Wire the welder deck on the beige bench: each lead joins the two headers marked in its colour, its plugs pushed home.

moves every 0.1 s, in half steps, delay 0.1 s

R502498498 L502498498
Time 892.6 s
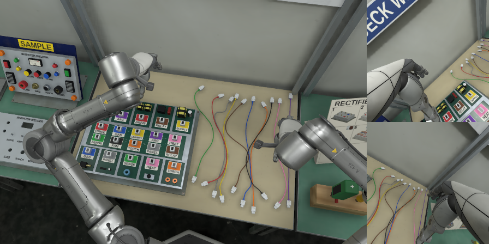C565 R567734335500600500537500593104t509490633i525612635m507613635r489613631e627712269 L465715383500600500463500407103t509510633i525388635m506387635r489387631e388715329

Li499500500m500502500
Li497500500m499521498r499511501
Li494500500m498547484r499545493
Li493500500m500559458r500564468
Lm501543453r501555443
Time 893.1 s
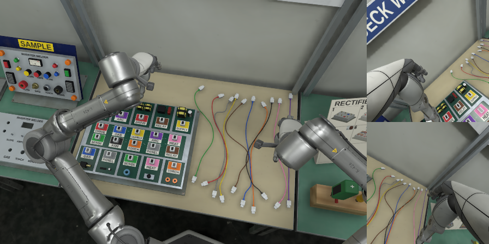C565 R567734336500600500537500593104t509490633i525612635m507613635r489613631e627712269 L465715383500600500463500407089t509510633i521388635m505422627r488416630e389715329

Li497500500m502519465r502526448
hold
Lm500502493
Lm500500495
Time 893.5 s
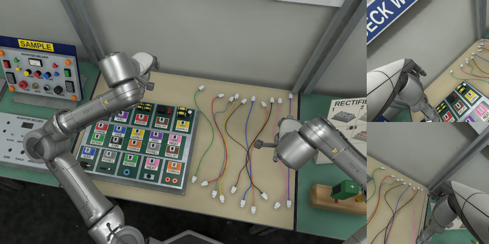C565 R567734335500600500537500593104t509490633i525612635m507613635r489613631e627712269 L465715383500600500463500407073t509510633i516388634m507453584r489456573e389715329

Ri499500500m500498500
Ri497500500m499479498r500489501
Ri494500500m498453484r499455493
Ri493500499m500441458r499436468
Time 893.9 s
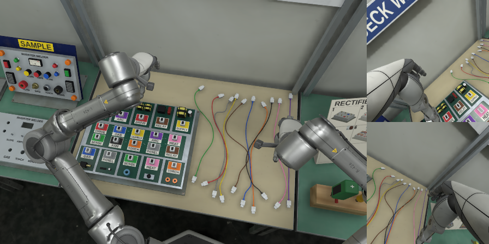C565 R567734335500600500537500593100t509490633i523612635m506601635r489607632e627712269 L465715383500600500463500407073t509510633i516388634m506453580r489456572e389715329

Rm501457453r500445443
Rm502481465r501474448
Rm501496486r501494475
Rm500498493r501499493
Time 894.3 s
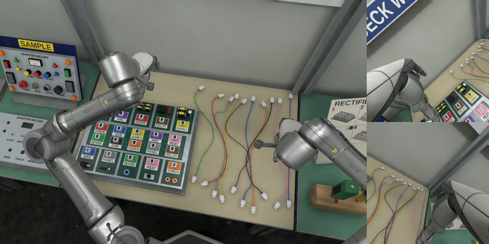C565 R567734335500600500537500593074t509490633i517612634m506548586r488543576e627712269 L465715383500600500463500407073t509510633i516388634m506453580r489456572e389715329

Rm500500495r501500497
R499498496m500500496 L499496496
R499490496e500494502 L499488496e503492504
R500478498r500500499e500482502 L501478496e503482504
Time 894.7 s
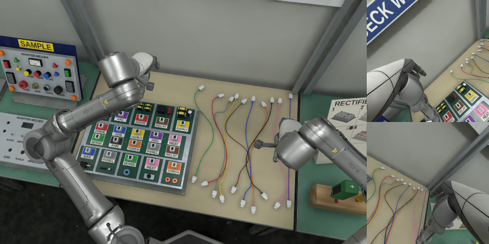C565 R567734335500600500537500593074t509490633i517612634m507547580r490543572e627712269 L465715383500600500463500407073t509510633i516388634m506453580r489456572e389715329

R502468498e500472502 L501468496e503470504
R501458496e500464502 L502458498e505462503
R501450496e498456500 L502448498e507456505
R502446498e498456500 L501446496e507456505
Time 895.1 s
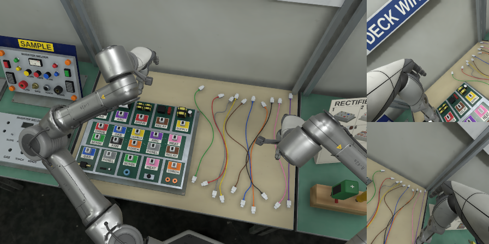C565 R567726335500600500537500593074t509490633i517612634m507547580r490543571e627706269 L465707383500600500463500407073t509510633i516388634m506453580r489456572e389709329

R502452498e498460502 L499452496e505458505
R500456498e500460502 L500456498e503460504
R500458498e500460502 L502458498e503460504
R499456496e500460502 L502456498e503460504
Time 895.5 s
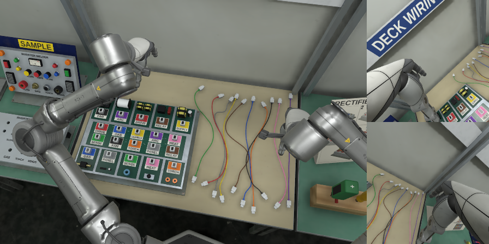C565 R567716336500600500537500593074t509490633i517612634m507547580r490543571e627696269 L465697383500600500463500407073t509510633i516388634m506453580r489456572e389699330

R501456496e500460502 L501454496e503458504
R502456498e500460502 L501454496e503458504
R502456498e500460502 L501456496e503458504
R501452496e500458502 L502452498e505458503
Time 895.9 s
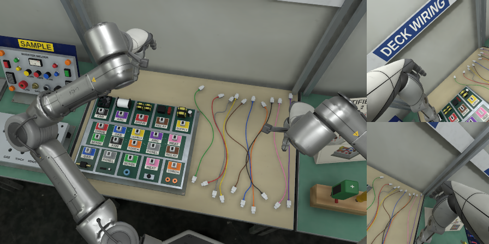C565 R567706336500600500537500593074t509490633i517612634m507547580r490543571e627687269 L465688383500600500463500407073t509510633i516388634m506453580r489456572e389690330

R499454496e500458500 L500452498e505458503
R500458498e500462502 L499458496e503460504
R502458498e500462502 L501458496e503460504
R502458498e500460502 L502458498e503460504
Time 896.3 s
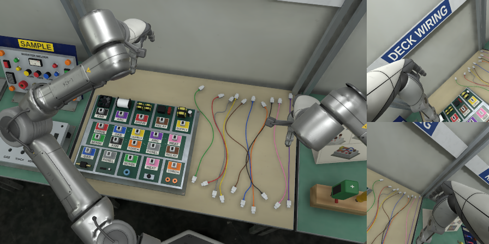C565 R567697336500600500537500593074t509490633i517612634m507547580r490543571e627677269 L465678383500600500463500407073t509510633i516388634m506453580r489456572e389681330

R501458496e500460502 L502456498e503460504
R501458496e500460502 L501456496e502458502
R501464496e502464502 L501462496e500462502
R501474496e502472502 L501474496e498470502
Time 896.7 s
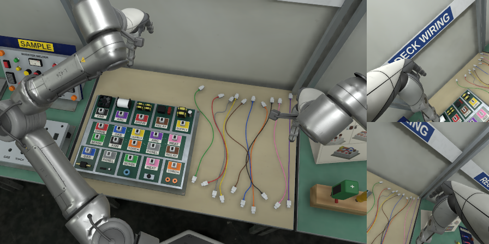C565 R567688335500600500537500593074t509490633i517612634m507547580r490543571e627668269 L465669383500600500463500407073t509510633i516388634m506453580r489456572e389671330

R500486498 L502486498e500484502
hold
R502498498
hold
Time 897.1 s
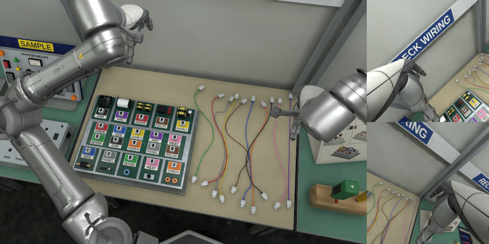C565 R567686336500600500537500593074t509490633i517612634m507547580r490543571e627664269 L465667383500600500463500407073t509510633i516388634m506453580r489456572e388667329

hold
hold
B500502500
B499511501
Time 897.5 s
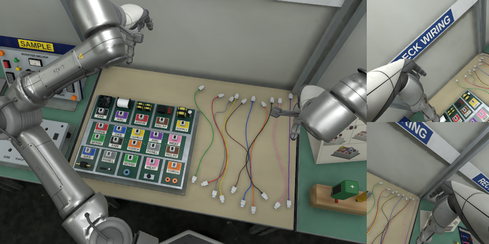C565 R567686335500600500537500593074t509490633i517612634m507547580r490543571e627664269 L465667383500600500463500407073t509510633i516388634m506453580r489456572e388667329

B497524501
L490500500 B494537502
B493548503
B492555504
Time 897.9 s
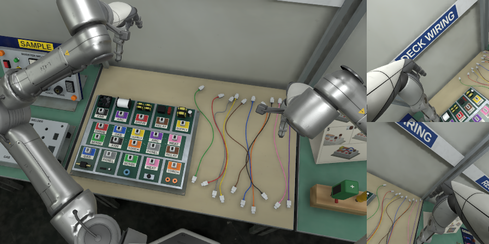C565 R556686338499600500536500593074t509490633i517612634m507547580r490543571e618664271 L454667386499600500464500407073t509510633i516388634m506453580r489456572e379667331

B492558503
B492557503
B493553503
B494545503
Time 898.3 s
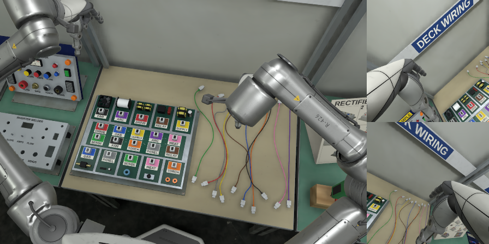C565 R529686345500600500535500594074t509490633i517612634m507547580r490543571e594664278 L426667392500600500465500406073t509510633i516388634m506453580r489456572e354667336

B495533502
B497519501
hold
hold
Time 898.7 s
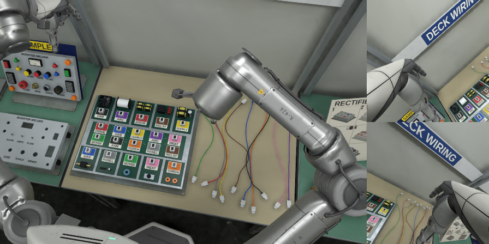C565 R516686348501600500535500594074t509490633i517612634m507547580r490543571e580665282 L413667394501600500465500406073t509510633i516388634m506453580r489456572e339667339

hold
hold
hold
hold
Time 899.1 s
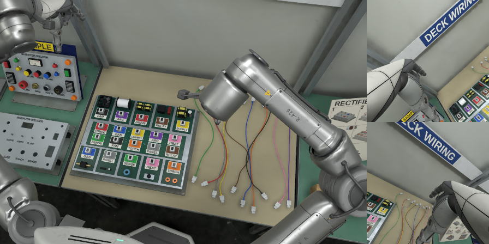C565 R518686348500600500535500594074t509490633i517612634m507547580r490543571e579664282 L415667394500600500465500406073t509510633i516388634m506453580r489456572e339667338

hold
hold
hold
hold
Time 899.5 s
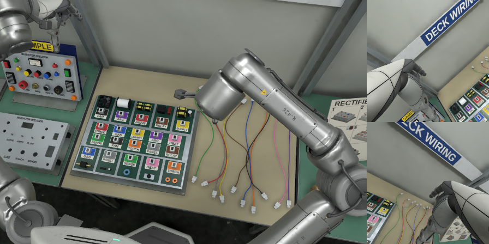C565 R517686348500600500535500594074t509490633i517612634m507547580r490543571e579664282 L414667394500600500465500406073t509510633i516388634m506453580r489456572e339667338

hold
hold
hold
hold
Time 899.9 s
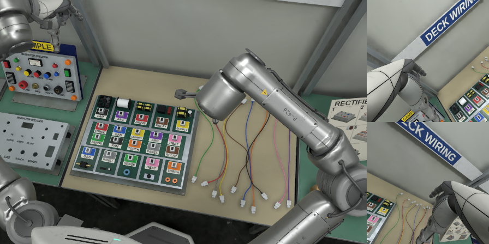C565 R517686348500600500535500594074t509490633i517612634m507547580r490543571e579664282 L414667394500600500465500406073t509510633i516388634m506453580r489456572e339667338

hold
hold
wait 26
Le496486490
Le492466475
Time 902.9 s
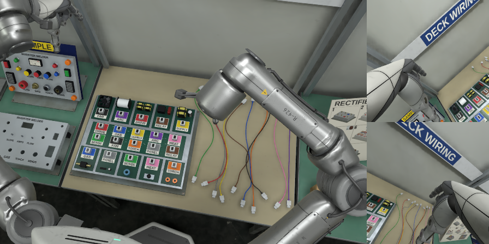C565 R517686348500600500535500594074t509490633i517612634m507547580r490543571e579664282 L414667394500600500465500406073t509510633i516388634m506453580r489456572e339667338

Le491458469
Le493460471
Le495460470
Le497462472
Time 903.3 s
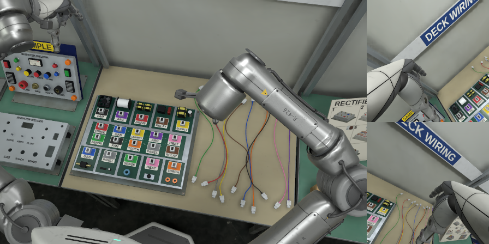C565 R517686348500600500535500594074t509490633i517612634m507547580r490543571e579664282 L414667394500600500465500406073t509510633i516388634m506453580r489456572e337659332

Le500464474
Le500464474
Le502464475
Le504464475
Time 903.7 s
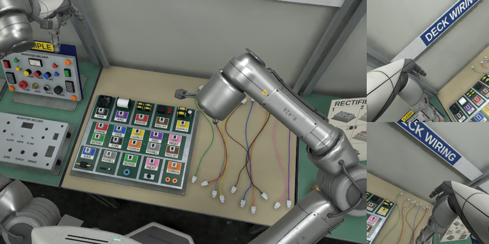C565 R517686348500600500535500594074t509490633i517612634m507547580r490543571e579664282 L414667394500600500465500406073t509510633i516388634m506453580r489456572e336651325

Le508464474
Le510462474
Le512462474
Le514460473
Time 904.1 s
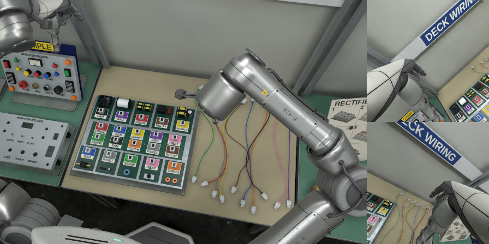C565 R517686348500600500535500594074t509490633i517612634m507547580r490543571e579664282 L414667394500600500465500406073t509510633i516388634m506453580r489456572e336643319

Le517456471
Le521452468
Le525450467
Le531448466
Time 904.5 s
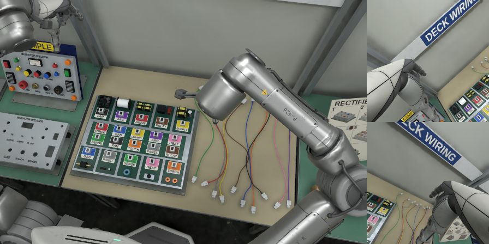C565 R517686348500600500535500594074t509490633i517612634m507547580r490543571e579664282 L414667394500600500465500406073t509510633i516388634m506453580r489456572e339634312

Le537446464
Le536454470
hold
hold
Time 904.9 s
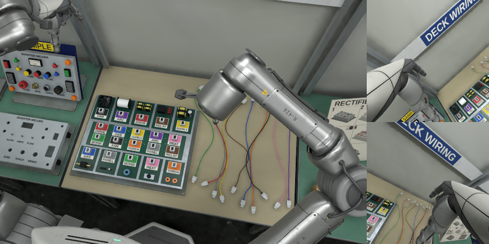C565 R517686348500600500535500594074t509490633i517612634m507547580r490543571e579664282 L414667394500600500465500406073t509510633i516388634m506453580r489456572e345624304

hold
hold
hold
hold
hold
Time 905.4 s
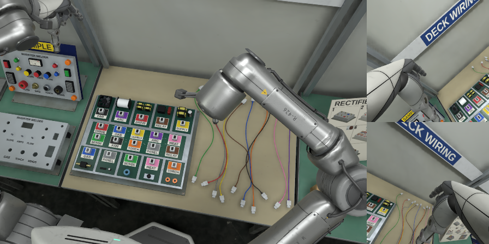C565 R517686348500600500535500594074t509490633i517612634m507547580r490543571e579664282 L414667394500600500465500406073t509510633i516388634m506453580r489456572e345624304

hold
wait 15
R501498496499498504500t500503501i499493502 L506500499502500498500t501497501i500505501
R503498495499498508500t501507501i499490502 L513500504501502496500t501493501i500509501e503506516
R505500495497496517500t502510501i500487501 L522502511503504493500t502490501i500511501e503514528
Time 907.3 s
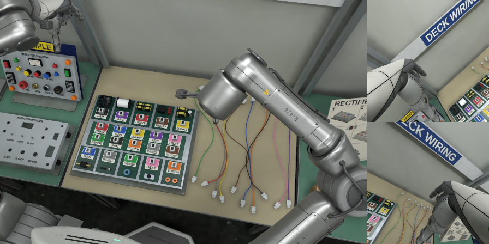C565 R517686348498600499534501594071t509491633i516609635m507547580r490543571e579665282 L415667394501600500465501406071t509509633i516391635m506453580r489456572e345624304

R507500495494492525500t502511500i500488500 L533504517505504491500t502489500i500511500e502520534
R512502496493492534500t501509500i500490500 L542506521506506489500t502491500i500510500e503526542
R513502494492492538500t502509500i500491500 L547508525506506487500t502491500i500511500e502530546
R511504494490494540500t502509500i500490500 L549510524506506485500t502491500i500511500e502532548
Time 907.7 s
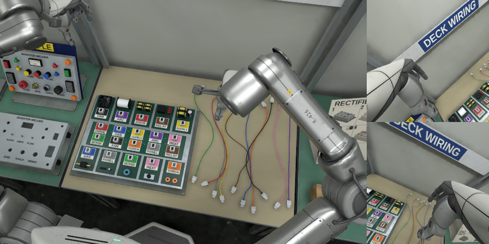C565 R518686347479598495528511595051t511504634i516594636m507547580r490543571e584671279 L423669399508600503461506408051t511496634i516405635m506453580r489456572e345628310

R509504494488496538500t502510500i500489500 L549510524508506485500t502490500i500511500e504532546
R509504494486496539500t502510500i500489500 L545510525507506483500t502490500i500511500e504534546
R507506495486498539500t502509500i500489500 L545512527507506483500t502490500i500511500e505534544
R507508495486500537500t501509500i500489500 L543512529510508484500t502491500i500511500
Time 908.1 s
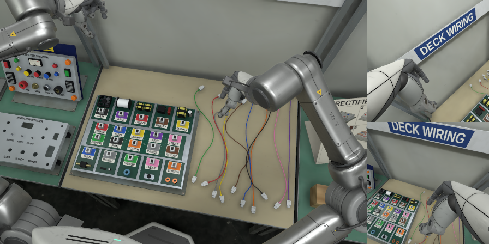C565 R519687346452587485519527594032t513516634i516581636m507547580r490543571e589681276 L434671405519598507459514410032t513484634i517419636m506453580r489456572e345634319

R508508497484500537500t501507500i500494500 L543510529514508486500t501493500i499505500
R507508495482502537500t501508500i500494500 L541510530516508487500t501492500i499505500
R507510495482504536500t502509500 L539510528516508487500t502491500i500504500
R505510495482504536500t500506499i501490498m500500499r500500499 L535512527516506487500t500494499i501511498m500500499r500500498
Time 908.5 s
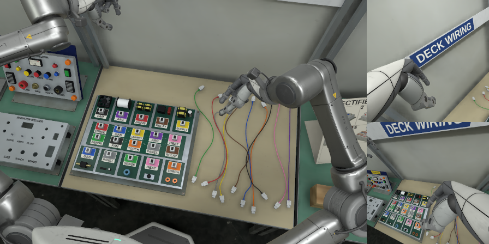C565 R520688345431568476511543590019t514525634i517572636m507547580r490543571e592691274 L443674413528595514455526415019t514475634i516426636m507453580r489456572e348638326

R503512495480504536500t500499500i500499500m500500501r499500500 L533514525516506485500t500501500i500502500m500500501r500500499
R503512493477506534500t500501500 L532516521515506483500t500500501m500500501
R503512493477506532500t500504499i500499499m500500501 L529518517515506483500t500495499i500504499m500501500
R501512494477506532500t501515497i501487496m500500497r500501498 L528520512513508484500t502482496i503516495m500500497r500500497
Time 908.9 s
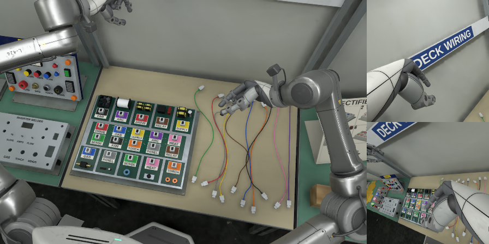C565 R520690344415544471502558582014t515528634i517569636m507547581r489543571e593701272 L451677419539589523455540420014t515472634i516430636m507453580r489456571e349642330

R501512494477508532500t500501500i499501500m500500499r501500500 L526522508513510484500t500499500i500499500m500501500r500500501
R501514494475508531500 L525526504512512486500m500500501
R501514494474508529500t499494502i499509502 L526530498510514488500
R501514494474510529500m500500501 L535528488507514495500
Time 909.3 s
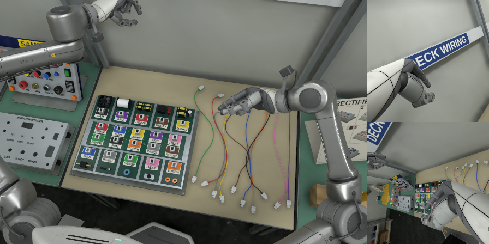C565 R520692344406518470491571570009t516532634i516568635m507547580r490543571e594710270 L458682421549583528454551428008t516468634i517432635m507453580r489456571e348651337

R499514494472510529500 L542528483506516499500t500501500
R501514492472510527500 L547528478504518501500
R501514492472510527500 L545530478503518504500
R499514492472510525500 L543532477503518504500
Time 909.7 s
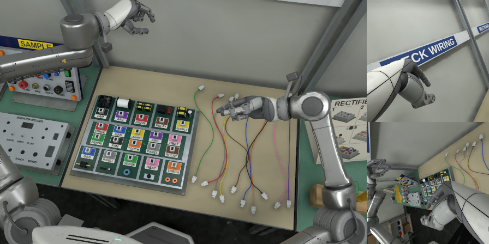C565 R521694343403493477481581556011t515531634i517570635m507547580r490543571e594719267 L467689417552582525445554436011t515469634i517430635m507453580r489456572e350659342

R499516492472510525500 L540532473501518504500
R497516492470510525500 L538534471499518504500
R497514492469510523500 L538532471499518504500
R499512492469512523500e502522475 L536534472499518504500
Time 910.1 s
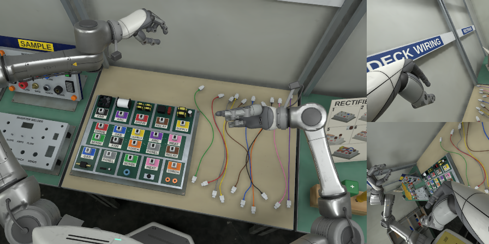C565 R520696342405470488468586539011t515531634i517570635m507547580r490543571e594727262 L476696412552583518436552444011t515469634i517430635m507453580r489456572e355660346

R499514492469512521500 L534536470499518504500
R497514492469512521500 L531536468497516505500
R497514494467510522500 L529538469495516505500
R497514494467510522500 L529536467495516507500
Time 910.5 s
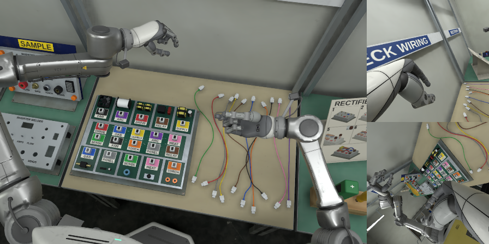C565 R520699342411454505457587522011t515531634i517570635m507547580r490543571e595732255 L483704405551585510427549452011t515469634i517430635m507453580r489456572e360661349

R499514496469512519500 L527538467497516507500
R499514494469512519500 L527538465495516505500
R497512496467512520500 L525538465495518505500
R496512499466512518500 L525538465495518507500
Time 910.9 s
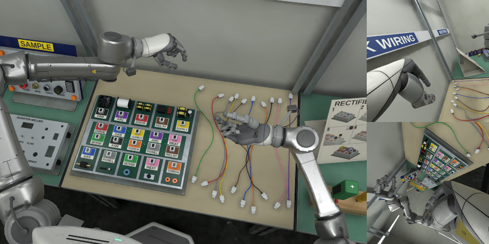C565 R521702342420445525445583505011t515531634i517570635m507547580r490543571e595736249 L489713398548588501420544460011t515469634i517430635m507453580r489456572e366660352

R498514498466512518500 L522540464493516507500e540498512
R498514498466512518500 L520540464493514507500e536504512
R498512500466512518500 L518542463493516507500e538502512
R498512500466512516500 L518538463493516505500e540498510
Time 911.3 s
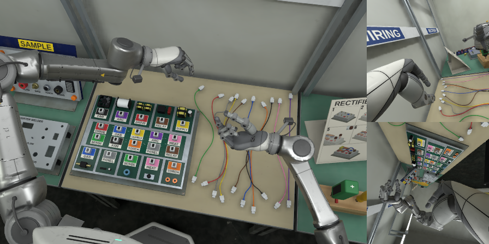C565 R521705344431444546434574490011t515531634i517570635m507547580r490543571e596738243 L494722391543590491413538468011t515469634i517430635m507453580r489456572e374659354

R498514502466512516500 L516540463493516505500e542498509
R501516506466514514500 L516540461493516507500e544500509
R502518510465518512500 L514540461493514507500
R502520512465518510500 L512542462491514508500
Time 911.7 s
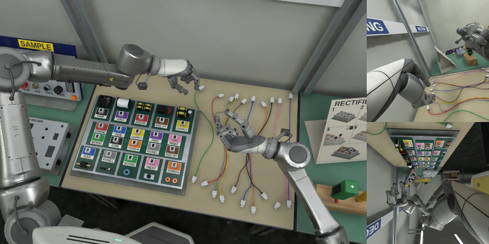C565 R522709346443451566424562480011t515531634i517570635m507547580r490543571e597736238 L498731382537591482408532477011t515469634i517430635m507453580r489456572e381658355

R502518514465518510500 L512540460491516508500
R503520518467518510500 L510540460491516510500
R503522520467518510500 L510540460491514508500
R504524524465518510500 L508540460491514508500
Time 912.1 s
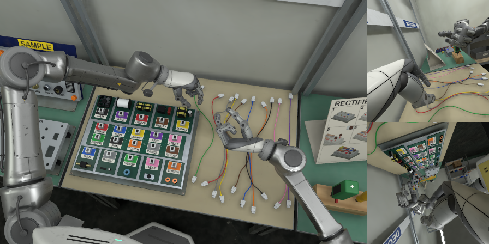C565 R523714350456466583417550476011t515531634i517570635m507547580r490543571e599731236 L501740374528592472404525485011t515469634i517430635m507453580r489456572e390659357

R505526528463516510500 L505540459491516510500
R507526531463514508500 L505540459493516509500
R510528533463512508500 L505540459493514507500
R510530535463514508500 L503540459491514508500
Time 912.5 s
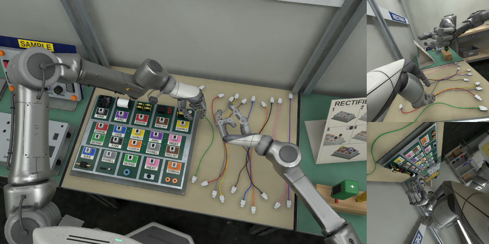C565 R526721358468488594411537474011t515531634i517570635m507547580r490543571e601723239 L502749365519591464402518495011t515469634i517430635m507453580r489456572e398661358

R508530537463514508500 L501540459489514510500
R509532539463514508500 L499540458491514510500
R509534541463516508500 L499540458491514510500
R509536543465518508500 L499540458491514510500
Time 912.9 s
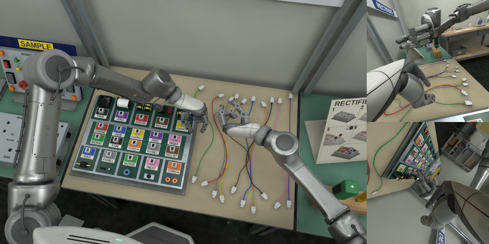C565 R529730366478512597406524475011t515531634i517570635m507547580r490543571e601713246 L502758356509590457401512504011t515469634i517430635m507453580r489456572e407663359

R510538545465518508500e489452555 L499540458491514510500
R510542545465518508500 L497540458491516510500e536534506
R510542547465520508500 L495540458491516510500e528546510
R508546549464522506500 L493540457489514510500e528546508
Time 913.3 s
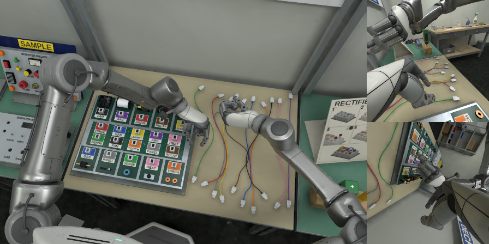C565 R532740376489536593402512484011t515531634i517570635m507547580r490543571e599704257 L502767347497587450401505515011t515469634i517430635m507453580r489456572e415668359

R509548551466522506500 L493540457491514510500e535536502
R511552551468522505500 L493540457492514512500e533542503
R511554551468524505500 L493540457492514512500e531546503
R509558553468526505500 L491538457492514512500e527550504
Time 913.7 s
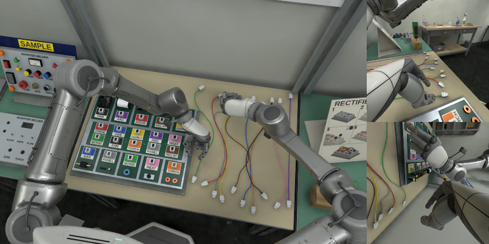C565 R535752387501557582400505498011t515531634i517570635m507547580r490543571e594697271 L501776337484582446403498525011t515469634i517430635m507453580r489456572e421676360

R507560554468526505500 L489538459491514510500e529548501
R506554548474522504500 L490532463493514509500e530536497
R504542536480518501500 L493524471495510507500e526534498
R502528522488512500500 L494516479497506505500e510526500
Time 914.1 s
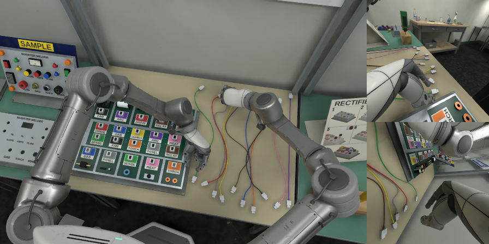C565 R538765398511573567401502514011t515531634i517570635m507547580r490543571e585694285 L498784329473578443407493535011t515469634i517430635m507453580r489456572e426685361

R500516512494508499500 L494510487498504502500e504522501
R497506505496504501500 Le502518502
hold
hold
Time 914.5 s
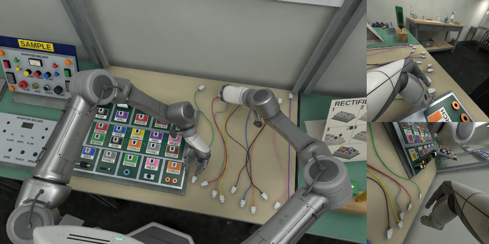C565 R539769401514577563402502519011t515531634i517570635m507547580r490543571e581693291 L498786327470577443408492537011t515469634i517430635m507453580r489456572e427688361

hold
hold
L498498498
R495498497 L495496497
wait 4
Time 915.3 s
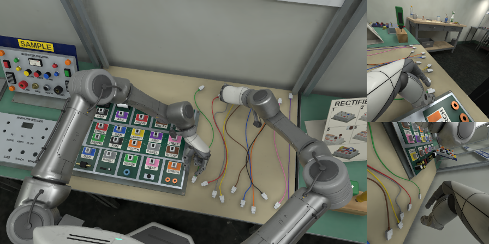C565 R538769400514577563402502519011t515531634i517570635m507547580r490543571e581693291 L498785327470577443408492537011t515469634i517430635m507453580r489456572e427688361

Le519492493
Le529484489
R497496496 L498498498500500500500e532480487
Le528482487
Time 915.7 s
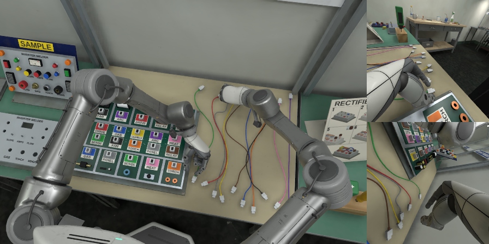C565 R538769400514577563402502519011t515531634i517570635m507547580r490543571e581693291 L498785327470576443408492537011t515469634i517430635m507453580r489456572e429686360

hold
hold
hold
L505506493e501524504
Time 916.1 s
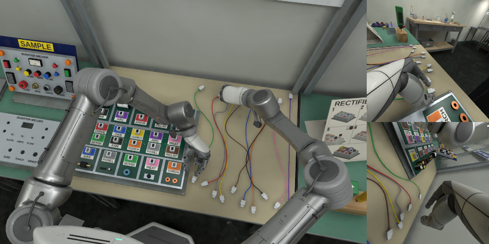C565 R538769400514577563402502519011t515531634i517570635m507547580r490543571e581693290 L497786327470576443408492537011t515469634i517430635m507453580r489456572e432683358

L512514486e499538506
L512522484e501546506
L510526488500500500500e503546504
L505528491e501544504
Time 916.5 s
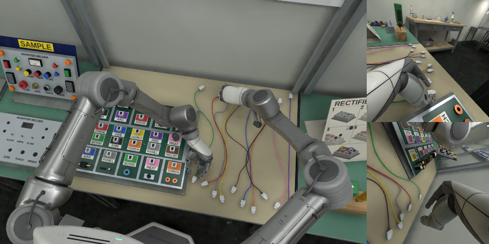C565 R538769400514577563402502519011t515531634i517570635m507547580r490543571e581693290 L500789325470576443408491538011t515469634i517430635m507453580r489456572e432688359

L501524496e504534501
L500516498
L497510496
L497504494
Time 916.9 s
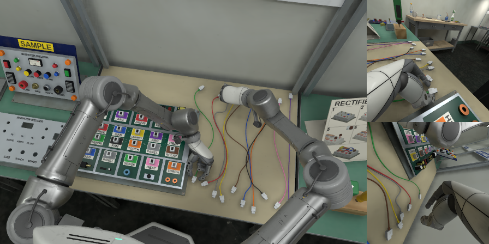C565 R538769400514577563402502519011t515531634i517570635m507547580r490543571e581693290 L501794324470576443408491538011t515469634i517430635m507453580r489456572e432694359

L499502492
L499506494
L497512496i499498500
L496512499
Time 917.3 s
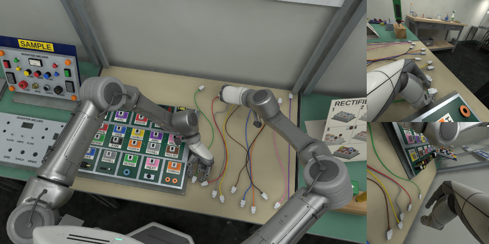C565 R538768400514577563402502519011t515531634i517570635m507547580r490543571e581693290 L501795323470576443408492537010t515469634i517432635m507453580r489456572e432695359

Li498496501
Li498495502
Li498494502
Lt500498500i498495502
R498498500 Lt501495500i499500501
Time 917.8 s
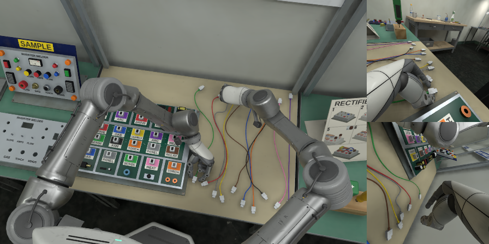C565 R538769400514577563402502519011t515531634i517570635m507547580r490543571e581693291 L502795323470576442408492538010t515470634i518433635m507453580r489456572e432696359

Li499501501
Lt501495500i499502501
Lt501496500i499503500
Lt500499500i499500500
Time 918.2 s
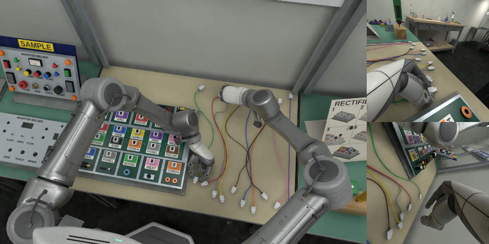C565 R538769400514577563402502519011t515531634i517570635m507547580r490543571e581693291 L502795323471576442408493537005t516465634i518435635m507453580r489456572e432696359

Lt501493498i500506498m500500499r500500499
Lt501485495i501513495m500500496r500500497
Lt502480493i502519493
Lt501483494m500500496r500500497
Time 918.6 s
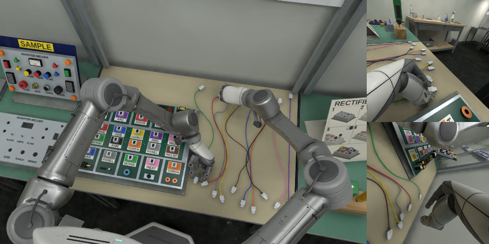C565 R538769400514577563402502519011t515531634i517570635m507547580r490543571e581693291 L502795323471576442408493537002t516462634i518435635m507453578r489456570e432696359

Lt501483494m500500497r500500497
Lt502483494m500500497r500500497
Lt502483494m500500497r500500497
R496498501 L492508499t502483494m500500497r500499497
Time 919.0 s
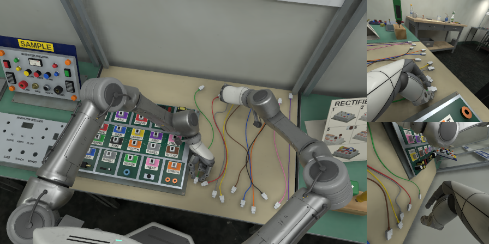C565 R538768400514577563402502519011t515531634i517570635m507547580r490543571e580693291 L502795323471576442408493537001t517462634i517435635m507453574r489456566e432696359

R490494504500504500500 L494496499t502483494m500500497r500499497
R481488509500510500500 L496478499502502502500t502483494m500500497r500499497
R463478518502518498500 L496452499504504497500t501483493m500500497r500499497
R446468527502526498500 L494432499505508491500t501488496i502512496m500499497
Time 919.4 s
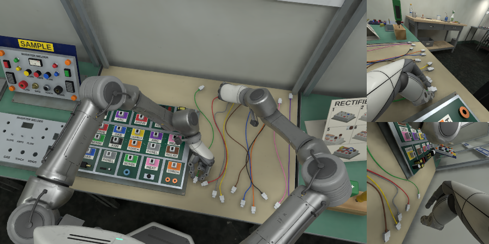C565 R536767402517577562403502524011t515531634i517570635m507547580r490543571e579692292 L502792323470576443408492538001t517462634i517436635m507453571r489455563e432694359

R431470536500532500500 L484420501508512485500t500493498i501507498r500499498
R422478543500532500500 L475414506509514480500t500493498r500499499
R419496548500532498500 L465414510509514480500t500492498i501509498m500499499
R421514548502532498500 L458420513509516480500t501489497i502511497
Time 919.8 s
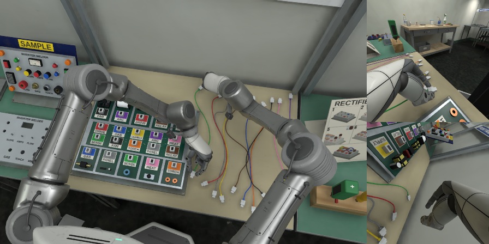C565 R522763410530577556411502545011t515531634i517570635m507547580r490543571e567681302 L498775325475583451411500546003t516463634i517435635m507452568r489454560e425681360

R428538542502532498500 L446430519509516480500t501487496i502513496
R439556535502532498500 L435444523509516480500t501485495i503515495
R452570528502532500500 L423460527509516480500t501483494i503516493
R463578524502532500500e423572539 L419472528509516480500t501482494i503518493
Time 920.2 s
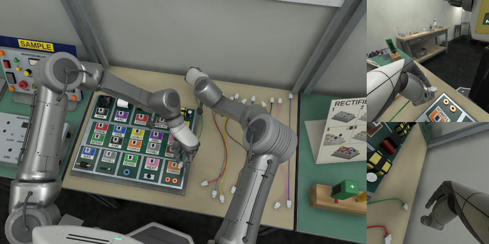C565 R509772419543577548424503565011t515531634i517570635m507547580r490543571e545681315 L486762329483590460418510556003t516462634i517436635m507451567r489454560e410670361

R478574516502526498500e451580524 L429482524509516480500t501482493
R491560508502520498500e472576515 L444486517507516483500t501482493
R500540502e493560507 L465490512506512487500t502482493
R504526497e500544502 L481494505505508493500t502482494
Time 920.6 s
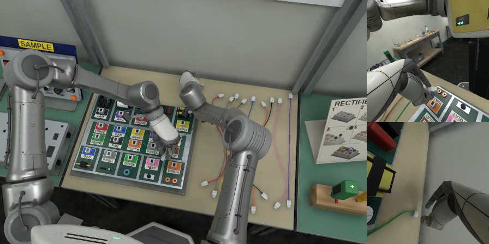C565 R505786422552576539437503577011t515531634i517570635m507547580r490543571e534694321 L473758335493594467426517565002t517462633i517436635m507451567r489454560e392667360

R506512497500500500500e502528500 L490498502502504498500t501485495i502515494
Re500516500 L498498498t500491497i501509497
Lt500493498i501507498
Lt500493498
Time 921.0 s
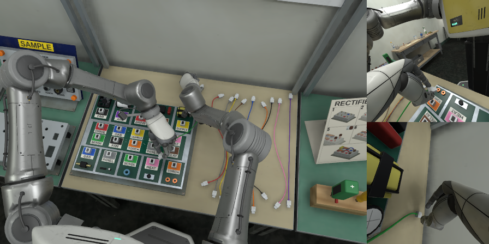C565 R506788422552576539437503577011t515531634i517570635m507547580r490543571e535699321 L471758336494595468428518567003t516463634i517435635m507451567r489454560e388668360

Lt500493498
Lt500492498
hold
Lt500492498
L504498497t500492498
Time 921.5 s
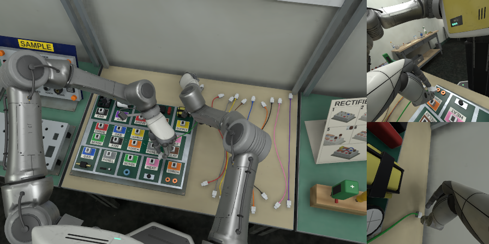C565 R506789422552576539437503577011t515531634i517570635m507547580r490543571e535699321 L471758336494595468428518567003t516463634i517435635m507451567r489454560e388668360

R503498495 Lt500492498
Lt500492498
L501500496t500492498
Lt500492498
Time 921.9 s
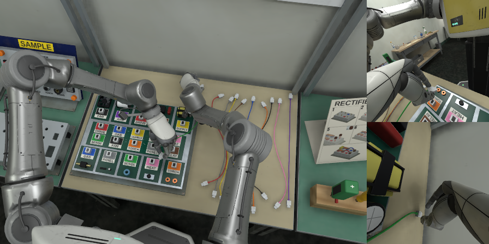C565 R506789422552576539437503577011t515531634i517570635m507547580r490543571e535699321 L471758336494595468428518567003t516463634i517435635m507451567r489454560e389668360

Lt500492498
R502498498500498500500 Lt500492498
R506498499500486502500 Lt500492498
R510498498500476502500 Lt500492498
R512500500500472500500 Lt500492497
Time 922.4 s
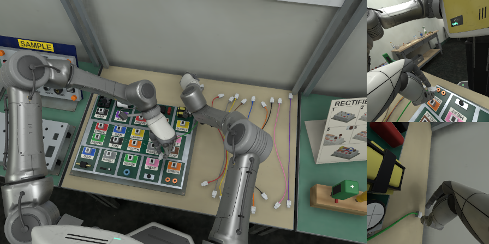C565 R506789423550576541434503575011t515531634i517570635m507547580r490543571e537700320 L471758336494595468428518567003t516463634i517435635m507451567r489454560e389668360

R512500500500470500500 Lt500492497
R510500500500468502500 Lt500492497
R512502498500472502500 Lt500493498
R510504498500478502500 Lt500493498
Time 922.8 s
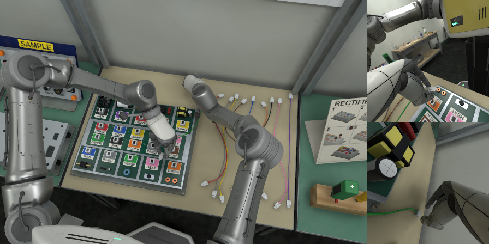C565 R508789423540576551419503558011t515531634i517570635m507547580r490543571e545704317 L471758336494595468428518567003t516463634i517435635m507451567r489454560e389668360

R506508499500484502500 Lt500493498
R506512499500486500500 Lt500492498
R506514499500488500500 Lt500492498
R504516497502492500500 Lt500492498
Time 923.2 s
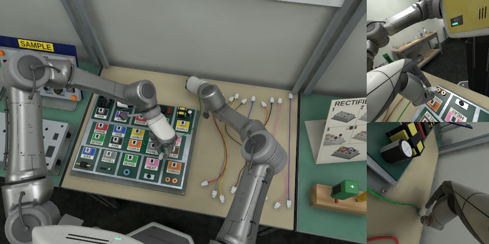C565 R509791424532577556412503547011t515531634i517570635m507547580r490543571e548709315 L471758336494595468428518567003t516463634i517435635m507451567r489454560e389668360

R501516496 Lt500492498
R502514498500498502500 Lt500492498
R500510498 Lt500492498
R499506496 Lt500492498
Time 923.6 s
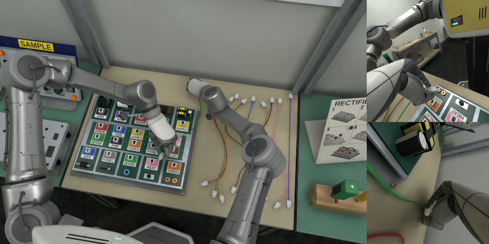C565 R509795424529576557410502543011t515531634i517570635m507547580r490543571e549714314 L472758336494595468428518567003t516463634i517435635m507451567r489454560e389668360

Lt500492498
Ri500502501 Lt500492498
Lt500492498
Rt501503500i500500501 Lt500492497
Rt501506500i500497500 Lt500492497
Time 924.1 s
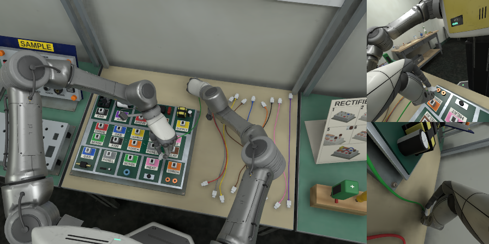C565 R509795424529576558410501543011t515531634i516569635m507547580r490543571e549715314 L471758336494595468428518567003t516463634i517435635m507451567r489454560e389668360

Ri501495500 Lt500492497
Rt501505500i501495500 Lt499493498
Rt501505500i501494500 Lt499493498
R502506498t500500499i501494500 Lt499493498
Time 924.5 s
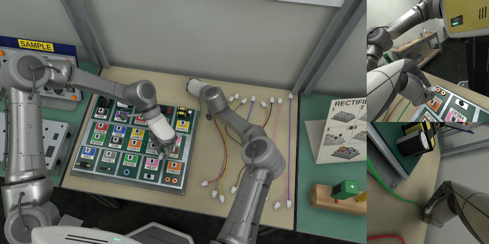C565 R509795424528576558410501543005t516536635i516567636m507547580r490543571e549716314 L471758336494595468428518567003t516463634i517435635m507451567r489454560e389668360

Rt500505498i501494498 Lt499492498
Rt501512496i502487495m500500497r500501498 Lt499492498
Rt502520493i504480492r500500497 Lt499492498
Rt502519494i504479492m500500496r500500497 Lt499492498
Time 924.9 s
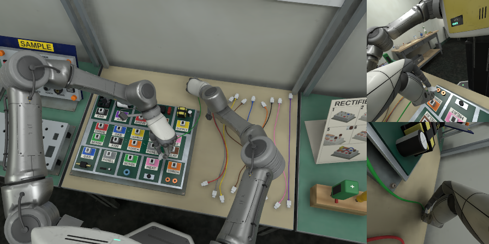C565 R509795424528576558410501543003t516538634i517566636m507547580r490543571e548716314 L471758336494595468428518567003t516463634i517435635m507451567r489454560e389668360

Rt502518494m500500497r500500497 L502498498t499492498
Rt501517494m500500497r500500497 Lt499492498
Rt501517494m500500497r500500497 Lt499492498
Rt501516494m500500497r500500497 Lt499492498
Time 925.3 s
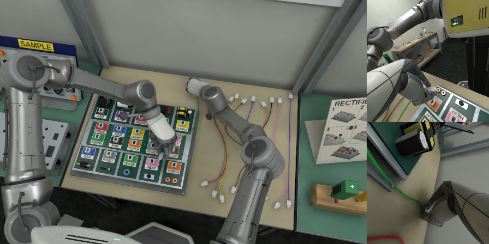C565 R509795424528576558410501543001t517540634i517566636m507547576r490544567e548716314 L471758336494595468428518567003t516463634i517435635m507451567r489454560e389668360

Rt501516494m500500497r500501497 Lt499492497
Rt501517494m500500497r500501497 Lt499492497
R503502495t501516494m500500497 L500498498t499492497
R501490496t501516494m500500497r499501498 L494500501502502498500t499492498
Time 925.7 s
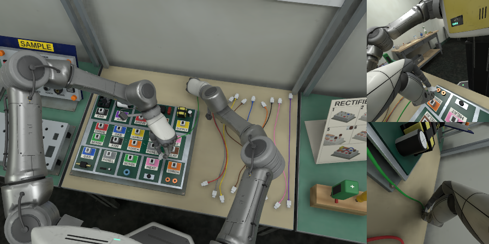C565 R509795424528576558410501543001t517540634i517566636m507548572r490544562e548716314 L471758336494595468428518567003t516463634i517435635m507451567r489454560e389668360

R497472496498502500500t501516494m500500497 L484500503505506491500t499493498
R494450491495506507500t501515495i502481493m500501498r500501499 L471500507508510487500t499493498
R489434482492510515500t501510497i501487496m500501498r500502499 L457500511509514482500t499492498
R481428473489516522500t501507498i501489497 L450500514509514480500t499492498
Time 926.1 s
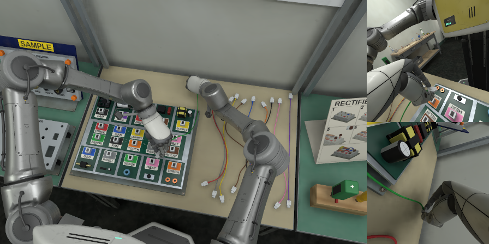C565 R508788423527579555411499545002t517539634i517565636m507548568r489546561e549709315 L467758337499596472433520572003t516463634i517435635m507451567r489454560e384668360

R476430464488520526500t501508498 L446502515509514482500t499492498e448510490
R468436457489520530500t501510497i502487496 L446502517509514482500t499492498e449508488
R465444449489520530500t501513496i502486495 L446502517509514482500t499492498
R465450445487520531500t502516495i503484494 L446502517509514482500t499492498
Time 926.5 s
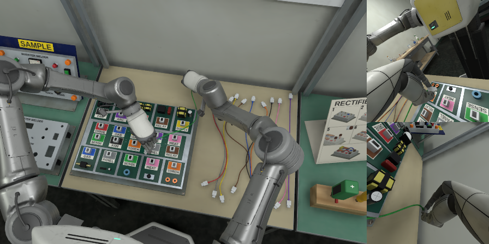C565 R502774415517587545420486558003t516538634i517565636m507549567r489547560e555695312 L456759342511597478445524580003t516463634i517435635m507451567r489454560e371670357

R462456441487520531500t502518493i503483493e522472484 L446500517509514482500t499492497
R460462440488518528500t502520493i503481493 L446500517509516482500t499492497
R455468439488518528500t502520493i502482493 L446502517509516482500t500493498i501507498
R457476436487520531500t502519493 L446502517509514482500t500496499i501504499
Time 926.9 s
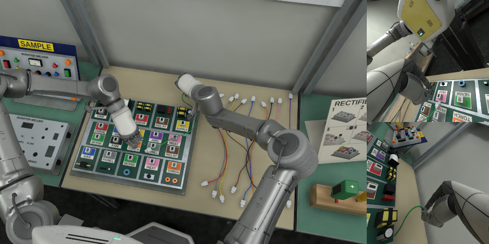C565 R492766403504593536433476570002t516538634i517564635m507549567r489547560e561689308 L445760346523596483457525587000t518456632i518442633m507451567r489454560e359673353

R457480436487520531500t502519493 L446502517509514482500t499506502i499495502m500502513r500503511
R457482434487520531500t502519493 L446502517509514482500t499503502i499498502
R456486432487520531500t502519493e522532486 L446502517509514482500t499502502i499499502e466508481
R456492432489518530500t502519493e518538487 L446502519509514482500t500498501i500503501
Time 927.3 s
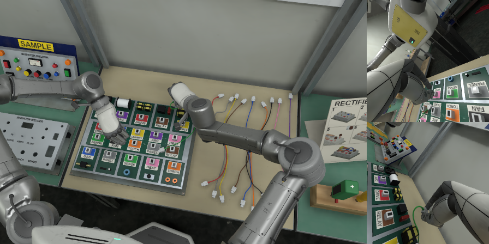C565 R482762389487595527451470582002t517538634i517564635m507549567r489547560e567692303 L433760350535593487470524592000t517460634i517439635m507453579r489457570e348676348

R454494433488518528500t502519493e517550491 L448502519509514482500t501496500i501505500
R462498443490516524500t502519493e511550490 L456504513508512485500t501496500i501505499e488510492
R481498469494508513500t502519493e503528495 L477502506505506493500t500499500i500503499e491508495
R496498490499502504500t502519493e500508500 Lt501491497i502510496m500500498r500500499e500504502
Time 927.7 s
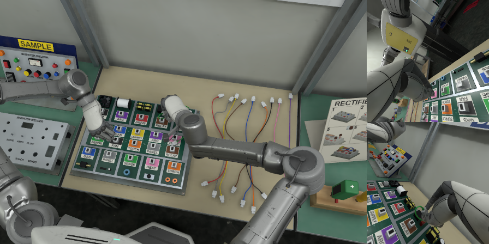C565 R473761376473593523468469589002t517538634i517564635m507549567r489547560e571701301 L423761354545588488482522596000t517457634i518443636m507453580r489457571e341677343

Rt502516494i503484494e497500505 Lt501492497i502509497m500500496r500500497
R502500498t501510497i501490497 Lt500496499i500504499
Rt501508498i501492498 Lt500497499i500504499m500500497r500500497
Lt500497499m500500497r500500497
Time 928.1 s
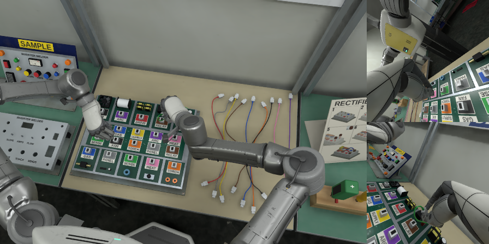C565 R473761376472593523468469590003t516538634i517565635m507549567r489547560e571702300 L423761355545589489481521596000t517456634i518444636m507453577r489456569e340678343

Lr500499497
hold
L502500498t501497499
Li501503499
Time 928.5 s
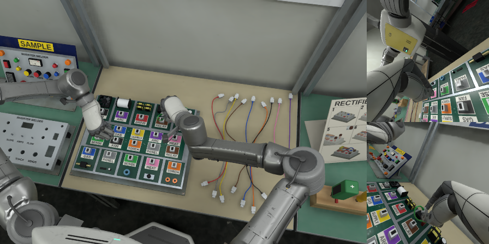C565 R473761376472593523468469589003t516538634i517565636m507549567r489547560e571702300 L423761354545589489481521596000t517457634i518444636m507453574r489456565e340678343

hold
hold
hold
hold
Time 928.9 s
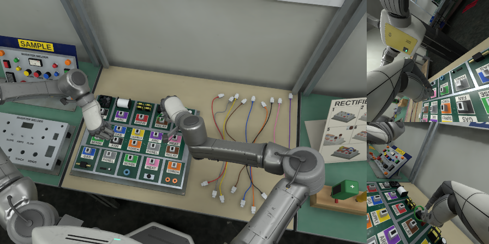C565 R473761376472593523468469589003t516538634i517565636m507549567r489547560e571702300 L423761355545589489481521596000t517457634i518444636m507453574r489455565e340678343

hold
hold
hold
hold
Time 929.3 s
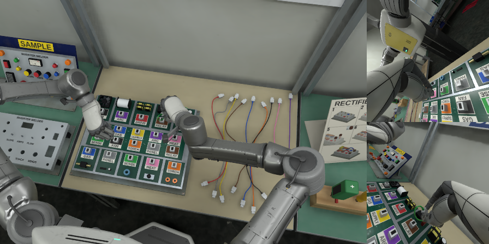C565 R473761376472593523468469589003t516538634i517565636m507549567r489547560e571702300 L423761355545589489481521596000t517457634i518444636m507453574r489455565e340678343

hold
hold
hold
hold
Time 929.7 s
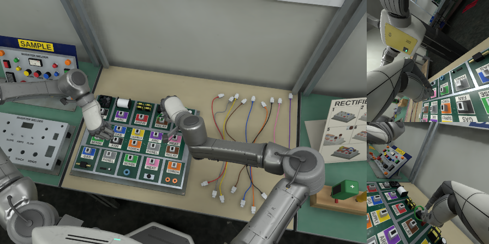C565 R473761376472593523468469589003t516538634i517565636m507549567r489547560e571702300 L423761355545589489481521596000t517457634i518444636m507453574r489455565e340678343

hold
hold
hold
hold
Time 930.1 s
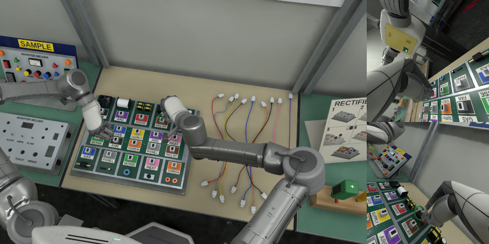C565 R473761376472593523468469589003t516538634i517565636m507549567r489547560e571702300 L423761355545589489481521596000t517457634i518444636m507453574r489455565e340678343

hold
hold
R504496497 L508496497498496502500t500499499i500501499r500500501
R508494499 L520496497495492507500t499505499i499495500m500500503r500501503
R516490501 L538496498490484512500t498511500i498487501m500500505r500501505
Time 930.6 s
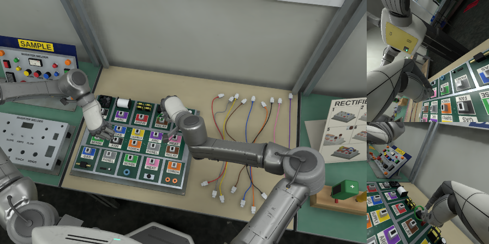C565 R473761376472593523468469589003t516538634i517565636m507549567r489547560e571702300 L424761355544589489479522595000t517457634i518444635m507453574r489456566e340678343

R525486504 L553496499487476518500t498513500i498485500m500500506r500501505
R529482505 L565496499485472521500i499489500m500500502
R531480503 L573496498485472521500t499504500m499500502
R533480505 L575496498485472519500
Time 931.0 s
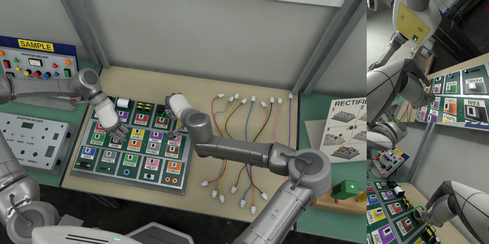C565 R478758377472593523468469589003t516538634i517565636m507549567r489547560e574699298 L436761355533593486460527587012t515470634i517429635m507453579r489457571e347677348

R531480505 L577496499485472519500i499500500e562494532
R533480505 L577496499485470521500
R533480505 L577498499485470521500
R533480505 L575500500485472519500
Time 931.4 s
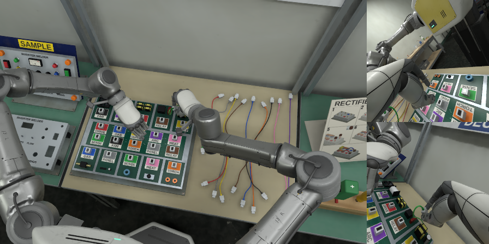C565 R485754379472593523468469589003t516538634i517565636m507549567r489547560e577695295 L451760355522596481439529574013t515470634i516429636m506453580r489457571e359676354

R531480505 L575500502485472519500
R532480507 L575502502485472521500
R532480507 L575504500485472521500
R533480505 L575506500485470519500
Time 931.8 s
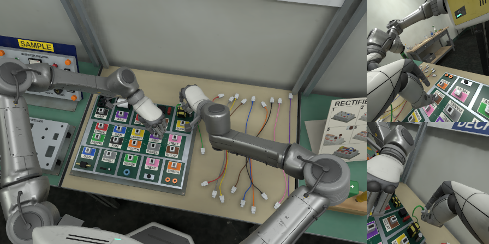C565 R492750381472593523468469589003t516538634i517565636m507549567r489547560e580690291 L467761355511595472421526556013t515470634i516429636m506453580r489457571e373675359

R533480505 L575510500487470518500
R531480505 L573514502487472518500e579502511
R531478505 L571518502485472521500t500499500
R531480505 L569524503485470521500i501500500
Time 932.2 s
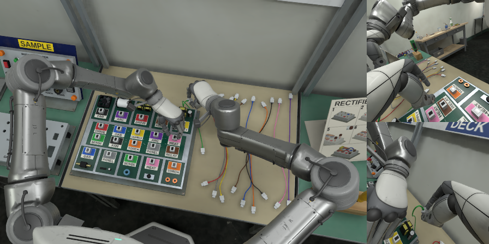C565 R499746382472593523468469589003t516538634i517565636m507549567r489547560e582686288 L482764355504593463408518536013t515470634i516429636m506453580r489457571e389675362

R530480507 L567530501485470519500
R530480507 L563536500487472518500
R529480505 L559542500487472520500
R531478505 L553550499485472521500i499500500
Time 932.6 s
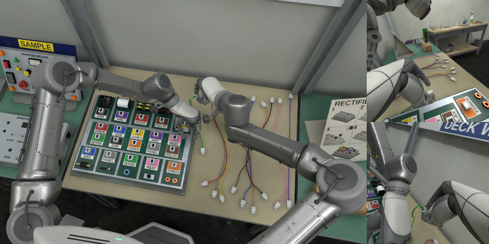C565 R505742384472593523468469589003t516538634i517565636m507549567r489547560e583680285 L497771355499588452401506514012t515469634i517429636m506453580r489457571e404677363

R531480505 L542556497485472519500
R523482504 L528552495488476516500
R517488503 L512544496494482511500
R510490500 L504532497497490505500
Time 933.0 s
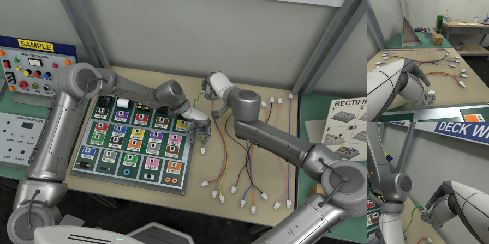C565 R512739386472593523468468589003t516538634i517565636m507549567r489547560e583675282 L505782354496582443400493496012t515469634i517429636m506453580r489457571e417684363

R506494499 L500518498
R502496500
hold
hold
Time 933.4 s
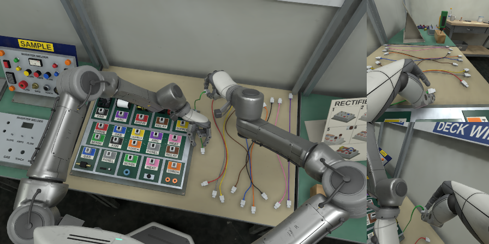C565 R513738386472593523468469589003t516538634i517565636m507549567r489547560e583673282 L505785354497581442401492494012t515469634i517429636m506453580r489457571e418688363

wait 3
R496498499 L496498499
hold
R496498499
hold
hold
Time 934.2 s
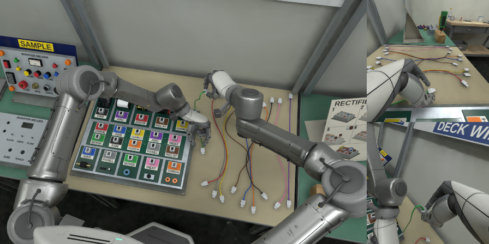C565 R513738386472593523468469589003t516538634i517565636m507549567r489547560e583673282 L505785354497581442401492494012t515469634i517429636m506453580r489457571e418687363

L505506495
L513516492500502502500
L517522491500504502500
L515524491
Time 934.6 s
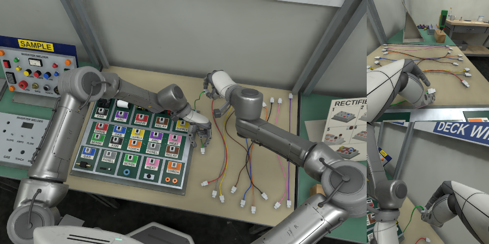C565 R513738386472593523468469589003t516538634i517565636m507549567r489547560e583673282 L506787354496581442401491494012t515469634i517429636m506453580r489457571e420689363

L507526493502502500500
L501528496
L500526498
L498522498
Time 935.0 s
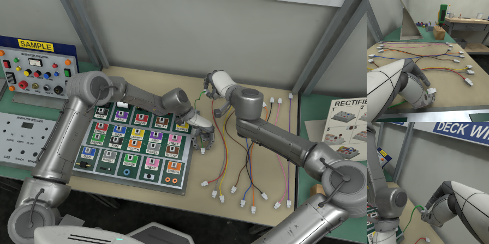C565 R513738386472593523468469589003t516538634i517565636m507549567r489547560e583673282 L509793353495582443401491496012t515469634i517429636m506453580r489457571e423694362

L498514498
hold
Li498497501
hold
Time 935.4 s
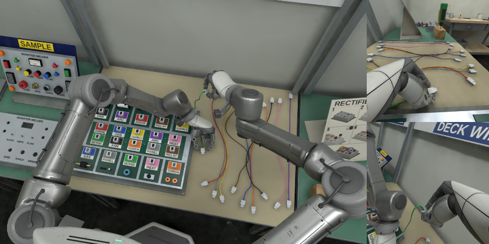C565 R513738386472593523468468589003t516538634i517565636m507549567r489547560e583673282 L509795353496582443400492496010t515469634i518431635m506453580r489457571e423696362

Li498496501
Lt501497500i499500501
Lt501496500i499501501
hold
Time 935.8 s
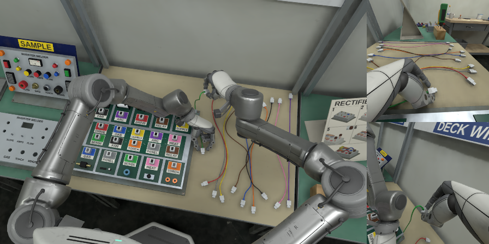C565 R513738386472593523468469589003t516538634i517565636m507549567r489547560e583673282 L509795353496582443400492496009t516468634i518432635m506453580r489457571e423697362

Lt500496500i499503500
Li499503500
Lt500497500i499504500
Lt500501500
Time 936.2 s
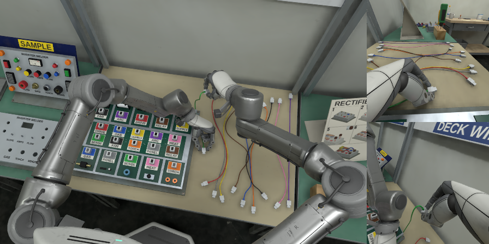C565 R513738386472593523468469589003t516538634i517565636m507549567r489547560e583673282 L510795353496582443400492496004t516464634i518434636m506453580r489457571e423697362

Lt500499499i499502499
Lt501491497i501510496m500500498r500500498
Lt501483495i502517494m501500496r500500497
Lt502482494i503520493r500500497
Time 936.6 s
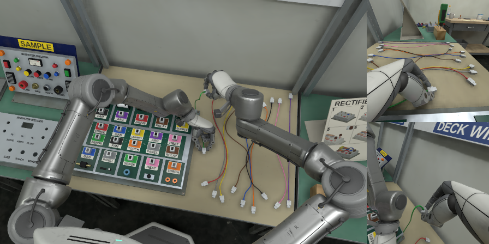C565 R513738386472593523468469589003t516538634i517565636m507549567r489547560e583673282 L510795353496582443400492496002t517462633i518434635m506453580r489457570e423697362

Lt501484495m500500497r500500497
Lt501485495m500500497r500500497
Lt501485495m500500497r500500497
Lt501485495m500500497r500499497
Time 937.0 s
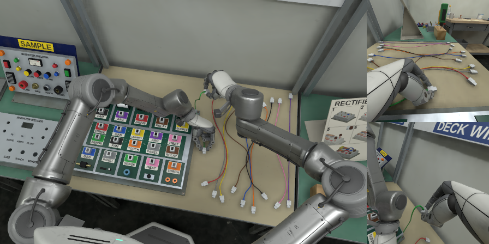C565 R513738386472593523468469589003t516538634i517565636m507549567r489547560e583673282 L510795353496582443400492496001t517461633i519434635m507453575r489457566e423697362

Lt501485495m500500497r500499497
Lt501485495m500500497r500499497
L491500495t501485495m500500497r500499497
L496488499t501485495m500500497
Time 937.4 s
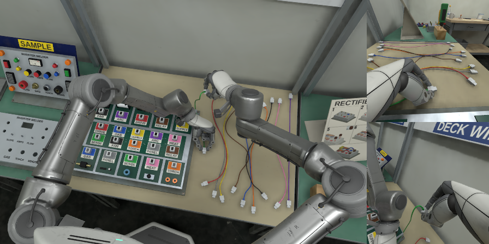C565 R513738386472593523468469589003t516538634i517565636m507549567r489547560e583673282 L510795353496582443400492495001t517460633i519434636m507453571r489456563e423697362

L494468501502504498500t501484494i501521492m500499497r500499498
L489448498505508493500t501487495i501516494r500499499
L475434494508514488500t501493498i501510497m500499498r500498499
L463424494512518484500t500493498i501508498
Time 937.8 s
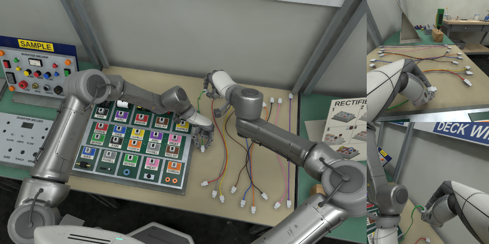C565 R513738386472593523468469589003t516538634i517565636m507549567r489547560e583673282 L508787353496583445400495500002t516462634i517436635m507452568r489454560e421692363

L450422494513520480500t501490497i502510497
L440424494513520480500t501487496i502512496
R495502497500502500500 L432424493513520480500t501485495i502514495
R495508495498502502500 L426424492513520480500t501484494i502516494
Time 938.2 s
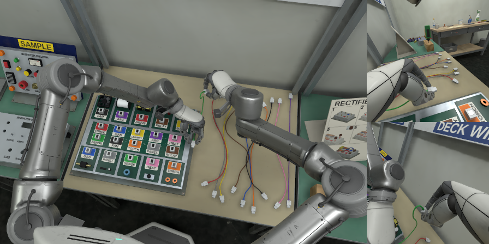C565 R513738386472593523468469589003t516538634i517565636m507549567r489547560e583673282 L497772352501589454401509514003t516463634i518436635m507452567r489453560e406681364

R492520489497504507500e505526505 L420428493513522480500t502482493i503518493
R488530486497506509500e509540505 L416434494513522480500t501482494
R483536485496508511500e513558504 L412438494511520480500t501482494
R481540481496508511500e511564504 L408444495511520482500t501482494
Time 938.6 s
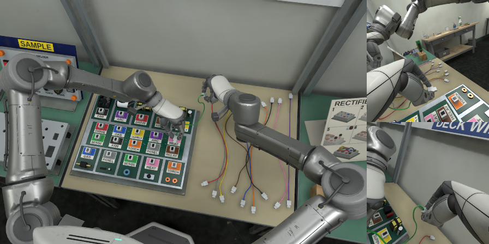C565 R511743384468592522473469591003t516538634i517565636m507549567r489547560e584678282 L481757352510593463407521530002t516462634i518436635m507452567r489453560e385672361

R478540479496508511500 L404450498511522482500t501482494
R476538480496508513500 L402458498511522482500t501482494
R475534482496506513500 L400466498513522480500t501482494e415494463
R475532482496506511500 L401476500513520480500t501482494
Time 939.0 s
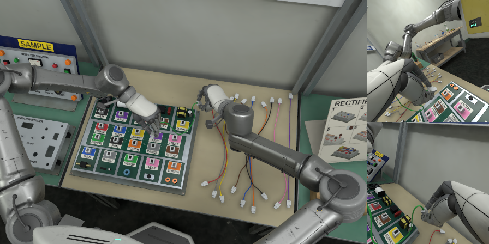C565 R506751380461590521481470594003t516538634i517565636m507549567r489547560e587691282 L461747352518594471416531546002t516462634i518436635m507452567r489453560e364668354

R472528480496508511500 L405486504511520482500t501482494
R470526481496508513500 L408494505511522482500t501482494
R468524481496508513500 L414500506513522482500t501482493
R466522479496506511500 L418506510513520482500t501482493
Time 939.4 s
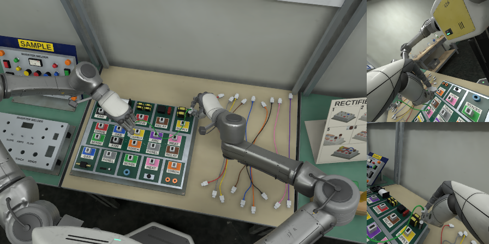C565 R500757377455587520489472595003t516538634i517565636m507549567r489547560e588703281 L442744353529593477430537561002t516462634i518436635m507452567r489453560e346670345

R464520478496506511500 L425510510513520482500t501482493
R460518478496508511500 L429514510513522482500t501482494e473514482
R458516477496508513500 L437518511513522482500t501482494e482514489
R453514473496508513500 L443518510513520482500t501482494e484514490
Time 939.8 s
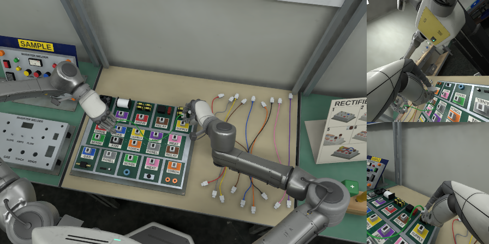C565 R491761373449584520496475597003t516538634i517565636m507549567r489547560e586713282 L426747355539590481445539574002t516462634i518436635m507452567r489453560e336673338

R450512470496508511500 L449520510513520482500t501482494
R446510468496506511500 L453520510513520482500t501482493
R446508466496506511500i502490497e476542514 L457520509513520482500t501482493
R441508463496508511500e474544514 L461520511513520482500t501483494
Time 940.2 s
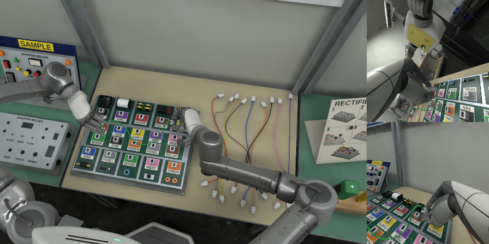C565 R480764367443580520504478598003t516538634i517565636m507549567r489547560e583724284 L416751358550585484463538584002t516462634i518436635m507452567r489453560e333676336

R441504459496508511500e472548513 L465520510515522481500t501483494i502517493
R440504457496506513500e469550511 L467522510515522481500t501482494i502518493
R441504453496506513500i501491497 L469522509513520480500t501483494i502517493
R441504451496508511500 L469524509513520480500t501489496i502511496
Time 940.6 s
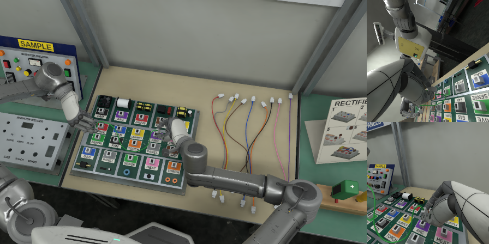C565 R467765359438575521511482598003t516538634i517565636m507549567r489547560e577734286 L408755361560578484482533593002t516462634i517436635m507452567r489453560e332680336

R441506449496508511500 L471526509515520481500t500493498i501507498
R441508449496506511500e457554509 L471530509515520481500t500492498
R443514451496506511500e455554508 L475534510513518482500t500492498
R446520454494508511500e451560500 L478540512513518482500t500491498
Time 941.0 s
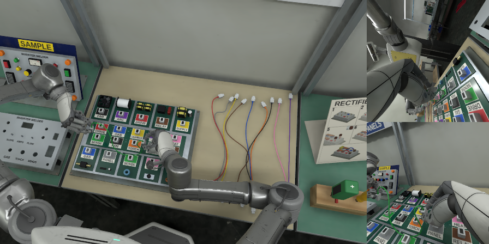C565 R454767348433571522518486597003t516537634i517565636m507549567r489547560e568746288 L402761363569570482500525597003t516463634i517435635m507452567r489453560e332684338

R449530462494508513500e450564492 L481546509515520481500t500492498
R452538469496506513500e451562486 L487552506515520481500t500491497i501509497
R462540478497506509500e459554483 L496552503513516484500t500490497i502510497
R474534490497504507500e469540483 L504544499510514488500t500491497
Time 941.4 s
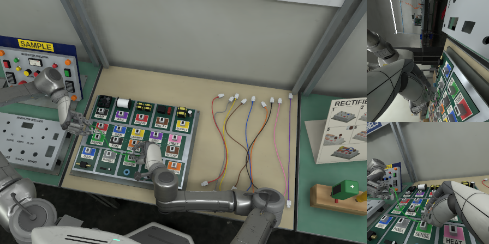C565 R443774341428566523524492597003t516537634i517565636m507549567r489547560e558760287 L399772366576561478517514598003t516463634i517435635m507452567r489453560e334691341

R485526496499502504500e482524489 L510530496507508493500t500490497
R493518497e491512495 L510518496t500492498i501508498
R497506496500500502500e496504499 L506506497t500492498
L502502498500500502500t500492498
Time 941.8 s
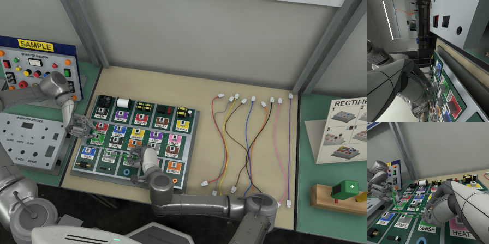C565 R439779341427564524526493596003t516537634i517565636m507549567r489547560e553766284 L400778366578558477522509597003t516463634i517435635m507452567r489453560e337695344

Lt500492497
Lt500492497
Lt500492497
L501496496t500492498
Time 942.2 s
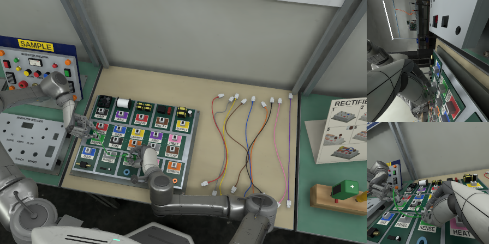C565 R439779341427564524526494596003t516537634i517565636m507549567r489547560e553766284 L400778366577559476523509597003t516463634i517435636m507452567r489453560e337696344

Lt500492498
Lt500492498
Lt500492498
L502498498t500492498
R504500499 L504498497t500492498
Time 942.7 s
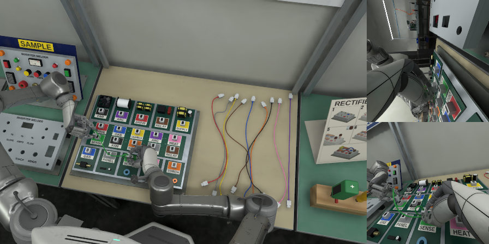C565 R439779341427564524526494596003t516537634i517565636m507549567r489547560e553766284 L400778365577559477522509597003t516463634i517435636m507452567r489453560e337695344

Lt499492497
Lt499492497
Lt499492497
R501498496 Lt499492498
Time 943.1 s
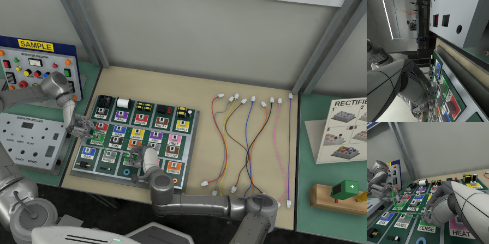C565 R440779341427564524526494596003t516537634i517565636m507549567r489547560e553766283 L400778365577559477522509597003t516463634i517435636m507452567r489453560e337695344

R502498498498500500500 Lt499492498
R502500498494498503500 L501500496502500500500t499492498
R502500500491496506500 L501500496504500499500t499492498
R504502499489494508500 L501502496506500501500t499492498
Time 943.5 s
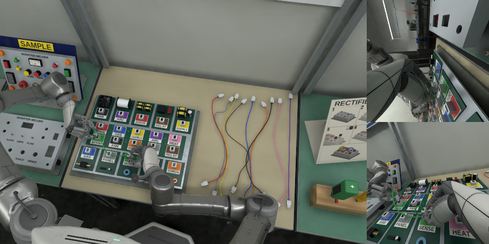C565 R440779341426564522525496597003t516537634i517565636m507549567r489547560e554766283 L400778365577559477522509597003t516463634i517435636m507452567r489453560e337695344

R504502499489494508500 Lt499492498
R504502499489496508500 L502502498504500501500t499492497
R502502500491496506500 L502502498504500499500t499492497
R502506498 L501506496t499492497
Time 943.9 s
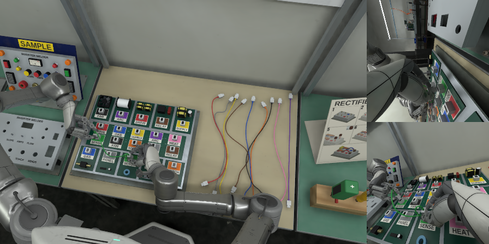C565 R440780341422561514521505598003t516537634i517565636m507549567r489547560e556764283 L400779365577560479522506597003t516463634i517435636m507452567r489453560e336695343

R502508498 L501508496t499492498
R502506498500500502500e502498500 Lt499492498
Re502494502 L502500498t499492498
R502500498500500500500 L502500498t499492498
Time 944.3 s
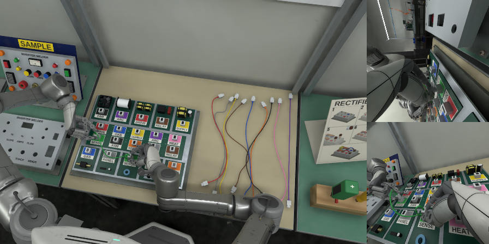C565 R440781341421560512520508598003t516537634i517565636m507549567r489547560e557764283 L400781365577560479522505597003t516463634i517435636m507452567r489453560e336696343

Lt499492498
Rt501510497i501490497 Lt499491497i501509497
Rt501512496i502488496 Lt499488496i501511496
R500500498t502517494i503483494m500500501r500499501 L502500498t500483494i503517494m500500501r500501501
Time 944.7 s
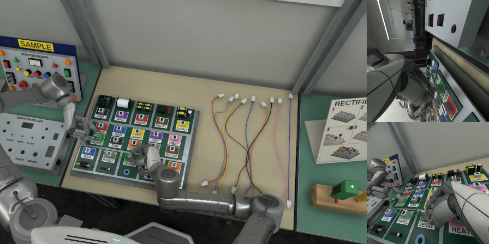C565 R440781341421560512520508598003t516537634i517565635m507549567r489547560e557764283 L400781365577560479522505597003t516463634i517435635m507452567r489453560e336696343

R499504496t503526489i505474489 L502504498t501473489i505525489
R499508496t504532486i506468485 L504508497t502468486i506531485
R498510498t504533484i507466483 L504510497t502467485i506531484
R498514498t504533485r500500499 L503512495t502468485r500500499
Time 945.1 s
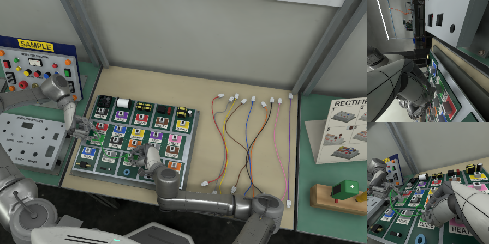C565 R440782341421560512520508598001t517539634i517565635m507549568r489546561e557764282 L401781365577560479523505597002t517462633i517436635m507452568r489454561e337696344

R497516496t504533485 L503512495t502468485
R497516496t504533485 L504512497t502468485
R498516498t504533484 L503514495t502468485
R498516498t504533484 L505516495t502468485
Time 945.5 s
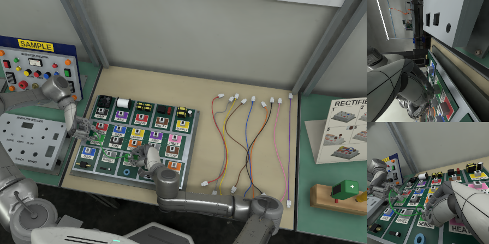C565 R440783341421560512520507598001t517540634i517565635m507549568r489546560e557765282 L401783365578560479522504597001t517462633i518436635m507452568r489454560e337697344

R498516498t504533484 Lt504468485i506531484
Rt504533485 Lt504468485
R498516498t504533485 Lt504468485
Rt504533485 Lt504468485
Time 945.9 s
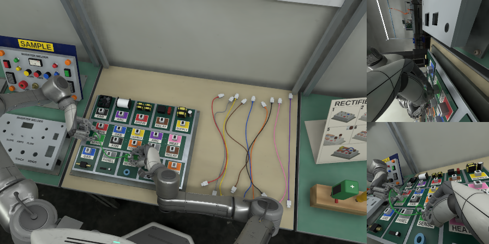C565 R440783341421559512520507598001t517540634i517565635m507549568r489546560e557765281 L401783365578560480522504597001t517462633i517437635m507452568r489454560e337698344

Rt504531486i507467484 Lt502478492i504521492
R498510498t502519492i504478491m500500502r500499503 L504508497t501495499i501505499
R500506498t499500499i501497498m500499508r500498508 L504504497t500501500i500499500
R500502498t498490501i499507500m500497509 L501500496
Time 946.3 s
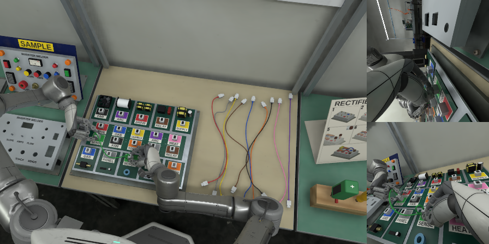C565 R440783341421560512520507598001t517539634i517565635m507548569r489546562e557765281 L401783365577560479522504597003t516463634i518436635m507452568r489454560e337698344

R501498496t498489500i499509500m499499509r500499506 L501494496t500501499
Rt498489501i499509501m499500506r500499505 L501492496t500501500i500500499
Rt499492500i500504500m500500502 Lt500503500i500497500
Rt500497500i500501500m500500501 Lt499507500i499493500m500502503r500502504
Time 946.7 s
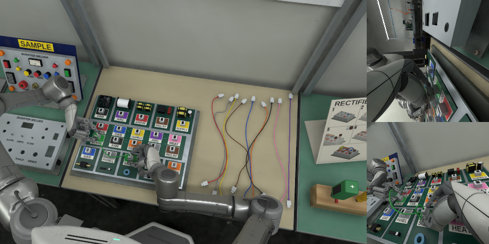C565 R440783341421560512520508598016t515528634i516574635m507547580r489543570e557765282 L401783365577560479522505597006t516465633i517434635m507452568r489454560e337697344

Rt500501500i500499500 Lt499507500m500503505r500503507
Rt501503500 Lm500501508r500502509
Lt500501501m500500505
R500496498504500497500 Lt500500501m500500503r500500504
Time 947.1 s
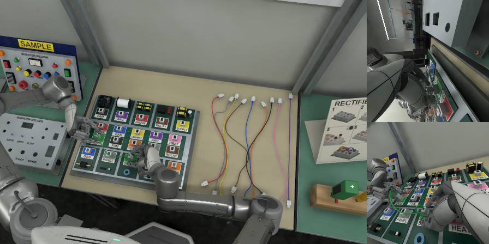C565 R440783341421560512520508598016t515528634i517573635m507547580r489543572e557765282 L401783365577560479522505597015t515472634i516427635m507454574r489457568e337697344

R498492500507498493500 Lm500500502r500500502
R498492500509498490500 Lm500500502r500500502
R498492500509498490500 Lm500500502
Lm500500502
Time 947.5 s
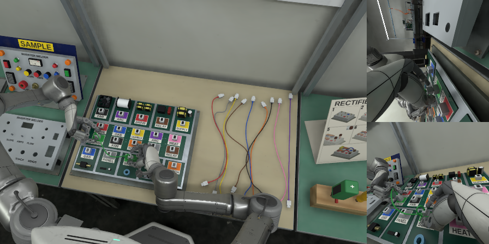C565 R439782341424564514520502598015t515528634i517573636m507547580r489543572e556764283 L401783365577560479522505597015t515472634i516427635m507454577r489457571e337697344

Lm500500502
R501498496502500500500
Lm499499502
hold
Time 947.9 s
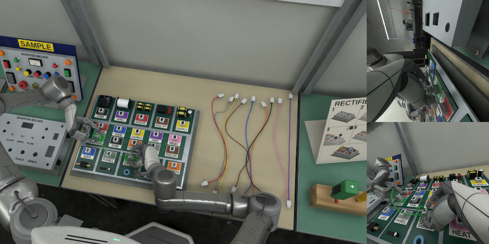C565 R439782341425565515519500598015t515528634i517573636m507547580r489543572e556764284 L401783365577560479522505597015t515472634i516427635m507454579r489456571e337697344

Rt500501500i499498500
Rt501504500i500495500
Ri500495500
Rt501504500i501494500
Rt500504500i500494500
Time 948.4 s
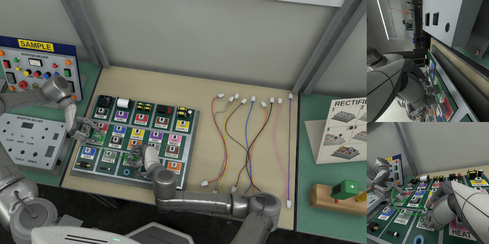C565 R439782341425565515519500598011t515531634i516570636m507547580r489543572e556764284 L401783365577560479522505597015t515472634i516427635m506454580r489456571e337697344

Ri500494500
Rt500504500i500494500
Rt501504500i500499499
Rt501505500i500500499
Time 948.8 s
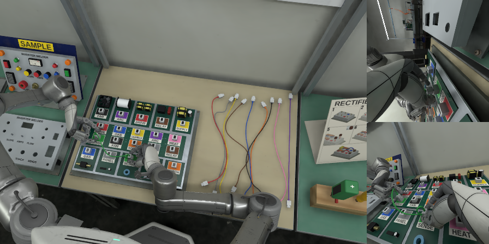C565 R439782341425565515519500598005t516534634i517564636m507547580r489543572e556764284 L401783365577560479522505597015t515472634i516427635m506454580r489456571e337697344

Rt500506499i501492498r500500499
Rt501513496i502484496m500500497r500500497
Rt502519493i504477492
Rt502521492i504477491m500500496r500500497
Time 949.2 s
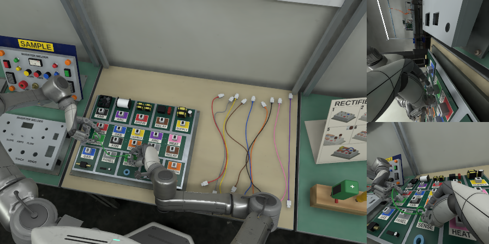C565 R439782341425565515519500598003t516535635i517563636m507547579r489543570e556764284 L401783365577560479522505597015t515472634i516427635m506454580r489456571e337697344

Rt502521492i504477491m500500497r500500497
Rt502521492m500500497r500500497
Rt502521493m500500497r500500497
Rt502521493m500500497r500501497
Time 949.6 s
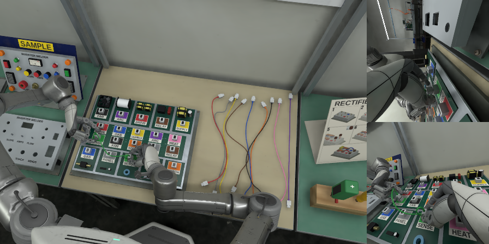C565 R439782342425565515519500598003t516536634i518562636m507547575r489543566e556764284 L401783365577560479522505597015t515472634i516427635m506454580r489456571e337697344

Rt502521493m500500497r500501497
Rt502522493m500500497r500501497
R500498498t503531488i505469485m500500497
R498498498t504535484i506465481m500501497r500501498e499494506
R497500496t504536484i506464481e499496506
R497504496t505536484i507464481m500501498r500502499e498500502
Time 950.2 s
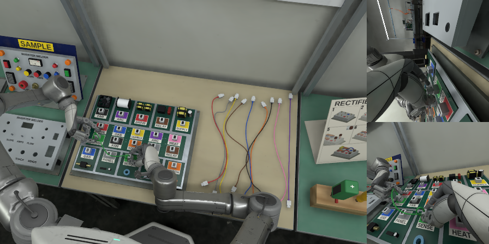C565 R439782342425565515519500598002t516536635i518561636m507547570r489545562e556764284 L401783365577560479522505597015t515472634i516427635m506454580r489456571e337697344

R497506496t504536484
R497508496t505536484r500501499
R498512498t504536483
R498514498t504536483
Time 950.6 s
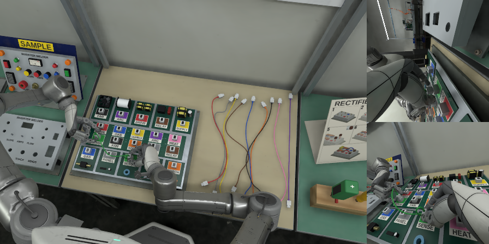C565 R439782342425564515519499598003t516536634i517561636m507548568r489546561e556764284 L401783365577560479522505597015t515472634i516427635m506454580r489456571e337697344

R498516498t504536484
R496518499t504536484
R496520499t504536484
Rt504536484
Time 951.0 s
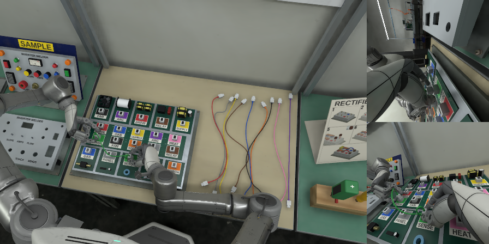C565 R439782342425564515519499598002t516537634i517562636m507548568r489546560e555764284 L401783365577560479522505597015t515472634i516427635m506454580r489456571e337697344

Rt504536484
Rt504536484
Rt504536484
R497514496t504532486i507467483m500500501r500500501
R497510496t501517494i503483493m500498504r500498505
R500506498t499499499i500503498m500500506r500497507
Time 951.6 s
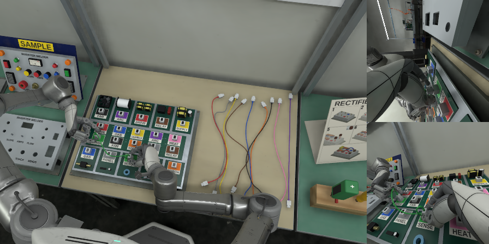C565 R439783342425564515519499598002t516537634i517562636m507548568r489546560e555764284 L401783365577560479522505597015t515472634i516427635m506454580r489456571e337697344

R502500498t499492500i499511499m500499507r500499506
R502498498t499491500i499512499r500499506
R502496498500500500500t499491500i499511500m500500502r500500505
Rt499495500i499503500m500500502r500499504
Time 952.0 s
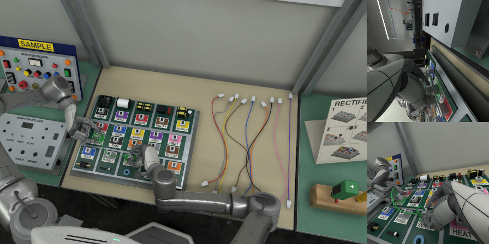C565 R439783342425565515519500598014t515529634i517572635m507547576r489544569e555764284 L401783365577560479522505597015t515472634i516427635m506454580r489456571e337697344

Rt500500501m500500502
Rt500502500m500500502
R504496497m500500502 L498494498
R510486496m500500502 L492484499
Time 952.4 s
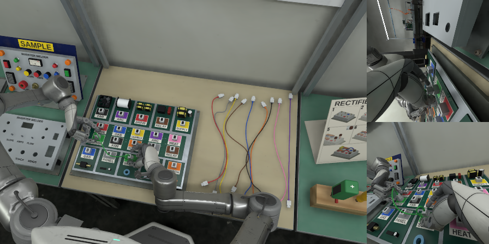C565 R439782342425565515519500598017t515528634i516574635m507547578r489543571e556764284 L401783365577560479522505597015t515472634i516427635m506454580r489456571e337697344

R522470498501498496500m499500502e521466515 L480468501501498504500
R535452500502496489500e534438531 L468448503502498512500
R546438511501494480500e540408546 L458428501501496520500e482446477
R557428523501492471500m500500501e543378554 L451414498501492528500
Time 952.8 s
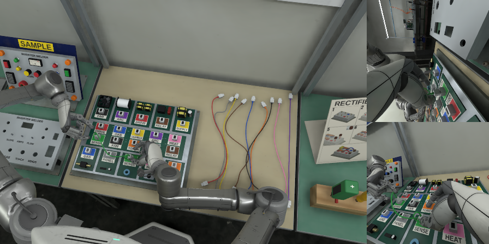C565 R445775342428568514517498598016t515529634i516574635m506547579r489543571e560757287 L395775366574565481521505598015t515472634i516427635m506454580r489456571e334692341

R562428534502490465500e541360552 L450408490499492533500
R564434544502490463500e535356543 L452404480500492535500
R565440552502490463500e526360532 L468404465500492535500
R564446558504490465500e518370521 L489408447500492535500
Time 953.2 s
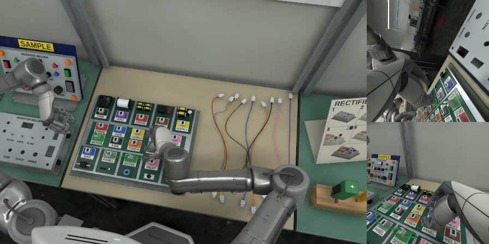C565 R459762350447584510509494599015t515529634i516574635m507547580r489543571e569730297 L384756364558580486512508599015t515472634i516427635m506454580r489456571e327679331

R567456562504490465500 L520422438500492535500
R569464562502490463500 L555442438500492535500
R570472565502490463500 L584460443498492535500
R570480567502490465500 L602476453498492535500
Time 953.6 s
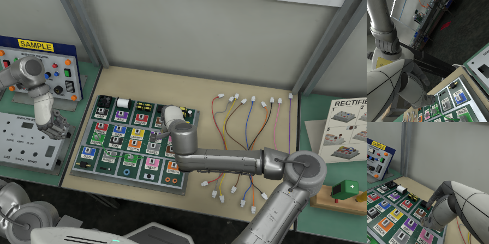C565 R474754364470595509499490600015t515529634i516574635m507547580r489543571e572705299 L389742352536593490503509600015t515472634i516427635m506454580r489456571e322672322

R572490567504492465500e491436506 L609488464500492535500
R570496565504490465500 L612494469499490533500e586472579
R570502565504490465500 L613498471499490533500
R569512563504490465500 L615502473499490533500
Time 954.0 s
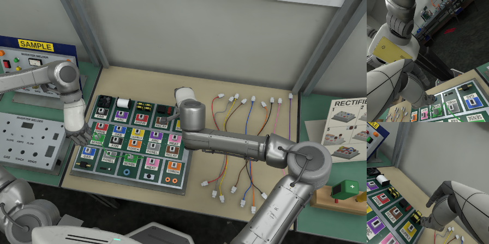C565 R489752379494599509489490599015t515529634i516574635m507547580r489543571e571691300 L411740345511599492494509599015t515472634i516427635m506454580r489456571e335667334

R567522562504492463500 L615504475499490533500
R565532562504490463500 L615504475501490532500e641478568
R562540559504490465500 L615504475501492532500e649480556
R562548555504490465500 L615504475501492532500e656488547
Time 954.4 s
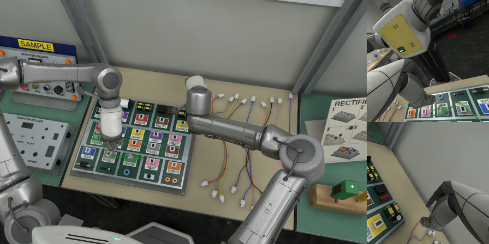C565 R505758393520597512479492598015t515529634i516574635m507547580r489543571e566688304 L433741340486599492485506599015t515472634i516427635m506454580r489456571e361662350

R559556553504490465500 L615504473501490532500e658496535
R553564550504490465500 L615504471501490532500e657498520
R548574545504490465500 L614502469501490532500
R543578539506490464500e462556529 L612500467501490532500
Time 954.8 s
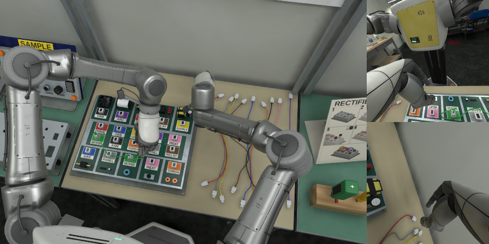C565 R518770405543589516471497596015t515529634i516574635m507547580r489543571e560693309 L456742335462592491478501597015t515472634i516427635m506454580r489456571e393659357

R535578531505490467500 L602498467501492532500
R523570518504492473500 L584498470501492532500
R512554508503494483500 L561498474501492528500
R502536502 L537498482499494518500
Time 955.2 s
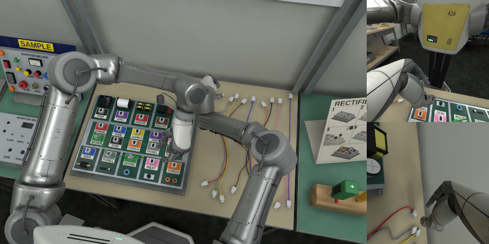C565 R527785412560577520465502594015t515529634i516574635m507547580r489543571e553703313 L475741330441580488472493596015t515472634i516427635m506454580r489456571e423661355

R502520498 L518498489499496508500
hold
L499500496
L498500498500500500500
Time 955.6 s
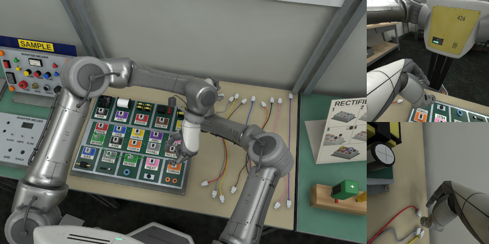C565 R527788412561576522464502593015t515529634i516574635m507547580r489543571e552708313 L479740328437576487470492595015t515472634i516427635m506454580r489456571e431663353

hold
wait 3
R498498498
R496498499 L496500499
hold
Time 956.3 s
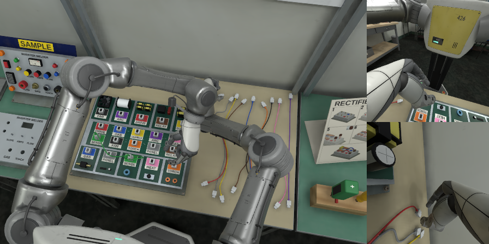C565 R527788412561576522464502593015t515529634i516574635m507547580r489543571e552708313 L479740328437576487470492595015t515472634i516427635m506454580r489456571e431663353

hold
hold
R502502498
R506508501
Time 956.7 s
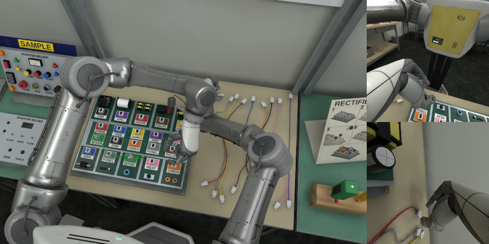C565 R527789413561576522464502593015t515529634i516574635m507547580r489543571e552708314 L478741328437576487470492595015t515472634i516427635m506454580r489456571e430663353

R508514501
R506516501
R504518499
R502516500
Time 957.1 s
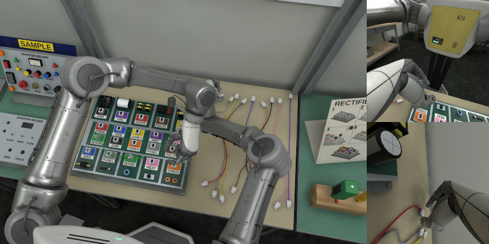C565 R528792413561576522464502593015t515529634i516574635m507547580r489543571e552710313 L478741328437576487470492595015t515472634i516427635m506454580r489456571e430663353

R500516498e487512506
R500514498e487508506
Re492512503
R499504496498502500500i500499501
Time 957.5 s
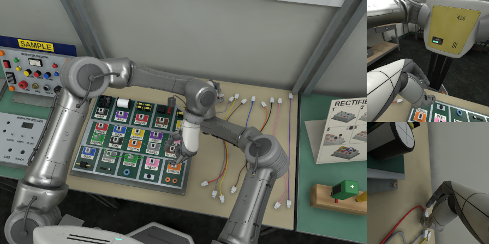C565 R528795413561576522464502593015t515529634i516573635m507547580r489543571e550712314 L478740328437576487470492595015t515472634i516427635m506454580r489456571e430663353

hold
Ri501499501
Rt500501500i501498500
Rt501504500i501495500
Ri501494500
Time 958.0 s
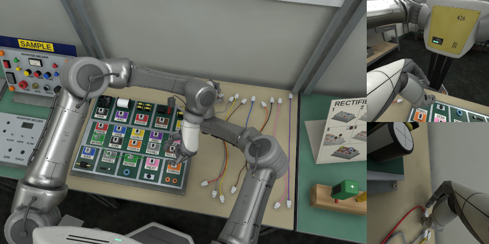C565 R528795413561576521465502594015t515529634i516573636m507547580r489543571e550713314 L478741328437576487470492595015t515472634i516427635m506454580r489456571e430663353

Rt501504500
Rt500503500i501492499
Rt500503500i501491499
Rt500503500
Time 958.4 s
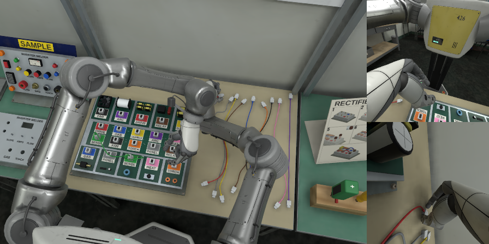C565 R528795413561576522465502594009t516534634i516571636m507547580r489543571e550713314 L478741328437576487470492595015t515472634i516427635m506454580r489456571e430663353

Rt500503500i501491499
Rt500503501i501490499
Rt501503501i502489499
Rt501504500i502488498
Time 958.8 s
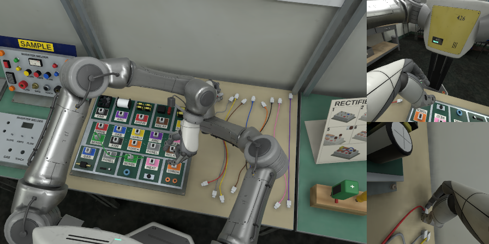C565 R528795414561576522465502594005t516537635i516569637m507547580r489543571e550713314 L478741328437576487470492595015t515472634i516427635m506454580r489456571e430663353

Rt501506500i502486498
Rt500505499i502487497
Rt501512496i503479493m500500497r500501497
Rt502519492i505473489r500500497
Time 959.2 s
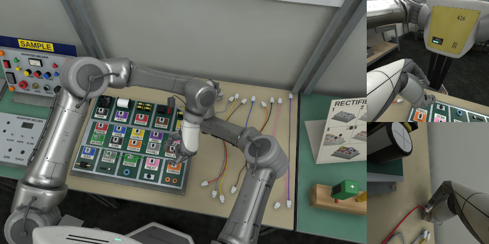C565 R528795414561576522465502594002t517539635i516568638m507547580r489543571e550713314 L478741328437576487470492595015t515472634i516427635m506454580r489456571e430663353

Rt502520492i505471489m500500496r500500497
Rt502520492i505471489m500500497r500500497
Rt501518493m500500497r500500497
Rt501518494m500500497r500500497
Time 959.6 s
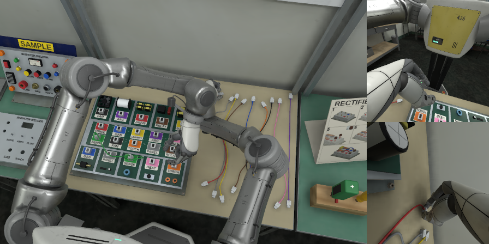C565 R529794414561576522465501594000t517542634i520568638m507547576r489544567e550712314 L478740328437576487470492595015t515472634i516427635m506454580r489456571e430663353

Rt502517494m500500497r500501497
Rt502517494m500500497r500501497
R499510492t502518493m500500497r500501497
R499498494
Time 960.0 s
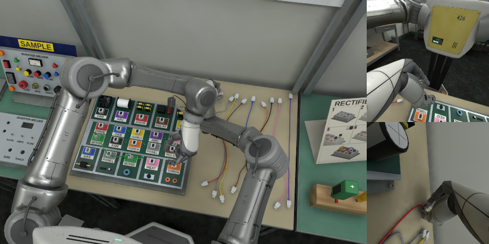C565 R529794414561576522465501594000t517541634i520568638m507547572r489545563e550712314 L478741328437576487470492595015t515472634i516427635m506454580r489456571e431663353

R499480496t503518493m500500497r500501498
R505462495496500503500
R511446492499502506500t503514495i499478492m500501498r500501498
R520446485500504510500t503509497i498483494r500501499e530460485
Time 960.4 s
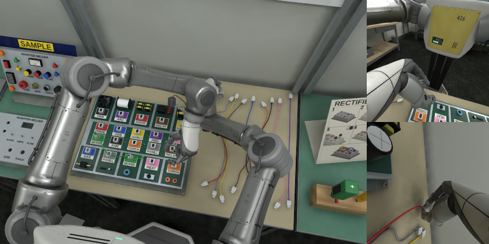C565 R530789413560577521465502594000t517540634i521566638m507547569r489546561e552709313 L478741328437576487470492595015t515472634i516427635m506454580r489456571e430663353

R529450479500506512500t504510497m500502499e534462484
R538458475498506514500t504511497i502485495m500501499 L496504499
R544468470498506514500t504512497i502486496 L492512501
R549478464498506514500t504513497 L485526505
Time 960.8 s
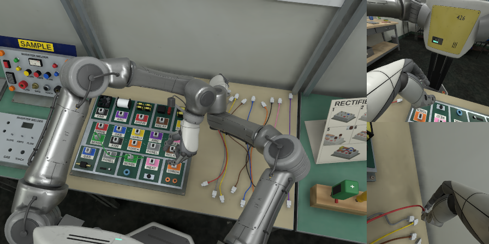C565 R536780409553583518469499595003t516538635i517565637m507549568r489546560e560701309 L478741328437576487470492595015t515472634i516427635m506454580r489456571e430663353

R550484459498506514500t504513496 L481534507
R547484452500506514500t504513496i502484495e551486455 L477540510
R538480445500508514500t504512496i502485495 L477540510e498526511
R513454459498506514500t505514496i503483495 L479540510
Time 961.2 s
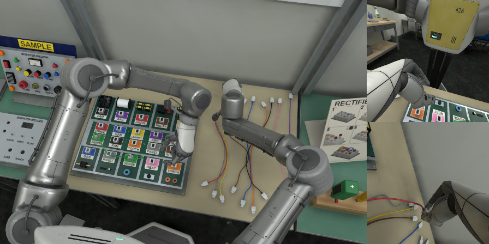C565 R546776400545588516473496596002t517539635i516566637m507549567r489546560e573697299 L474749330437576487470492595015t515472634i516427635m506454580r489456571e429667355

R490424479498506514500t505516495i503481494 L481538509502500500500
R477410496498506514500t505518494i503479493 L481540507
R474406504498506514500t505520493i504477492 L481540509
R475406508498506514500t505518494i504479493e484440503 L485546509
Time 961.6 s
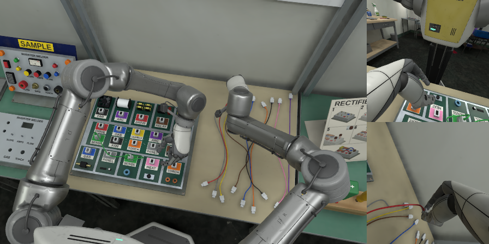C565 R544761396535593514478493597002t517539635i516565637m507549567r489546560e578688293 L470758332436576487470492595015t515472634i516427635m506454580r489456571e428671357

R477410510498506514500t504512497i502485496 L493550507
R483424507498506512500t504512497 L516548501
R488442504500506512500t505512496 L539542493
R492462503500506510500t505512496 L564528483
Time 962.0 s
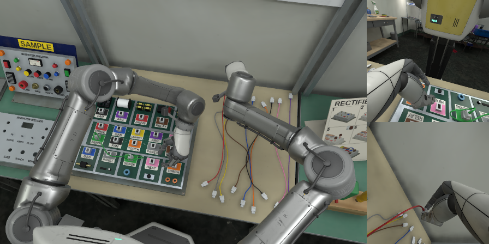C565 R540744398526596512483492598003t516538635i516565637m507549567r489546560e576676292 L472768334436576487470492595015t515472634i516427635m506454580r489456571e430679358

R496478503499504506500t505512496 L579518477
R496490501t505512496 L586512471
Rt505512496 L588514471
Rt505512496 L588520471e569566464
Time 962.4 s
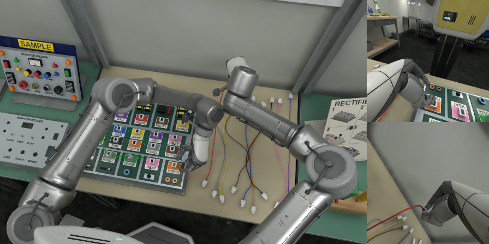C565 R539740398522597511485492599002t516538634i516565637m507549567r489546560e575673292 L489772329436576487470492595015t515472634i516427635m506454580r489456571e443688354

R497498496t505512497 L586526469
Rt505512497 L580536470
R498498498t505512497 L569542474
Rt505512496 L543544481
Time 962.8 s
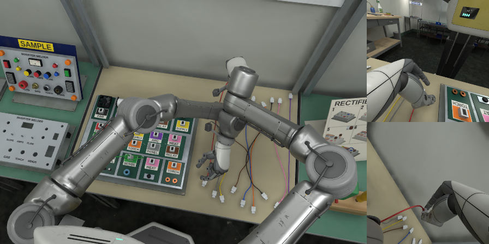C565 R539740398522597511485492599003t516538635i516565637m507549567r489546560e575673292 L508779323436576487470492595015t515472634i516427635m506454580r489456571e458701345

Rt505512496 L520542489e522572472
Rt505512496 L505532493e510556484
Rt505512497 L497518496e505536491
Rt505512497 L496506499
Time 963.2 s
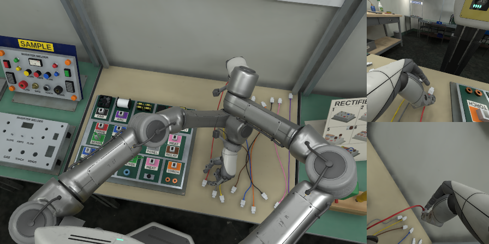C565 R539740398522597511485492599002t516538634i516565637m507549567r489546560e575673292 L513787321436576487470492595015t515472634i516427635m506454580r489456571e464714338

Rt505512497
Rt505512496
Rt505512496
Rt505512496
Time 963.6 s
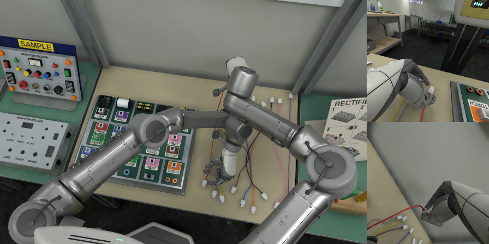C565 R539740398522597511485492599003t516538635i516565637m507549567r489546560e575673292 L513788321436576487470491595015t515472634i516427635m506454580r489456571e464715338

Rt505512497
Rt505512497
Rt505512497
Rt505512496
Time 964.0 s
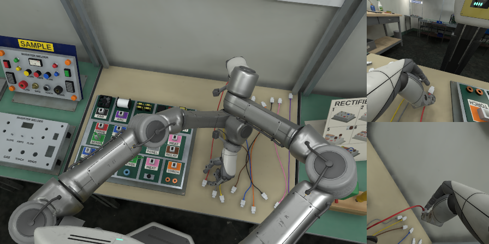C565 R539740398522597511485492599003t516538635i516565637m507549567r489546560e575673292 L513788321436576487470491595015t515472634i516427635m506454580r489456571e464715338

R496498499t505512496
Rt505512496
Rt505512497
Rt505512497
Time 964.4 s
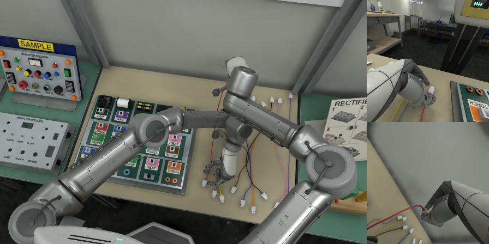C565 R539740398522597511485492599003t516538634i516565637m507549567r489546560e575673292 L513788321436576487470491595015t515472634i516427635m506454580r489456571e464715338

Rt505512497
Rt505512496 L493498497500492500500
Rt505512496 L491498497500476500500e466514528
Rt505512496 L492500501500466500500
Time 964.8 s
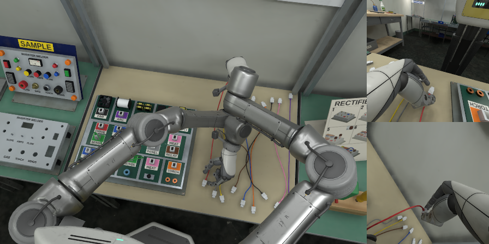C565 R539740398522597511485492599003t516538635i516565637m507549567r489546560e575673292 L512788321437576484466491594015t515472634i516427635m506454580r489456571e463715339

Rt505512497 L490500502500462500500
Rt505512497 L492500499500462500500
Rt505512497 L492498499500462498500
Rt505512496 L491500497500462498500
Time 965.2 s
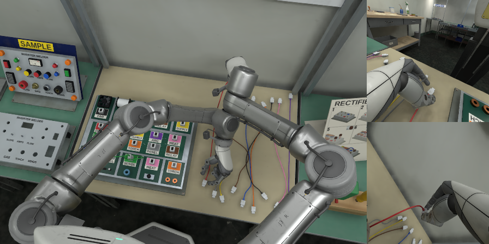C565 R539740398522597511485492599003t516538635i516565637m507549567r489546560e575673292 L511789321443576468442491581015t515472634i516427635m506454580r489456571e452715348

Rt505512496 L490500500500460500500
Rt505512496 L490500500500460500500
Rt505512497 L490498500500462498500
Rt505512497 L491502497500468498500
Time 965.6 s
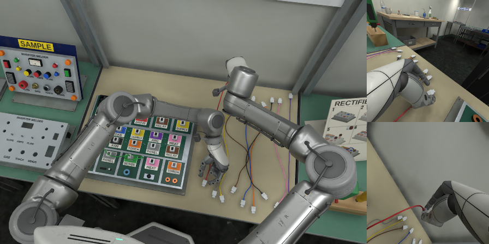C565 R539740398522597511485492599003t516538634i516565637m507549567r489546560e575673292 L511789320455576454421491561015t515472634i516427635m506454580r489456571e439713355

Rt505512497 L493506497500476500500
Rt505512496 L493510497500482500500
Rt505512496 L494514499500484498500
Rt505512496 L496516499500486498500
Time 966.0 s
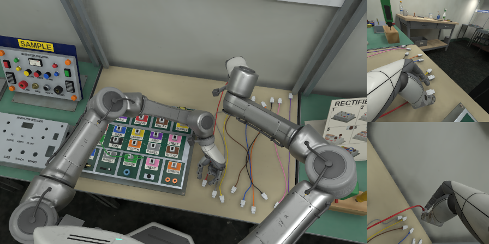C565 R539740398522597511485492599003t516538635i516565637m507549567r489546560e575673292 L510791320463576446412491547015t515472634i516427635m506454580r489456571e431714359

Rt505512497 L496516499500490500500
Rt505512497 L498516498500494500500
Rt505512497 L498518498
Rt505512496 L498516498
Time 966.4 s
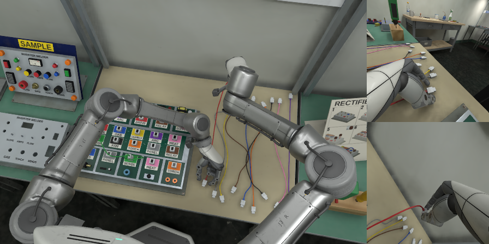C565 R539740398522597511485492599003t516538635i516565637m507549567r489546560e575673292 L510794320467576444409491541015t515472634i516427635m506454580r489456571e428716360

Rt505512496 Li499500501
Rt505512496
Rt505512497 Li498498501
Rt505512497
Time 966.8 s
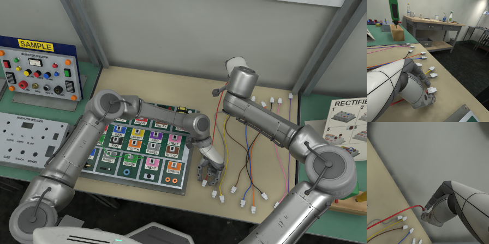C565 R539740398522597511485492599003t516538634i516565637m507549567r489546560e575673292 L510795320468576443409492541014t515472634i518429635m506453580r489456571e428718359

Rt505512497 Lt501496500i499501501
Rt505512496 Lt501494500i499503501
Rt505512496 Li499503500
Rt505512496 Lt501495500i499505500
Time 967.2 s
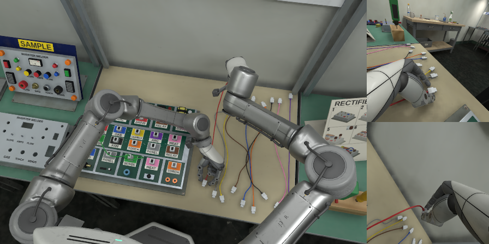C565 R539740398522597511485492599003t516538635i516565637m507549567r489546560e575674292 L511795320468576443409493541009t516467634i518430636m506453580r489456571e428718359

Rt505512497 Lt501495500i499506500
Rt505512497 Lt501495500
Rt505512497 Lt501495500i500508499
Rt505512496 Lt501495500i500510499
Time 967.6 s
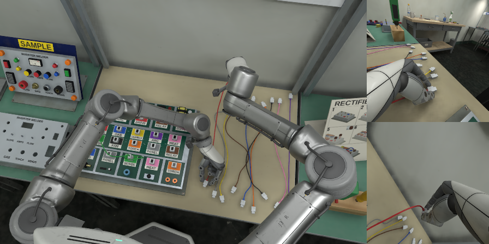C565 R539740398522597511485492599003t516538635i516565637m507549567r489546560e575674292 L511795320469576443409493541003t516462635i518432637m506453580r489456571e428718359

Rt505512496 Lt500496499i500509498
Rt505512496 Lt501489496i501516495m500500497r500500498
Rt505512497 Lt502482493i503523491r500500497
Rt505512497 Lt502481492i503525490m501500496r500500497
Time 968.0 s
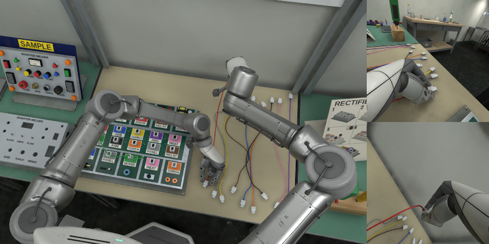C565 R539740398522597511485492599003t516538634i516565637m507549567r489546560e575674292 L511795320469576443409493540001t517460634i518432637m506453579r489456570e428718359

Rt505512497 Lt502481493i503526490m501500497r500500497
Rt505512496 Lt502481493m500500497r500500497
Rt505512496 Lt502482493m500500497r500500497
Rt505512496 Lt502482493m500500497r500499497
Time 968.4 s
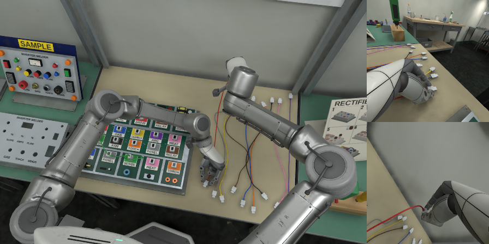C565 R539740398522597511485492599003t516538635i516565637m507549567r489546560e575673292 L511795320469576443409493540000t517459634i518433637m507453575r489456566e428718359

Rt505512497 Lt502482493m500500497r500499497
Rt505512497 L491508497t502482493m500500497r500499497
Rt505512497 L493502497t502482493m500500497r500499497
R496496499500500502500t505512496 L495498497t502482493m500500497
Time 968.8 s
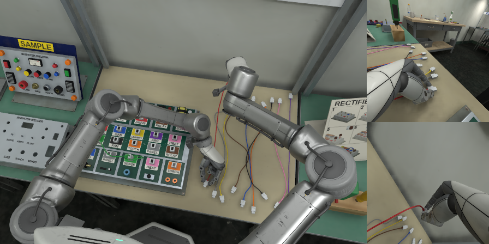C565 R539740398522597511485492599003t516538635i516565637m507549567r489546560e575673292 L511795320468576443409492540000t517459634i518433637m507453571r489455563e428718359

R494492499t505512496 Lt502481493m500499498r500499498
R492488499501502504500t505512496 Lt502481493m500499498r500499499
R486482500501504506500t505512497 L498498498t502487496i502519494m500499499r500499499
R482478499499504508500t505512497 L498494498t501492498i501513496m500499499
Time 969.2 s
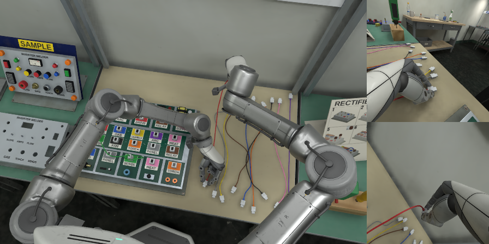C565 R538739399520597511487491599003t516538634i516565637m507549567r489546560e575673292 L511795320468576444409491541001t517460634i518434637m507452568r489454561e428717359

R475476494500504510500t505512497 L496486499t501491497
R470476491500504510500t505512496 L490470502502500498500t501489497
R468478489502504510500t505512496e492488503 L480452503503502495500
R465480486501504508500t505512496e492490503 L469438507503506491500
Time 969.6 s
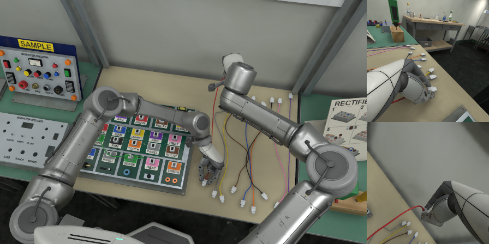C565 R533734398513599511490491599003t516538635i516565637m507549567r489546560e574671291 L510790320468577445409492541002t516462635i517435636m507451568r489454560e427714360

R464484482499504508500t505512497 L455430511504510489500t502487496
R464486482499504508500t505512497 L446426515504510487500t502485495i502515495
R462488480500504510500t505512497 L442426516504510485500t502483494i502517494
R460490480500502510500t505512496 L436426517506510485500t502481493i503519493
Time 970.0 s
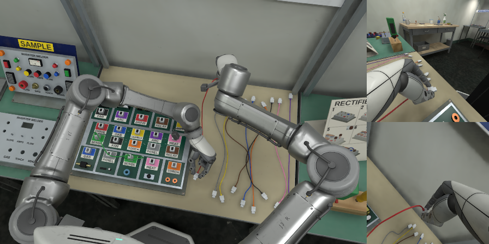C565 R525731394507599511494490599003t516538635i516565637m507549567r489546560e574669291 L500776323472581449411498546002t517461635i517435636m507451568r489454560e416704364

R462494480500502510500t505512496 L434428519506510487500t502480492i503521492
R462496478499504508500t505512496 L431426522504510487500t502478492i504523492
R462498478499504508500t505512497 L429426522504512487500t502478492
R458498481500504510500t505512497 L427426524504512487500t502479492
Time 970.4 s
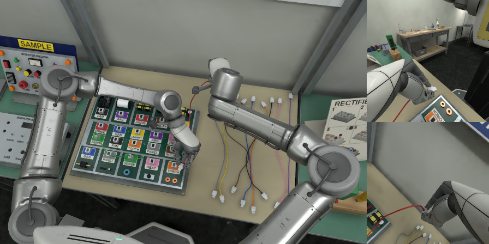C565 R517730390501599510497490599003t516538634i516565637m507549567r489546560e574669290 L487760328478586455415506552001t517461634i517435636m507451567r489454560e399693366

R460502480500504510500t505512497 L427426524504510487500t502479492i504523491
R460504480500504510500t505512496e493504509 L427426526504510487500t502479492
R460504480500504510500t505512496 L426426529504512487500t502479492
R461506482500504510500t505512496 L426426529504512487500t502479492
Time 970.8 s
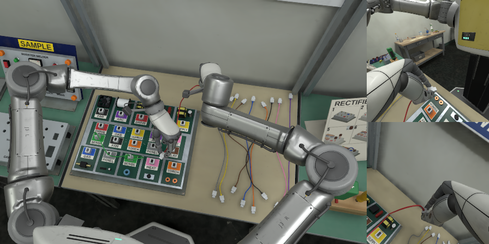C565 R508731387493599510501490599003t516538635i516565637m507549567r489546560e574670291 L471745334484590460420512559001t517461634i517435636m507451567r489454560e381685363

R461510484499502508500t505512497 L426426529506510487500t502479492
R461512486499502508500t505512497 L428426530506510487500t502479492
R461512486500504510500t505512497 L428424532504510487500t501479492
R464514488500504510500t505512496 L431424534504512487500t501479492
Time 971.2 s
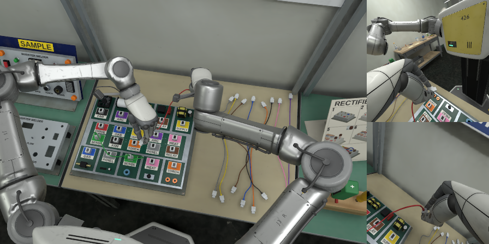C565 R499733384487599510504490599003t516538635i516565637m507549567r489546560e573672294 L456729340491593465426517565001t517461634i517435636m507451567r489454560e364678357

R464516488500504510500t505512496 L433426535504512487500t501479492
R464516490500504510500t505512496 L435424537504510489500t501479492
R466516491500504510500t505512497 L435424537506510489500t501479492
R468518493502504510500t505512497e488520516 L438428539506510487500t501479492
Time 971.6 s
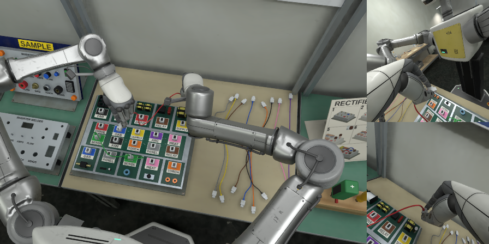C565 R491737382480597510508491599003t516538634i516565637m507549567r489546560e571677297 L442714349498595469433522571001t517461634i517435636m507451567r489454560e352674350

R468518493502504510500t505512497e488522516 L442428540504512487500t501479492
R471518495499504508500t505512496 L444430542504512487500t501479492
R473520494500504510500t505512496 L446432541506510487500t501479492e494484491
R473520496500502510500t505512496 L446436541506510487500t501479492e497484492
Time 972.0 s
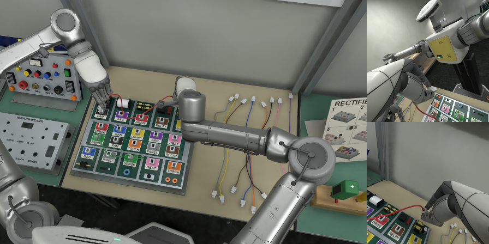C565 R484741381474596511512492599003t516538635i516565637m507549567r489546560e569681300 L429699358507596473442526577001t517461634i517435636m507451567r489454560e346671345

R473518496500502510500t505512497 L446440541506510487500t501479492
R473518496502504510500t505512497 L447446545506510487500t501479492
R475518498502504510500t505512497 L447452547506510487500t501479492
R479516497499504508500t505512496 L453464544504510489500t501479492
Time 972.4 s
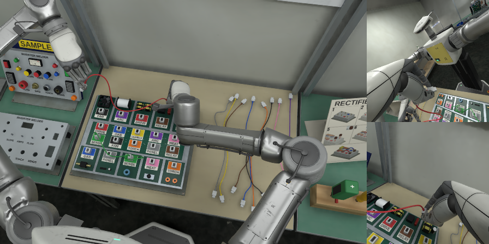C565 R478745381468594512515492599003t516538635i516565637m507549567r489546560e567688303 L418687368516596477450528582001t517461634i517435636m507451567r489454560e345669343

R487512496499502506500t505512496 L465482532503508493500t500479492
R491508497501502506500t505512496 L476494524503506495500t500479492e513496506
R491506497t505512497 L481498519503506495500t500479492e514472498
R491506495501502504500t505512497 L477502520503506495500t499485495i503516495e516444485
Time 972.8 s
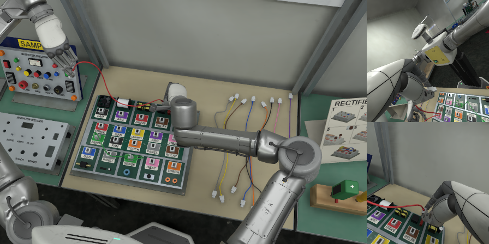C565 R474748381463592513517493598003t516538634i516565637m507549567r489546560e566692304 L410684375521595478456529585001t517461634i517435636m507451567r489454560e346668344

R487510496501504506500t505512497 L469520523505506491500t499483494i503518494e513448484
R483516497499504508500t505512496 L465540524506508487500t499484494i503516494e511468490
R480518499500504510500t505512496 L469558521508508487500t499486495i502515495e502496500
R480516501500504510500t505512496 L476564514508510488500t499488496i502513496e495516505
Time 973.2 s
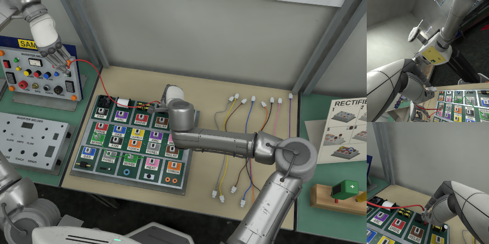C565 R471751381460590513519494598003t516538635i516565637m507549567r489546560e565697306 L404690380527594479463530588002t517461634i517435636m507451567r489454560e347659340

R482518499500504510500t505512497 L483566507506510487500t499488497i502511497e491528508
R484516499502504510500t505512497 L488562502506510487500t499488497e491528508
R485516496502504510500t505512497 L489560498508510487500t499488496e491526506
R486514498502504510500t505512496 L491558497508510487500t498488496
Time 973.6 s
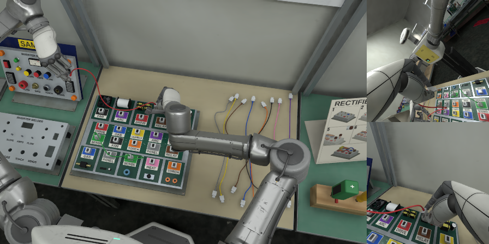C565 R466755382454587515523496597003t516538635i516565637m507549567r489546560e563703307 L401704383535592481473529592002t517461635i518434637m507451567r489454560e344663341

R486516498500504510500t505512496 L493558495506510487500t498489496i501512496
R486516498500504510500t505512496 L493558497506508487500t498489496
R486516498500504510500t505512497 L493558497506508487500t498489496
R486514500502504510500t505512497 L495556495506510487500t499488496
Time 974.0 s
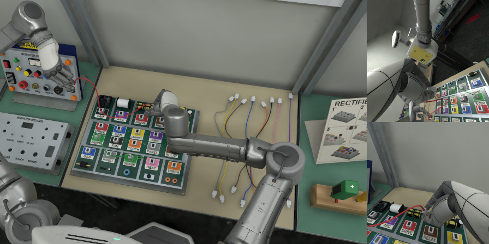C565 R463758382448584516526498597003t516538634i516565637m507549567r489546560e562710307 L399717383543588482482527594002t517461634i517434636m507451567r489454560e341668341

R486516498502504510500t505512497 L497554494508510485500t499488496
R486516498500504510500t505512496 L497554494508510485500t499488496
R486516498500504510500t505512496e488524502 L497556492506510487500t499488496e504520510
R486516500501504508500t505512496e488524502 L497558492506510487500t499488497
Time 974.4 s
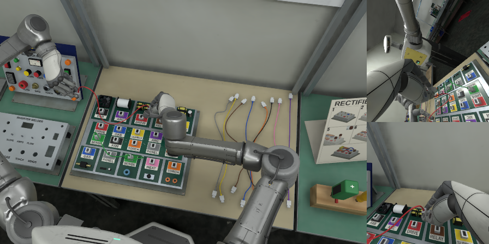C565 R459762383442580517529500596003t516538635i516565637m507549567r489546560e560717307 L398729382552584483492524597002t517461634i517434636m507451567r489454560e339674341

R488518500501504508500t505512497 L499558494506508487500t498488497
R486518500500504510500t505512497 L499558494506508487500t499488497
R486518498500504510500t505512497 L499558492506510487500t499488496
R486520498502504510500t505512496 L499560492508510487500t499488496
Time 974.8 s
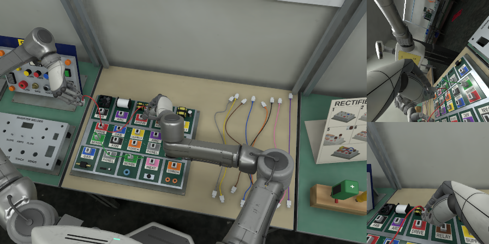C565 R456766383438576519531502595003t516538635i516565637m507549567r489546560e558723307 L398742382559579482501521598002t517461635i517434636m507451567r489454560e339679343

R486520500502504510500t505512496 L501562492508510487500t499488496
R486520500500504510500t505512496 L503564491506510487500t499488496
R486522500500504510500t505512497 L503566491506510487500t499488496
R486524500502504510500t505512497 L505568491506508485500t499488496e515536518
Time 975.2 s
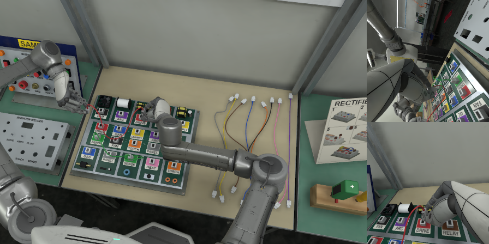C565 R452770384433571521534504594003t516538634i516565637m507549567r489546560e555732306 L398756380565573481511516598002t517461635i517434636m507451567r489454560e340685345

R486524500502504510500t505512497 L506572489506508485500t499488496
R488524500500504510500t505512496 L508570488506510487500t499487496i502513497
R490520500499502508500t505512496e485524496 L511560490507508491500t499488496i502512497
R492518499501502506500t505512496e488518498 L511548492505504493500t499486495i502514496
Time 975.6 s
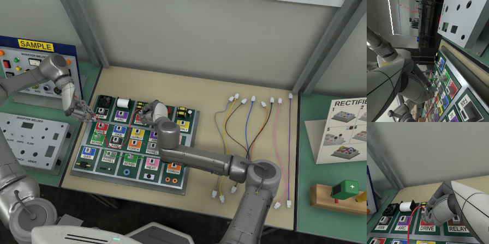C565 R449776385429567523536507593003t516538635i516565637m507549567r489546560e552740304 L400771379572566478519511597002t517461634i517434637m507451567r489454560e342694348

R494512499t505512497e490514500 L509530494503502495500t499484494i502516494
R498506498t505512497e492508501 L507518495t498489496i501512496
R500500498t505512497e494502501 Lt498489496
Rt505512496e496500501 Lt499489496
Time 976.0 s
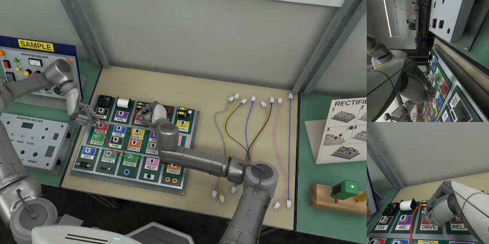C565 R448778385428565523537507593003t516538635i516565637m507549567r489546560e551743304 L402778378573565478521509597002t517461634i517434636m507451567r489454560e343698349

Rt505512496 Lt499488497
Rt505512496 Lt499488497
Rt505512497 Lt499488497
Rt505512497 Lt499488496
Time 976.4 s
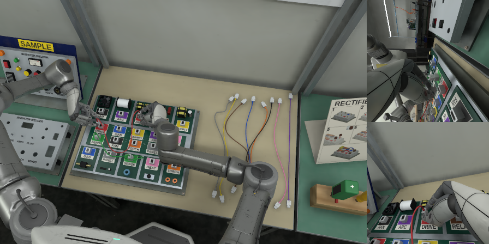C565 R448778385428565523537507593003t516538634i516565637m507549567r489546560e551743303 L402778378573565479521509597002t517461635i517434636m507451567r489454560e343698349

Rt505512497 Lt499488496
Rt505512496 Lt499488496
R504498497t505512496 L503498495t499488496
R506498497t505512496 L505498495t499488496
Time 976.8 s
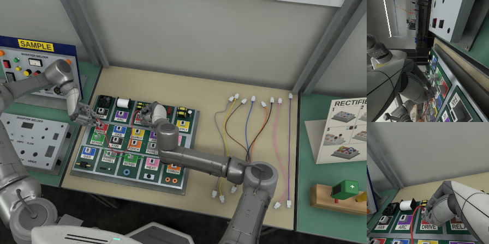C565 R448778385428565523537507593003t516538635i516565637m507549567r489546560e551743303 L402778378573565479521509597002t517461635i517434636m507451567r489454560e343698349

Rt505512497 Lt499488496
Rt505512497 Lt499488496
R501498496t505512497 Lt499488496
Rt505512496 Lt499488496
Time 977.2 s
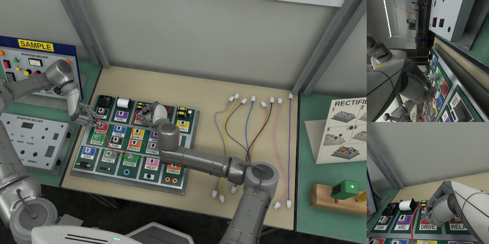C565 R448778385428565523537507593003t516538635i516565637m507549567r489546560e551743303 L402778378573565479521509597002t517461634i517434636m507451567r489454560e343698349

R502498498500498500500t505512496 L502498498t499488496
R502498500500492500500t505512496 L502500498504500499500t499488496
R502500500502488500500t505512497 L503500495506498499500t499488496
R502502500502486500500t505512497 L501500496506496499500t499488496
R502502498502486500500t505512497 L501502496t499488496
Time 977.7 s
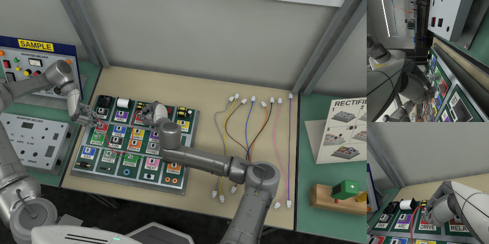C565 R449779385427565520532507595003t516538634i516565637m507549567r489546560e552742303 L403778378573565480521506598002t517461634i517434636m507451567r489454560e343698349

R502500500502486500500t505512496 L501502496504498497500t499488496
R502502502502488502500t505512496 L502502498506498497500t499488496
R502504500500492502500t505512496 L502504498504498499500t499488496
R501506496t505512497 L501506496t499488496
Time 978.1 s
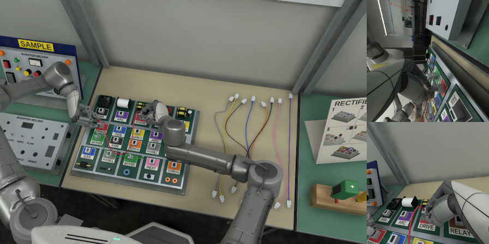C565 R448779385425565514522505597003t516538634i516565637m507549567r489546560e554740303 L403779378575564484519503598002t517461634i517434636m507451567r489454560e341698347

R502504498t505512497 L501504496t499488496
R502502498t505512497 L502502498t499488496
Rt505514496i502484495 Lt499488496
Rt506516495i503482494 Lt499488496
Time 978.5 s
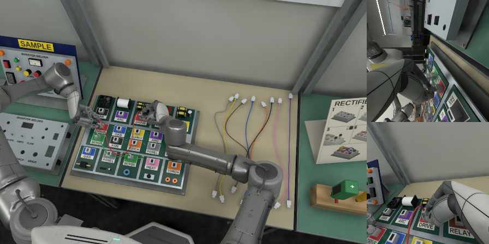C565 R449780385425565512521506598003t516538635i516565637m507549567r489546560e554740303 L403780378575565484518502598002t517461634i517434636m507451567r489454560e341698347

Rt506518494i504480493 Lt499486495i503514495
Rt506520493i504478492 Lt499484495i503517495
R500502498t507526489i505471488m500500501 L502500498t500478492i504522492m500500501
R500504498t507530487i505467485 L502504498t502469486i505532486r500500501
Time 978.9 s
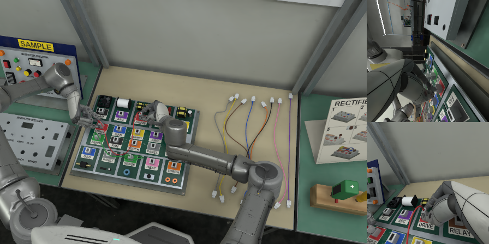C565 R449781385425565512521506598002t517538635i518565637m507549567r489546560e554740303 L403780378575565484518503598002t517461634i518434636m507451567r489454560e341698348

R498508498t507529488i505468486 L504508497t502465483i505537482
R498512498t508532486i507464483 L504510497t502465483
R497514496t508535483i508461480 L503512495t502465483r500500499
R497514496t508536483 L505514495t502466483i506537482m500500499
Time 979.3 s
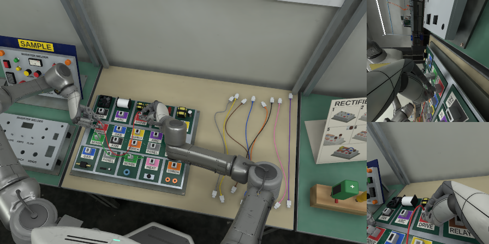C565 R449781385425565513521505598001t517539634i517565637m507549568r489546560e553741303 L403781378575564484518502598000t517460634i518434636m507451568r489453561e342699348

R497516496m500500499 L506516497t502466483
R497516496t508535483 L506516497t502465483i506536482
R496518499t508535483 L507516495t502465483
L507516495t504466484i507537481
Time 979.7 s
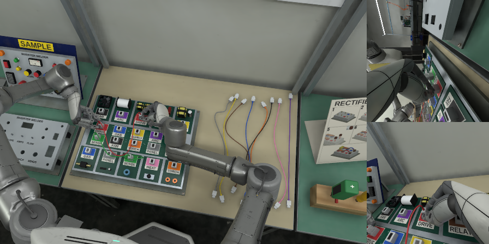C565 R448782385425564513521505598001t517539634i517564637m507549568r489546560e553743302 L403782378575564485518502598001t517460634i517435636m507451567r489454560e342700348

Rt504535483i508460479 Lt504466483
Rt504535483 Lt504466483
Rt504536483 Lt504466483
R497514496498500498500t503524491i505473489 Lt503477491i505525490
R497510496t501506498i501493498 L506508497t501494499i501506499
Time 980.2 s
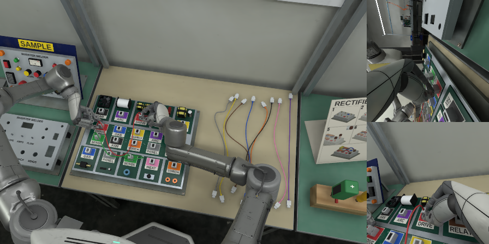C565 R448783385425564513521505598001t517539634i517564637m507549567r489546560e552743302 L403783378575564484518502598001t517461634i517436636m507451567r489454560e342700348

R500506498t500499500i501500500 L504504497t500501500i500499500
R499502496i500501500 L504500497
R501494496 L502494498i500500499
Rt500500499i500501500 Lt500501500i500500499
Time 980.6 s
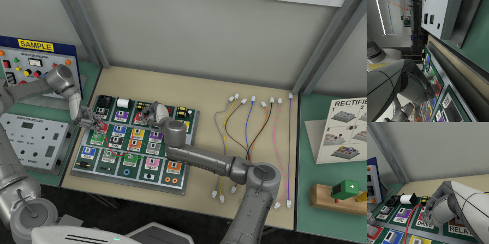C565 R448783385425565512521506598005t516536635i517566637m507549567r489546560e553743302 L403783378575565484518503598004t516462634i516432637m507451567r489454560e342700348

Rt500497499i500503499 Lt500504500i500498499
Rt499493499i499506498m500499505r500498504 Lt499508500i500495499m500501505r500502504
Rt499491500i499508497r500499506 Lt499509500i500493500r500501506
Ri499506499m500499509r500499506 Lt499506500i500496500m500501509r500501507
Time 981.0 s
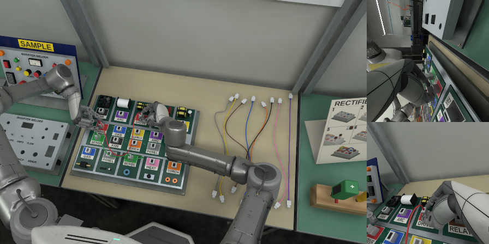C565 R448783385425565512521506598010t516532634i517570636m507548570r489545562e553742302 L403782378575565484518502598010t516467634i517429635m507452570r489455562e342700348

Rt500498501i500502500m500500505r500499506 Li500499500m500500505r500501506
R506492497m500501504r500499505e503488506 L496492499m500499504r500501505
R512482496t500501500i500498500m500500502r500499504 L490482500m500500502r500501504
R523464494m500500502 L478462502m499500502
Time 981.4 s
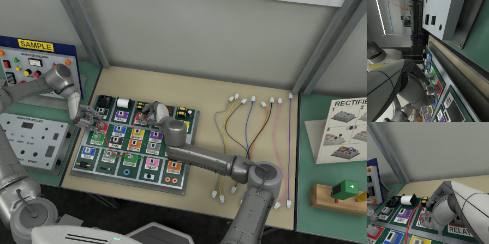C565 R449782385425565513521505598016t515528635i516574635m507548576r489544570e554741303 L402782378575565484518503598016t515472634i517426635m507452576r489456570e341700348

R535444492m500500502 L468444503m499500502
R543424489i500499500m500500502e542434499 L462424504m500500502e486462486
R543410489m500500502e546418498 L458410505m500500502
R541402491e542408499 L463402506
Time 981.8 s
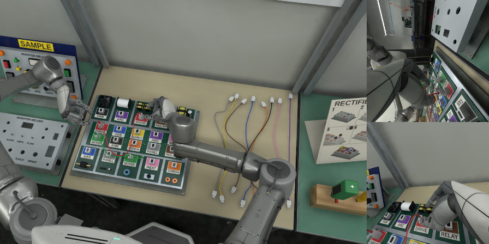C565 R457769384425565513521505598015t515529634i516574635m507547578r489544571e561732302 L395769379575565485518502598016t515472634i517426635m507453579r489456571e338693344

R535398492m500500502 L466400506m500500501
R529408493 L474408504
R523426494 L480426501
R515448495 L486448500
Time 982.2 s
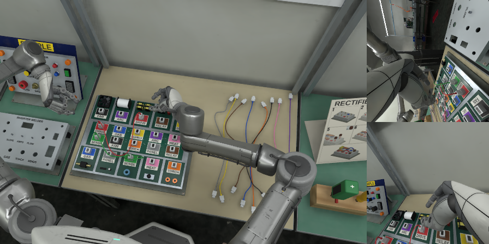C565 R463749383425565513521505598015t515529634i516573635m507547580r489544571e569714301 L388749381575565485518502598016t515472634i517426635m507453580r489456571e333685339

R512468498 L492468499
R506484497e500480502 L498484498
hold
L502496498
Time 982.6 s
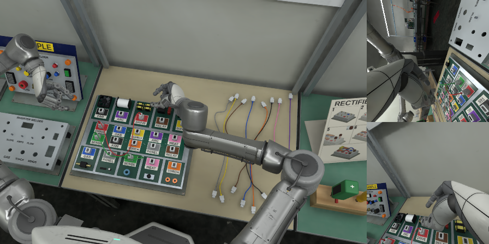C565 R465743383425565512521506598015t515529634i516573635m507547581r489544571e571707300 L386743381575565484518502598016t515472634i517426635m507453580r489456571e332682337

hold
L501498496
R504498497502498498500t500501500i500499500 L507500491498498500500
R508500501503498495500t501508498i501491498m500500498r500500499 L515502483496496501500t501491498i501508498m500500499r500500499
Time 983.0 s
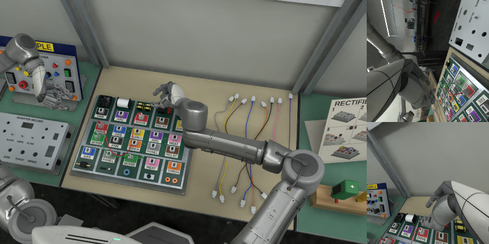C565 R465743382425565512521506598015t515529634i516573635m507547581r489544571e571706300 L386743381575565484518503598016t515472634i517426635m507453580r489456571e332682337

R517502503505494491500t500501500i500498500m499500500r500500501 L534506470492490503500t500498500i499502500m500500501r500501500e497494496
R525504506506490485500t500505499i500495499m500500499r500499500 L553510455488484504500t500496499i500504499m500500501e492492491
R532504507507486479500t499496501i499504501m500500501r500500501 L569514440483478507500t500488497i501511497m500500498r500500498e488496486
R538508510508486476500t499500500i500499500 L578518432479474508500t500502501i500500501m499500500r500499500e488500486
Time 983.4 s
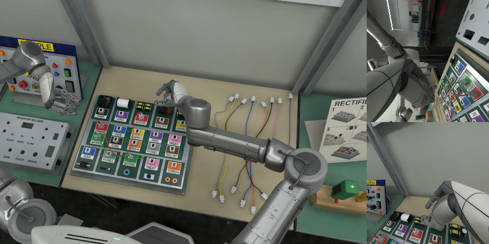C565 R469744384431571511516501599009t516533633i517568635m507547580r489543571e572702300 L395745374574566486509510599009t516467633i517431635m507453580r489457571e330681335

R540508512510484474500t500498501i500502501 L580518432475472510500t500497499i501503499m500500499r500499500e493504493
R540508512510484474500 L581516436475470510500t499508502i499493502m500500502r500500502e495500495
R540506512510484474500 L585514437473472511500
R540508512510484474500 L589514439471476511500
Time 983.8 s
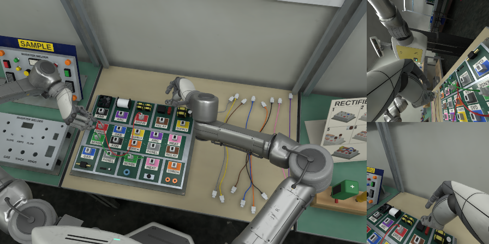C565 R478747387444582509503492600012t515531634i517570636m507547580r489544572e572693299 L412750361571570490487527595007t516466633i517433634m507453580r489456571e328681333

R540510512512484474500 L592516442470478513500
R540512512510484472500 L593516448470480515500
R540510510510484472500 L593514452470482517500e544510543
R540510510510484474500 L592514454470484517500
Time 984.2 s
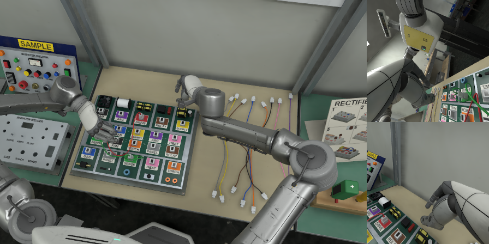C565 R487750390460591509488485598012t515531634i517571636m507547580r489544572e571685299 L431754349565574484470544584011t515469634i517430635m507453581r489457572e332683337

R540512510510484474500 L590512459471486519500
R540512512510484474500 L591512461471488521500
R540514510510484474500 L589512465471488523500
R540516510510484474500 L589512465471488523500
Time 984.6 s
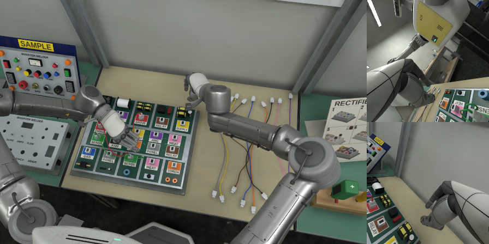C565 R496753393477597512473482595012t515531634i517571636m507547580r489544572e570679299 L450757341555579473454556570011t515469634i517430635m507453581r489457572e343686347

R540514510510484474500 L588512467474490525500e581510547
R540516510510484474500 L586512469474492527500e591504546
R542518509512484474500 L584512470476492528500
R542520509512484474500 L584514470479492530500
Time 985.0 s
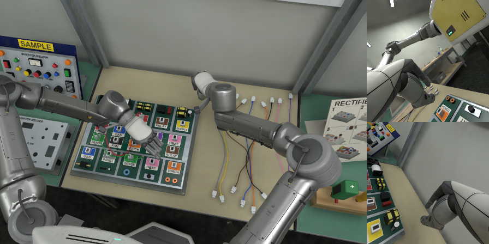C565 R506757396494598518458481589012t515531634i517571636m507547580r489544572e568676299 L467760334541582459439558554011t515469634i517430635m507453581r489457572e360687357

R542520509510484474500 L583518472481492532500
R540524508510484474500 L583520472481492534500
R542526509510484474500 L578520471483494533500
R542528509510484476500 L576524471486494535500
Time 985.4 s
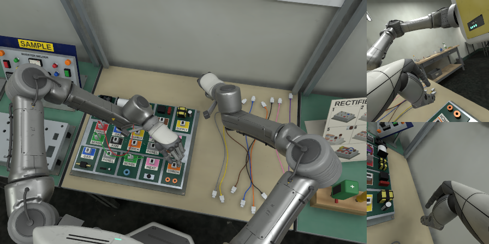C565 R515762399511596526445484582012t515531634i517571636m507547580r489544572e569677299 L484764328523582448424548543011t515469634i517430635m507453581r489457572e381688363

R542530509510484476500 L574528471488494536500
R542536509510484474500e503532506 L574530469490492536500
R544542509512484474500e503536506 L570536468494492536500
R542546509512484474500e507546503 L566540469496494537500
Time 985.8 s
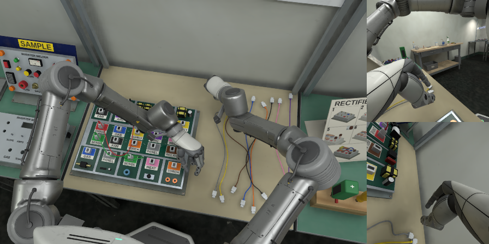C565 R525769402524590535433490573012t515531634i517571636m507547580r489544572e570682300 L499771321503581441411530535011t515469634i517430635m507453581r489457572e405686365

R542554509510484474500 L564546469498494537500
R542560509510484476500 L561552467500492536500
R538558508511486478500 L550552469503492532500
R529550505509488482500 L538544475504494526500
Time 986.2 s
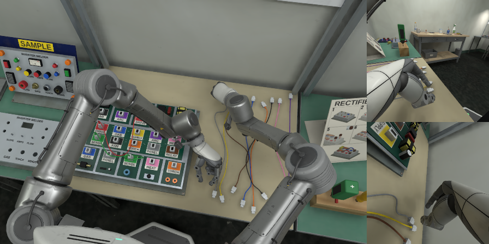C565 R535781405536582545423498564012t515531634i517571636m507547580r489544572e572694300 L512781315484577439405505531011t515469634i517430635m507453581r489457572e431685359

R517536503506492487500 L523532482505496517500
R508524501503496491500 L512520490504498512500
R502510502501498496500 L505508495
hold
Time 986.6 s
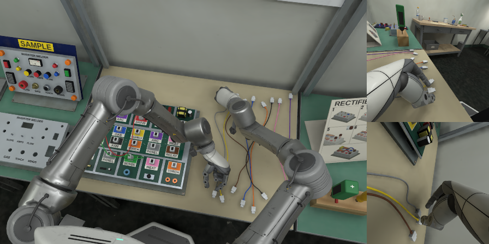C565 R540788406540577550420503560012t515531634i517571636m507547580r489544572e573703299 L516788312475576440405492529011t515469634i517430635m507453581r489457572e445686353

hold
hold
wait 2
R496496499 L494500499
hold
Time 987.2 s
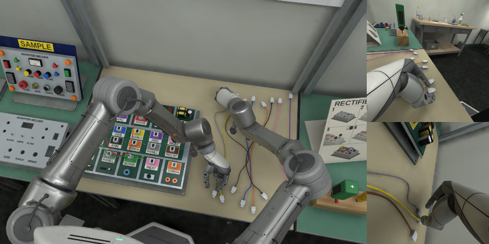C565 R540789406540577550420503560012t515531634i517571636m507547580r489544572e573704299 L517788312476576440405492529011t515469634i517430635m507453581r489457572e445686353

hold
R496498499
hold
hold
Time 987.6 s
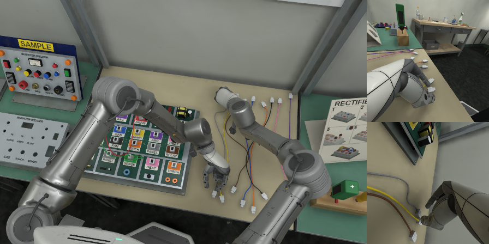C565 R539789406540577550420503560012t515531634i517571636m507547580r489544572e573704299 L516788312476576440405492529011t515469634i517430635m507453581r489457572e445686353

R497500492 L505502503500500502500
R495506485 L517508507
R494512479502502500500 L524512508e517528493
R495516481 L522516509e510538498
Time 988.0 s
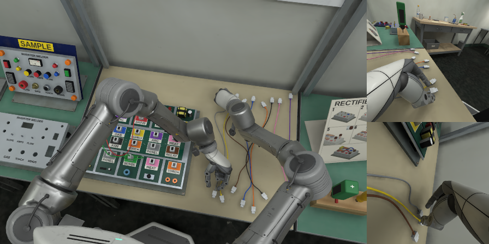C565 R539790404540577550420503560012t515531634i517571636m507547580r489544572e574704298 L519789313475576440405491529011t515469634i517430635m507453581r489457572e447687352

R494518487 L515518508e502540502
R495518493 L507520503e500536502
R495514497500502500500 L498514500e495530505
R498506500 L495506495e493520505
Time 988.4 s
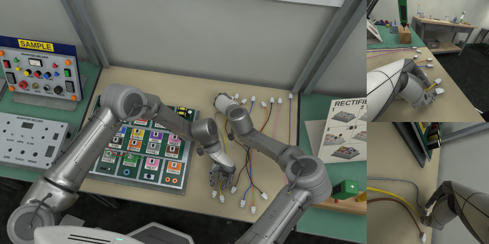C565 R539794402541576550421502561012t515531634i517571636m507547580r489544572e575709296 L522794314475576440405491529011t515469634i517430635m507453581r489457572e448694352

R501500506 L492502491e491512506
R507498515 L487500484e487508508
R510498521 L485498480e485510509
R510498523 L482500477e485504509
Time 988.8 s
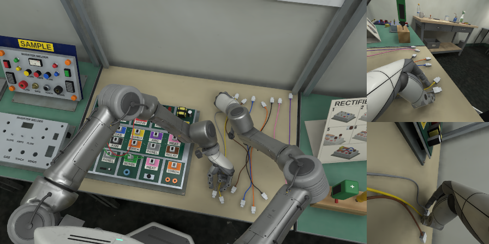C565 R540795404541576550421502561012t515531634i517570636m507547580r489544572e574710297 L520794312475576440405491529011t515469634i517430635m507453581r489457572e446697353

R507502517 L485504480
R503506508i499501500 L490510489
R500508500 L495512495i499499500
L495512497i499498501
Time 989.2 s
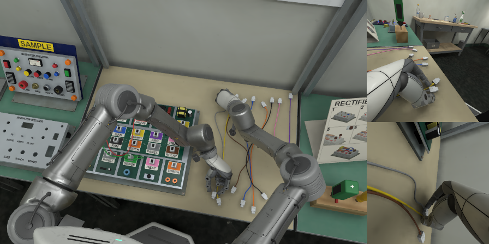C565 R541795407541576550421502561011t515531634i516569635m507547580r489544572e572711299 L519795310476576440404492528010t515469634i517431635m507453581r489457572e444697354

hold
Li498496501
Ri500502500 Li498495501
Ri500503501 L493506495
L493498495i498494502
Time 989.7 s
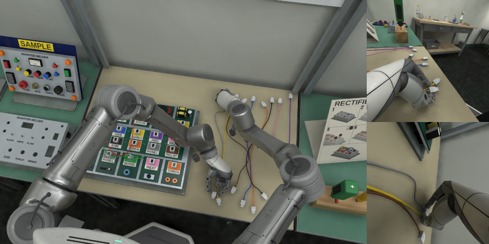C565 R541795407540576550421501561011t515531634i516569635m507547580r489544572e572712299 L519795310476576440404492528010t515469634i517432635m507453581r489457572e444698354

L493496493
Ri500504501 L494498491i498495501
L497504492
Ri499505501 L497512496
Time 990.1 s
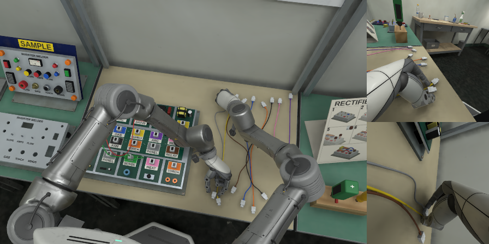C565 R541795407540576550421501561011t515531634i516569635m507547580r489544572e572712299 L518794309475576440405491528012t515469634i516428636m507453581r489457572e443697355

L497516496i499498501
hold
hold
Ri500505501 Li498495501
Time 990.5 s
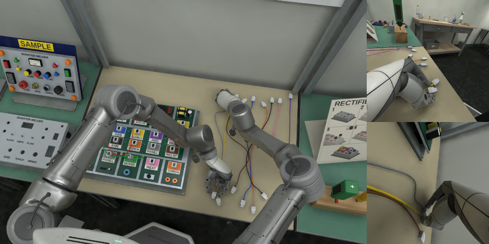C565 R541795407540576550421501561011t515531634i516569635m507547580r489544572e572712299 L519795309476576440404492528011t515469634i517431636m507453580r489457572e443698355

Rt500501500 Li498497501
Rt501504500i500498501 Lt501497500i500503500
Rt501505500i500496500 Lt501495500i500505500
Rt501505500 Li500506500
Rt501505500i501494500 Lt501496500i500506500
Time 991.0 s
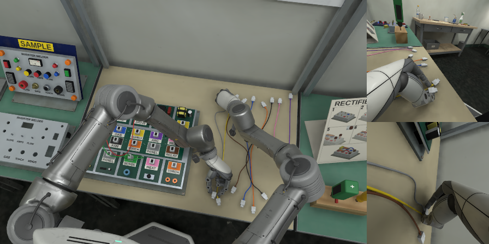C565 R541795407540576551421501561008t516534635i516568636m507547580r489544572e572712299 L519795309476576440404493528007t516466634i517432636m507453580r489457572e443698355

Rt501505500 Lt501496500i500507499
Rt501506500i500499500 Lt500501500i500509499
Rt501506499
Ri501492498 Li501510499
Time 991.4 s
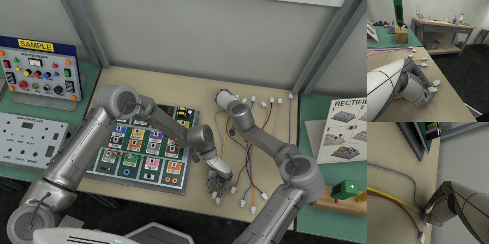C565 R540795407540576551421501561004t516537635i516567636m507547580r489544572e572712299 L519794309476576440404493528005t516465634i517434637m507453580r489457572e443698355

Rt501513496i502484496m500500497r500500497 Li501511498
Rt502519492i504476492 Li501512498
Rt502521492i504475491m500500496r500500497 Lt501495499i501512497
Rt502520492m500500497r500500497 L489514496t501487496i502520493m500500497r500500497
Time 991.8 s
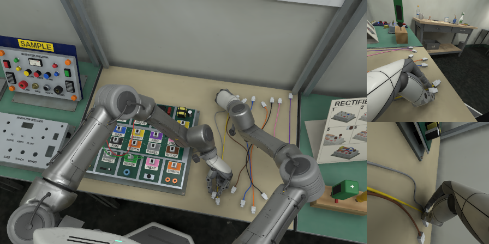C565 R540795407540576551421501561001t517539634i516566636m507547578r489544569e572712299 L519795309476576440404493528005t516466634i518436638m507453580r489457572e443698355

Rt502520493m500500497r500500497 Lt502479494i504526490
Rt502520493m500500497r500500497 Lt502478493i504527489m500500496r500500497
Rt502520493m500500497r500501497 Lt502478493m500500497r500500497
Rt502520493m500500497r500501497 Lt502479493m500500497r500500497
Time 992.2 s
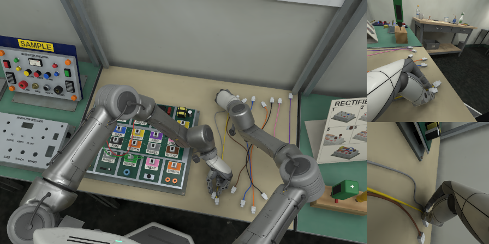C565 R540795407540576551421501561001t517539634i516566636m507548574r489544566e572712299 L519795309476576440404493528002t516464634i518438637m507453577r489456569e443698355

Rt502520492m500500497r500501497 Lt502479493m500500497r500500497
Rt502520492m500500497r500501497 Lt502479493m500500497r500499497
Rt502520492m500500497 Lt502479493m500500497r500499497
R502500498t502520493m500500497r500501498 L493502495t502479493m500500497r500499497
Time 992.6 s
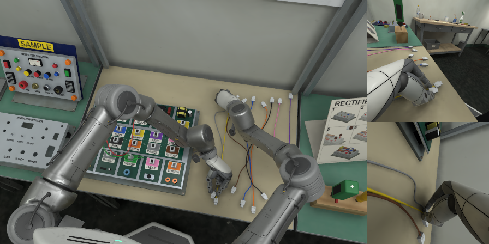C565 R540795407540576551421501561001t517539634i516566636m507548571r489545562e572712299 L519795309476576440404492528002t516464634i519438637m507453573r489456565e443698355

R498486498t502520493m500501498r500501499 L496486499t502479493m500500497r500499497
R493466497498502502500t502520493m500501498 L492462501504504497500t502479493i503527489m500500497
R489444496495506509500t502518494i504480493 L486440502507508491500t502481494i502524491m500499497r500499498
R484432488493510517500t501512496i502486495 L472428503509512482500t501487496i501517494r500499499
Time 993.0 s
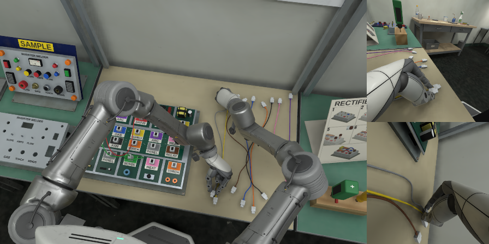C565 R540791407540578549422501562002t516538635i517565636m507549568r489546560e573708299 L518790309476577442405493530003t516465635i518440637m507453569r489455561e443694355

R477424484492514524500t501511497i502487496 L459422509512516476500t501488497i501516495
R472424480490518528500t501510497i501488496 L449422512514520473500t502485496i500517494
R468426477489518530500t501511497 L442426516514522473500t502482495i503519493
R463432472489516530500t501511497 L434432517514522473500t502479493i503520492
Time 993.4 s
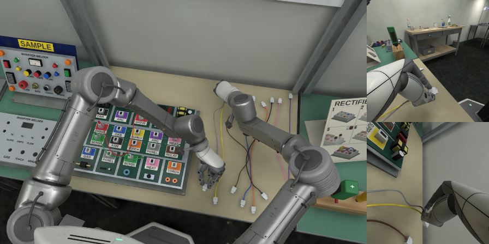C565 R535775404529587540430491571003t516537635i517565636m507549567r489546560e574694298 L510774312484586452409506542005t515468635i517441636m507452568r489454560e430682359

R460438468488516528500t501511497 L430438520514522473500t503476492i504522491
R456442465488518528500e495444493 L424444521514522473500t503474491i505523490
R453446463488518528500 L421450523513522471500t502475491
R449452460489516530500t501512496i502487496 L417458524513522471500t502475491
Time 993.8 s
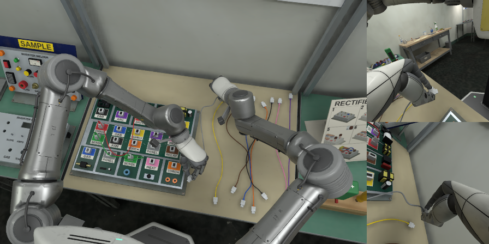C565 R526762396514594530442483580003t516537635i517564636m507549567r489546560e575681294 L495761317496593464419518556000t517460633i519449634m507452568r489454560e410673361

R446458458489516530500t502514495i503485495 L415464524514522473500t501484494i503516493
R446464456489516530500t502516494i503483494 L413470525514520473500t501484494i503516493
R444470455489518530500t502518494i503481493 L411476525514522473500t500501501i500496501m500501512r500503511
R441480453489518530500t502519493i503479492 L409482527514522473500t500498501i499496501
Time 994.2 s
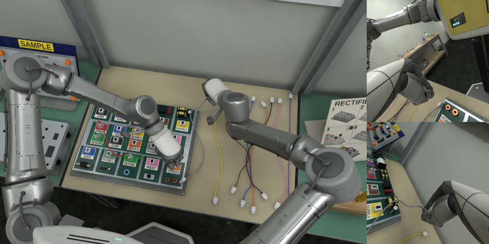C565 R514754387495597522457478588003t516538634i517564636m507549567r489546560e577676290 L478754323512596474434527570000t517460633i519449634m507452568r489454561e386670361

R441486451490516528500t502521493i504477491 L410488529514522473500t500497501
R441494449490516528500t502521493 L407494528514522473500t501496501
R439498449489516530500t502521492e512546498 L407498528516522475500t501495500
R439504449489516532500t502521492e508550501 L407504528516522475500t501494498i501505498
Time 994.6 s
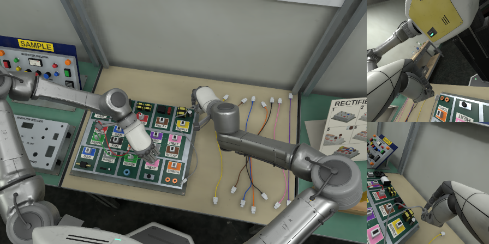C565 R500752377477596516474478594002t516538634i518564636m507549567r489546560e581681288 L459751329529594482452530582000t517458635i518444636m507453580r489457571e362673355

R455506463492512524500t503521492e506540501 L433506521509516482500t501487495i502514495m500500497r500500497
R481504483t503521493 L471506509503506493500t501493497i502508497
Rt502518494i502480493 L496502501500502500500t501496499i501505499m500500496r500500497e507498503
R504500497500500500500t502512496i501486495 Lm500500497r500500497
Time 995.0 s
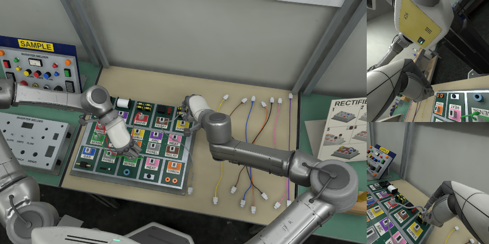C565 R492752371466593514483479596002t516538634i518564636m507549567r489546560e583689287 L448752333538591485463530588000t517457634i518445635m507453577r489457569e348676348

Rt502510497i501488496 L502500498t501496499m500500497
Li501504499r500499498
R500498498 Lr500499498
R500498498 Lr500499499
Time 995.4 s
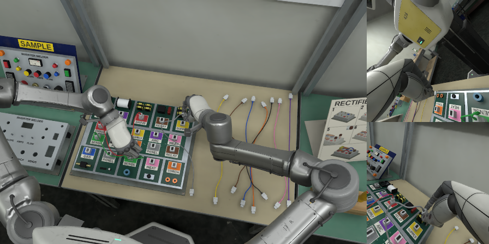C565 R492752371466593514483480596003t516537634i517564636m507549567r489546560e583688287 L449752333538591485463530588000t517458635i519445636m507453574r489456566e349675348

hold
hold
Lt501496498
hold
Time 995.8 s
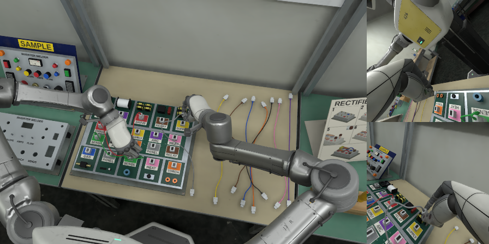C565 R492752371466593514483480596003t516537635i517564636m507549567r489546560e583688287 L449752333538591485463530588000t517458635i519445636m507453574r489456565e349675348

Li500503499
hold
Lt501496499
hold
L505498495498498502500t501498499i500499500m500500501r500500501
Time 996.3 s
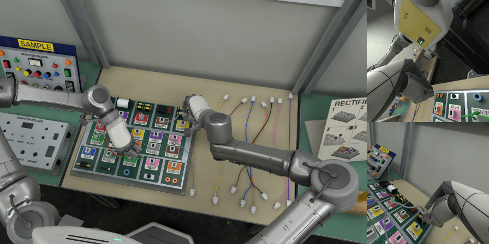C565 R492752371466593514483480596003t516537634i517564636m507549567r489546560e583688287 L449752333538591485463530588000t517459634i519446635m507453574r489456565e349675348

L513496492497494505500t499505500i498490502m500500503r500501503
L526494488492488512500t498511500i498483501m500500506r500501505
R502496498 L540492483487482520500t498511500r500501505
R502494498 L554492481486478525500i498485500
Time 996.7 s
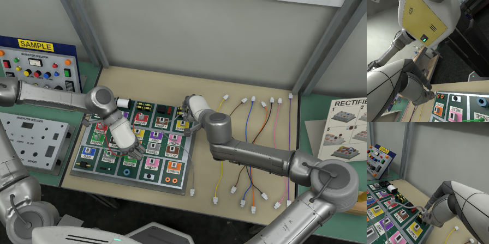C565 R492752371466593514483480596003t516537634i517564636m507549567r489546560e583688287 L452752331533593483456531584004t516465634i517437637m507453578r489457569e351675350

L561492478484478525500i499494499
R501496496 L565496475484476525500
R499494496 L565498475484476523500t500499500
L564502473486476523500t500499500
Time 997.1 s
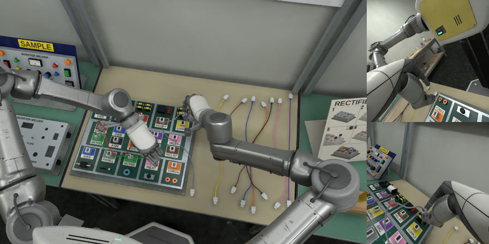C565 R492752371466593514483480596003t516537634i517564636m507549567r489546560e583688287 L465751327518595476436530571014t515471634i516428636m507453580r489457571e365671355

R500494498 L563508475486476523500
R500494498 L561516476484476525500
R500494498 L557524478484476523500
L554534481486476523500
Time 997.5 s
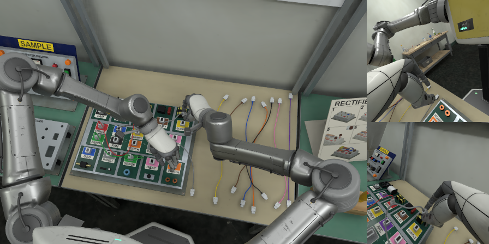C565 R492751371466593514483480596003t516537634i517564636m507549567r489546560e583687287 L477754322505594466421524556013t515470634i516428636m507453580r489457571e381669359

R500500498 L548542482486478523500
R500502498 L544550483484478523500
R500502498 L538554486484476525500
R498502498 L532558487486476525500
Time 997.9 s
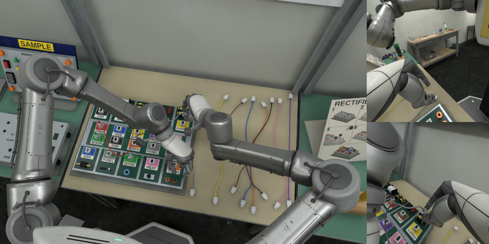C565 R493751371466593514483480596003t516537634i517564636m507549567r489546560e583687287 L487763318495589455409514539013t515470634i516428636m507453580r489457571e396673362

R498502498 L528560487486476523500
R498502498 L522562488486476523500
R498502498 L517562491486476523500
L511556492487480520500
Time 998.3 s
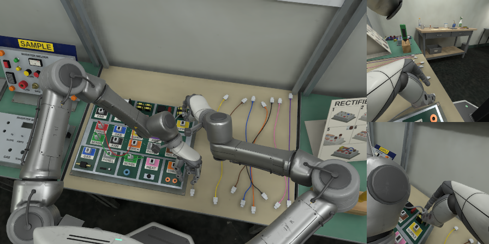C565 R492752371466593514483480596003t516537634i517564636m507549567r489546560e583688287 L493776315488581443402500522013t515470634i516428636m507453580r489457571e408681363

R499502496 L505546493490484516500
L501532494495490509500
L499518494
L497508496
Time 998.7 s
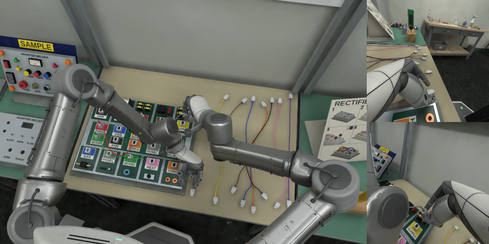C565 R493753371466593514483479596003t516537634i517564636m507549567r489546560e583689287 L494785314485576436401491512013t515470634i516428636m507453580r489457571e413688364

L498502498
hold
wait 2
R498498498 L507506493
L514514489
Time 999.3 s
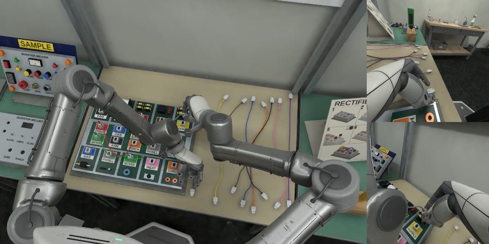C565 R493752371466593514483480596003t516537634i517564636m507549567r489546560e583689287 L494786313486576437401491512013t515470634i516428636m507453580r489457571e413689364

L518522489
L514526489
L507528493
L501524494
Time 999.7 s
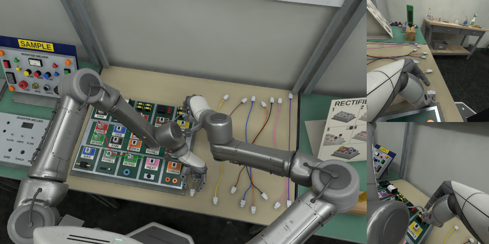C565 R493752371466593514483480596003t516537634i517564636m507549567r489546560e583689287 L498790312485576437401491512013t515470634i516428636m507453580r489457571e417694364

L499516496
L500508498
Rt503511497 L500504500
Rt503511497 L500502500
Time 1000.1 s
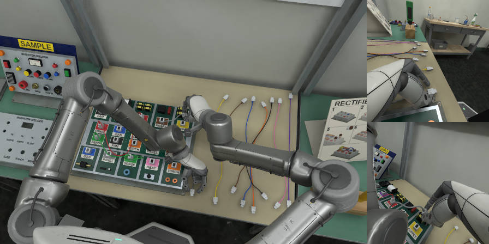C565 R492752371466593514483480596003t516537634i517564636m507549567r489546560e583689287 L498794311486576437401491512013t515470634i516428636m507453580r489457571e418697364

Rt503511497 L500508498
Rt503511497 L498512498
Rt503511497 L496512499i499499500
Rt503511497 L496512499
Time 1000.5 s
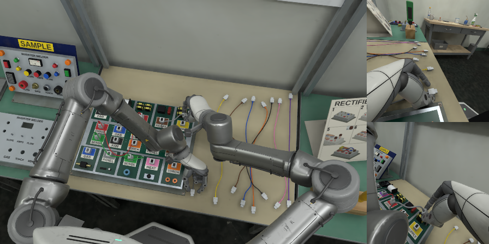C565 R493752371466593514483479596003t516537635i517564636m507549567r489546560e583689287 L499795311486576437401492512012t515470634i517430635m507453580r489457571e418699364

Rt504511497 Li498498501
Rt504511497
Rt504511497 Lt500498500i498497501
Rt504511497 Lt501495500i499500501
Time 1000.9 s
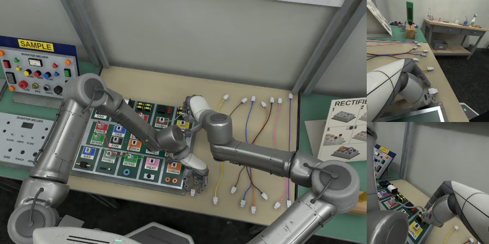C565 R493752371466593514483479596003t516537635i517564636m507549567r489546560e583689287 L499795311487576437401493512011t515470634i518431635m507453580r489457571e418699364

Rt504511497 Li499501501
Rt504511497 Lt501495500
Rt504511497 Lt501496500i499503500
Rt504511497 Lt501496500i499504500
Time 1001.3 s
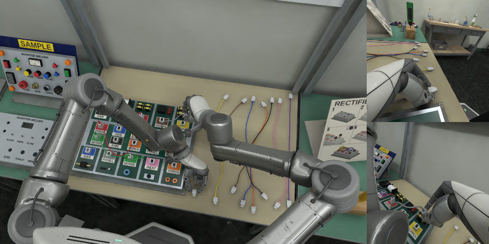C565 R493752371466593514483479596003t516537635i517564636m507549567r489546560e583689287 L499795311487576436401493512005t516464634i518432636m507453580r489457571e418699364

Rt504511497 Lt500496500i499505500
Rt504511497 Lt500499500i499501500
Rt504511497 Lt501493498i500508497m500500499r500500499
Rt504511497 Lt503485495i501516494m500500496r500500497
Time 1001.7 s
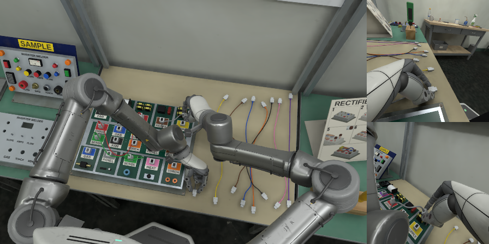C565 R493752371466593514483479596003t516537635i517564636m507549567r489546560e583689287 L499795311487576437401493512004t516463635i518433636m507453580r489457571e418699364

Rt504511497 Lt502481493i502521492
Rt504511497 Lt501482493m500500497r500500497
Rt504511497 Lt502483493i503521492m500500497r500500497
Rt504511497 Lt502483493m500500497r500500497
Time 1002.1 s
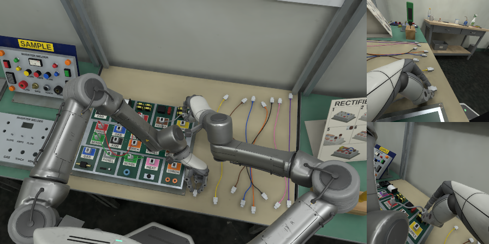C565 R493752370466593514483479596003t516537635i517564636m507549567r489546560e583689287 L500795311487576436401493512001t517460634i517433636m507453576r489457568e418699364

Rt504511497 Lt502483494m500500497r500500497
Rt504511497 Lt502483494m500500497r500499497
Rt504511497 L493504495t501484494m500500497r500499497
Rt504511497 L495492497t501483494m500500497r500499497
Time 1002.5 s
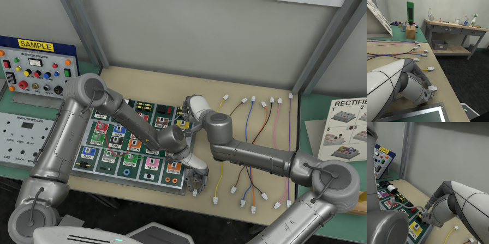C565 R493752371466593514483479596003t516537635i517564636m507549567r489546560e583689287 L499795312487576437401493512000t517459633i519433636m507452572r489456564e418699364

Rt504511497 L496472499502502500500t502483494m500500497r500499498
Rt504511497 L494450499505506495500t501488496i501516495m500499497r500499498
R498498498t504511497 L486434498508512488500t501493498i500510497r500499499
Rt504511497 L473422498511518482500r500498499
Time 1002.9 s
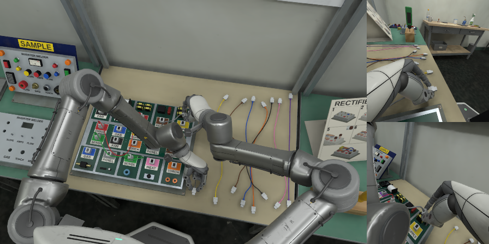C565 R492752371466593514483480596003t516537635i517564636m507549567r489546560e583689287 L498788312487578439401495515001t517460634i518434636m507452568r489455561e417694364

Rt504511497 L464412502514520477500t501491497i501512497
Rt504511497 L454410506516522477500t502488496i502513496
R495498497t504511497 L444412507514522477500t502486495i502515495
R495498495500502502500t504511497 L437414509514522477500t502484494i502517494
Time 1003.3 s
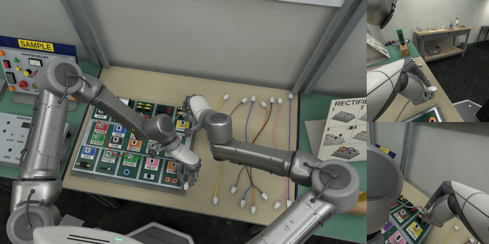C565 R492752371466593514483480596003t516537635i517564636m507549567r489546560e583689287 L491770313492587451405508529002t517461634i517434636m507452568r489453560e406680364

R490496491499504504500t504511497 L429418510514522475500t503482493i503519493
R486496486497504509500t504511497 L421424513514524475500t502481493i503520493
R479494483496506511500t504511497 L415434516514524477500t502481493
R474494478496506511500t504511497 L410442521514522477500t502481493
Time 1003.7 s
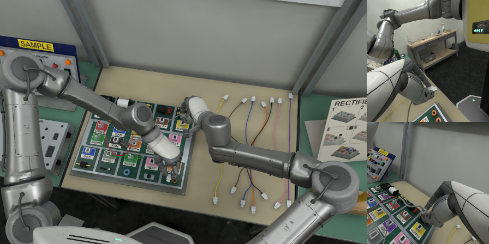C565 R490752369462591514487480597003t516537635i517564636m507549567r489546560e583690287 L476754316502592462413521546001t517461634i517434636m507452568r489453560e385668360

R472494476496506511500t504511497 L408454521513522478500t502481493
R470496477496506513500t504511497 L407466524514524477500t502481493
R472498476496508513500t504511497 L407478528515524479500t502481493
R471500474496508513500t504511497e497522507 L410490529515522479500t502481493e416508457
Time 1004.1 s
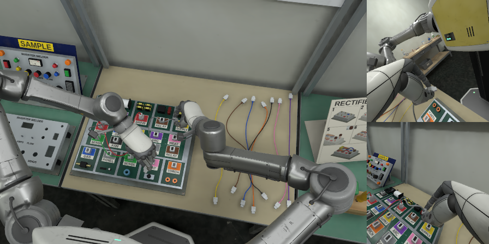C565 R484751364455588513493482598003t516537635i517564636m507549567r489546560e583695287 L457745322513595472427529562001t517461634i517434636m507452568r489453560e361664351

R472504476496506511500t504511497e497524509 L415498528514522477500t502481493
R474506476496506511500t504511497e497532509 L421506527514522477500t502481493
R474510476496506513500t504511497e496538503 L426514529515522479500t502481493
R476516478496506513500t504511497 L434518527515524479500t502481493
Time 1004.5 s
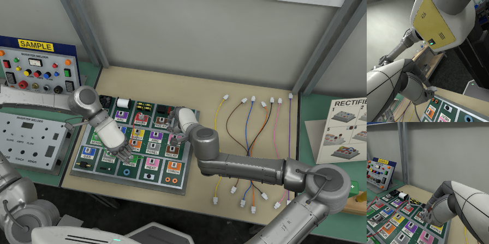C565 R478752360448585513500485599003t516537635i517564636m507549567r489546560e583700288 L440745328527594479443533575001t517461634i517434636m507452568r489453560e343667341

R476518478496506513500t504511497 L439520526516524477500t502481493
R478524479496506513500t504511497 L445526525516522477500t502482493
R481526483496506511500t504511497 L451526524515522479500t502482493
R483528485496508511500t504511497 L455526522515522479500t502481493
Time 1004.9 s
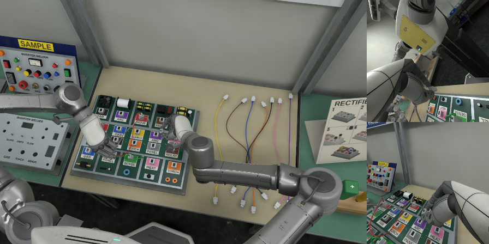C565 R472756356441580512506489599003t516537635i517564636m507549567r489546560e582710289 L428749334540590485462531587001t517461634i517434636m507452568r489453560e333672335

R484530487496508513500t504511497 L459528521516522477500t502481493
R486532488498506512500t504511497 L463530520516522477500t502482493
R486532488498506512500t504511497e491554493 L465530520516522477500t502482493
R487532492496506513500t504511497 L467534520516522477500t501482493
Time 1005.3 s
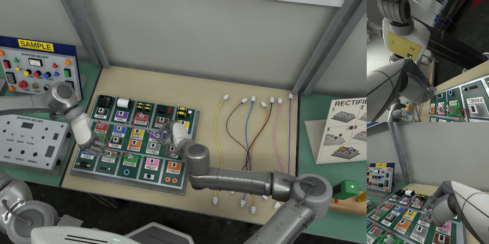C565 R468763353435575514511492599003t516537635i517564636m507549567r489546560e580722288 L419755339553584488482526595001t517460634i517434636m507452568r489453560e329676332

R485534494496506513500t504511497 L471538519516520477500t501486495i503515494e503516508
R485534494496508511500t504511497 L473542519516520477500t500488496i502513495
R487534496496508511500t504511497 L477548518517522479500t500490497i502511496
R487534496496506513500t504511497 L484556515517522479500t500489497i502512497
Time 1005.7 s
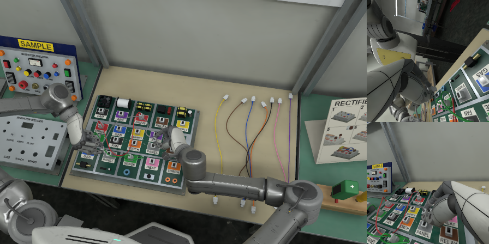C565 R465770353430570515517497598003t516537635i517564636m507549567r489546560e578734286 L413763344566574488501516599002t517461634i517434635m507452568r489453560e328680332

R489532498498506511500t504511497 L492556512515520479500t500487496i502514496
R489526498497506509500t504511497 L501550506512516484500t501485495i502517494
R492518499499504506500t504511497e489524494 L506540501508510488500t502483494i503519493
R496512499t504511497 L508526499505504495500t501484494
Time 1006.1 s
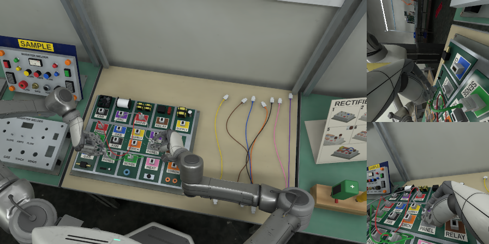C565 R462776353425565516521501598003t516537635i517564636m507549567r489546560e575744283 L412775347574565484516505599002t517461634i517434636m507452568r489453560e330687337

R499506496t504511497 L506514497t501490497i502512496
R499502496t504511497 Lt501492498i502510497
Rt504511497 Lt500492498
Rt504511497 Lt500492497
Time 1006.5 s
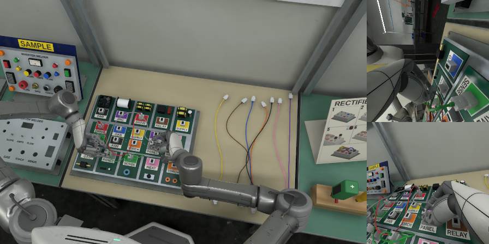C565 R461778353425564516522501598003t516537635i517564636m507549567r489546560e574746282 L413778347575565485517504598002t517462634i517434636m507452568r489453560e332689339

Rt504511497 Lt501491497i501510497
Rt504511497
Rt504511497
Rt504511497
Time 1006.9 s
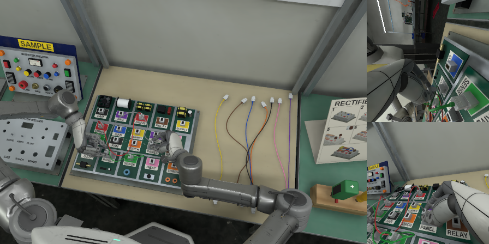C565 R461778353425564516522501598003t516537635i517564636m507549567r489546560e573746282 L413778347575565485517504599002t517462634i517434636m507452568r489453560e332689339

R502498498t504511497 L502498498
R504498497t504511497 L504498497
Rt504511497 L506498497
R504498497t504511497
Rt504511497
Rt504511497
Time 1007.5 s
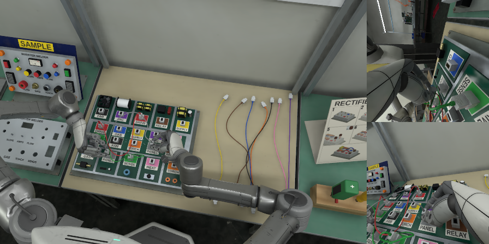C565 R462778353425564516522501598003t516537635i517564636m507549567r489546560e574746282 L414778347575565485517504598002t517462634i517434635m507452568r489453560e332689339

Rt504511497
R500502498494498501500t504511497 L497498496504500497500
R500506500486496500500t504511497 L491500495506502497500
R502508500486498498500t504511497 L491504495506502497500
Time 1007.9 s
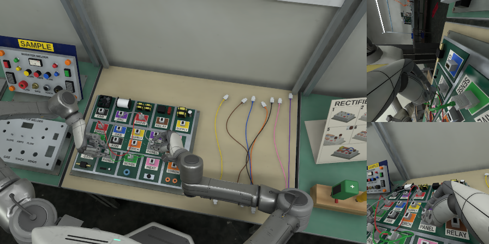C565 R462778353425564513521504598003t516537635i517564636m507549567r489546560e574745283 L413778347575564486517502599002t517462634i517434635m507452568r489453560e332689338

R502510500t505512497i502487496 L497510496
R502508498t504511497i501488496 L504508497
R502504498t504511497 L508502499
Rt504511497 L514498500
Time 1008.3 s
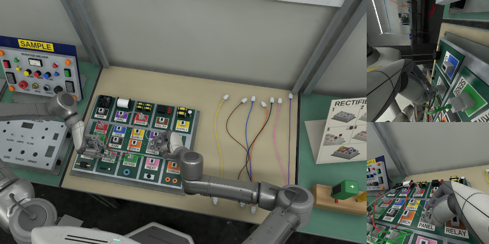C565 R462780353425565510520508598003t516537635i517564636m507549567r489546560e574743284 L413779346576564486518500598002t517462634i517434635m507452568r489453560e331689338

Rt504513496i502486495 L518498501
Rt505515495i503484494 L514498500
Rt505518495i503482494 L506498499
Rt505520494i504480493 L498498498
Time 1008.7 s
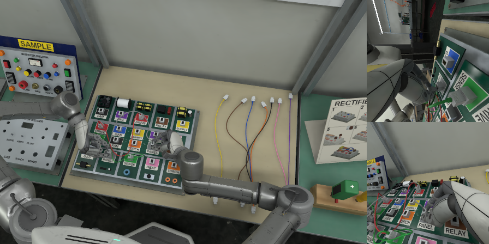C565 R462780353425565510520508598003t516537634i517564636m507549567r489546560e574743284 L415779347576564486518500598002t517462634i517434635m507452568r489453560e333690339

Rt505521493i504478492 L491498495
Rt505521493i504477491 L489498496
R500500498t505521492 L493498497
Rt505521492 L498500498
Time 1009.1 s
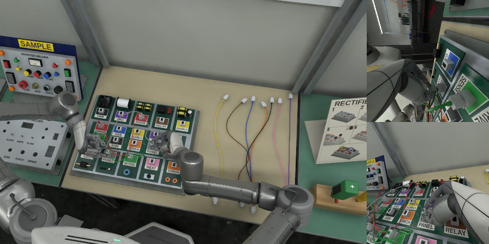C565 R462780353425566510520509598002t516538635i522563636m507549567r489546560e574743284 L414779347576564486518500598002t517462634i517434635m507452568r489453560e332690339

Rt506521493i498477490 L502504498
Rt506521493 L502504498
Rt507521493 L502502498
Rt507522492i503479491
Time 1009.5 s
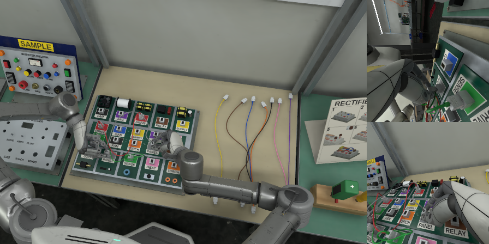C565 R462780353425566510520508598003t516537635i517563636m507549567r489546560e574743285 L414780347576564486518500598002t517462634i517434635m507452568r489453560e332690339

Rt507522492 Lt501490497i502511497
Rt507522492 L502500498t501488496i502513496
Rt507522492 Lt501486496i502515495
Rt507523492i504477491 Lt502483494i503518493
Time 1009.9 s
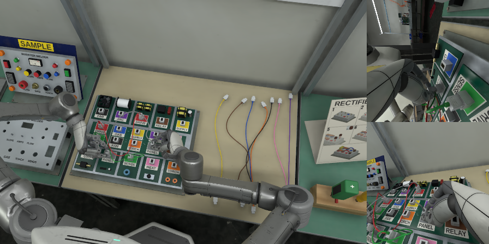C565 R462780353425565510520508598002t516537635i517564636m507549567r489546560e574743285 L414780347576564486518500598002t517462634i517434636m507452568r489453560e332690339

R499504496t508533486i507468485m500500501 L502502498t503473489i505528488m500500501
R499508496t508536484i507465482 L503506495t504467485i507534484
R500510498t509535484 L504510497t504467484
R498512498t508535483 L504512497t504467484
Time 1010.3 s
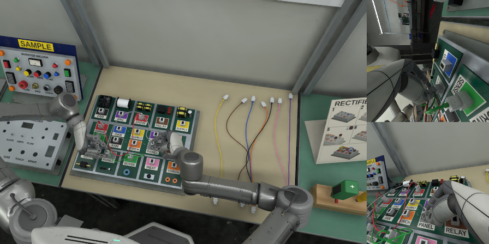C565 R462781353425565510520508598002t516538635i517564636m507549568r489546560e574743284 L414781346576564486518500598001t517461634i517436635m507452568r489453560e332691339

R498514498t508535483m500500499 L504512497t504467484m500500499
R498516498 L504514497t504467484i507533483
R498516498t508534484i507464481 L506516497t504467485
R498518498 L506516497t504467484
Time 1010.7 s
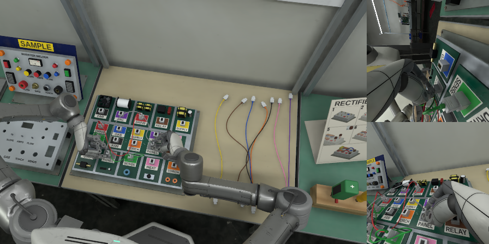C565 R462782353425565510520508598001t517539634i517564636m507549567r489546560e573745284 L414782346576563486518500598001t517461634i517436635m507452568r489453560e332692339

R496518499 L506516497t504466484i507533483
R496518499t504535483 L506516497t504466484
Rt504535483 Lt504466484
Rt504536483 Lt504466484
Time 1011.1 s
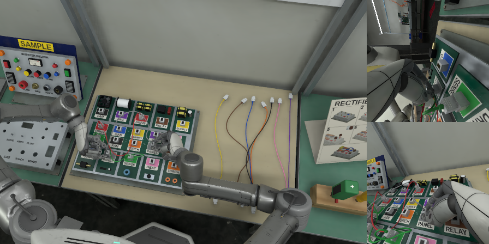C565 R462782353425565511520507598002t516538634i518563636m507549567r489546560e573745283 L414783346576563486518500598001t517461634i517436635m507452567r489453560e333692340

Rt504533485i506468484 Lt504466485
R498514498t501515495i502485495 L504510497t503472488i505528487m500500502r500501501
R498510498t500499500i500500501e499496504 L504506497t500489496i502512496m500500504r500502505e509498505
R500504498i500501500e501494506 L502502498t499506500i500495500m500501510r500504508
R500498498e503494504 L502500498t499510500i499491500m500501506r500503508
R499492496t500500499i500500499e502494502 L502498498t498512500i499491500r500501506
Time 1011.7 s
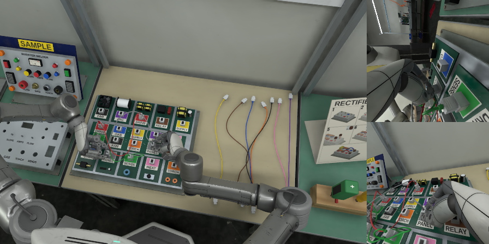C565 R462783353425565510520508598005t516536635i517565637m507549567r489546560e573745284 L414783346576564486518500598002t517462634i517434635m507452572r489456565e333692340

Rt500499499i500501499e502494500 L501496496500500500500t498511501m499500502r500500504
R501496496t499495499i499505499m500500502r500499502 L501496496t498509501i499498500
Rt499492500i499508499m500497504r500498505 Lt499507501i500501500
Rt499494500i499508499m499500506r500499506 Lm500500502
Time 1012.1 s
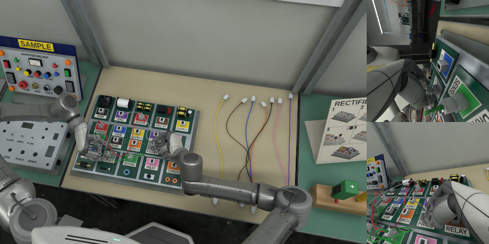C565 R461782353425566510520508598007t516534634i517567636m507549568r489546561e573744284 L414783346576564486518501598016t515472634i516426635m507453577r489457571e333691340

Ri499504500m499499509r500499506 Lm500500502
Ri500500501r500499506 L502498498m500500502
Rm500500505 L501496496t500502501m500500502
Ri500498500r500499503 L501494496502502502500
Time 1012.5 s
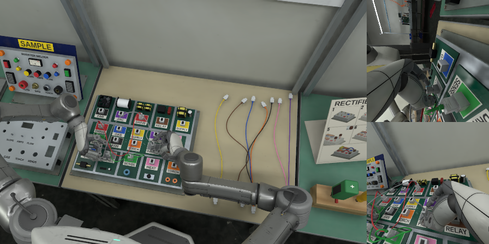C565 R462782353425566510520508598016t515528634i516575635m507547576r489544568e573744284 L414783346576564486518501598018t515474634i516427635m507453579r489457572e333691340

Rm500500502 L502492498
Rm500500502 L504494497500502502500t500499500
hold
Lt501498500
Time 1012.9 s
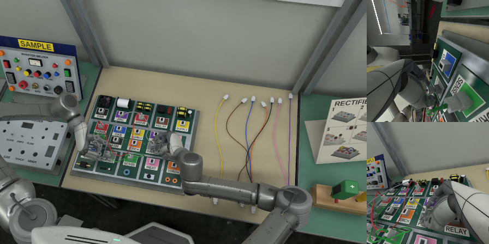C565 R462782353425566510520508598015t515528634i516573635m507547579r489543571e573744284 L414782346575564486519500598018t514475635i516427635m507453580r489457572e333690340

Lt501497499
hold
Lt501495500i500503500
Li500504500
Li500504500
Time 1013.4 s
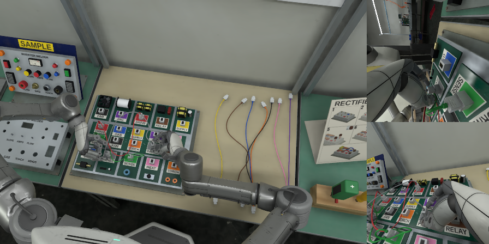C565 R462782353425566510520508598016t515528634i516573635m507547580r489543571e573744284 L414782346575565485519500598013t515470634i517428635m507453580r489457572e333690340

Lt501496500i500505500
Lt501495500i500505500
Lt501495500i500505500
Lt501495500i501505500
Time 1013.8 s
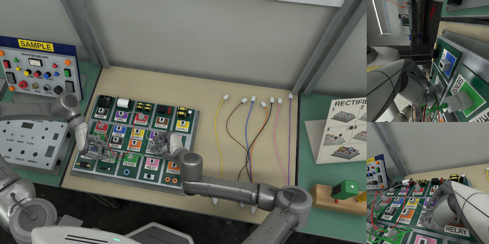C565 R462782353425566510520508598016t515528634i516573635m507547580r489543571e573744284 L414782346575565485519500598005t516465634i517433636m507453580r489457572e333690340

Lt500499500i500501500
Lt500492497i501508497m500500499r500499499
Lt501485494i502515494m500500496r500500497
Lt502480492i503520492
L500498498t501481493i503518493r500500497
Lt501481493i503518493m500500497r500500497
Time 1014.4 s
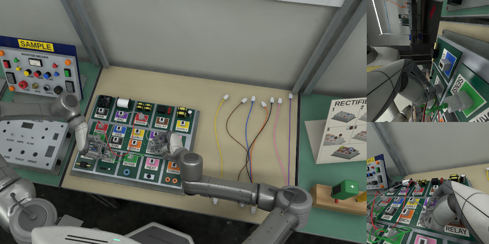C565 R462782353425566510520508598016t515528634i516573635m507547580r489543571e573744284 L414782346575565485519500598002t516463634i517436635m507453577r489457569e333690340

Lt501482494m500500497r500500497
Lt501482494m500500497r500500497
Lt501482494m500500497r500499497
Lt502481493i504519493m500500497r500499497
L502498498t503471487i506529486m500500497r500499497
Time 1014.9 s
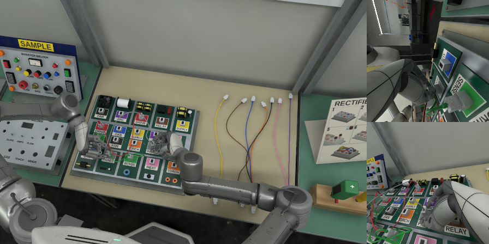C565 R462782353425566510520508598016t515528634i516573635m507547580r489543571e573744284 L414782346575565485519500598002t516462634i517436635m507453573r489456565e333690340

Lt504468485i506531484m500500497
L502500500t504467485i505532484m500499497r500499498
L504502499t503468485
L504506497t503468485m500499498r500499499
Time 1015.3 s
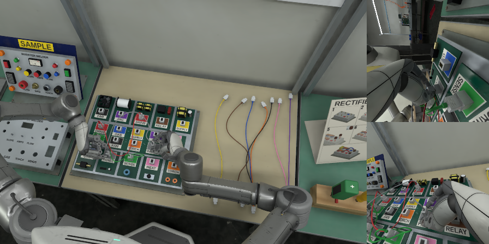C565 R461782353425566510520508598016t515528634i516573635m507547580r489543571e573744284 L414782346575565485519500598001t517462633i517436635m507452569r489455562e333691340

L504508497t503468485r500498499
L502510498t503468485
L504514497t503468485
L502516498t503468485
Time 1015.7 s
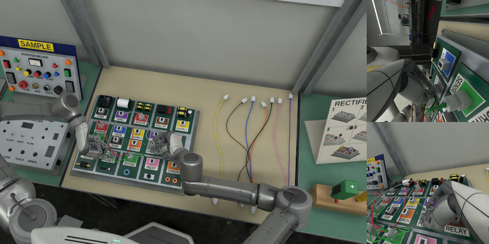C565 R462782353425566510520508598016t515528634i516573635m507547580r489543571e573744284 L415782346575564485519500598001t517462633i517436635m507451568r489453560e333691340

L502516498t504467485
L501516496t504467485
Lt504467485
Lt504467485
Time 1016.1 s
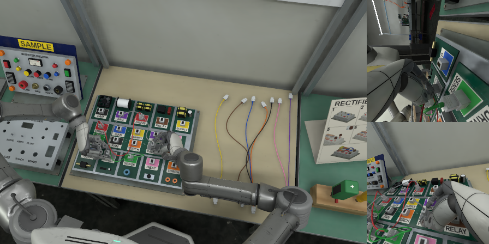C565 R462782353425566510520508598016t515528634i516573635m507547580r489543571e573744284 L415783346575564485519500598001t517462634i517436635m507451567r489453560e334692341

Lt504467485
Lt504467485
L501510496t503473489i505527488m500500502r500501501
L501506496t500489496i502511496m500500504r500503506
L502502498t499505500i500495500m500503508r500502507
L502500498t498510501i499491501m500501506
L501498496t498511501i499491501r500501506
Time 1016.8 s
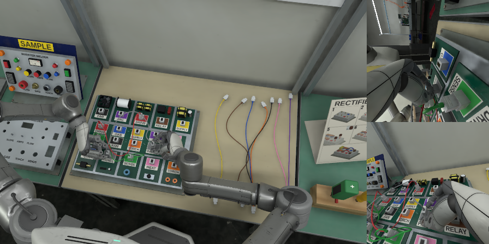C565 R462783353425566510520508598016t515528634i516573635m507547580r489543571e573744284 L415783346575564485519500598003t516463633i517435635m507452571r489456565e334692341

L501496496t498510501m500500502
Lt500503500i500498500m500500502
Lt500499500m500500502
Li500501500m500500502
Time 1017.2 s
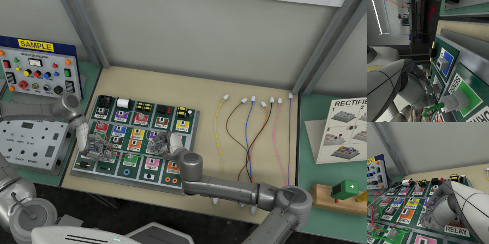C565 R462782353425566510520508598016t515528634i516573635m507547580r489543571e573744284 L415783346575565485519500598017t515474634i516426636m507453576r489457571e333691341

Lm499500502
Lm499500502
R504496497 L500496498m500500502
R506492497 L494488499
R512482498502498500500 L484474499500498502500
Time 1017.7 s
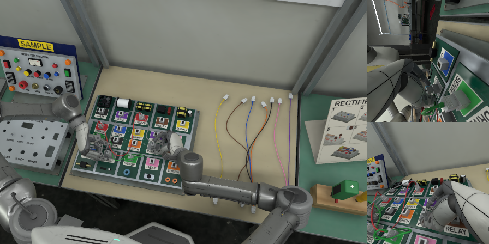C565 R462782353425566510520508598016t515528634i516573635m507547580r489543571e574744284 L414783346575565485519500598015t515472634i516427636m507453579r489457571e333691340

R520468499503494493500 L472454501497494507500
R528456499506492487500 L462434500492488512500
R535446504509488478500e526406522 L455418495487482518500
R538442512510484474500e524388524 L455408487484480523500e467452447
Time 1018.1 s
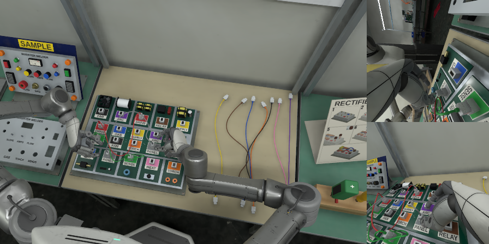C565 R467775353429570509516504599016t515528634i516573635m507547580r489543571e577736285 L407772347572569488512505599015t515472634i516427636m507453580r489457571e328686335

R542442519510482472500e518384521 L460402476482478525500
R542444523510484474500e512392514 L474404466480476526500
R543448527510484474500e504394513 L500410449480476526500
R544454531510484472500 L529424440480478526500
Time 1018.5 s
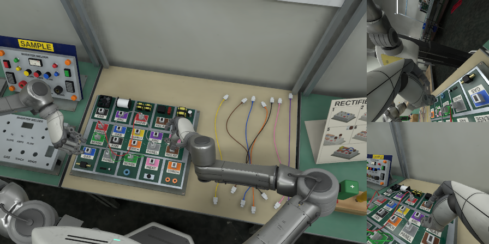C565 R476764358443582507504494600016t515528634i516573635m507547580r489543571e581713289 L400752342560580490493518598015t515472634i516427636m507453580r489457571e320676320

R544458535510484472500 L561446441482478525500
R545462537510484472500 L586466447482476525500
R547468541512484472500 L600482455480476526500
R547472541512484472500 L605494462480476524500e555486572
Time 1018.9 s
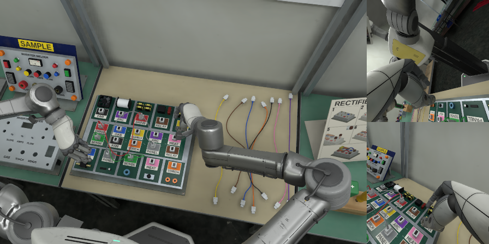C565 R486756366461592507490488599016t515528634i516573635m507547580r489543571e581693290 L413743330545589488471527592015t515472634i516427636m507453580r489457571e319674317

R548478543510484474500e483430505 L609500470482476523500
R550482542510484474500 L609506474484476523500
R550488542512484472500 L608510476484476523500
R550494542512484472500 L608514478484474523500
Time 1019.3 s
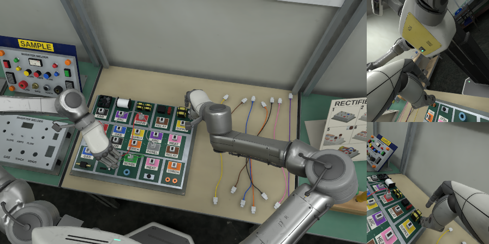C565 R497752376478597511475484596016t515528634i516573635m507547580r489543571e578679290 L435744324530594482451531581015t515472634i516427636m507453580r489457571e333671334

R550502542510484472500 L610518480484474525500
R549508540510484472500 L610522480484476523500
R547514541512484474500 L609526482484476523500
R547522539512484474500 L607528482484474523500
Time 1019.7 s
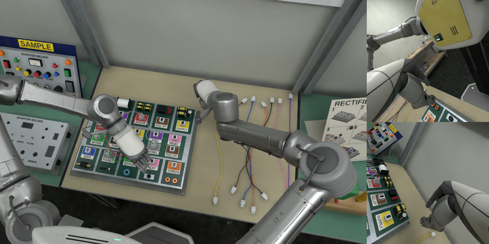C565 R508754386497599517460483590016t515528634i516573635m507547580r489543571e573672293 L457748320515595474432530567015t515472634i516427636m507453580r489457571e355669350

R545528537512484472500 L607532482484474523500
R542532536512484472500 L604536481484474523500
R540538534512484474500e486526523 L602540479484474525500
R538544532510484474500e487534522 L600542479484474525500
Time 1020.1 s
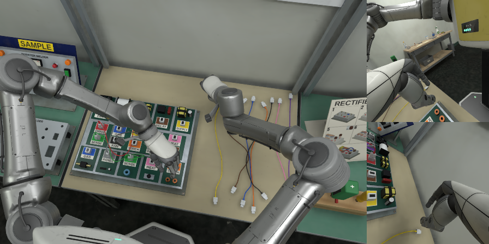C565 R518760395514596525446486583016t515528634i516573635m507547580r489543571e571674296 L478755317503593463416522550015t515472634i516427636m507453580r489457571e381671360

R533548529510484472500e490548524 L598548480484476523500
R533550527512484472500e493556521 L594554478484476523500
R531554525512484474500e495558517 L589560477484474523500
R528558522512484474500e493562517 L585566476486474525500
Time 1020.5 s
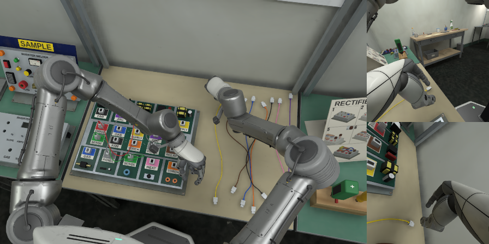C565 R527771402529589535434492575016t515528634i516573635m507547580r489543571e569682300 L498765312493587451406510532015t515472634i516427636m507453580r489457571e406677363

R521562519512484474500e496570513 L577574475486474525500
R519558515510486474500 L565576475486476523500
R512552510509488478500 L545572478487480518500
R507540507508492485500 L526560486492486512500
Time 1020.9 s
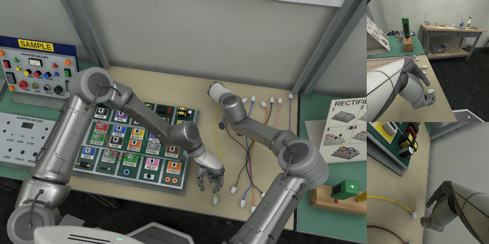C565 R532783407541580545426500567016t515528634i516573635m507547580r489543571e568695303 L513780307487578439401495515015t515472634i516427636m507453580r489457571e426687361

R503526504 L511542490497492505500
R498512500502498498500 L503524491
R498502498 L499510496
hold
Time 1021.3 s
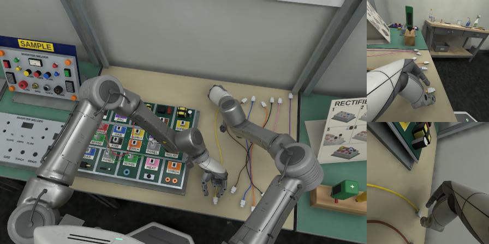C565 R533789408543576548424503565016t515528634i516573635m507547580r489543571e568702303 L516788305487576436401492511015t515472634i516427636m507453580r489457571e431695360

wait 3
R498498498
R496498499 L496500499
L494500499
hold
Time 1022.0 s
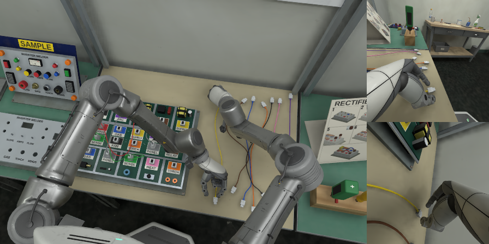C565 R533789408543576548424502565016t515528634i516573635m507547580r489543571e568703303 L516788305487576437401492511015t515472634i516427636m507453580r489457571e431696360

hold
hold
R500502502 L505504493
R503508508 L512510490
R505514507500502500500 L516514489
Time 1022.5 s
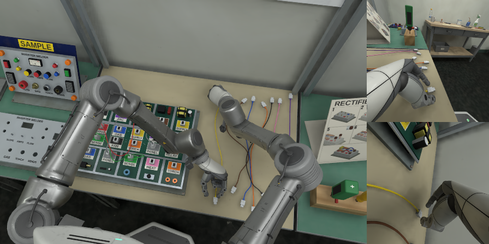C565 R533789409543576548424502565016t515528634i516573635m507547580r489543571e568703303 L516789305487576436401492511015t515472634i516427636m507453580r489457571e431696360

R503516506 L512516490500498502500
R500516502 L507518493
R498516500 L501520496
R498516498 L498520498
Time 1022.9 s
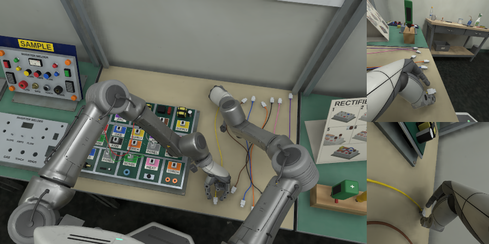C565 R534793410543577547424502565016t515528634i516573635m507547580r489543571e567707304 L519793303487576436401491510015t515472634i516427636m507453580r489457571e435700359

R498512498 L498518498
R500506498 L498514498
Li499499500
Li498498500
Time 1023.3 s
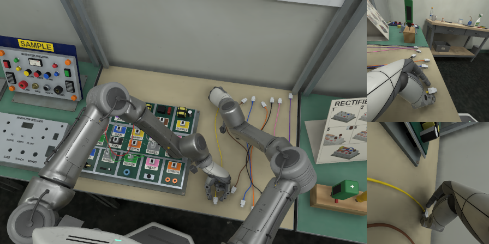C565 R534795410543576548424502565015t515528634i516573635m507547580r489543571e567710304 L520795303488576436401492510014t515472634i518429635m507453580r489457571e435703358

hold
Ri500499500 Lt500497500i498499501
Rt501503500i501496500 Lt501494500i499502501
hold
Lt501494500i499504500
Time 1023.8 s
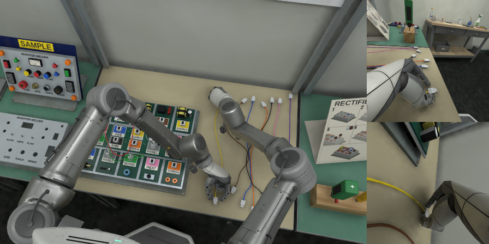C565 R534795410543576548424502565015t515529634i516572635m507547580r489543571e567710304 L520795303488576436401493510011t515469635i518430635m507453580r489457571e435703359

Rt501503501i501495500 Lt501495500i499505500
Lt501495500i499505500
Rt501503500i501494500 Lt501495500i499506500
Rt501505500i501493500 Lt501495500i500507499
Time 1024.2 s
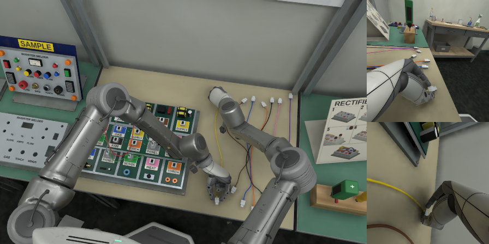C565 R534795410543576548424502565010t516532634i516571636m507547580r489543571e567710304 L520795303488576436401493510004t516463635i518431636m507453580r489457571e435703359

Rt501505500i501492500 Lt500499500i499505499
Ri501491499 Lt501492497i501512496m500500499r500500499
Rt501504500i502489499 Lt502485494i502519493m500500497r500500497
Rt501504500i502488499 Lt502480492i503524491m500500496
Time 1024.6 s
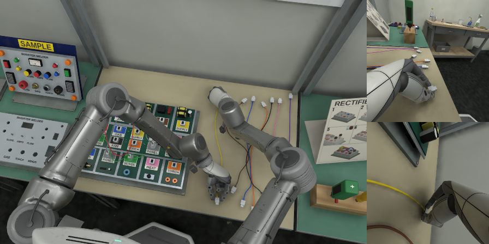C565 R534795410543576548424501565005t516537634i516569637m507547580r489543571e567710304 L520795303488576436401493509002t517461635i518431637m507453580r489457571e435703359

Rt500501500i502487499 Lt501482493r500500497
Rt500507498i502486496r500500499 Lt502483493m500500497r500500497
Rt502515494i504479492m500500497r500500497 Lt501484494m500500497r500500497
Rt503522491i505475489 Lt501484494m500500497r500499497
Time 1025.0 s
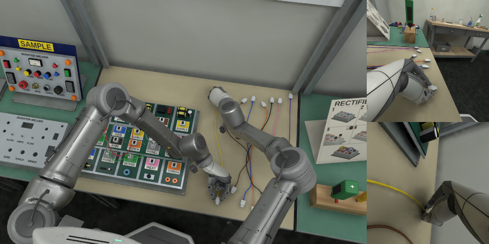C565 R534795410543576548424501565003t516538635i516566638m507547580r489543571e567710304 L520795304488576436401493509000t517458633i519432636m507453576r489456567e435703359

Rt502522492m500500496r500500497 Lt502484494m500500497r500499497
Rt502520493i504470489m500500497r500500497 Lt502484494m500500497r500499497
Rt502519494m500500497r500500497 Lt502484494m500500497r500499497
Rt502519494m500500497r500500497 Lt502484494m500500497
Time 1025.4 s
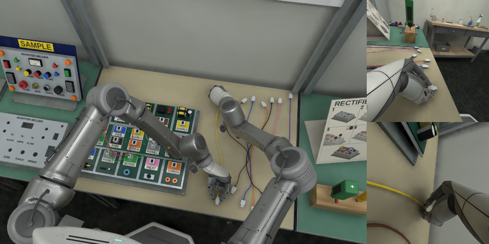C565 R534794411543576549424501565000t517542633i521568638m507547576r489543567e567710304 L520795304488576436401492509000t517458633i520432636m507453572r489455563e435703359

Rt502520493m500500497r500501497 Lt502484494m500499498r500499498
R502508498t502521492m500500497r500501497 L493508495t502484494m500499498r500499499
R500498498t501521492m500500497r500501497 L495496497t502484494m500499499
R498484498496502501500t501521492i504471489m500500497r500501498 L498480498502502502500
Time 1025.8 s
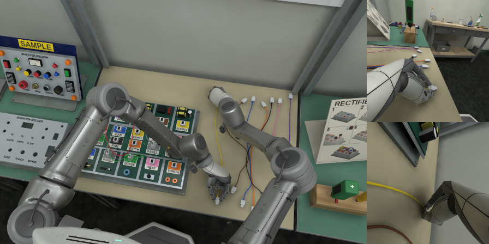C565 R534794410543576549424501565000t517541634i517567638m507547572r489544563e567710304 L520795304488576436401492509000t517458633i519432636m507452569r489454560e435703359

R496468499497504505500t501521492m500500497r500501498 L494456503505506495500t502483493i501522492m500499499
R495452497496508511500t500515495i502478492m500501498r500501499 L489440506508512488500t502488496i500516495
R495446493495512519500t500510497i499484495m500501498r500502499 L477430510511518482500t501493498i499510497
R493440493494514525500t499511497 L470426515514520477500t502492497
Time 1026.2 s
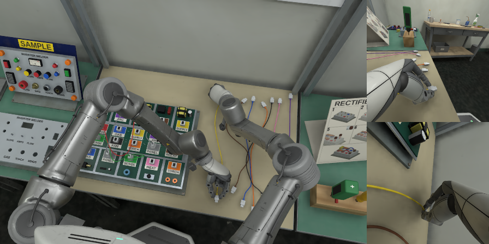C565 R534789410541579545426500567000t517540635i521565638m507548569r489545561e567704304 L519788305488579440401495513001t517460634i517433636m507451567r489454560e433696359

R493442493492516528500t500514495 L464428524516522475500t502491497i502511497
R488442492490516528500t500514495 L458432527516524473500t502488496i502513496
R488442488492516528500t499514495 L452438530514524473500t502486495i503515495
R486444486492516528500t499514496 L449442533514524475500t502484494i503517494
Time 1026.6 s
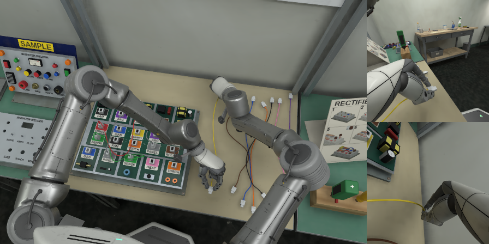C565 R532777408529588537435490576002t516538635i518565638m507548567r489547560e569693302 L512773310495587451405511529002t517460634i517433636m507451567r489454560e421686362

R485446484492516528500t499514496e503460491 L447446537516524475500t502482493i503519493
R483448483492516528500t499514496e501460492 L445452537516524475500t502480493i502521493
R482450479492516528500t498514495e506466487 L442456540514524475500t502481493
R480452477492516528500t498514495e506470487 L438462543514524475500t502481493i504520493
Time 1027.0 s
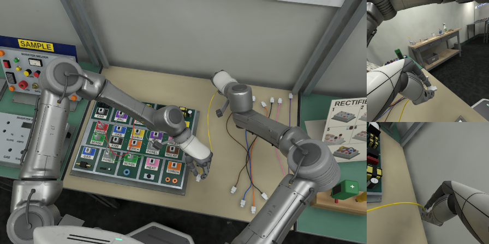C565 R528766405514595529448482583002t516538635i518565638m507548567r489547560e571684299 L502761318505592462415524547001t517460634i516434636m507451567r489454560e405680364

R478454475492516528500t498514495 L437468545516524475500t502481493i504521492
R475458472492516528500t498514496 L437474545516524475500t502481493
R472464468493516530500t498514496 L435480547514522475500t502481493
R468472465493516530500t498514496 L435484547514522475500t502481493
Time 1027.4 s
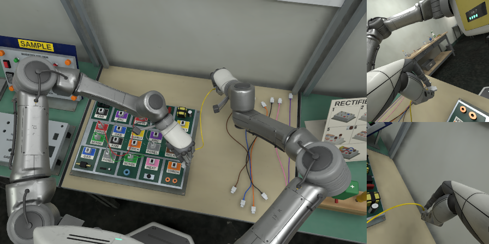C565 R523756400497597524463477590002t516538635i518565638m507548567r489547560e574679294 L489754328518594472430532564001t517460634i518434636m507451567r489454560e387679363

R465480463492516528500t498515495i502484495 L433490550516524475500t502481493
R465486461492516528500t498514495i501484495 L433494550516524475500t502481493
R465498459492516528500t498516494i502483494 L431500550516524475500t502481493e445516487
R465506459492514528500t498518494i502481494 L431506550516524477500t502481493
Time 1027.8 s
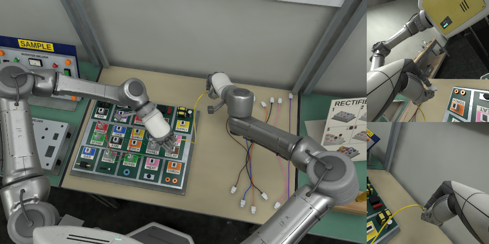C565 R515752392479596520479476595002t516538635i518565638m507548567r489547560e580682289 L475751339532592479449535578001t517460634i518434636m507451567r489454560e371682360

R463514462493514530500t498521493i503479493 L433510548516524477500t502481493
R465520461493516530500t498519494i502481494 L433514550514522475500t501481493
R467526463493516530500t498520493i503478493 L433516550516522475500t501481493
R468532467492516528500t498522492i504476491e510574488 L435520549516524475500t501481493e481516493
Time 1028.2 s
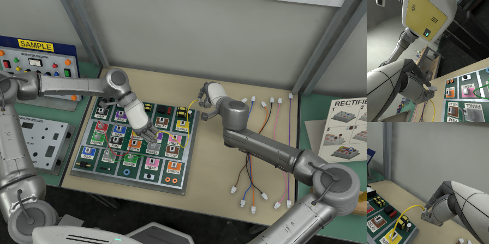C565 R506754384461591518495479598002t517539635i517565637m507548567r489547560e585694285 L462753350546587483470533589001t517460634i518434636m507451567r489454560e359686356

R471538470492516528500t498523491i505474490e506578489 L437526549516524475500t501481493e476526492
R473542474493514530500t497517494i503480493e502586488 L439530549516524475500t501481493e479536493
R472546478493514530500t498514496i497485495e497594484 L439540547516522475500t501481493e487540494
R473548484493516530500t499513496i487490496e491598485 L447546545516522475500t501481493
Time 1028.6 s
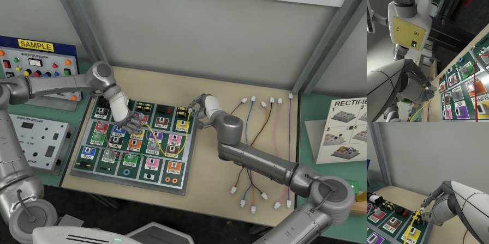C565 R499762378445582518511485598000t517539635i531561637m507548567r489547560e587711282 L448757361559579484492525596001t517460634i518434636m507451567r489454560e352691354

R478552487492516528500t499515495i496486495e485600484 L458560537516524475500t501481493
R481550493494516527500t499516495e481596483 L471566531516522477500t501481493
R483544497496514523500t499514495i503484495 L489564518515518481500t501481493
R486534498497510517500t499515495 L503554506510514486500t501481493i502520493
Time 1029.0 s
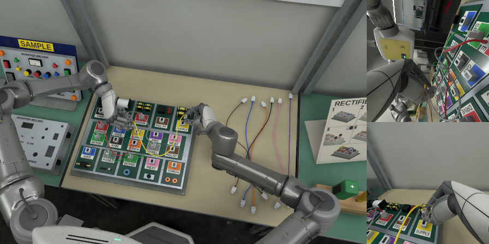C565 R494772376432570521524494597002t516538635i517565637m507548567r489547560e585731278 L439769370571568482512513598001t517460634i518434636m507451567r489454560e351700354

R489522498498504511500t499514495 L508536499505508493500t501481493
R493512497501502504500t498514496i501485496 L508520497t501487496i502516495
Rt498514496 Lt501492498i502511497
R500500498t498514496 Lt501492498
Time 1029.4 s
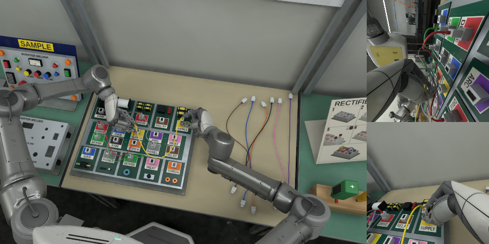C565 R491777376427565523529498596002t516538635i518565637m507548567r489547560e582740276 L440777371574564480519508598001t517460634i517434636m507451567r489454560e354706355

Rt498514495i502484495 Lt501491497
Rt499514495 L502500498t501490497
Rt498514495i503484495
Rt499514495
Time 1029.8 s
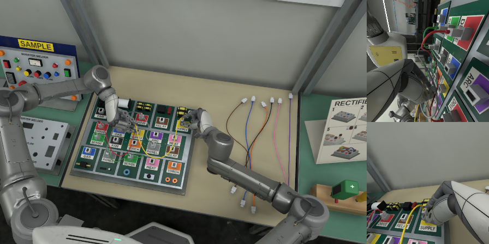C565 R491778376428565524529498596002t516538635i517565637m507548567r489547560e581741276 L440777371574564480519508598002t517461634i517434636m507451567r489454560e354706355

Rt498514495
Rt498515496
R502498498t499515496
R504498497t499515496 L504496497
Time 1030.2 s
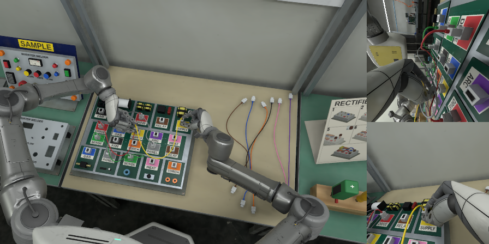C565 R491778376428565524529498596003t516538635i518564637m507548567r489547560e581741276 L441778371574564480519508598002t517461634i517434636m507451567r489454560e354706355

Rt499515495
Rt499515495 L501498496
Rt499515495
Rt499514495
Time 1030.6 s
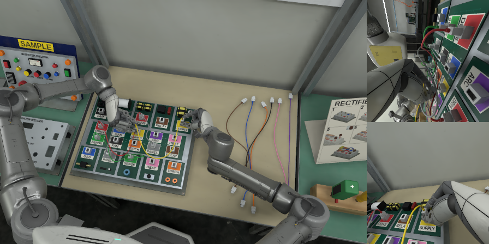C565 R491778376428565524529498596002t516538635i518564637m507548567r489547560e582741276 L441777371574564480519508598002t517461634i517434636m507451567r489454560e354706355

Rt499514495 L502498498502500500500
R500500498496496499500t499514495 L500500498506500499500
R500502500493492495500t499515496 L499502496510498498500
R500502502491490493500t498516495 L499504494512498496500
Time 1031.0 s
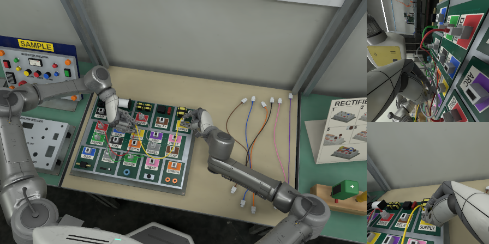C565 R491778376428566521527499596002t516538635i518564637m507548567r489547560e582739277 L441778371574565482519505598002t517461634i517434636m507451567r489454560e354706355

R500504502491490493500t498516495 L499506496512498496500
R500506502493494495500t498518494i502483494 L499506496508500499500
R502508500t498515495i502485495 L499508496
R502506498t498514495 L499506496
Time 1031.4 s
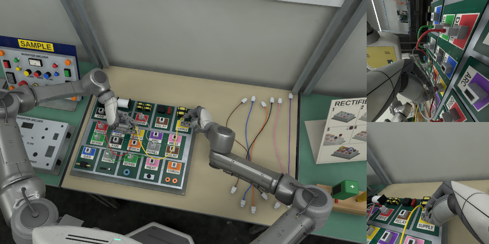C565 R491780377429570514522504597002t516538635i517564637m507548567r489547560e582731281 L441779370576564487518498598002t517461634i517434636m507451567r489454560e351706354

Rt498514496 L502504498
Rt498514496
Rt498514496 Lt501490497i502512496
Rt498515496 Lt501487496i502514495
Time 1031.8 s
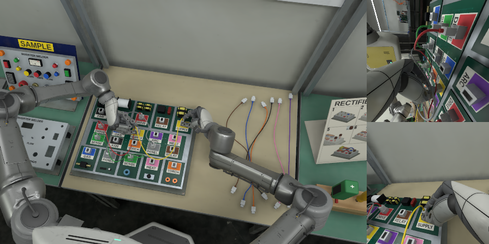C565 R491780377429570514522504597003t516538635i518564637m507548567r489547560e582731282 L441780370576564487518498598002t517461634i517434636m507451567r489454560e351706354

Rt498515496 Lt501485495i502516494
Rt498515496 Lt502483494i503518494
Rt498515495 Lt502482494i503518494m500500501
R500504498t499522492i502480493m500500501r500499501 L502502498t503473489i505527489
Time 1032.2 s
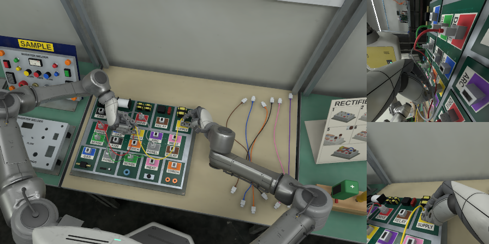C565 R491780377429570514522504597003t516538635i518564637m507548567r489547560e582731282 L441780370576564487518498598002t517461634i517434636m507451567r489454560e351706354

R500508498t500528489i504474490 L502506498t504466484i506535483
R498510498t500526489i504475490 L504510497t504466484
R498512498t500529488i506470488r500500499 L504512497t504466484
R498514498t500532485i506467485 L504514497t504466484
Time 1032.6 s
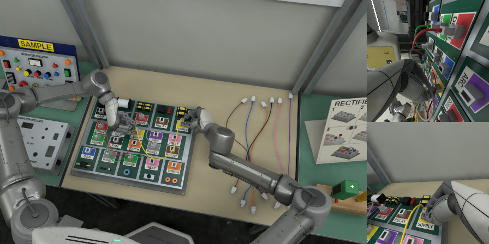C565 R491781377429569514522503597001t517539635i517565637m507548568r489546561e582732282 L441781370576564487518498598001t517460634i517435636m507451568r489454560e352707354

R498516498t500535484i506463483m500500499r500501499 L504514497t504466484
R498516498t501538481i508460480 L504514497t504466484
R498518498t500537482 L506516497t504466484
R496518501t500537482i506460480 L506518497t504466484
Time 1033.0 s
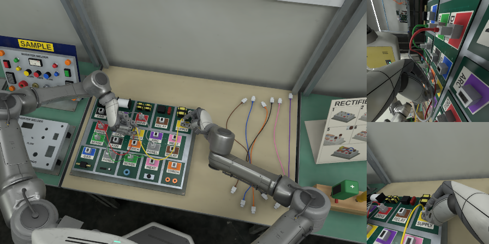C565 R491782377429569514522503597001t517540634i518565637m507548568r489547560e581734281 L441782370576564487518498598001t517460634i517435635m507451568r489454560e352708354

Rt504536483i507459479 Lt504466484
Rt504536483 Lt504466483
Rt504536483 Lt504466483
Rt504533485i506462482 Lt504466484i507534483
R498512500t501516495i502482494 L504510497t503472488i505529487m500500501r500500501
R498508498t500500499i500501500 L502506498t500489495i502513495m500500502r500502505
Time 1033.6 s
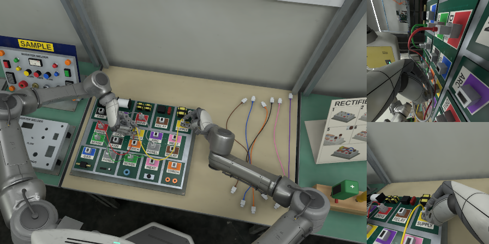C565 R491782377429569514522503597001t517539635i518564637m507548567r489547560e581734281 L441783370576564487518498598001t517460634i517435635m507451568r489454560e353708354

R500504498t500499500 L502504498t499506499i500496499m500503508r500500507
R499500496i500501500 L500500498t498511500i499492500m500501507r500502509
R499492496 L500496498t498512501i499492500
R499492496t500499500i500501500 L499492496502500500500i499493500m499500502r500502504
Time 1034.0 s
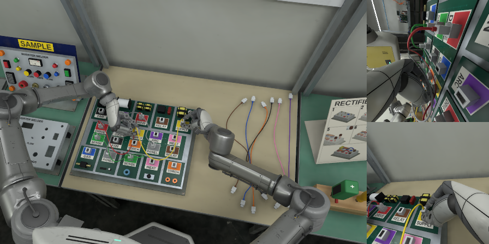C565 R491783377429570513522504597005t516537635i518566637m507548567r489547560e581734281 L441783370575564487518499598006t516465633i517432635m507454574r489455567e352708354

Rt499496499i499505499m500500502r500499502 Lt500503500i500498500m499500502
Rt499492499i499507498r500498505 Lm500500502
Rt499491499i499508497m500500506r500499506 L502500498t500499500i500502500m500500502
Rt499495500i499504499m500497507r500499506 Lm500500502
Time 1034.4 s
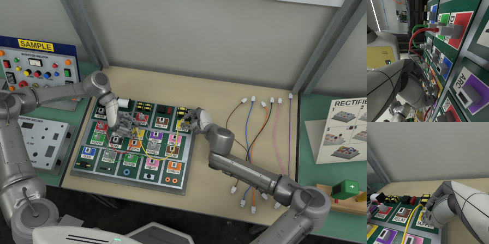C565 R491782377430570514522504597010t516533634i517570636m507548569r489546562e581733281 L441782370576564487518498598016t515472634i517426635m507453577r489457571e352707354

Rm500499508r500499506 Lm500500502
L500498498m500500502
R504496499i499503501m500501504r500499503e501490504 L496492499
R506492499e503486504 L490482500
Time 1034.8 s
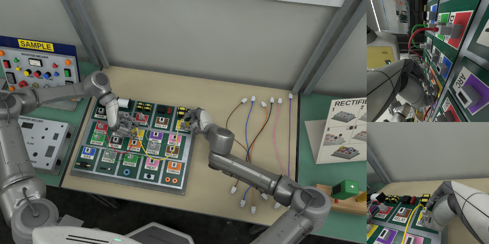C565 R491782377429570514522504597015t515528634i517571635m507547577r489544570e581733281 L441782370576564487518498598015t515472634i516427635m507453579r489457571e352708354

R510484496501498496500m500500502e507474505 L480464499496494503500
R513478494503494491500i499503500 L469448499491488508500
R515468495504490487500i499501500r500500501e505474505 L461432494484482511500e471456483
R519466495505490483500i500499500e510440511 L458422491480478513500
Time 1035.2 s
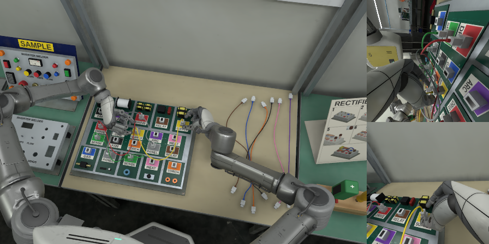C565 R493779376431572513521502598016t515528634i516574636m507547580r489544571e583728282 L436776371574566489514501599015t515472634i516427635m507453580r489457571e347703352

R519464495507488481500 L461418482478476516500
R522464496507488479500i501498500 L467418473478476516500
R521466494505488479500 L483420458476476514500
R524464496505488479500 L501426445476474514500
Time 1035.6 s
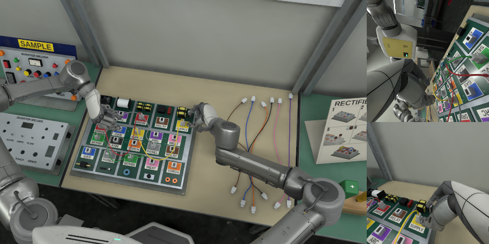C565 R497773376441580511512495599016t515528634i516574636m507547580r489544572e585715283 L428759367568572491495517598015t515472634i516427635m507453580r489457571e338692344

R524466496507488481500 L524440437476474516500
R524466496507488481500 L544456434478476516500
R526468496505488479500 L562474437478476514500
R526468498505490479500 L574488443478476514500e519494517
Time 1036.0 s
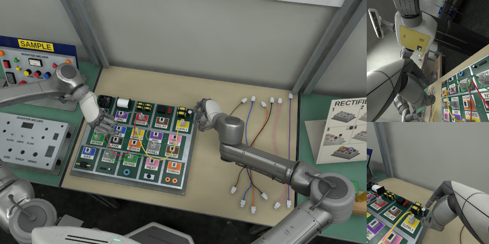C565 R503766375452587510502489599016t515528634i517573636m507547580r489544572e587702283 L431747355561579491474531591015t515472634i516427635m507453580r489457571e332685338

R526470498507490479500 L581498450476474514500e533498529
R528472497507488479500 L586502455478474514500
R530474497505488481500 L586508459478474514500
R530474497505488481500 L589510463478474514500
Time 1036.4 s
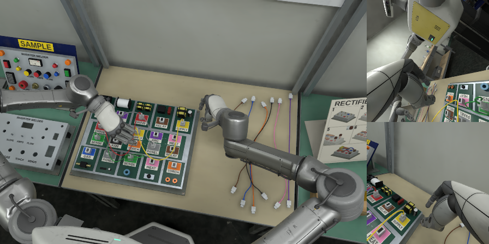C565 R509760375466593511492485599016t515528634i517573636m507547580r489544572e586690282 L448746345554584488454541578015t515472634i516427635m507453580r489457571e337684342

R530476497505488479500 L590514467478474514500
R532480497505488479500 L590516469480474513500
R532482499507488479500e493458495 L588518471480474513500
R534484498507488481500e493462495 L589520473480474515500
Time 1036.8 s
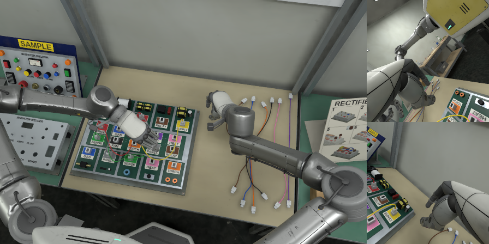C565 R516756375479597512481484597016t515528634i517573636m507547580r489544572e586680281 L466749338546587483435546560015t515472634i516427635m507453580r489457571e349687351

R534486496507490481500 L591522473478474516500
R536490496505490479500 L591522473480474513500
R536492496505488479500 L589522475480474513500
R534492498507488479500 L589522475480474513500
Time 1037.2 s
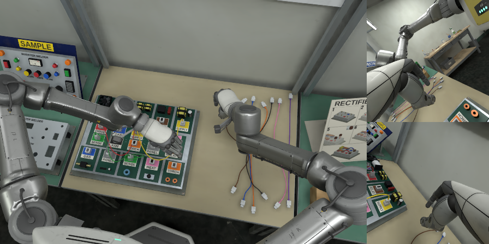C565 R524753375493598516471483594016t515528634i517573636m507547580r489544572e585673278 L484753332539589476420546539015t515472634i516427635m507453580r489457571e365690360

R534494496507488481500 L589524475480472513500
R534494496505488481500 L589526475480472515500
R536496496505490479500 L589526475480474515500
R536498498507490479500 L587526475480474513500
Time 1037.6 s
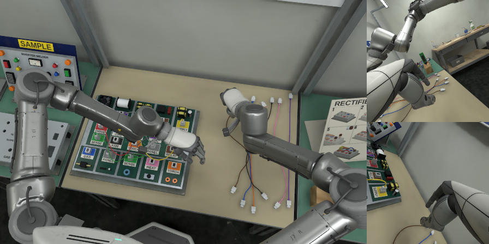C565 R532752375505598520460484590016t515528634i517573636m507547580r489544572e585669276 L503758327534589469410540516015t515472634i516427635m507453580r489457571e383696365

R534498498507488479500 L587526473480474513500
R534498498505488481500 L587528473480474513500
R534496496505490481500 L585528472480472515500
R534496496507490479500 L585530472480472515500
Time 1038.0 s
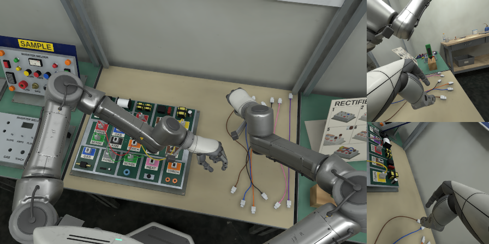C565 R541752376518595525450487586016t515528634i517573636m507547580r489544572e586668274 L521764322530587461405530493015t515472634i516427635m507453580r489457571e402703366

R534494496507488479500 L584530470480474513500
R534494498505488479500 L582532468480474513500
R532492499505488481500 L580534468480474515500
R532492497507488481500e501494494 L578538469480474515500e586540469
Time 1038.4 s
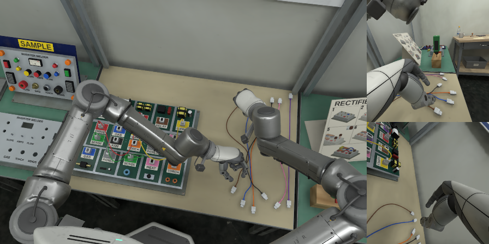C565 R549751376530590531442491581016t515528634i517573636m507547580r489544572e587666271 L539770315528583452406515471015t515472634i516427635m507453580r489457571e420711363

R534492496507490479500e501494494 L574546467480472513500e579546465
R534492496505490479500 L569550466480472513500e572552460
R526490498505488479500 L552550471484478513500e555552463
R520492499507488481500 L533546478487484508500e537546469
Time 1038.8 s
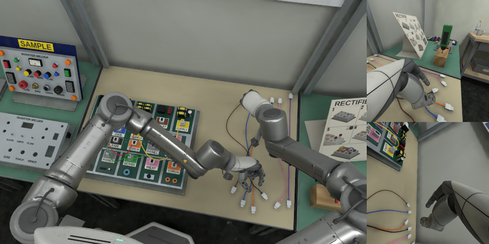C565 R558749376540583538434497575016t515528634i517573636m507547580r489544572e587665268 L555780309528578445412498452015t515472634i516427635m507453580r489457571e437719355

R512494498506492485500 L516536487494490503500e521538478
R506496499502496489500 L507524493e510528486
R500496498 L501510496e505514493
R498496498500498498500 Le505508495
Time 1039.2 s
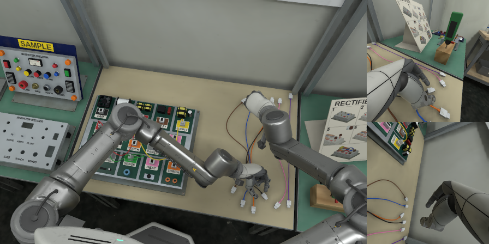C565 R562748376547577544429502571016t515528634i517573636m507547580r489544572e588665267 L560788306529576442416491446015t515472634i516427635m507453580r489457571e442727351

L498498498500500500500
hold
R498500498
hold
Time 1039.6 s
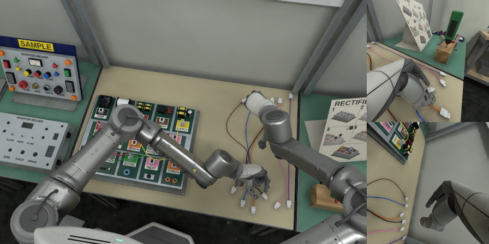C565 R562748376547576544429503570016t515528634i517573636m507547580r489544572e588664267 L560788306529576442417491446015t515472634i516427635m507453580r489457571e442728351

L498498498
hold
R496496499 L496498499
R494496499
hold
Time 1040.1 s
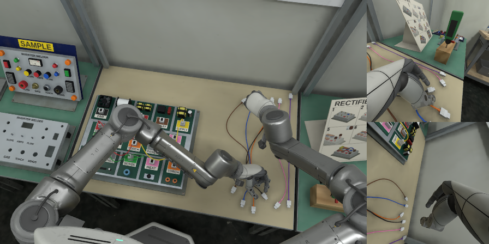C565 R562748376547577544429503570016t515528634i517573636m507547580r489544572e588664267 L560788306529576442417491446015t515472634i516427635m507453580r489457571e442728351

hold
hold
L504504499500498500500
L512510500500496500500
L514516500502496500500
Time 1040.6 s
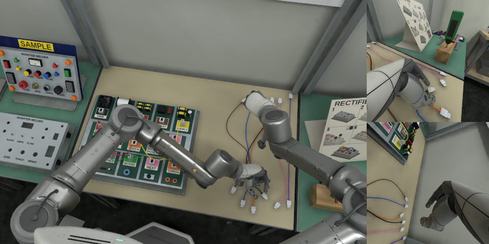C565 R561748376547577544429503570016t515528634i517573636m507547580r489544572e588664267 L560789306530576442417491445015t515472634i516427635m507453580r489457571e442728350

L512518500502496500500
L506520499500496500500
L502518500
L498518500
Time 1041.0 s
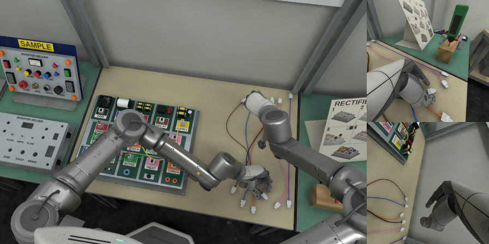C565 R561748376547577544429503570016t515528634i517573636m507547580r489544572e588664267 L564793306531576443418491443015t515472634i516427635m507453580r489457571e444732348

L496518499
L496514499
hold
L497512496i498499501
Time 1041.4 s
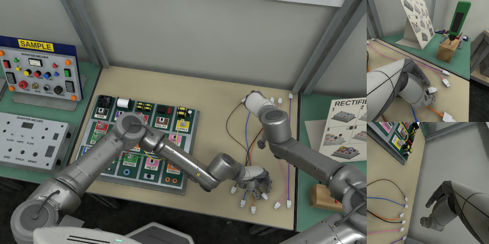C565 R561748376547577544429503570016t515528634i517573636m507547580r489544572e588664267 L564795306532576444418492443014t515472634i518428635m507453580r489457571e444735347

hold
Lt500499500i498497501
Lt501495500i499501501
Li499502500
Lt501495500
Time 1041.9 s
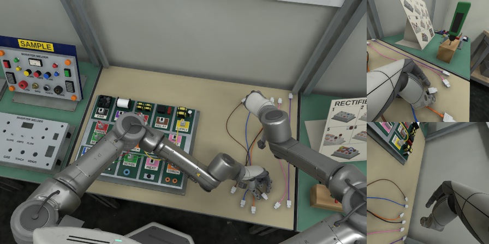C565 R561748376547577544429503570016t515528634i517573636m507547580r489544572e588664267 L564795307533576444418493443013t515470634i517429635m507453580r489457571e444736346

Lt501496500i499503500
Lt501496500
Lt501496500
Lt501496500i499504500
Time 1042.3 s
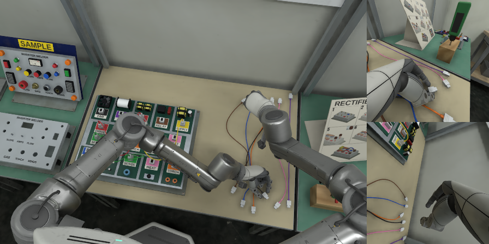C565 R561748376547577544429503570016t515528634i517573636m507547580r489544572e588664267 L564795307533576444419493442006t516465634i518431635m507453580r489457571e444736346

hold
Lt500497500i499505500
Lt500501500i499503500
Lt500494498i500508498r500500499
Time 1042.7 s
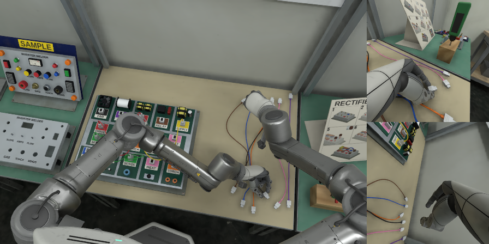C565 R561748376547577544429503570016t515528634i517573636m507547580r489544572e588664267 L564795307533576444419493442003t517462634i518431636m507453580r489457571e444736346

Lt501487495i501515495m500500497r500500497
Lt502481493i502521492
Lt501483493m500500496r500500497
Lt501484494m500500497r500500497
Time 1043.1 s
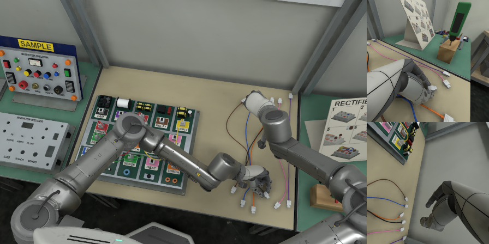C565 R561748376547577544429503570016t515528634i517573636m507547580r489544572e588664267 L564795307533576444419493442000t517459633i517432636m507453578r489457569e444736346

Lt501484494m500500497r500500497
Lt501484494m500500497r500500497
Lt501484494m500500497r500499497
R498500500 L493510493t501484494m500500497r500499497
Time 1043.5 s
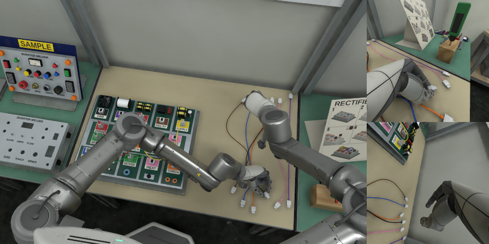C565 R561748376547577544429503570016t515528634i517573636m507547580r489544572e588664267 L564795307533576444418493442000t517458633i517432636m507453574r489457565e444736346

R500504500 L493496497t501484494m500500497r500499497
R502510502500498500500 L494478499t501485494m500500497r500499498
R505518505502496500500 L490452500t501484494m500499497r500499498e499454518
R509528507502494500500 L479436497500500500500t500489497i502514496r500499499e492450524
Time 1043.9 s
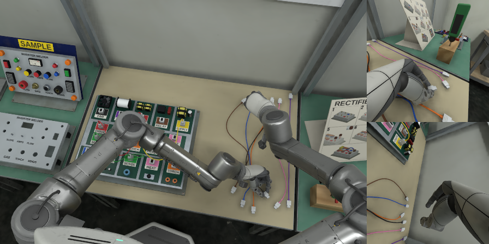C565 R562750376546577545428503570016t515528634i517573636m507547580r489544572e588666268 L564792307532576444419491443000t517459633i516432635m507453570r489455562e444734347

R513540508500494500500 L454438493t501491497i502512497m500499498r500498499e469458532
R514546510500494500500 L430450493t501488496i502513496m500499499e447472535
R514548512500494500500 L412466492t501485495i502515495e433484535
R514548512502494500500 L405480491t502484494i503517494
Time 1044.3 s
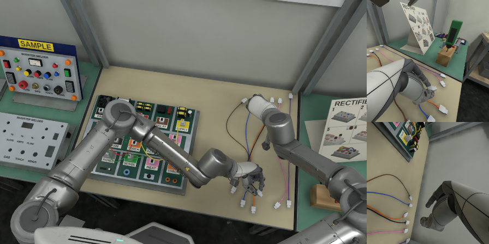C565 R565759379544577546425503566016t515528634i517573636m507547580r489544572e591674269 L553780306532576444419492442001t517460634i516433635m507452568r489453560e437726354

R516548512502494500500 L403490490t501482493i503519493
R516548510500494500500 L403492490t501482493
R514546510500494500500 L403492488t502482493e422500519
R512548510502494500500 L403492488t501482493e422494517
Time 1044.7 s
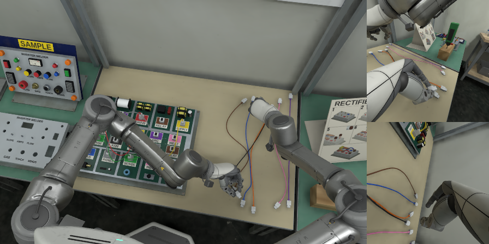C565 R569770382542577548423503563016t515528634i517573636m507547580r489544572e593685270 L533777304533576444419492442001t517459634i517433635m507451568r489453560e420727359

R510550509502494500500 L403492490t501482493e419494513
R507550507500494500500 L405490489t501482493e418496510
R505540505500494500500 L417492491t501482493e428494506
R502530502 L434496493t501482493
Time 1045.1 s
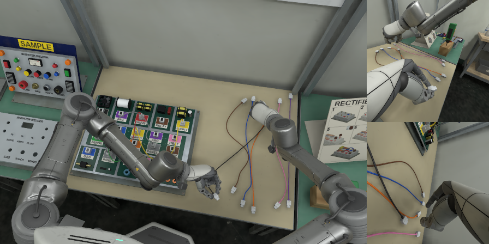C565 R571780384540577550420503560016t515528634i517573636m507547580r489544572e593697271 L513775302533576444419492442001t517459634i517433635m507451568r489453560e403727362

R500520500502498500500 L456496493t501482493
R500514500 L473498494t501485494i502515495
Lt501491497i502509497
Lt500493498i501507498
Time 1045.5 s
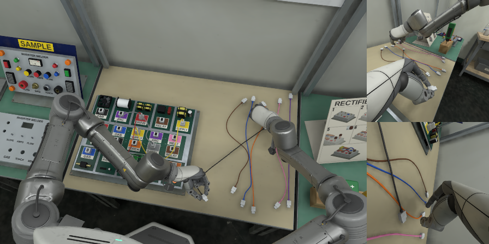C565 R572785384539576551419502558016t515528634i517573636m507547580r489544572e594703271 L505775302532576444419492442001t517459634i516433635m507451568r489453560e394727362

L498498498t500492498
Lt500492498i501508498
Lt500492497
hold
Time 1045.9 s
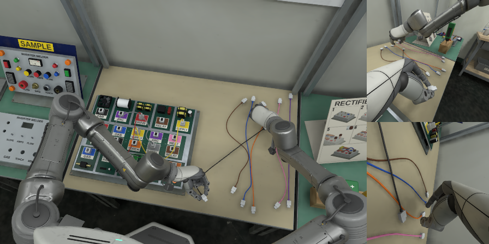C565 R572785384539576551419502558016t515528634i517573636m507547580r489544572e594703271 L505775302532576444419492443002t517460634i517432635m507451568r489453560e393727362

hold
R497498494500504500500
R496500490500508500500
R495504483500516500500
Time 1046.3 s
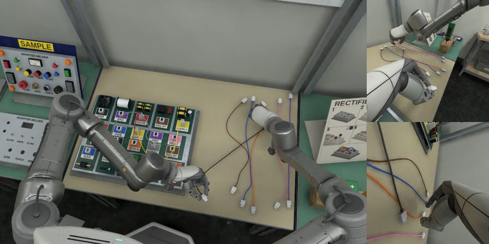C565 R572785384540576551420502560016t515528634i517573636m507547580r489544572e594703271 L505775302532576444419491443001t517460633i517432635m507451568r489453560e393727362

R496506474500524500500
R496508466500528500500
R496508464500528498500
R495508468500526498500
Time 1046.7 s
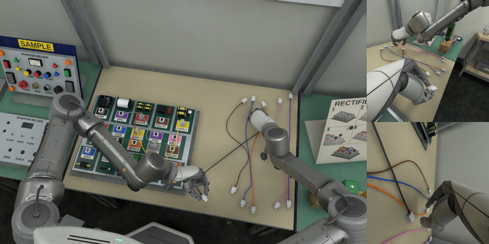C565 R572787378548577543432502573016t515528634i517573636m507547580r489544572e595703269 L505775302532576444419491443001t517460633i517432635m507451568r489453560e393727362

R496506474500524500500
R497504482500520500500
R496502490500512500500
R497498496500506498500
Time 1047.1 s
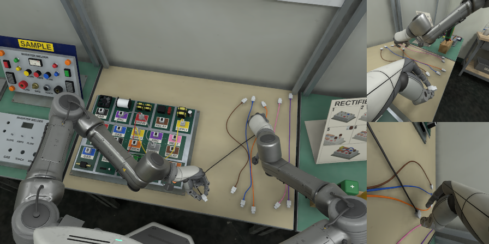C565 R572789373554577535444502583016t515528634i517573636m507547580r489544572e595704268 L505775302532576444419491443001t517460633i517432635m507451568r489453560e393727362

hold
hold
R496498499
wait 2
R502504502e495498509
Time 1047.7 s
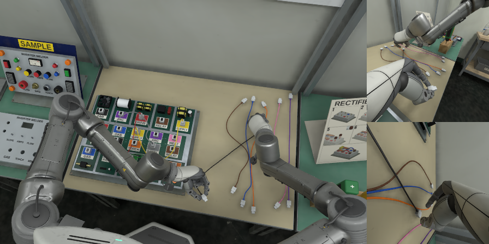C565 R572789373555576534446503584016t515528634i517573636m507547580r489544572e595704269 L505775302532576444419491443001t517460633i517432635m507451568r489453560e393727362

R507510503e495506509
R507514505
R505516503
R502516502
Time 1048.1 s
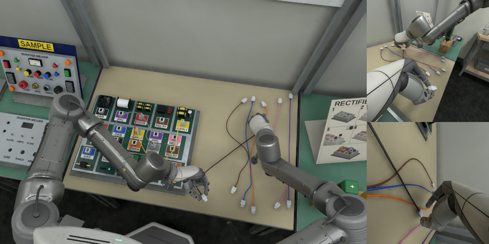C565 R573791374555576533446503584016t515528634i517573636m507547580r489544572e594705270 L505775302532576444419491443001t517460633i517432635m507451568r489453560e393727362

R500516500
R498516498
R498514498
hold
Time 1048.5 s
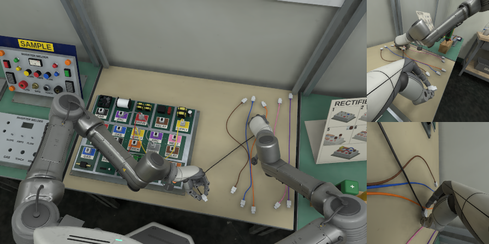C565 R573795374555576534446503584015t515528634i517573636m507547580r489544572e594708270 L505775302532576444419491443001t517460633i517432635m507451568r489453560e393727362

Ri500501500 L498500500
hold
hold
R500506498498502500500t500502500i500499500
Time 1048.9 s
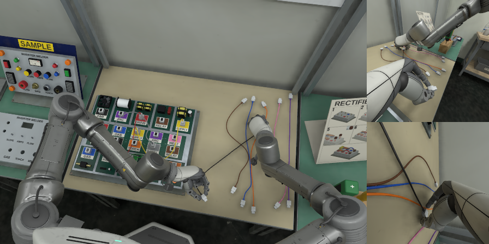C565 R573795374555576534445502584015t515528634i516572635m507547580r489544572e594709270 L505775302532576444419492443001t517460633i517432635m507451568r489453560e393727362

Rt501505500i501496500
hold
Rt501505500
Rt501504500i501495500
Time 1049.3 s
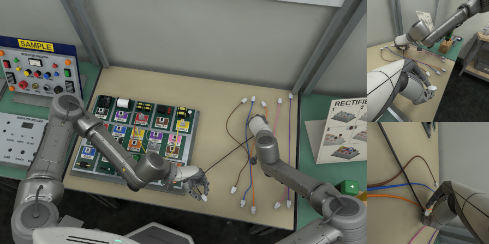C565 R573795374555576534446502584010t516532634i516571635m507547580r489544572e594709270 L505775302532576444419492443001t517460633i517432635m507451568r489453560e393727362

Rt501504500
Rt501504500i501495500
Rt501504500i501493500
Rt500499500
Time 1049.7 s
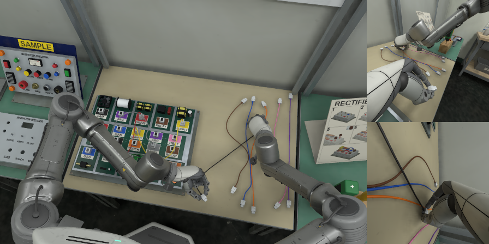C565 R573795374555576534446502584006t516536634i516570636m507547580r489544572e594709270 L505775302532576444419492443001t517460633i517432635m507451568r489453560e393727362

Ri501492499
Ri502490499
Ri502489499
hold
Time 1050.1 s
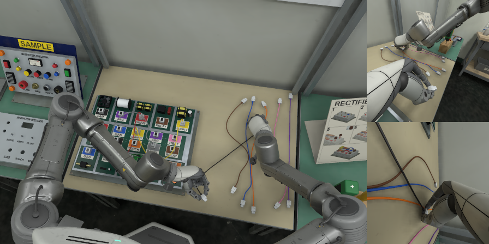C565 R573795374555576534446501584006t516535634i516568637m507547580r489544572e594709270 L505775302532576444419492443001t517460633i517432635m507451568r489453560e393727362

Ri502487498
Ri502486497
Ri502486497
Rt500504499
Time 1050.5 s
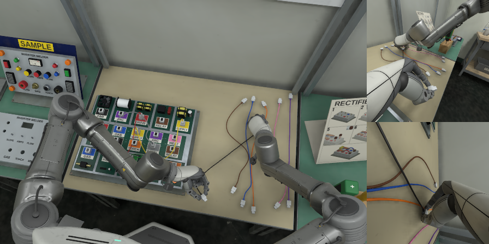C565 R573795375555576534446501584005t516534634i516565638m507547580r489544572e594709270 L505775302532576444419492443001t517460633i517432635m507451568r489453560e393727362

Rt501512497i503480494m500500498r500500497
Rt502519494i505473490m500500496
Rt502521493i505470489r500500497
Rt502520493m500500497r500500497
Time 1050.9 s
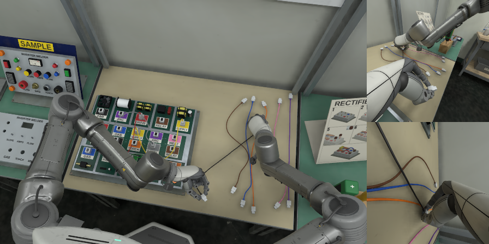C565 R573795375555576534446501584002t516537634i517563637m507547577r489544569e594709270 L505775302532576444419492443001t517460633i517432635m507451568r489453560e393727362

Rt502519493m500500497r500500497
Rt502520493i505471489m500500497r500500497
Rt502520493m500500497r500501497
Rt502520493m500500497r500501497
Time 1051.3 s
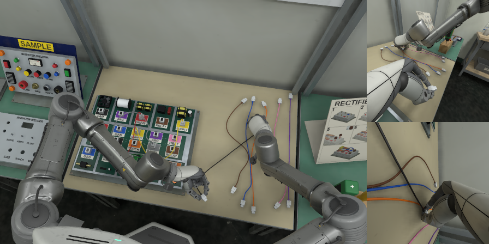C565 R573795375555576534446502584002t516536634i517562637m507547573r489544566e594709270 L505775302532576444419492443001t517460633i517432635m507451568r489453560e393727362

R503506493t502520493m500500497r500501497
R501498496t502520493m500500497r500501497 L498494502504502497500
R498486498t502521493m500501497 L495486509507508495500
R496468501498502502500t502521493r500501498 L491474518512516490500
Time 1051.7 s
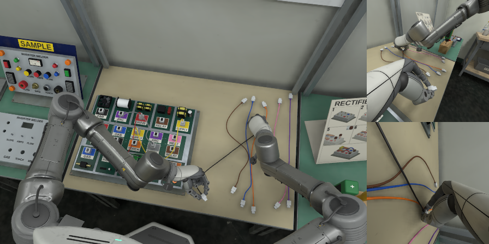C565 R573794374555576533446502584003t516535634i517561637m507547570r489545562e594709270 L505774302532577444418493444001t517460633i517432635m507451568r489453560e393727362

R492452501499502506500t502516495i504479492 L486464525520524485500
R490444500498504511500t501512497i502485495m500501499r500501499 L481454532521526482500
R490440500498506512500t501512497i502485495 L478450536521526482500
R486440500498506512500t501512497e497446505 L474450541521528482500t501489497i501510498
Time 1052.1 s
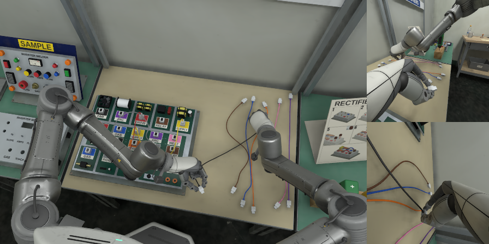C565 R572785375551580531448500585005t516533635i518560637m507549568r489546560e594702269 L502766309532581450410510458001t517460633i517432635m507451568r489453560e387718364

R484440501498506512500t501513496 L472452541522528484500t502487496i502512497
R482440501498506512500t502514496i503484495 L468454540522526484500t502486495i502514496
R482442501498506514500t501513496i502485495 L465456536519526483500t502485494i503517494
R480442499498506514500t501513497 L462456537519528483500t501487495i502515495
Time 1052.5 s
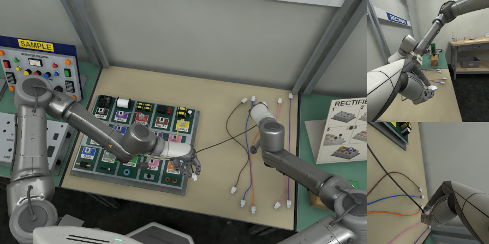C565 R568773375545585528452496588005t516533635i518559637m507549568r489547560e594691269 L496757318533584457406526480001t517458633i517432636m507451568r489453560e377703363

R478442500498506512500t501514497 L458460537522528484500t502485494i503516494
R476444500498506512500t502516496i502488496 L455464536522526484500t502483493i503518494
R476444502498506514500t502518496i502490497 L451468535521526482500t502482493
R472446501498506514500 L447472535521526482500t502482493
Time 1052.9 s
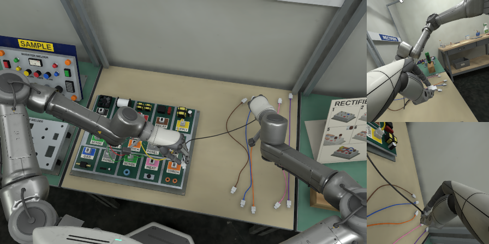C565 R563761375537589525456492590007t515530635i518557636m507549568r489547560e593683268 L487748326536586464408540504000t517458633i517432635m507451568r489453560e366690360

R470448501498506512500e487460506 L444476532522528484500t502482493i503519494
R468448501498506512500t502516496i501488496e485462509 L442482530520528485500t502482493e460482478
R466448502498506514500e485466507 L440486530520528485500t502482493e460492480
R464452500498506514500e487470506 L438490529522526484500t502482493
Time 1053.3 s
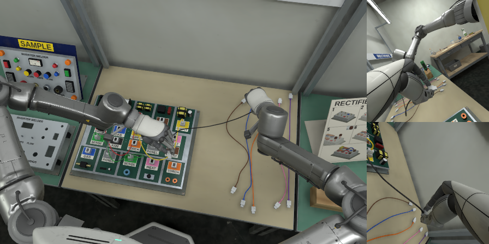C565 R557750376528593523461489592006t515532635i517559637m507549568r489547560e591674268 L476744334540587471417548529000t517458633i518432636m507451568r489453560e356684354

R460456501498506512500e486474511 L438492527522526484500t502482493
R456458501498506512500e484478515 L438496527522528484500t502482493
R454462502498506514500e485480517 L438500527520528485500t502482493
R452468502498506514500t501514496e485484519 L438504527520528485500t502482493
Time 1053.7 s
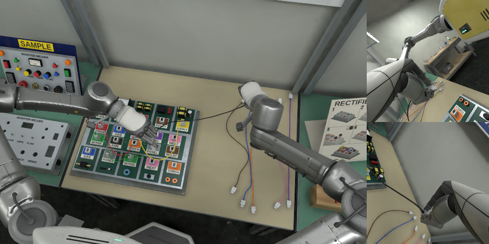C565 R547741376520596520467487593006t515532635i517559637m507549568r489547560e589668269 L462742340546586477432551552000t517458633i518432636m507451568r489453560e346683349

R448472503498506512500t501514496e485490521 L438506527522528486500
R446480503498506512500t501514496e486496523 L439510524522528486500
R444482503500506514500t501514496e486498525 L439514524522526484500
R444486503500506514500t501514496 L439518526522526484500
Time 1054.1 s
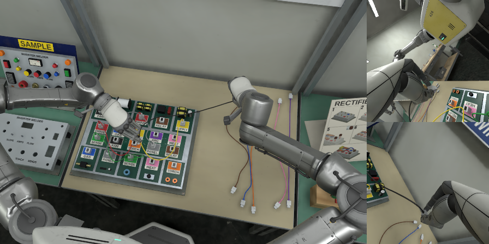C565 R536736377511598518473485595005t515532635i517559637m507549568r489547560e586666272 L449743346552583480451548572000t517458633i518432636m507451568r489453560e340684345

R442490504498506514500t501514496 L439520526522528484500
R444494503498506514500t501514496 L443524526522528484500
R442494504498506514500t501514496 L446528527522526486500
R444494503498506514500t501514496 L447534525522526486500
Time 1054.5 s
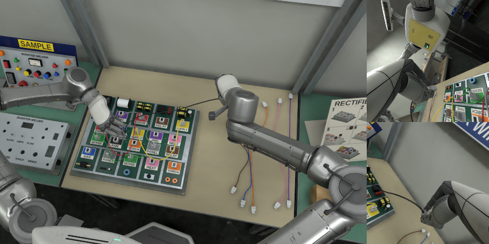C565 R523735379502598517479484596005t516532635i517559637m507549568r489547560e583666277 L436748352559579483472540587000t517458633i518432636m507451568r489453560e336686342

R444494505498506514500t501514496e479504532 L449538525522528484500
R442496506500506514500t501514496 L453542524522528484500
R442496506500506514500t501514497 L457548523522528486500
R444496505498506514500t501515496i503485495 L465554520522526486500
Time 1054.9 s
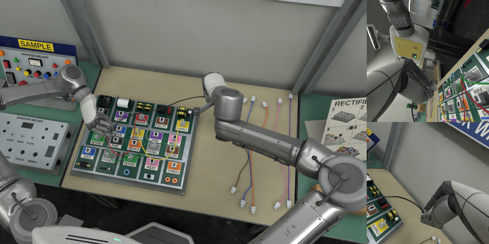C565 R510734380492598516485483597005t516532635i517559637m507549568r489547560e579667283 L425756358565574482495527596000t517458633i518432636m507451568r489453560e335690341

R446494505498506514500t501517495i503483494 L470560517522526484500e515524516
R444496505500506514500t501514496i502486495 L478564514524526484500
R444496505500504514500t501514496 L486564511522526486500
R454498504498506514500t500514496 L495556505518522489500
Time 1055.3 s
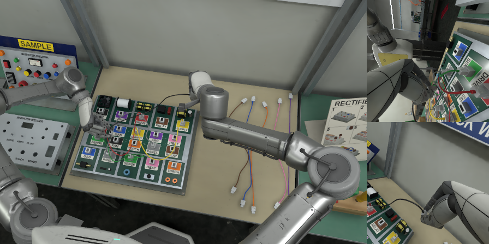C565 R497733382483597516491482598005t516533635i517559637m507549568r489547560e576671290 L419768362571568481516511598000t517458633i518432636m507451568r489453560e337695344

R464498502498506512500t501514497e483510521 L500542500515516491500
R478498500500504510500t501514497 L504528497510508496500t501484494i502521492
R488496498501502506500t500514497 L503516495t500490497i501515495
R496496499t500514496 Lt500494498i501510497
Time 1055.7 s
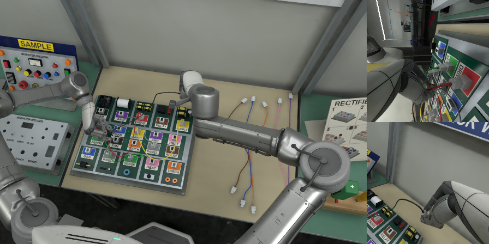C565 R490733383475596515496483598005t515533635i517559637m507549568r489547560e573673294 L419777363572566479527501596001t517458633i517432636m507451568r489453560e339700346

R500498498500500502500t500514496 L502500498t500494498
Rt500514496 Lt500493498
Rt500514496 Lt500493498
Rt500514496
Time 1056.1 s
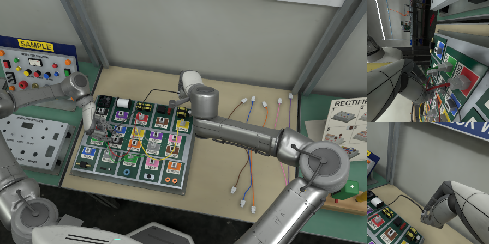C565 R489733383474595515496483598005t516533635i517559637m507549568r489547560e573674294 L419778363572566479526501596002t517460634i517433635m507451568r489453560e339700346

Rt500514496
Rt500514496
Rt500514496
R503498495t500514496
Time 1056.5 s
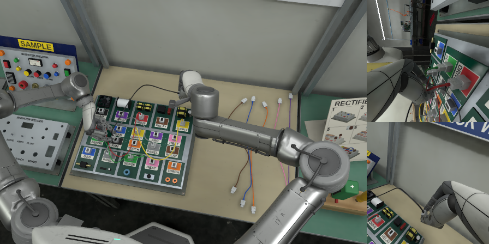C565 R489733383474595516496483598005t516533635i517559637m507549568r489547560e573674294 L419778363572566479526501596002t517461634i517433635m507451568r489453560e339700346

R505500495t500514496 L504498497
Rt500514496
Rt500514496
Rt500514496
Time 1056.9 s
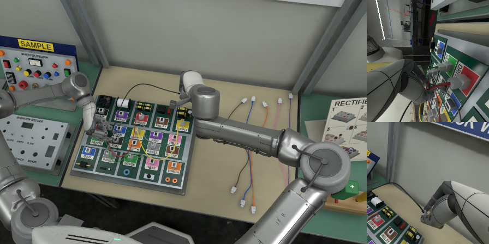C565 R490733383474595516496483598005t516533635i517559637m507549568r489547560e573674294 L419778363572566479526501596002t517461634i517433635m507451568r489453560e339700346

Rt500514496 L501498496
Rt500514496
Rt500514496
Rt500514496 L503502493502494500500
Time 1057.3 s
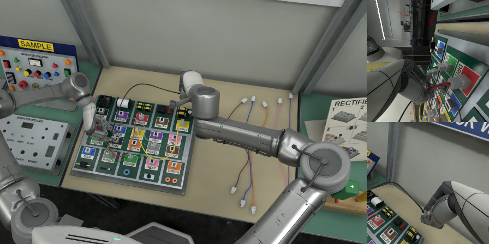C565 R490733383474595516496483598005t516533635i517559637m507549568r489547560e573674294 L419778362572566479526501596002t517461634i517433635m507451568r489453560e339700346

Rt499514496 L503506491504488501500
Rt499514496 L501508494504492501500
Rt499514496 L499508496
Rt499514496 L502506498
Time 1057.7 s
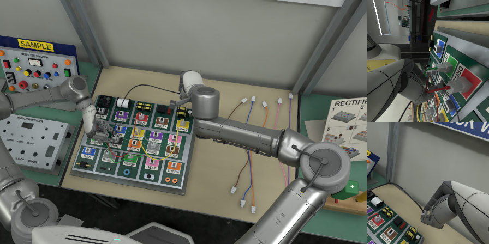C565 R490733383474595516496483598005t516533635i517559637m507549568r489547560e573674294 L420779362573567485521499598002t517461634i517433635m507451568r489453560e337700345

Rt499514496
Rt499514496 L502500498t501492497
Rt499514496 Lt501489497i502511497
Rt499514496 Lt501487496i502513496
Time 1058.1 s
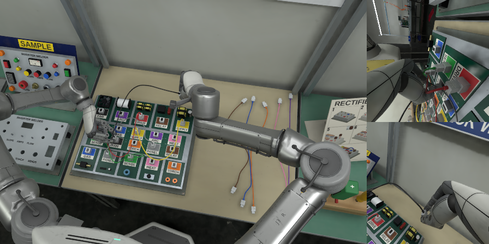C565 R490733383474595516496483598005t516533635i517559637m507549568r489547560e573674294 L420780362573567484521499598002t517460634i517433635m507451568r489453560e338701345

Rt499514496 Lt501486495i502515495
Rt499514496 L502502498t502479492i503522492m500500501
Rt499514496 L503504495t504469485i506532485
Rt499514496 L503508495t504468484i507533484
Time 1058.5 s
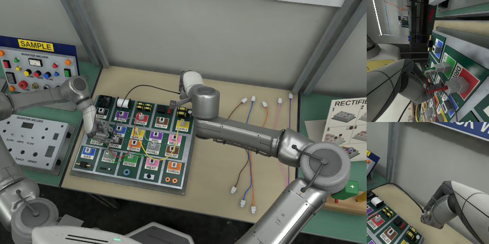C565 R490733383474595516496483598005t516533635i517559637m507549568r489547560e573674294 L420780362573567485521499598001t517460634i517433635m507451568r489453560e338701345

Rt499514496 L503512495t504468484
R502498498t499514496 L503512495t504468485
Rt499514496 L503512495t504468485m500500499
Rt499514496 L503514495t504468485
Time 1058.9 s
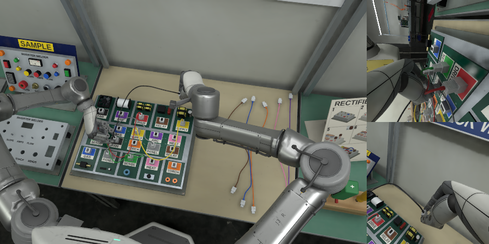C565 R490733383474595516496483598005t516533635i517559637m507549568r489547560e573674294 L420782362573567485521499598000t517459634i517434635m507451568r489453560e338702345

Rt499514496 L505514495t504468485
Rt499514496 L505516495t504468485
Rt498514496 L505516495t504468485
Rt498514496 Lt504468485i506532485
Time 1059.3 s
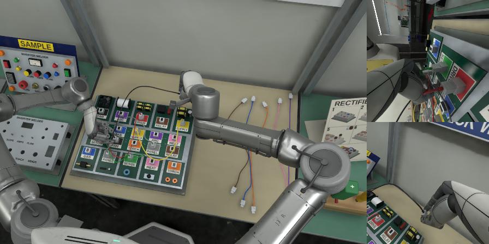C565 R490733383474595516496483598005t516533635i517559637m507549568r489547560e573674294 L420782362573566485521499598000t517459634i517434635m507451567r489453560e338702345

Rt498514496 Lt504468485
Rt498514496 Lt504468485
Rt498514496 Lt504468485
Rt498514496 L505510495t502476490i504525490m500500502r500501502
Rt498514496 L503506495t500495497i502509497m499500505r500501505
Rt498514496 L503502495t498509500i500495500m499503509r500504508
Rt498514496 L501498496t498512501i500493501m500501507r500502508
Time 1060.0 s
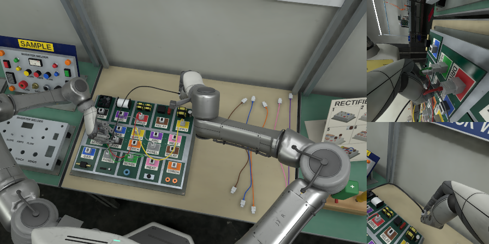C565 R490733383474595516496483598005t516533635i517559637m507549568r489547560e573674294 L420782362573567484521499598001t517460634i517434635m507452569r489454562e338702345

Rt498514496 Lt498512501i499492501m500500504r500502506
Rt498514496 Lt499507501i499494501m500500502
Rt498514496 Lt500502500i499496500m500501504
Rt498514496 Lt500499500
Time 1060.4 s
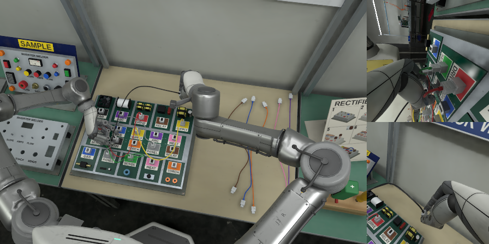C565 R490733383474595516496483598005t516533635i517559637m507549568r489547560e573674294 L420782362573567484522499598016t515472634i516427636m507453576r489457571e338702345

Rt498514496 L502498498m500500502
Rt498514496 Lm500499501
R497500496t498514496 L502496498i499500500
R489502498498502502500t498514496 L500490498i500501500
R474504500499504506500t498514496 L498480498
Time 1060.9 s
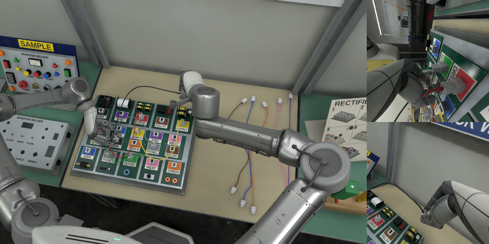C565 R490733383474595516496483598005t516533635i517559637m507549568r489547560e573674294 L420782362573567484521499598016t515471634i516425635m507453580r489457571e338702345

R450508504500506512500t498514496 L493466497500500502500i500502500e495476497
R428514506499508518500t498514496 L491452497501500506500i500502500
R410514507497508521500t498514496i503485495e456544550 L491442497502500510500
R402514508497508521500t498516495i503483494e442542554 L491436495502500512500
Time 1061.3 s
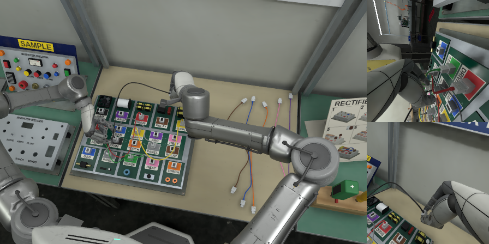C565 R479735384467593516502484599005t516533635i517559637m507549568r489547560e569679300 L418776362572568485521499598015t515471634i516426635m507453580r489457571e336697344

R396512509499508520500t498514496i503485495e440548553 L489434494502500512500
R396512507499510518500t498516495i502483494e434554552 L488434492502500512500
R396512507499510520500t498518495i503481493e429558548 L490432489502500512500
R398520509499508520500t498520494i503479492e430558542 L490434488502502512500
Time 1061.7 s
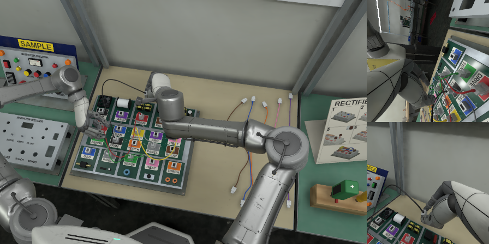C565 R457738387455588516510487599005t516533635i518559637m507549568r489547560e556688311 L416762361565574487521499598015t515471634i516427635m507453580r489457571e334688340

R402528508499508520500t499522493i504477491e427566538 L488436486502502512500
R406540508499508520500t499524492i503475490e424576533 L487438482502500512500
R410550507499510520500t499525492e425584525 L484438478502500512500
R418564506499510520500t499524492e426596516 L479444473502500512500
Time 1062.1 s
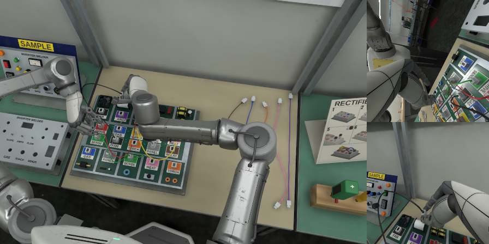C565 R435744389444581517518491598005t516533635i518559637m507549568r489547560e540701319 L412749359558580488521499598015t515471634i516427635m507453580r489457571e331681336

R424572505499510520500t499525492e432602505 L474450468502500512500
R432580505499508520500t499525491e431606497 L469464461502502512500
R438586506499508520500t499525491e435606486 L462482456502502512500
R446586507499508518500t499525491e438600480 L462496454500500512500
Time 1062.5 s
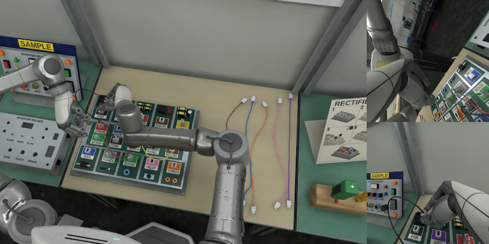C565 R417759391434572520525496597005t515532635i517558636m507549568r489547560e526721321 L406739352551585490521499598015t515471634i516427635m507453580r489457571e327676329

R460576505501508516500t499525492e448584478 L467504461500500512500
R472560505502506512500t499525492 L477506471502500510500
R486540502t499525492 L487504480501500508500
R492524499t499523493i504479492 L492502487
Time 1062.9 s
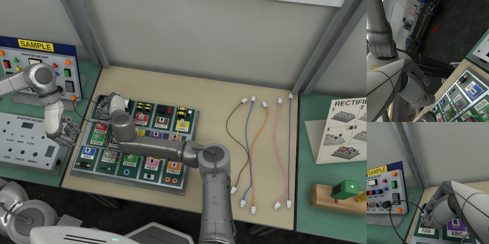C565 R407774393427564523530500595005t515532635i518558636m507549568r489547560e515738317 L399740345544589491521499598015t515471634i516427635m507453580r489457571e322674323

R498508498500500500500t498520495i503483494 L497500492
Rt498514496i502488496 L501500496500502502500
Rt498515496 L502498498
Rt498516495 L502498498500500500500
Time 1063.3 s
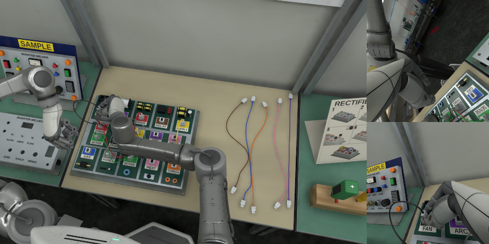C565 R406778394427564523531500595006t515531635i518558636m507549567r489547560e513741316 L397741343542590491522500598015t515471634i516427635m507453580r489457571e321674322

Rt498517496
Rt498517496
R502500498498498500500t498517496
R503502504492494503500t499517495
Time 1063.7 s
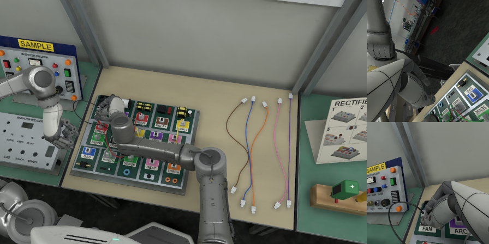C565 R406778394427564524531500595006t515531635i518557636m507549567r489547560e513741316 L397741343542590491522500598015t515471634i516427635m507453580r489457571e321674322

R503504508487492504500t499517495
R504506510485490505500t499517495
R503506508486490502500t499518495i502488496
R503506504492494501500t499521494i503486495
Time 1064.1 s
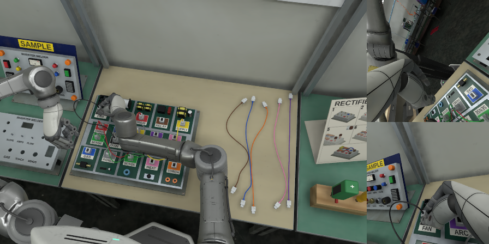C565 R406779395424564514525509596006t515531635i518557636m507549568r489547560e513738317 L397741343542590491522500598015t515471634i516427635m507453580r489457571e321674322

R502508500t499523493i503483494
R502508500t500525492i503482493
Rt500526491i502480492 L502498500
Rt500527491i502479491
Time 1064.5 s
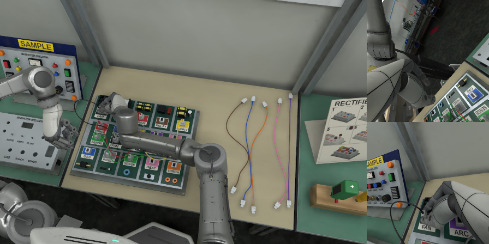C565 R406780395424564510523512597006t515531635i519557636m507549568r489546559e513736318 L397740343542590491522499598015t515471634i516427635m507453580r489457571e321674322

Rt500525491i501477490
Rt500524492
Rt500524492i501476490
Rt500524492
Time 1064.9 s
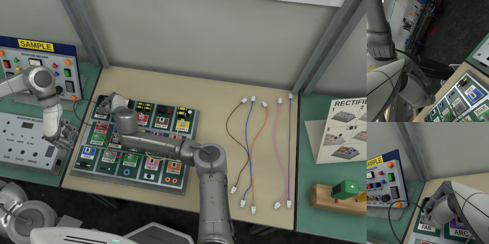C565 R406780395424564510523512597004t516534634i518559637m507549568r489546559e513736318 L397740343542590491522500598015t515471634i516427635m507453580r489457571e321674322

Rt500524492i504475490
R504498501t500524492
R504494501500500500500t500524492
R504496499498506498500t500524492
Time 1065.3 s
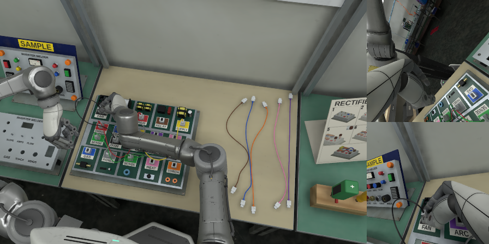C565 R406780395424564510523512596004t516533635i519559637m507549568r489546559e513737318 L397740343542590491522500598015t515471634i516427635m507453580r489457571e321674322

R503498495497510496500t500524492i503476490e490492504
R501496492497512494500t500524492
R499494492497510496500t500521494i502480492
R499498494t499515496i502486495
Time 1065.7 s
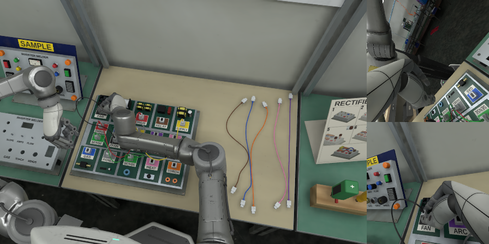C565 R406780395426566514530513594005t516533635i518559637m507549568r489547560e512735318 L397740343542590491522500598015t515471634i516427635m507453580r489457571e321674322

R501504496t499513497
R502504498t499514496
R502504498t499514496
Rt499517495i501484494
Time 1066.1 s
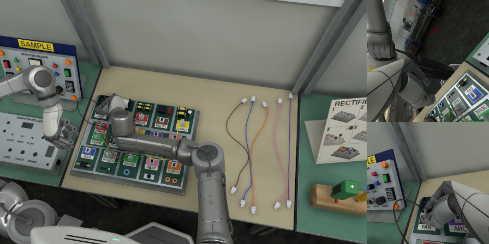C565 R406780395427566515532514594005t516533635i518559637m507549568r489547560e511736318 L397740343542590491522500598015t515471634i516427635m507453580r489457571e321674322

R500502498500500498500t500518495i502482494
Rt500520494i503479492
Rt500522493i504477491
Rt500523492i504475490
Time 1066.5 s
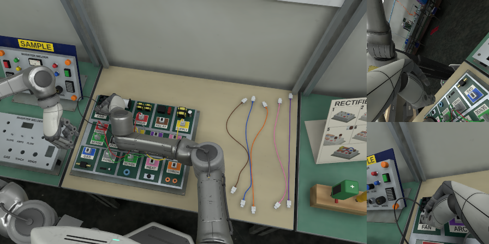C565 R406780395427567515532514594005t516534635i518560637m507549568r489547560e511735318 L397740343542590491522500598015t515471634i516427635m507453580r489457571e321674322

Rt500524492i504475490
R502496498t500524492
R501492496t500524492
R501496496504496497500t500523492
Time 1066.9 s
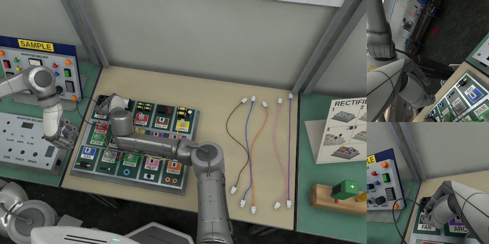C565 R406780395427567515532514594004t516534635i518559637m507549567r489547560e511735318 L397740343542590491522500598015t515471634i516427635m507453580r489457571e321674322

R501496496509494494500t499517495i503482493
R501494496511492494500t499513497i503486496
R501494496509492494500t499513497
R502500498t499513496
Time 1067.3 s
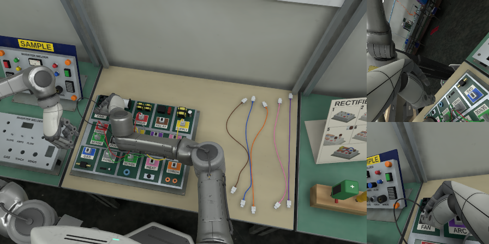C565 R406780395429569516529508595005t516533635i517559637m507549568r489547560e511735318 L397740343542590491522500598015t515471634i516427635m507453580r489457571e321674322

R500506498t499513496i501486495
Rt499514496
Rt499515496i501484495
Rt499517496i502482494
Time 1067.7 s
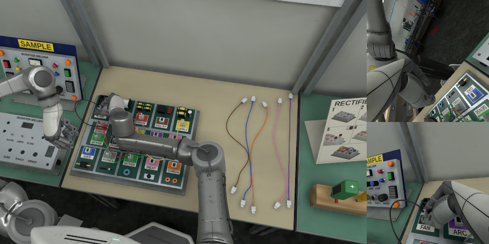C565 R406780395430569516527506596005t516533635i518560637m507549568r489547560e511735318 L397740343542590491522500598015t515471634i516427635m507453580r489457571e321674322

R502504498t499519495i503480493
Rt500521493i504478491
Rt500524492i504477491
Rt501531488i505471487
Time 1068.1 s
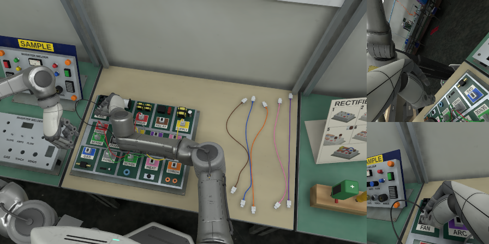C565 R406780395429569516527506596005t515532635i517558636m507549568r489547560e511735318 L397740343542590491522500598015t515471634i516427635m507453580r489457571e321674322

R499508496t503538483i508462480
R500512498t503539483i507461479
R500514498t503538483e490504500
R500518498t502538483e490502500
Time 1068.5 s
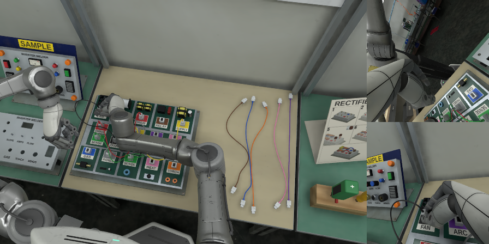C565 R405781395429569516527506596004t516534635i518559637m507549568r489547560e511736318 L397740343542590491522500598015t515471634i516427635m507453580r489457571e321674322

R500522498t502538483e490502500
R500524498t505537484e488500502
R498526498t505537484e490500500
R500524498t505537484e490500500
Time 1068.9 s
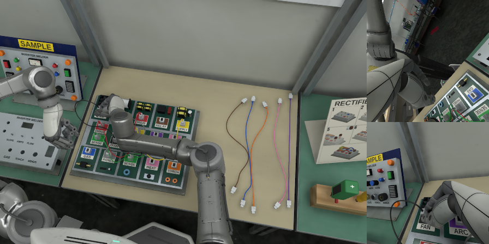C565 R405782395429569516527506596004t516534635i518559637m507549568r489547560e510735319 L397740343542590491522500598015t515471634i516427635m507453580r489457571e321674322

Rt505537483e492502499
R502516498t505537483
Rt505537483
Rt505537484
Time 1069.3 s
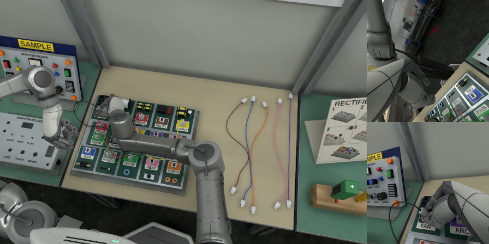C565 R405783395430569516528505596003t516534634i518559637m507549568r489546559e509734319 L397740343542590491522500598015t515471634i516427635m507453580r489457571e321675322

Rt505537484
R504510497t505537484
R506500497t505537483
R508488497t505537483
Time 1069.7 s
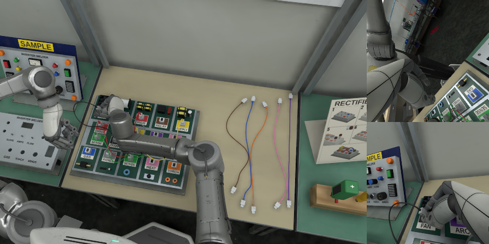C565 R405783395430569516528505596003t516534635i518559637m507549568r489546559e509734319 L397740343542590491522500598015t515471634i516427635m507453580r489457571e321674322

R508482497t505537484
R505476495t504537484
R501476494t503529489i505469485e501482506
R499482496t502521494i504477491m500500499r500501499e499484504
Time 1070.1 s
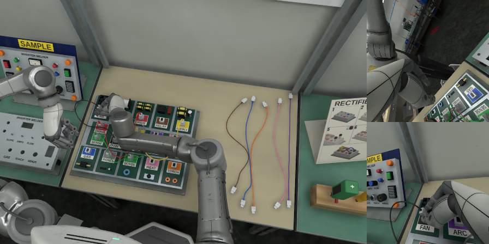C565 R406780395430569516528506596004t516534635i518559637m507549568r489547560e511732319 L397740343542590491522500598015t515471634i516427635m507453580r489457571e321674322

R500490498t502519494i503479492e496492503
Rt502520494e496498501
Rt502521493m500500501r500499501
Rt502520494
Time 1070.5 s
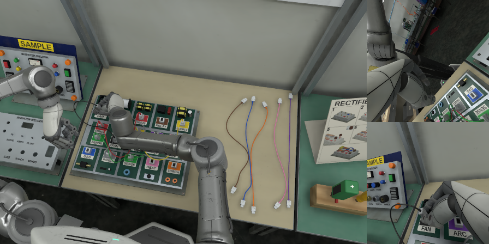C565 R406778395430569516527506596004t516533635i523559637m507549567r489547559e512730320 L397740343542590491522500598015t515471634i516427635m507453580r489457571e321675322

hold
hold
Rt504520494i496479491
hold
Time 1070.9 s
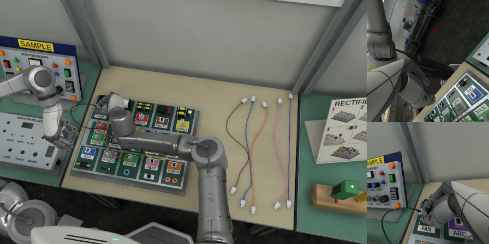C565 R406778395430569516527506596004t516534635i525558637m507549568r489546560e512730320 L397740343542590491522500598015t515471634i516427635m507453580r489457571e321675322

hold
Rt505521494i500479492
Rt506521494
Rt506521494 L502500500
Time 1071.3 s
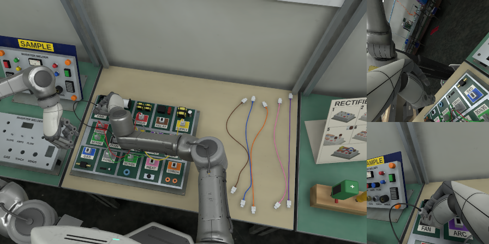C565 R406778395430569516527506596005t516533635i520559637m507549568r489546560e512730320 L397740343542590491522500598015t515471634i516427635m507453580r489457571e321675322

Rt506522493i501480492 L499504506502498498500
Rt507522493 L497512517505494495500
Rt507523493 L495522531509490490500
Rt507524492i500483493 L494532548512488486500
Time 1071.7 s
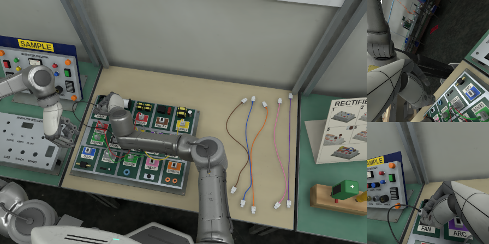C565 R406778395430569516527506596005t515531635i520557636m507549568r489546560e512730320 L397742346544590493520498598015t515471634i516427635m507453580r489457571e321675321

Rt507525492 L490542562513486484500
Rt508525492i502484494 L489546569515484483500
Rt507522493i503481493 L492540560516484485500
Rt507520494i504479492 L493530544514486486500
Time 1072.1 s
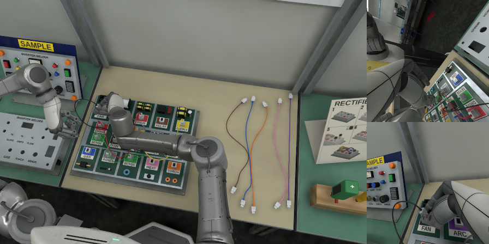C565 R406778395430569516527506596004t516534635i517560637m507549568r489546560e512730320 L395750359554584506509488599015t515471634i516427635m507453580r489457571e320678322

Rt507519494 L494520527511490490500
Rt507519494 L496510515507494495500
Rt506520494i501478491 L501504506506496497500
Rt507520494i500478491 L502500500
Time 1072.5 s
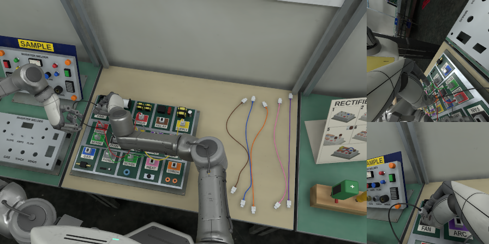C565 R406778395430569516527506596004t516534634i521560637m507549568r489546560e512730320 L394755367559579515501480598015t515471634i516427635m507453580r489457571e320679321

Rt507520494
Rt508520494
Rt508521494i504480493
Rt508521494
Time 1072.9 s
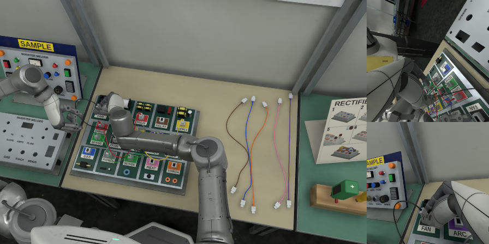C565 R406778395430569516527506596005t516533635i517559637m507549568r489546560e512730320 L394755367560578517500479598015t515471634i516427635m507453580r489457571e319679321

Rt507520494i503479492
Rt508520494i499477491
Rt508521493
Rt508521493i503480492
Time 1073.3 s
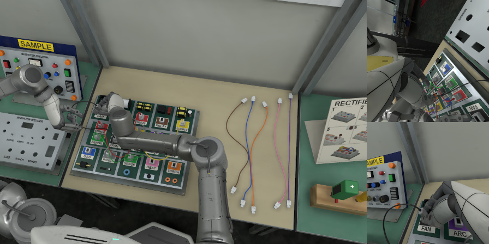C565 R406778395430569516527506596004t516533635i518559637m507549568r489546560e512730320 L394755367560578517500479598015t515471634i516427635m507453580r489457571e319679321

Rt508522493i503481493
Rt509523493
Rt509523493i497480492
Rt509522493i503481493
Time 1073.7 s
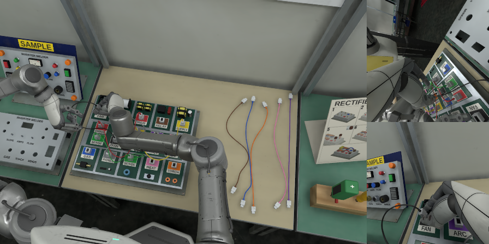C565 R406778395430569516527506596005t516533635i517559636m507549568r489546560e512730320 L394755367560578517500479598015t515471634i516427635m507453580r489457571e319679321

Rt509522493
Rt509522493
Rt509523493
Rt509523493
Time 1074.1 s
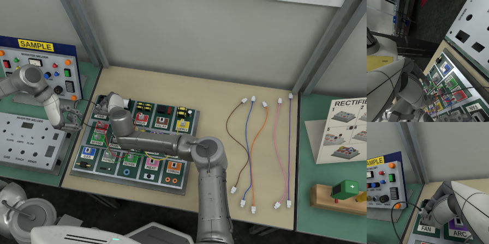C565 R406778395430569516527506596005t516533635i517558636m507549568r489546560e512730320 L394755367560578517500479598015t515471634i516427635m507453580r489457571e319679321

R502492498t509523493
R502486498t509523493i503482494
R504472497504496497500t509523493
R508456499507492491500t509523493
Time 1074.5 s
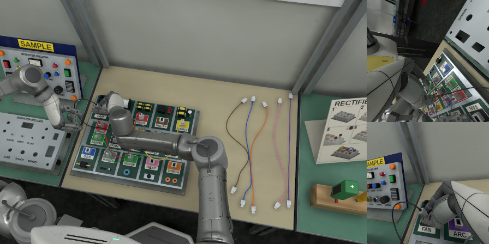C565 R406777395430569515527506596005t516533635i517558636m507549568r489546560e512729320 L394755367560578517500479598015t515471634i516427635m507453580r489457571e319679321

R515444504510486484500t509522493e511436514
R523440504513480480500t509522493e517418515
R534442509514476477500t509524492i504480492e522414513
R544448509516474475500t509522493i503481493e528418508
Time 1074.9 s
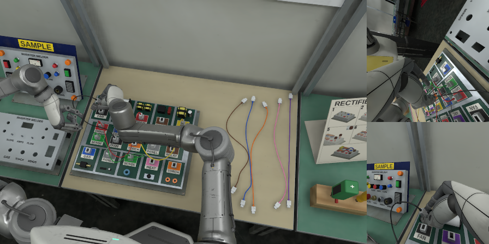C565 R409766396437576514515495599005t516533635i517559636m507549568r489546560e515717323 L394755367560578517500479598015t515471634i516427635m507453580r489457571e319679321

R553458512516474475500t509524492i503479492
R557468515516476475500t509520494
R560478516516476475500t509520494i504479493
R561486516516476475500t508520494i503478492
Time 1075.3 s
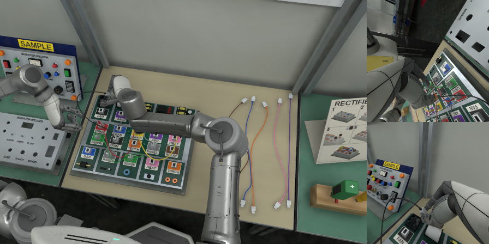C565 R421758399450585513495482598004t516534635i518560637m507549568r489546560e522701324 L395755367560578517500479598015t515471634i516427635m507453580r489457571e319679321

R563494516514476475500t509520494
R563500514514476475500t509523492i500477491
R563506514516476475500t509522493i500480493e517466493
R563510514516476475500t509522493e513478496
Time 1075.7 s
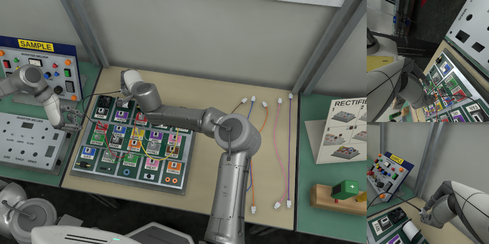C565 R435758403464592516474474593005t516533635i520558636m507549568r489546560e529693322 L394755367560578517500479598015t515471634i516427635m507453580r489457571e319679321

R561516512516476475500t509523492i502482493e513488496
R561520512516476475500t509523493i503483494e513494496
R559520514516476475500t509523493e513500496
R559522513514476475500t509521494i503479493e510504498
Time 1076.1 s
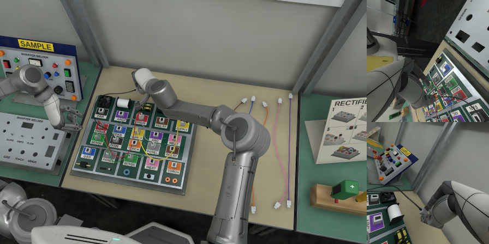C565 R448762407478595522452470583004t516534635i518560637m507549568r489546560e533689321 L394755367560578517500479598015t515471634i516427635m507453580r489457571e319679321

R559524513514476475500t509520493e512512498
R559526513516476475500t509520494
R559526511516476475500t509523492i504479492
R559526511516476475500t509522493i503482494
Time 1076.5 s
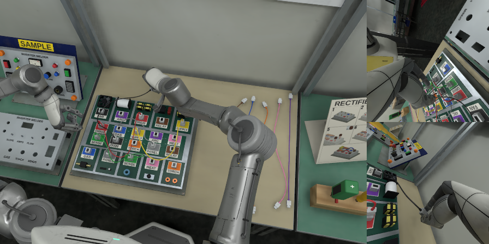C565 R461768411491595531433472569005t516533635i517559636m507549568r489546560e538691320 L394755367560578517500479598015t515471634i516427635m507453580r489457571e319679321

R557526511514476475500t509522493
R557528513514476475500t509523493
R557528513516476475500t509523493
R559528511516476475500t509524492i503480493
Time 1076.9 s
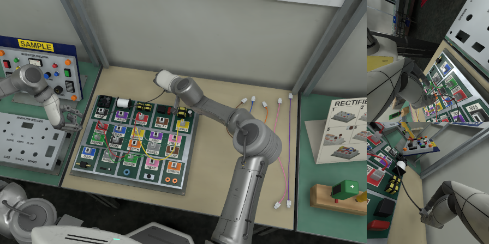C565 R474774414503591541417479552005t516533635i517559636m507549568r489546560e542695318 L394755367560578517500479598015t515471634i516427635m507453580r489457571e319679320

R556532509516476475500t509523493i503482494
R557534511516476475500t509523492i504479492
R553540512516476475500t509525491i505474490
R548550508516476475500t509528489i506470487
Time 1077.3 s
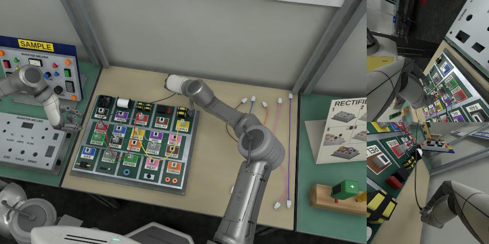C565 R486781418511584553407491534004t516533635i517559636m507549568r489546560e546702317 L394755367560578517500479598015t515471634i516427635m507453580r489457571e319679320

R533550503515478479500t510534486i506470486
R518542501512484484500t510537484i507467484
R508532499506490489500t509534486i506469485
R502520498t509530488i506471487
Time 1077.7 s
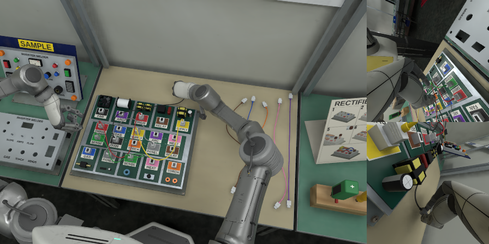C565 R492791419514577562402502520004t516534634i517559637m507549568r489546560e547713315 L395755367560578517500479598015t515471634i516427635m507453580r489457571e319679320

R501508496t509522493i504479492m500500499r500501499
Rt508520494i503480493
Rt508520494
R502498498t508520494
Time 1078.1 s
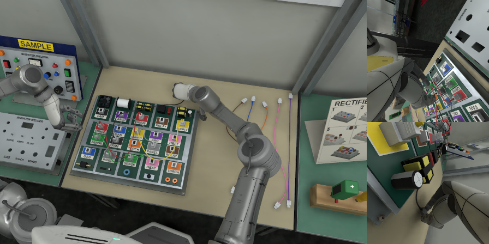C565 R492793419514577562402503519004t516534635i517560637m507549567r489547559e546716315 L394755367560578517500479598015t515471634i516427635m507453580r489457571e319679320

Rt508521493m500500501r500499501
Rt508522493
Rt508521494i503482494
Rt504510498i502491498
R499500496t500499500i500501500m500500499r500501499
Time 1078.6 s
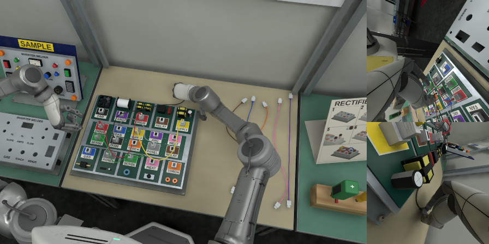C565 R492793419514577562402503519004t516533635i517559637m507549568r489546560e546716315 L394755367560578517500479598015t515471634i516427635m507453580r489457571e319679320

R499500496502500502500
R500502498
Rt500501499i499502500
Rt500500499i499504500
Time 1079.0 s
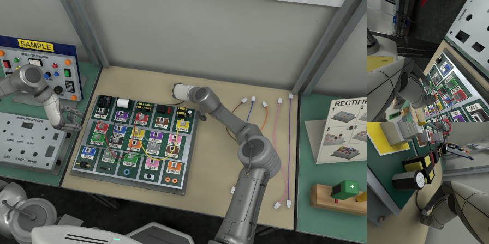C565 R492794419514576563402502519008t515530635i517559636m507549567r489547559e547717315 L394755367560578517500479598015t515471634i516427635m507453580r489457571e319679320

Rt500497499i498512501m500500501r500499501
Rt499495499i498516498m500499506r500497506
R501498496t499493499i498520496r500497507
Rt499496500i499510497r500498508
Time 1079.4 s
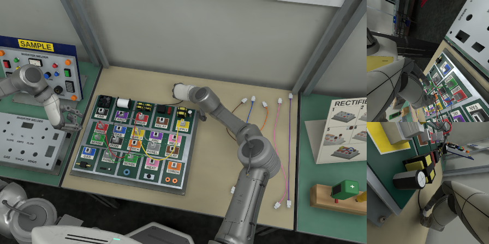C565 R492794419514576563402502519014t515527634i516566638m507549568r489546561e546717315 L394755367560578517500479598015t515471634i516427635m507453580r489457571e319679320

Rt500500501i500503499m500498505r500499506
Rt500503501i500497502m499500506r500499505
Rt501504500m499500506
Rt501504500
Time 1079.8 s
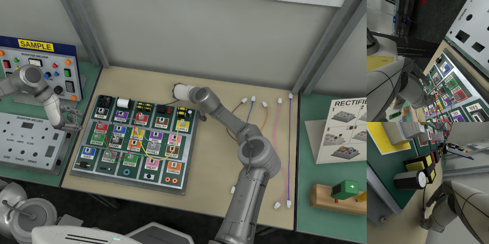C565 R492794419514576563402502519020t514524635i516575635m507546576r489544570e547717315 L394755367560578517500479598015t515471634i516427635m507453580r489457571e319679320

R501496496m500500502
R501490492m500500502
R502484488
R504482485500502500500
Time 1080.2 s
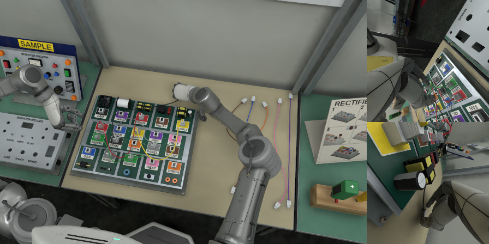C565 R492793419514576563402502519016t515528635i516574636m507547579r489543571e547717315 L394755367560578517500479598015t515471634i516427635m507453580r489457571e319679320

R501482484
R501480484
R502482486
R500488490
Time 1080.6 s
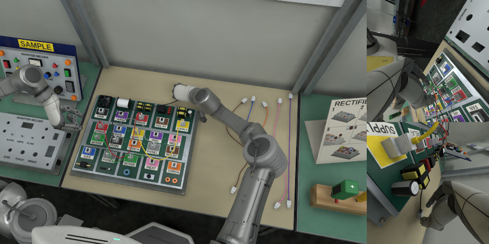C565 R492790416514576563402502520016t515528635i516574636m507547580r489543571e550712314 L394755367560578517500479598015t515471634i516427635m507453580r489457571e319679320

hold
R502496498
hold
hold
hold
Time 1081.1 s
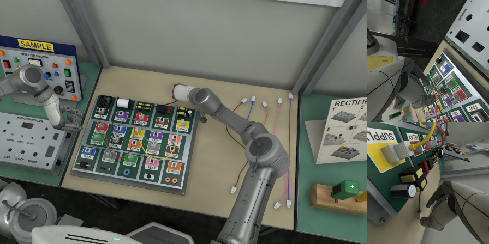C565 R492789415514576563402502520016t515528635i516574636m507547580r489543571e551710314 L394755367560578517500479598015t515471634i516427635m507453580r489457571e319679320

R500498502496512501500
R499498508494522503500
R498500511492528503500 L500498498
R498500511492528501500
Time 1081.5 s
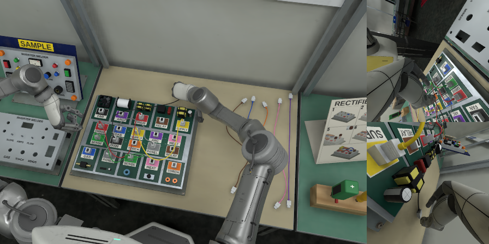C565 R492789416520579559405501530016t515528635i516574636m507547580r489543571e548708315 L394755367560578517500479598015t515471634i516427635m507453580r489457571e319679320

R501502508494522501500
R501506504496516501500
R502512502498512500500
R500512502498512500500
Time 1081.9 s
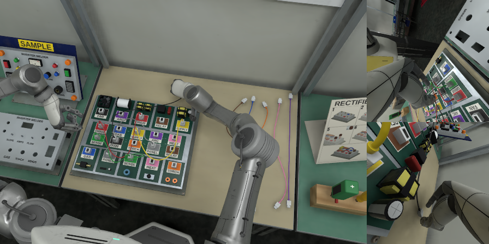C565 R492790418527581552410502544016t515528635i516574636m507547580r489543571e542703319 L394755367560578517500479598015t515471634i516427635m507453580r489457571e319679321

R500514500498510500500
R498514500498506500500
R502516498
R502512498
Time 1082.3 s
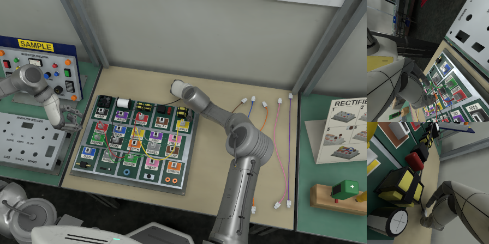C565 R492794419530582548413503549016t515528635i516574636m507547580r489543571e538704320 L394755367560578517500479598015t515471634i516427635m507453580r489457571e319679321

R501506496i500499500
Ri501499500
hold
hold
Rt501503500i501496500
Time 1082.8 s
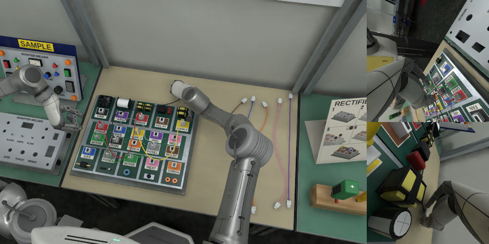C565 R492795419530582549413502549016t515528635i516573636m507547580r489543571e538705320 L394755367560578517500479598015t515471634i516427635m507453580r489457571e319679321

Rt501506500i501494500
hold
Rt501505500i501492500
Rt501505500i501491499
Rt501505500i501490499
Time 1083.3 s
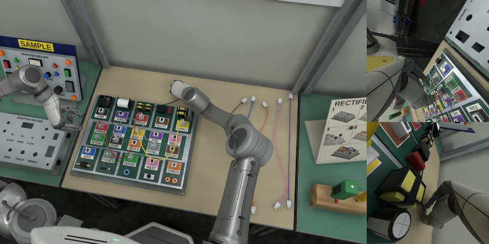C565 R492794419530582549413502549009t516534635i516572637m507547580r489543571e538705320 L394755367560578517500479598015t515471634i516427635m507453580r489457571e319679321

Rt501505500i502488499
R505508495t501505500
Rt501505500i502487498
Rt500504499i502487497
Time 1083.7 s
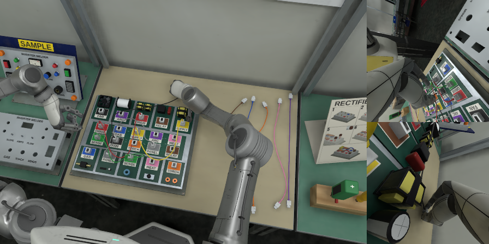C565 R492794419529582549413502549003t517539635i516569638m507547580r489543571e538705320 L394755367560578517500479598015t515471634i516427635m507453580r489457571e319679321

Rt501511496i504479494m500500497r500501498
Rt502517493i505472490r500500497
Rt502519492i506470488m500500496r500500497
Rt501519493i505469489m500500497r500500497
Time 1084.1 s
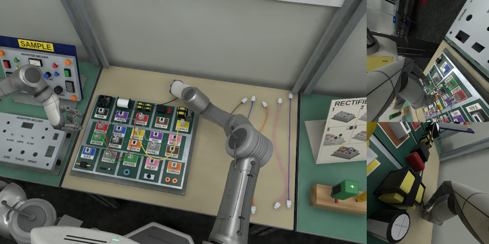C565 R492794419529582549413502549000t517541634i516568638m507547578r489544570e538705320 L394755367560578517500479598015t515471634i516427635m507453580r489457571e319679321

Rt502520493m500500497r500500497
Rt502520492m500500497r500500497
Rt502519493m500500497r500501497
R503508493t502519493m500500497r500501497
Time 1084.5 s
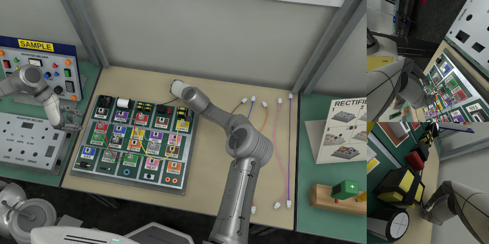C565 R492794419529582549413502549000t517542634i518567638m507547575r489544566e538705320 L394755367560578517500479598015t515471634i516427635m507453580r489457571e319679321

R501496494t502519493m500500497r500501497
R499478496498500500500t502519493m500500497r500501497
R495456497497504505500t502520492m500500497
R491436495494510511500t502516495i500479493m500500497r500501498
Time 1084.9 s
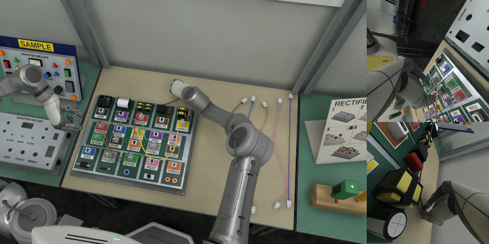C565 R492793419529582549413502549001t517539635i520565638m507547571r489545562e538703320 L395755367560578517500479598015t515471634i516427635m507453580r489457571e319679321

R482426491491516520500t502511497i499485495m500501498r500501499
R474422490488520526500i500486495m500501498
R467424487487522529500t503514496
R461426486488522528500t503515495i502487496
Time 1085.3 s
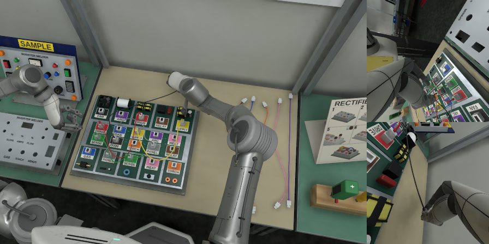C565 R488778418523589541419494559003t516537635i517564637m507548568r489546560e537690320 L394755367560578517500479598015t515471634i516427635m507453580r489457571e319679320

R455432483488522528500
R450436482488522528500t504517494i502485495
R446442481488522528500t503514496i502486496
R441448477488522528500t503515495i502485495
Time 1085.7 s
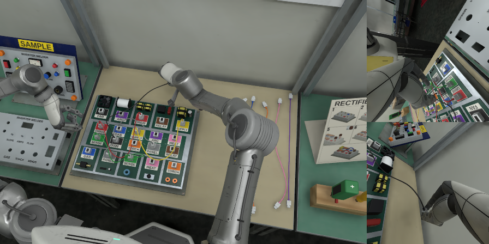C565 R478764415509595530433484572002t516538635i517565637m507548567r489546560e535677318 L394755367560578517500479598015t515471634i516427635m507453580r489457571e319679321

R437456476488522528500e474472500
R435462476488522528500t504517495i503483495
R431470475488522528500t504519494i503481494
R429478473488522528500t504521493i503479493
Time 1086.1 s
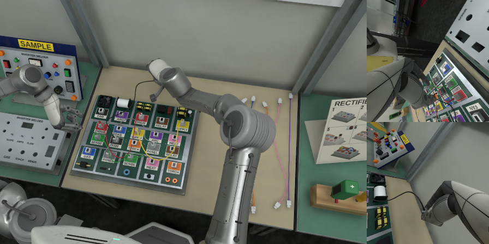C565 R463755410493598521450478584002t516538635i517565637m507548567r489546560e531670318 L394755367560578517500479598015t515471634i516427635m507453580r489457571e319679321

R426486472488522528500t504522492i504477492
R426494472488520528500t505524491i505475491
R426502472488522528500
R426508472489522530500t505523491i502474490e485554517
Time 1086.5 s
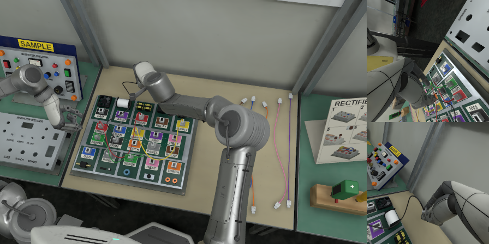C565 R447752405475596515469478592001t517539635i520565638m507548567r489546560e528673319 L394755367560578517500479598015t515471634i516427635m507453580r489457571e319679321

R428514471491522530500i494474489e485562517
R428522471490522528500t506522491i493473488e481574517
R431528473488522528500t507523491i499474489e478584516
R433534473489522530500t507524491i502476491e478588512
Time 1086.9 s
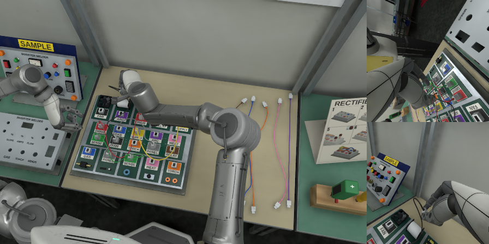C565 R430754399458590513489481598002t516538635i519564637m507548567r489546560e526685322 L394755367560578517500479598015t515471634i516427635m507453580r489457571e319679321

R435540476489522530500t508524491e471596509
R440548480488522528500t508524491i504477491e470606503
R444556483490522528500t507524491e465610498
R451562486490520528500t508524491e462612492
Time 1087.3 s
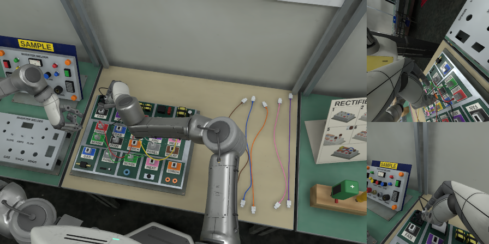C565 R415763395442580513509491599002t517539635i517564637m507548567r489546560e520704324 L394755367560578517500479598015t515471634i516427635m507453580r489457571e319679321

R462556492492518524500t508524491e465596487
R475548496495514517500t508524491e469574487
R486532498497508509500t508521493i504479493e476548490
R494518499t506515496i502485496e483524495
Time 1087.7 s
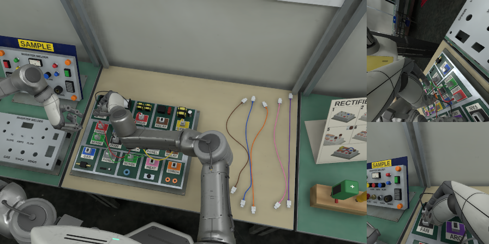C565 R406775393431570516522500597002t517539635i517564637m507548567r489546560e514724322 L394755367560578517500479598015t515471634i516427635m507453580r489457571e319679321

R497506496500500502500t505512496i502487496r500501500
R502500498t505513496
Rt505513496
Rt505514496
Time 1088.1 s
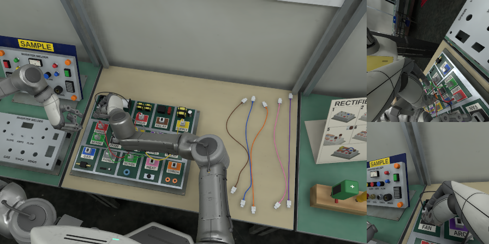C565 R405778393430569517524501597002t516538635i517565637m507548567r489547560e512727321 L394755367560578517500479598015t515471634i516427635m507453580r489457571e319679321

Rt505514496
Rt505514496
R502498498502500500500t505514496
R502502498506500501500t505514496
R501506496509502505500t505514496
R501506496511502506500t505513496
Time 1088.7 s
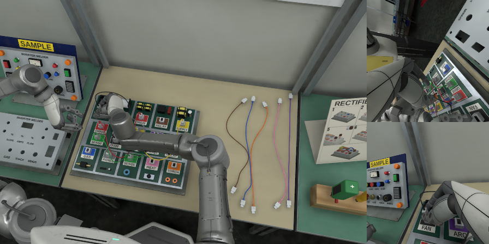C565 R405778394430569518524499597002t517539635i516565637m507548567r489547560e513728321 L394755367560578517500479598015t515471634i516427635m507453580r489457571e319679321

R503506495511502506500t505513496
R503508495t505513496
R501510496t505514496
Rt505514496
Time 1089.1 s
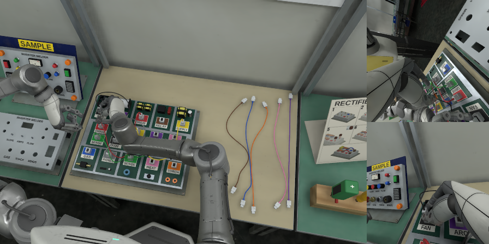C565 R405780394428565523525494597002t517539635i516565637m507548567r489547560e513736318 L394755367560578517500479598015t515471634i516427635m507453580r489457571e319679321

R500502498t505514496
Rt505514495i502485495
Rt505514495
Rt506516495i503483495
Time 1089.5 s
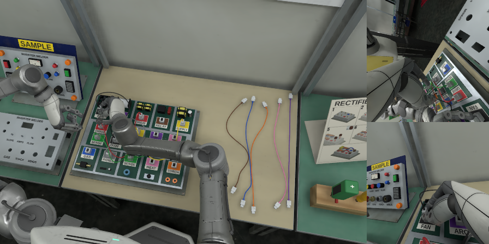C565 R405781394427565523525493597002t517539635i516565637m507548567r489547560e513737318 L394755367560578517500479598015t515471634i516427635m507453580r489457571e319679321

Rt506518494i503481494
R502500498t506523491i504476491m500500501r500499500
R500504498t507533485i506466485
R500508498t508537481i508461481
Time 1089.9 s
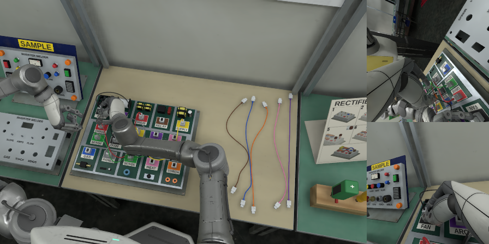C565 R405781394427565523525494597001t517539635i516565637m507548567r489547560e513737318 L394755367560578517500479598015t515471634i516427635m507453580r489457571e319679321

R500510498
R500512498t508536482i508461481
R498514500
R498516500
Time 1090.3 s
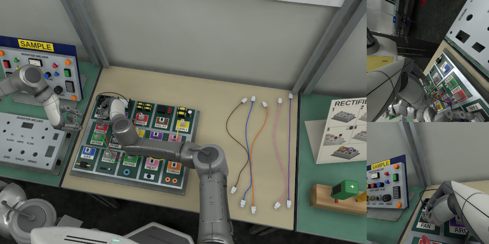C565 R405782393427564523525493597000t517541634i517565637m507548568r489546560e513738317 L394755367560578517500479598015t515471634i516427635m507453580r489457571e319679321

R498514500e489506498
R498518500e488506498
Re489508498
Rt504535483i508459479m500500499
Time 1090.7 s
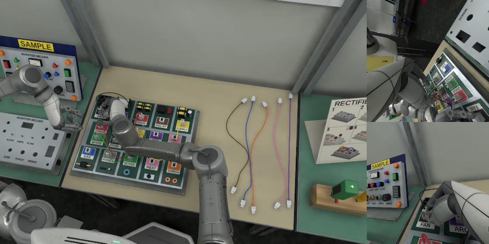C565 R405783393427564524525493597000t517540634i516565637m507548568r489546560e512738317 L395755367560578517500479598015t515471634i516427635m507453580r489457571e319679321

Rt504535483
Rt504535483
Rt503527489i505468486
R498510500t501509497i501488497
R498506500t500499500i499500500
R500502498i499501500
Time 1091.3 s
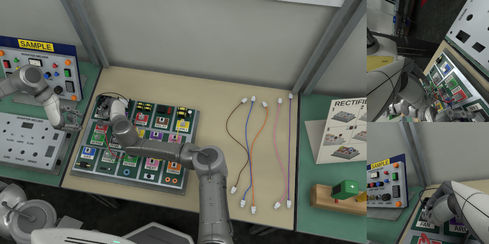C565 R405783393427564524525493596001t517540634i518565637m507548567r489546560e512739317 L395755367560578517500479598015t515471634i516427635m507453580r489457571e319679321

R501496496
Rt500501500i500501500
Rt500499499i500503499
Rt499495499i499506498m500498503r500499503
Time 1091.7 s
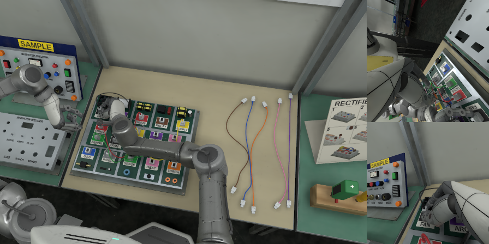C565 R405783393427565523525494597004t516537635i517568638m507548567r489546560e513738317 L394755367560578517500479598015t515471634i516427635m507453580r489457571e319679321

Rt498490499i499507497m500499507r500498506
Ri500505499m500499506r500498508
Rt499495501i500501500m500500509r500498507
R502496498r500499505 L504498497
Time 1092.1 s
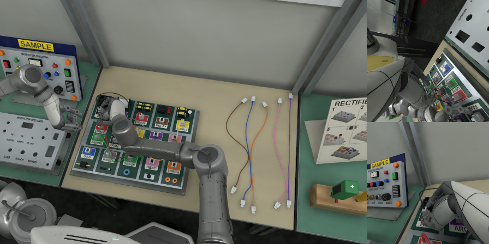C565 R405783393427565523525494597015t515529634i516574635m507547573r489544566e513738317 L394755367560578517500479598015t515471634i516427635m507453580r489457571e319679321

R507488495m500500505 L509496494498498502500
R517478493t500501500r500501502 L521496490495496505500
R537462492501498496500i500499500m500501502r500501502e536460512 L538494486492490512500
R556448493502494489500e554434517 L555490479490486516500
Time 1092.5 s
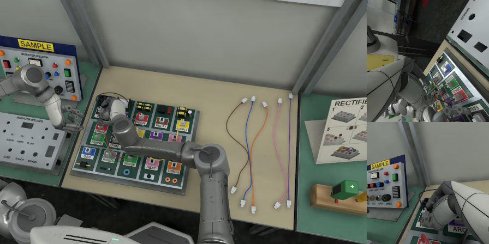C565 R406781393428565523525493596016t515528635i516574636m507547579r489543571e515737317 L396755367558580516499481598015t515471634i516427635m507453580r489457571e320679322

R574440492503492483500e567414515 L567488475489484518500e528494536
R588440491505490479500e573404510 L571490474489484518500e536494543
R596442494504488475500r500500499e574398504 L571492474488484516500e538496544
R599450496504488475500e572400494 L567492475488484516500
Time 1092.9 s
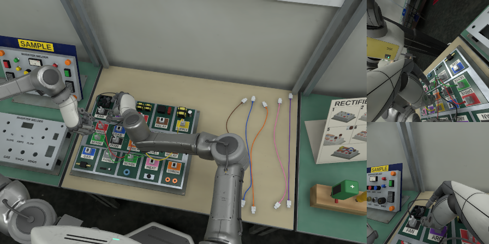C565 R421770392434572522520488597015t515529634i516573636m507547580r489544572e529721320 L409754362545588516489488599015t515471634i516427635m507453580r489457571e325678329

R599454498504488475500e563402490 L565492475488486516500
R601458499504488475500e562408482 L563494475488486516500
R605462499504488475500e557410476 L563496477488484516500
R605466499504488475500 L563496477488484516500e554500546
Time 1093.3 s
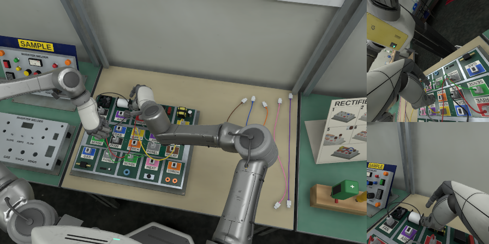C565 R443761391446582520509482598015t515529634i516573636m507547580r489544571e544701318 L422753357532594512479494598015t515471634i516427635m507453580r489457571e334677338

R605470499504488475500 L565496477488484516500
R605476499502488475500 L563498475488484516500
R605474499502488475500 L565496477488484516500
R607478498504490475500e533436464 L567500477488484516500
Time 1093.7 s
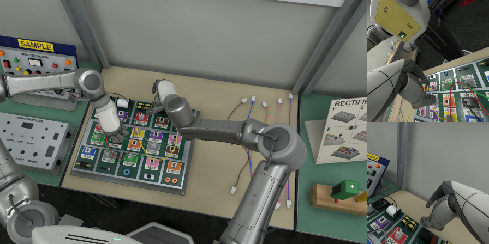C565 R466755392460590519497478598015t515529634i516573636m507547580r489544571e556685310 L435753353519598507468499595015t515471634i516427635m507453580r489457571e346676347

R607482498504490475500e530440463 L569500476488484516500
R605484499504488475500e526448463 L573502474488484516500
R605484499504488477500e523454466 L576504471488484516500
R608486500504490477500e521458466 L579504473488486516500
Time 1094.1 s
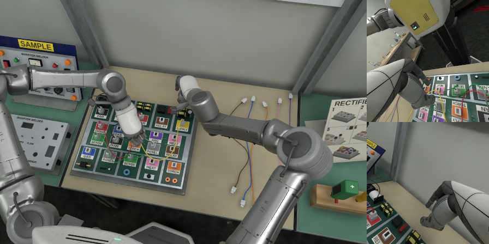C565 R489752392475595519485477596015t515529634i516573636m507547580r489544571e564672302 L449754348505600499457503590015t515471634i516427635m507453580r489457571e362675355

R607488498504490475500e519466468 L583506472488484516500
R607490498504488475500e517472471 L584510470488484516500
R605490499504488475500e517476471 L588510469490484516500
R605490499504490475500e514480473 L590512469490484516500
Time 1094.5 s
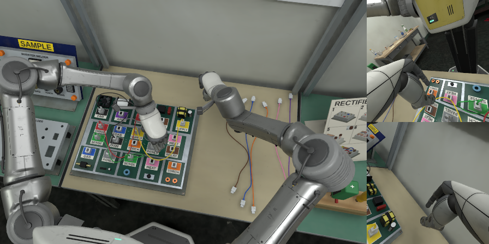C565 R513749392491597521473477594015t515529634i516573636m507547580r489544571e569664294 L466755342493599490446504584015t515471634i516427635m507453580r489457571e381676361

R607490498504490475500 L594514468488484516500
R605490499504490477500 L594518468488484516500
R605490499504490477500 L596522466490484516500
R605492499504490475500 L598524466490484516500
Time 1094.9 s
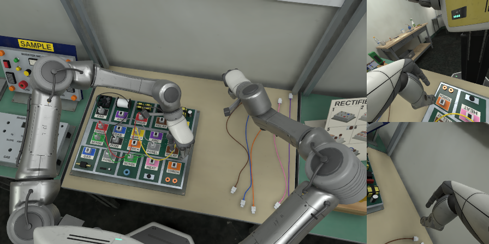C565 R536748393506597524462480590015t515529634i516573636m507547580r489544571e573661287 L486759335481596480436503577015t515471634i516427635m507453580r489457571e404679363

R603492499504490475500 L596526466488484514500
R603490499504490475500 L594530468488484514500
R601488499504488475500 L592536468490484516500
R603488499504488475500 L590538469490484516500
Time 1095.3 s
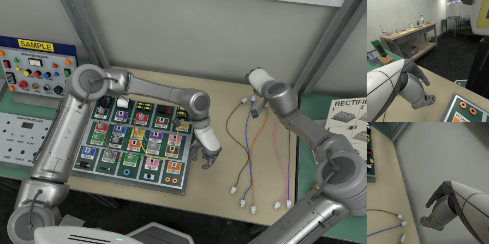C565 R560746393521594528451485586015t515529634i516573636m507547580r489544571e578661282 L507764328471591469428501569015t515471634i516427635m507453580r489457571e426686361

R603488497504490477500 L586542469490484514500
R603486497504490477500 L580548470490484514500
R601486499504490475500 L573554474490482514500
R599486500504490475500 L563560475490484514500
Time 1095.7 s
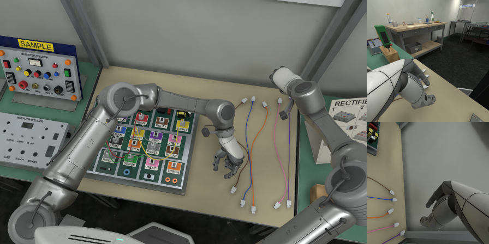C565 R584744393534588534442491581015t515529634i516573636m507547580r489544571e582664277 L526773321464583458420496560015t515471634i516427635m507453580r489457571e446698353

R583486498504490475500 L543558481492486512500
R564490497504490477500 L522548486493490509500
R542490497505492481500 L505534493497494505500
R524492498504496487500 L499520496
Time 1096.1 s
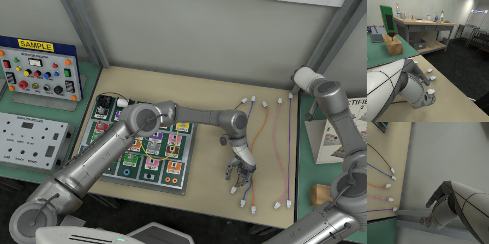C565 R603741393546580539435500576015t515529634i516573636m507547580r489544571e585669275 L536785316460576449415491553015t515471634i516427635m507453580r489457571e458712344

L496508499
R500498500
R498498498
hold
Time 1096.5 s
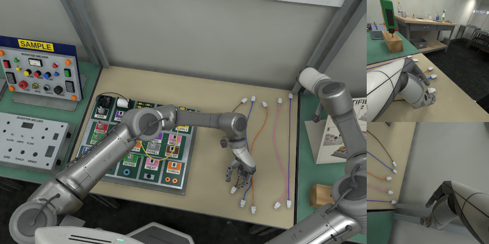C565 R607741394550576542434502575015t515529634i516573636m507547580r489544571e586670274 L537788316461576448415491552015t515471634i516427635m507453580r489457571e458715343

hold
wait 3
R492496501 L494498499
L492498499
R494496499
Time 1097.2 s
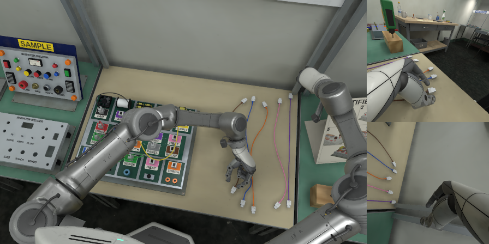C565 R607741394550576541434502575015t515529634i516573636m507547580r489544571e586670274 L536788316461576448415491552015t515471634i516427635m507453580r489457571e458715344

hold
hold
L502504489
L505510483
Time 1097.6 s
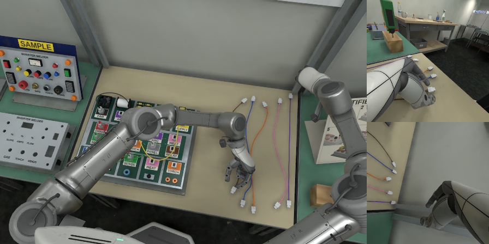C565 R606740394550576541434502575015t515529634i516573636m507547580r489544571e586670274 L536788316461576448415491552015t515471634i516427635m507453580r489457571e458715344

L505516481
L504518485
L502518489
L499518494500502498500e505534483
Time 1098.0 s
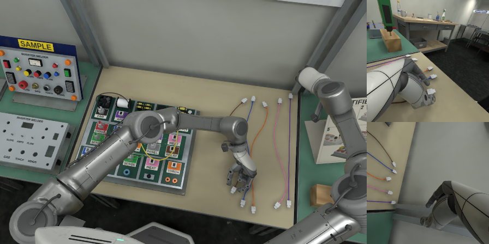C565 R606740394550576541434502575015t515529634i516573636m507547580r489544571e586670274 L538791313461576448415491552015t515471634i516427635m507453580r489457571e459718342

L497520496e505538483
L496520499e506536485
L496514499e502524488
L494512499502500502500e505516491
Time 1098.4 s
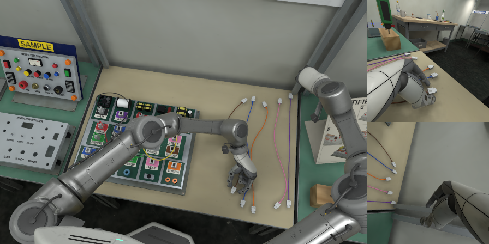C565 R606740394550576541434502575015t515529634i516573636m507547580r489544571e586670274 L539795312461576448415493553014t515471634i517429635m507453580r489457571e460723340

Le503510491
Li498497501
Lt500498500i498498501
Lt501495500i499501501
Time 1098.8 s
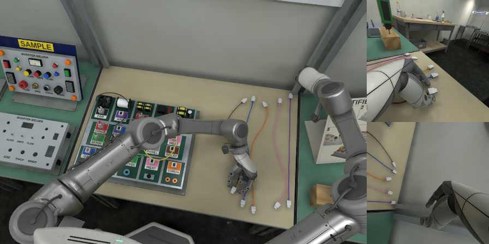C565 R606740394550576541434502575015t515529634i516573636m507547580r489544571e586670275 L539795312461576448415493552014t515471634i518430635m507453580r489457571e460724339

Li499502501
Lt501495500i499503500
Lt501496500i499504500
Lt501496500i499504500
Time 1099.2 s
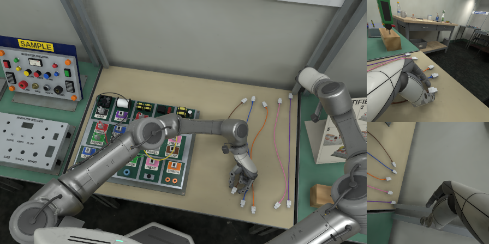C565 R606740394550576541434502575015t515529634i516573636m507547580r489544571e586670275 L539795312462576447415493552008t516466634i518431635m507453580r489457571e460724339

Lt501496500
Lt501496500i499505500
Lt501496500i499506499
Lt500501500i499505499
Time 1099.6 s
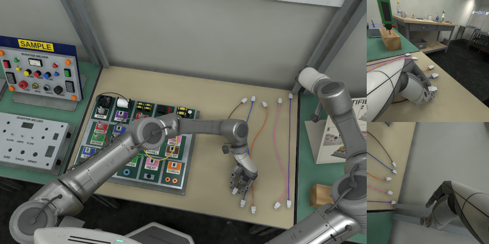C565 R606740394550576541434502575015t515529634i516573636m507547580r489544571e586670275 L539795312462576447415493552003t516462634i518432636m507453580r489457571e460724339

Lt501494498i500509497m500500499
Lt501486495i501517494m500500497r500500497
Lt502480493i502522492m500500496
Lt501482493r500500497
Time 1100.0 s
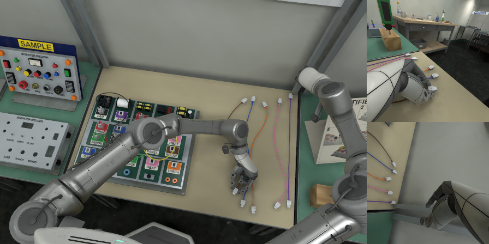C565 R606740394550576541434502575015t515529634i516573636m507547580r489544571e586670275 L539795312462576447415493552001t517460634i518432636m507453578r489457569e460724339

Lt501483493m500500497r500500497
R496498501 Lt502483493m500500497r500500497
Lt501484494m500500497r500500497
L490510500t501484494m500500497r500499497
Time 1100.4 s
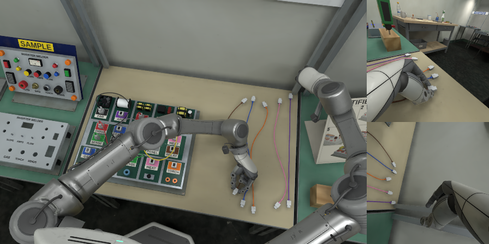C565 R606740394550576541434502575015t515529634i516573636m507547580r489544571e586670275 L539795312462576447415494552000t517459633i517432636m507453574r489457566e460724339

R490502500 L492496499t501484494m500500497r500499497
R482508501 L496480499504502501500t501484494m500500497r500499497
R466518504 L494456501505504495500t501483494m500500497r500499498
R452526504 L488436504506508489500t501488496i503514496m500500497r500499498
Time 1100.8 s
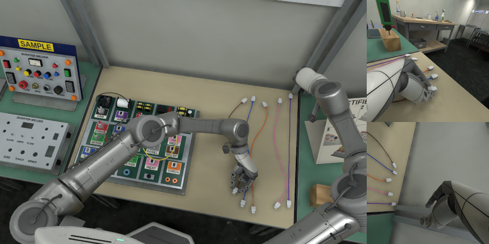C565 R604742394550576541434502575015t515529634i516573636m507547580r489544571e586670275 L539792312461577449416493553000t517460634i517434636m507453571r489456562e460722340

R440534506 L474428514507514481500t501490496i502512496m500499498r500499499
R433538509 L463428524508518474500t501491497i502510497m500499498r500498499
R431542511 L454436538510518472500t501489496i501512496
R431542509 L447446545510518472500t501486496i502514496
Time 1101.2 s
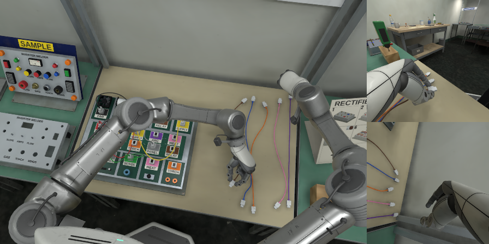C565 R591750396550576541434502575015t515529634i516573636m507547580r489544571e584671278 L534778316469585458421502562002t517461634i517434636m507452568r489454560e453709348

R431544510 L441452548508520472500t501484495i502516495
R431542510 L439454549508520472500t502483494i503517494
R431542510 L439456549508520472500t502481493i503520493
R433542509 L439458551510520472500t502481493
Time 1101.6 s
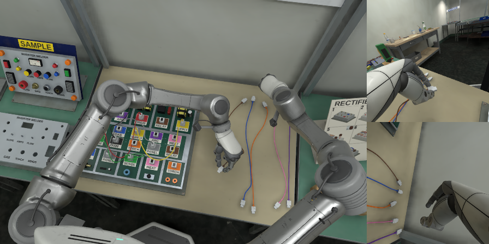C565 R577760399550576541434503575015t515529634i516573636m507547580r489544571e582675284 L523768327483593467432513572001t517460634i517434636m507452567r489453560e437701358

R432544507 L439458551510520472500t502481493
R433542509e472528541 L439458549508520472500t502481493
R433544509e468526542 L439458549508520472500t502481493
R437546511e470538541 L438460551510518472500t502481493
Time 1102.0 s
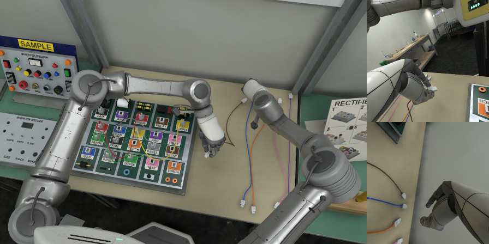C565 R563769401550576541434502575015t515529634i516573636m507547580r489544571e577679292 L511760339499597476447520582001t517460634i517434636m507452567r489453560e421697363

R445554509e475546535 L439458551510518472500t501481493
R455560510 L441460548508520474500t501481493
R473556507 L450466541508520474500t501481493
R487546504 L461476531508518474500t501481493
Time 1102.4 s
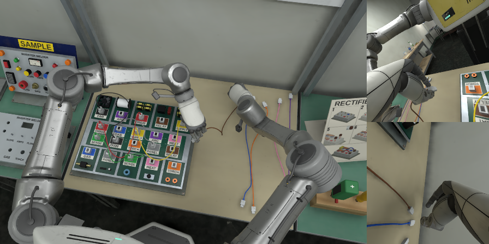C565 R552782404550576541434503575015t515529634i516573636m507547580r489544571e572687299 L499751350517597481464524590001t517460634i517434636m507452567r489453560e405694366

R496532501 L473482521507514481500t501481493
R500520498 L484488511504510487500t501484494i503516494
L492494503t500490497i502511497m500499500
R500500498 Lt500492497i501509497
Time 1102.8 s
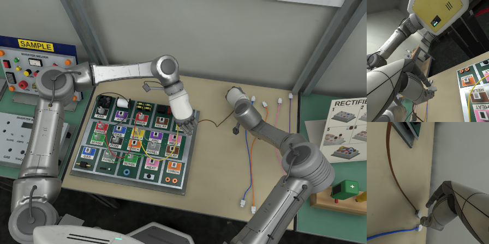C565 R552789404550576541434503575015t515529634i516573636m507547580r489544571e571695301 L495748354528594483475524594001t517460634i517434636m507452567r489453560e397695366

Lt500492497
Lt500491497
L498498498t500491497i501508498
Lt500491497
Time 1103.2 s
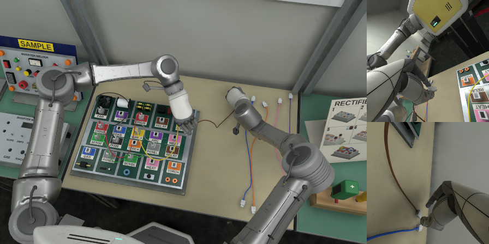C565 R552789404550576541434503575015t515529634i516573636m507547580r489544571e571695301 L495748354528594483475524594002t517461634i517434635m507451567r489453560e397695366

L498498498502500500500t500491497
Lt500491497
R502498498 Lt500492497i502509497
Lt500492497
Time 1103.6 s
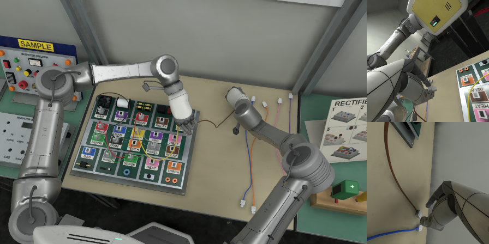C565 R552789404550576541434503575015t515529634i516573636m507547580r489544571e571695300 L495748354528595484476523594002t517460633i516433636m507451567r489453560e396695366

Lt500492498
R500498498 Lt500491498
Lt500491498
Lt500491497
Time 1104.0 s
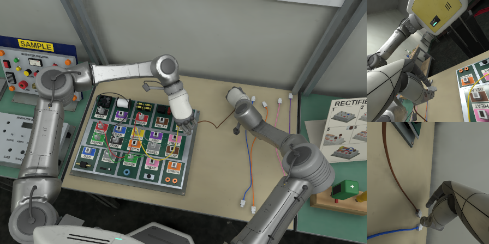C565 R552789404550576541434503575015t515529634i516573636m507547580r489544571e571696300 L495748354528595484475523594002t517461634i517434635m507451567r489453560e396695366

R500500500 Lt500491497
R505506503500498500500 Lt500491497
R507512505 Lt500491497
R507516505 Lt500491497
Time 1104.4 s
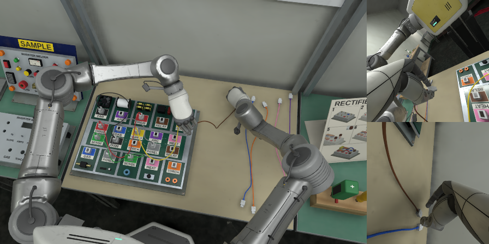C565 R553790405549576542433503574015t515529634i516573636m507547580r489544571e571697300 L494748354528595484476523594002t517461634i517433635m507451567r489453560e396695366

R505516503500498500500 Lt500491497
R502518500 Lt500491497
R498516498 Lt500491497
R498514498500500500500 Lt500491497
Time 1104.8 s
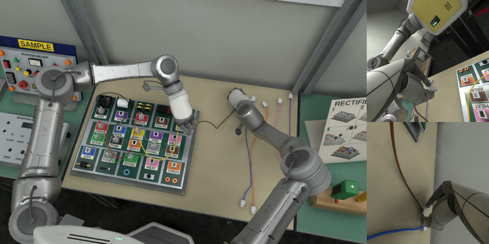C565 R554794406549576542433503574015t515529634i516573636m507547580r489544571e572702300 L495748354528595484475523594002t517461634i517433635m507451567r489453560e396695366

R500510498 Lt500491497
hold
L500500498
hold
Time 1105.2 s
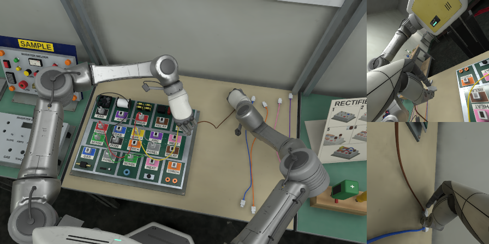C565 R554795406549576542433502574015t515529634i516573635m507547580r489544571e572704300 L494748354528595484476523594002t517461634i517433635m507451567r489453560e396695366

hold
Rt500502500i500499500
Rt501505500i501496500
Rt501505500i501495500
Rt501505500
Rt501505500i501494500
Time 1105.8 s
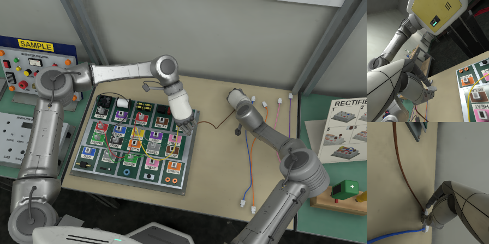C565 R554795406549576543432502574010t516533634i516571636m507547580r489544571e572704300 L494748354528595484475523594002t517461634i517433635m507451567r489453560e396695366

R501508496t501505500i501494500
Rt501505500i501493500
Rt501504500i501491499
Rt501504500i502490499
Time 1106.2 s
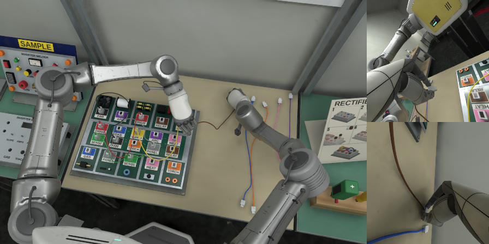C565 R553795406549576543432502574004t517539635i516570637m507547580r489544571e572704300 L494748354528595484476523594002t517461634i517433635m507451567r489453560e396695366

Rt500502499i501492498
Rt501509497i503485496m500500498r500500499
Rt502517493i504478492m500500496r500500497
Rt502519492i505474490
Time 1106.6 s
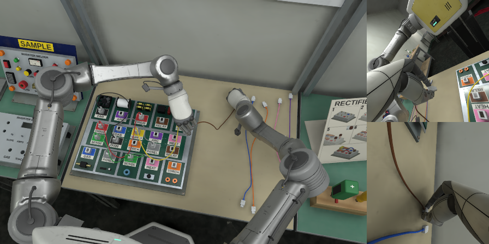C565 R553795406549576543432502574001t517540634i516569637m507548580r489544571e572704300 L494748354528595484475523594002t517461634i517433635m507451567r489453560e396695366

Rt501517493m500500497r500500497 Lt501490497i500508498
Rt501516494m500500497r500500497
Rt501516494m500500497r500500497
Rt501516494m500500497r500500497
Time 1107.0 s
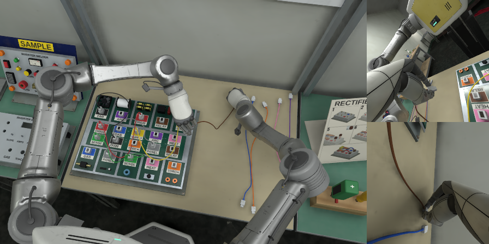C565 R554794407549576543433501574000t517542633i518569637m507548575r489544567e572704300 L494748354528595484476523594002t517460634i516432636m507451567r489453560e396695366

Rt501516494m500500497r500501497
R501506496t501516494m500500497r500501497
R500500498t501516494m500500497r500501497
R500492498t502516494m500500497
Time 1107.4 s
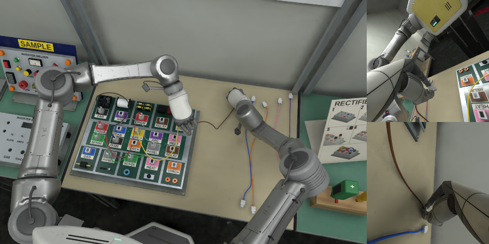C565 R553794407549576543433502574000t517542633i518568637m507548572r489545563e572704300 L494748354528595484476523594002t517460634i516432636m507451567r489453560e396695366

R499486496498500500500t501517494m500500497r500501498 Lt501492497
R497472494499502504500t502516494i501477491m500501497 L498498498500500498500
R495458493498506511500t502511497i500484495r500501499 L492500501501502496500
R493450493495510519500t502508498i500488497 L485502509503504493500
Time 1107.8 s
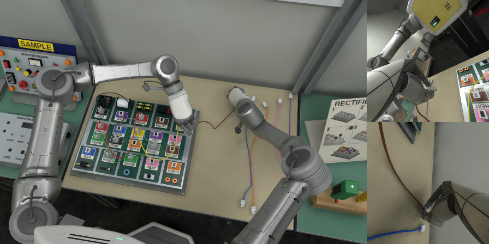C565 R553791406547578541433501575001t517540634i517566636m507548568r489546561e572701300 L495748354529594484476524594002t517460633i516432636m507451567r489453560e396695366

R492450489494512525500i502488497 L478504514503506491500
R490454488495514529500t502510497 L473504521502508489500t500492498
R490460488495516529500 L471506523504508489500t500492498
R488466488495516529500 L469506523504508489500t500491498
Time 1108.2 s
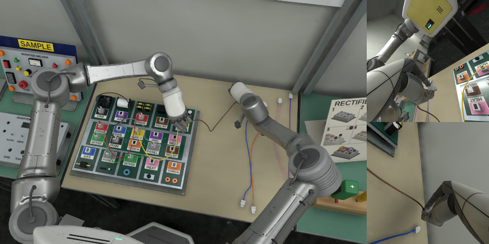C565 R551781404535587534441492581002t517539635i517566636m507549567r489546560e574692298 L490749358535592484482523596002t517460633i516432636m507451567r489453560e392697366

R488470486494514527500 L467504524504508489500t500491497
R489472486494514527500 L468504526504506489500t500491497
R487474484495514529500 L468502526504506489500t500491497
R487474482495514529500 L468504526504508489500t500492497i502510498
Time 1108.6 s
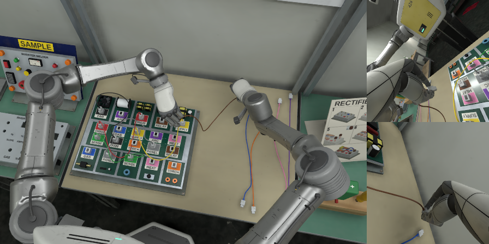C565 R548775401519594527453484587002t517539635i517566636m507549567r489546560e576688295 L484750364541590485489521597002t517460634i516432636m507451567r489453560e387700365

R482476479495514529500 L467504524504508489500t500492497
R482474475495516529500 L469504523504508489500t500492497
R475474472495516529500 L468506526504508489500t500491497i501509497
R470474466494514527500 L469508523504508489500t500491497
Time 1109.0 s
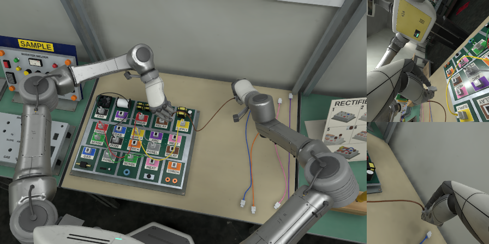C565 R543770397501597522467479592002t517539635i517566636m507549567r489546560e580686290 L477751370548586485497519598002t517460633i517433636m507451567r489453560e381702364

R465474461494514527500 L471508523504508489500t500491497
R460476452495514529500t503512496e522504472 L471510523504506489500t500491497
R455480447495514529500t504514495i502486495e523510470 L471512521504506489500t500491497
R450484441495514529500t504516495i502484495e525520467 L475516518504508489500t500491497
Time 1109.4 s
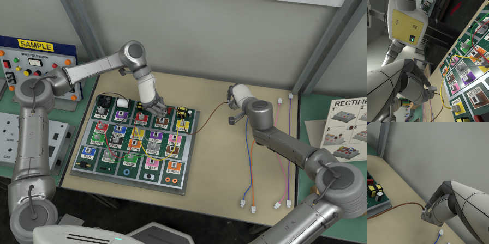C565 R535765388483597520482477596002t517539634i517566636m507549567r489546560e585685284 L471753376555582485503516599002t517460633i517433636m507451567r489453560e378704364

R443490437495514529500t504517494i503481493e527530465 L477522518504508489500t500491497
R438496431495514529500t504519493i503479492e525544467 L481524517504508489500t500491497
R433498428495514529500t504521492i504477491e521552470 L482526515504508489500t500491497
R429502427495514529500i504478492e520556472 L486530511504506489500t500491497
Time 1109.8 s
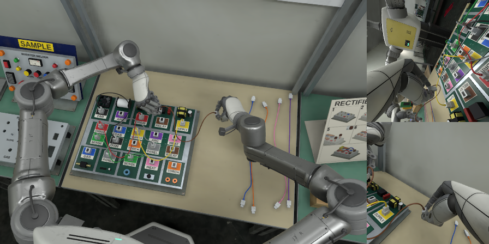C565 R522763374465592519498479598001t517540634i517566636m507549567r489546560e591691275 L467758380561578483511513599002t517460633i517433636m507451567r489453560e376708363

R425506429495514529500t504520493e513566480 L487532508504506489500t500491497
R422508432495514529500e508574485 L491532508505508491500t500491497
R420510432495514529500e501578492 L495532505505508491500t500491497
R419514438495514529500e495584497 L496534503504506489500t500491497
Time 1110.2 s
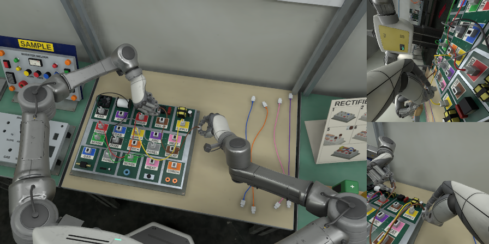C565 R505764359448583521513484598001t517540634i517566636m507549567r489546560e594704270 L465765382565573482517509598002t517460633i517433636m507451567r489453560e376713363

R420522444495514529500e486594502 L496534501504506489500t500491497
R424532458495512529500t505519493i503480493e476604504 L498534500504508489500t500491497
R432544469497512529500t504517494i502482494e470610501 L500536498504508489500t500491497
R448548482496512525500t504515495i502484495 L502530500505506491500t500491497
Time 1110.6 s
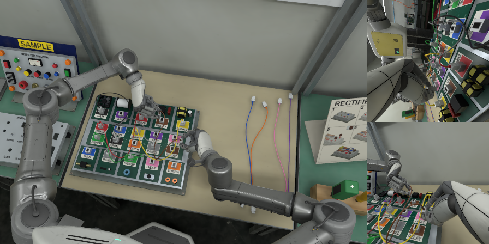C565 R488769349434571524525492596001t517540634i518566636m507549567r489546560e592723269 L465772383570568480523505597002t517460633i517433636m507451567r489453560e377718362

R464544492497510521500t504513496i501485496 L504524497503504493500t500491497
R479532497498506512500t504510497i502489497 L504516497501502496500t500491497
R489518498t504510497 L502508498t500491497
R496508499t504510497i502488496 L500502498502500500500t500491497
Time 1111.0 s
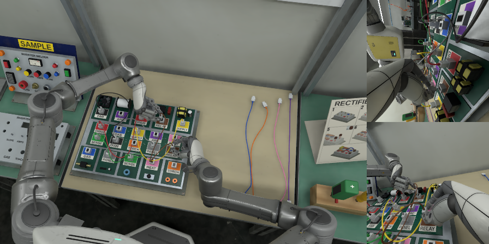C565 R481777348427563527532497595002t517540634i517567637m507549567r489546560e586741268 L465777383573565479526502597002t517460633i517433636m507451567r489453560e378722361

Rt504510497 Lt500491497
Rt504510497 Lt500491497
Rt504510497 L499498496t500491497
Rt504510497 Lt500491497
Rt504510497 Lt500491497
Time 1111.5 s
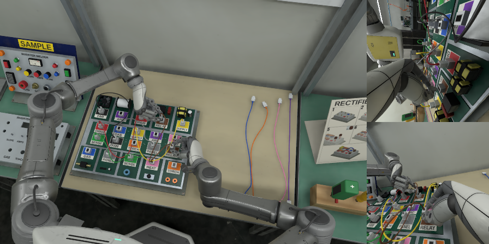C565 R481778348427563527532497595002t517540634i517567636m507549567r489546560e585742268 L465778383573565480526502597002t517460633i517433636m507451567r489453560e378723361

Rt504510497 Lt500491497
Rt504510497 Lt500491497
Rt504510497 Lt499491497
Rt504510497 L502498498t499491497
Rt504510497 Lt499491497
Rt504510497 L501498496t499491497
Rt504510497 Lt499491497
Rt504510497 Lt499491497
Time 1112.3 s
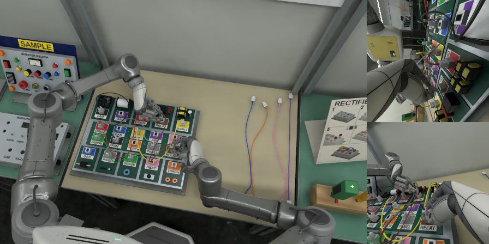C565 R481778348427563526532497595002t517540634i517567636m507549567r489546560e585742268 L466778383573565480526502597002t517460633i517433636m507451567r489453560e378723361

R500498498500498498500t504510497 L500498498500502500500t499491497
R500500500493492497500t505510497 L500502500500504500500t499491497
R500502502489486496500t505510497 L502504500500506502500t499491497
R501504504487484496500t505512496i502487496 L502504500500506502500t499491497
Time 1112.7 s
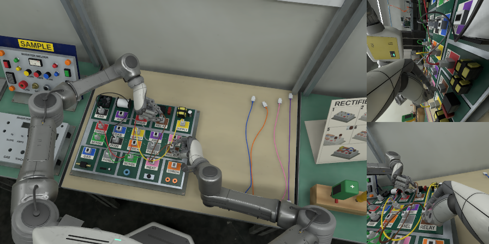C565 R481778348427564524530499595002t517540634i517567636m507549567r489546560e586740269 L465778383573565478527502596002t517460633i517433636m507451567r489453560e379723362

R501504504489486496500t505514495i502485495 L502504500500506502500t499491497
R500506500493492497500t505516494i502483494 L500506500t499491497
R500506498t505515495 L500506498t499491497
R499504496t505510497i502489497 L501504496t499491497
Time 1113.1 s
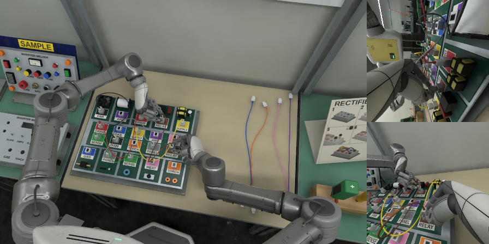C565 R481780349427568512521505598001t517540634i516567636m507549567r489546560e587732273 L466780383571566476531502595002t517460633i517433636m507451567r489453560e382723362

R500502498t505509497e499496504 L501502496t499491497
Rt505509497 Lt499491497
Rt505509497 Lt500489496i502511497
R500500498t505511497i501487496 Lt500487496i502513497
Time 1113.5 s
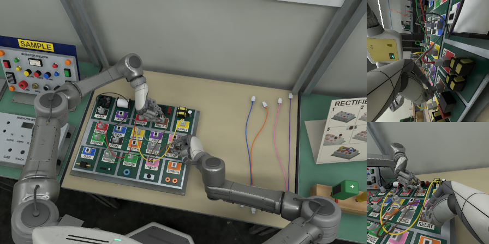C565 R481781349427568512521505598002t517540634i517567636m507549567r489546560e587732273 L466780383571566476531502595002t517460633i517433636m507451567r489453560e383724362

Rt505513496i502485495 Lt500485495i502515496
Rt506516495i503481494m500500501 Lt501481493i503519493m500500501
R498504498t506525490i505473489r500500501 L501504496t502472487i505529487
R498508498t507531486i506467485 L501508496t503468484i506533484
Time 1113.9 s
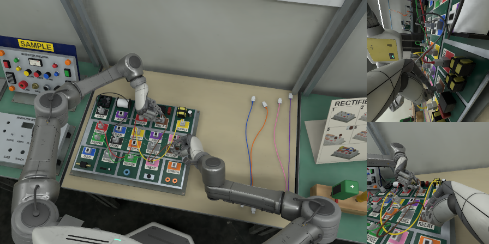C565 R481781349427568512521505598001t517540634i517567636m507549567r489546560e587732273 L466780383571566476531502595001t517460633i517433636m507451567r489453560e383724362

R498510498t507534483i507464482 L502512498t503467483
R498514498t507533484r500500499 L502514498t503467484
R496516499i507463482 L502514498t503468484i506533484
R496516499 L501516496t503469484
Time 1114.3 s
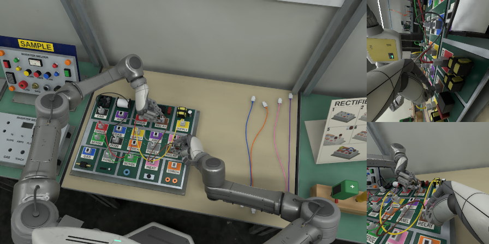C565 R481782349427568512521505598000t517542633i517567636m507549568r489546561e587733273 L466781383571566476531502595000t517458633i517433636m507451568r489453560e383724362

R496516499 L503516495t503468484m500500499
R496518499 L503518495t503468484
R496518499 L505518495t504469485i507534483
Rt504532484 Lt504469485
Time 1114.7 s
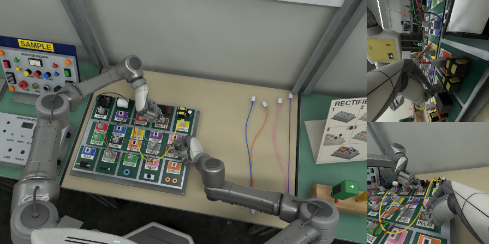C565 R480783349427567512521504598000t517541634i517566636m507549568r489546560e586734273 L466782383571566476530502595000t517459633i517434635m507451567r489453560e384725362

Rt504533484 Lt504469485
Rt504533484 Lt504469486
Rt503525489i505471488 Lt503476490i505526489
R496512499t501509497i502490497 L503512495t501492497i502509497
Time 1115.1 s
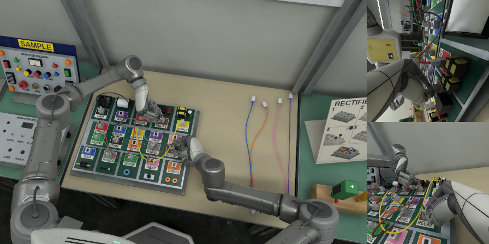C565 R480783349427567513521504598000t517541634i517566636m507549568r489546560e586735273 L466782383571566476531502595000t517459633i517434635m507451567r489453560e384725362

R498506498t500499500i499500500 L502506498t500500499i500499500
R498502498i499501500 L502502498t500501500
R498496498i499501500 L502496498
Rt500501500 L499492496t500501500i500500499
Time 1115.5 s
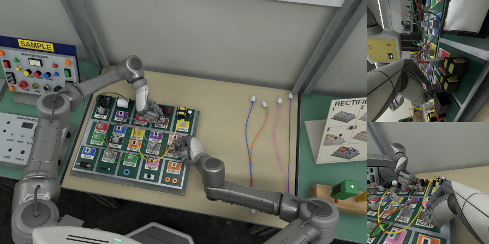C565 R481783349427568512521505598004t516538634i517568636m507549568r489546560e586735273 L466783383571566475531503595003t517461633i516431636m507451567r489453560e384725362

Rt500499499i499503499 Lt500503500i500499500
Rt499493499i499506499m500499503r500499503 Lt499509500i500494500m500502503r500501503
Rt498489499i499508499m500499504r500498506 Lt498510500m500500505r500501506
Rt499492500i500504500m500499508r500498508 Lt499507501i500497500m499501509
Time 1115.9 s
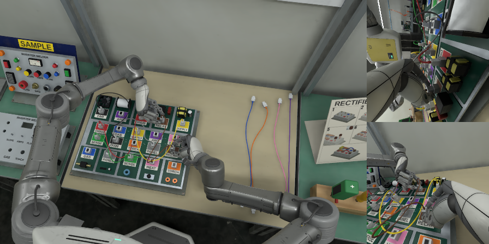C565 R480783349427568512521505598009t516535634i516572635m507548570r489546561e586734273 L466782383571566476531502595010t516466633i516428636m507452569r489454562e383725362

Rt499496501i500499500m499500505r500498507 L500498498m499501508r500501506
R502498498m499501504r500499505 L500496498i500502500m499501507r500502505
R504492497i500498500m500500502r500500503 L498488498m500501504r500502504
R510484496m500500502r500500502 L494476499500500502500m500500502r500501503
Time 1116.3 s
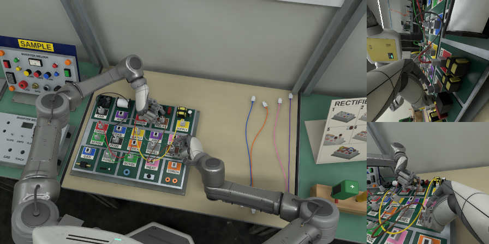C565 R481782349427568512521505598016t515528634i516573635m507548576r489543570e586734273 L466782383571566476531502595015t515471634i517427636m507453578r489456569e383725362

R520470497503494495500m500500502e514456502 L489452498497496507500m500500502
R531456501508490488500m500500502e521430503 L485430496494490513500m500499501e483456507
R540442508511484482500m500500502 L481412493491484520500e475442506
R547436513514480477500m500500502 L477400486490480524500
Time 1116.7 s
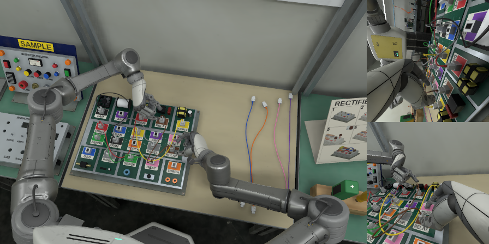C565 R486775349431571511516500599016t515528634i516573636m507547578r489543571e589725273 L464771383567571477525507597015t515471634i517427636m507453580r489456571e380719362

R553436524516478475500m500500502 L476398476488478526500
R556440529516478475500 L476402465486478527500
R559446537516478473500 L479412447486478527500
R562454542516478473500 L486426429486480527500
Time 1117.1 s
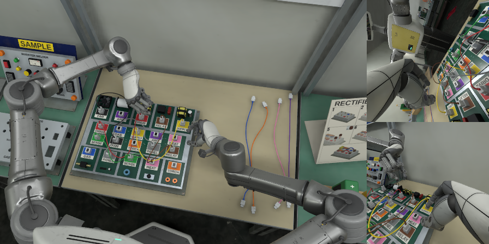C565 R498763355443582510499487599016t515528634i516573636m507547580r489543571e593704272 L458750377556581481506518598015t515471634i517427636m507453580r489456571e370704362

R564462546514478475500 L504450414486480527500
R567470548514478475500 L525472405486478527500
R569480549516478475500 L547492407486478527500e513480504
R567488550516478475500 L565506416486478527500e541484513
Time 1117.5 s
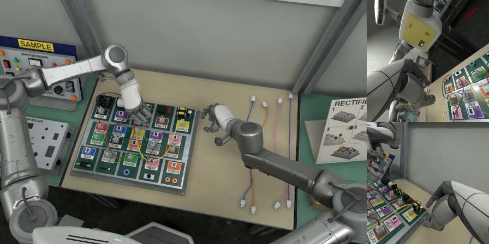C565 R512756365457590511479478595016t515528634i516573636m507547580r489543571e592687272 L460741359541589482486526596015t515471634i517427636m507453580r489456571e363695359

R567496548516478473500 L577516426486478527500e562496520
R564502546516478473500 L585520435488478526500
R560508545516480475500 L588524443488478526500
R556512541516480475500 L590526446488478526500
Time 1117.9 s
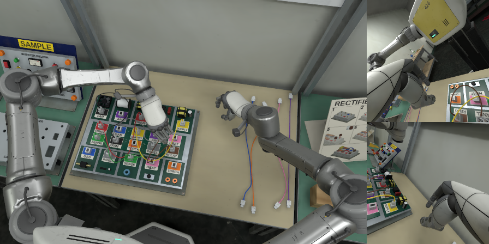C565 R527756376473595516459473587016t515528634i516573636m507547580r489543571e589679275 L476745345525595479465529589015t515471634i517427636m507453580r489456571e373692362

R555516538516478475500 L591528450488478524500
R550518534516478475500 L592530454488478524500
R546522533516480475500 L590530457490478526500
R544522533516480475500 L588532457490476526500
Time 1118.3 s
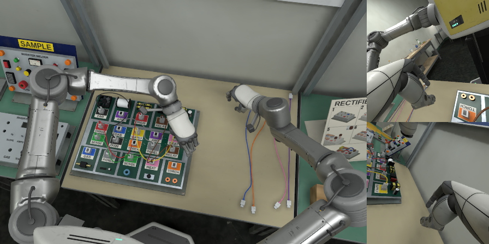C565 R539760385487596524441473576016t515528634i516573636m507547580r489543571e587682279 L494751335509596472445528579015t515471634i517427636m507453580r489456571e393693365

R541524530516478475500 L588534457490476526500
R537524528516478473500 L586536457490478526500
R537526526516478473500 L584538456490478524500
R535528525516478475500 L582540454490476524500
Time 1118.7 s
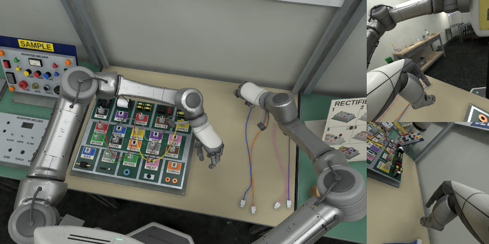C565 R549765392500594534424478562016t515528634i516573636m507547580r489543571e586688283 L512758325494593465428520567015t515471634i517427636m507453580r489456571e414694364

R532532523516480475500 L580542454490476526500
R530534523516480475500 L577544453490478526500
R530536523516478475500 L573550451490478526500
R528540522516478475500 L569556450490476524500
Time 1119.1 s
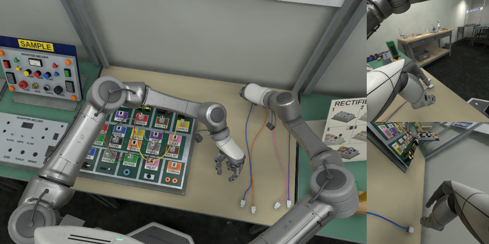C565 R557773398511588546412486546016t515528634i516573636m507547580r489543571e585697285 L528767316482587455415509552015t515471634i517427636m507453580r489456571e434697359

R526548520516478475500 L563562451490476524500
R523552518516480475500 L555568452490478524500
R516548513515484479500 L538566461491482522500
R510540509510488484500 L522558472494486515500
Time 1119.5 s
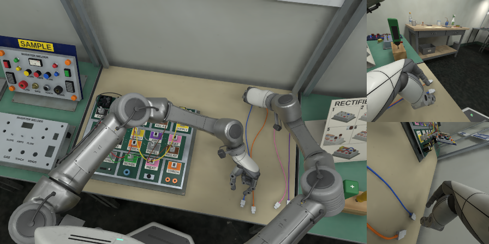C565 R563783403517580558405498531016t515528634i516573636m507547580r489543571e582708288 L541780305474579444407496538015t515471634i517427636m507453580r489456571e451706350

R503526506505494491500 L508540485
R496514503 L498526490
R496506499 L497512494
hold
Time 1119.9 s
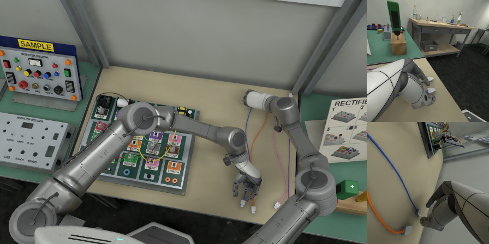C565 R565789405519577561404502527016t515528634i516573636m507547580r489543571e581715289 L543788303472576441406492533015t515471634i517427636m507453580r489456571e455712346

hold
L498498498500500500500
R498496498
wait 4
R496496499 L496498501
hold
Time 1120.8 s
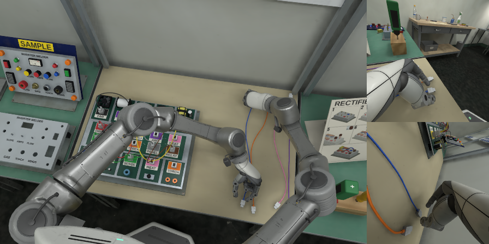C565 R565789405519577561404502527016t515528634i516573636m507547580r489543571e581715289 L543788302472576441406492533015t515471634i517427636m507453580r489456571e455713346

hold
hold
R498504502 L503504491
R499510506 L506510487500498500500
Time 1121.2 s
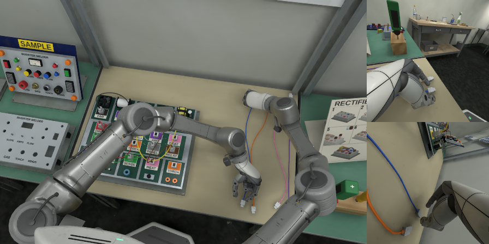C565 R565789405519577561404502527016t515528634i516573636m507547580r489543571e580715289 L543788303473576441406492533015t515471634i517427636m507453580r489456571e455713346

R499514506502500498500 L508514485
R499516504 L506516489
R498516502 L503518491
R498516500 L499518496
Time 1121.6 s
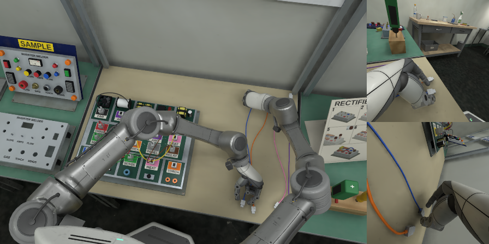C565 R565792407520576562404503527016t515528634i516573636m507547580r489543571e579718291 L545792300473576441406492533015t515471634i517427636m507453580r489456571e457716344

R498514498 L498520498
R498512498 L496520499
R497508496 L496512499
Li498498500
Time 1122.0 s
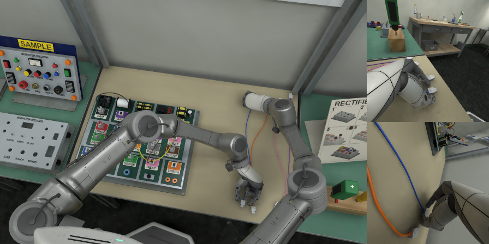C565 R565795407520576562404503527016t515528634i516573635m507547580r489543571e577721291 L545795300474576441406492532014t515471634i518429635m507453580r489456571e458719343

hold
Ri501499500
Rt500502500i500498500 Lt500498500i498498501
Rt501506500i501495500 Lt501495500i499501501
Li499502501
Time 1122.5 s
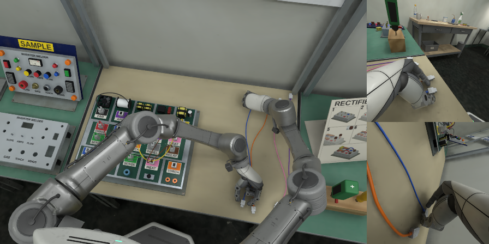C565 R565795407519576562404502527015t515529634i516573635m507547580r489543571e577722291 L545795300474576441406493532014t515471634i518429635m507453580r489456571e458720343

Rt501505500i501494500 Lt501496500i499503500
Rt501505500i501493500 Lt501496500i499504500
Rt501505500 L493512497i499505500
Rt501505500i501491499 Lt501496500
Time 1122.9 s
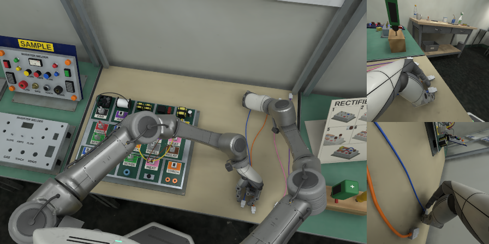C565 R564795407519576562404502527008t516535634i516571636m507547580r489543571e577722291 L546795300474576440406493532008t516466634i518430636m507453580r489456571e458720343

Rt501505500i502490499 Lt500496500i499506500
Rt501504500i502489499 L491512497i499507499
Rt500501500i501492499 Lt501496500i500508499
Rt500508497i502486496m500500499r500500499 Lt500497499i500508498
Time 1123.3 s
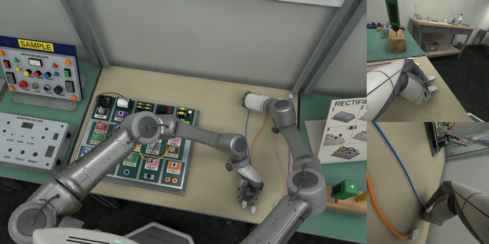C565 R564794407519576563404502527003t517539635i516569637m507547580r489543571e577722291 L546795300474576440406493532003t516462634i517431637m507453580r489456571e458720342

Rt502515494i504479492m500500496r500500497 Lt501490496i501515495m500500498r500500497
Rt502520492i505474490 Lt501483494i502522492m500500496
Rt502518493r500500497 Lt502482493i503524491r500500497
Rt501517493m500500497r500500497 Lt501484494m500500497r500500497
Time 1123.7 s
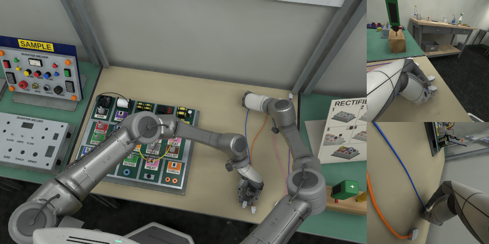C565 R564795407519576563404502527000t517542634i516569637m507548577r489543569e577722291 L546795300474576440406493532001t517459633i517432636m507453578r489456569e458720342

R504510497498500498500t501516494i504473490m500500497r500500497 Lt501484494m500500497r500500497
Rt501516494m500500497r500500497 Lt501484494m500500497r500500497
Rt501516494m500500497r500501497 Lt501484494m500500497r500499497
Rt501516494m500500497r500501497 Lt501484494m500500497r500499497
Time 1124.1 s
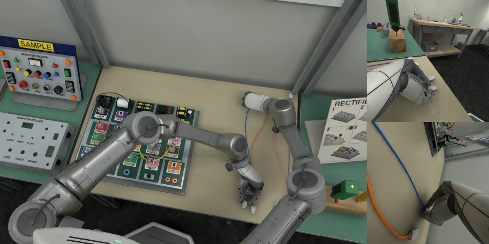C565 R564795407518576563404501526000t517543633i516569637m507548574r489543565e577722292 L546795300474576440405493532000t517458633i518432636m507453574r489456566e458720342

R502506498t501516494m500500497r500501497 L489508498t501484494m500500497r500499497
R500494498t501516494m500500497 L491494497t501484494m500500497r500499497
R493476497t501516494m500500497r500501498 L494474499t501484494m500500497
R483450495497504505500t501518493m500501497 L484446503504506497500t501486495i502520493m500499497r500499498
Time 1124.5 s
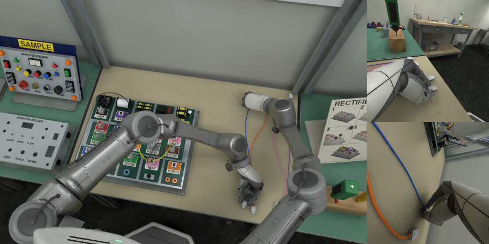C565 R564794407519576562404502527000t517542634i517568637m507548570r489545562e577721291 L545795300474576441406493532000t517459633i518433636m507452571r489455562e458719343

R472430490494510511500t501513496i503481494r500502499 L465426508508510488500t500491497i501513496r500499499
R453422487489514518500t501511497i502484495 L439420514511514480500t500492497i501512496
R437424486488518524500t501510497i502486496 L420424521510518476500t501490497i502514496
R426432484486520527500t501513495i502485495 L411432525510522474500t501487496i503516495
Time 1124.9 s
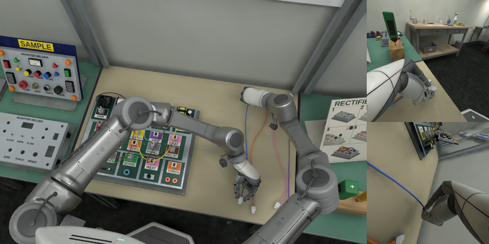C565 R559782405517580557406496533002t517540635i517566636m507549567r489546560e581709290 L539782302476581447407498538002t517460634i517433636m507452568r489454560e450707350

R422440481486520527500t502516494i503483494 L405440528512522474500t501484494i503517494
R419446479486520527500t502518493i503481493 L401450529512522474500t502482493i503518493
R415452476487520529500t502520493i503479492 L397456529512522474500t502480492i503520492
R413458476486520527500t503522492i503477491 L395460530512524474500t502481493
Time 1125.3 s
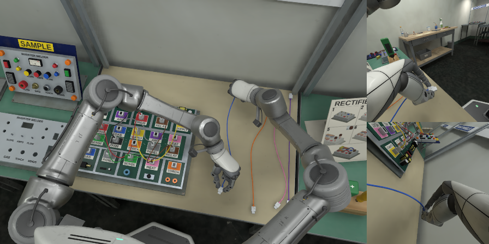C565 R542769401508588547414482548002t517539634i517566636m507549567r489547560e582697290 L520769309486590458415511552001t517460634i517434636m507452568r489454560e429696361

R411462476486520527500t503521492 L393464530512524474500t501481493
R409466477486520527500t503521493i504478492 L391468530512522474500t501482493
R411470476486520527500t503521493 L392472532512522476500t501481493
R409472477486520527500t503521493 L392476532512522476500t501481493
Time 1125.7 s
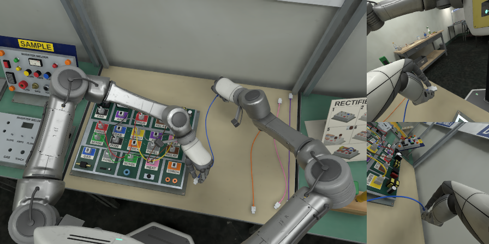C565 R523762396496593537427472563001t517540634i517566636m507549567r489547560e580689290 L499761315500595468428522566001t517460634i518434636m507452568r489454560e403693365

R409476475487520529500t503521492 L390480533512522476500t501481493
R407480475488520526500t503520492 L390482533512522474500t501481493
R407484475488520526500 L390484533512522474500t501481493
R407486475486520527500 L390488531512522476500t501481493i502520493
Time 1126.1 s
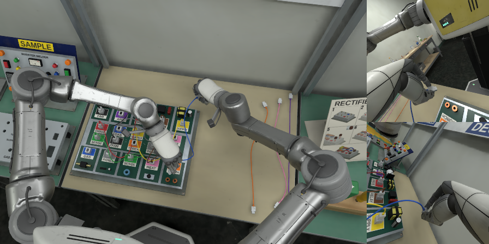C565 R503757391482594529444466576001t517540634i517566636m507549567r489547560e578687293 L477757323514596477444527578001t517460634i518434636m507452568r489454560e376693363

R408488473486520527500e478524526 L390492533512522476500t501481493
R408492473488520526500e476536528 L390496533512522476500t501481493
R408496473488520528500e474548529 L390498533512524476500t501481493
R408500473487520529500e472556529 L390500534512522474500t501481493
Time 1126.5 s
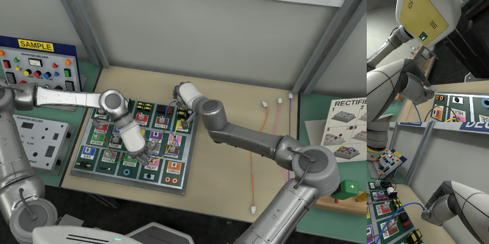C565 R483754385468592524464465586001t517540634i517566636m507549567r489547560e574692298 L454754330530594482463529588001t517460634i517434636m507452568r489454560e351694353

R408504473486520527500e465560532 L390504534512522474500t501481493e419498438
R408504473488520526500e461564533 L390508534512522476500t501481493e432488442
R408506473488522528500 L392512534512522476500t501481493e440488445
R410518472487522529500 L394518532512522476500t501481493e451494449
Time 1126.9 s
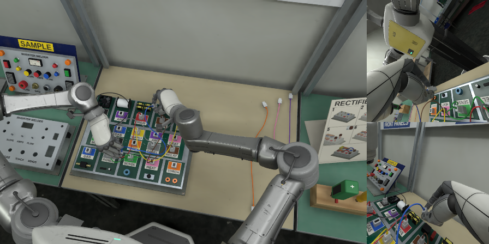C565 R462754380454586520484469594001t517540634i517566636m507549567r489547560e567703304 L431755338546588485483525595001t517460634i517434636m507452568r489454560e332693339

R412522472486520527500 L394520534514522473500t501481493
R413530474488520526500 L394526534514522473500t501481493
R415538476488520526500e433600513 L396534534512522476500t501481493
R423554478488520526500e432604503 L404548530512522476500t501481493
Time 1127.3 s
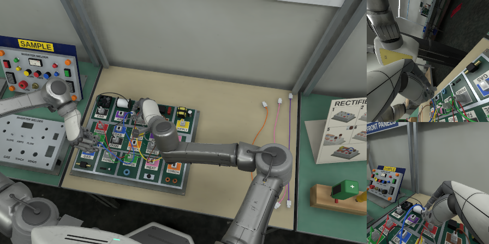C565 R442759375440577520505478597001t517540634i517566636m507549567r489547560e555721310 L409759345561578485503517598001t517460634i517434636m507452568r489454560e322691328

R436564482488520526500e434606491 L415562526512520476500t500481493
R456564489489518522500t504519493i503480492e448596480 L444566517511516480500t500481493
R472554492493512517500t503513496i501486495e462574478 L475562508510512486500t500481493
R487540496497506509500t503510497i501489496e477546484 L496548501507508493500t500481493
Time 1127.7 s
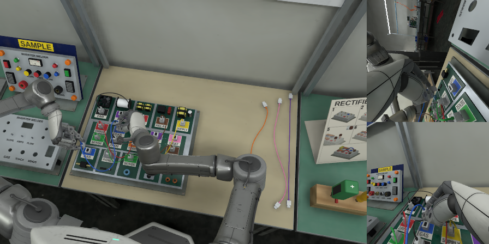C565 R428772372430568523522490597001t517540634i517566636m507549567r489547560e542742308 L392770351572567481519507598001t517460634i517434636m507452568r489454560e320695326

R495524497t503510497i501488497e487524492 L504530497t500481493
R500510498500502500500t504511497e494508499 Lt499484494i503518494
Rt504511497 L502502498t498490497i502512497
Rt504510497 Lt498492497i502510497
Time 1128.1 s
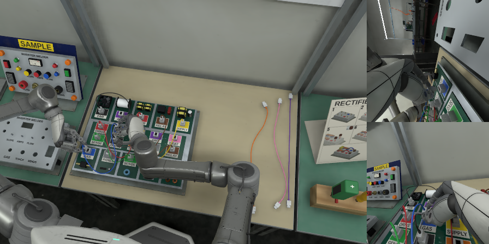C565 R426778372428565524525492596002t517540634i516567637m507549567r489547560e539749306 L392777351573565480522504597001t517460634i517434636m507452568r489454560e321699328

Rt504510497 Lt498491497
Rt504511496 Lt498491497
Rt504511497 Lt498490497
Rt504510497 Lt498490497
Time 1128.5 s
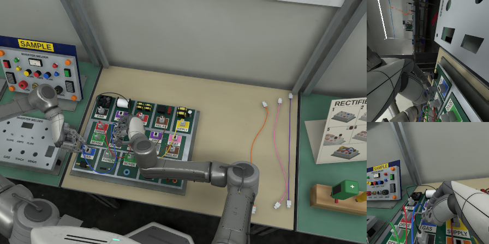C565 R425778372428565524525492596002t517540634i516567637m507549567r489547560e539749306 L392777351573565481522504597002t517461634i517434636m507452568r489454560e321699328

Rt504510497 Lt498490497
R503498495t504510497 Lt498490497
R506498497t504510497 L503498495t498490497
Rt504510497 Lt498490497
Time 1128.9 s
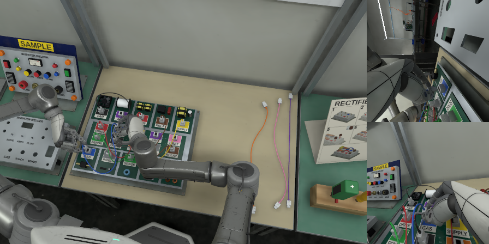C565 R426778372428565524525492596002t517540634i516567637m507549567r489547560e539749306 L392777351573565481522504597002t517461634i517434636m507452568r489454560e321699328

Rt501510497i502486496 Lt498490497
L502498498t498490497
Lt498490497
R502500498498498500500 Lt498490497
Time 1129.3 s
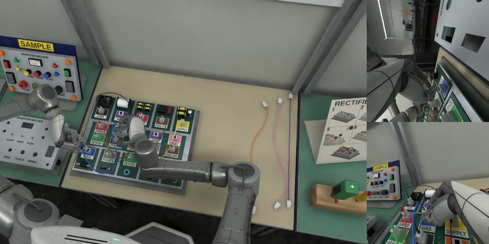C565 R426778372428565524525492596002t517540634i516567637m507549567r489547560e539749306 L392777351573565481522504597002t517461634i517434636m507452568r489454560e321699328

R502502498492496501500 L502500498504500499500t498490497
R502502500488494502500 L504504497506502499500t498490497
R502502502486494502500 L503506495506502499500t498490497
R502504502490494502500 L501506496504500499500t498490497
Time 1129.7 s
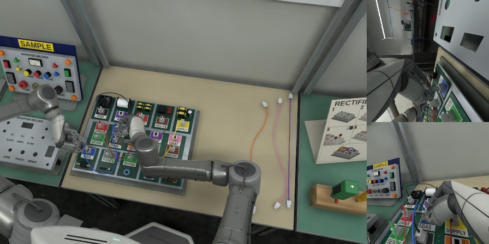C565 R426779372427566519523497597002t517539635i516566637m507549567r489547560e540747307 L392778351573565482523502597002t517461634i517434636m507452568r489454560e321699327

R502506498 L502506498t498490497
R499506496 L502506498502500500500t498490497
R500504498 L502504498t498490497i501509498
Lt498490497
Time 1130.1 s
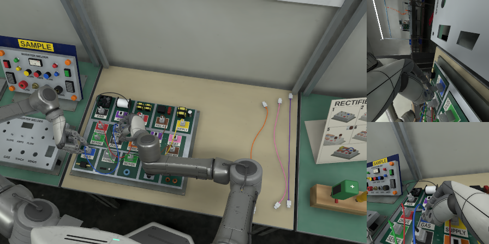C565 R426780372426566514520502598002t517539634i516566637m507549567r489547560e540746307 L393780351574565483523500597002t517461634i517434636m507452568r489454560e321700327

R502502498t501512496i502484495 Lt498489496i501510497
Rt501514495i503482494 L502500498t499487496i502513496
Rt501516494i503480493 Lt499485495i502515495
Rt502518493i504479492 Lt499484494i503517494
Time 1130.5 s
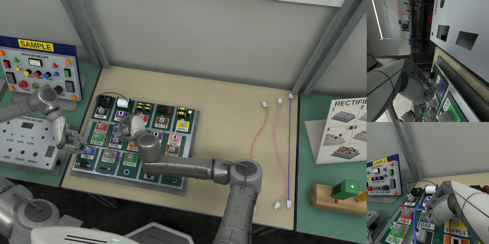C565 R426780372426566514520502598002t517540634i516566637m507549567r489547560e540746307 L393780351574565483523499597002t517460634i517433636m507452568r489454560e321700327

Rt502519493i504478492 Lt499483494i503518494
Rt502522492i504475490m500500501 Lt499479492i503521493
R500504498t504533485i506465483 L502504498t501470486i505531486m500500501
R498508498t504535484i507463482 L504508497t502467483i506534483
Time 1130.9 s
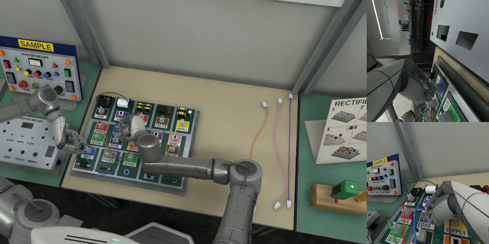C565 R426780372426566514520502598001t517540634i516566636m507549567r489547560e540746307 L393780351574565483523500597001t517460634i518434636m507452568r489454560e321700327

R498512498t504535483 L503510495t502466483i507535483
R497514496t504534483i507463481 L503510495t502467483
R498516498t504534483 L504514497t502468484m500500499
R498516498t504534483e494504501 L506514497t501467484
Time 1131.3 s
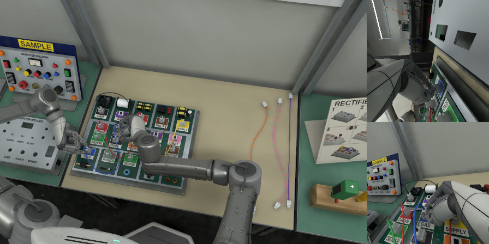C565 R426781372426566514520501598000t517541634i518566636m507549568r489547560e540747307 L393781351574565483523499597000t517459633i517434636m507452568r489454560e321701328

R496516499t504534483 L506514497t501468484
R496516499t504534484m500500499 L506516497t501467484
R496516499498500500500t504534484 L507516495t504468485i507536482
Rt504534484 Lt504468485
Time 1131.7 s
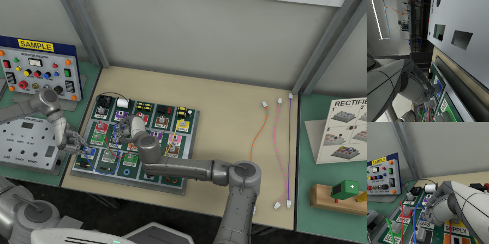C565 R426782372426566515521501598000t517541634i517566636m507549568r489547560e540748307 L393782351574565483523499597000t517459633i517434636m507452567r489454560e321702328

R496516499t504534483 L506514497t504468485
Rt504534483 Lt504468485
Rt504534483 Lt504468485
Rt504534483 Lt504468485
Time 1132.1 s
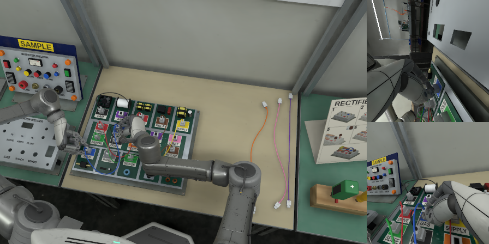C565 R426783372426565515521501598000t517541634i518566636m507549567r489547560e539748306 L393783351574565483523499597000t517460633i517435636m507452567r489454560e321702328

R496514499t504532485i506465483m500500501 Lt502480492i504522491
R498510498t501518492i503478490m500499505r500498503 L504508497t500497499i500504499
R500506498t499498499i500497498m499498510r500497507 L504504497t500501500i500499500
R500502498t498488500i499506499m499499507r500498507 L504500497
R501498496t498487501i499508500r500499507 L502494498t500501500
Rt498488500i499508500m500500502r500500505 Li500500499
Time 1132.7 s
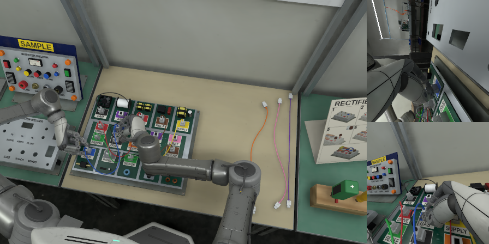C565 R426783372426566514521502598004t516537634i517567635m507547575r489544566e540748307 L393783351574565483523500597003t517461634i516432636m507452567r489454560e321702328

Rt499496500i499504500m500500502 Lt500504500i500498500
Ri499500500m500500502 Lt499509500i500494499m500500502r500502504
Rt500502500i500499500m500500502 L502498498t499509500m500501507r500501506
Rm500500502 Li500497500m500501506r500501506
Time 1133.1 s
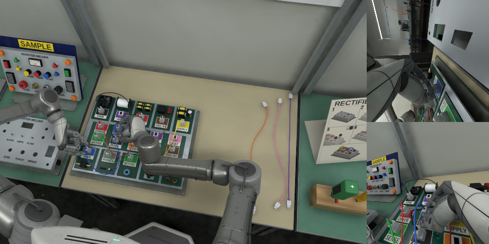C565 R426782372426566514521502598017t515527634i516574635m507547577r489544571e540747307 L393782351574566483523499597008t516465634i516429636m507452568r489454561e321701328

Rm500500503 Lm500500506r500501506
R502496498i500499500 L500494498i500501500m500499504r500501505
R504488497 L494486499t500500501m500499504r500501504
R508476497502498498500 L484470501498498502500i500501500
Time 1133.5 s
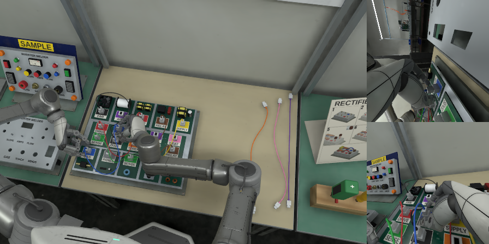C565 R426782372426566514521502598016t515528634i516574635m507547580r489544571e540747307 L393782351574565483523500597016t515471634i516426636m507452575r489456569e321701328

R515460495503496493500e517456515 L472450501495494507500m499500502
R526444496504494489500e526432522 L463428498494490511500m499500502
R540434499505490483500e536412522 L460410492490486516500
R555432499507486481500e545398517 L468400481487482520500m500500502
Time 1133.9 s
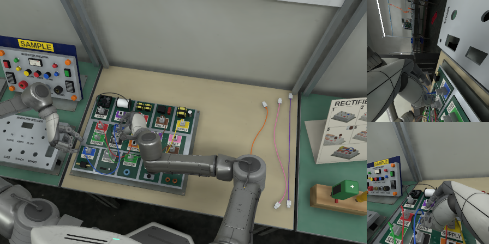C565 R429775372429569514518499598015t515528634i516573635m507547580r489544571e544739309 L387772352571568484519503598016t515471634i517427636m507452578r489456571e318694323

R567436501509486478500 L488400465486480523500m500501501
R577444501507488479500 L516410451485480521500m500501501
R586452504507488479500 L549428441485480521500
R590458505509486478500e559406476 L575450439485480521500
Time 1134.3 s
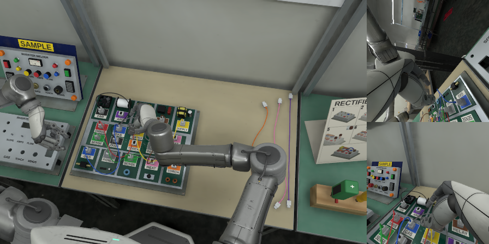C565 R443762372439578512508492599015t515528634i516573635m507547580r489544571e555718310 L384753346562577487503514599015t515471635i517427636m506453580r489456571e314682313

R594466507509486478500 L592470442483480521500
R596472506506486477500 L601486449483480521500
R596478506506486477500 L606498454485480521500e523522551
R596482504507488479500 L607504460487480518500e533526563
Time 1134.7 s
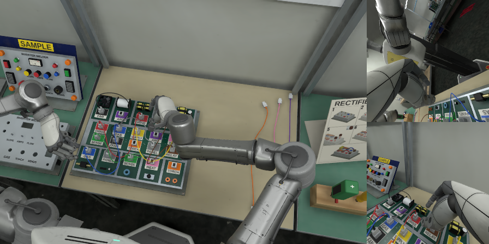C565 R463755374451587511497485599015t515528634i516573635m507547580r489544571e568700304 L401746334550586487485524596015t515471635i517427636m506453580r489456571e315681314

R596486502507488479500 L610508464487480518500
R594488505509486478500 L612512467485478521500
R592492505509486478500e524446464 L613514471485478521500
R588492504509488478500 L611516473487480518500
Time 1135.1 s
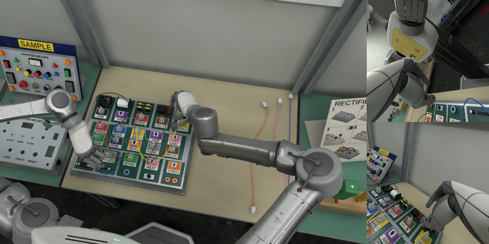C565 R484752375465593512484481597015t515528634i516573635m507547580r489544571e577688294 L423748327538591484467529590015t515471635i517427636m506453580r489456571e323687329

R584492502506488477500 L611518473487478518500
R579496501506488477500 L611520475487478520500
R575496502509488478500 L611522475487478520500e608520577
R571496502509486478500 L612522477487480520500e611516571
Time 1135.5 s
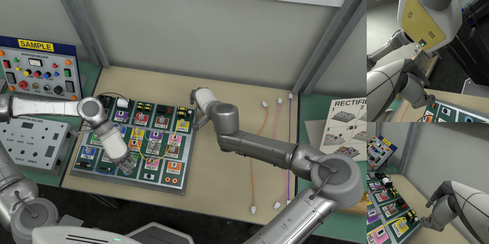C565 R503751377479597515472479594015t515528634i516573635m507547580r489544571e581678287 L446752322525595479449531580015t515471635i517427636m506453580r489456571e341694347

R567496501507486479500 L612522477487480520500e618514562
R561496502507488479500 L612524477487478520500e624512552
R557496501509488478500 L610524478487478520500e627508542
R553496501508488476500 L610526478487478518500e627506532
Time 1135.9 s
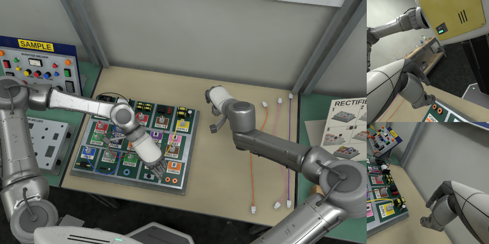C565 R518751378492598519460479589015t515528634i516573635m507547580r489544571e582672282 L469757317513595472433529569015t515471635i517427636m506453580r489456571e366697360

R548500498506488477500 L610526478487478518500e622506524
R545496501507488479500 L610524478489478520500e624504516
R545498501509486478500 L610526478489478520500
R544498499509486478500 L608530478487478520500
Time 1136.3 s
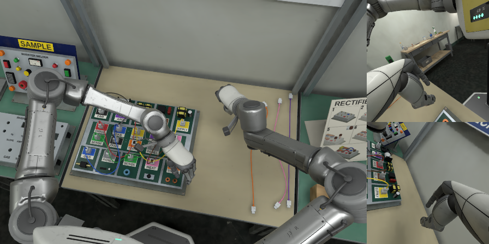C565 R529751379507597525448482584015t515528634i516573635m507547580r489544571e583667279 L491762313503593464420523555015t515471635i517427636m506453580r489456571e392697366

R542494499509488478500 L608528476487480520500
R543494501507488479500 L607528474489480520500
R545496501507488479500 L607528474489478520500
R545496501509488478500 L605530472487478518500
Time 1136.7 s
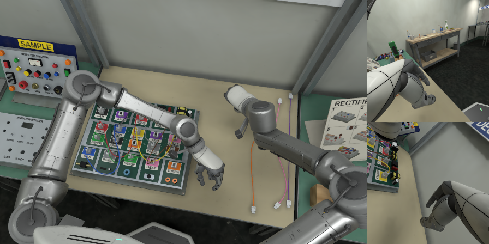C565 R540750379519593532438486577015t515528634i516573635m507547580r489544571e584666276 L514768308493589455410514540015t515471635i517427636m506453580r489456571e418698364

R547496500508488476500 L603532471487478518500
R551494500508486476500 L600538469489478520500
R553492501509486478500 L598544469489478520500
R553494501507488479500 L586548469489480518500
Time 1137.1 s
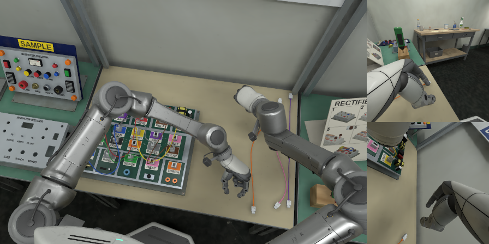C565 R551749380530586540429493570015t515528634i516573635m507547580r489544571e586665272 L536775302487582444403502525015t515471635i517427636m506453580r489456571e441703356

R547496500507488479500 L564550473492482513500
R535494500507488481500 L539546479495488509500
R522496500506492485500 L518534487499494504500
R510496500503496491500 L505522493
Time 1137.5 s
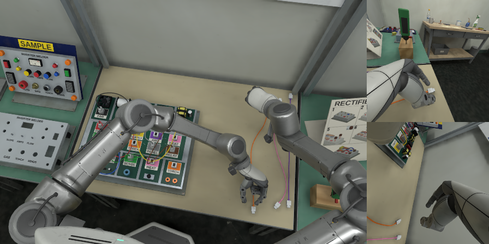C565 R562748381539579548422500563015t515528634i516573635m507547580r489544571e588666269 L550785297484576437401492514015t515471635i517427636m506453580r489456571e455711346

hold
L497502496
hold
hold
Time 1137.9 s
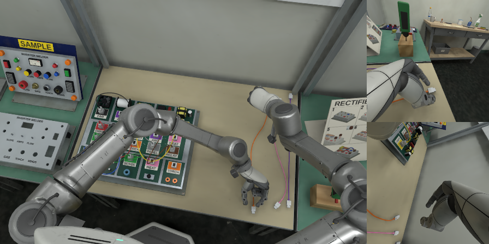C565 R564748381541577549421503561015t515528634i516573635m507547580r489544571e588666269 L551788296485576437401491513015t515471635i517427636m506453580r489456571e456713345

hold
R498498498
hold
R496498499 L494498501
R494498499
hold
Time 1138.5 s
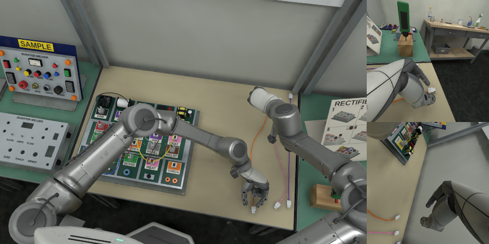C565 R564748381541577549421503561015t515528634i516573635m507547580r489544571e588666269 L551788296485576437401491513015t515471635i517427636m506453580r489456571e456713345

hold
hold
L503502493
L510508488
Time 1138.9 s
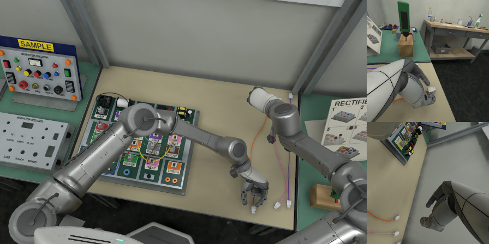C565 R564748381541577549421503561015t515528634i516573635m507547580r489544571e588666269 L551788297485576437401491513015t515471635i517427636m506453580r489456571e456713345

L512514486
L508518488
L503520493
L499518496
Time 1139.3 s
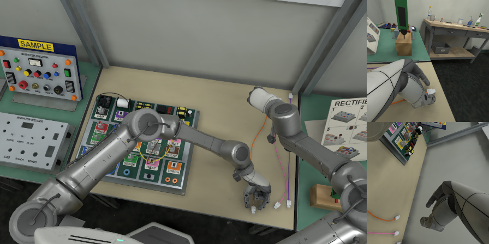C565 R564748381541577549421502561015t515528634i516573635m507547580r489544571e588666269 L554792294484576437401491514015t515471635i517427636m506453580r489456571e458716343

L497518496
L498518498
L498512498
L496512499500500500500i498499500
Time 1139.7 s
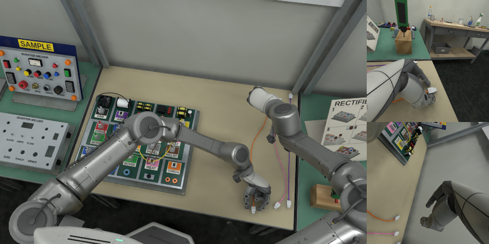C565 R564748381541577549421503561015t515528634i516573635m507547580r489544571e588666269 L554795294485576437401492513014t515471635i518429635m506453580r489456571e459719341

hold
hold
Lt501497500
Lt501494500i498502501
hold
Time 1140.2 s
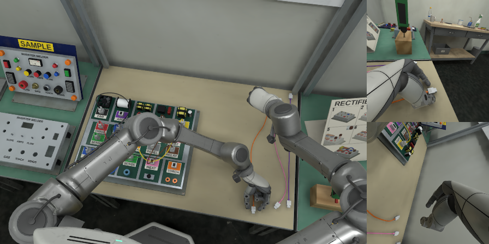C565 R564748381541577549421503561015t515528634i516573635m507547580r489544571e588666269 L554795294486576436401493513013t515471635i518429635m506453580r489456571e459721341

Lt501494500
Lt501495500i499505500
Lt501495500i499505500
Lt501495500i499506500
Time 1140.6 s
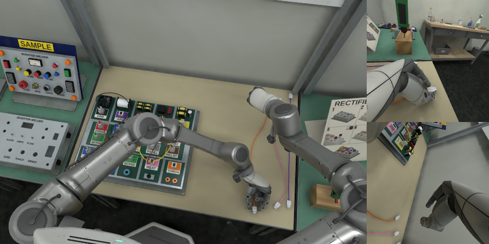C565 R564748381541577549421502561015t515528634i516573635m507547580r489544571e588666269 L555795294486576436401493513006t516464635i518431636m506453580r489456571e459721341

Lt501497500i500507500
Lt501496499i500507498
Lt501488496i501514495m500500497r500500498
Lt502481492i502521491r500500497
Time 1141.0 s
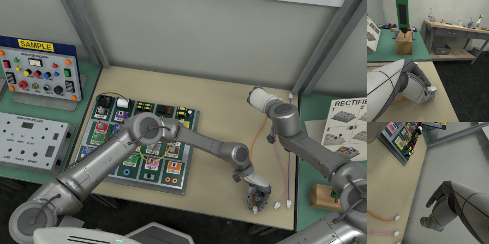C565 R564748381541577549421503561015t515528634i516573635m507547580r489544571e588666269 L555795294486576436401493513003t516462635i518432637m506453580r489456571e459721341

Lt502481492i502523491m500500496r500500497
Lt502482493m500500497r500500497
Lt502482493m500500497r500500497
Lt502482494m500500497r500500497
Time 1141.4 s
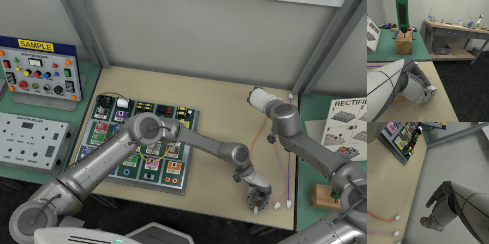C565 R564748381541577549421502561015t515528634i516573635m507547580r489544571e588666269 L555795294486576436401493513000t517458633i517432636m506453576r489456568e459721341

Lt501482494m500500497r500499497
Lt501482494m500500497r500499497
L489508498t501482493m500500497r500499497
R498502498 L494494499t501482493m500500497r500499497
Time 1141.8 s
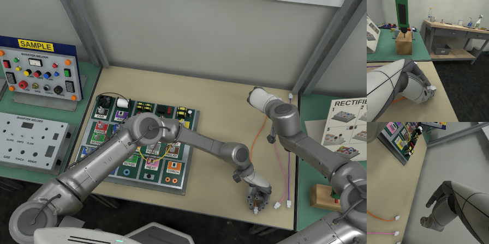C565 R564748381541577549421502561015t515528634i516573635m507547580r489544571e588666269 L555795294486576436401493513000t517458634i517432636m507453572r489455564e459721341

R498510498 L496476499t502483493m500500497
R496520499 L492448499t502482493m500499498r500499498
R495530497 L480430501t501487495i503516495m500499498r500499499
R495538495 L456428505t501489496i502514496
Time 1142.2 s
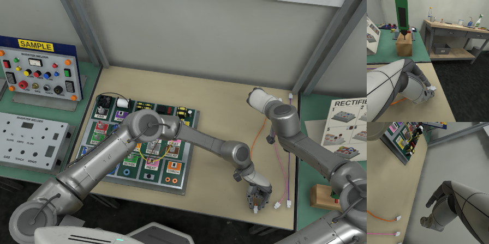C565 R564751381541577549421503561015t515528634i516573635m507547580r489544571e588668269 L554790294485576437401492513000t517459634i516433636m507453569r489454561e458715343

R495544497 L435434509t501486495i503516495m500499499e447450545
R493548497502500498500 L417448514t502484494i503518494e433458548
R493550497 L407458515t501482493i503520493
R495548497 L405464516t502480492i503522492
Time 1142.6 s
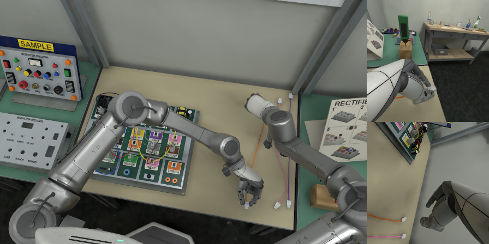C565 R563761381541577549421503561015t515528634i516573635m507547580r489544571e591677270 L542776296486576437401492513001t517460634i517433636m507451567r489454560e447703352

R497550494 L403468514t502480492
R497546496 L405466516t502481492
R498548498 L403466516t502481493
R498548500 L403466516t502481493
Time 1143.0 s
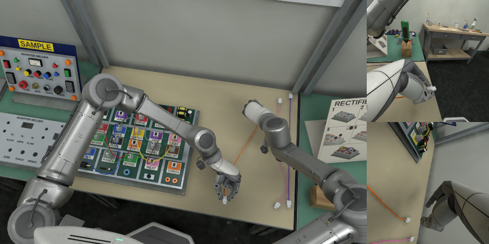C565 R563771380541576549421503561015t515528634i516573635m507547580r489544571e593688271 L522769299486577437401492513001t517459634i516433636m507451567r489454560e430693360

R500546502 L405468514t502481493
R500538502 L419474511t502480492
R500530502 L437478509t502480492
R500520500 L456486505t502480492
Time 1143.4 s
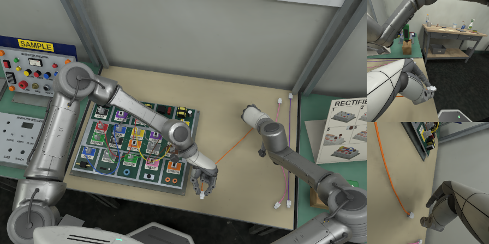C565 R563781381541576549421503561015t515528634i516573635m507547580r489544571e593697272 L503762303486576437401492513001t517460634i517433636m507451567r489454560e412686364

R500512500 L472492505t502481493
L486496502t501484495i503519494
Lt500490497i502513496
Lt500491497i502510497
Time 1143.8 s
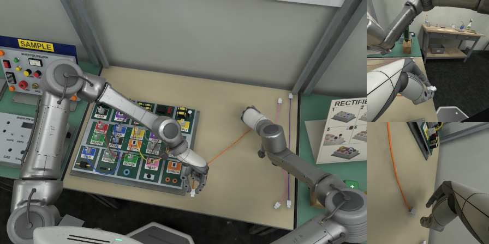C565 R564785381541576550421503561015t515528634i516573635m507547580r489544571e593701272 L497760304485576437401492513001t517460634i517434636m507451567r489454560e406684364

Lt500490497
Lt500490497
Lt500490497
R498500498500498500500 Lt500490497
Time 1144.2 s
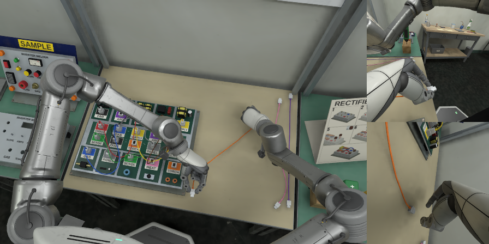C565 R564785381541576550421503561015t515528634i516573635m507547580r489544571e593701272 L497760304485576437401492513002t517461634i517433636m507451567r489454560e406684364

R497508494500490500500 Lt500490497
R498514488500484500500 Lt500490497
R498516488500486500500 Lt500490497
R499516492502490500500 Lt500490497
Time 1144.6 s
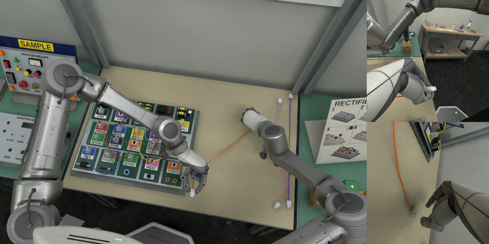C565 R563787380538576552417503556015t515528634i516573635m507547580r489544571e594703271 L497760304485576437401492513002t517461634i517433636m507451567r489454560e406684364

R497518492500492500500 Lt500490497
R497520494500492500500 Lt501490497
R497520496500494500500 Lt501490497
R497522496500496500500 Lt501490497
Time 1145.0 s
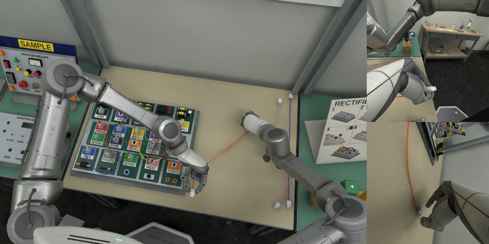C565 R563791379535576555414503550015t515528634i516573635m507547580r489544571e594708269 L497760304485576437401492513002t517461634i517433636m507451567r489454560e406684364

R498518498 Lt501490497
R496516499
R496508499
hold
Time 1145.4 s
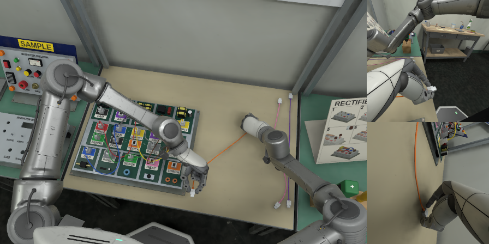C565 R563795379533576556413503549015t515528634i516572635m507547580r489544571e594713268 L497760304485576437401492513002t517461634i517433636m507451567r489454560e406684364

hold
Rt500501500i500499500
Rt501504500i501496500
hold
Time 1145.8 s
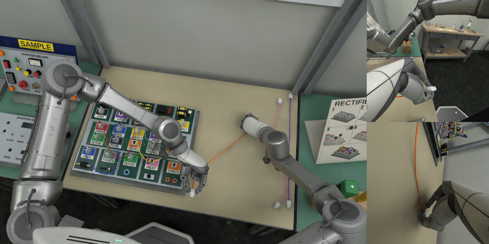C565 R563795379533576556413502549014t515529634i516572635m507547580r489544571e594713268 L497760304485576437401492513002t517461634i517433636m507451567r489454560e406684364

Rt501504500
Rt501503500i501495500
Rt501503500
R500506498498500500500i501495500
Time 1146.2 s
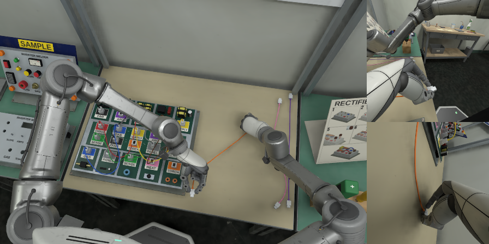C565 R563795379533576556413502549009t516533634i516570636m507547580r489544571e594713268 L497760304485576437401492513002t517461634i517433636m507451567r489454560e406684364

Rt501503501i501494500
Ri501493500
Rt500503500i501492499
Rt501505500i501491499
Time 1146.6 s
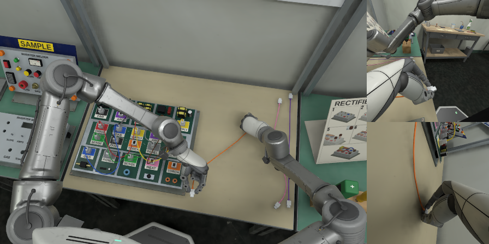C565 R562795379532576556413502548005t516536635i516568637m507547581r489544571e594713268 L497760304485576437401492513002t517461634i517433636m507451567r489454560e406684364

Rt501506500i502490499
Rt500501499i501493498
Rt500508497i502487496m500500498r500500499
Rt502515494i504479492m500500496r500500497
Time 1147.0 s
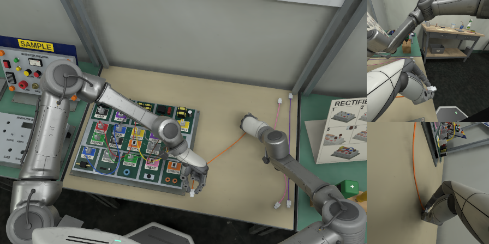C565 R562795379532576556413502548003t516538635i516567637m507547581r489544571e594713268 L497760304485576437401492513002t517461634i517433636m507451567r489454560e406684364

Rt502520493i505475490
Rt501518493m500500496r500500497
Rt501517494m500500497r500500497
R503512493498500498500t501517494i502475490m500500497r500500497
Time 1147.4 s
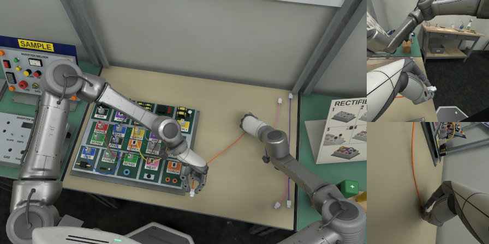C565 R562794380533576557413501549000t517541634i519567637m507547576r489544568e594713268 L497760304485576437401492513002t517461634i517433636m507451567r489454560e406684364

Rt502516494m500500497r500500497
Rt502517494m500500497r500501497
Rt502517494m500500497r500501497
R502504498t502517494m500500497r500501497
R500500498t502517494m500500497
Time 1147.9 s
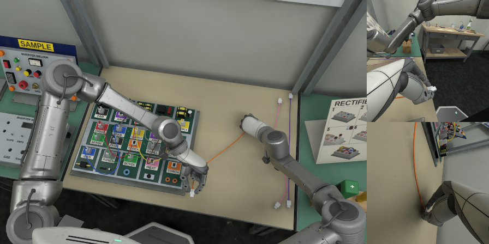C565 R562795379532576557412501548000t517541634i516567636m507547572r489545563e594714268 L497760304485576437401492513002t517461634i517433636m507451567r489454560e406684364

R498498498t501517494m500501497r500501498
Rt501517494
Rt501518493r500501499
Rt501518493m500501499
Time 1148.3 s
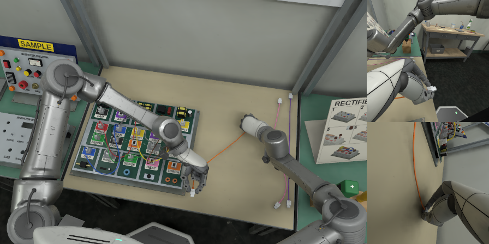C565 R562795379533576556413502548001t517540634i516566636m507548568r489546561e594713269 L497760304485576437401492513002t517461634i517433636m507451567r489454560e406684364

Rt501514495i504479493 L494496501502502498500
Rt500508498i502485496 L490494504503504495500
Rt500508498i502486496 L483490509508510488500
Rt501511497i502485495 L474484516511518480500e458520505
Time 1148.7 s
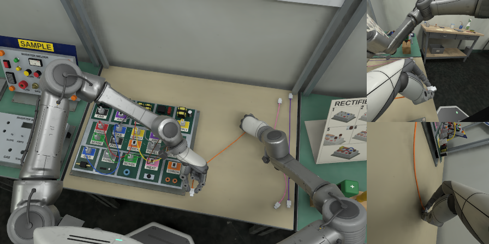C565 R562794379533576556413502549002t517539634i517565636m507549568r489546560e594712269 L496760304485577438401493515002t517461634i517433636m507451567r489454560e405683364

R498492500t501513496 L465480524514522477500
R498484500t501510497i502488496 L460480529514522477500t502488496i501511497
R496464501499502504500t501510497 L460480529514522477500t502489496i501510497
R494446501496508511500t501510497 L458482529514522477500t502487496i501512497
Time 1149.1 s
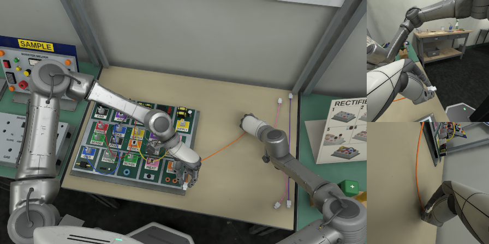C565 R562793379533576556413502549003t516538635i517565636m507549567r489546560e594711269 L490757310490585448404506529002t517461634i517433636m507451567r489454560e395685365

R492430501493512519500t501510497 L458484529514522477500t502485495i502515495
R488422502490516526500t501511497 L457484532514522477500t503484494i503517494
R484418503488518528500 L457486532514522477500t502482493i503520493
R478416502488520528500 L457488532513522478500t503480492i504521492
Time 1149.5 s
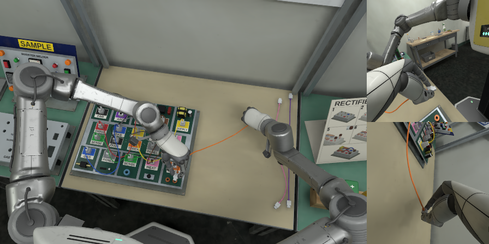C565 R560780380527583550417493556003t516537635i517565636m507549567r489546560e594699269 L482753317498591459412518545001t517460634i516433636m507451567r489454560e382688364

R469420497489520530500 L457490532513522478500t503480492
R464426494489518530500 L457492532514522477500t503480492
R457434487488518528500 L456494530514522477500t503481493
R448442480488518528500i502489497 L457496532514522477500
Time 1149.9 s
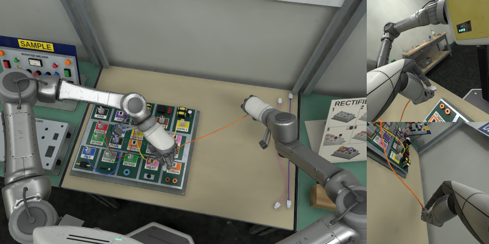C565 R554764379513591539429481568003t516537635i517565636m507549567r489546560e593684269 L474751325508594468425527560001t517459634i518433636m507451567r489454560e370692361

R440456471489518530500 L457498532514522477500
R436470466489520530500t502513496i502487496 L457500532514522477500
R435484460489520530500t502515495i502484495e505506491 L457500534514522477500
R436494456489518530500t502517494i502482494e509520490 L457502534514522477500
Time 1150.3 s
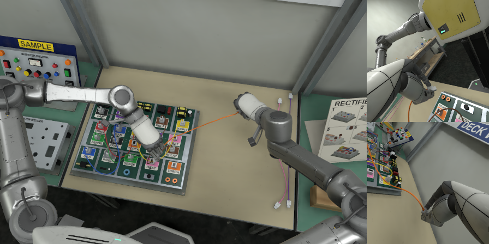C565 R541755373498595530444474579003t516538635i517565636m507549567r489546560e593678267 L465751332521595476441531575001t517459634i518433636m507451567r489454560e359695358

R438502454489518530500t502519493i503480492 L457506534514522477500
R437504452489518530500t503520492i504478491 L459508531514522477500
R439510449489518530500t503520492i504477491 L459508531514520477500
R441512451489518530500t503520493i504478492 L459510533515520479500
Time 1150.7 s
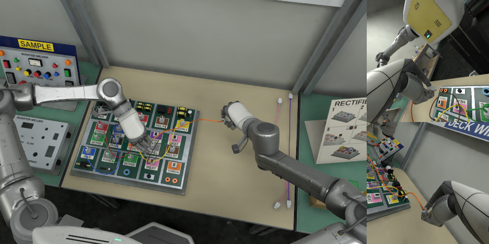C565 R527755364480595524462470588002t517538634i517565636m507549567r489546560e596684263 L456752340534592482460531586001t517459634i518433636m507451567r489454560e351699354

R441514449489518530500t503520493 L457514534517522479500t503483494i502519494
R441516449489518530500t503520493 L459516531516522477500t503481493i502521493
R441518447489518530500t503521492 L461520531514522477500t503480492
R441520447489518530500t503521492 L463524531514522477500
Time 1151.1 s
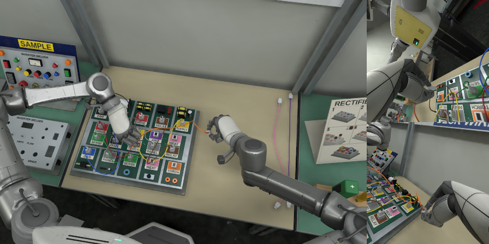C565 R514757353463591520482472594002t517538634i518564636m507549567r489546560e598697259 L448755348547587486479526594001t517459634i517433636m507451567r489454560e344702350

R443522449489518530500e500578490 L464530530514522477500
R443526451489518530500t503520493e495582493 L468534528517520479500
R443530453489518530500e489590494 L473542523517520479500
R443534453491518530500e484596490 L479546518514522477500t503481493i503521493
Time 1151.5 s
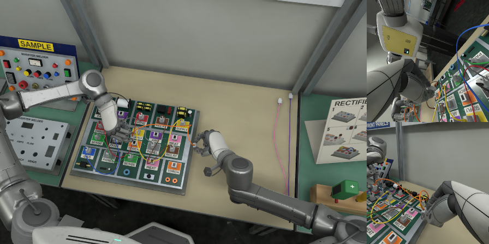C565 R501762342446582519501478598002t517538634i518565636m507549567r489546560e599714257 L440761354560579487499518598001t517459634i516433636m507451567r489454560e341707347

R444542457491518530500e476608488 L486550512514522477500t503483494i503519494
R445548464489518530500t503520493i503479492 L491552510516522477500t503484494i503518494
R453548475490516526500t503518494i502481493 L497548505515518481500t503486495i503516494
R467544485493512519500t503512497i501487496 L500538502510514486500t502489497i502513496
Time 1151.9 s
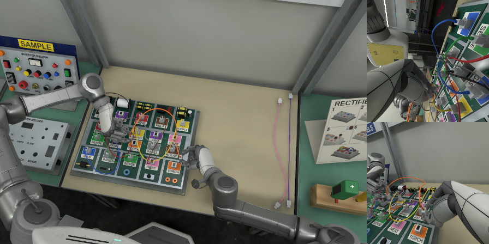C565 R488770334432570521518488598002t517538634i518565636m507549567r489546560e594736254 L437771358571569484517506598001t517459634i516433636m507451567r489454560e341714346

R478534491496508511500t503510497i501489496 L502526498507508493500t502491497i502511497
R487522496t503510497i502489497 L504516497
R494510499t503511497 L502506498502500500500
Rt503510497 Li501511497
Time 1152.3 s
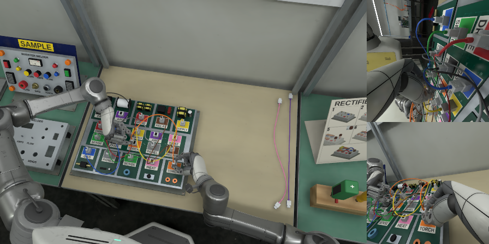C565 R483778332427564523525494597003t516538634i517565636m507549567r489546560e588750251 L438778358574565483524499597002t517460634i517433636m507451567r489454560e342718347

L500498498
hold
hold
hold
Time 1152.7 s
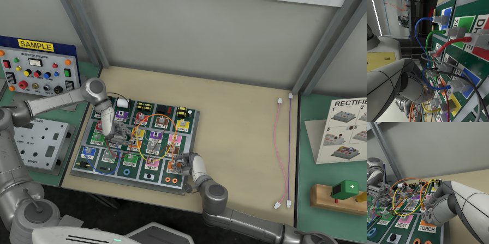C565 R482778332427564523525494597003t516538634i517565637m507549567r489546560e588750251 L438778358574565483524499597002t517460634i516433636m507451567r489454560e342718346

hold
R504500497 L504498497
hold
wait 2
R500500498496498503500t503510497 L500502498
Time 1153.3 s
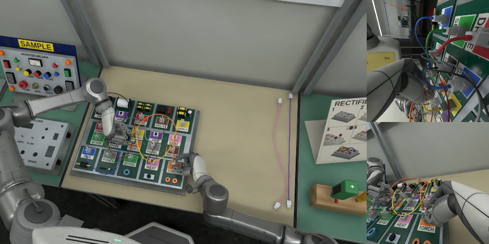C565 R483778332427564523525494597003t516538634i517565637m507549567r489546560e588750251 L438778358574565483524499597002t517460634i516433636m507451567r489454560e342719347

R502500498492498503500t503510497 L502504498
R502502498490498504500t503510497 L502504498502500500500
R502502498490498504500t503510497 L502504498
R502506498t503510497 L500506498
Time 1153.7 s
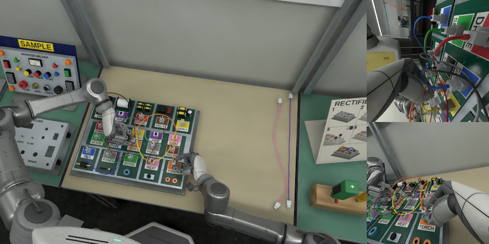C565 R483779332425564519524499597003t516538634i517565637m507549567r489546560e589748252 L438779358574565483524498597002t517460634i516433636m507451567r489454560e343719347

R500508498t503510497 L500508498
R500506498t503510497 L499506496t501492498i502512497
R500502498t503510497 L501504496
Rt503510497
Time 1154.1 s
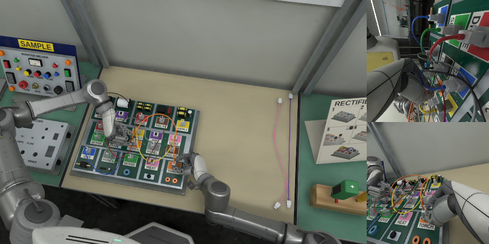C565 R483780332425564517524501597003t516538634i517565637m507549567r489546560e589748252 L438781358574565483524498597002t517460634i516433636m507451567r489454560e343720347

Rt504510497 Lt501488497i502514496
Rt504510497 Lt501486496i502516495
Rt504510497 Lt502484495i503518494
R500500498t504512496i502487495 Lt502478492i504523491m500500501
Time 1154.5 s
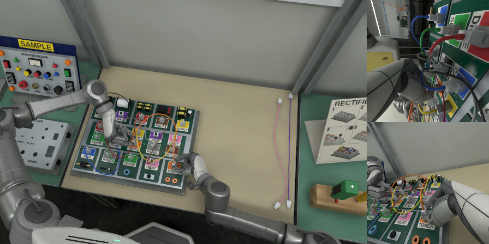C565 R483781332425564517524501597003t516538634i517565637m507549567r489546560e589748252 L438781358574565483524498597002t517461635i517434636m507451567r489454560e343720347

R500504498t504516495i502482494m500500501e501492506 L502504498t504468486i506533485r500500501
R500508498t505517494e501496504 L504508497t504465483i507536482
R500510498t505517494i503482494e498502502 L504510497t504465483
R498512498t505519493i504477492e496508501 L504512497t505465483
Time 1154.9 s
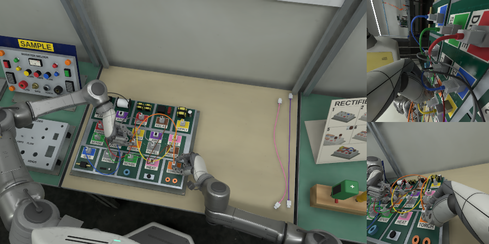C565 R483781332425564518524501597002t517539634i517565636m507549568r489546560e589747252 L438781358574565483524498597001t517460634i517435636m507451568r489454561e343720347

R498514498t505521492i505473489e496510499 L504514497t504466483r500500499
R498514498t505524490i505470487e496510499 L504514497t504466483
R498516498t505527488i506467485e494510499 L504516497t504466483
R496514499t506531486i507464483m500500499e494510501 L506518497t504466483
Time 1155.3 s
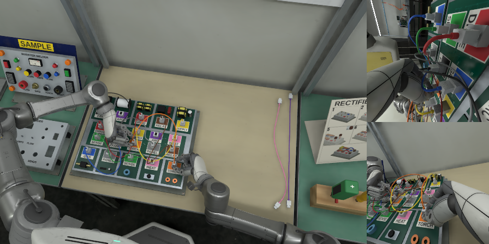C565 R483783332425564518524501597001t517540634i517566636m507549568r489546560e589748252 L438782358574565483523498597001t517460634i517434636m507451568r489454560e343721347

R498512498t506532484i507463481e496508501 L506518497t504466483
R498512500e496508501 Lt504465483
Rt506532485e496506503 Lt504465483
Lt504465483
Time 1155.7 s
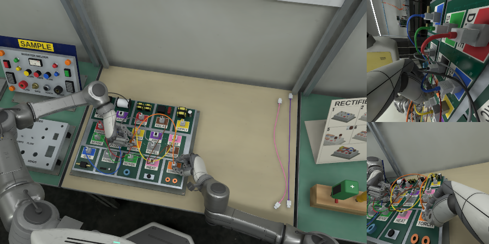C565 R482783332425563518524500597001t517540633i517565636m507549567r489546560e588749252 L439783358575564483524498597001t517460634i517435636m507451568r489454560e344721347

Rt505525490i505472488 Lt504466484
R498508498t501509497i501490497 L504510497t502476489i505526488m500500502r500501503
R500504498t500500499i500501500 L504506497t500496497i502508496m500501504r500501506
R500502498t500499500 L502502498t498510500i500494499m500501510r500503510
R500498498t500499500 L500498498t498512500i499492500m500501506r500502509
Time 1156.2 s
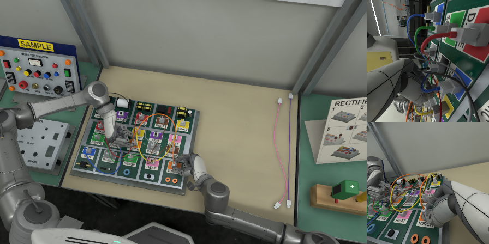C565 R482783332425564518524501597003t517539633i517567637m507549567r489546560e589749252 L439783358574565483524498597002t517461633i517434635m507452571r489455564e344721347

Ri500500499 Lt498512501i499492501
Rt500498500i500502500 Lt498509501i499496501m500500502r500500502
Rt499494500i499506499m500498503r500499503 Li500499500
Rt498490500i499508499m500499505r500498506 Li500501500m500500502
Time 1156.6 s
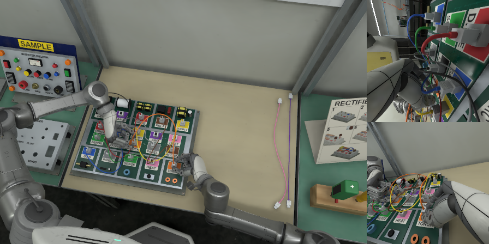C565 R482783332425564517524501597006t516537634i517569636m507549567r489546560e589749252 L439783358574565483523498597018t515474634i516426636m507453577r489457571e343721347

Rt499493500i500504499m500499509r500497507 Lt500501500m500500502
Ri500501500r500498507 Lm500500502
R502498498m500500503 L500498498t500499500
R506490497m499500502r500500503 L500490498t500498500
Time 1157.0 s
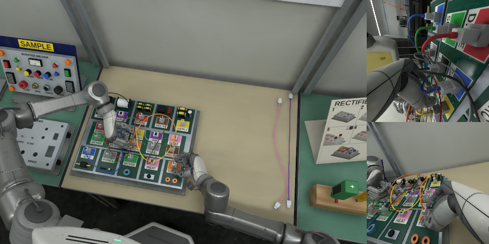C565 R482783332425564517524501597016t515529634i516574635m507547576r489543569e589749252 L439783358574565483523498597019t514475634i516427636m507453579r489457571e343721347

R513478496i500499500m499500502 L496478499500500502500t501497500
R526460498499498496500r500500501 L492458499501498504500
R538444500501496492500m500500502 L490440500499496508500t500498500
R547430513504492487500m500500502 L488424500496494513500e495448505
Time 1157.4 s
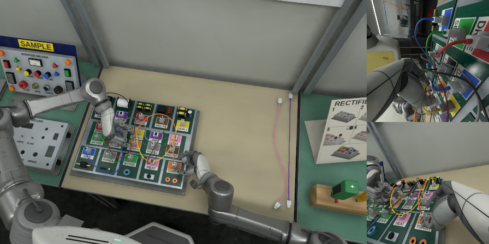C565 R486777332426565517523501597016t515528634i517574636m506547578r489543571e591744252 L437777358573567485522498597016t515473634i516427636m507453580r489457571e342718346

R552424530505492483500m500500502 L486414502495492517500
R553426548503492481500m500500502 L485410505495490517500
R548432559503490481500e512378535 L487412506495490517500
R547434563505490481500e504382534 L489412508495490517500
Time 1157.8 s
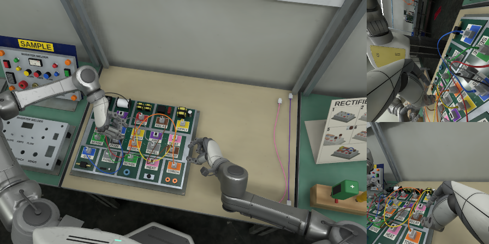C565 R497762340433573514517496599015t515528634i517573636m507547580r489543571e598721255 L434759359565574487516504599015t515472634i516427636m507453580r489457571e339706346

R547434565505492481500 L498414514495490517500
R547434563505492481500 L519428529495490519500
R545434563505492481500 L538444544495490519500
R539446554505492481500 L544462543495492517500
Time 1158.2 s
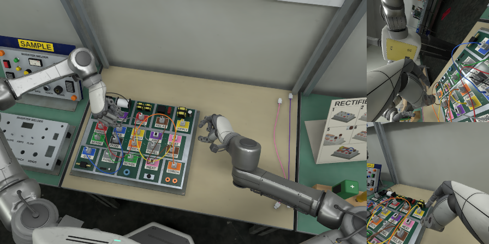C565 R508749354443581512509491599015t515528634i517573636m507547580r489543571e598697261 L435743365555582489507509599015t515472634i516427636m507453580r489457571e342697348

R529458542503492483500 L538474536497492517500
R518470525504496487500 L526484522498492512500
R510480512503498491500 L516488512499494508500
R505490503
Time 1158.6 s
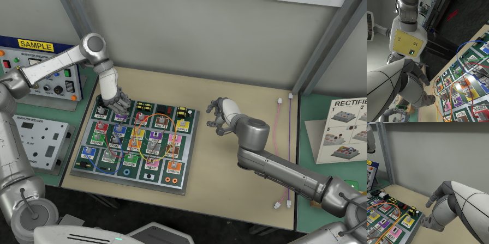C565 R514741362451586512503488599015t515528634i517573636m507547580r489543571e595683264 L442738372547588489500512599015t515472634i516427636m507453580r489457571e353695354

hold
L500500498
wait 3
R497500496
hold
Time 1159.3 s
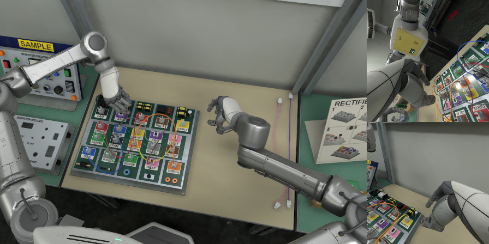C565 R514740363452587512503488599015t515528634i517573636m507547580r489543571e594681265 L442738373546588489500512599015t515472634i516427636m507453580r489457571e354695355

hold
hold
B501497500
B502488500
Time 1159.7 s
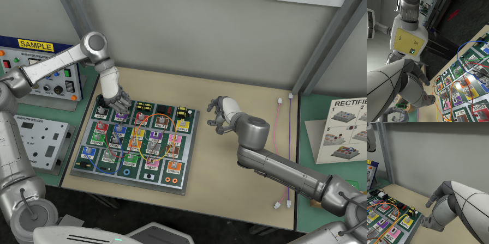C565 R514740363452587512503488599015t515528634i517573636m507547580r489543571e594682265 L442738373546588489500512599015t515472634i516427636m507453580r489457571e354695355

B504475501
R510500496500500500500 B507461501
B509451501
B510444501
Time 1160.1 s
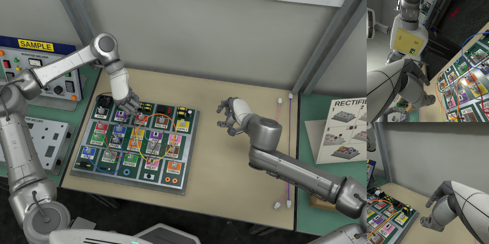C565 R526740361453587512502488599015t515528634i517573636m507547580r489543571e604681263 L454738371546588489500512599015t515472634i516427636m507453580r489457571e364695353

B510440502
B511438502
B511440502
B510446501
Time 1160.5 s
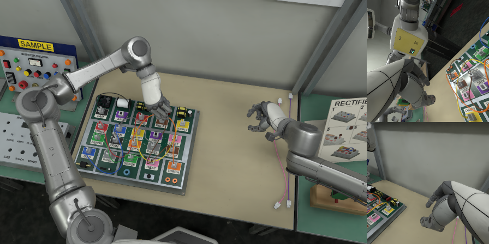C565 R551740356452587512502488599015t515528634i517573636m507547580r489543571e629681259 L479738366546588490499512599015t515472634i516427636m507453580r489457571e388695348

B508454501
B506465500
B504477500
hold
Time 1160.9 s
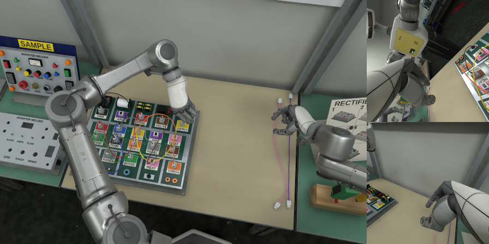C565 R570741353452587512502488599015t515528634i517573636m507547580r489543571e649681256 L498738362546588490499512599015t515472634i516427636m507453580r489457571e408695344

hold
R492498499
hold
hold
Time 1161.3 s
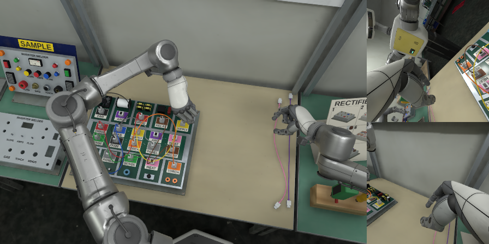C565 R569740353452587511502488599015t515528634i517573636m507547580r489543571e651681256 L497738362546588490499512599015t515472634i516427636m507453580r489457571e410695344

hold
hold
hold
hold
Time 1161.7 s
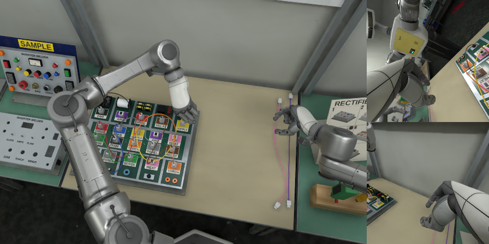C565 R570741353452587511502488599015t515528634i517573636m507547580r489543571e651681256 L498738362546588490499512599015t515472634i516427636m507453580r489457571e410695344

R500494500501498496500 L509502491499498504500
R504490501502496490500 L522508482498494510500
R507482503505492481500 L542516469495488519500
R507476507506488475500 L558522457494484527500
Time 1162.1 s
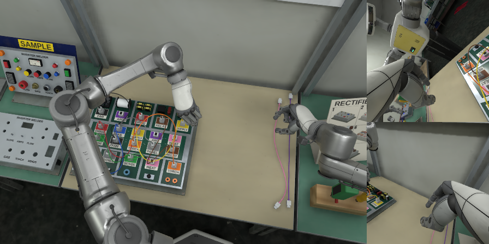C565 R571739354457589512499487599015t515528634i517573636m507547580r489543571e651680256 L501740360542590490495514599015t515472634i516427636m507453580r489457571e412695345

R509470509506486471500 L572528444493484531500
R512468510507486469500 L581534439493482531500
R514466510507486469500 L585536436493482531500
R514466510508486470500 L585536436493482531500
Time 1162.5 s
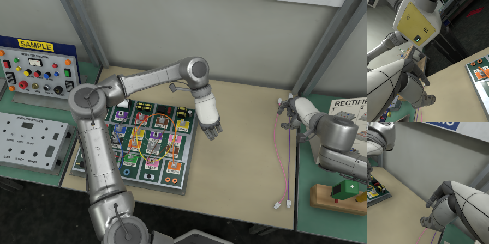C565 R574734356475596513486483598015t515528634i517573636m507547580r489543571e647669258 L516747349521597488479516597015t515472634i516427636m507453580r489457571e423695350

R512466510508486470500 L585536436492482530500
R512466510507486469500e471452511 L585538436492482530500e600506517
R510466511507486469500 L585538436493480531500
R510468511507486469500 L585538438493480531500
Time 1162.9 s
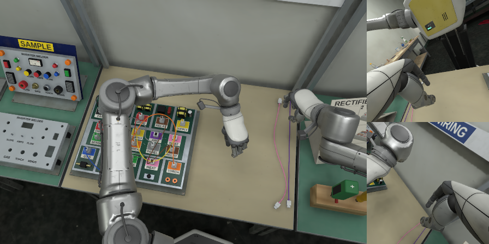C565 R578727359496599516472483594015t515528634i517573636m507547580r489543571e642659259 L534755335499599484463514592015t515472634i516427636m507453580r489457571e443696354

R512468510507486469500 L585540438492482530500
R512468510508486470500 L585540438492482530500
R512468510508486470500 L585540438492482530500
R510468511507488469500 L585540438492480530500
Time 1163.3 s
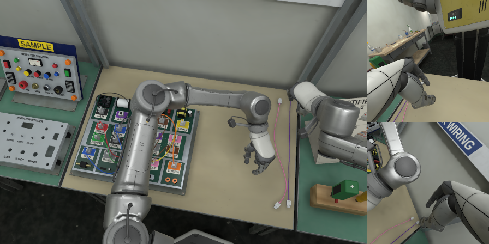C565 R581721362515596522458486590015t515528634i517573636m507547580r489543571e637652260 L551764322478595477448509585015t515472634i516427636m507453580r489457571e467699354

R510468511507488469500 L583542438492480530500
R510468511508486470500 L581546439492482530500
R511470508506486471500e478474503 L576552440492482530500
R509470509505486469500e477474506 L568560445492482530500
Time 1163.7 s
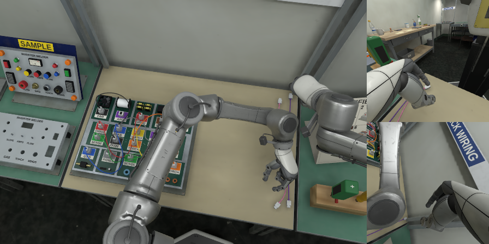C565 R585714365534589530447492584015t515528634i517573636m507547580r489543571e633646260 L568773309460585467436500577015t515472634i516427636m507453580r489457571e491705348

R505474507507486469500e481482507 L548562458495484523500
R503480506508486470500e487488508 L528558471497488517500
R501488504507490479500e491494507 L510542484
R498492502504494487500e493498507 L499526492500498502500
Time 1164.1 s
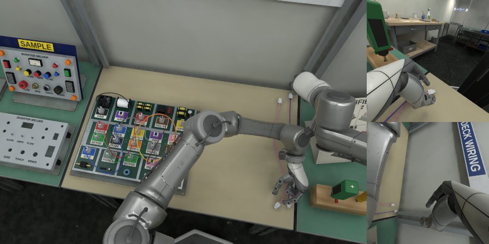C565 R588709367549579538438501578015t515528634i517573636m507547580r489543571e629642260 L577786300450576459430492571015t515472634i516427636m507453580r489457571e506716339

R498496500501498494500e497502505 L496512499
R498496498
hold
hold
L498498498
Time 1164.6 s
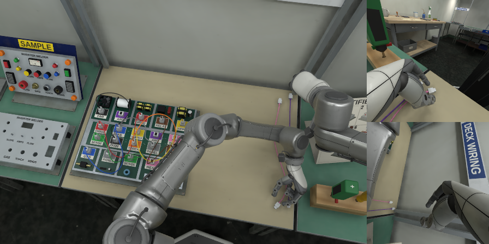C565 R588708367551576539437502577015t515528634i517573636m507547580r489543571e629641260 L577788300450576459430491570015t515472634i516427636m507453580r489457571e507719338

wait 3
R496498499 L496498499
hold
R496496499 L496498499
hold
R496498499
hold
L497500494
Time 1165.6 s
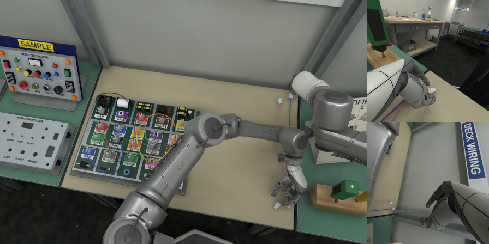C565 R588708368551576539437502577015t515528634i517573636m507547580r489543571e628641261 L577788300450576459430491570015t515472634i516427636m507453580r489457571e507719338

L500506488
L501512482
L501516482500502500500
L500518486
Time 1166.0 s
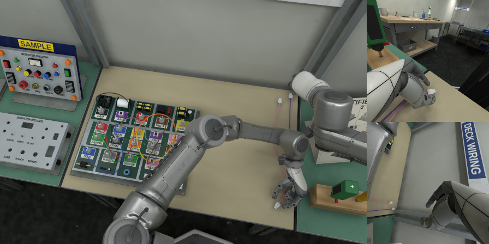C565 R588708368551576539437502577015t515528634i517573636m507547580r489543571e628641261 L578790298450576459430491571015t515472634i516427636m507453580r489457571e508720337

L499520494
L497520496
L496520499
L496514499
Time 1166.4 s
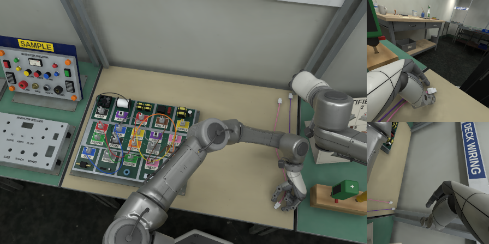C565 R588708368551576539437502577015t515528634i517573636m507547580r489543571e628641261 L578794296449576459430492571015t515472634i517428636m507453580r489457571e509723335

hold
L494512499
hold
Li498497501
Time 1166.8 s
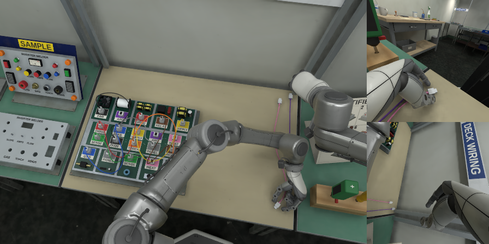C565 R588708367551576539437502577015t515528634i517573636m507547580r489543571e628641261 L578795296450576458430493571014t515472634i518429635m507453580r489457571e509724335

Lt501496500i498501501
Lt501494500i499502501
Lt501494500i499503500
Lt501495500i499505500
Lt501495500i499505500
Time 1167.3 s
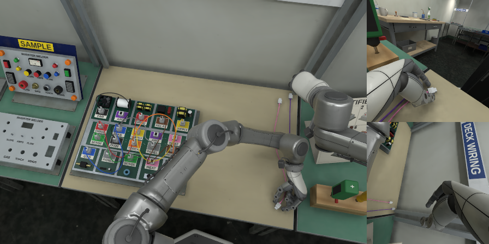C565 R588708367551576539437502577015t515528634i517573636m507547580r489543571e628641261 L579795296450576458430493571009t516467635i518431636m507453580r489457571e509724335

Lt501495500i499505500
Lt501495500i500507500
Lt500499500i499504499
Lt500493497i500511496r500500499
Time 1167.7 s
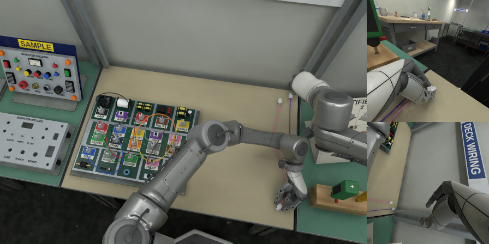C565 R588708367551576539437502577015t515528634i517573636m507547580r489543571e628641261 L579795296450576458430493571004t516462635i518432637m507453580r489457571e509724335

Lt501485494i501518493m500500497r500500497
Lt502480492i503523491
Lt502482494m500500496r500500497
Lt501483494m500500497r500500497
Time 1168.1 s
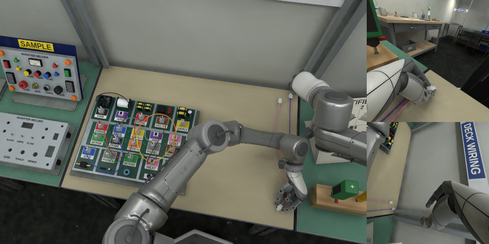C565 R588708367551576539437502577015t515528634i517573636m507547580r489543571e628641261 L579795296450576458430493571001t517459633i517432636m507453578r489457569e509724335

Lt501484494m500500497r500500497
Lt501484494m500500497r500500497
Lt501484494m500500497r500499497
Lt501484494m500500497r500499497
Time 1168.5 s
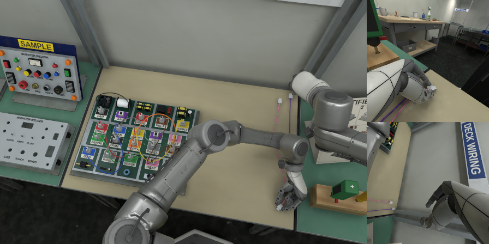C565 R588708367551576539437502577015t515528634i517573636m507547580r489543571e628641261 L579795296450576458430493571000t517459633i519432636m507453573r489457565e509724335

L490502502t501484494m500500497r500499497
L494488499t501484494m500500497r500499497
L494468499t502483494m500499497
L490446498t501486495i501519494r500499499
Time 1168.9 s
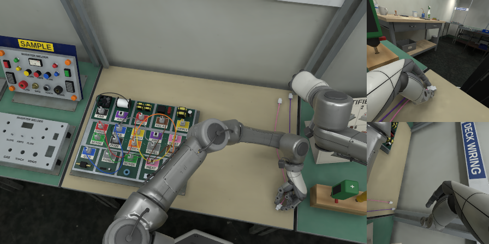C565 R588708368551576539437502577015t515528634i517573636m507547580r489543571e628641261 L578793296450576459430492571000t517459634i518433636m507452570r489455561e509723335

L473434496t500491497i500513496m500499498r500498499
L453430497t501492497i501511497
L435436500t500489496i502514496
L421446502t501487495i503515495
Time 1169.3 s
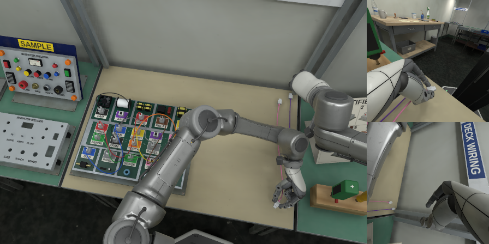C565 R588708367551576539437502577015t515528634i517573636m507547580r489543571e628641261 L572780296450577460430491571002t517461634i517433636m507451567r489453560e503713341

R494504501 L416454505498500500500t501484494i502517494
R490512500 L414460505t501482494i503519494
R482528501 L414464505t501481493i503520493
R474546502 L412466508t501481493
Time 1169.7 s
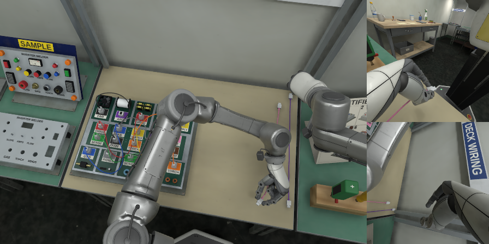C565 R587710368551576539437502577015t515528634i517573636m507547580r489543571e628642262 L554771297450577460430492571001t517460634i517434636m507451567r489453560e487703350

R466566505 L412466510t501481493
R460578506 L415468511t501481493
R459586506e492554562 L417470513t501481493
R458588505e487556561 L419472513t500481493i503521492
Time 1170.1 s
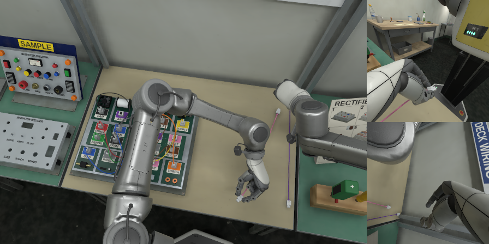C565 R580725369551576539437503578015t515528634i517573636m507547580r489543571e628650271 L537764299450577460430492571001t517460634i517434636m507451567r489453560e469696354

R460588504e487566561 L421472512t500481493
R462588504500498500500e489570556 L423472514t500481493
R466590503e488572552 L426474516t500481493
R468592501e485574549 L428476517t500481493
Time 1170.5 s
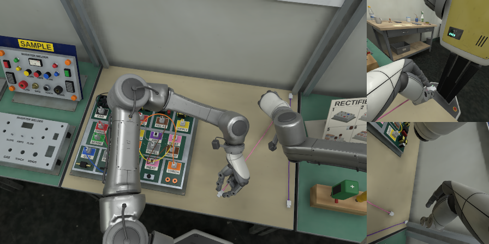C565 R571744371551576539437503577015t515528634i517573636m507547580r489543571e626662283 L520758302450577460430492571001t517460634i517434636m507451567r489453560e453690354

R472592500e485578545 L428476517t500481493
R476592500e488578538 L428476519t500481492
R480592499e487584534 L428476521t500481492
R486594498e488584528 L429476523t500481493
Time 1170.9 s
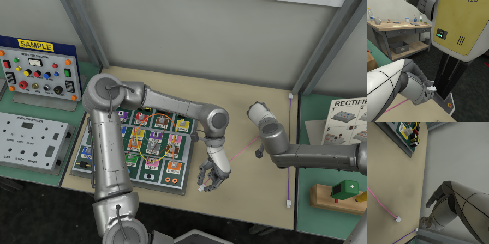C565 R566764371551576539437503577015t515528634i517573636m507547580r489543571e623677292 L505753307450577459430492571001t517460634i517434636m507451567r489453560e436686352

R494586499e493578519 L437478522t499481493
R502572500e498566510 L446482519t499481493
R504550501e497548507 L462488514t499481493
R504532499e497528505 L475492508t499481493
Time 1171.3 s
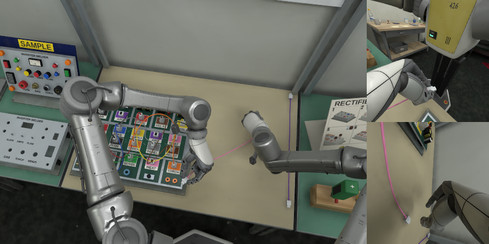C565 R565782372551576539437503577015t515528634i517573636m507547580r489543571e621693296 L492749311450577459430492571001t517461634i517434636m507451567r489453560e422682347

R502516500e500516502 L486494504t498483494i503517494
Lt497489497i502512497
Lt497491497i502510497
Lt497491497
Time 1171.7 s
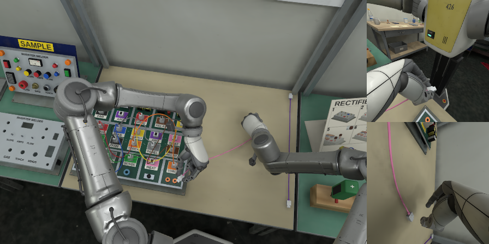C565 R565785372551576539436503577015t515528634i517573636m507547580r489543571e621697297 L489748313450576459430492571002t517461634i517434636m507451567r489453560e419681346

Lt497491497
Lt497490497
Lt497490497i501509497
Lt497490497
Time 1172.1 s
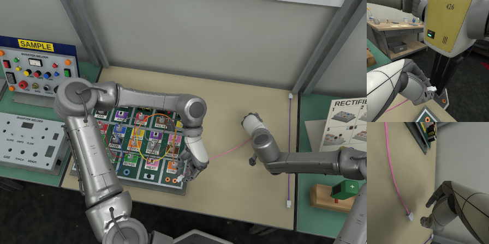C565 R565785372551576539436503577015t515528634i517573636m507547580r489543571e621697297 L489748313449576459430492571002t517462634i517434636m507451567r489453560e419681346

R502498498 Lt497490497
R504498497 L503500495t497490497
Lt497490497
Lt497490497
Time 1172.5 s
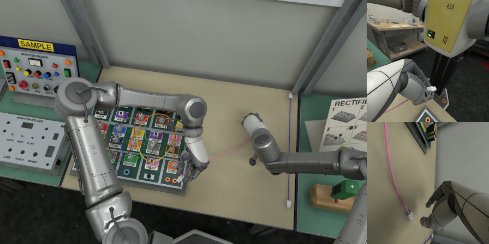C565 R565785372551576539436503577015t515528634i517573636m507547580r489543571e621697297 L489749312449576459430492571002t517461634i517434636m507451567r489453560e420681346

R502498498 L502498498t497490497
Lt497490497
R501500496 Lt497490497
R502506490500506500500 Lt497490497
R505514483500514500500 Lt497490497
R505516483502514500500 Lt497490497
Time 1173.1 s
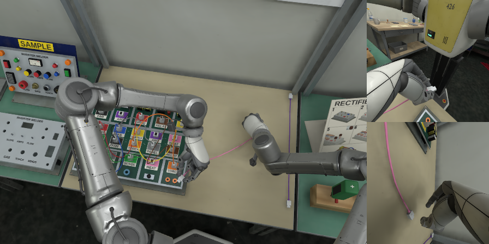C565 R566786372552576539438503578015t515528634i517573636m507547580r489543571e621697297 L490749312449576459430492571002t517461634i517434636m507451567r489453560e420681346

R504516487502510500500 Lt497491497
R502518490500508500500 Lt497491497
R502520490500506500500 Lt497490497
R501522492500504500500 Lt497490497
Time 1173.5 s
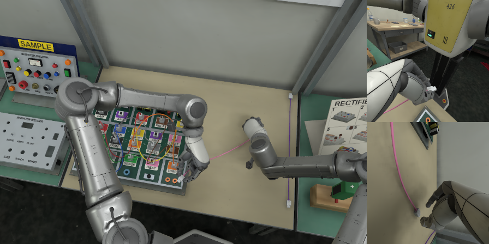C565 R567790369555576534444502583015t515528634i517573636m507547580r489543571e620702297 L490749312449576459430492571002t517461634i517434636m507451567r489453560e420681346

R501522496500504500500 Lt497490497
R502520498e491518505 Lt497490497
R502516498e494512503 Lt497490497
R500508498e496508503 Lt497490497
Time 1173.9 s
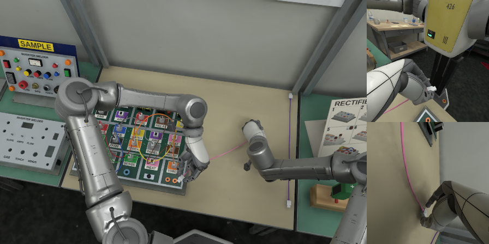C565 R567795368556576533447503585015t515528634i517573636m507547580r489543571e619706298 L490749312449576459430492571002t517461634i517434636m507451567r489453560e420681346

Lt497490497
Lt497490497
Lt497490497
Rt500499500 Lt497490497
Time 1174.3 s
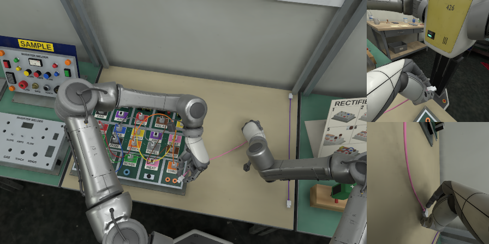C565 R567795368556576533447502585015t515528634i516572635m507547580r489543571e619706298 L489749312450576459430492571002t517461634i517434636m507451567r489453560e420682346

Rt500503500i500497500 Lt497490497
Ri500496500 Lt497490497
Lt497490497
Rt501503500i501495500 Lt497490497
Ri501494500 Lt497490497
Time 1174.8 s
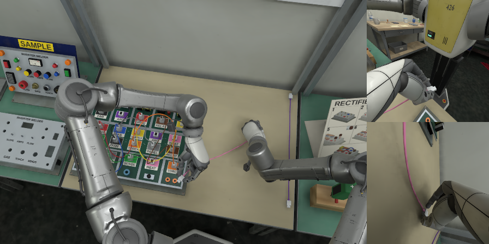C565 R567795368556576534447502585011t515531634i516571636m507547580r489543571e619706298 L489749312450576459430492571002t517461634i517434636m507451567r489453560e420682346

Rt501503501 Lt497490497
Ri501493500 Lt497490497
Rt500503500i501491499 Lt497490496
Rt501505500i501491499 Lt497490496
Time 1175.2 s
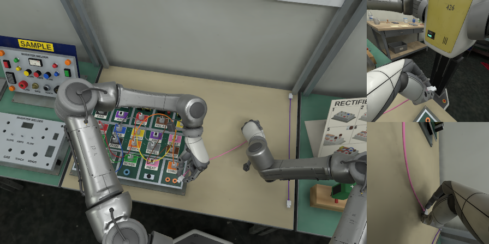C565 R566795369556576534447501585008t516534635i516569637m507547580r489543571e619706298 L489749312450576459430492571002t517461634i517434636m507451567r489453560e420682346

Rt501505500i502489499 Lt497491497
Ri502489499 Lt497491497
Rt500500499i502487498 Lt497491497
Rt500506498i502487496m500500499 Lt497490497
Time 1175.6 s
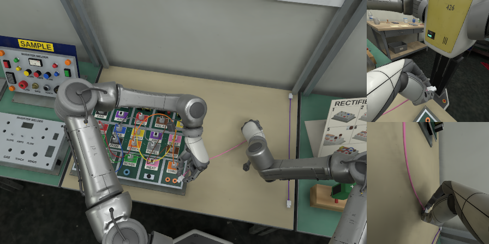C565 R566795369555576534447501585003t516538635i516567638m507547580r489543571e619706298 L489749312450576459430492571002t517461634i517434636m507451567r489453560e420682346

Rt501514495i503480492m500500497r500501498 Lt497490497
Rt502521493i505473489m500500496r500500497 Lt497490497
R505508493t502519493r500500497 Lt497490497
Rt501518494m500500497r500500497 Lt497490497
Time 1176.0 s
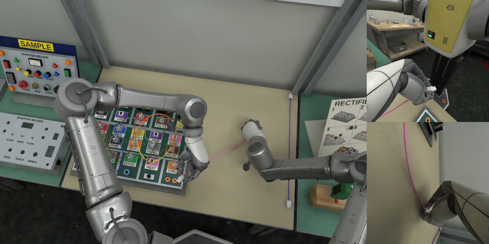C565 R566795369555576534447501584000t517540634i516567637m507547577r489543569e619706298 L489749313450576459430492571002t517461634i517434636m507451567r489453560e420682346

Rt501517494m500500497r500500497 Lt497490497
Rt501517494m500500497r500500497 Lt497490497
Rt501517494m500500497r500501497 Lt497490497
Rt501517494m500500497r500501497 Lt497490497
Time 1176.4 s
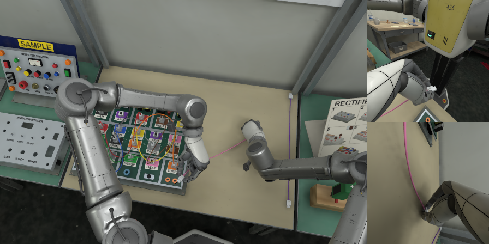C565 R566795369556576534447501585000t517541634i517567637m507547574r489543565e619706298 L489749312450576459430492571002t517461634i517434636m507451567r489453560e420682346

R503498495t501517494m500500497r500501497 Lt497490497
R502482498t501517494m500500497r500501497 Lt497490497
R500458498498502502500t501517494m500500497 Lt497490497
R500436498499504508500t501515495i502478492m500501497r500501499e511454492 Lt497490497
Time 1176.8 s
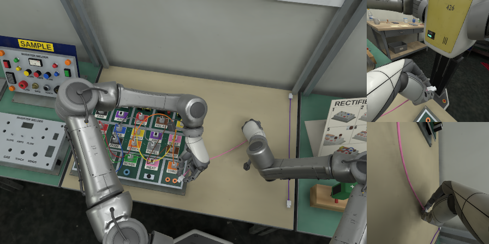C565 R566792369555576533447502585001t517539634i518565637m507547570r489545561e619705298 L490749313449576459430492571002t517461634i517434636m507451567r489453560e420682346

R497422496498506514500t501509497i501485495r500502499e518440487 Lt497490497
R495412493497506519500t501509497i501486496e523436480 Lt497490497
R492408489497508521500t501510497i502487496e525442476 Lt497490497
R488406488497510521500t501513496i502486496e521440477 Lt497490497
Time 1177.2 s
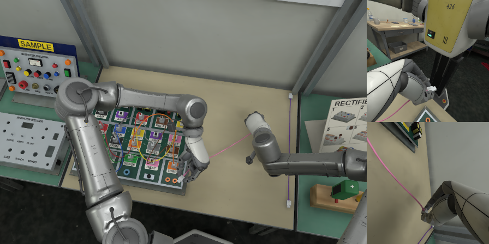C565 R565776368548583530450497587003t516537635i517564637m507548568r489547560e623693295 L489749312449576459430492571002t517461634i517434636m507451567r489453560e420682346

R486408488497510521500t502511497i502488496e517444477 Lt497490497
R486408486497508523500e512446476 Lt497490497
R488418488497508523500e512454476 Lt497490497
R490434489497508521500e513464478 Lt497490497
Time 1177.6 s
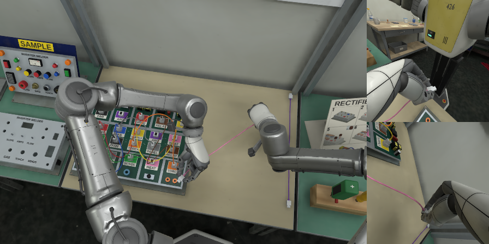C565 R562757365535590526457491590003t516537635i517564637m507548568r489547560e627681290 L490749312450576459430492571002t517461634i517434636m507451567r489453560e420681346

R495454493497508517500 Lt497490497
R497470494498504512500 Lt497490497
R497484496 Lt497490497
R499494496500502502500 Lt497490497
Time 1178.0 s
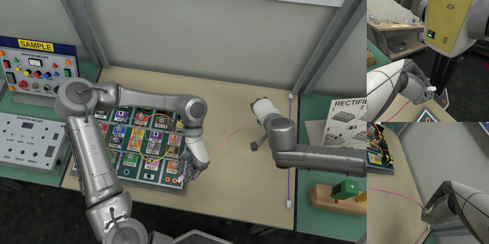C565 R560748364526594523462488592003t516537635i517564637m507548568r489547560e629675285 L490749312449576459430492571002t517461634i517434636m507451567r489453560e420682346

Lt497490496
Lt497490496
Lt497490497
Lt497491497 B499504500
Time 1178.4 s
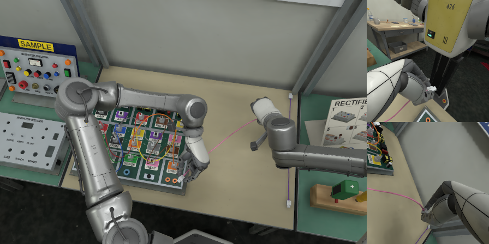C565 R560748364526594522463488592003t516537635i517564637m507548568r489547560e629675285 L490749312449576459430492571002t517461634i517434636m507451567r489453560e420682346

Lt497491497 B498515500
R498498498 Lt497490497 B496528499
Lt497490497 B494541499
Lt497490497 B492551500
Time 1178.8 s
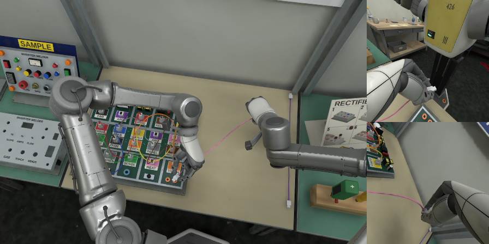C565 R554748365525594522463488592003t516537635i517564637m507548568r489547560e624675286 L483748314449576460431491571002t517461634i517434636m507451567r489453560e414681348

Lt497490497 B491558500
Lt497490497 B490562500
Rt503512496 Lt497490497 B490563499
Lt497490497 B491559499
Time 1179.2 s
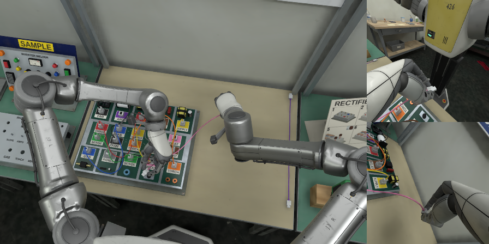C565 R527748370526594522463488592003t516537635i517564637m507548568r489547560e600675291 L457749319449576459430492571002t517461634i517434636m507451567r489453560e390681352

Lt497490497 B492553500
Lt497490497 B493545500
Lt497490497 B494535500
Lt497490497 B496522500
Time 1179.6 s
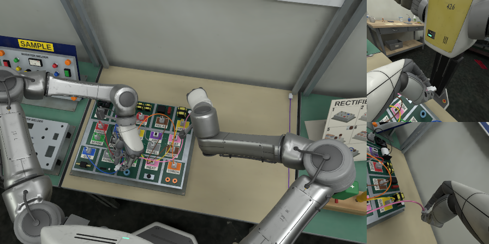C565 R505748375526594522463488592003t516537634i517564637m507548568r489547560e577675295 L435749324450576459430492571002t517461634i517434636m507451567r489453560e368682357

Lt497490497
Lt497490497
Lt497490497
Lt497490497
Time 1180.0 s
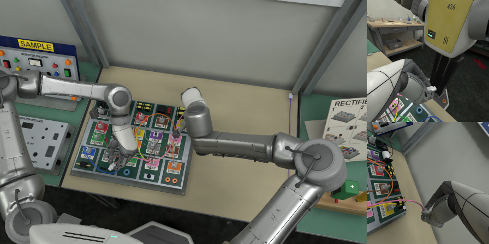C565 R503748375526594522463488592003t516537634i517564637m507548568r489547560e572675296 L432749324449576459430492571002t517461634i517434636m507451567r489453560e363682358

Lt497490497
Lt497490497
Lt497490497
Lt497490497
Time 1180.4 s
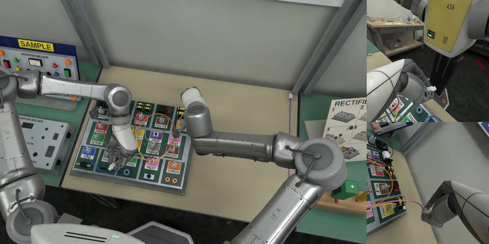C565 R502748375526594522463488592003t516537634i517564637m507548568r489547560e571675296 L431749324449576459430492571002t517461634i517434636m507451567r489453560e362681358

Lt497490497
Lt497490497
Lt497490497
Lt497490496
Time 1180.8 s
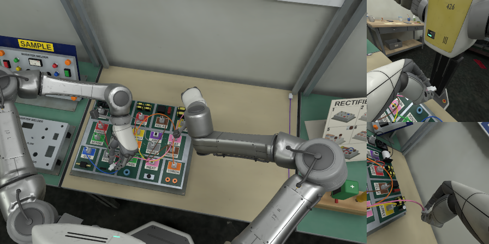C565 R502748375526594522463488592003t516537634i517564637m507548568r489547560e571675296 L432749324449576459430492571002t517461634i517434636m507451567r489453560e362682358

Lt497490496
Lt497491497
Rt504512497i502488497 Lt497491497
Rt504512497 Lt497491497
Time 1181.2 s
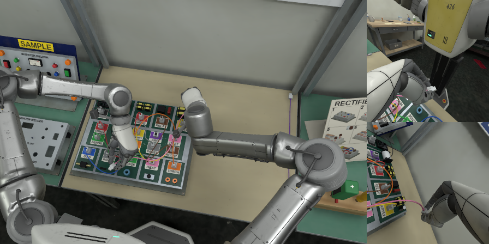C565 R502748375526594522463488592003t516537634i517564637m507548568r489547560e572675296 L432749324449576459430492571002t517461634i517434636m507451567r489453560e362682358

Rt504511497 Lt497490497
Rt504511497i502487496 Lt497490497
Rt504511497 Lt497490497
Rt504511497 Lt497490497
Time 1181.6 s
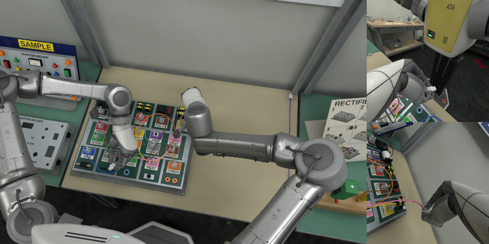C565 R502748375526594522463488592002t516538634i517565637m507548568r489547560e572675296 L432749324449576459430492571002t517461634i517434636m507451567r489453560e362682358

Rt504511497 Lt497490497
R499498496500500502500t504511496 L502498498501502496500t497490497
R497498494499502506500t504511496 L504498499503504491500t497490497
R492498489498506512500t504511496i501488496 L509500503503508483500t497491497
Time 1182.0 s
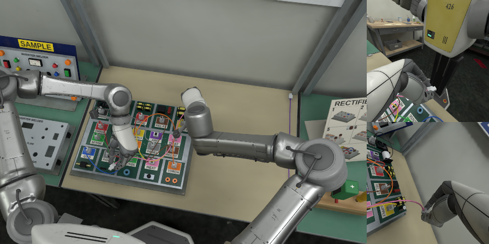C565 R502748375525594522463488592003t516538634i517565637m507548568r489547560e572675296 L432749324451577460431493572002t517461634i517434636m507451567r489453560e362682358

R489500483499508520500t504511497 L513502506506512475500t497491497
R487500480498508525500t504511497 L517502507509516468500t497490497
R484502476498510525500t504511497 L520500509509518466500t497490497
R484502474498510525500t504511497 L518498509509516468500t497490497
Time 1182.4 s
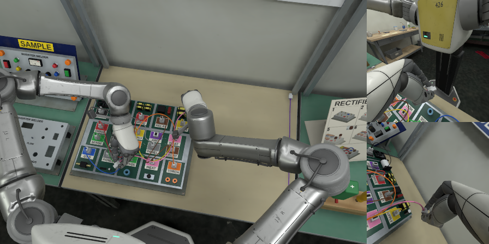C565 R499748372512597520471485594003t516538634i517565637m507548568r489547560e575678294 L436750326463588469438502578002t517461634i517434636m507451567r489453560e360683358

R484506474498510525500t504511497 L516500510509516468500t497490497
R486508474496510525500t504511497 L515500508509516466500t497490497
R486512474496508527500t504511497 L513500508509516466500t497490497
R488516478498508527500t505511497e520540485 L513500508509516468500t497490497
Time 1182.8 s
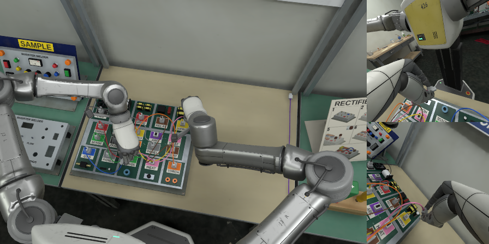C565 R495750367495598517481482597003t516537634i517564637m507548568r489547560e579685292 L440750329483596478450511586002t517461634i517434636m507451567r489453560e358685357

R491520479498510525500t505511497 L515500508509518468500t497490497
R493524481498510525500t505511497 L518504509507518467500t497490497
R493528483498510525500t505511497 L520506511507516467500t497490497
R494528487498510525500t505511497 L520510513509516468500t497490497
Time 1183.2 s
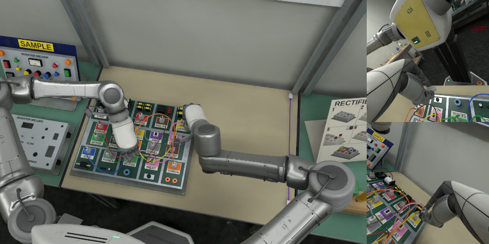C565 R492755363478596516492481598003t516538634i517565637m507548568r489547560e583694288 L444751332504599485464516592002t517461634i517434636m507451567r489453560e355689356

R494530489498508525500t505511497 L520512513509516468500t497490497
R494530491498508525500t505511497 L520518513509516466500t497490497
R494532491496510525500t505512497 L520526513509516466500t497490497
R492530491498510527500t505511497 L518532511509516468500t497490497
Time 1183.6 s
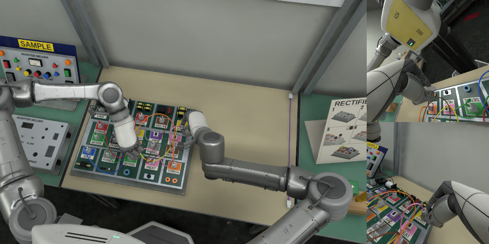C565 R490761361462591517502483598003t516538634i517565637m507548568r489547560e586707284 L450754335527596489480517597002t517461634i517434636m507451567r489453560e353695356

R493530493498510527500t505511497 L516536510509516468500t497490497
R493530495498510525500t505513496i502487496e502564477 L513540506509516466500t497490497
R493532497498510525500t505511497i502488497e500560478 L511544504509516466500t497490497
R491532497498508525500t505511497 L509546503509516466500t497490497
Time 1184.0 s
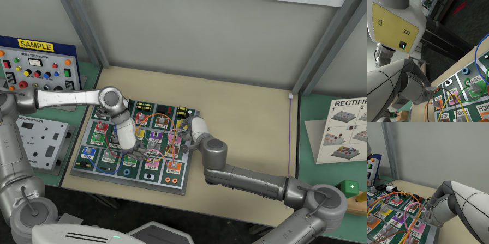C565 R488767360447583518512486598002t516538634i517565637m507548568r489547560e587721279 L454762338548587490496514599002t517461634i517434636m507451567r489453560e351704355

R491532497498508525500t505511497i502488496 L506548501509518468500t497490497
R492530499498510525500t505511497i502487496 L506546499509516468500t497490496
R492530499498510525500t505511497 L504544499509516468500t497490496e490546487
R491528497500508522500t501510497i502485495 L504536497509514470500t497490497
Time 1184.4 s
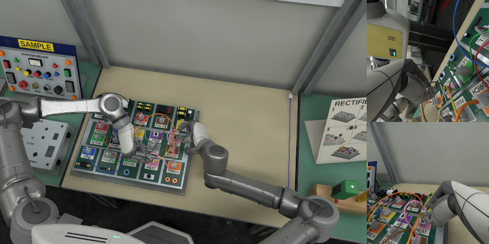C565 R486774361434572520521492597002t516538634i517565637m507548568r489547560e586735274 L456772338566574488511507599002t517461634i517434636m507451567r489453560e348716353

R491522497499508518500t501509497 L504528497506510477500t500492498i501511497
R496514499t501509497 L502518498504506487500
R496508501501502504500t501510498 L500510498
R498502500t501511497i502487496 L502504498
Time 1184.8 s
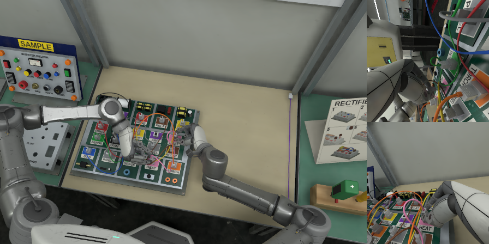C565 R484778361428565523525495597003t516537634i517564636m507548568r489547560e583746269 L457777338575564485518501598002t517462634i517434636m507451567r489453560e347723350

hold
hold
L500498498
hold
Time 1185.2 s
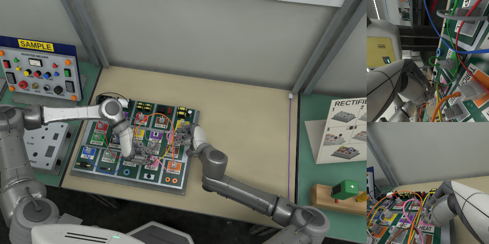C565 R484778361427565523526495597003t516537635i517564636m507548568r489547560e583747269 L457778338575564486518501598003t517462634i517434636m507451567r489453560e347723350

hold
R498500498 L498498500
hold
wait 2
R500500500494496499500 L497500496504502499500
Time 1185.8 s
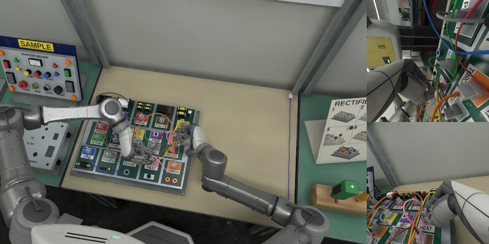C565 R484779361427565523526495597003t516537635i517564636m507548568r489547560e582747269 L457778338575564486518501598003t517462634i517434636m507451567r489453560e347723350

R498502502488490498500 L493500497508502499500
R498502502486488498500t501512497i502486496 L491500497510500498500
R498502502488490498500t502514496i503484495 L493500495508500501500
R500504500492494499500t501512496i502486495 L495504495504502501500
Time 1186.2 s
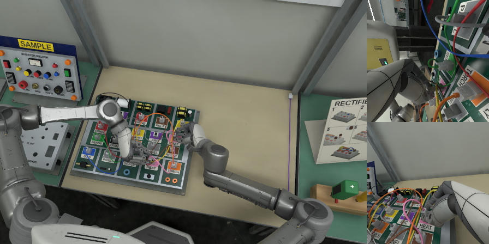C565 R483780361427567513519503598003t516537635i517564637m507548568r489547560e584740273 L456778338576564489519495598003t517462634i517434636m507451567r489453560e346722350

R502506500t501511497i502487496 L500508498
R502506498 L506508497
R500504498 L510502496
R500502498t502512497 L514500496t501490497i502511496
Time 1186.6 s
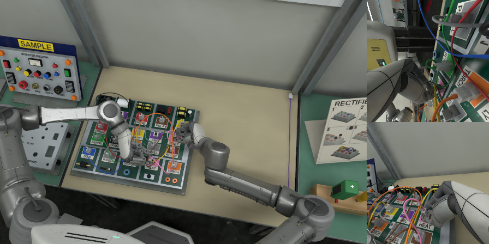C565 R483781361427567510518505598003t516536635i517564637m507548568r489547560e584737275 L456780338575565489519495598003t516462634i517434636m507451567r489453560e346722350

Rt502514496i503485495 L517502493t501488496i502513496
Rt502516495i503483494 L513502494t501486495i502515495
Rt502517494i503481493 Lt502484495i503516495
Rt502519493i503479492 L496500499t502482494i503518494
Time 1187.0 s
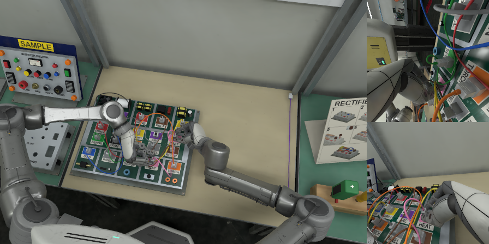C565 R483781362427567510518505598003t516537635i517563637m507548568r489547560e584737275 L458780338575565489519494598002t517462634i517435635m507451567r489453560e348723351

Rt503521492i504477491 L490500500t502480493i504520493
Rt503522492 L490502500t502480493i503520492
Rt503521492 Lt502480493
Rt502515495i499482493 L498504498t502480493
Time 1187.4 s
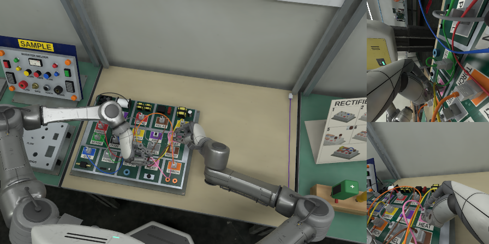C565 R483781361427567510518505598002t516538634i522563637m507548568r489547560e584737275 L457780338575565489520494598002t517462634i517436635m507451567r489453560e347723350

Rt502513496i497484494 L500506498t502480493
Rt502510497i497487495 L500506498t502480493
Rt503511497 Lt502480493
Rt503513496i502485495 Lt502480493
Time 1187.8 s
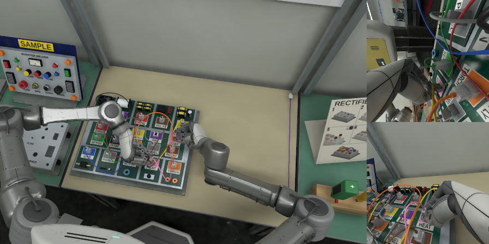C565 R483781362427567510518505598003t516537634i517564637m507548568r489547560e584737275 L456780338575565489519494598002t516462634i517436635m507451567r489453560e347723350

Rt503515496i503483495 Lt502480493
Rt503517495i503481494 Lt502479493
Rt504519494i504479492 Lt502479493
Rt504521492i504476490 Lt502479493
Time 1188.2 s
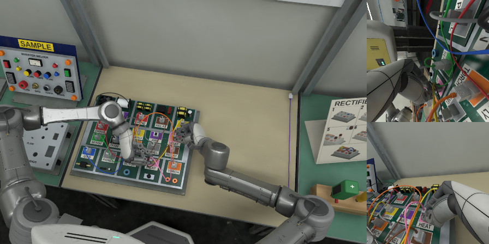C565 R483781362427567510518505598002t516538634i517564637m507548568r489547560e584737275 L456780338575565489519494598002t516462634i517436635m507451567r489453560e347723350

L499500496t502479493
L499494496t502479493
L499494496497500496500t502479493
L500496498492500491500t502483494i503516494
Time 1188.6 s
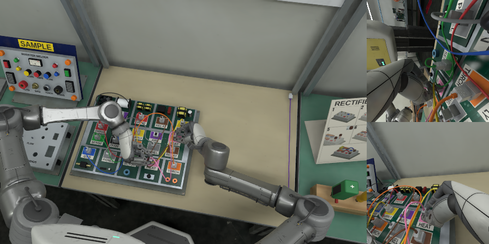C565 R483781362427567510518505598002t516538634i517563636m507548568r489547560e584738275 L456780338575565489519495598002t516462634i517436635m507451567r489453560e346723350

L498502498491502491500t501489497i502510497
L499508496t501490497i502509497
L502508498t501490497
Lt501490497i501510497
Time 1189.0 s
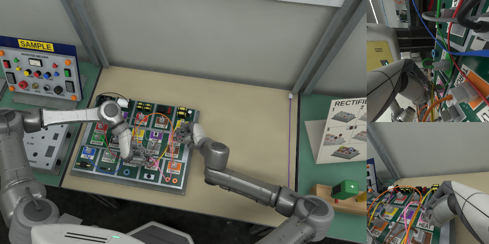C565 R483781362427567510518505598002t516538634i517564637m507548568r489547560e584738275 L456781338578561485520499598003t516462635i517435635m507451567r489453560e346726349

Rt504520493i504477491 Lt501489497i501511497
Ri504478491 Lt501487496i501513496
Ri503477491 Lt501485495i502516495
Rt504514496i500483494 Lt502482494i503517494
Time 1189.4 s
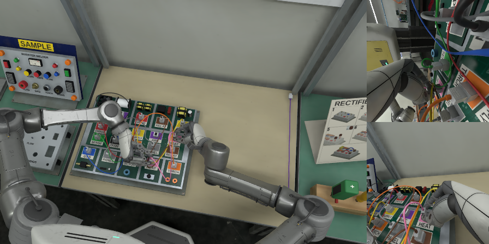C565 R483781361427567510518505598002t516538634i520563637m507548568r489547560e584738275 L456781338578561485520498598002t516462634i517435636m507451567r489453560e346726349

Rt503510497i499487496 Lt502480493i503520493
Rt504511497 Lt502480493
R499500496496506501500t504517495i503482494r500499501 L499502496t504470487i506529487m500500501r500501501
R499500494492514499500t505524491i505474489m500500501e495500507 Lt504465484i507533483
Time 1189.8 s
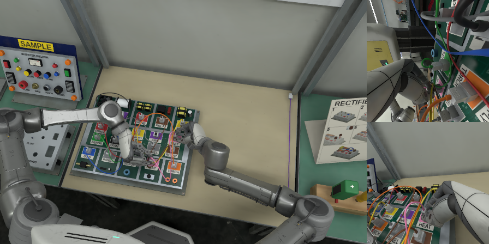C565 R483781362427567510518505598003t516537634i517564637m507548568r489547560e584737275 L456781338578561485520498598002t516462634i517436636m507451567r489453560e346726349

R497502494492514499500t505528489i506470487 L500504498t504465484i507534483
R497506496t506530487i507466484 L502508498t504465484
R497510496t506533485i508463482m500500499r500501499 L503510495t505465483r500499499
R497514496t506534483i508462480 L503514495t505465483
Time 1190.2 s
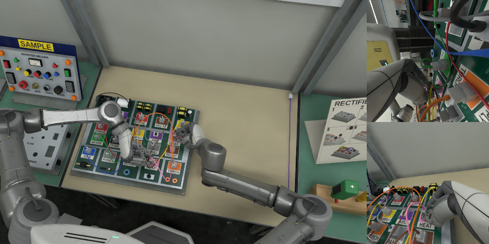C565 R483781361428568513525509596001t517539634i517564637m507548569r489546561e583738276 L456781338578560485520498598001t517462634i517436635m507451568r489454561e346726349

R497516496t506534484 L504514497t505465483
R497518496t506533484 L503516495t504465484
R497516496t506533484 L503516495t504465484
R495518497 L503518495t504465484
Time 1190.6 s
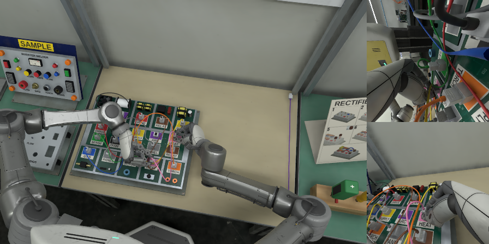C565 R483783361428568513525509596001t517539634i517564637m507548568r489547560e583739276 L457783338578560485520498598001t517462634i517436635m507451568r489453560e346727349

R496518499 Lt505464483i507534483
R496518499t504534484 L504518497t505464483
Rt504534484 Lt505464483
Rt504534484 Lt505464483
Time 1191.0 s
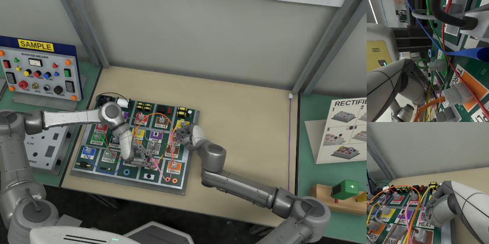C565 R483783362427568513525508596001t517538634i517563636m507548568r489547560e582740276 L457783338578560485520498598001t516462634i517437635m507451568r489453560e347728349

Rt504533485i507464481 Lt505464484
R495514497t502517494i503482493 L503514495t504469486i506529486m500500501r500501501
R497510496t500501500i500501500 L501510496t501486494i503513494m500501505r500502505
R499504496t500499500 L501506496t499504499i500496499m499501509r500504508
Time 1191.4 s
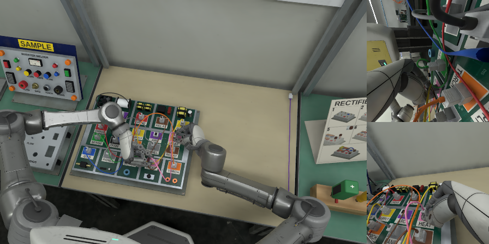C565 R483783361427568513525509596002t516538634i518564636m507548568r489547560e582740276 L457783338578560485520498598002t516462634i517437635m507452568r489453560e347728349

R500498498i499500500 L500500498t498509500i499491500m499501510r500502507
R500492498t500499500i499500500 Lt499510500i499490501r500501506
Rt500499500i500501500 L499494496i499491501m500501504r500500504
Rt499496499i499505499m500500501r500499501 Lt499503500i499496500m500500502
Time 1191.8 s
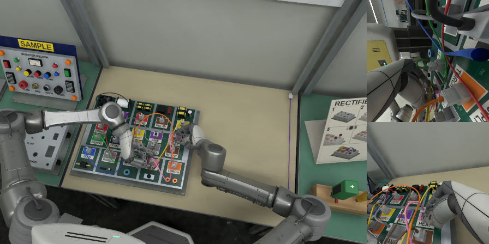C565 R483783361428568512525510596006t516535634i517566637m507548567r489547560e583740276 L456783338578561485520499598014t515471634i517428635m506453579r489456569e346728349

Rt499492499i499508498m500499505r500498505 Lt500500501i500499500
Rt499493500i499508498m500497506r500497507 Lt500499500i500501500
Ri500504499m500499508r500497507 Lt500494499i500504499
Rt500499500i500500501m500500504r500499506 Lt501489497i501510498m500500497r500500497
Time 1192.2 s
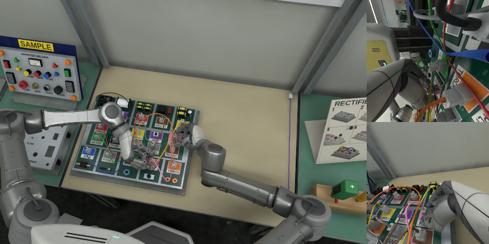C565 R483783361428568512525510596015t515529634i516574635m507546573r489544566e583739276 L456783338578561485520498598016t515472634i517426635m507453580r489457571e346727349

R504496497m500500503r500500504 L500494498t501487497i501511497
R508490497t500501500i500498500m500500502r500500503 L496484499t500491498m500500496r500500497
R514478496500500498500m500500502 L492464499498498502500t499496499i500503499m500500497r500500497
R519464495501498494500m500500502e517454505 L489442498497494505500t499505501i499493502m500500497r500500497
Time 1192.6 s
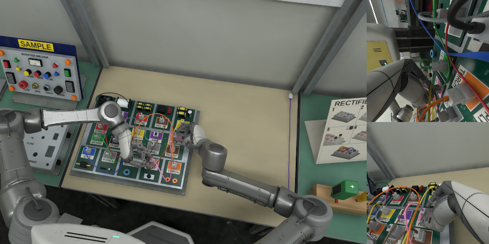C565 R484782361428568512525510596015t515529634i516573636m507546577r489544571e583739275 L456781338578561485520499598002t516463632i517436633m507453576r489457568e346727348

R525454494500496490500m500500502e520432511 L486424498494490511500m500500497r500499498
R530446497500496486500m500500502e520416513 L484412501492488515500t498510502i499492502m500501504r500500505
R531440503501494482500 L486404500490486516500m500501504
R530440507501494482500m500501502 L490402500488486516500
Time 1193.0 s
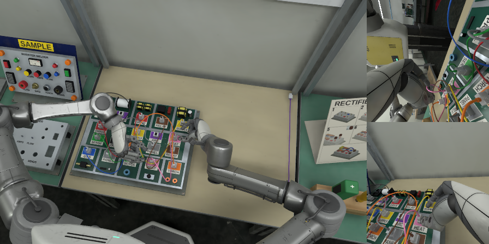C565 R490772361433574511524507597014t515529634i516573635m507546579r489543571e587726277 L453764338573567488512504599012t515469634i517428635m507454576r489456568e342716348

R529440514501494482500 L505412493488486516500m500499502e506442509
R527440518499494482500 L530426487488486516500m500499502e526456520
R526440522499494482500 L559450478488486516500
R524442523501494482500 L581476475488486516500
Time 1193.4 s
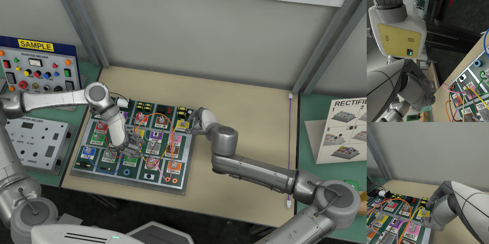C565 R496759364443582509520504598015t515529634i516573635m507547580r489543571e589707279 L456747337566575490500513599015t515472634i516427635m507454579r489456571e342704350

R521448519501494482500 L583494473489486518500
R519456515501494482500 L571498476488486516500
R512468510500494486500 L550498482492488511500
R505478505500496490500 L530500487495492509500
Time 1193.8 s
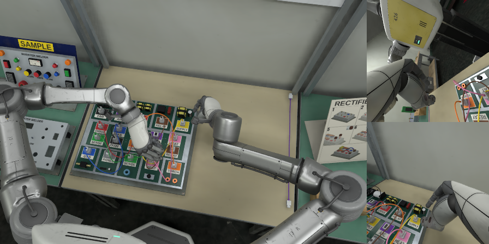C565 R501750369454589507516501599015t515529634i516573635m507547580r489543571e587692282 L471746332556582489488521597015t515472634i516427635m507453579r489456571e357703358

R502486502 L515500494497496505500
hold
hold
hold
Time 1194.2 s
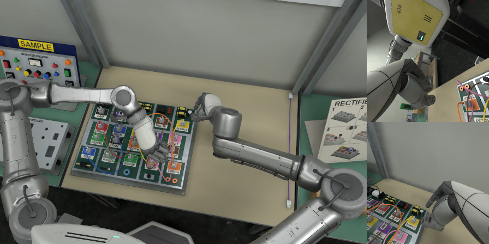C565 R502748369457590506515500599015t515529634i516573635m507547580r489543571e586688282 L474746331554583489485523596015t515472634i516427635m507453579r489456571e362702360

B501495500
B503483500
B505467501
L511500494 B507455501
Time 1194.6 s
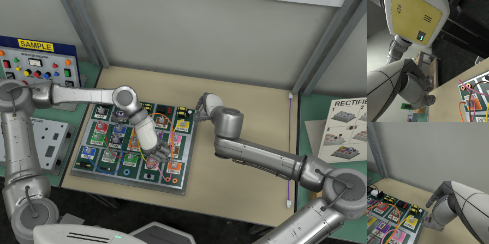C565 R505748369457590506515500599015t515529634i516573635m507547580r489543571e589688282 L477746331555583489485523596015t515472634i516427635m507453579r489456571e365702360

B509448500
B509449500
B507456500
B505470500
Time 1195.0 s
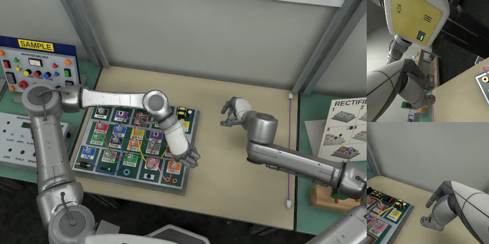C565 R529748364456590506515500599015t515529634i516573635m507547580r489543571e610688278 L501746326554584489484523596015t515472634i516427635m507453579r489456571e385702356

B502486500
hold
hold
R498498498500500498500
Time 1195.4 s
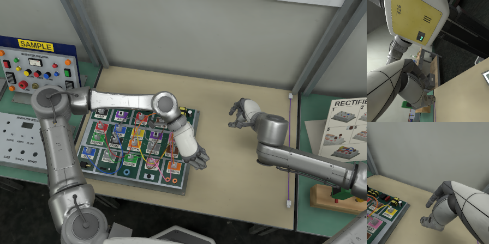C565 R533748363457590506515500599015t515529634i516573635m507547580r489543571e618688277 L505746325554583489484523596015t515472634i516427635m507453579r489456571e392702354

hold
hold
hold
hold
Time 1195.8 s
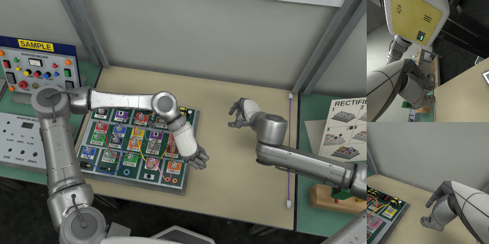C565 R533748363457590506515501599015t515529634i516573635m507547580r489543571e618688276 L506746325554583489484523596015t515472634i516427635m507453579r489456571e393702354

hold
R502496500499498496500 L506502497498498502500
R511492502501498492500 L517504493495494509500
R521484507502496486500 L535510488490486516500
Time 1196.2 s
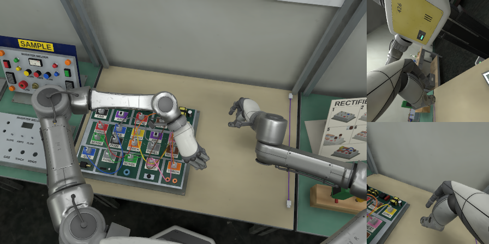C565 R533747364459591505514500599015t515529634i516573635m507547580r489543571e617687276 L506747325553584489483524596015t515472634i516427635m507453579r489456571e394702354

R530476511501494480500 L550514484487480522500
R539470516500492476500 L562518482486478525500
R546466521502492475500 L568522479484478525500
R552464522502492475500 L570524479484478525500
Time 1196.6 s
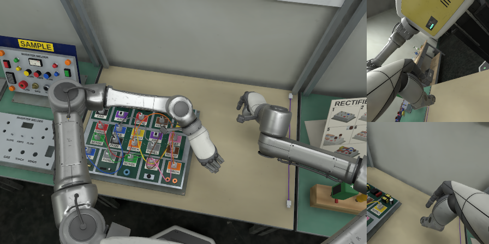C565 R541743367473596504509498600015t515529634i516573635m507547580r489543571e616680277 L517751322540590487466529590015t515472634i516427635m507453579r489456571e405701358

R554462522502492473500 L570524479486478525500
R552462522500492474500 L572524481486478525500
R552462522500492476500e484460501 L572524481486478525500
R550464522502492475500 L570524481486478525500
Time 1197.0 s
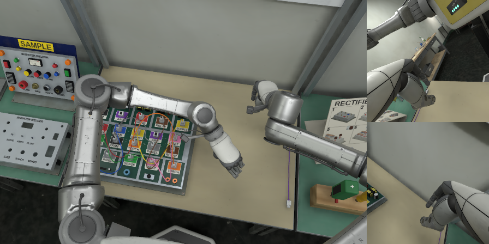C565 R554735372490599504502496600015t515529634i516573635m507547580r489543571e614671275 L532756318525595481447530579015t515472634i516427635m507453579r489456571e423699360

R550464520502492473500 L570526481486476525500
R546468519502492473500 L570526479486476525500
R539470518502492475500 L570526481486478525500
R535472517502492475500 L570524481485478523500
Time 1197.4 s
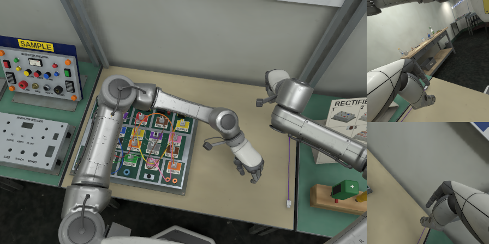C565 R565729377508600505495495600015t515529634i516573635m507547580r489543571e611664275 L546762314510596473429526566015t515472634i516427635m507453579r489456571e442699360

R533476515502492473500 L570526481483478523500
R530478513502492473500 L568526481486478525500
R524480512502492475500 L568526481486478525500
R522480511502492475500 L568526481486476525500
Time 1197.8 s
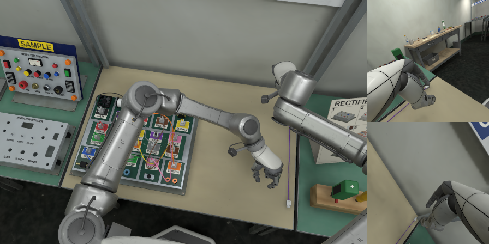C565 R573724381526596507488496599015t515529634i516573635m507547580r489543571e609661276 L561768310497592462416518551015t515472634i516427635m507453579r489456571e460700355

R522482509500492476500e484486513 L568528481486476525500
R520484509500492476500 L566530481485478523500
R522482511502492473500 L562536482485478523500
R524482510502492473500 L556544483486476525500
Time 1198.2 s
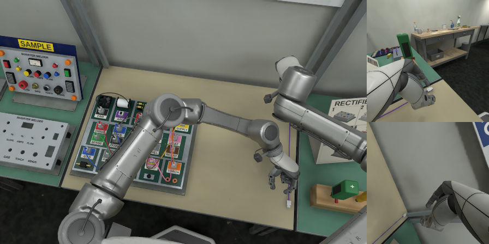C565 R579720383543590510482498598015t515529634i516573635m507547580r489543571e607658277 L576774305487586450406506535015t515472634i516427635m507453579r489456571e477704347

R524482510502492475500 L548550482486478525500
R522484511502492475500 L532550485489482518500
R518484509502494475500 L517542489492486513500
R509488505501494482500 L503530493
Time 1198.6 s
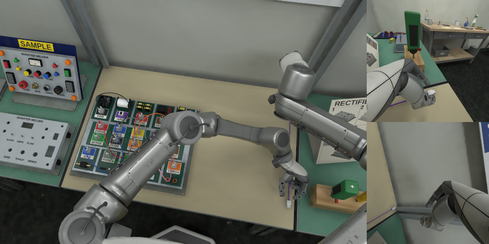C565 R586717386558581514476501597015t515529634i516573635m507547580r489543571e605657278 L585785302481577439403493521015t515472634i516427635m507453579r489456571e489712338

R504492501500496488500 L497518496
L497508496
L498502498500498500500
R498498498 L498498498
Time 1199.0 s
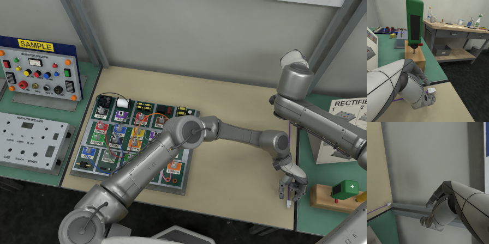C565 R588715387563576515474502596015t515529634i516573635m507547580r489543571e605657278 L585788301481576438402492519015t515472634i516427635m507453579r489456571e490716336

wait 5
R496498499 L496498499
hold
L496496499
hold
hold
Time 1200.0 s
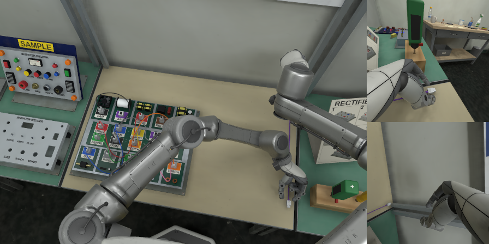C565 R587715387563576515474502596015t515529634i516573635m507547580r489543571e605657279 L585788301482576438402491519015t515472634i516427635m507453579r489456571e490716336

L501504494
L506510489
L506516489500498500500
L507518491
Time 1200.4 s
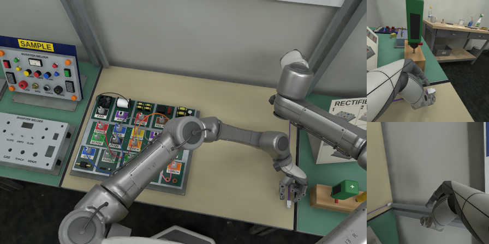C565 R587715387563576515474502596015t515529634i516573635m507547580r489543571e605657279 L586789300481576438402491519015t515472634i516427635m507453579r489456571e491717335

L503518493
L499518496502498500500
L495518497
L495518497
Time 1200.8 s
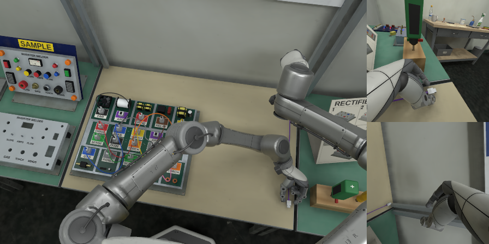C565 R588715387563576515474502596015t515529634i516573635m507547580r489543571e605657279 L587794299482576438402491517015t515472634i516427635m507453579r489456571e492720333

L498510498
Lt500498500i499499500
Lt500493499i500504499m500500499r500500499
Lt501487497i501510498m500500497r500500497
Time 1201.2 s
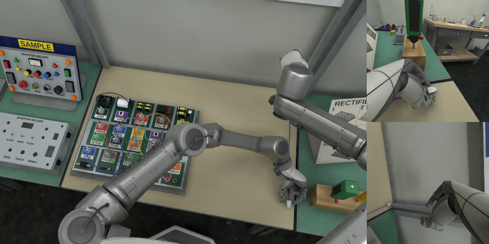C565 R587715387563576515474502596015t515529634i516573635m507547580r489543571e605657279 L587795299483576438402491517015t515472634i517428635m507453579r489456571e493722333

Lt502481495i502516496
Lt502480494i502517495m500500496r500500497
Lt500488496m500500497r500500497
L489506498t500491497i502516495m500500497r500500497
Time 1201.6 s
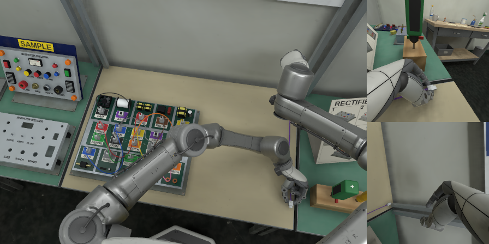C565 R588716387563576515474502597015t515529634i516573635m507547580r489543571e605657279 L588795299483576438402492517001t517459631i518431634m507453576r489456568e493722332

Lt499492498m500500497r500500497
R496496499 Lt499492497i501516495m500500497r500499497
Lt500492498m500500497r500499497
L491502497t500492497m500500497r500499497
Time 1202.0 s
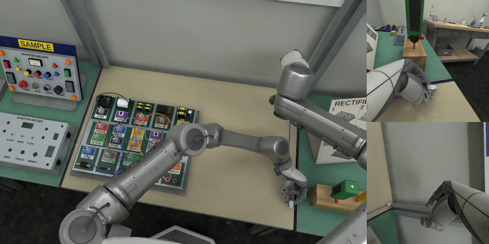C565 R587715387563576515474502596015t515529634i516573635m507547580r489543571e605657279 L588796299483576438402492516000t517458631i518431634m507453572r489456564e492722333

L492492499t500493497m500499497
L492476503500502500500t500493497r500499498
L483452509503506495500t499494498i503518494
L466436516508510489500t499493498i502514496m500499499r500498499
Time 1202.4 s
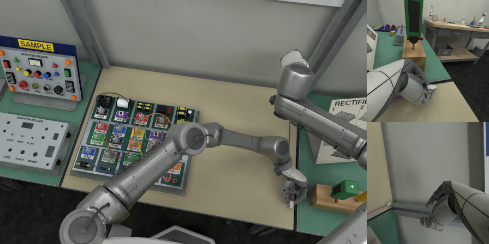C565 R588715387563576515474502596015t515529634i516573635m507547580r489543571e604657279 L588794299483576438402492517000t517459631i517432634m507453569r489455561e492721333

L445434523511514482500t500492498i502510497
L428438532515520477500t500489497i501510497
L419446537514524473500t500486495i502512496
L413456540514524473500t501486495i502513496
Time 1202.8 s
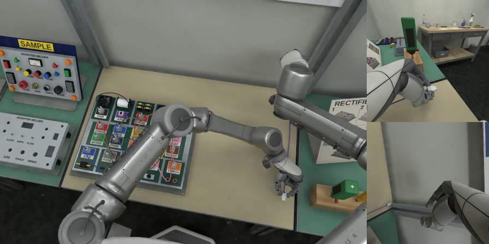C565 R587715387563576515474502596015t515529634i516573635m507547580r489543571e604657279 L578781305487583446404502527002t517461632i517434634m507452568r489453560e481709345

L409462541514524475500t500485495i502515495
L408462543516524475500t500486495
L410462543516524475500t500486495
L409462541514522475500t500486495i503516495
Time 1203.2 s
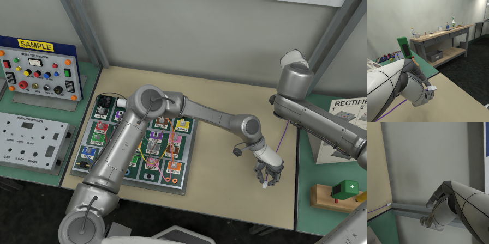C565 R587715387563576515474502596015t515529634i516573635m507547580r489543571e605657278 L560773314496591459412516544001t517460632i517433634m507452568r489453560e460703355

L409462541514522475500t500486495
L409462541514524473500t500486495
L410462543516524475500t500485495
L410462543516524475500t500485495
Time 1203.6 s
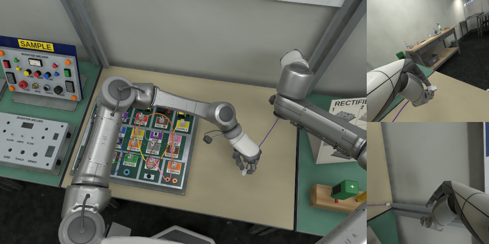C565 R587715387563576515474502596015t515529634i516573635m507547580r489543571e605657278 L542765323509595469424527559001t517460632i518434635m507452568r489453560e438700360

L410462543514524475500t500485495
L409466541514524475500t500485495
L408468543514524475500t500485495
L408470543516524475500t500485495
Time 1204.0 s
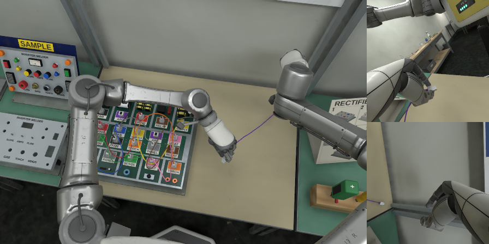C565 R587715387563576515474502596015t515529634i516573635m507547580r489543571e605657278 L523757333523595479441531574001t517460632i518433635m507452568r489453560e416700360

L408474545516522475500t500485495
L406478543514522475500t500485494
L406484545514524475500t500485494
L406490545516524475500t500485494
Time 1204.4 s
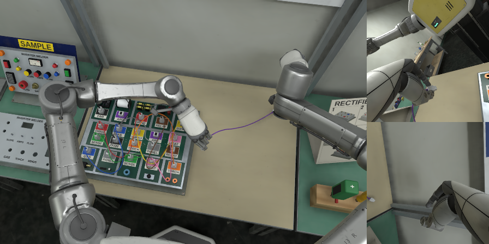C565 R587715387563576515474502596015t515529634i516573635m507547580r489543571e605657278 L505751342538591485460531586001t517460633i518433635m507452568r489453560e396700355

L406500547516524475500t500486494
L406510547516522475500t500486495
L408520545514522475500t500486495
L410530545516524475500t500486495
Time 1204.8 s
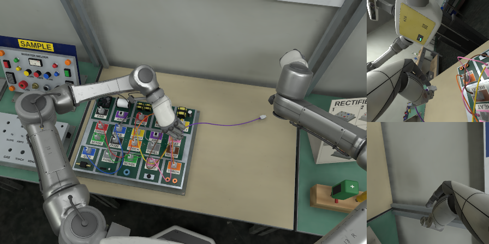C565 R587715387563576515474502596015t515529634i516573635m507547580r489543571e605657278 L485750353553584488481525595001t517460632i518433635m507452568r489453560e381703348

L414544544516524475500t500485495
L421556541516522475500t500485495
L433570535516522475500t500485495e491534491
L448580527516522475500t500485494
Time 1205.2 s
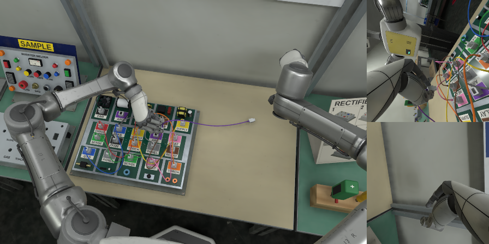C565 R587715387563576515474502596015t515529634i516573635m507547580r489543571e605657278 L467759362567573487501516599001t517460633i518433635m507452568r489453560e372708343

L468578517513518480500t500485494
L485566508510512486500t500485494
L496546503507506493500t500485494
L500526498504502499500t501486495i502518494
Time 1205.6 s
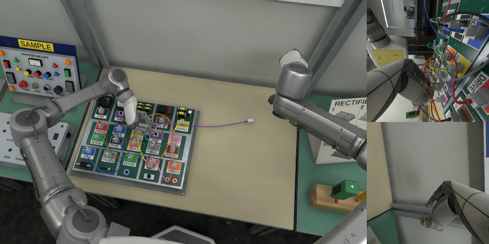C565 R587715387563576515474503596015t515529634i516573635m507547580r489543571e605657278 L460774367576563484516505599001t517460632i518433635m507452568r489453560e372716342

L501512496t500492498i501512497
Lt500497499i501508498
Lt500496499i501508498
Lt500494499i501508498
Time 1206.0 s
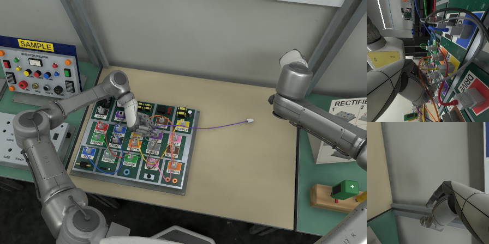C565 R587715387563576515474502596015t515529634i516573635m507547580r489543571e605657278 L460778367576563484517504598002t517461633i517434635m507452568r489453560e373718342

Lt500494499
hold
hold
Lt500493498i501509498
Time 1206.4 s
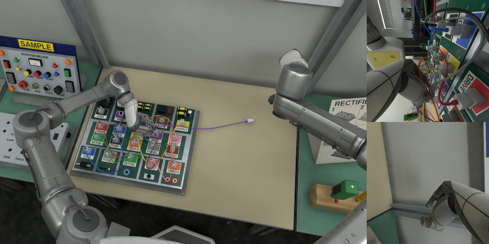C565 R587715387563576515474503596015t515529634i516573635m507547580r489543571e605657278 L460778367576563485517504598003t517462634i517434635m507452568r489453560e373718342

R503500495 L504498497
R505500495 L506498497
Lt501492498
hold
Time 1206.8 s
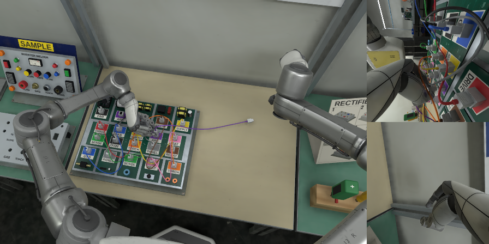C565 R587715387563576515474503596015t515529634i516573635m507547580r489543571e605657278 L460778367576563485517504598003t516462634i517434636m507452568r489453560e373718342

hold
L497500494510496498500
L494504491518492497500
Lt501491498i502511497
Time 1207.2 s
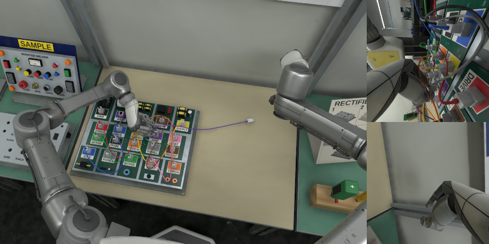C565 R588716387563576515474503596015t515529634i516573635m507547580r489543571e605657278 L461778367576563487516501599003t517462634i517434636m507452568r489453560e372718341

L499498494504498499500t501492498i502510497
L502498498t501492498
Lt501491497
Lt501491497
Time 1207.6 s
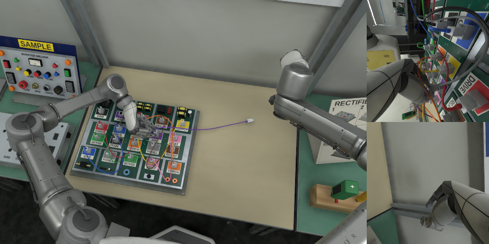C565 R587715387563576515474502596015t515529634i516573635m507547580r489543571e605657278 L460779366577563493513495599003t516462634i517435636m507452568r489453560e369717339

hold
L499498496500498500500
L500500498496496501500
L500502498496496501500
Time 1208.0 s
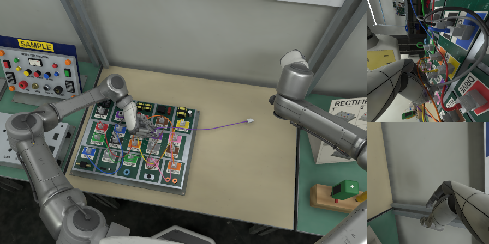C565 R587715387563576515474503596015t515529634i516573635m507547580r489543571e605657278 L460779366577563493513496599002t516462634i517435636m507452568r489453560e369717339

L502506498
L502506498
L502504498
hold
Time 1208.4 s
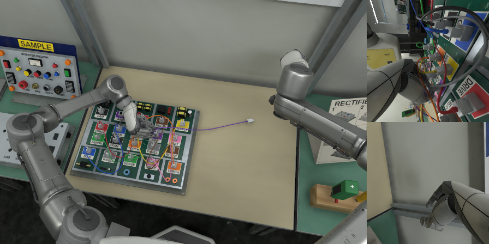C565 R587715387563576515474503596015t515529634i516573635m507547580r489543571e605657278 L460780366577563493511498599002t517462634i517434636m507452568r489453560e369718339

Lt501489497i501512496
Lt501487496i502514495
Lt501485495i502516494
Lt502483494i503517494
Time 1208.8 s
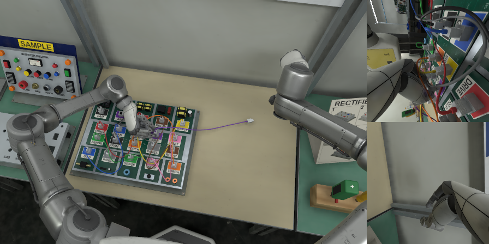C565 R587715387563576515474503596015t515529634i516573635m507547580r489543571e605657278 L460780366577563493511498599002t516462634i517435635m507452568r489453560e369718339

L502502498t503473489i505526489m500500501
L502506498t504467485i506533484
L504510497t504466485i507533484
L503512495t504467485
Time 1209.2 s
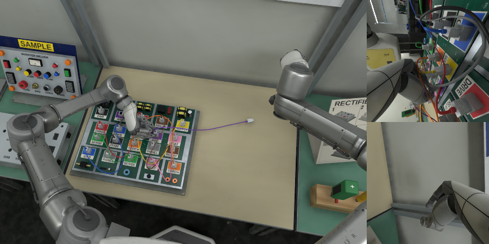C565 R587715387563576515474502596015t515529634i516573635m507547580r489543571e605657278 L460780366577563493511498599001t517461634i517435635m507452568r489453560e369718339

L503514495t504467484m500500499
L504516497t504467484
L506516497t504467484
L505518495t504467484
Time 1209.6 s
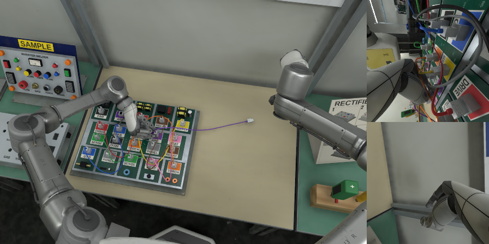C565 R587715387563576515474502596015t515529634i516573635m507547580r489543571e605657278 L460782366577563493511497599001t517461634i517435635m507452568r489453560e370719339

L505518495t504467485
Lt504467485
Lt504467484
Lt504467484
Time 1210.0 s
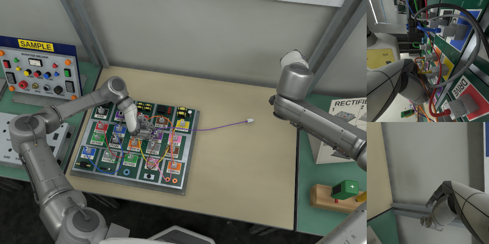C565 R587715387563576515474502596015t515529634i516573635m507547580r489543571e605657278 L460782366577563493511497599001t517461634i517436635m507452567r489453560e370720339

Lt504467484
L503512495t503470487i506530486m500500501r500501501
L503508495t501485494i503516494m500500502r500502504
L502504498t499504499i500498499m500501507r500501506
L502500498t498510500i499492500m499501511r500503508
L502498498t498511501i499491501r500502507
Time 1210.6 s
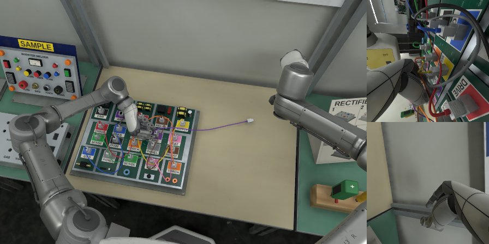C565 R588715387563576515474503596015t515529634i516573635m507547580r489543571e605657278 L460783366577563493511498599003t516463633i517434635m507453572r489455565e370720339

Li499492501r500501505
L499496496t500503500i500495500m500500502
Lm500500502r500500501
Lt500499500i500499500
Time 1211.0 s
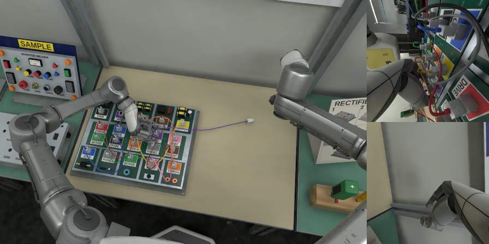C565 R588715387563576515474503596015t515529634i516573635m507547580r489543571e605657278 L460782366577564493511498599017t515472634i516425635m507453579r489456571e370719339

hold
Li500501500
R497504496 L499492496i500502500
R493512495 L497484496i500503500
R485526494500502500500 L491468497500498500500
R477546494e490518524 L488448498502498502500
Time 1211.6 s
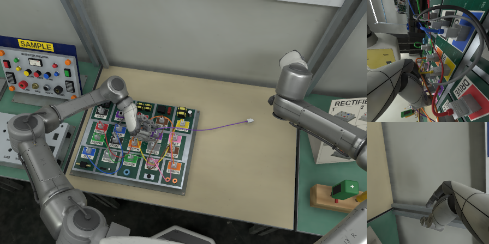C565 R587717387563576515474503596015t515529634i516573635m507547580r489543571e605657279 L460781366577563493511498599016t515472634i516425636m507453580r489457571e369718339

R467564493500504500500 L481430497505498505500
R458576492 L475418494505496507500
R456582491500502500500 L467414493505496507500e473436480
R456586491500504502500 L462412490505496507500
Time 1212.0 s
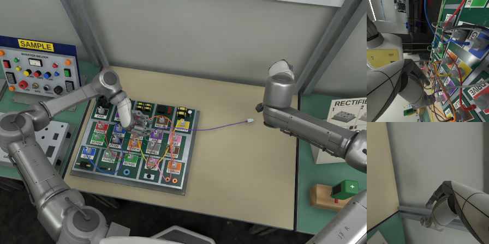C565 R580729386564576514476503597015t515529634i516573635m507547580r489543571e603663284 L455768366575566497509495600015t515471634i517427636m507453580r489457571e364710336

R454584491500504502500 L457418487505496507500
R454584491e476550542 L453424485507496507500
R454584491500502500500e472552543 L445426484507496507500
R456584491500504500500e472554541 L438432479505496507500
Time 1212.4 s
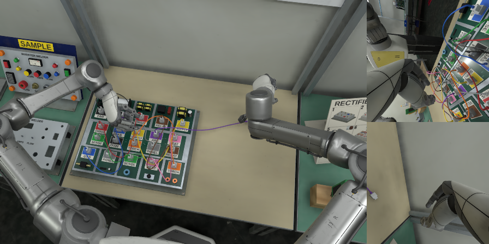C565 R570748385564576512478503598015t515529634i516573635m507547580r489543571e599673293 L446751364571570503506490599015t515471634i517427636m507453580r489457571e356696328

R458584490500504500500e468558542 L433442474505496507500
R456584491 L429452473506496509500
R460584492502502502500 L450476476506496509500
R468588493500504502500 L492508487505496507500
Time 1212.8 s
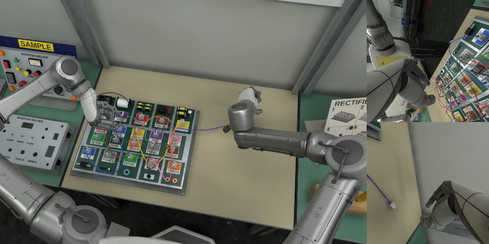C565 R560766383564576510481503598015t515529634i516573635m507547580r489543571e593684301 L431738360567574509503486599015t515471634i517427636m507453580r489457571e348684316

R481584495500504500500e472562525 L528528498505496507500
R491572497e478548518 L543534505506496509500
R500550498 L537526502505498507500
R503530495 L517516495505498503500
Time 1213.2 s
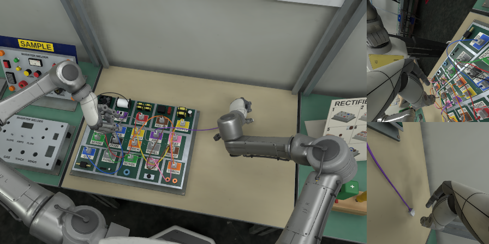C565 R555784382564576509483503599015t515529634i516573635m507547580r489543571e588697306 L433743359562578514501482598015t515471634i517427636m507453580r489457571e349685316

R501514496 L503508491504498501500
hold
hold
R502500498
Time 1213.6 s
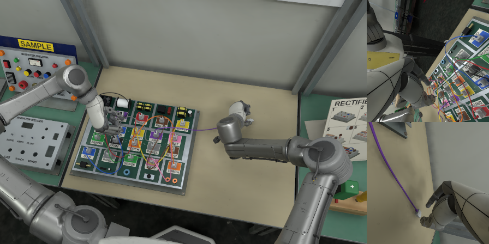C565 R555788382564576509483503599015t515529634i516573635m507547580r489543571e588701306 L435745359560578517500479598015t515471634i517427636m507453580r489457571e349685317

hold
R502498498
hold
hold
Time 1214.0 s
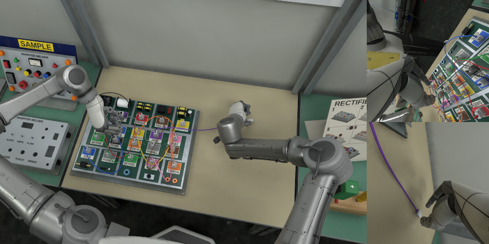C565 R555789382564576509483503599015t515529634i516573635m507547580r489543571e588701306 L435745359560578516500480598015t515471634i517427636m507453580r489457571e349685317

R506504497
R510510498
R512514500
R508516499
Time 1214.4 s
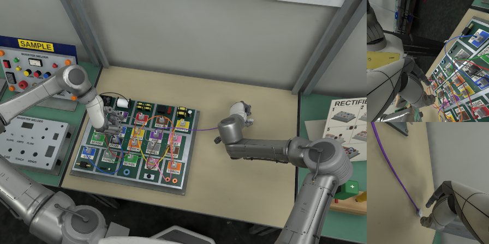C565 R556790383564576509483503599015t515529634i516573635m507547580r489543571e588702306 L435745359560578517500480598015t515471634i517427636m507453580r489457571e349685317

R506518497
R504518497
R502516498
R502514498
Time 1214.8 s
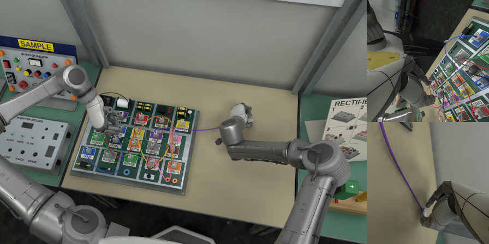C565 R557794383564576509483503599015t515529634i516573635m507547580r489543571e588705306 L435745359560578517500479598015t515471634i517427636m507453580r489457571e349685317

R502508498
hold
hold
Rt500501500
Rt501504500i501497500
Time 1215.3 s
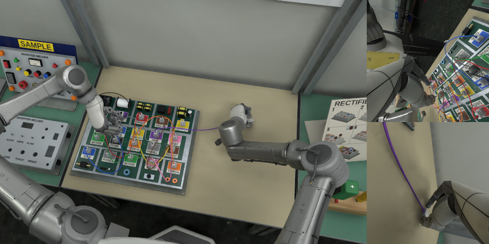C565 R557795383564576510483502599014t515529634i516572635m507547580r489543571e588707306 L435745359560578517500479598015t515471634i517427636m507453580r489457571e349685317

hold
Rt500504500
Rt500503500i500496500
Rt500503500
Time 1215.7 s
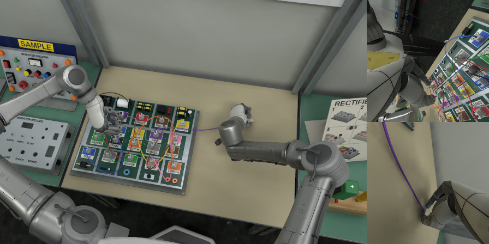C565 R557795383564576510483502599010t516533634i516571635m507547580r489543571e588707306 L435745359560578517500479598015t515471634i517427636m507453580r489457571e349685317

Rt501503500
Rt501504500i501495500
Ri501494500
Rt501503500
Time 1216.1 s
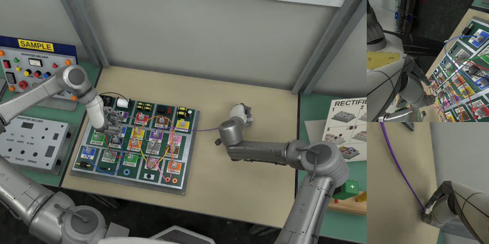C565 R557795383564576510483502599006t516537634i516570636m507547580r489543571e588707306 L435745359560578517500479598015t515471634i517427636m507453580r489457571e349685317

Rt500503500i501492499
Rt500503500i501491499
Rt500501500
Rt500503499i501492498
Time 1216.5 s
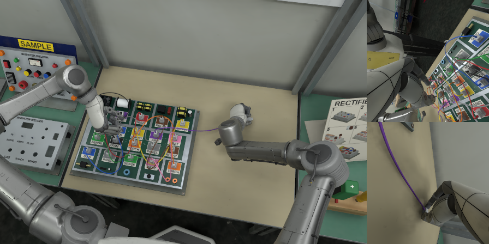C565 R557795383564576510483501599003t517539634i516569637m507547580r489543571e588707306 L435745359560578517500479598015t515471634i517427636m507453580r489457571e349685317

Rt501510496i503485495m500500497r500500498
Rt502518494i504478492r500500497
Rt501518493i504476491m500500496r500500497
Rt501516494m500500497r500500497
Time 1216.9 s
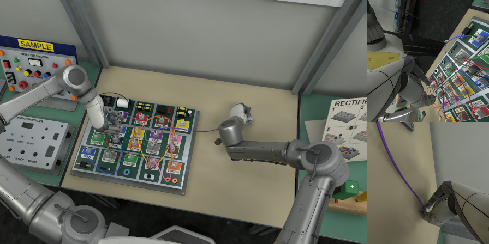C565 R557795383564576510483501599000t517542633i516569636m507547578r489543569e588707306 L435745359560578516500480598015t515471634i517427636m507453580r489457571e349685317

Rt501515494i504475491m500500497r500500497
Rt501515494m500500497r500500497
Rt501515494m500500497r500500497
R505504493t501515494m500500497r500501497
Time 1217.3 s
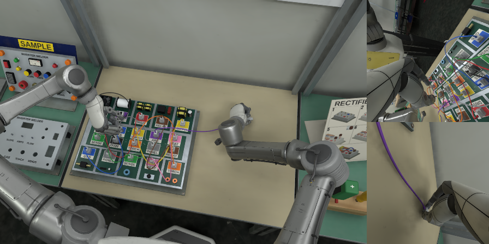C565 R557795383564576510483501598000t517542633i516568636m507547574r489543565e588707306 L435745359560578517500479598015t515471634i517427636m507453580r489457571e349685317

R503492495t501515494m500500497r500501497e495492505
R500474498498502502500t501515494m500500497e495474505
R496444501499502504500t501515495i504480493m500500497r500501498
R492424499499502508500t500510497i502487496m500500497
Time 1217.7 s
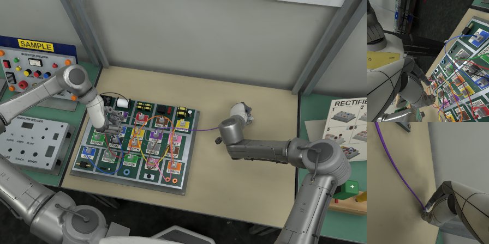C565 R557791383563577509484502599001t517540634i516566636m508547571r489544562e588704306 L435745359560578516500480598015t515471634i517427636m507453580r489457571e349685317

R483410497502502514500t500508498i502489497m499501497
R475402496503504516500t500508498r499501499e512440488
R467400497501504518500t501510497r499502499e503438491
R459404498501504518500t501513496i502487496e495442495
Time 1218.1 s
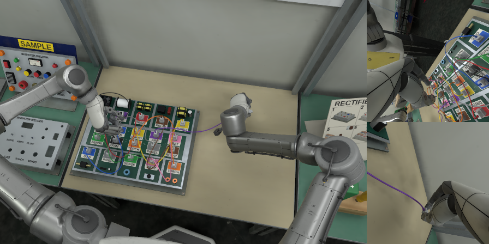C565 R552772383556583509485499599002t517538634i517566636m507548568r489546561e591692304 L435745359560578516500480598015t515471634i517427636m507453580r489457571e349685317

R455404499501504518500t501515495i502485495e493446495 L502498498
R453406497501504518500t501510497i501490497e491450495
R455404497503504518500t501510497e493452493
R457408497503504518500t501510497e491454493
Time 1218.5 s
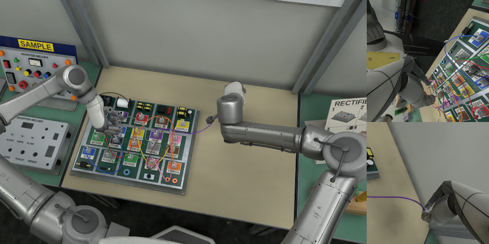C565 R542753383544589508488497599002t517539634i517566636m507548567r488547560e591680302 L435745359560578516500480598015t515471634i517427636m507453580r489457571e349686317

R463422498501504518500t501510497e493462493
R471438496501502518500
R483456497502502514500
R491474497501502508500
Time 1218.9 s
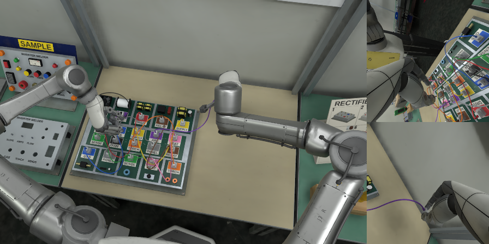C565 R534737383532594509491494599002t517539634i517566636m507548567r488547560e590671300 L435745359560578516500480598015t515471634i517427636m507453580r489457571e349686317

R496488499
hold
hold
hold
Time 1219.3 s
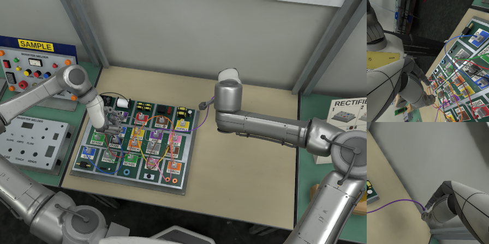C565 R533735383530595509492494599002t517539634i517566636m507548567r488547560e590670299 L435745359560578516500480598015t515471634i517427636m507453580r489457571e349686317

B500501500
B499508500
B497521499
R495498497500500500500 B495535499
B493545499
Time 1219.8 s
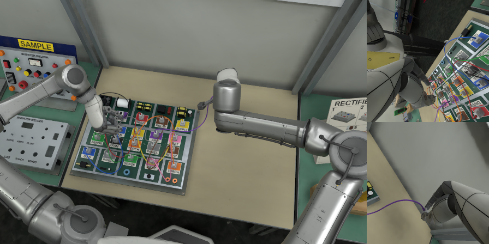C565 R531736384530595509492493599002t517539634i517566636m507548567r488547560e586670300 L433745360560579517500479598015t515471634i517427636m507453580r489457571e345686318

B492551499
B492552499
B493547499
B494537499
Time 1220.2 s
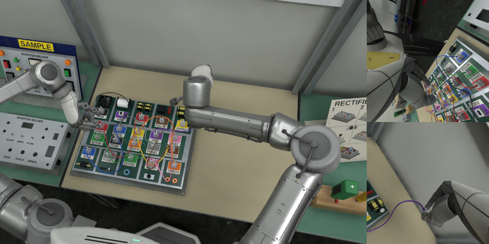C565 R508735388530595509492494599002t517539634i517566636m507548567r488547560e566670304 L411746364560578516500480598015t515471634i517427636m507453580r489457571e325686322

B496524499
hold
hold
hold
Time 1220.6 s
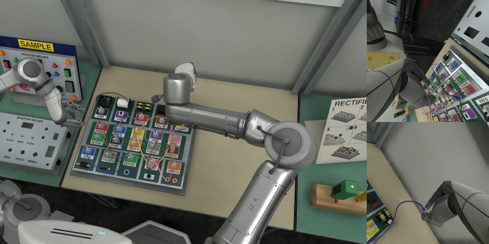C565 R498735390531595508492494600002t517539634i517566636m507548567r488547560e556670305 L400746367561578516500480598015t515471634i517427636m507453580r489457571e314686326

hold
hold
hold
hold
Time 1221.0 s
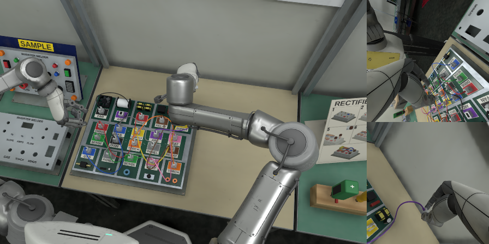C565 R499735390530595509492494599002t517539634i517566636m507548567r488547560e556670306 L401745367560578516500479598015t515471634i517427636m507453580r489457571e315686325

R506498497
hold
hold
hold
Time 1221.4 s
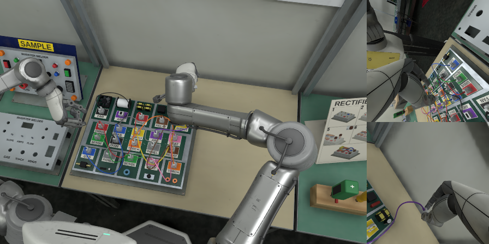C565 R499735390530595509492493599002t517539634i517566636m507548567r488547560e556670306 L401745367560578516500479598015t515471634i517427636m507453580r489457571e315686325

hold
R491498497501500506500 L499496496
R481500495502502512500 L501492496
R461504494504504522500 L502486498
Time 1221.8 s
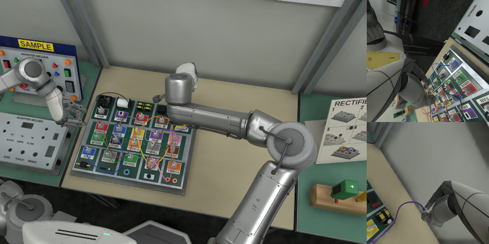C565 R498735390529595509492493599002t517539634i517566636m507548567r488547560e556671306 L401745367560578516500480598015t515471634i517427636m507453580r489457571e315686325

R442506493503506530500 L502482498
R424506494504506536500 L499478496
R414506494504506538500e482538523 L499476496
R410506493504506536500t503512496i502488496e478536524 L499482496
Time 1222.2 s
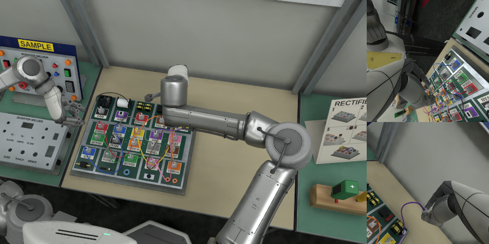C565 R485737389509599510498490599002t517539634i517566636m507548567r488547560e555676308 L401742366560578516500480598015t515471634i517427636m507453580r489457571e314685324

R410506493504506536500t503514495i502486495e474546527 L499490496
R410510493504508538500t503516495i502485495e476556526 L499502496
R412518494506508537500t503518494i503482494e476562524 L499514496
R414528494506506536500t503519493i503480493e472578525 L499522496
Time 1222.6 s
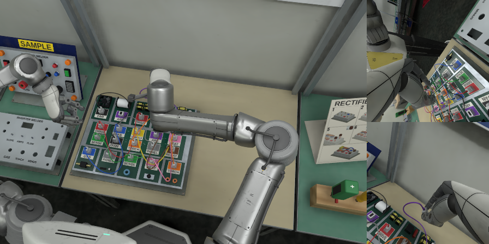C565 R464739389484598513506488599002t517539634i517566636m507548567r488547560e550685313 L400740366560578516500479598015t515471634i517427636m507453580r489457571e314684324

R416538492504506536500t504520492i504479492e471592523 L501524496
R424550492504506538500e474602514 L502522498
R430562493506506537500 L501522496
R440572494506506537500 L500520498
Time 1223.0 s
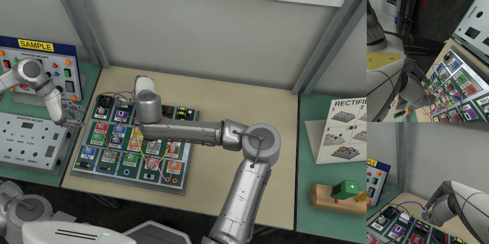C565 R445747388459590517514488598001t517540634i517566636m507548567r488547560e544703318 L400746366560578516500480598015t515471634i517427636m507453580r489457571e314685324

R448580492506506537500 L499520496
R457588495506506537500e473646470 L499522496500498502500
R465590498506506536500e471640460 L501520496
R475582498505506530500e472622456 L502518498
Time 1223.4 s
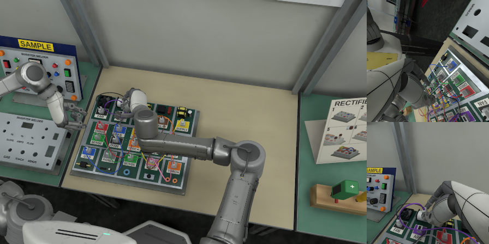C565 R432763388438575522522489597001t517540634i518566636m507548567r488547560e539731315 L400751366560578516500480598015t515471634i517427636m507453580r489457571e314687325

R486566498504504522500e477596459 L502514498
R493544497502502514500e483558472 L502508498
R498526498e490528487 L501504496
R500510498t504516495i502482494e493510497
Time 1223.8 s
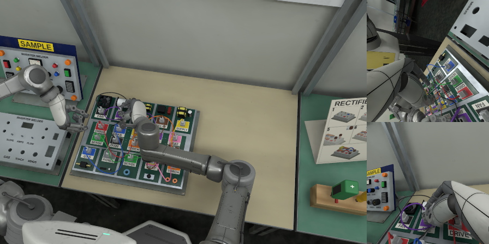C565 R428777388427564526526492596001t517540634i518566636m507548567r488547560e535751307 L400754366560579517500480598015t515471634i517427636m507453580r489457571e314688325

Rt503510497i500488496e496504499
Rt503508498i500490497
Rt504509497
Rt504509497
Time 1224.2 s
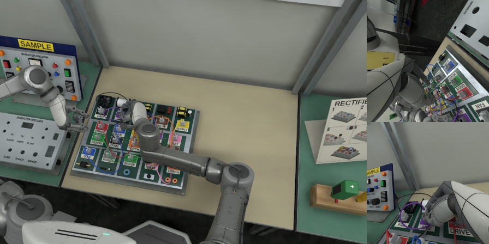C565 R428778388427563526527492596002t517539634i516566636m507548567r488547560e534752306 L400754366560579517500480598015t515471634i517427636m507453580r489457571e314688325

Rt504510497
Rt504510497
Rt504510497
Rt504510497
R500496500t504510497
Rt504510497
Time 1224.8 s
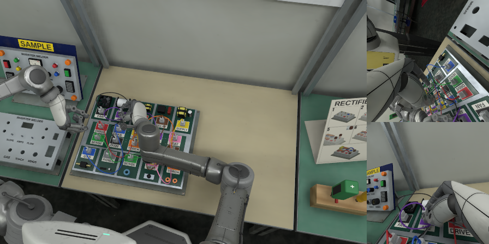C565 R428778388427563526527491596002t517539634i516566636m507548567r488547560e534752306 L400754366560579517500480598015t515471634i517427636m507453580r489457571e314688325

Rt504510497
Rt504510497
Rt504510497
R502500498498498500500t504510497
R500502500492496501500t504510497
R498504502488494502500t504510497
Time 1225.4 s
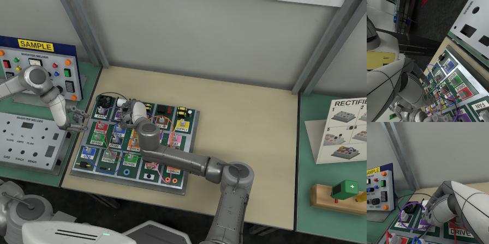C565 R427778389427563524526493596002t517539634i516566636m507548567r488547560e534752307 L400754366560579517500480598015t515471634i517427636m507453580r489457571e314688325

R498504502486492502500t504510497
R500504500490494502500t501508498i502489497
R502506498t501509497i502487496
R502506498t501508498i502489497
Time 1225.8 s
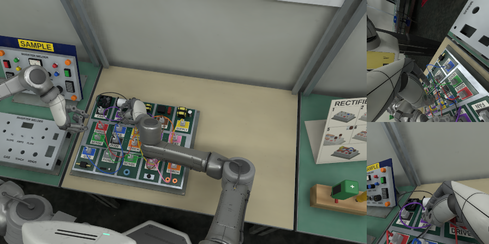C565 R427780389425564516522501598002t517539634i517566636m507548567r488547560e535748309 L400754366560579517500480598015t515471634i517427636m507453580r489457571e314688325

R502504498
Rt501510497i502488496
Rt501512496i502486495
Rt501514495i502484494
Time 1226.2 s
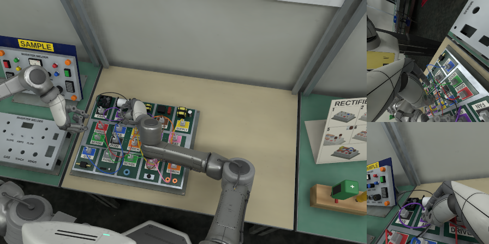C565 R427780389425564516522501598002t517539634i517566636m507548567r488547560e534748309 L400754366560579517500480598015t515471634i517427636m507453580r489457571e314688325

Rt502516494i503482494
Rt502518493i503481493
R500504498t503528489i505471488m500500501r500499501
R500506498t504533485i506466483
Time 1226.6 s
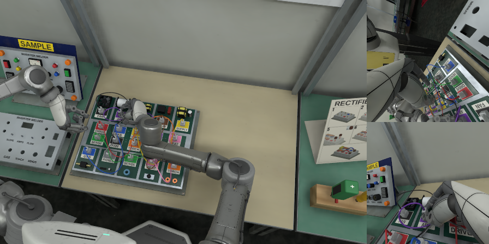C565 R427781389425564516522501598001t517539634i517566636m507548567r488547560e534748309 L400754366560579517500480598015t515471634i517427636m507453580r489457571e314688325

R500510498t504533485i506465483
R498512498t504533484r500501500
R498516498t504533484r500501499
R498516498t504533484
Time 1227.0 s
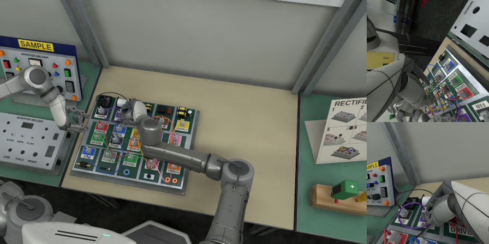C565 R427782389425564516522501598000t517540634i518565636m507548568r489546561e534749308 L400754366560579517500479598015t515471634i517427636m507453580r489457571e314688326

R498516498t504533484
R498518498t504533484
Rt504532484m500500499
R496516499t504532484
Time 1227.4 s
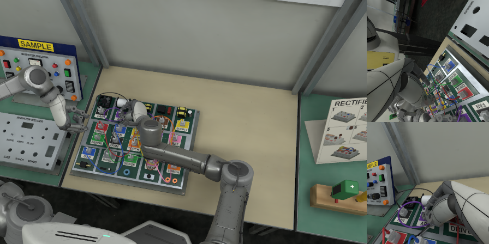C565 R427783389425564517522500598000t517541633i518566636m507548568r489546560e533750308 L400754366560579517500479598015t515471634i517427636m507453580r489457571e314688326

Rt504532484
Rt504532485
Rt504532485
R498514498t503528487i505468485m500500501r500500501
R500510498t501513495i502483493m500500502r500498505
R500506498t498495500i499500499m500499507r500497508
R501502496t498488501i499507500m500499511r500497508
R501498496t498487501i499508500r500499508
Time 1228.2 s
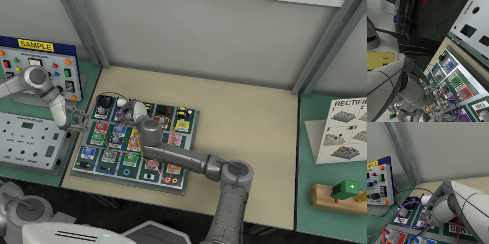C565 R427783389425564516522500598002t517539633i517566635m507548570r489544564e533750308 L400754366560579517500480598015t515471634i517427636m507453580r489457571e314688326

Ri498508500r500500506e501492504
Rt499497500m500500502r500501503
Ri499504500m500500502r500501500
Ri499502500
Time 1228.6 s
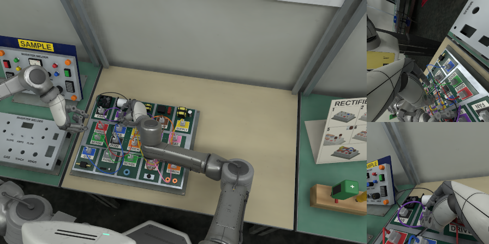C565 R426783389425564516522501598017t515527634i516574635m507547579r489543572e534749308 L400754366560579517500480598015t515471634i517427636m507453580r489457571e314688325

Rt500501500
Ri499501500
R504494497
R506482497i499500500
R513462494
R520440489i500498500
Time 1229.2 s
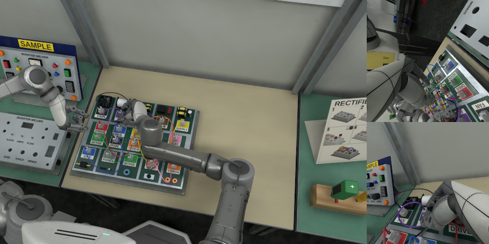C565 R427781389425564516522501598016t515528634i516575635m507547580r489544572e535748309 L400754366560579517500480598015t515471634i517427636m507453580r489457571e314688325

R530422483e544446509
R540414473e554434507
R555416463
R567426454
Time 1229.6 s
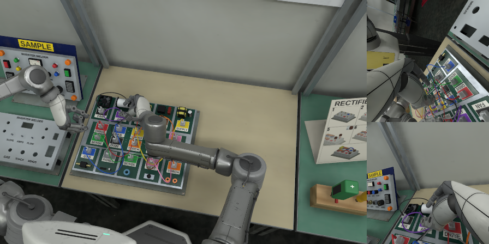C565 R433767386425564516522501598016t515528634i516574635m507547580r489544571e543738310 L400754366560579516500480598015t515471634i517427636m507453580r489457571e314688325

R574440447i500499500e580454467
R579456440e582458456
R585470435e584468444
R587482435e582478434
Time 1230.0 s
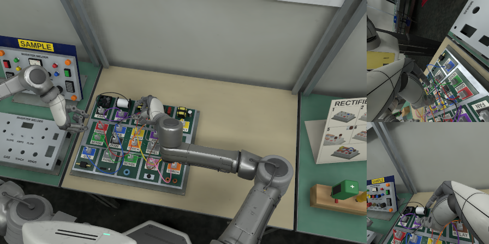C565 R448754375425564517522500598016t515528634i516573635m507547580r489544571e560729303 L400754366560579517500480598015t515471634i517427636m507453580r489457571e314688325

R589492435e581482424
R589502435e577488414
R588510433e572490407
R589520435e565490402
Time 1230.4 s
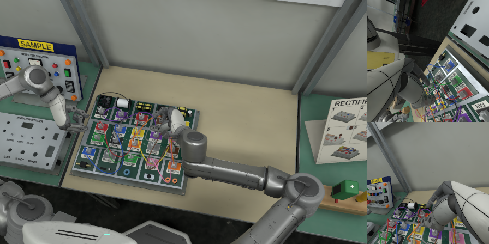C565 R467752362425564517522500598015t515528634i516573635m507547580r489544571e577725287 L400754366560579517500480598015t515471634i517427636m507453580r489457571e314688325

R579524440
R565524451
R547520464
R531514477
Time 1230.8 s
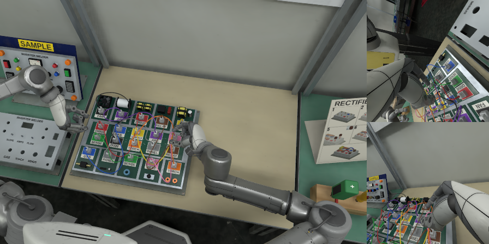C565 R483756350425564517522501598015t515528634i516573635m507547580r489544571e589725267 L400754366560579517500480598015t515471634i517427636m507453580r489457571e314688325

R516506487
hold
R502500498
hold
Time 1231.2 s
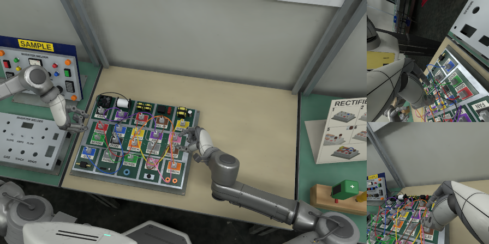C565 R488758347425564516522501598015t515528634i516573635m507547580r489544571e591724261 L400754366560579517500480598015t515471634i517427636m507453580r489457571e314688325

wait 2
R506498501
R515496506
R533494513
R548492520
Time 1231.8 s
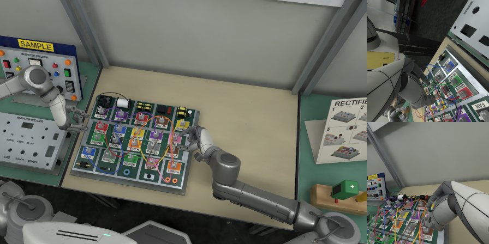C565 R489758348425564516522501598015t515528634i516573635m507547580r489544571e592723261 L400754366560579517500480598015t515471634i517427636m507453580r489457571e314688325

R567490527
R580490531
R592488527
R597486523500500500500e512430476
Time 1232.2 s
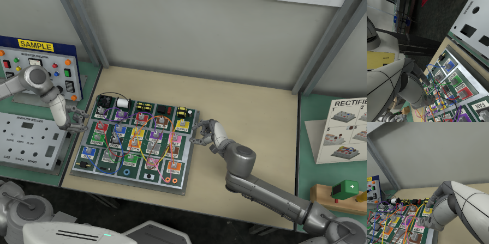C565 R502756354425564516521501598015t515528634i516573635m507547580r489544571e595715256 L400754366560579517500480598015t515471634i517427636m507453580r489457571e314688325

R599486512e512422474 L499494496500500498500
R600486502 L497490496500502498500
R595488486 L495482493498504498500
R587490474 L494474491495504497500
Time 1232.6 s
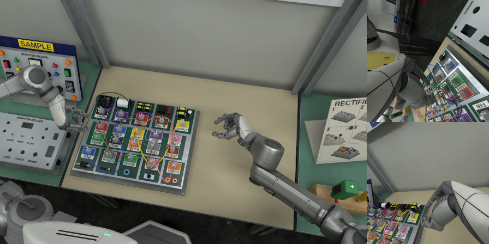C565 R523754357425564516521501598015t515528634i516573635m507547580r489544571e597700249 L400754366560578516500480598015t515471634i517427636m507453580r489457571e314688325

R577490465 L492470489495504495500
R567492463 L491470485495504495500
R555494463 L491472483495504497500
R545496464 L490476479495504497500
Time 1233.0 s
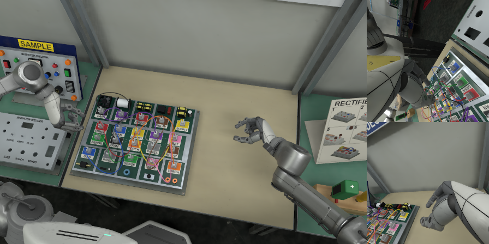C565 R540752351425564516522501598015t515528634i516573635m507547580r489544571e597686240 L398748364563577512503483599015t515471634i517427636m507453580r489457571e313686323

R538498469 L490482475495504495500
R532498472 L490492473495506495500
R526496475 L491508481495506495500
R524498476 L490522491495504497500
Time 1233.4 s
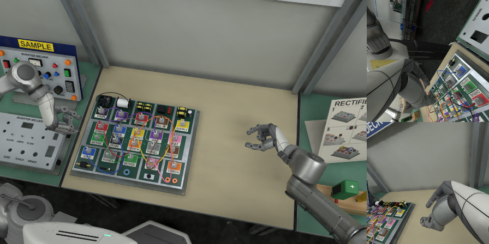C565 R549751344425564516522501598015t515528634i516573635m507547580r489544571e596680235 L396744359566575507505486599015t515471634i517427636m507453580r489457571e312684320

R523498478 L492530503495504497500
R522498476 L496532513495504495500
R526498473 L497532521495504495500
R527498469 L498530525495504497500
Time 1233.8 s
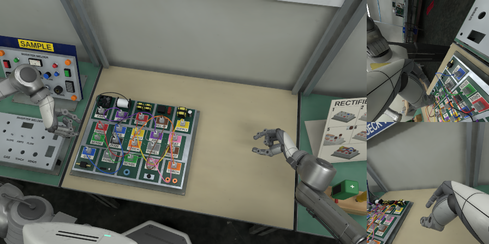C565 R554751340425564516521501598015t515528634i516573635m507547580r489544571e596677231 L395750359569573502508490599015t515471634i517427636m507453580r489457571e312687322

R525496469 L500530526495506497500
R524498474e500506478 L501532528497504496500
R517498481e501510484 L501532530497504496500
R512498486e501506492 L501534530495504497500
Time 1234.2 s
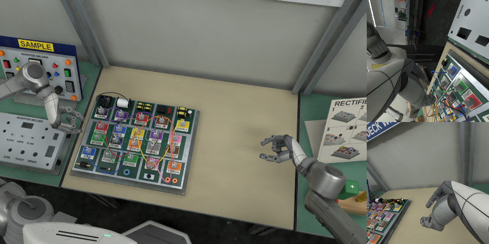C565 R560751334425564516522501598015t515528634i516573635m507547580r489544571e595676225 L395757365571570497512493599015t515471634i517427636m507453580r489457571e315694328

R505498493 L501534530495504497500
L503536530497504496500
L505536528497504496500
L508536525497504496500
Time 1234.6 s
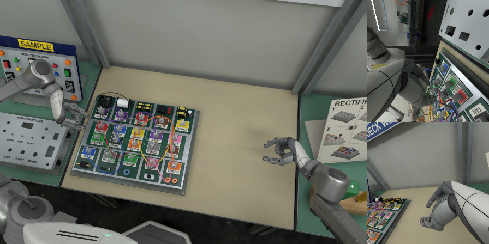C565 R561751332425564516521501598015t515528634i516573635m507547580r489544571e596677223 L395764372573568492515496599015t515471634i517427636m507453580r489457571e320702335

L512538522497504496500e532532531
L513536518495504497500
L512530510497502496500
L511524504498502498500
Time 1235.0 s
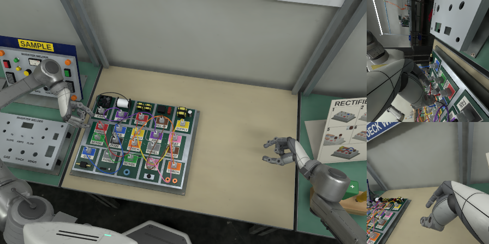C565 R561751332425564516521501598015t515528634i516573635m507547580r489544571e595677223 L398773377575565487518499598015t515471634i517427636m507453580r489457571e326709341

L508514499
L506506497
L502502498
hold
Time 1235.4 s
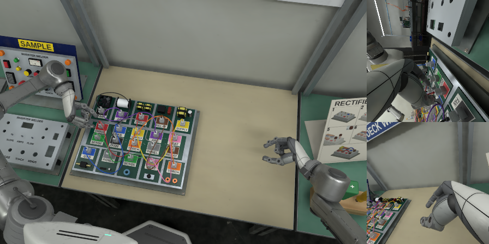C565 R561751332425564516521501598015t515528634i516573635m507547580r489544571e595677223 L400776378575564485519500598015t515471634i517427636m507453580r489457571e329712343

L500498498
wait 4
R498498498 L498498498
hold
L498500498
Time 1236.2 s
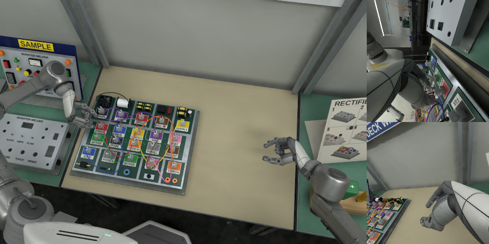C565 R561751332425564516521501598015t515528634i516573635m507547580r489544571e595677223 L400776378575565485519500598015t515471634i517427636m507453580r489457571e329712343

hold
hold
L506504497
L510510496
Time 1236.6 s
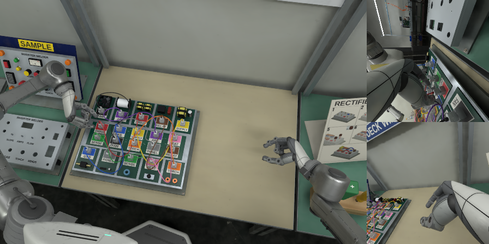C565 R561751332425564516521501598015t515528634i516573635m507547580r489544571e595677223 L399777378575565485519500598015t515471634i517427636m507453580r489457571e329712343

L512514496
L512516496
L511516494
L511512494502500500500
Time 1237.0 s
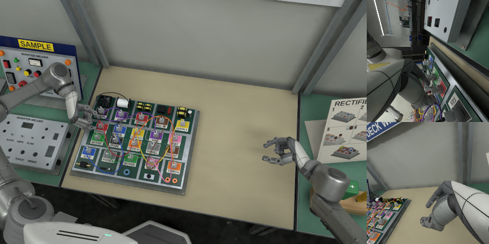C565 R561751333425564516521501598015t515528634i516573635m507547580r489544571e595677223 L402780377575565485519500598015t515471634i517427636m507453580r489457571e330714343

L508506497
hold
hold
hold
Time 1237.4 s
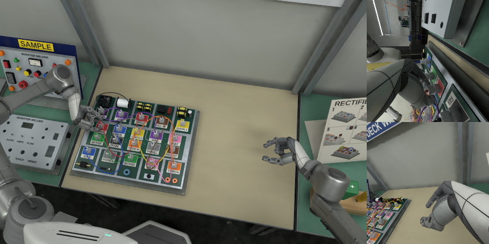C565 R561751332425564516521501598015t515528634i516573635m507547580r489544571e595677223 L403782377575565486519500598015t515471634i517427636m507453580r489457571e330716344

Lt501497500i500504500
Lt501495500i500505500
Li500506500
Lt501496500i500506500
Lt500496500i500506500
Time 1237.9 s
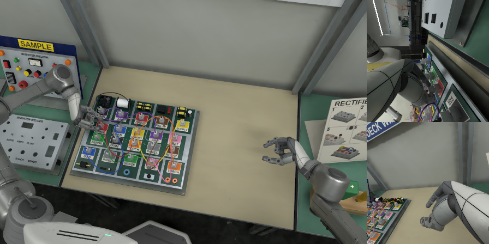C565 R561751332425564516521501598015t515528634i516573635m507547580r489544571e595677223 L403782377575565486519500598008t516467634i517432636m507453580r489457571e330716344

Lt501496500i501506500
Lt500496500i500502500
Lt500497499i501506498
Lt501490496i502513495m500500497r500500498
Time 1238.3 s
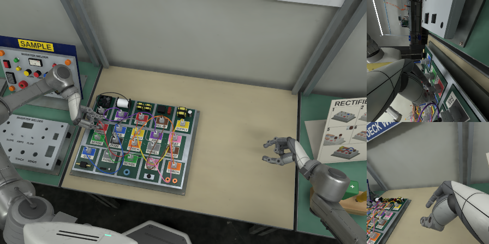C565 R561751332425564516521501598015t515528634i516573635m507547580r489544571e595677223 L403782377575565486519500598004t516465635i517435636m506453580r489457571e330716344

Lt501483493i503520492r500500497
Lt502481493i504520492m500500496r500500497
Lt502481494m500500497r500500497
Lt501482494m500500497r500500497
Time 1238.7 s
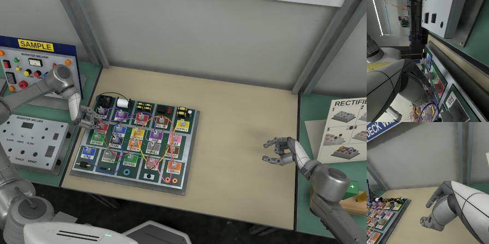C565 R561751332425564516521501598015t515528634i516573635m507547580r489544571e595677223 L404782377575565486519500598002t516463633i518437636m507453577r489457568e330716344

Lt501482494i501520492m500500497r500500497
Lt502483494m500500497r500500497
Lt503474489i503529486m500500497r500499497
Lt504469486i507532484m500500497r500499497
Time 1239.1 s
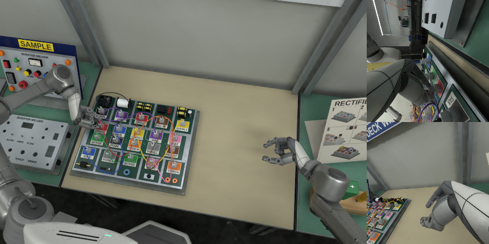C565 R561751333425564516521501598015t515528634i516573635m507547580r489544571e595677223 L403782377575565486519500598002t516463634i517437635m507453573r489457565e330716344

L500500498t504468485i507533483m500500497r500499497
L498502498t504468486m500500497r500499498
L500506498t504468486m500499497
L500508498t504468486r500498499
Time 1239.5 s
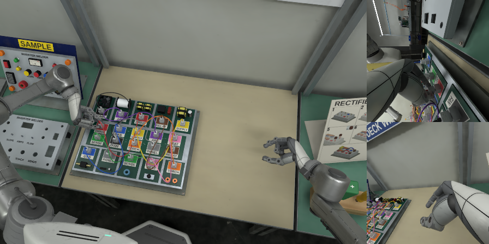C565 R561751332425564516521501598015t515528634i516573635m507547580r489544571e595677223 L403782377575564486519500598001t516462633i517437635m507453570r489455561e330716344

L500510498t504468486m500499498
L500512498t504468486
L500514498t504468486
L501518496t504468486
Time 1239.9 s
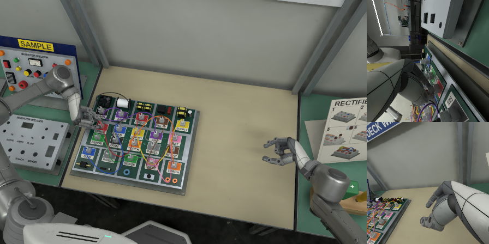C565 R561751332425564516521501598015t515528634i516573635m507547580r489544571e596677224 L403782377575564486519499598002t516462633i517437635m507451568r489453560e331716344

Lt504468486
Lt504468485i507533483
Lt504468485
Lt504468485
Lt504468485
L500512498t501483494i503518493
L500508498t500500501i500501500
L500504498t500501500i500499500
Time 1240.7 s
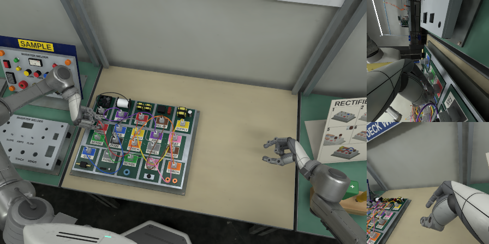C565 R561751332425564516521501598015t515528634i516573635m507547580r489544571e596677224 L403783377575564486519499598002t516463633i517437635m507451568r489453560e331717344

L500500498
L500494498t500500499i500500499
Lt500501499i500500499
Lt499505500i499496500m500500501
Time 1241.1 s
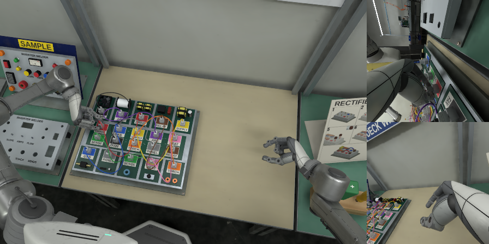C565 R561751333425564516521501598015t515528634i516573635m507547580r489544571e595677223 L403783377575565486519500598005t516465634i517434636m507451567r489453560e331716344

Lt498508500i499492500m500500502r500502505
Lt499506501m500501508r500503507
Li500496500m500501505r500503507
Lm500501508r500501506
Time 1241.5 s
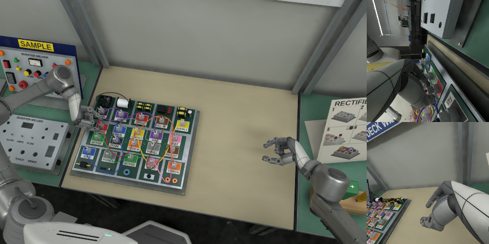C565 R561751332425564516521501598015t515528634i516573635m507547580r489544571e595677223 L403783377575565486519500598015t515471634i516428635m507452570r489455565e331716344

L498494498t500499500i500501500m500500506r500500504
L492484499
L480466501
L468446503m500500502r500500501
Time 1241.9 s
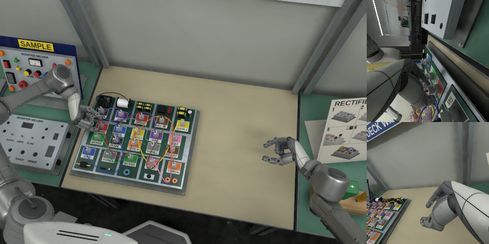C565 R561751333425564516521501598015t515528634i516573635m507547580r489544571e595677223 L403781377575565486519500598015t515471634i516427635m507453579r489456571e330715343

L466424504
L474406502
L488396500
L502392498e493452495
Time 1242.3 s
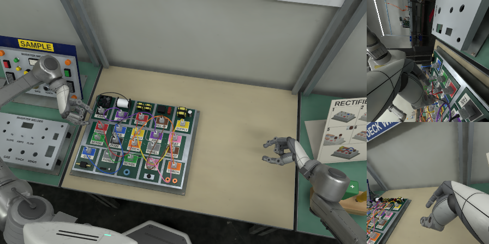C565 R561751332425564516521501598015t515528634i516573635m507547580r489544571e595677223 L397766378575565486519499598015t515471634i516427635m507453580r489456571e326707340

R500500498 L508390497e500452498
L510390496
L510402496
L508418497
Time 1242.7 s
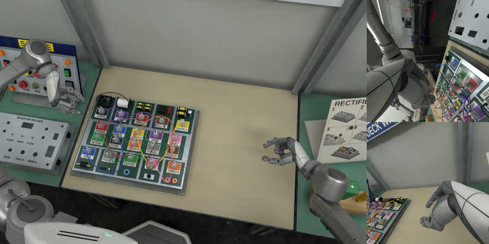C565 R561751332425564516521501598015t515528634i516573635m507547580r489544571e595678223 L397743378575565486519499598015t515471634i516427635m507453580r489456571e324697339

L506442497
L504460497
L502478498
hold
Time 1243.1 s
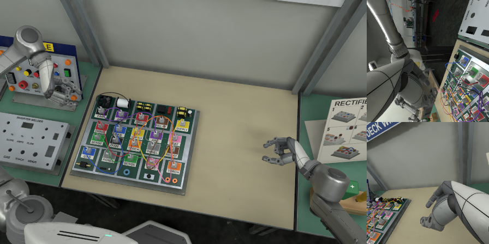C565 R561751332425564516521501598015t515528634i516573635m507547580r489544571e595677223 L399729378575565486519500598015t515471634i516427635m507453580r489456571e325692339

hold
hold
hold
hold
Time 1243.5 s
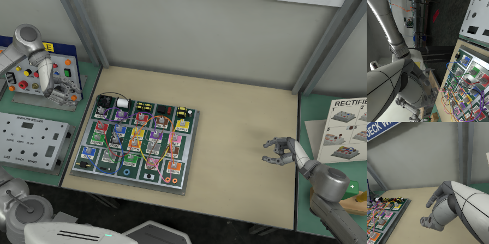C565 R561751332425564516521501598015t515528634i516573635m507547580r489544571e595677223 L399728378575565486519500598015t515471634i516427635m507453580r489456571e325692339

hold
hold
hold
hold
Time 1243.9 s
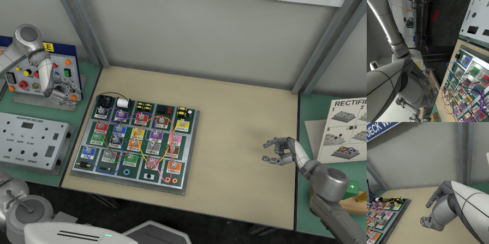C565 R561751332425564516521501598015t515528634i516573635m507547580r489544571e595677223 L399729378575565486519500598015t515471634i516427635m507453580r489456571e325692339

done
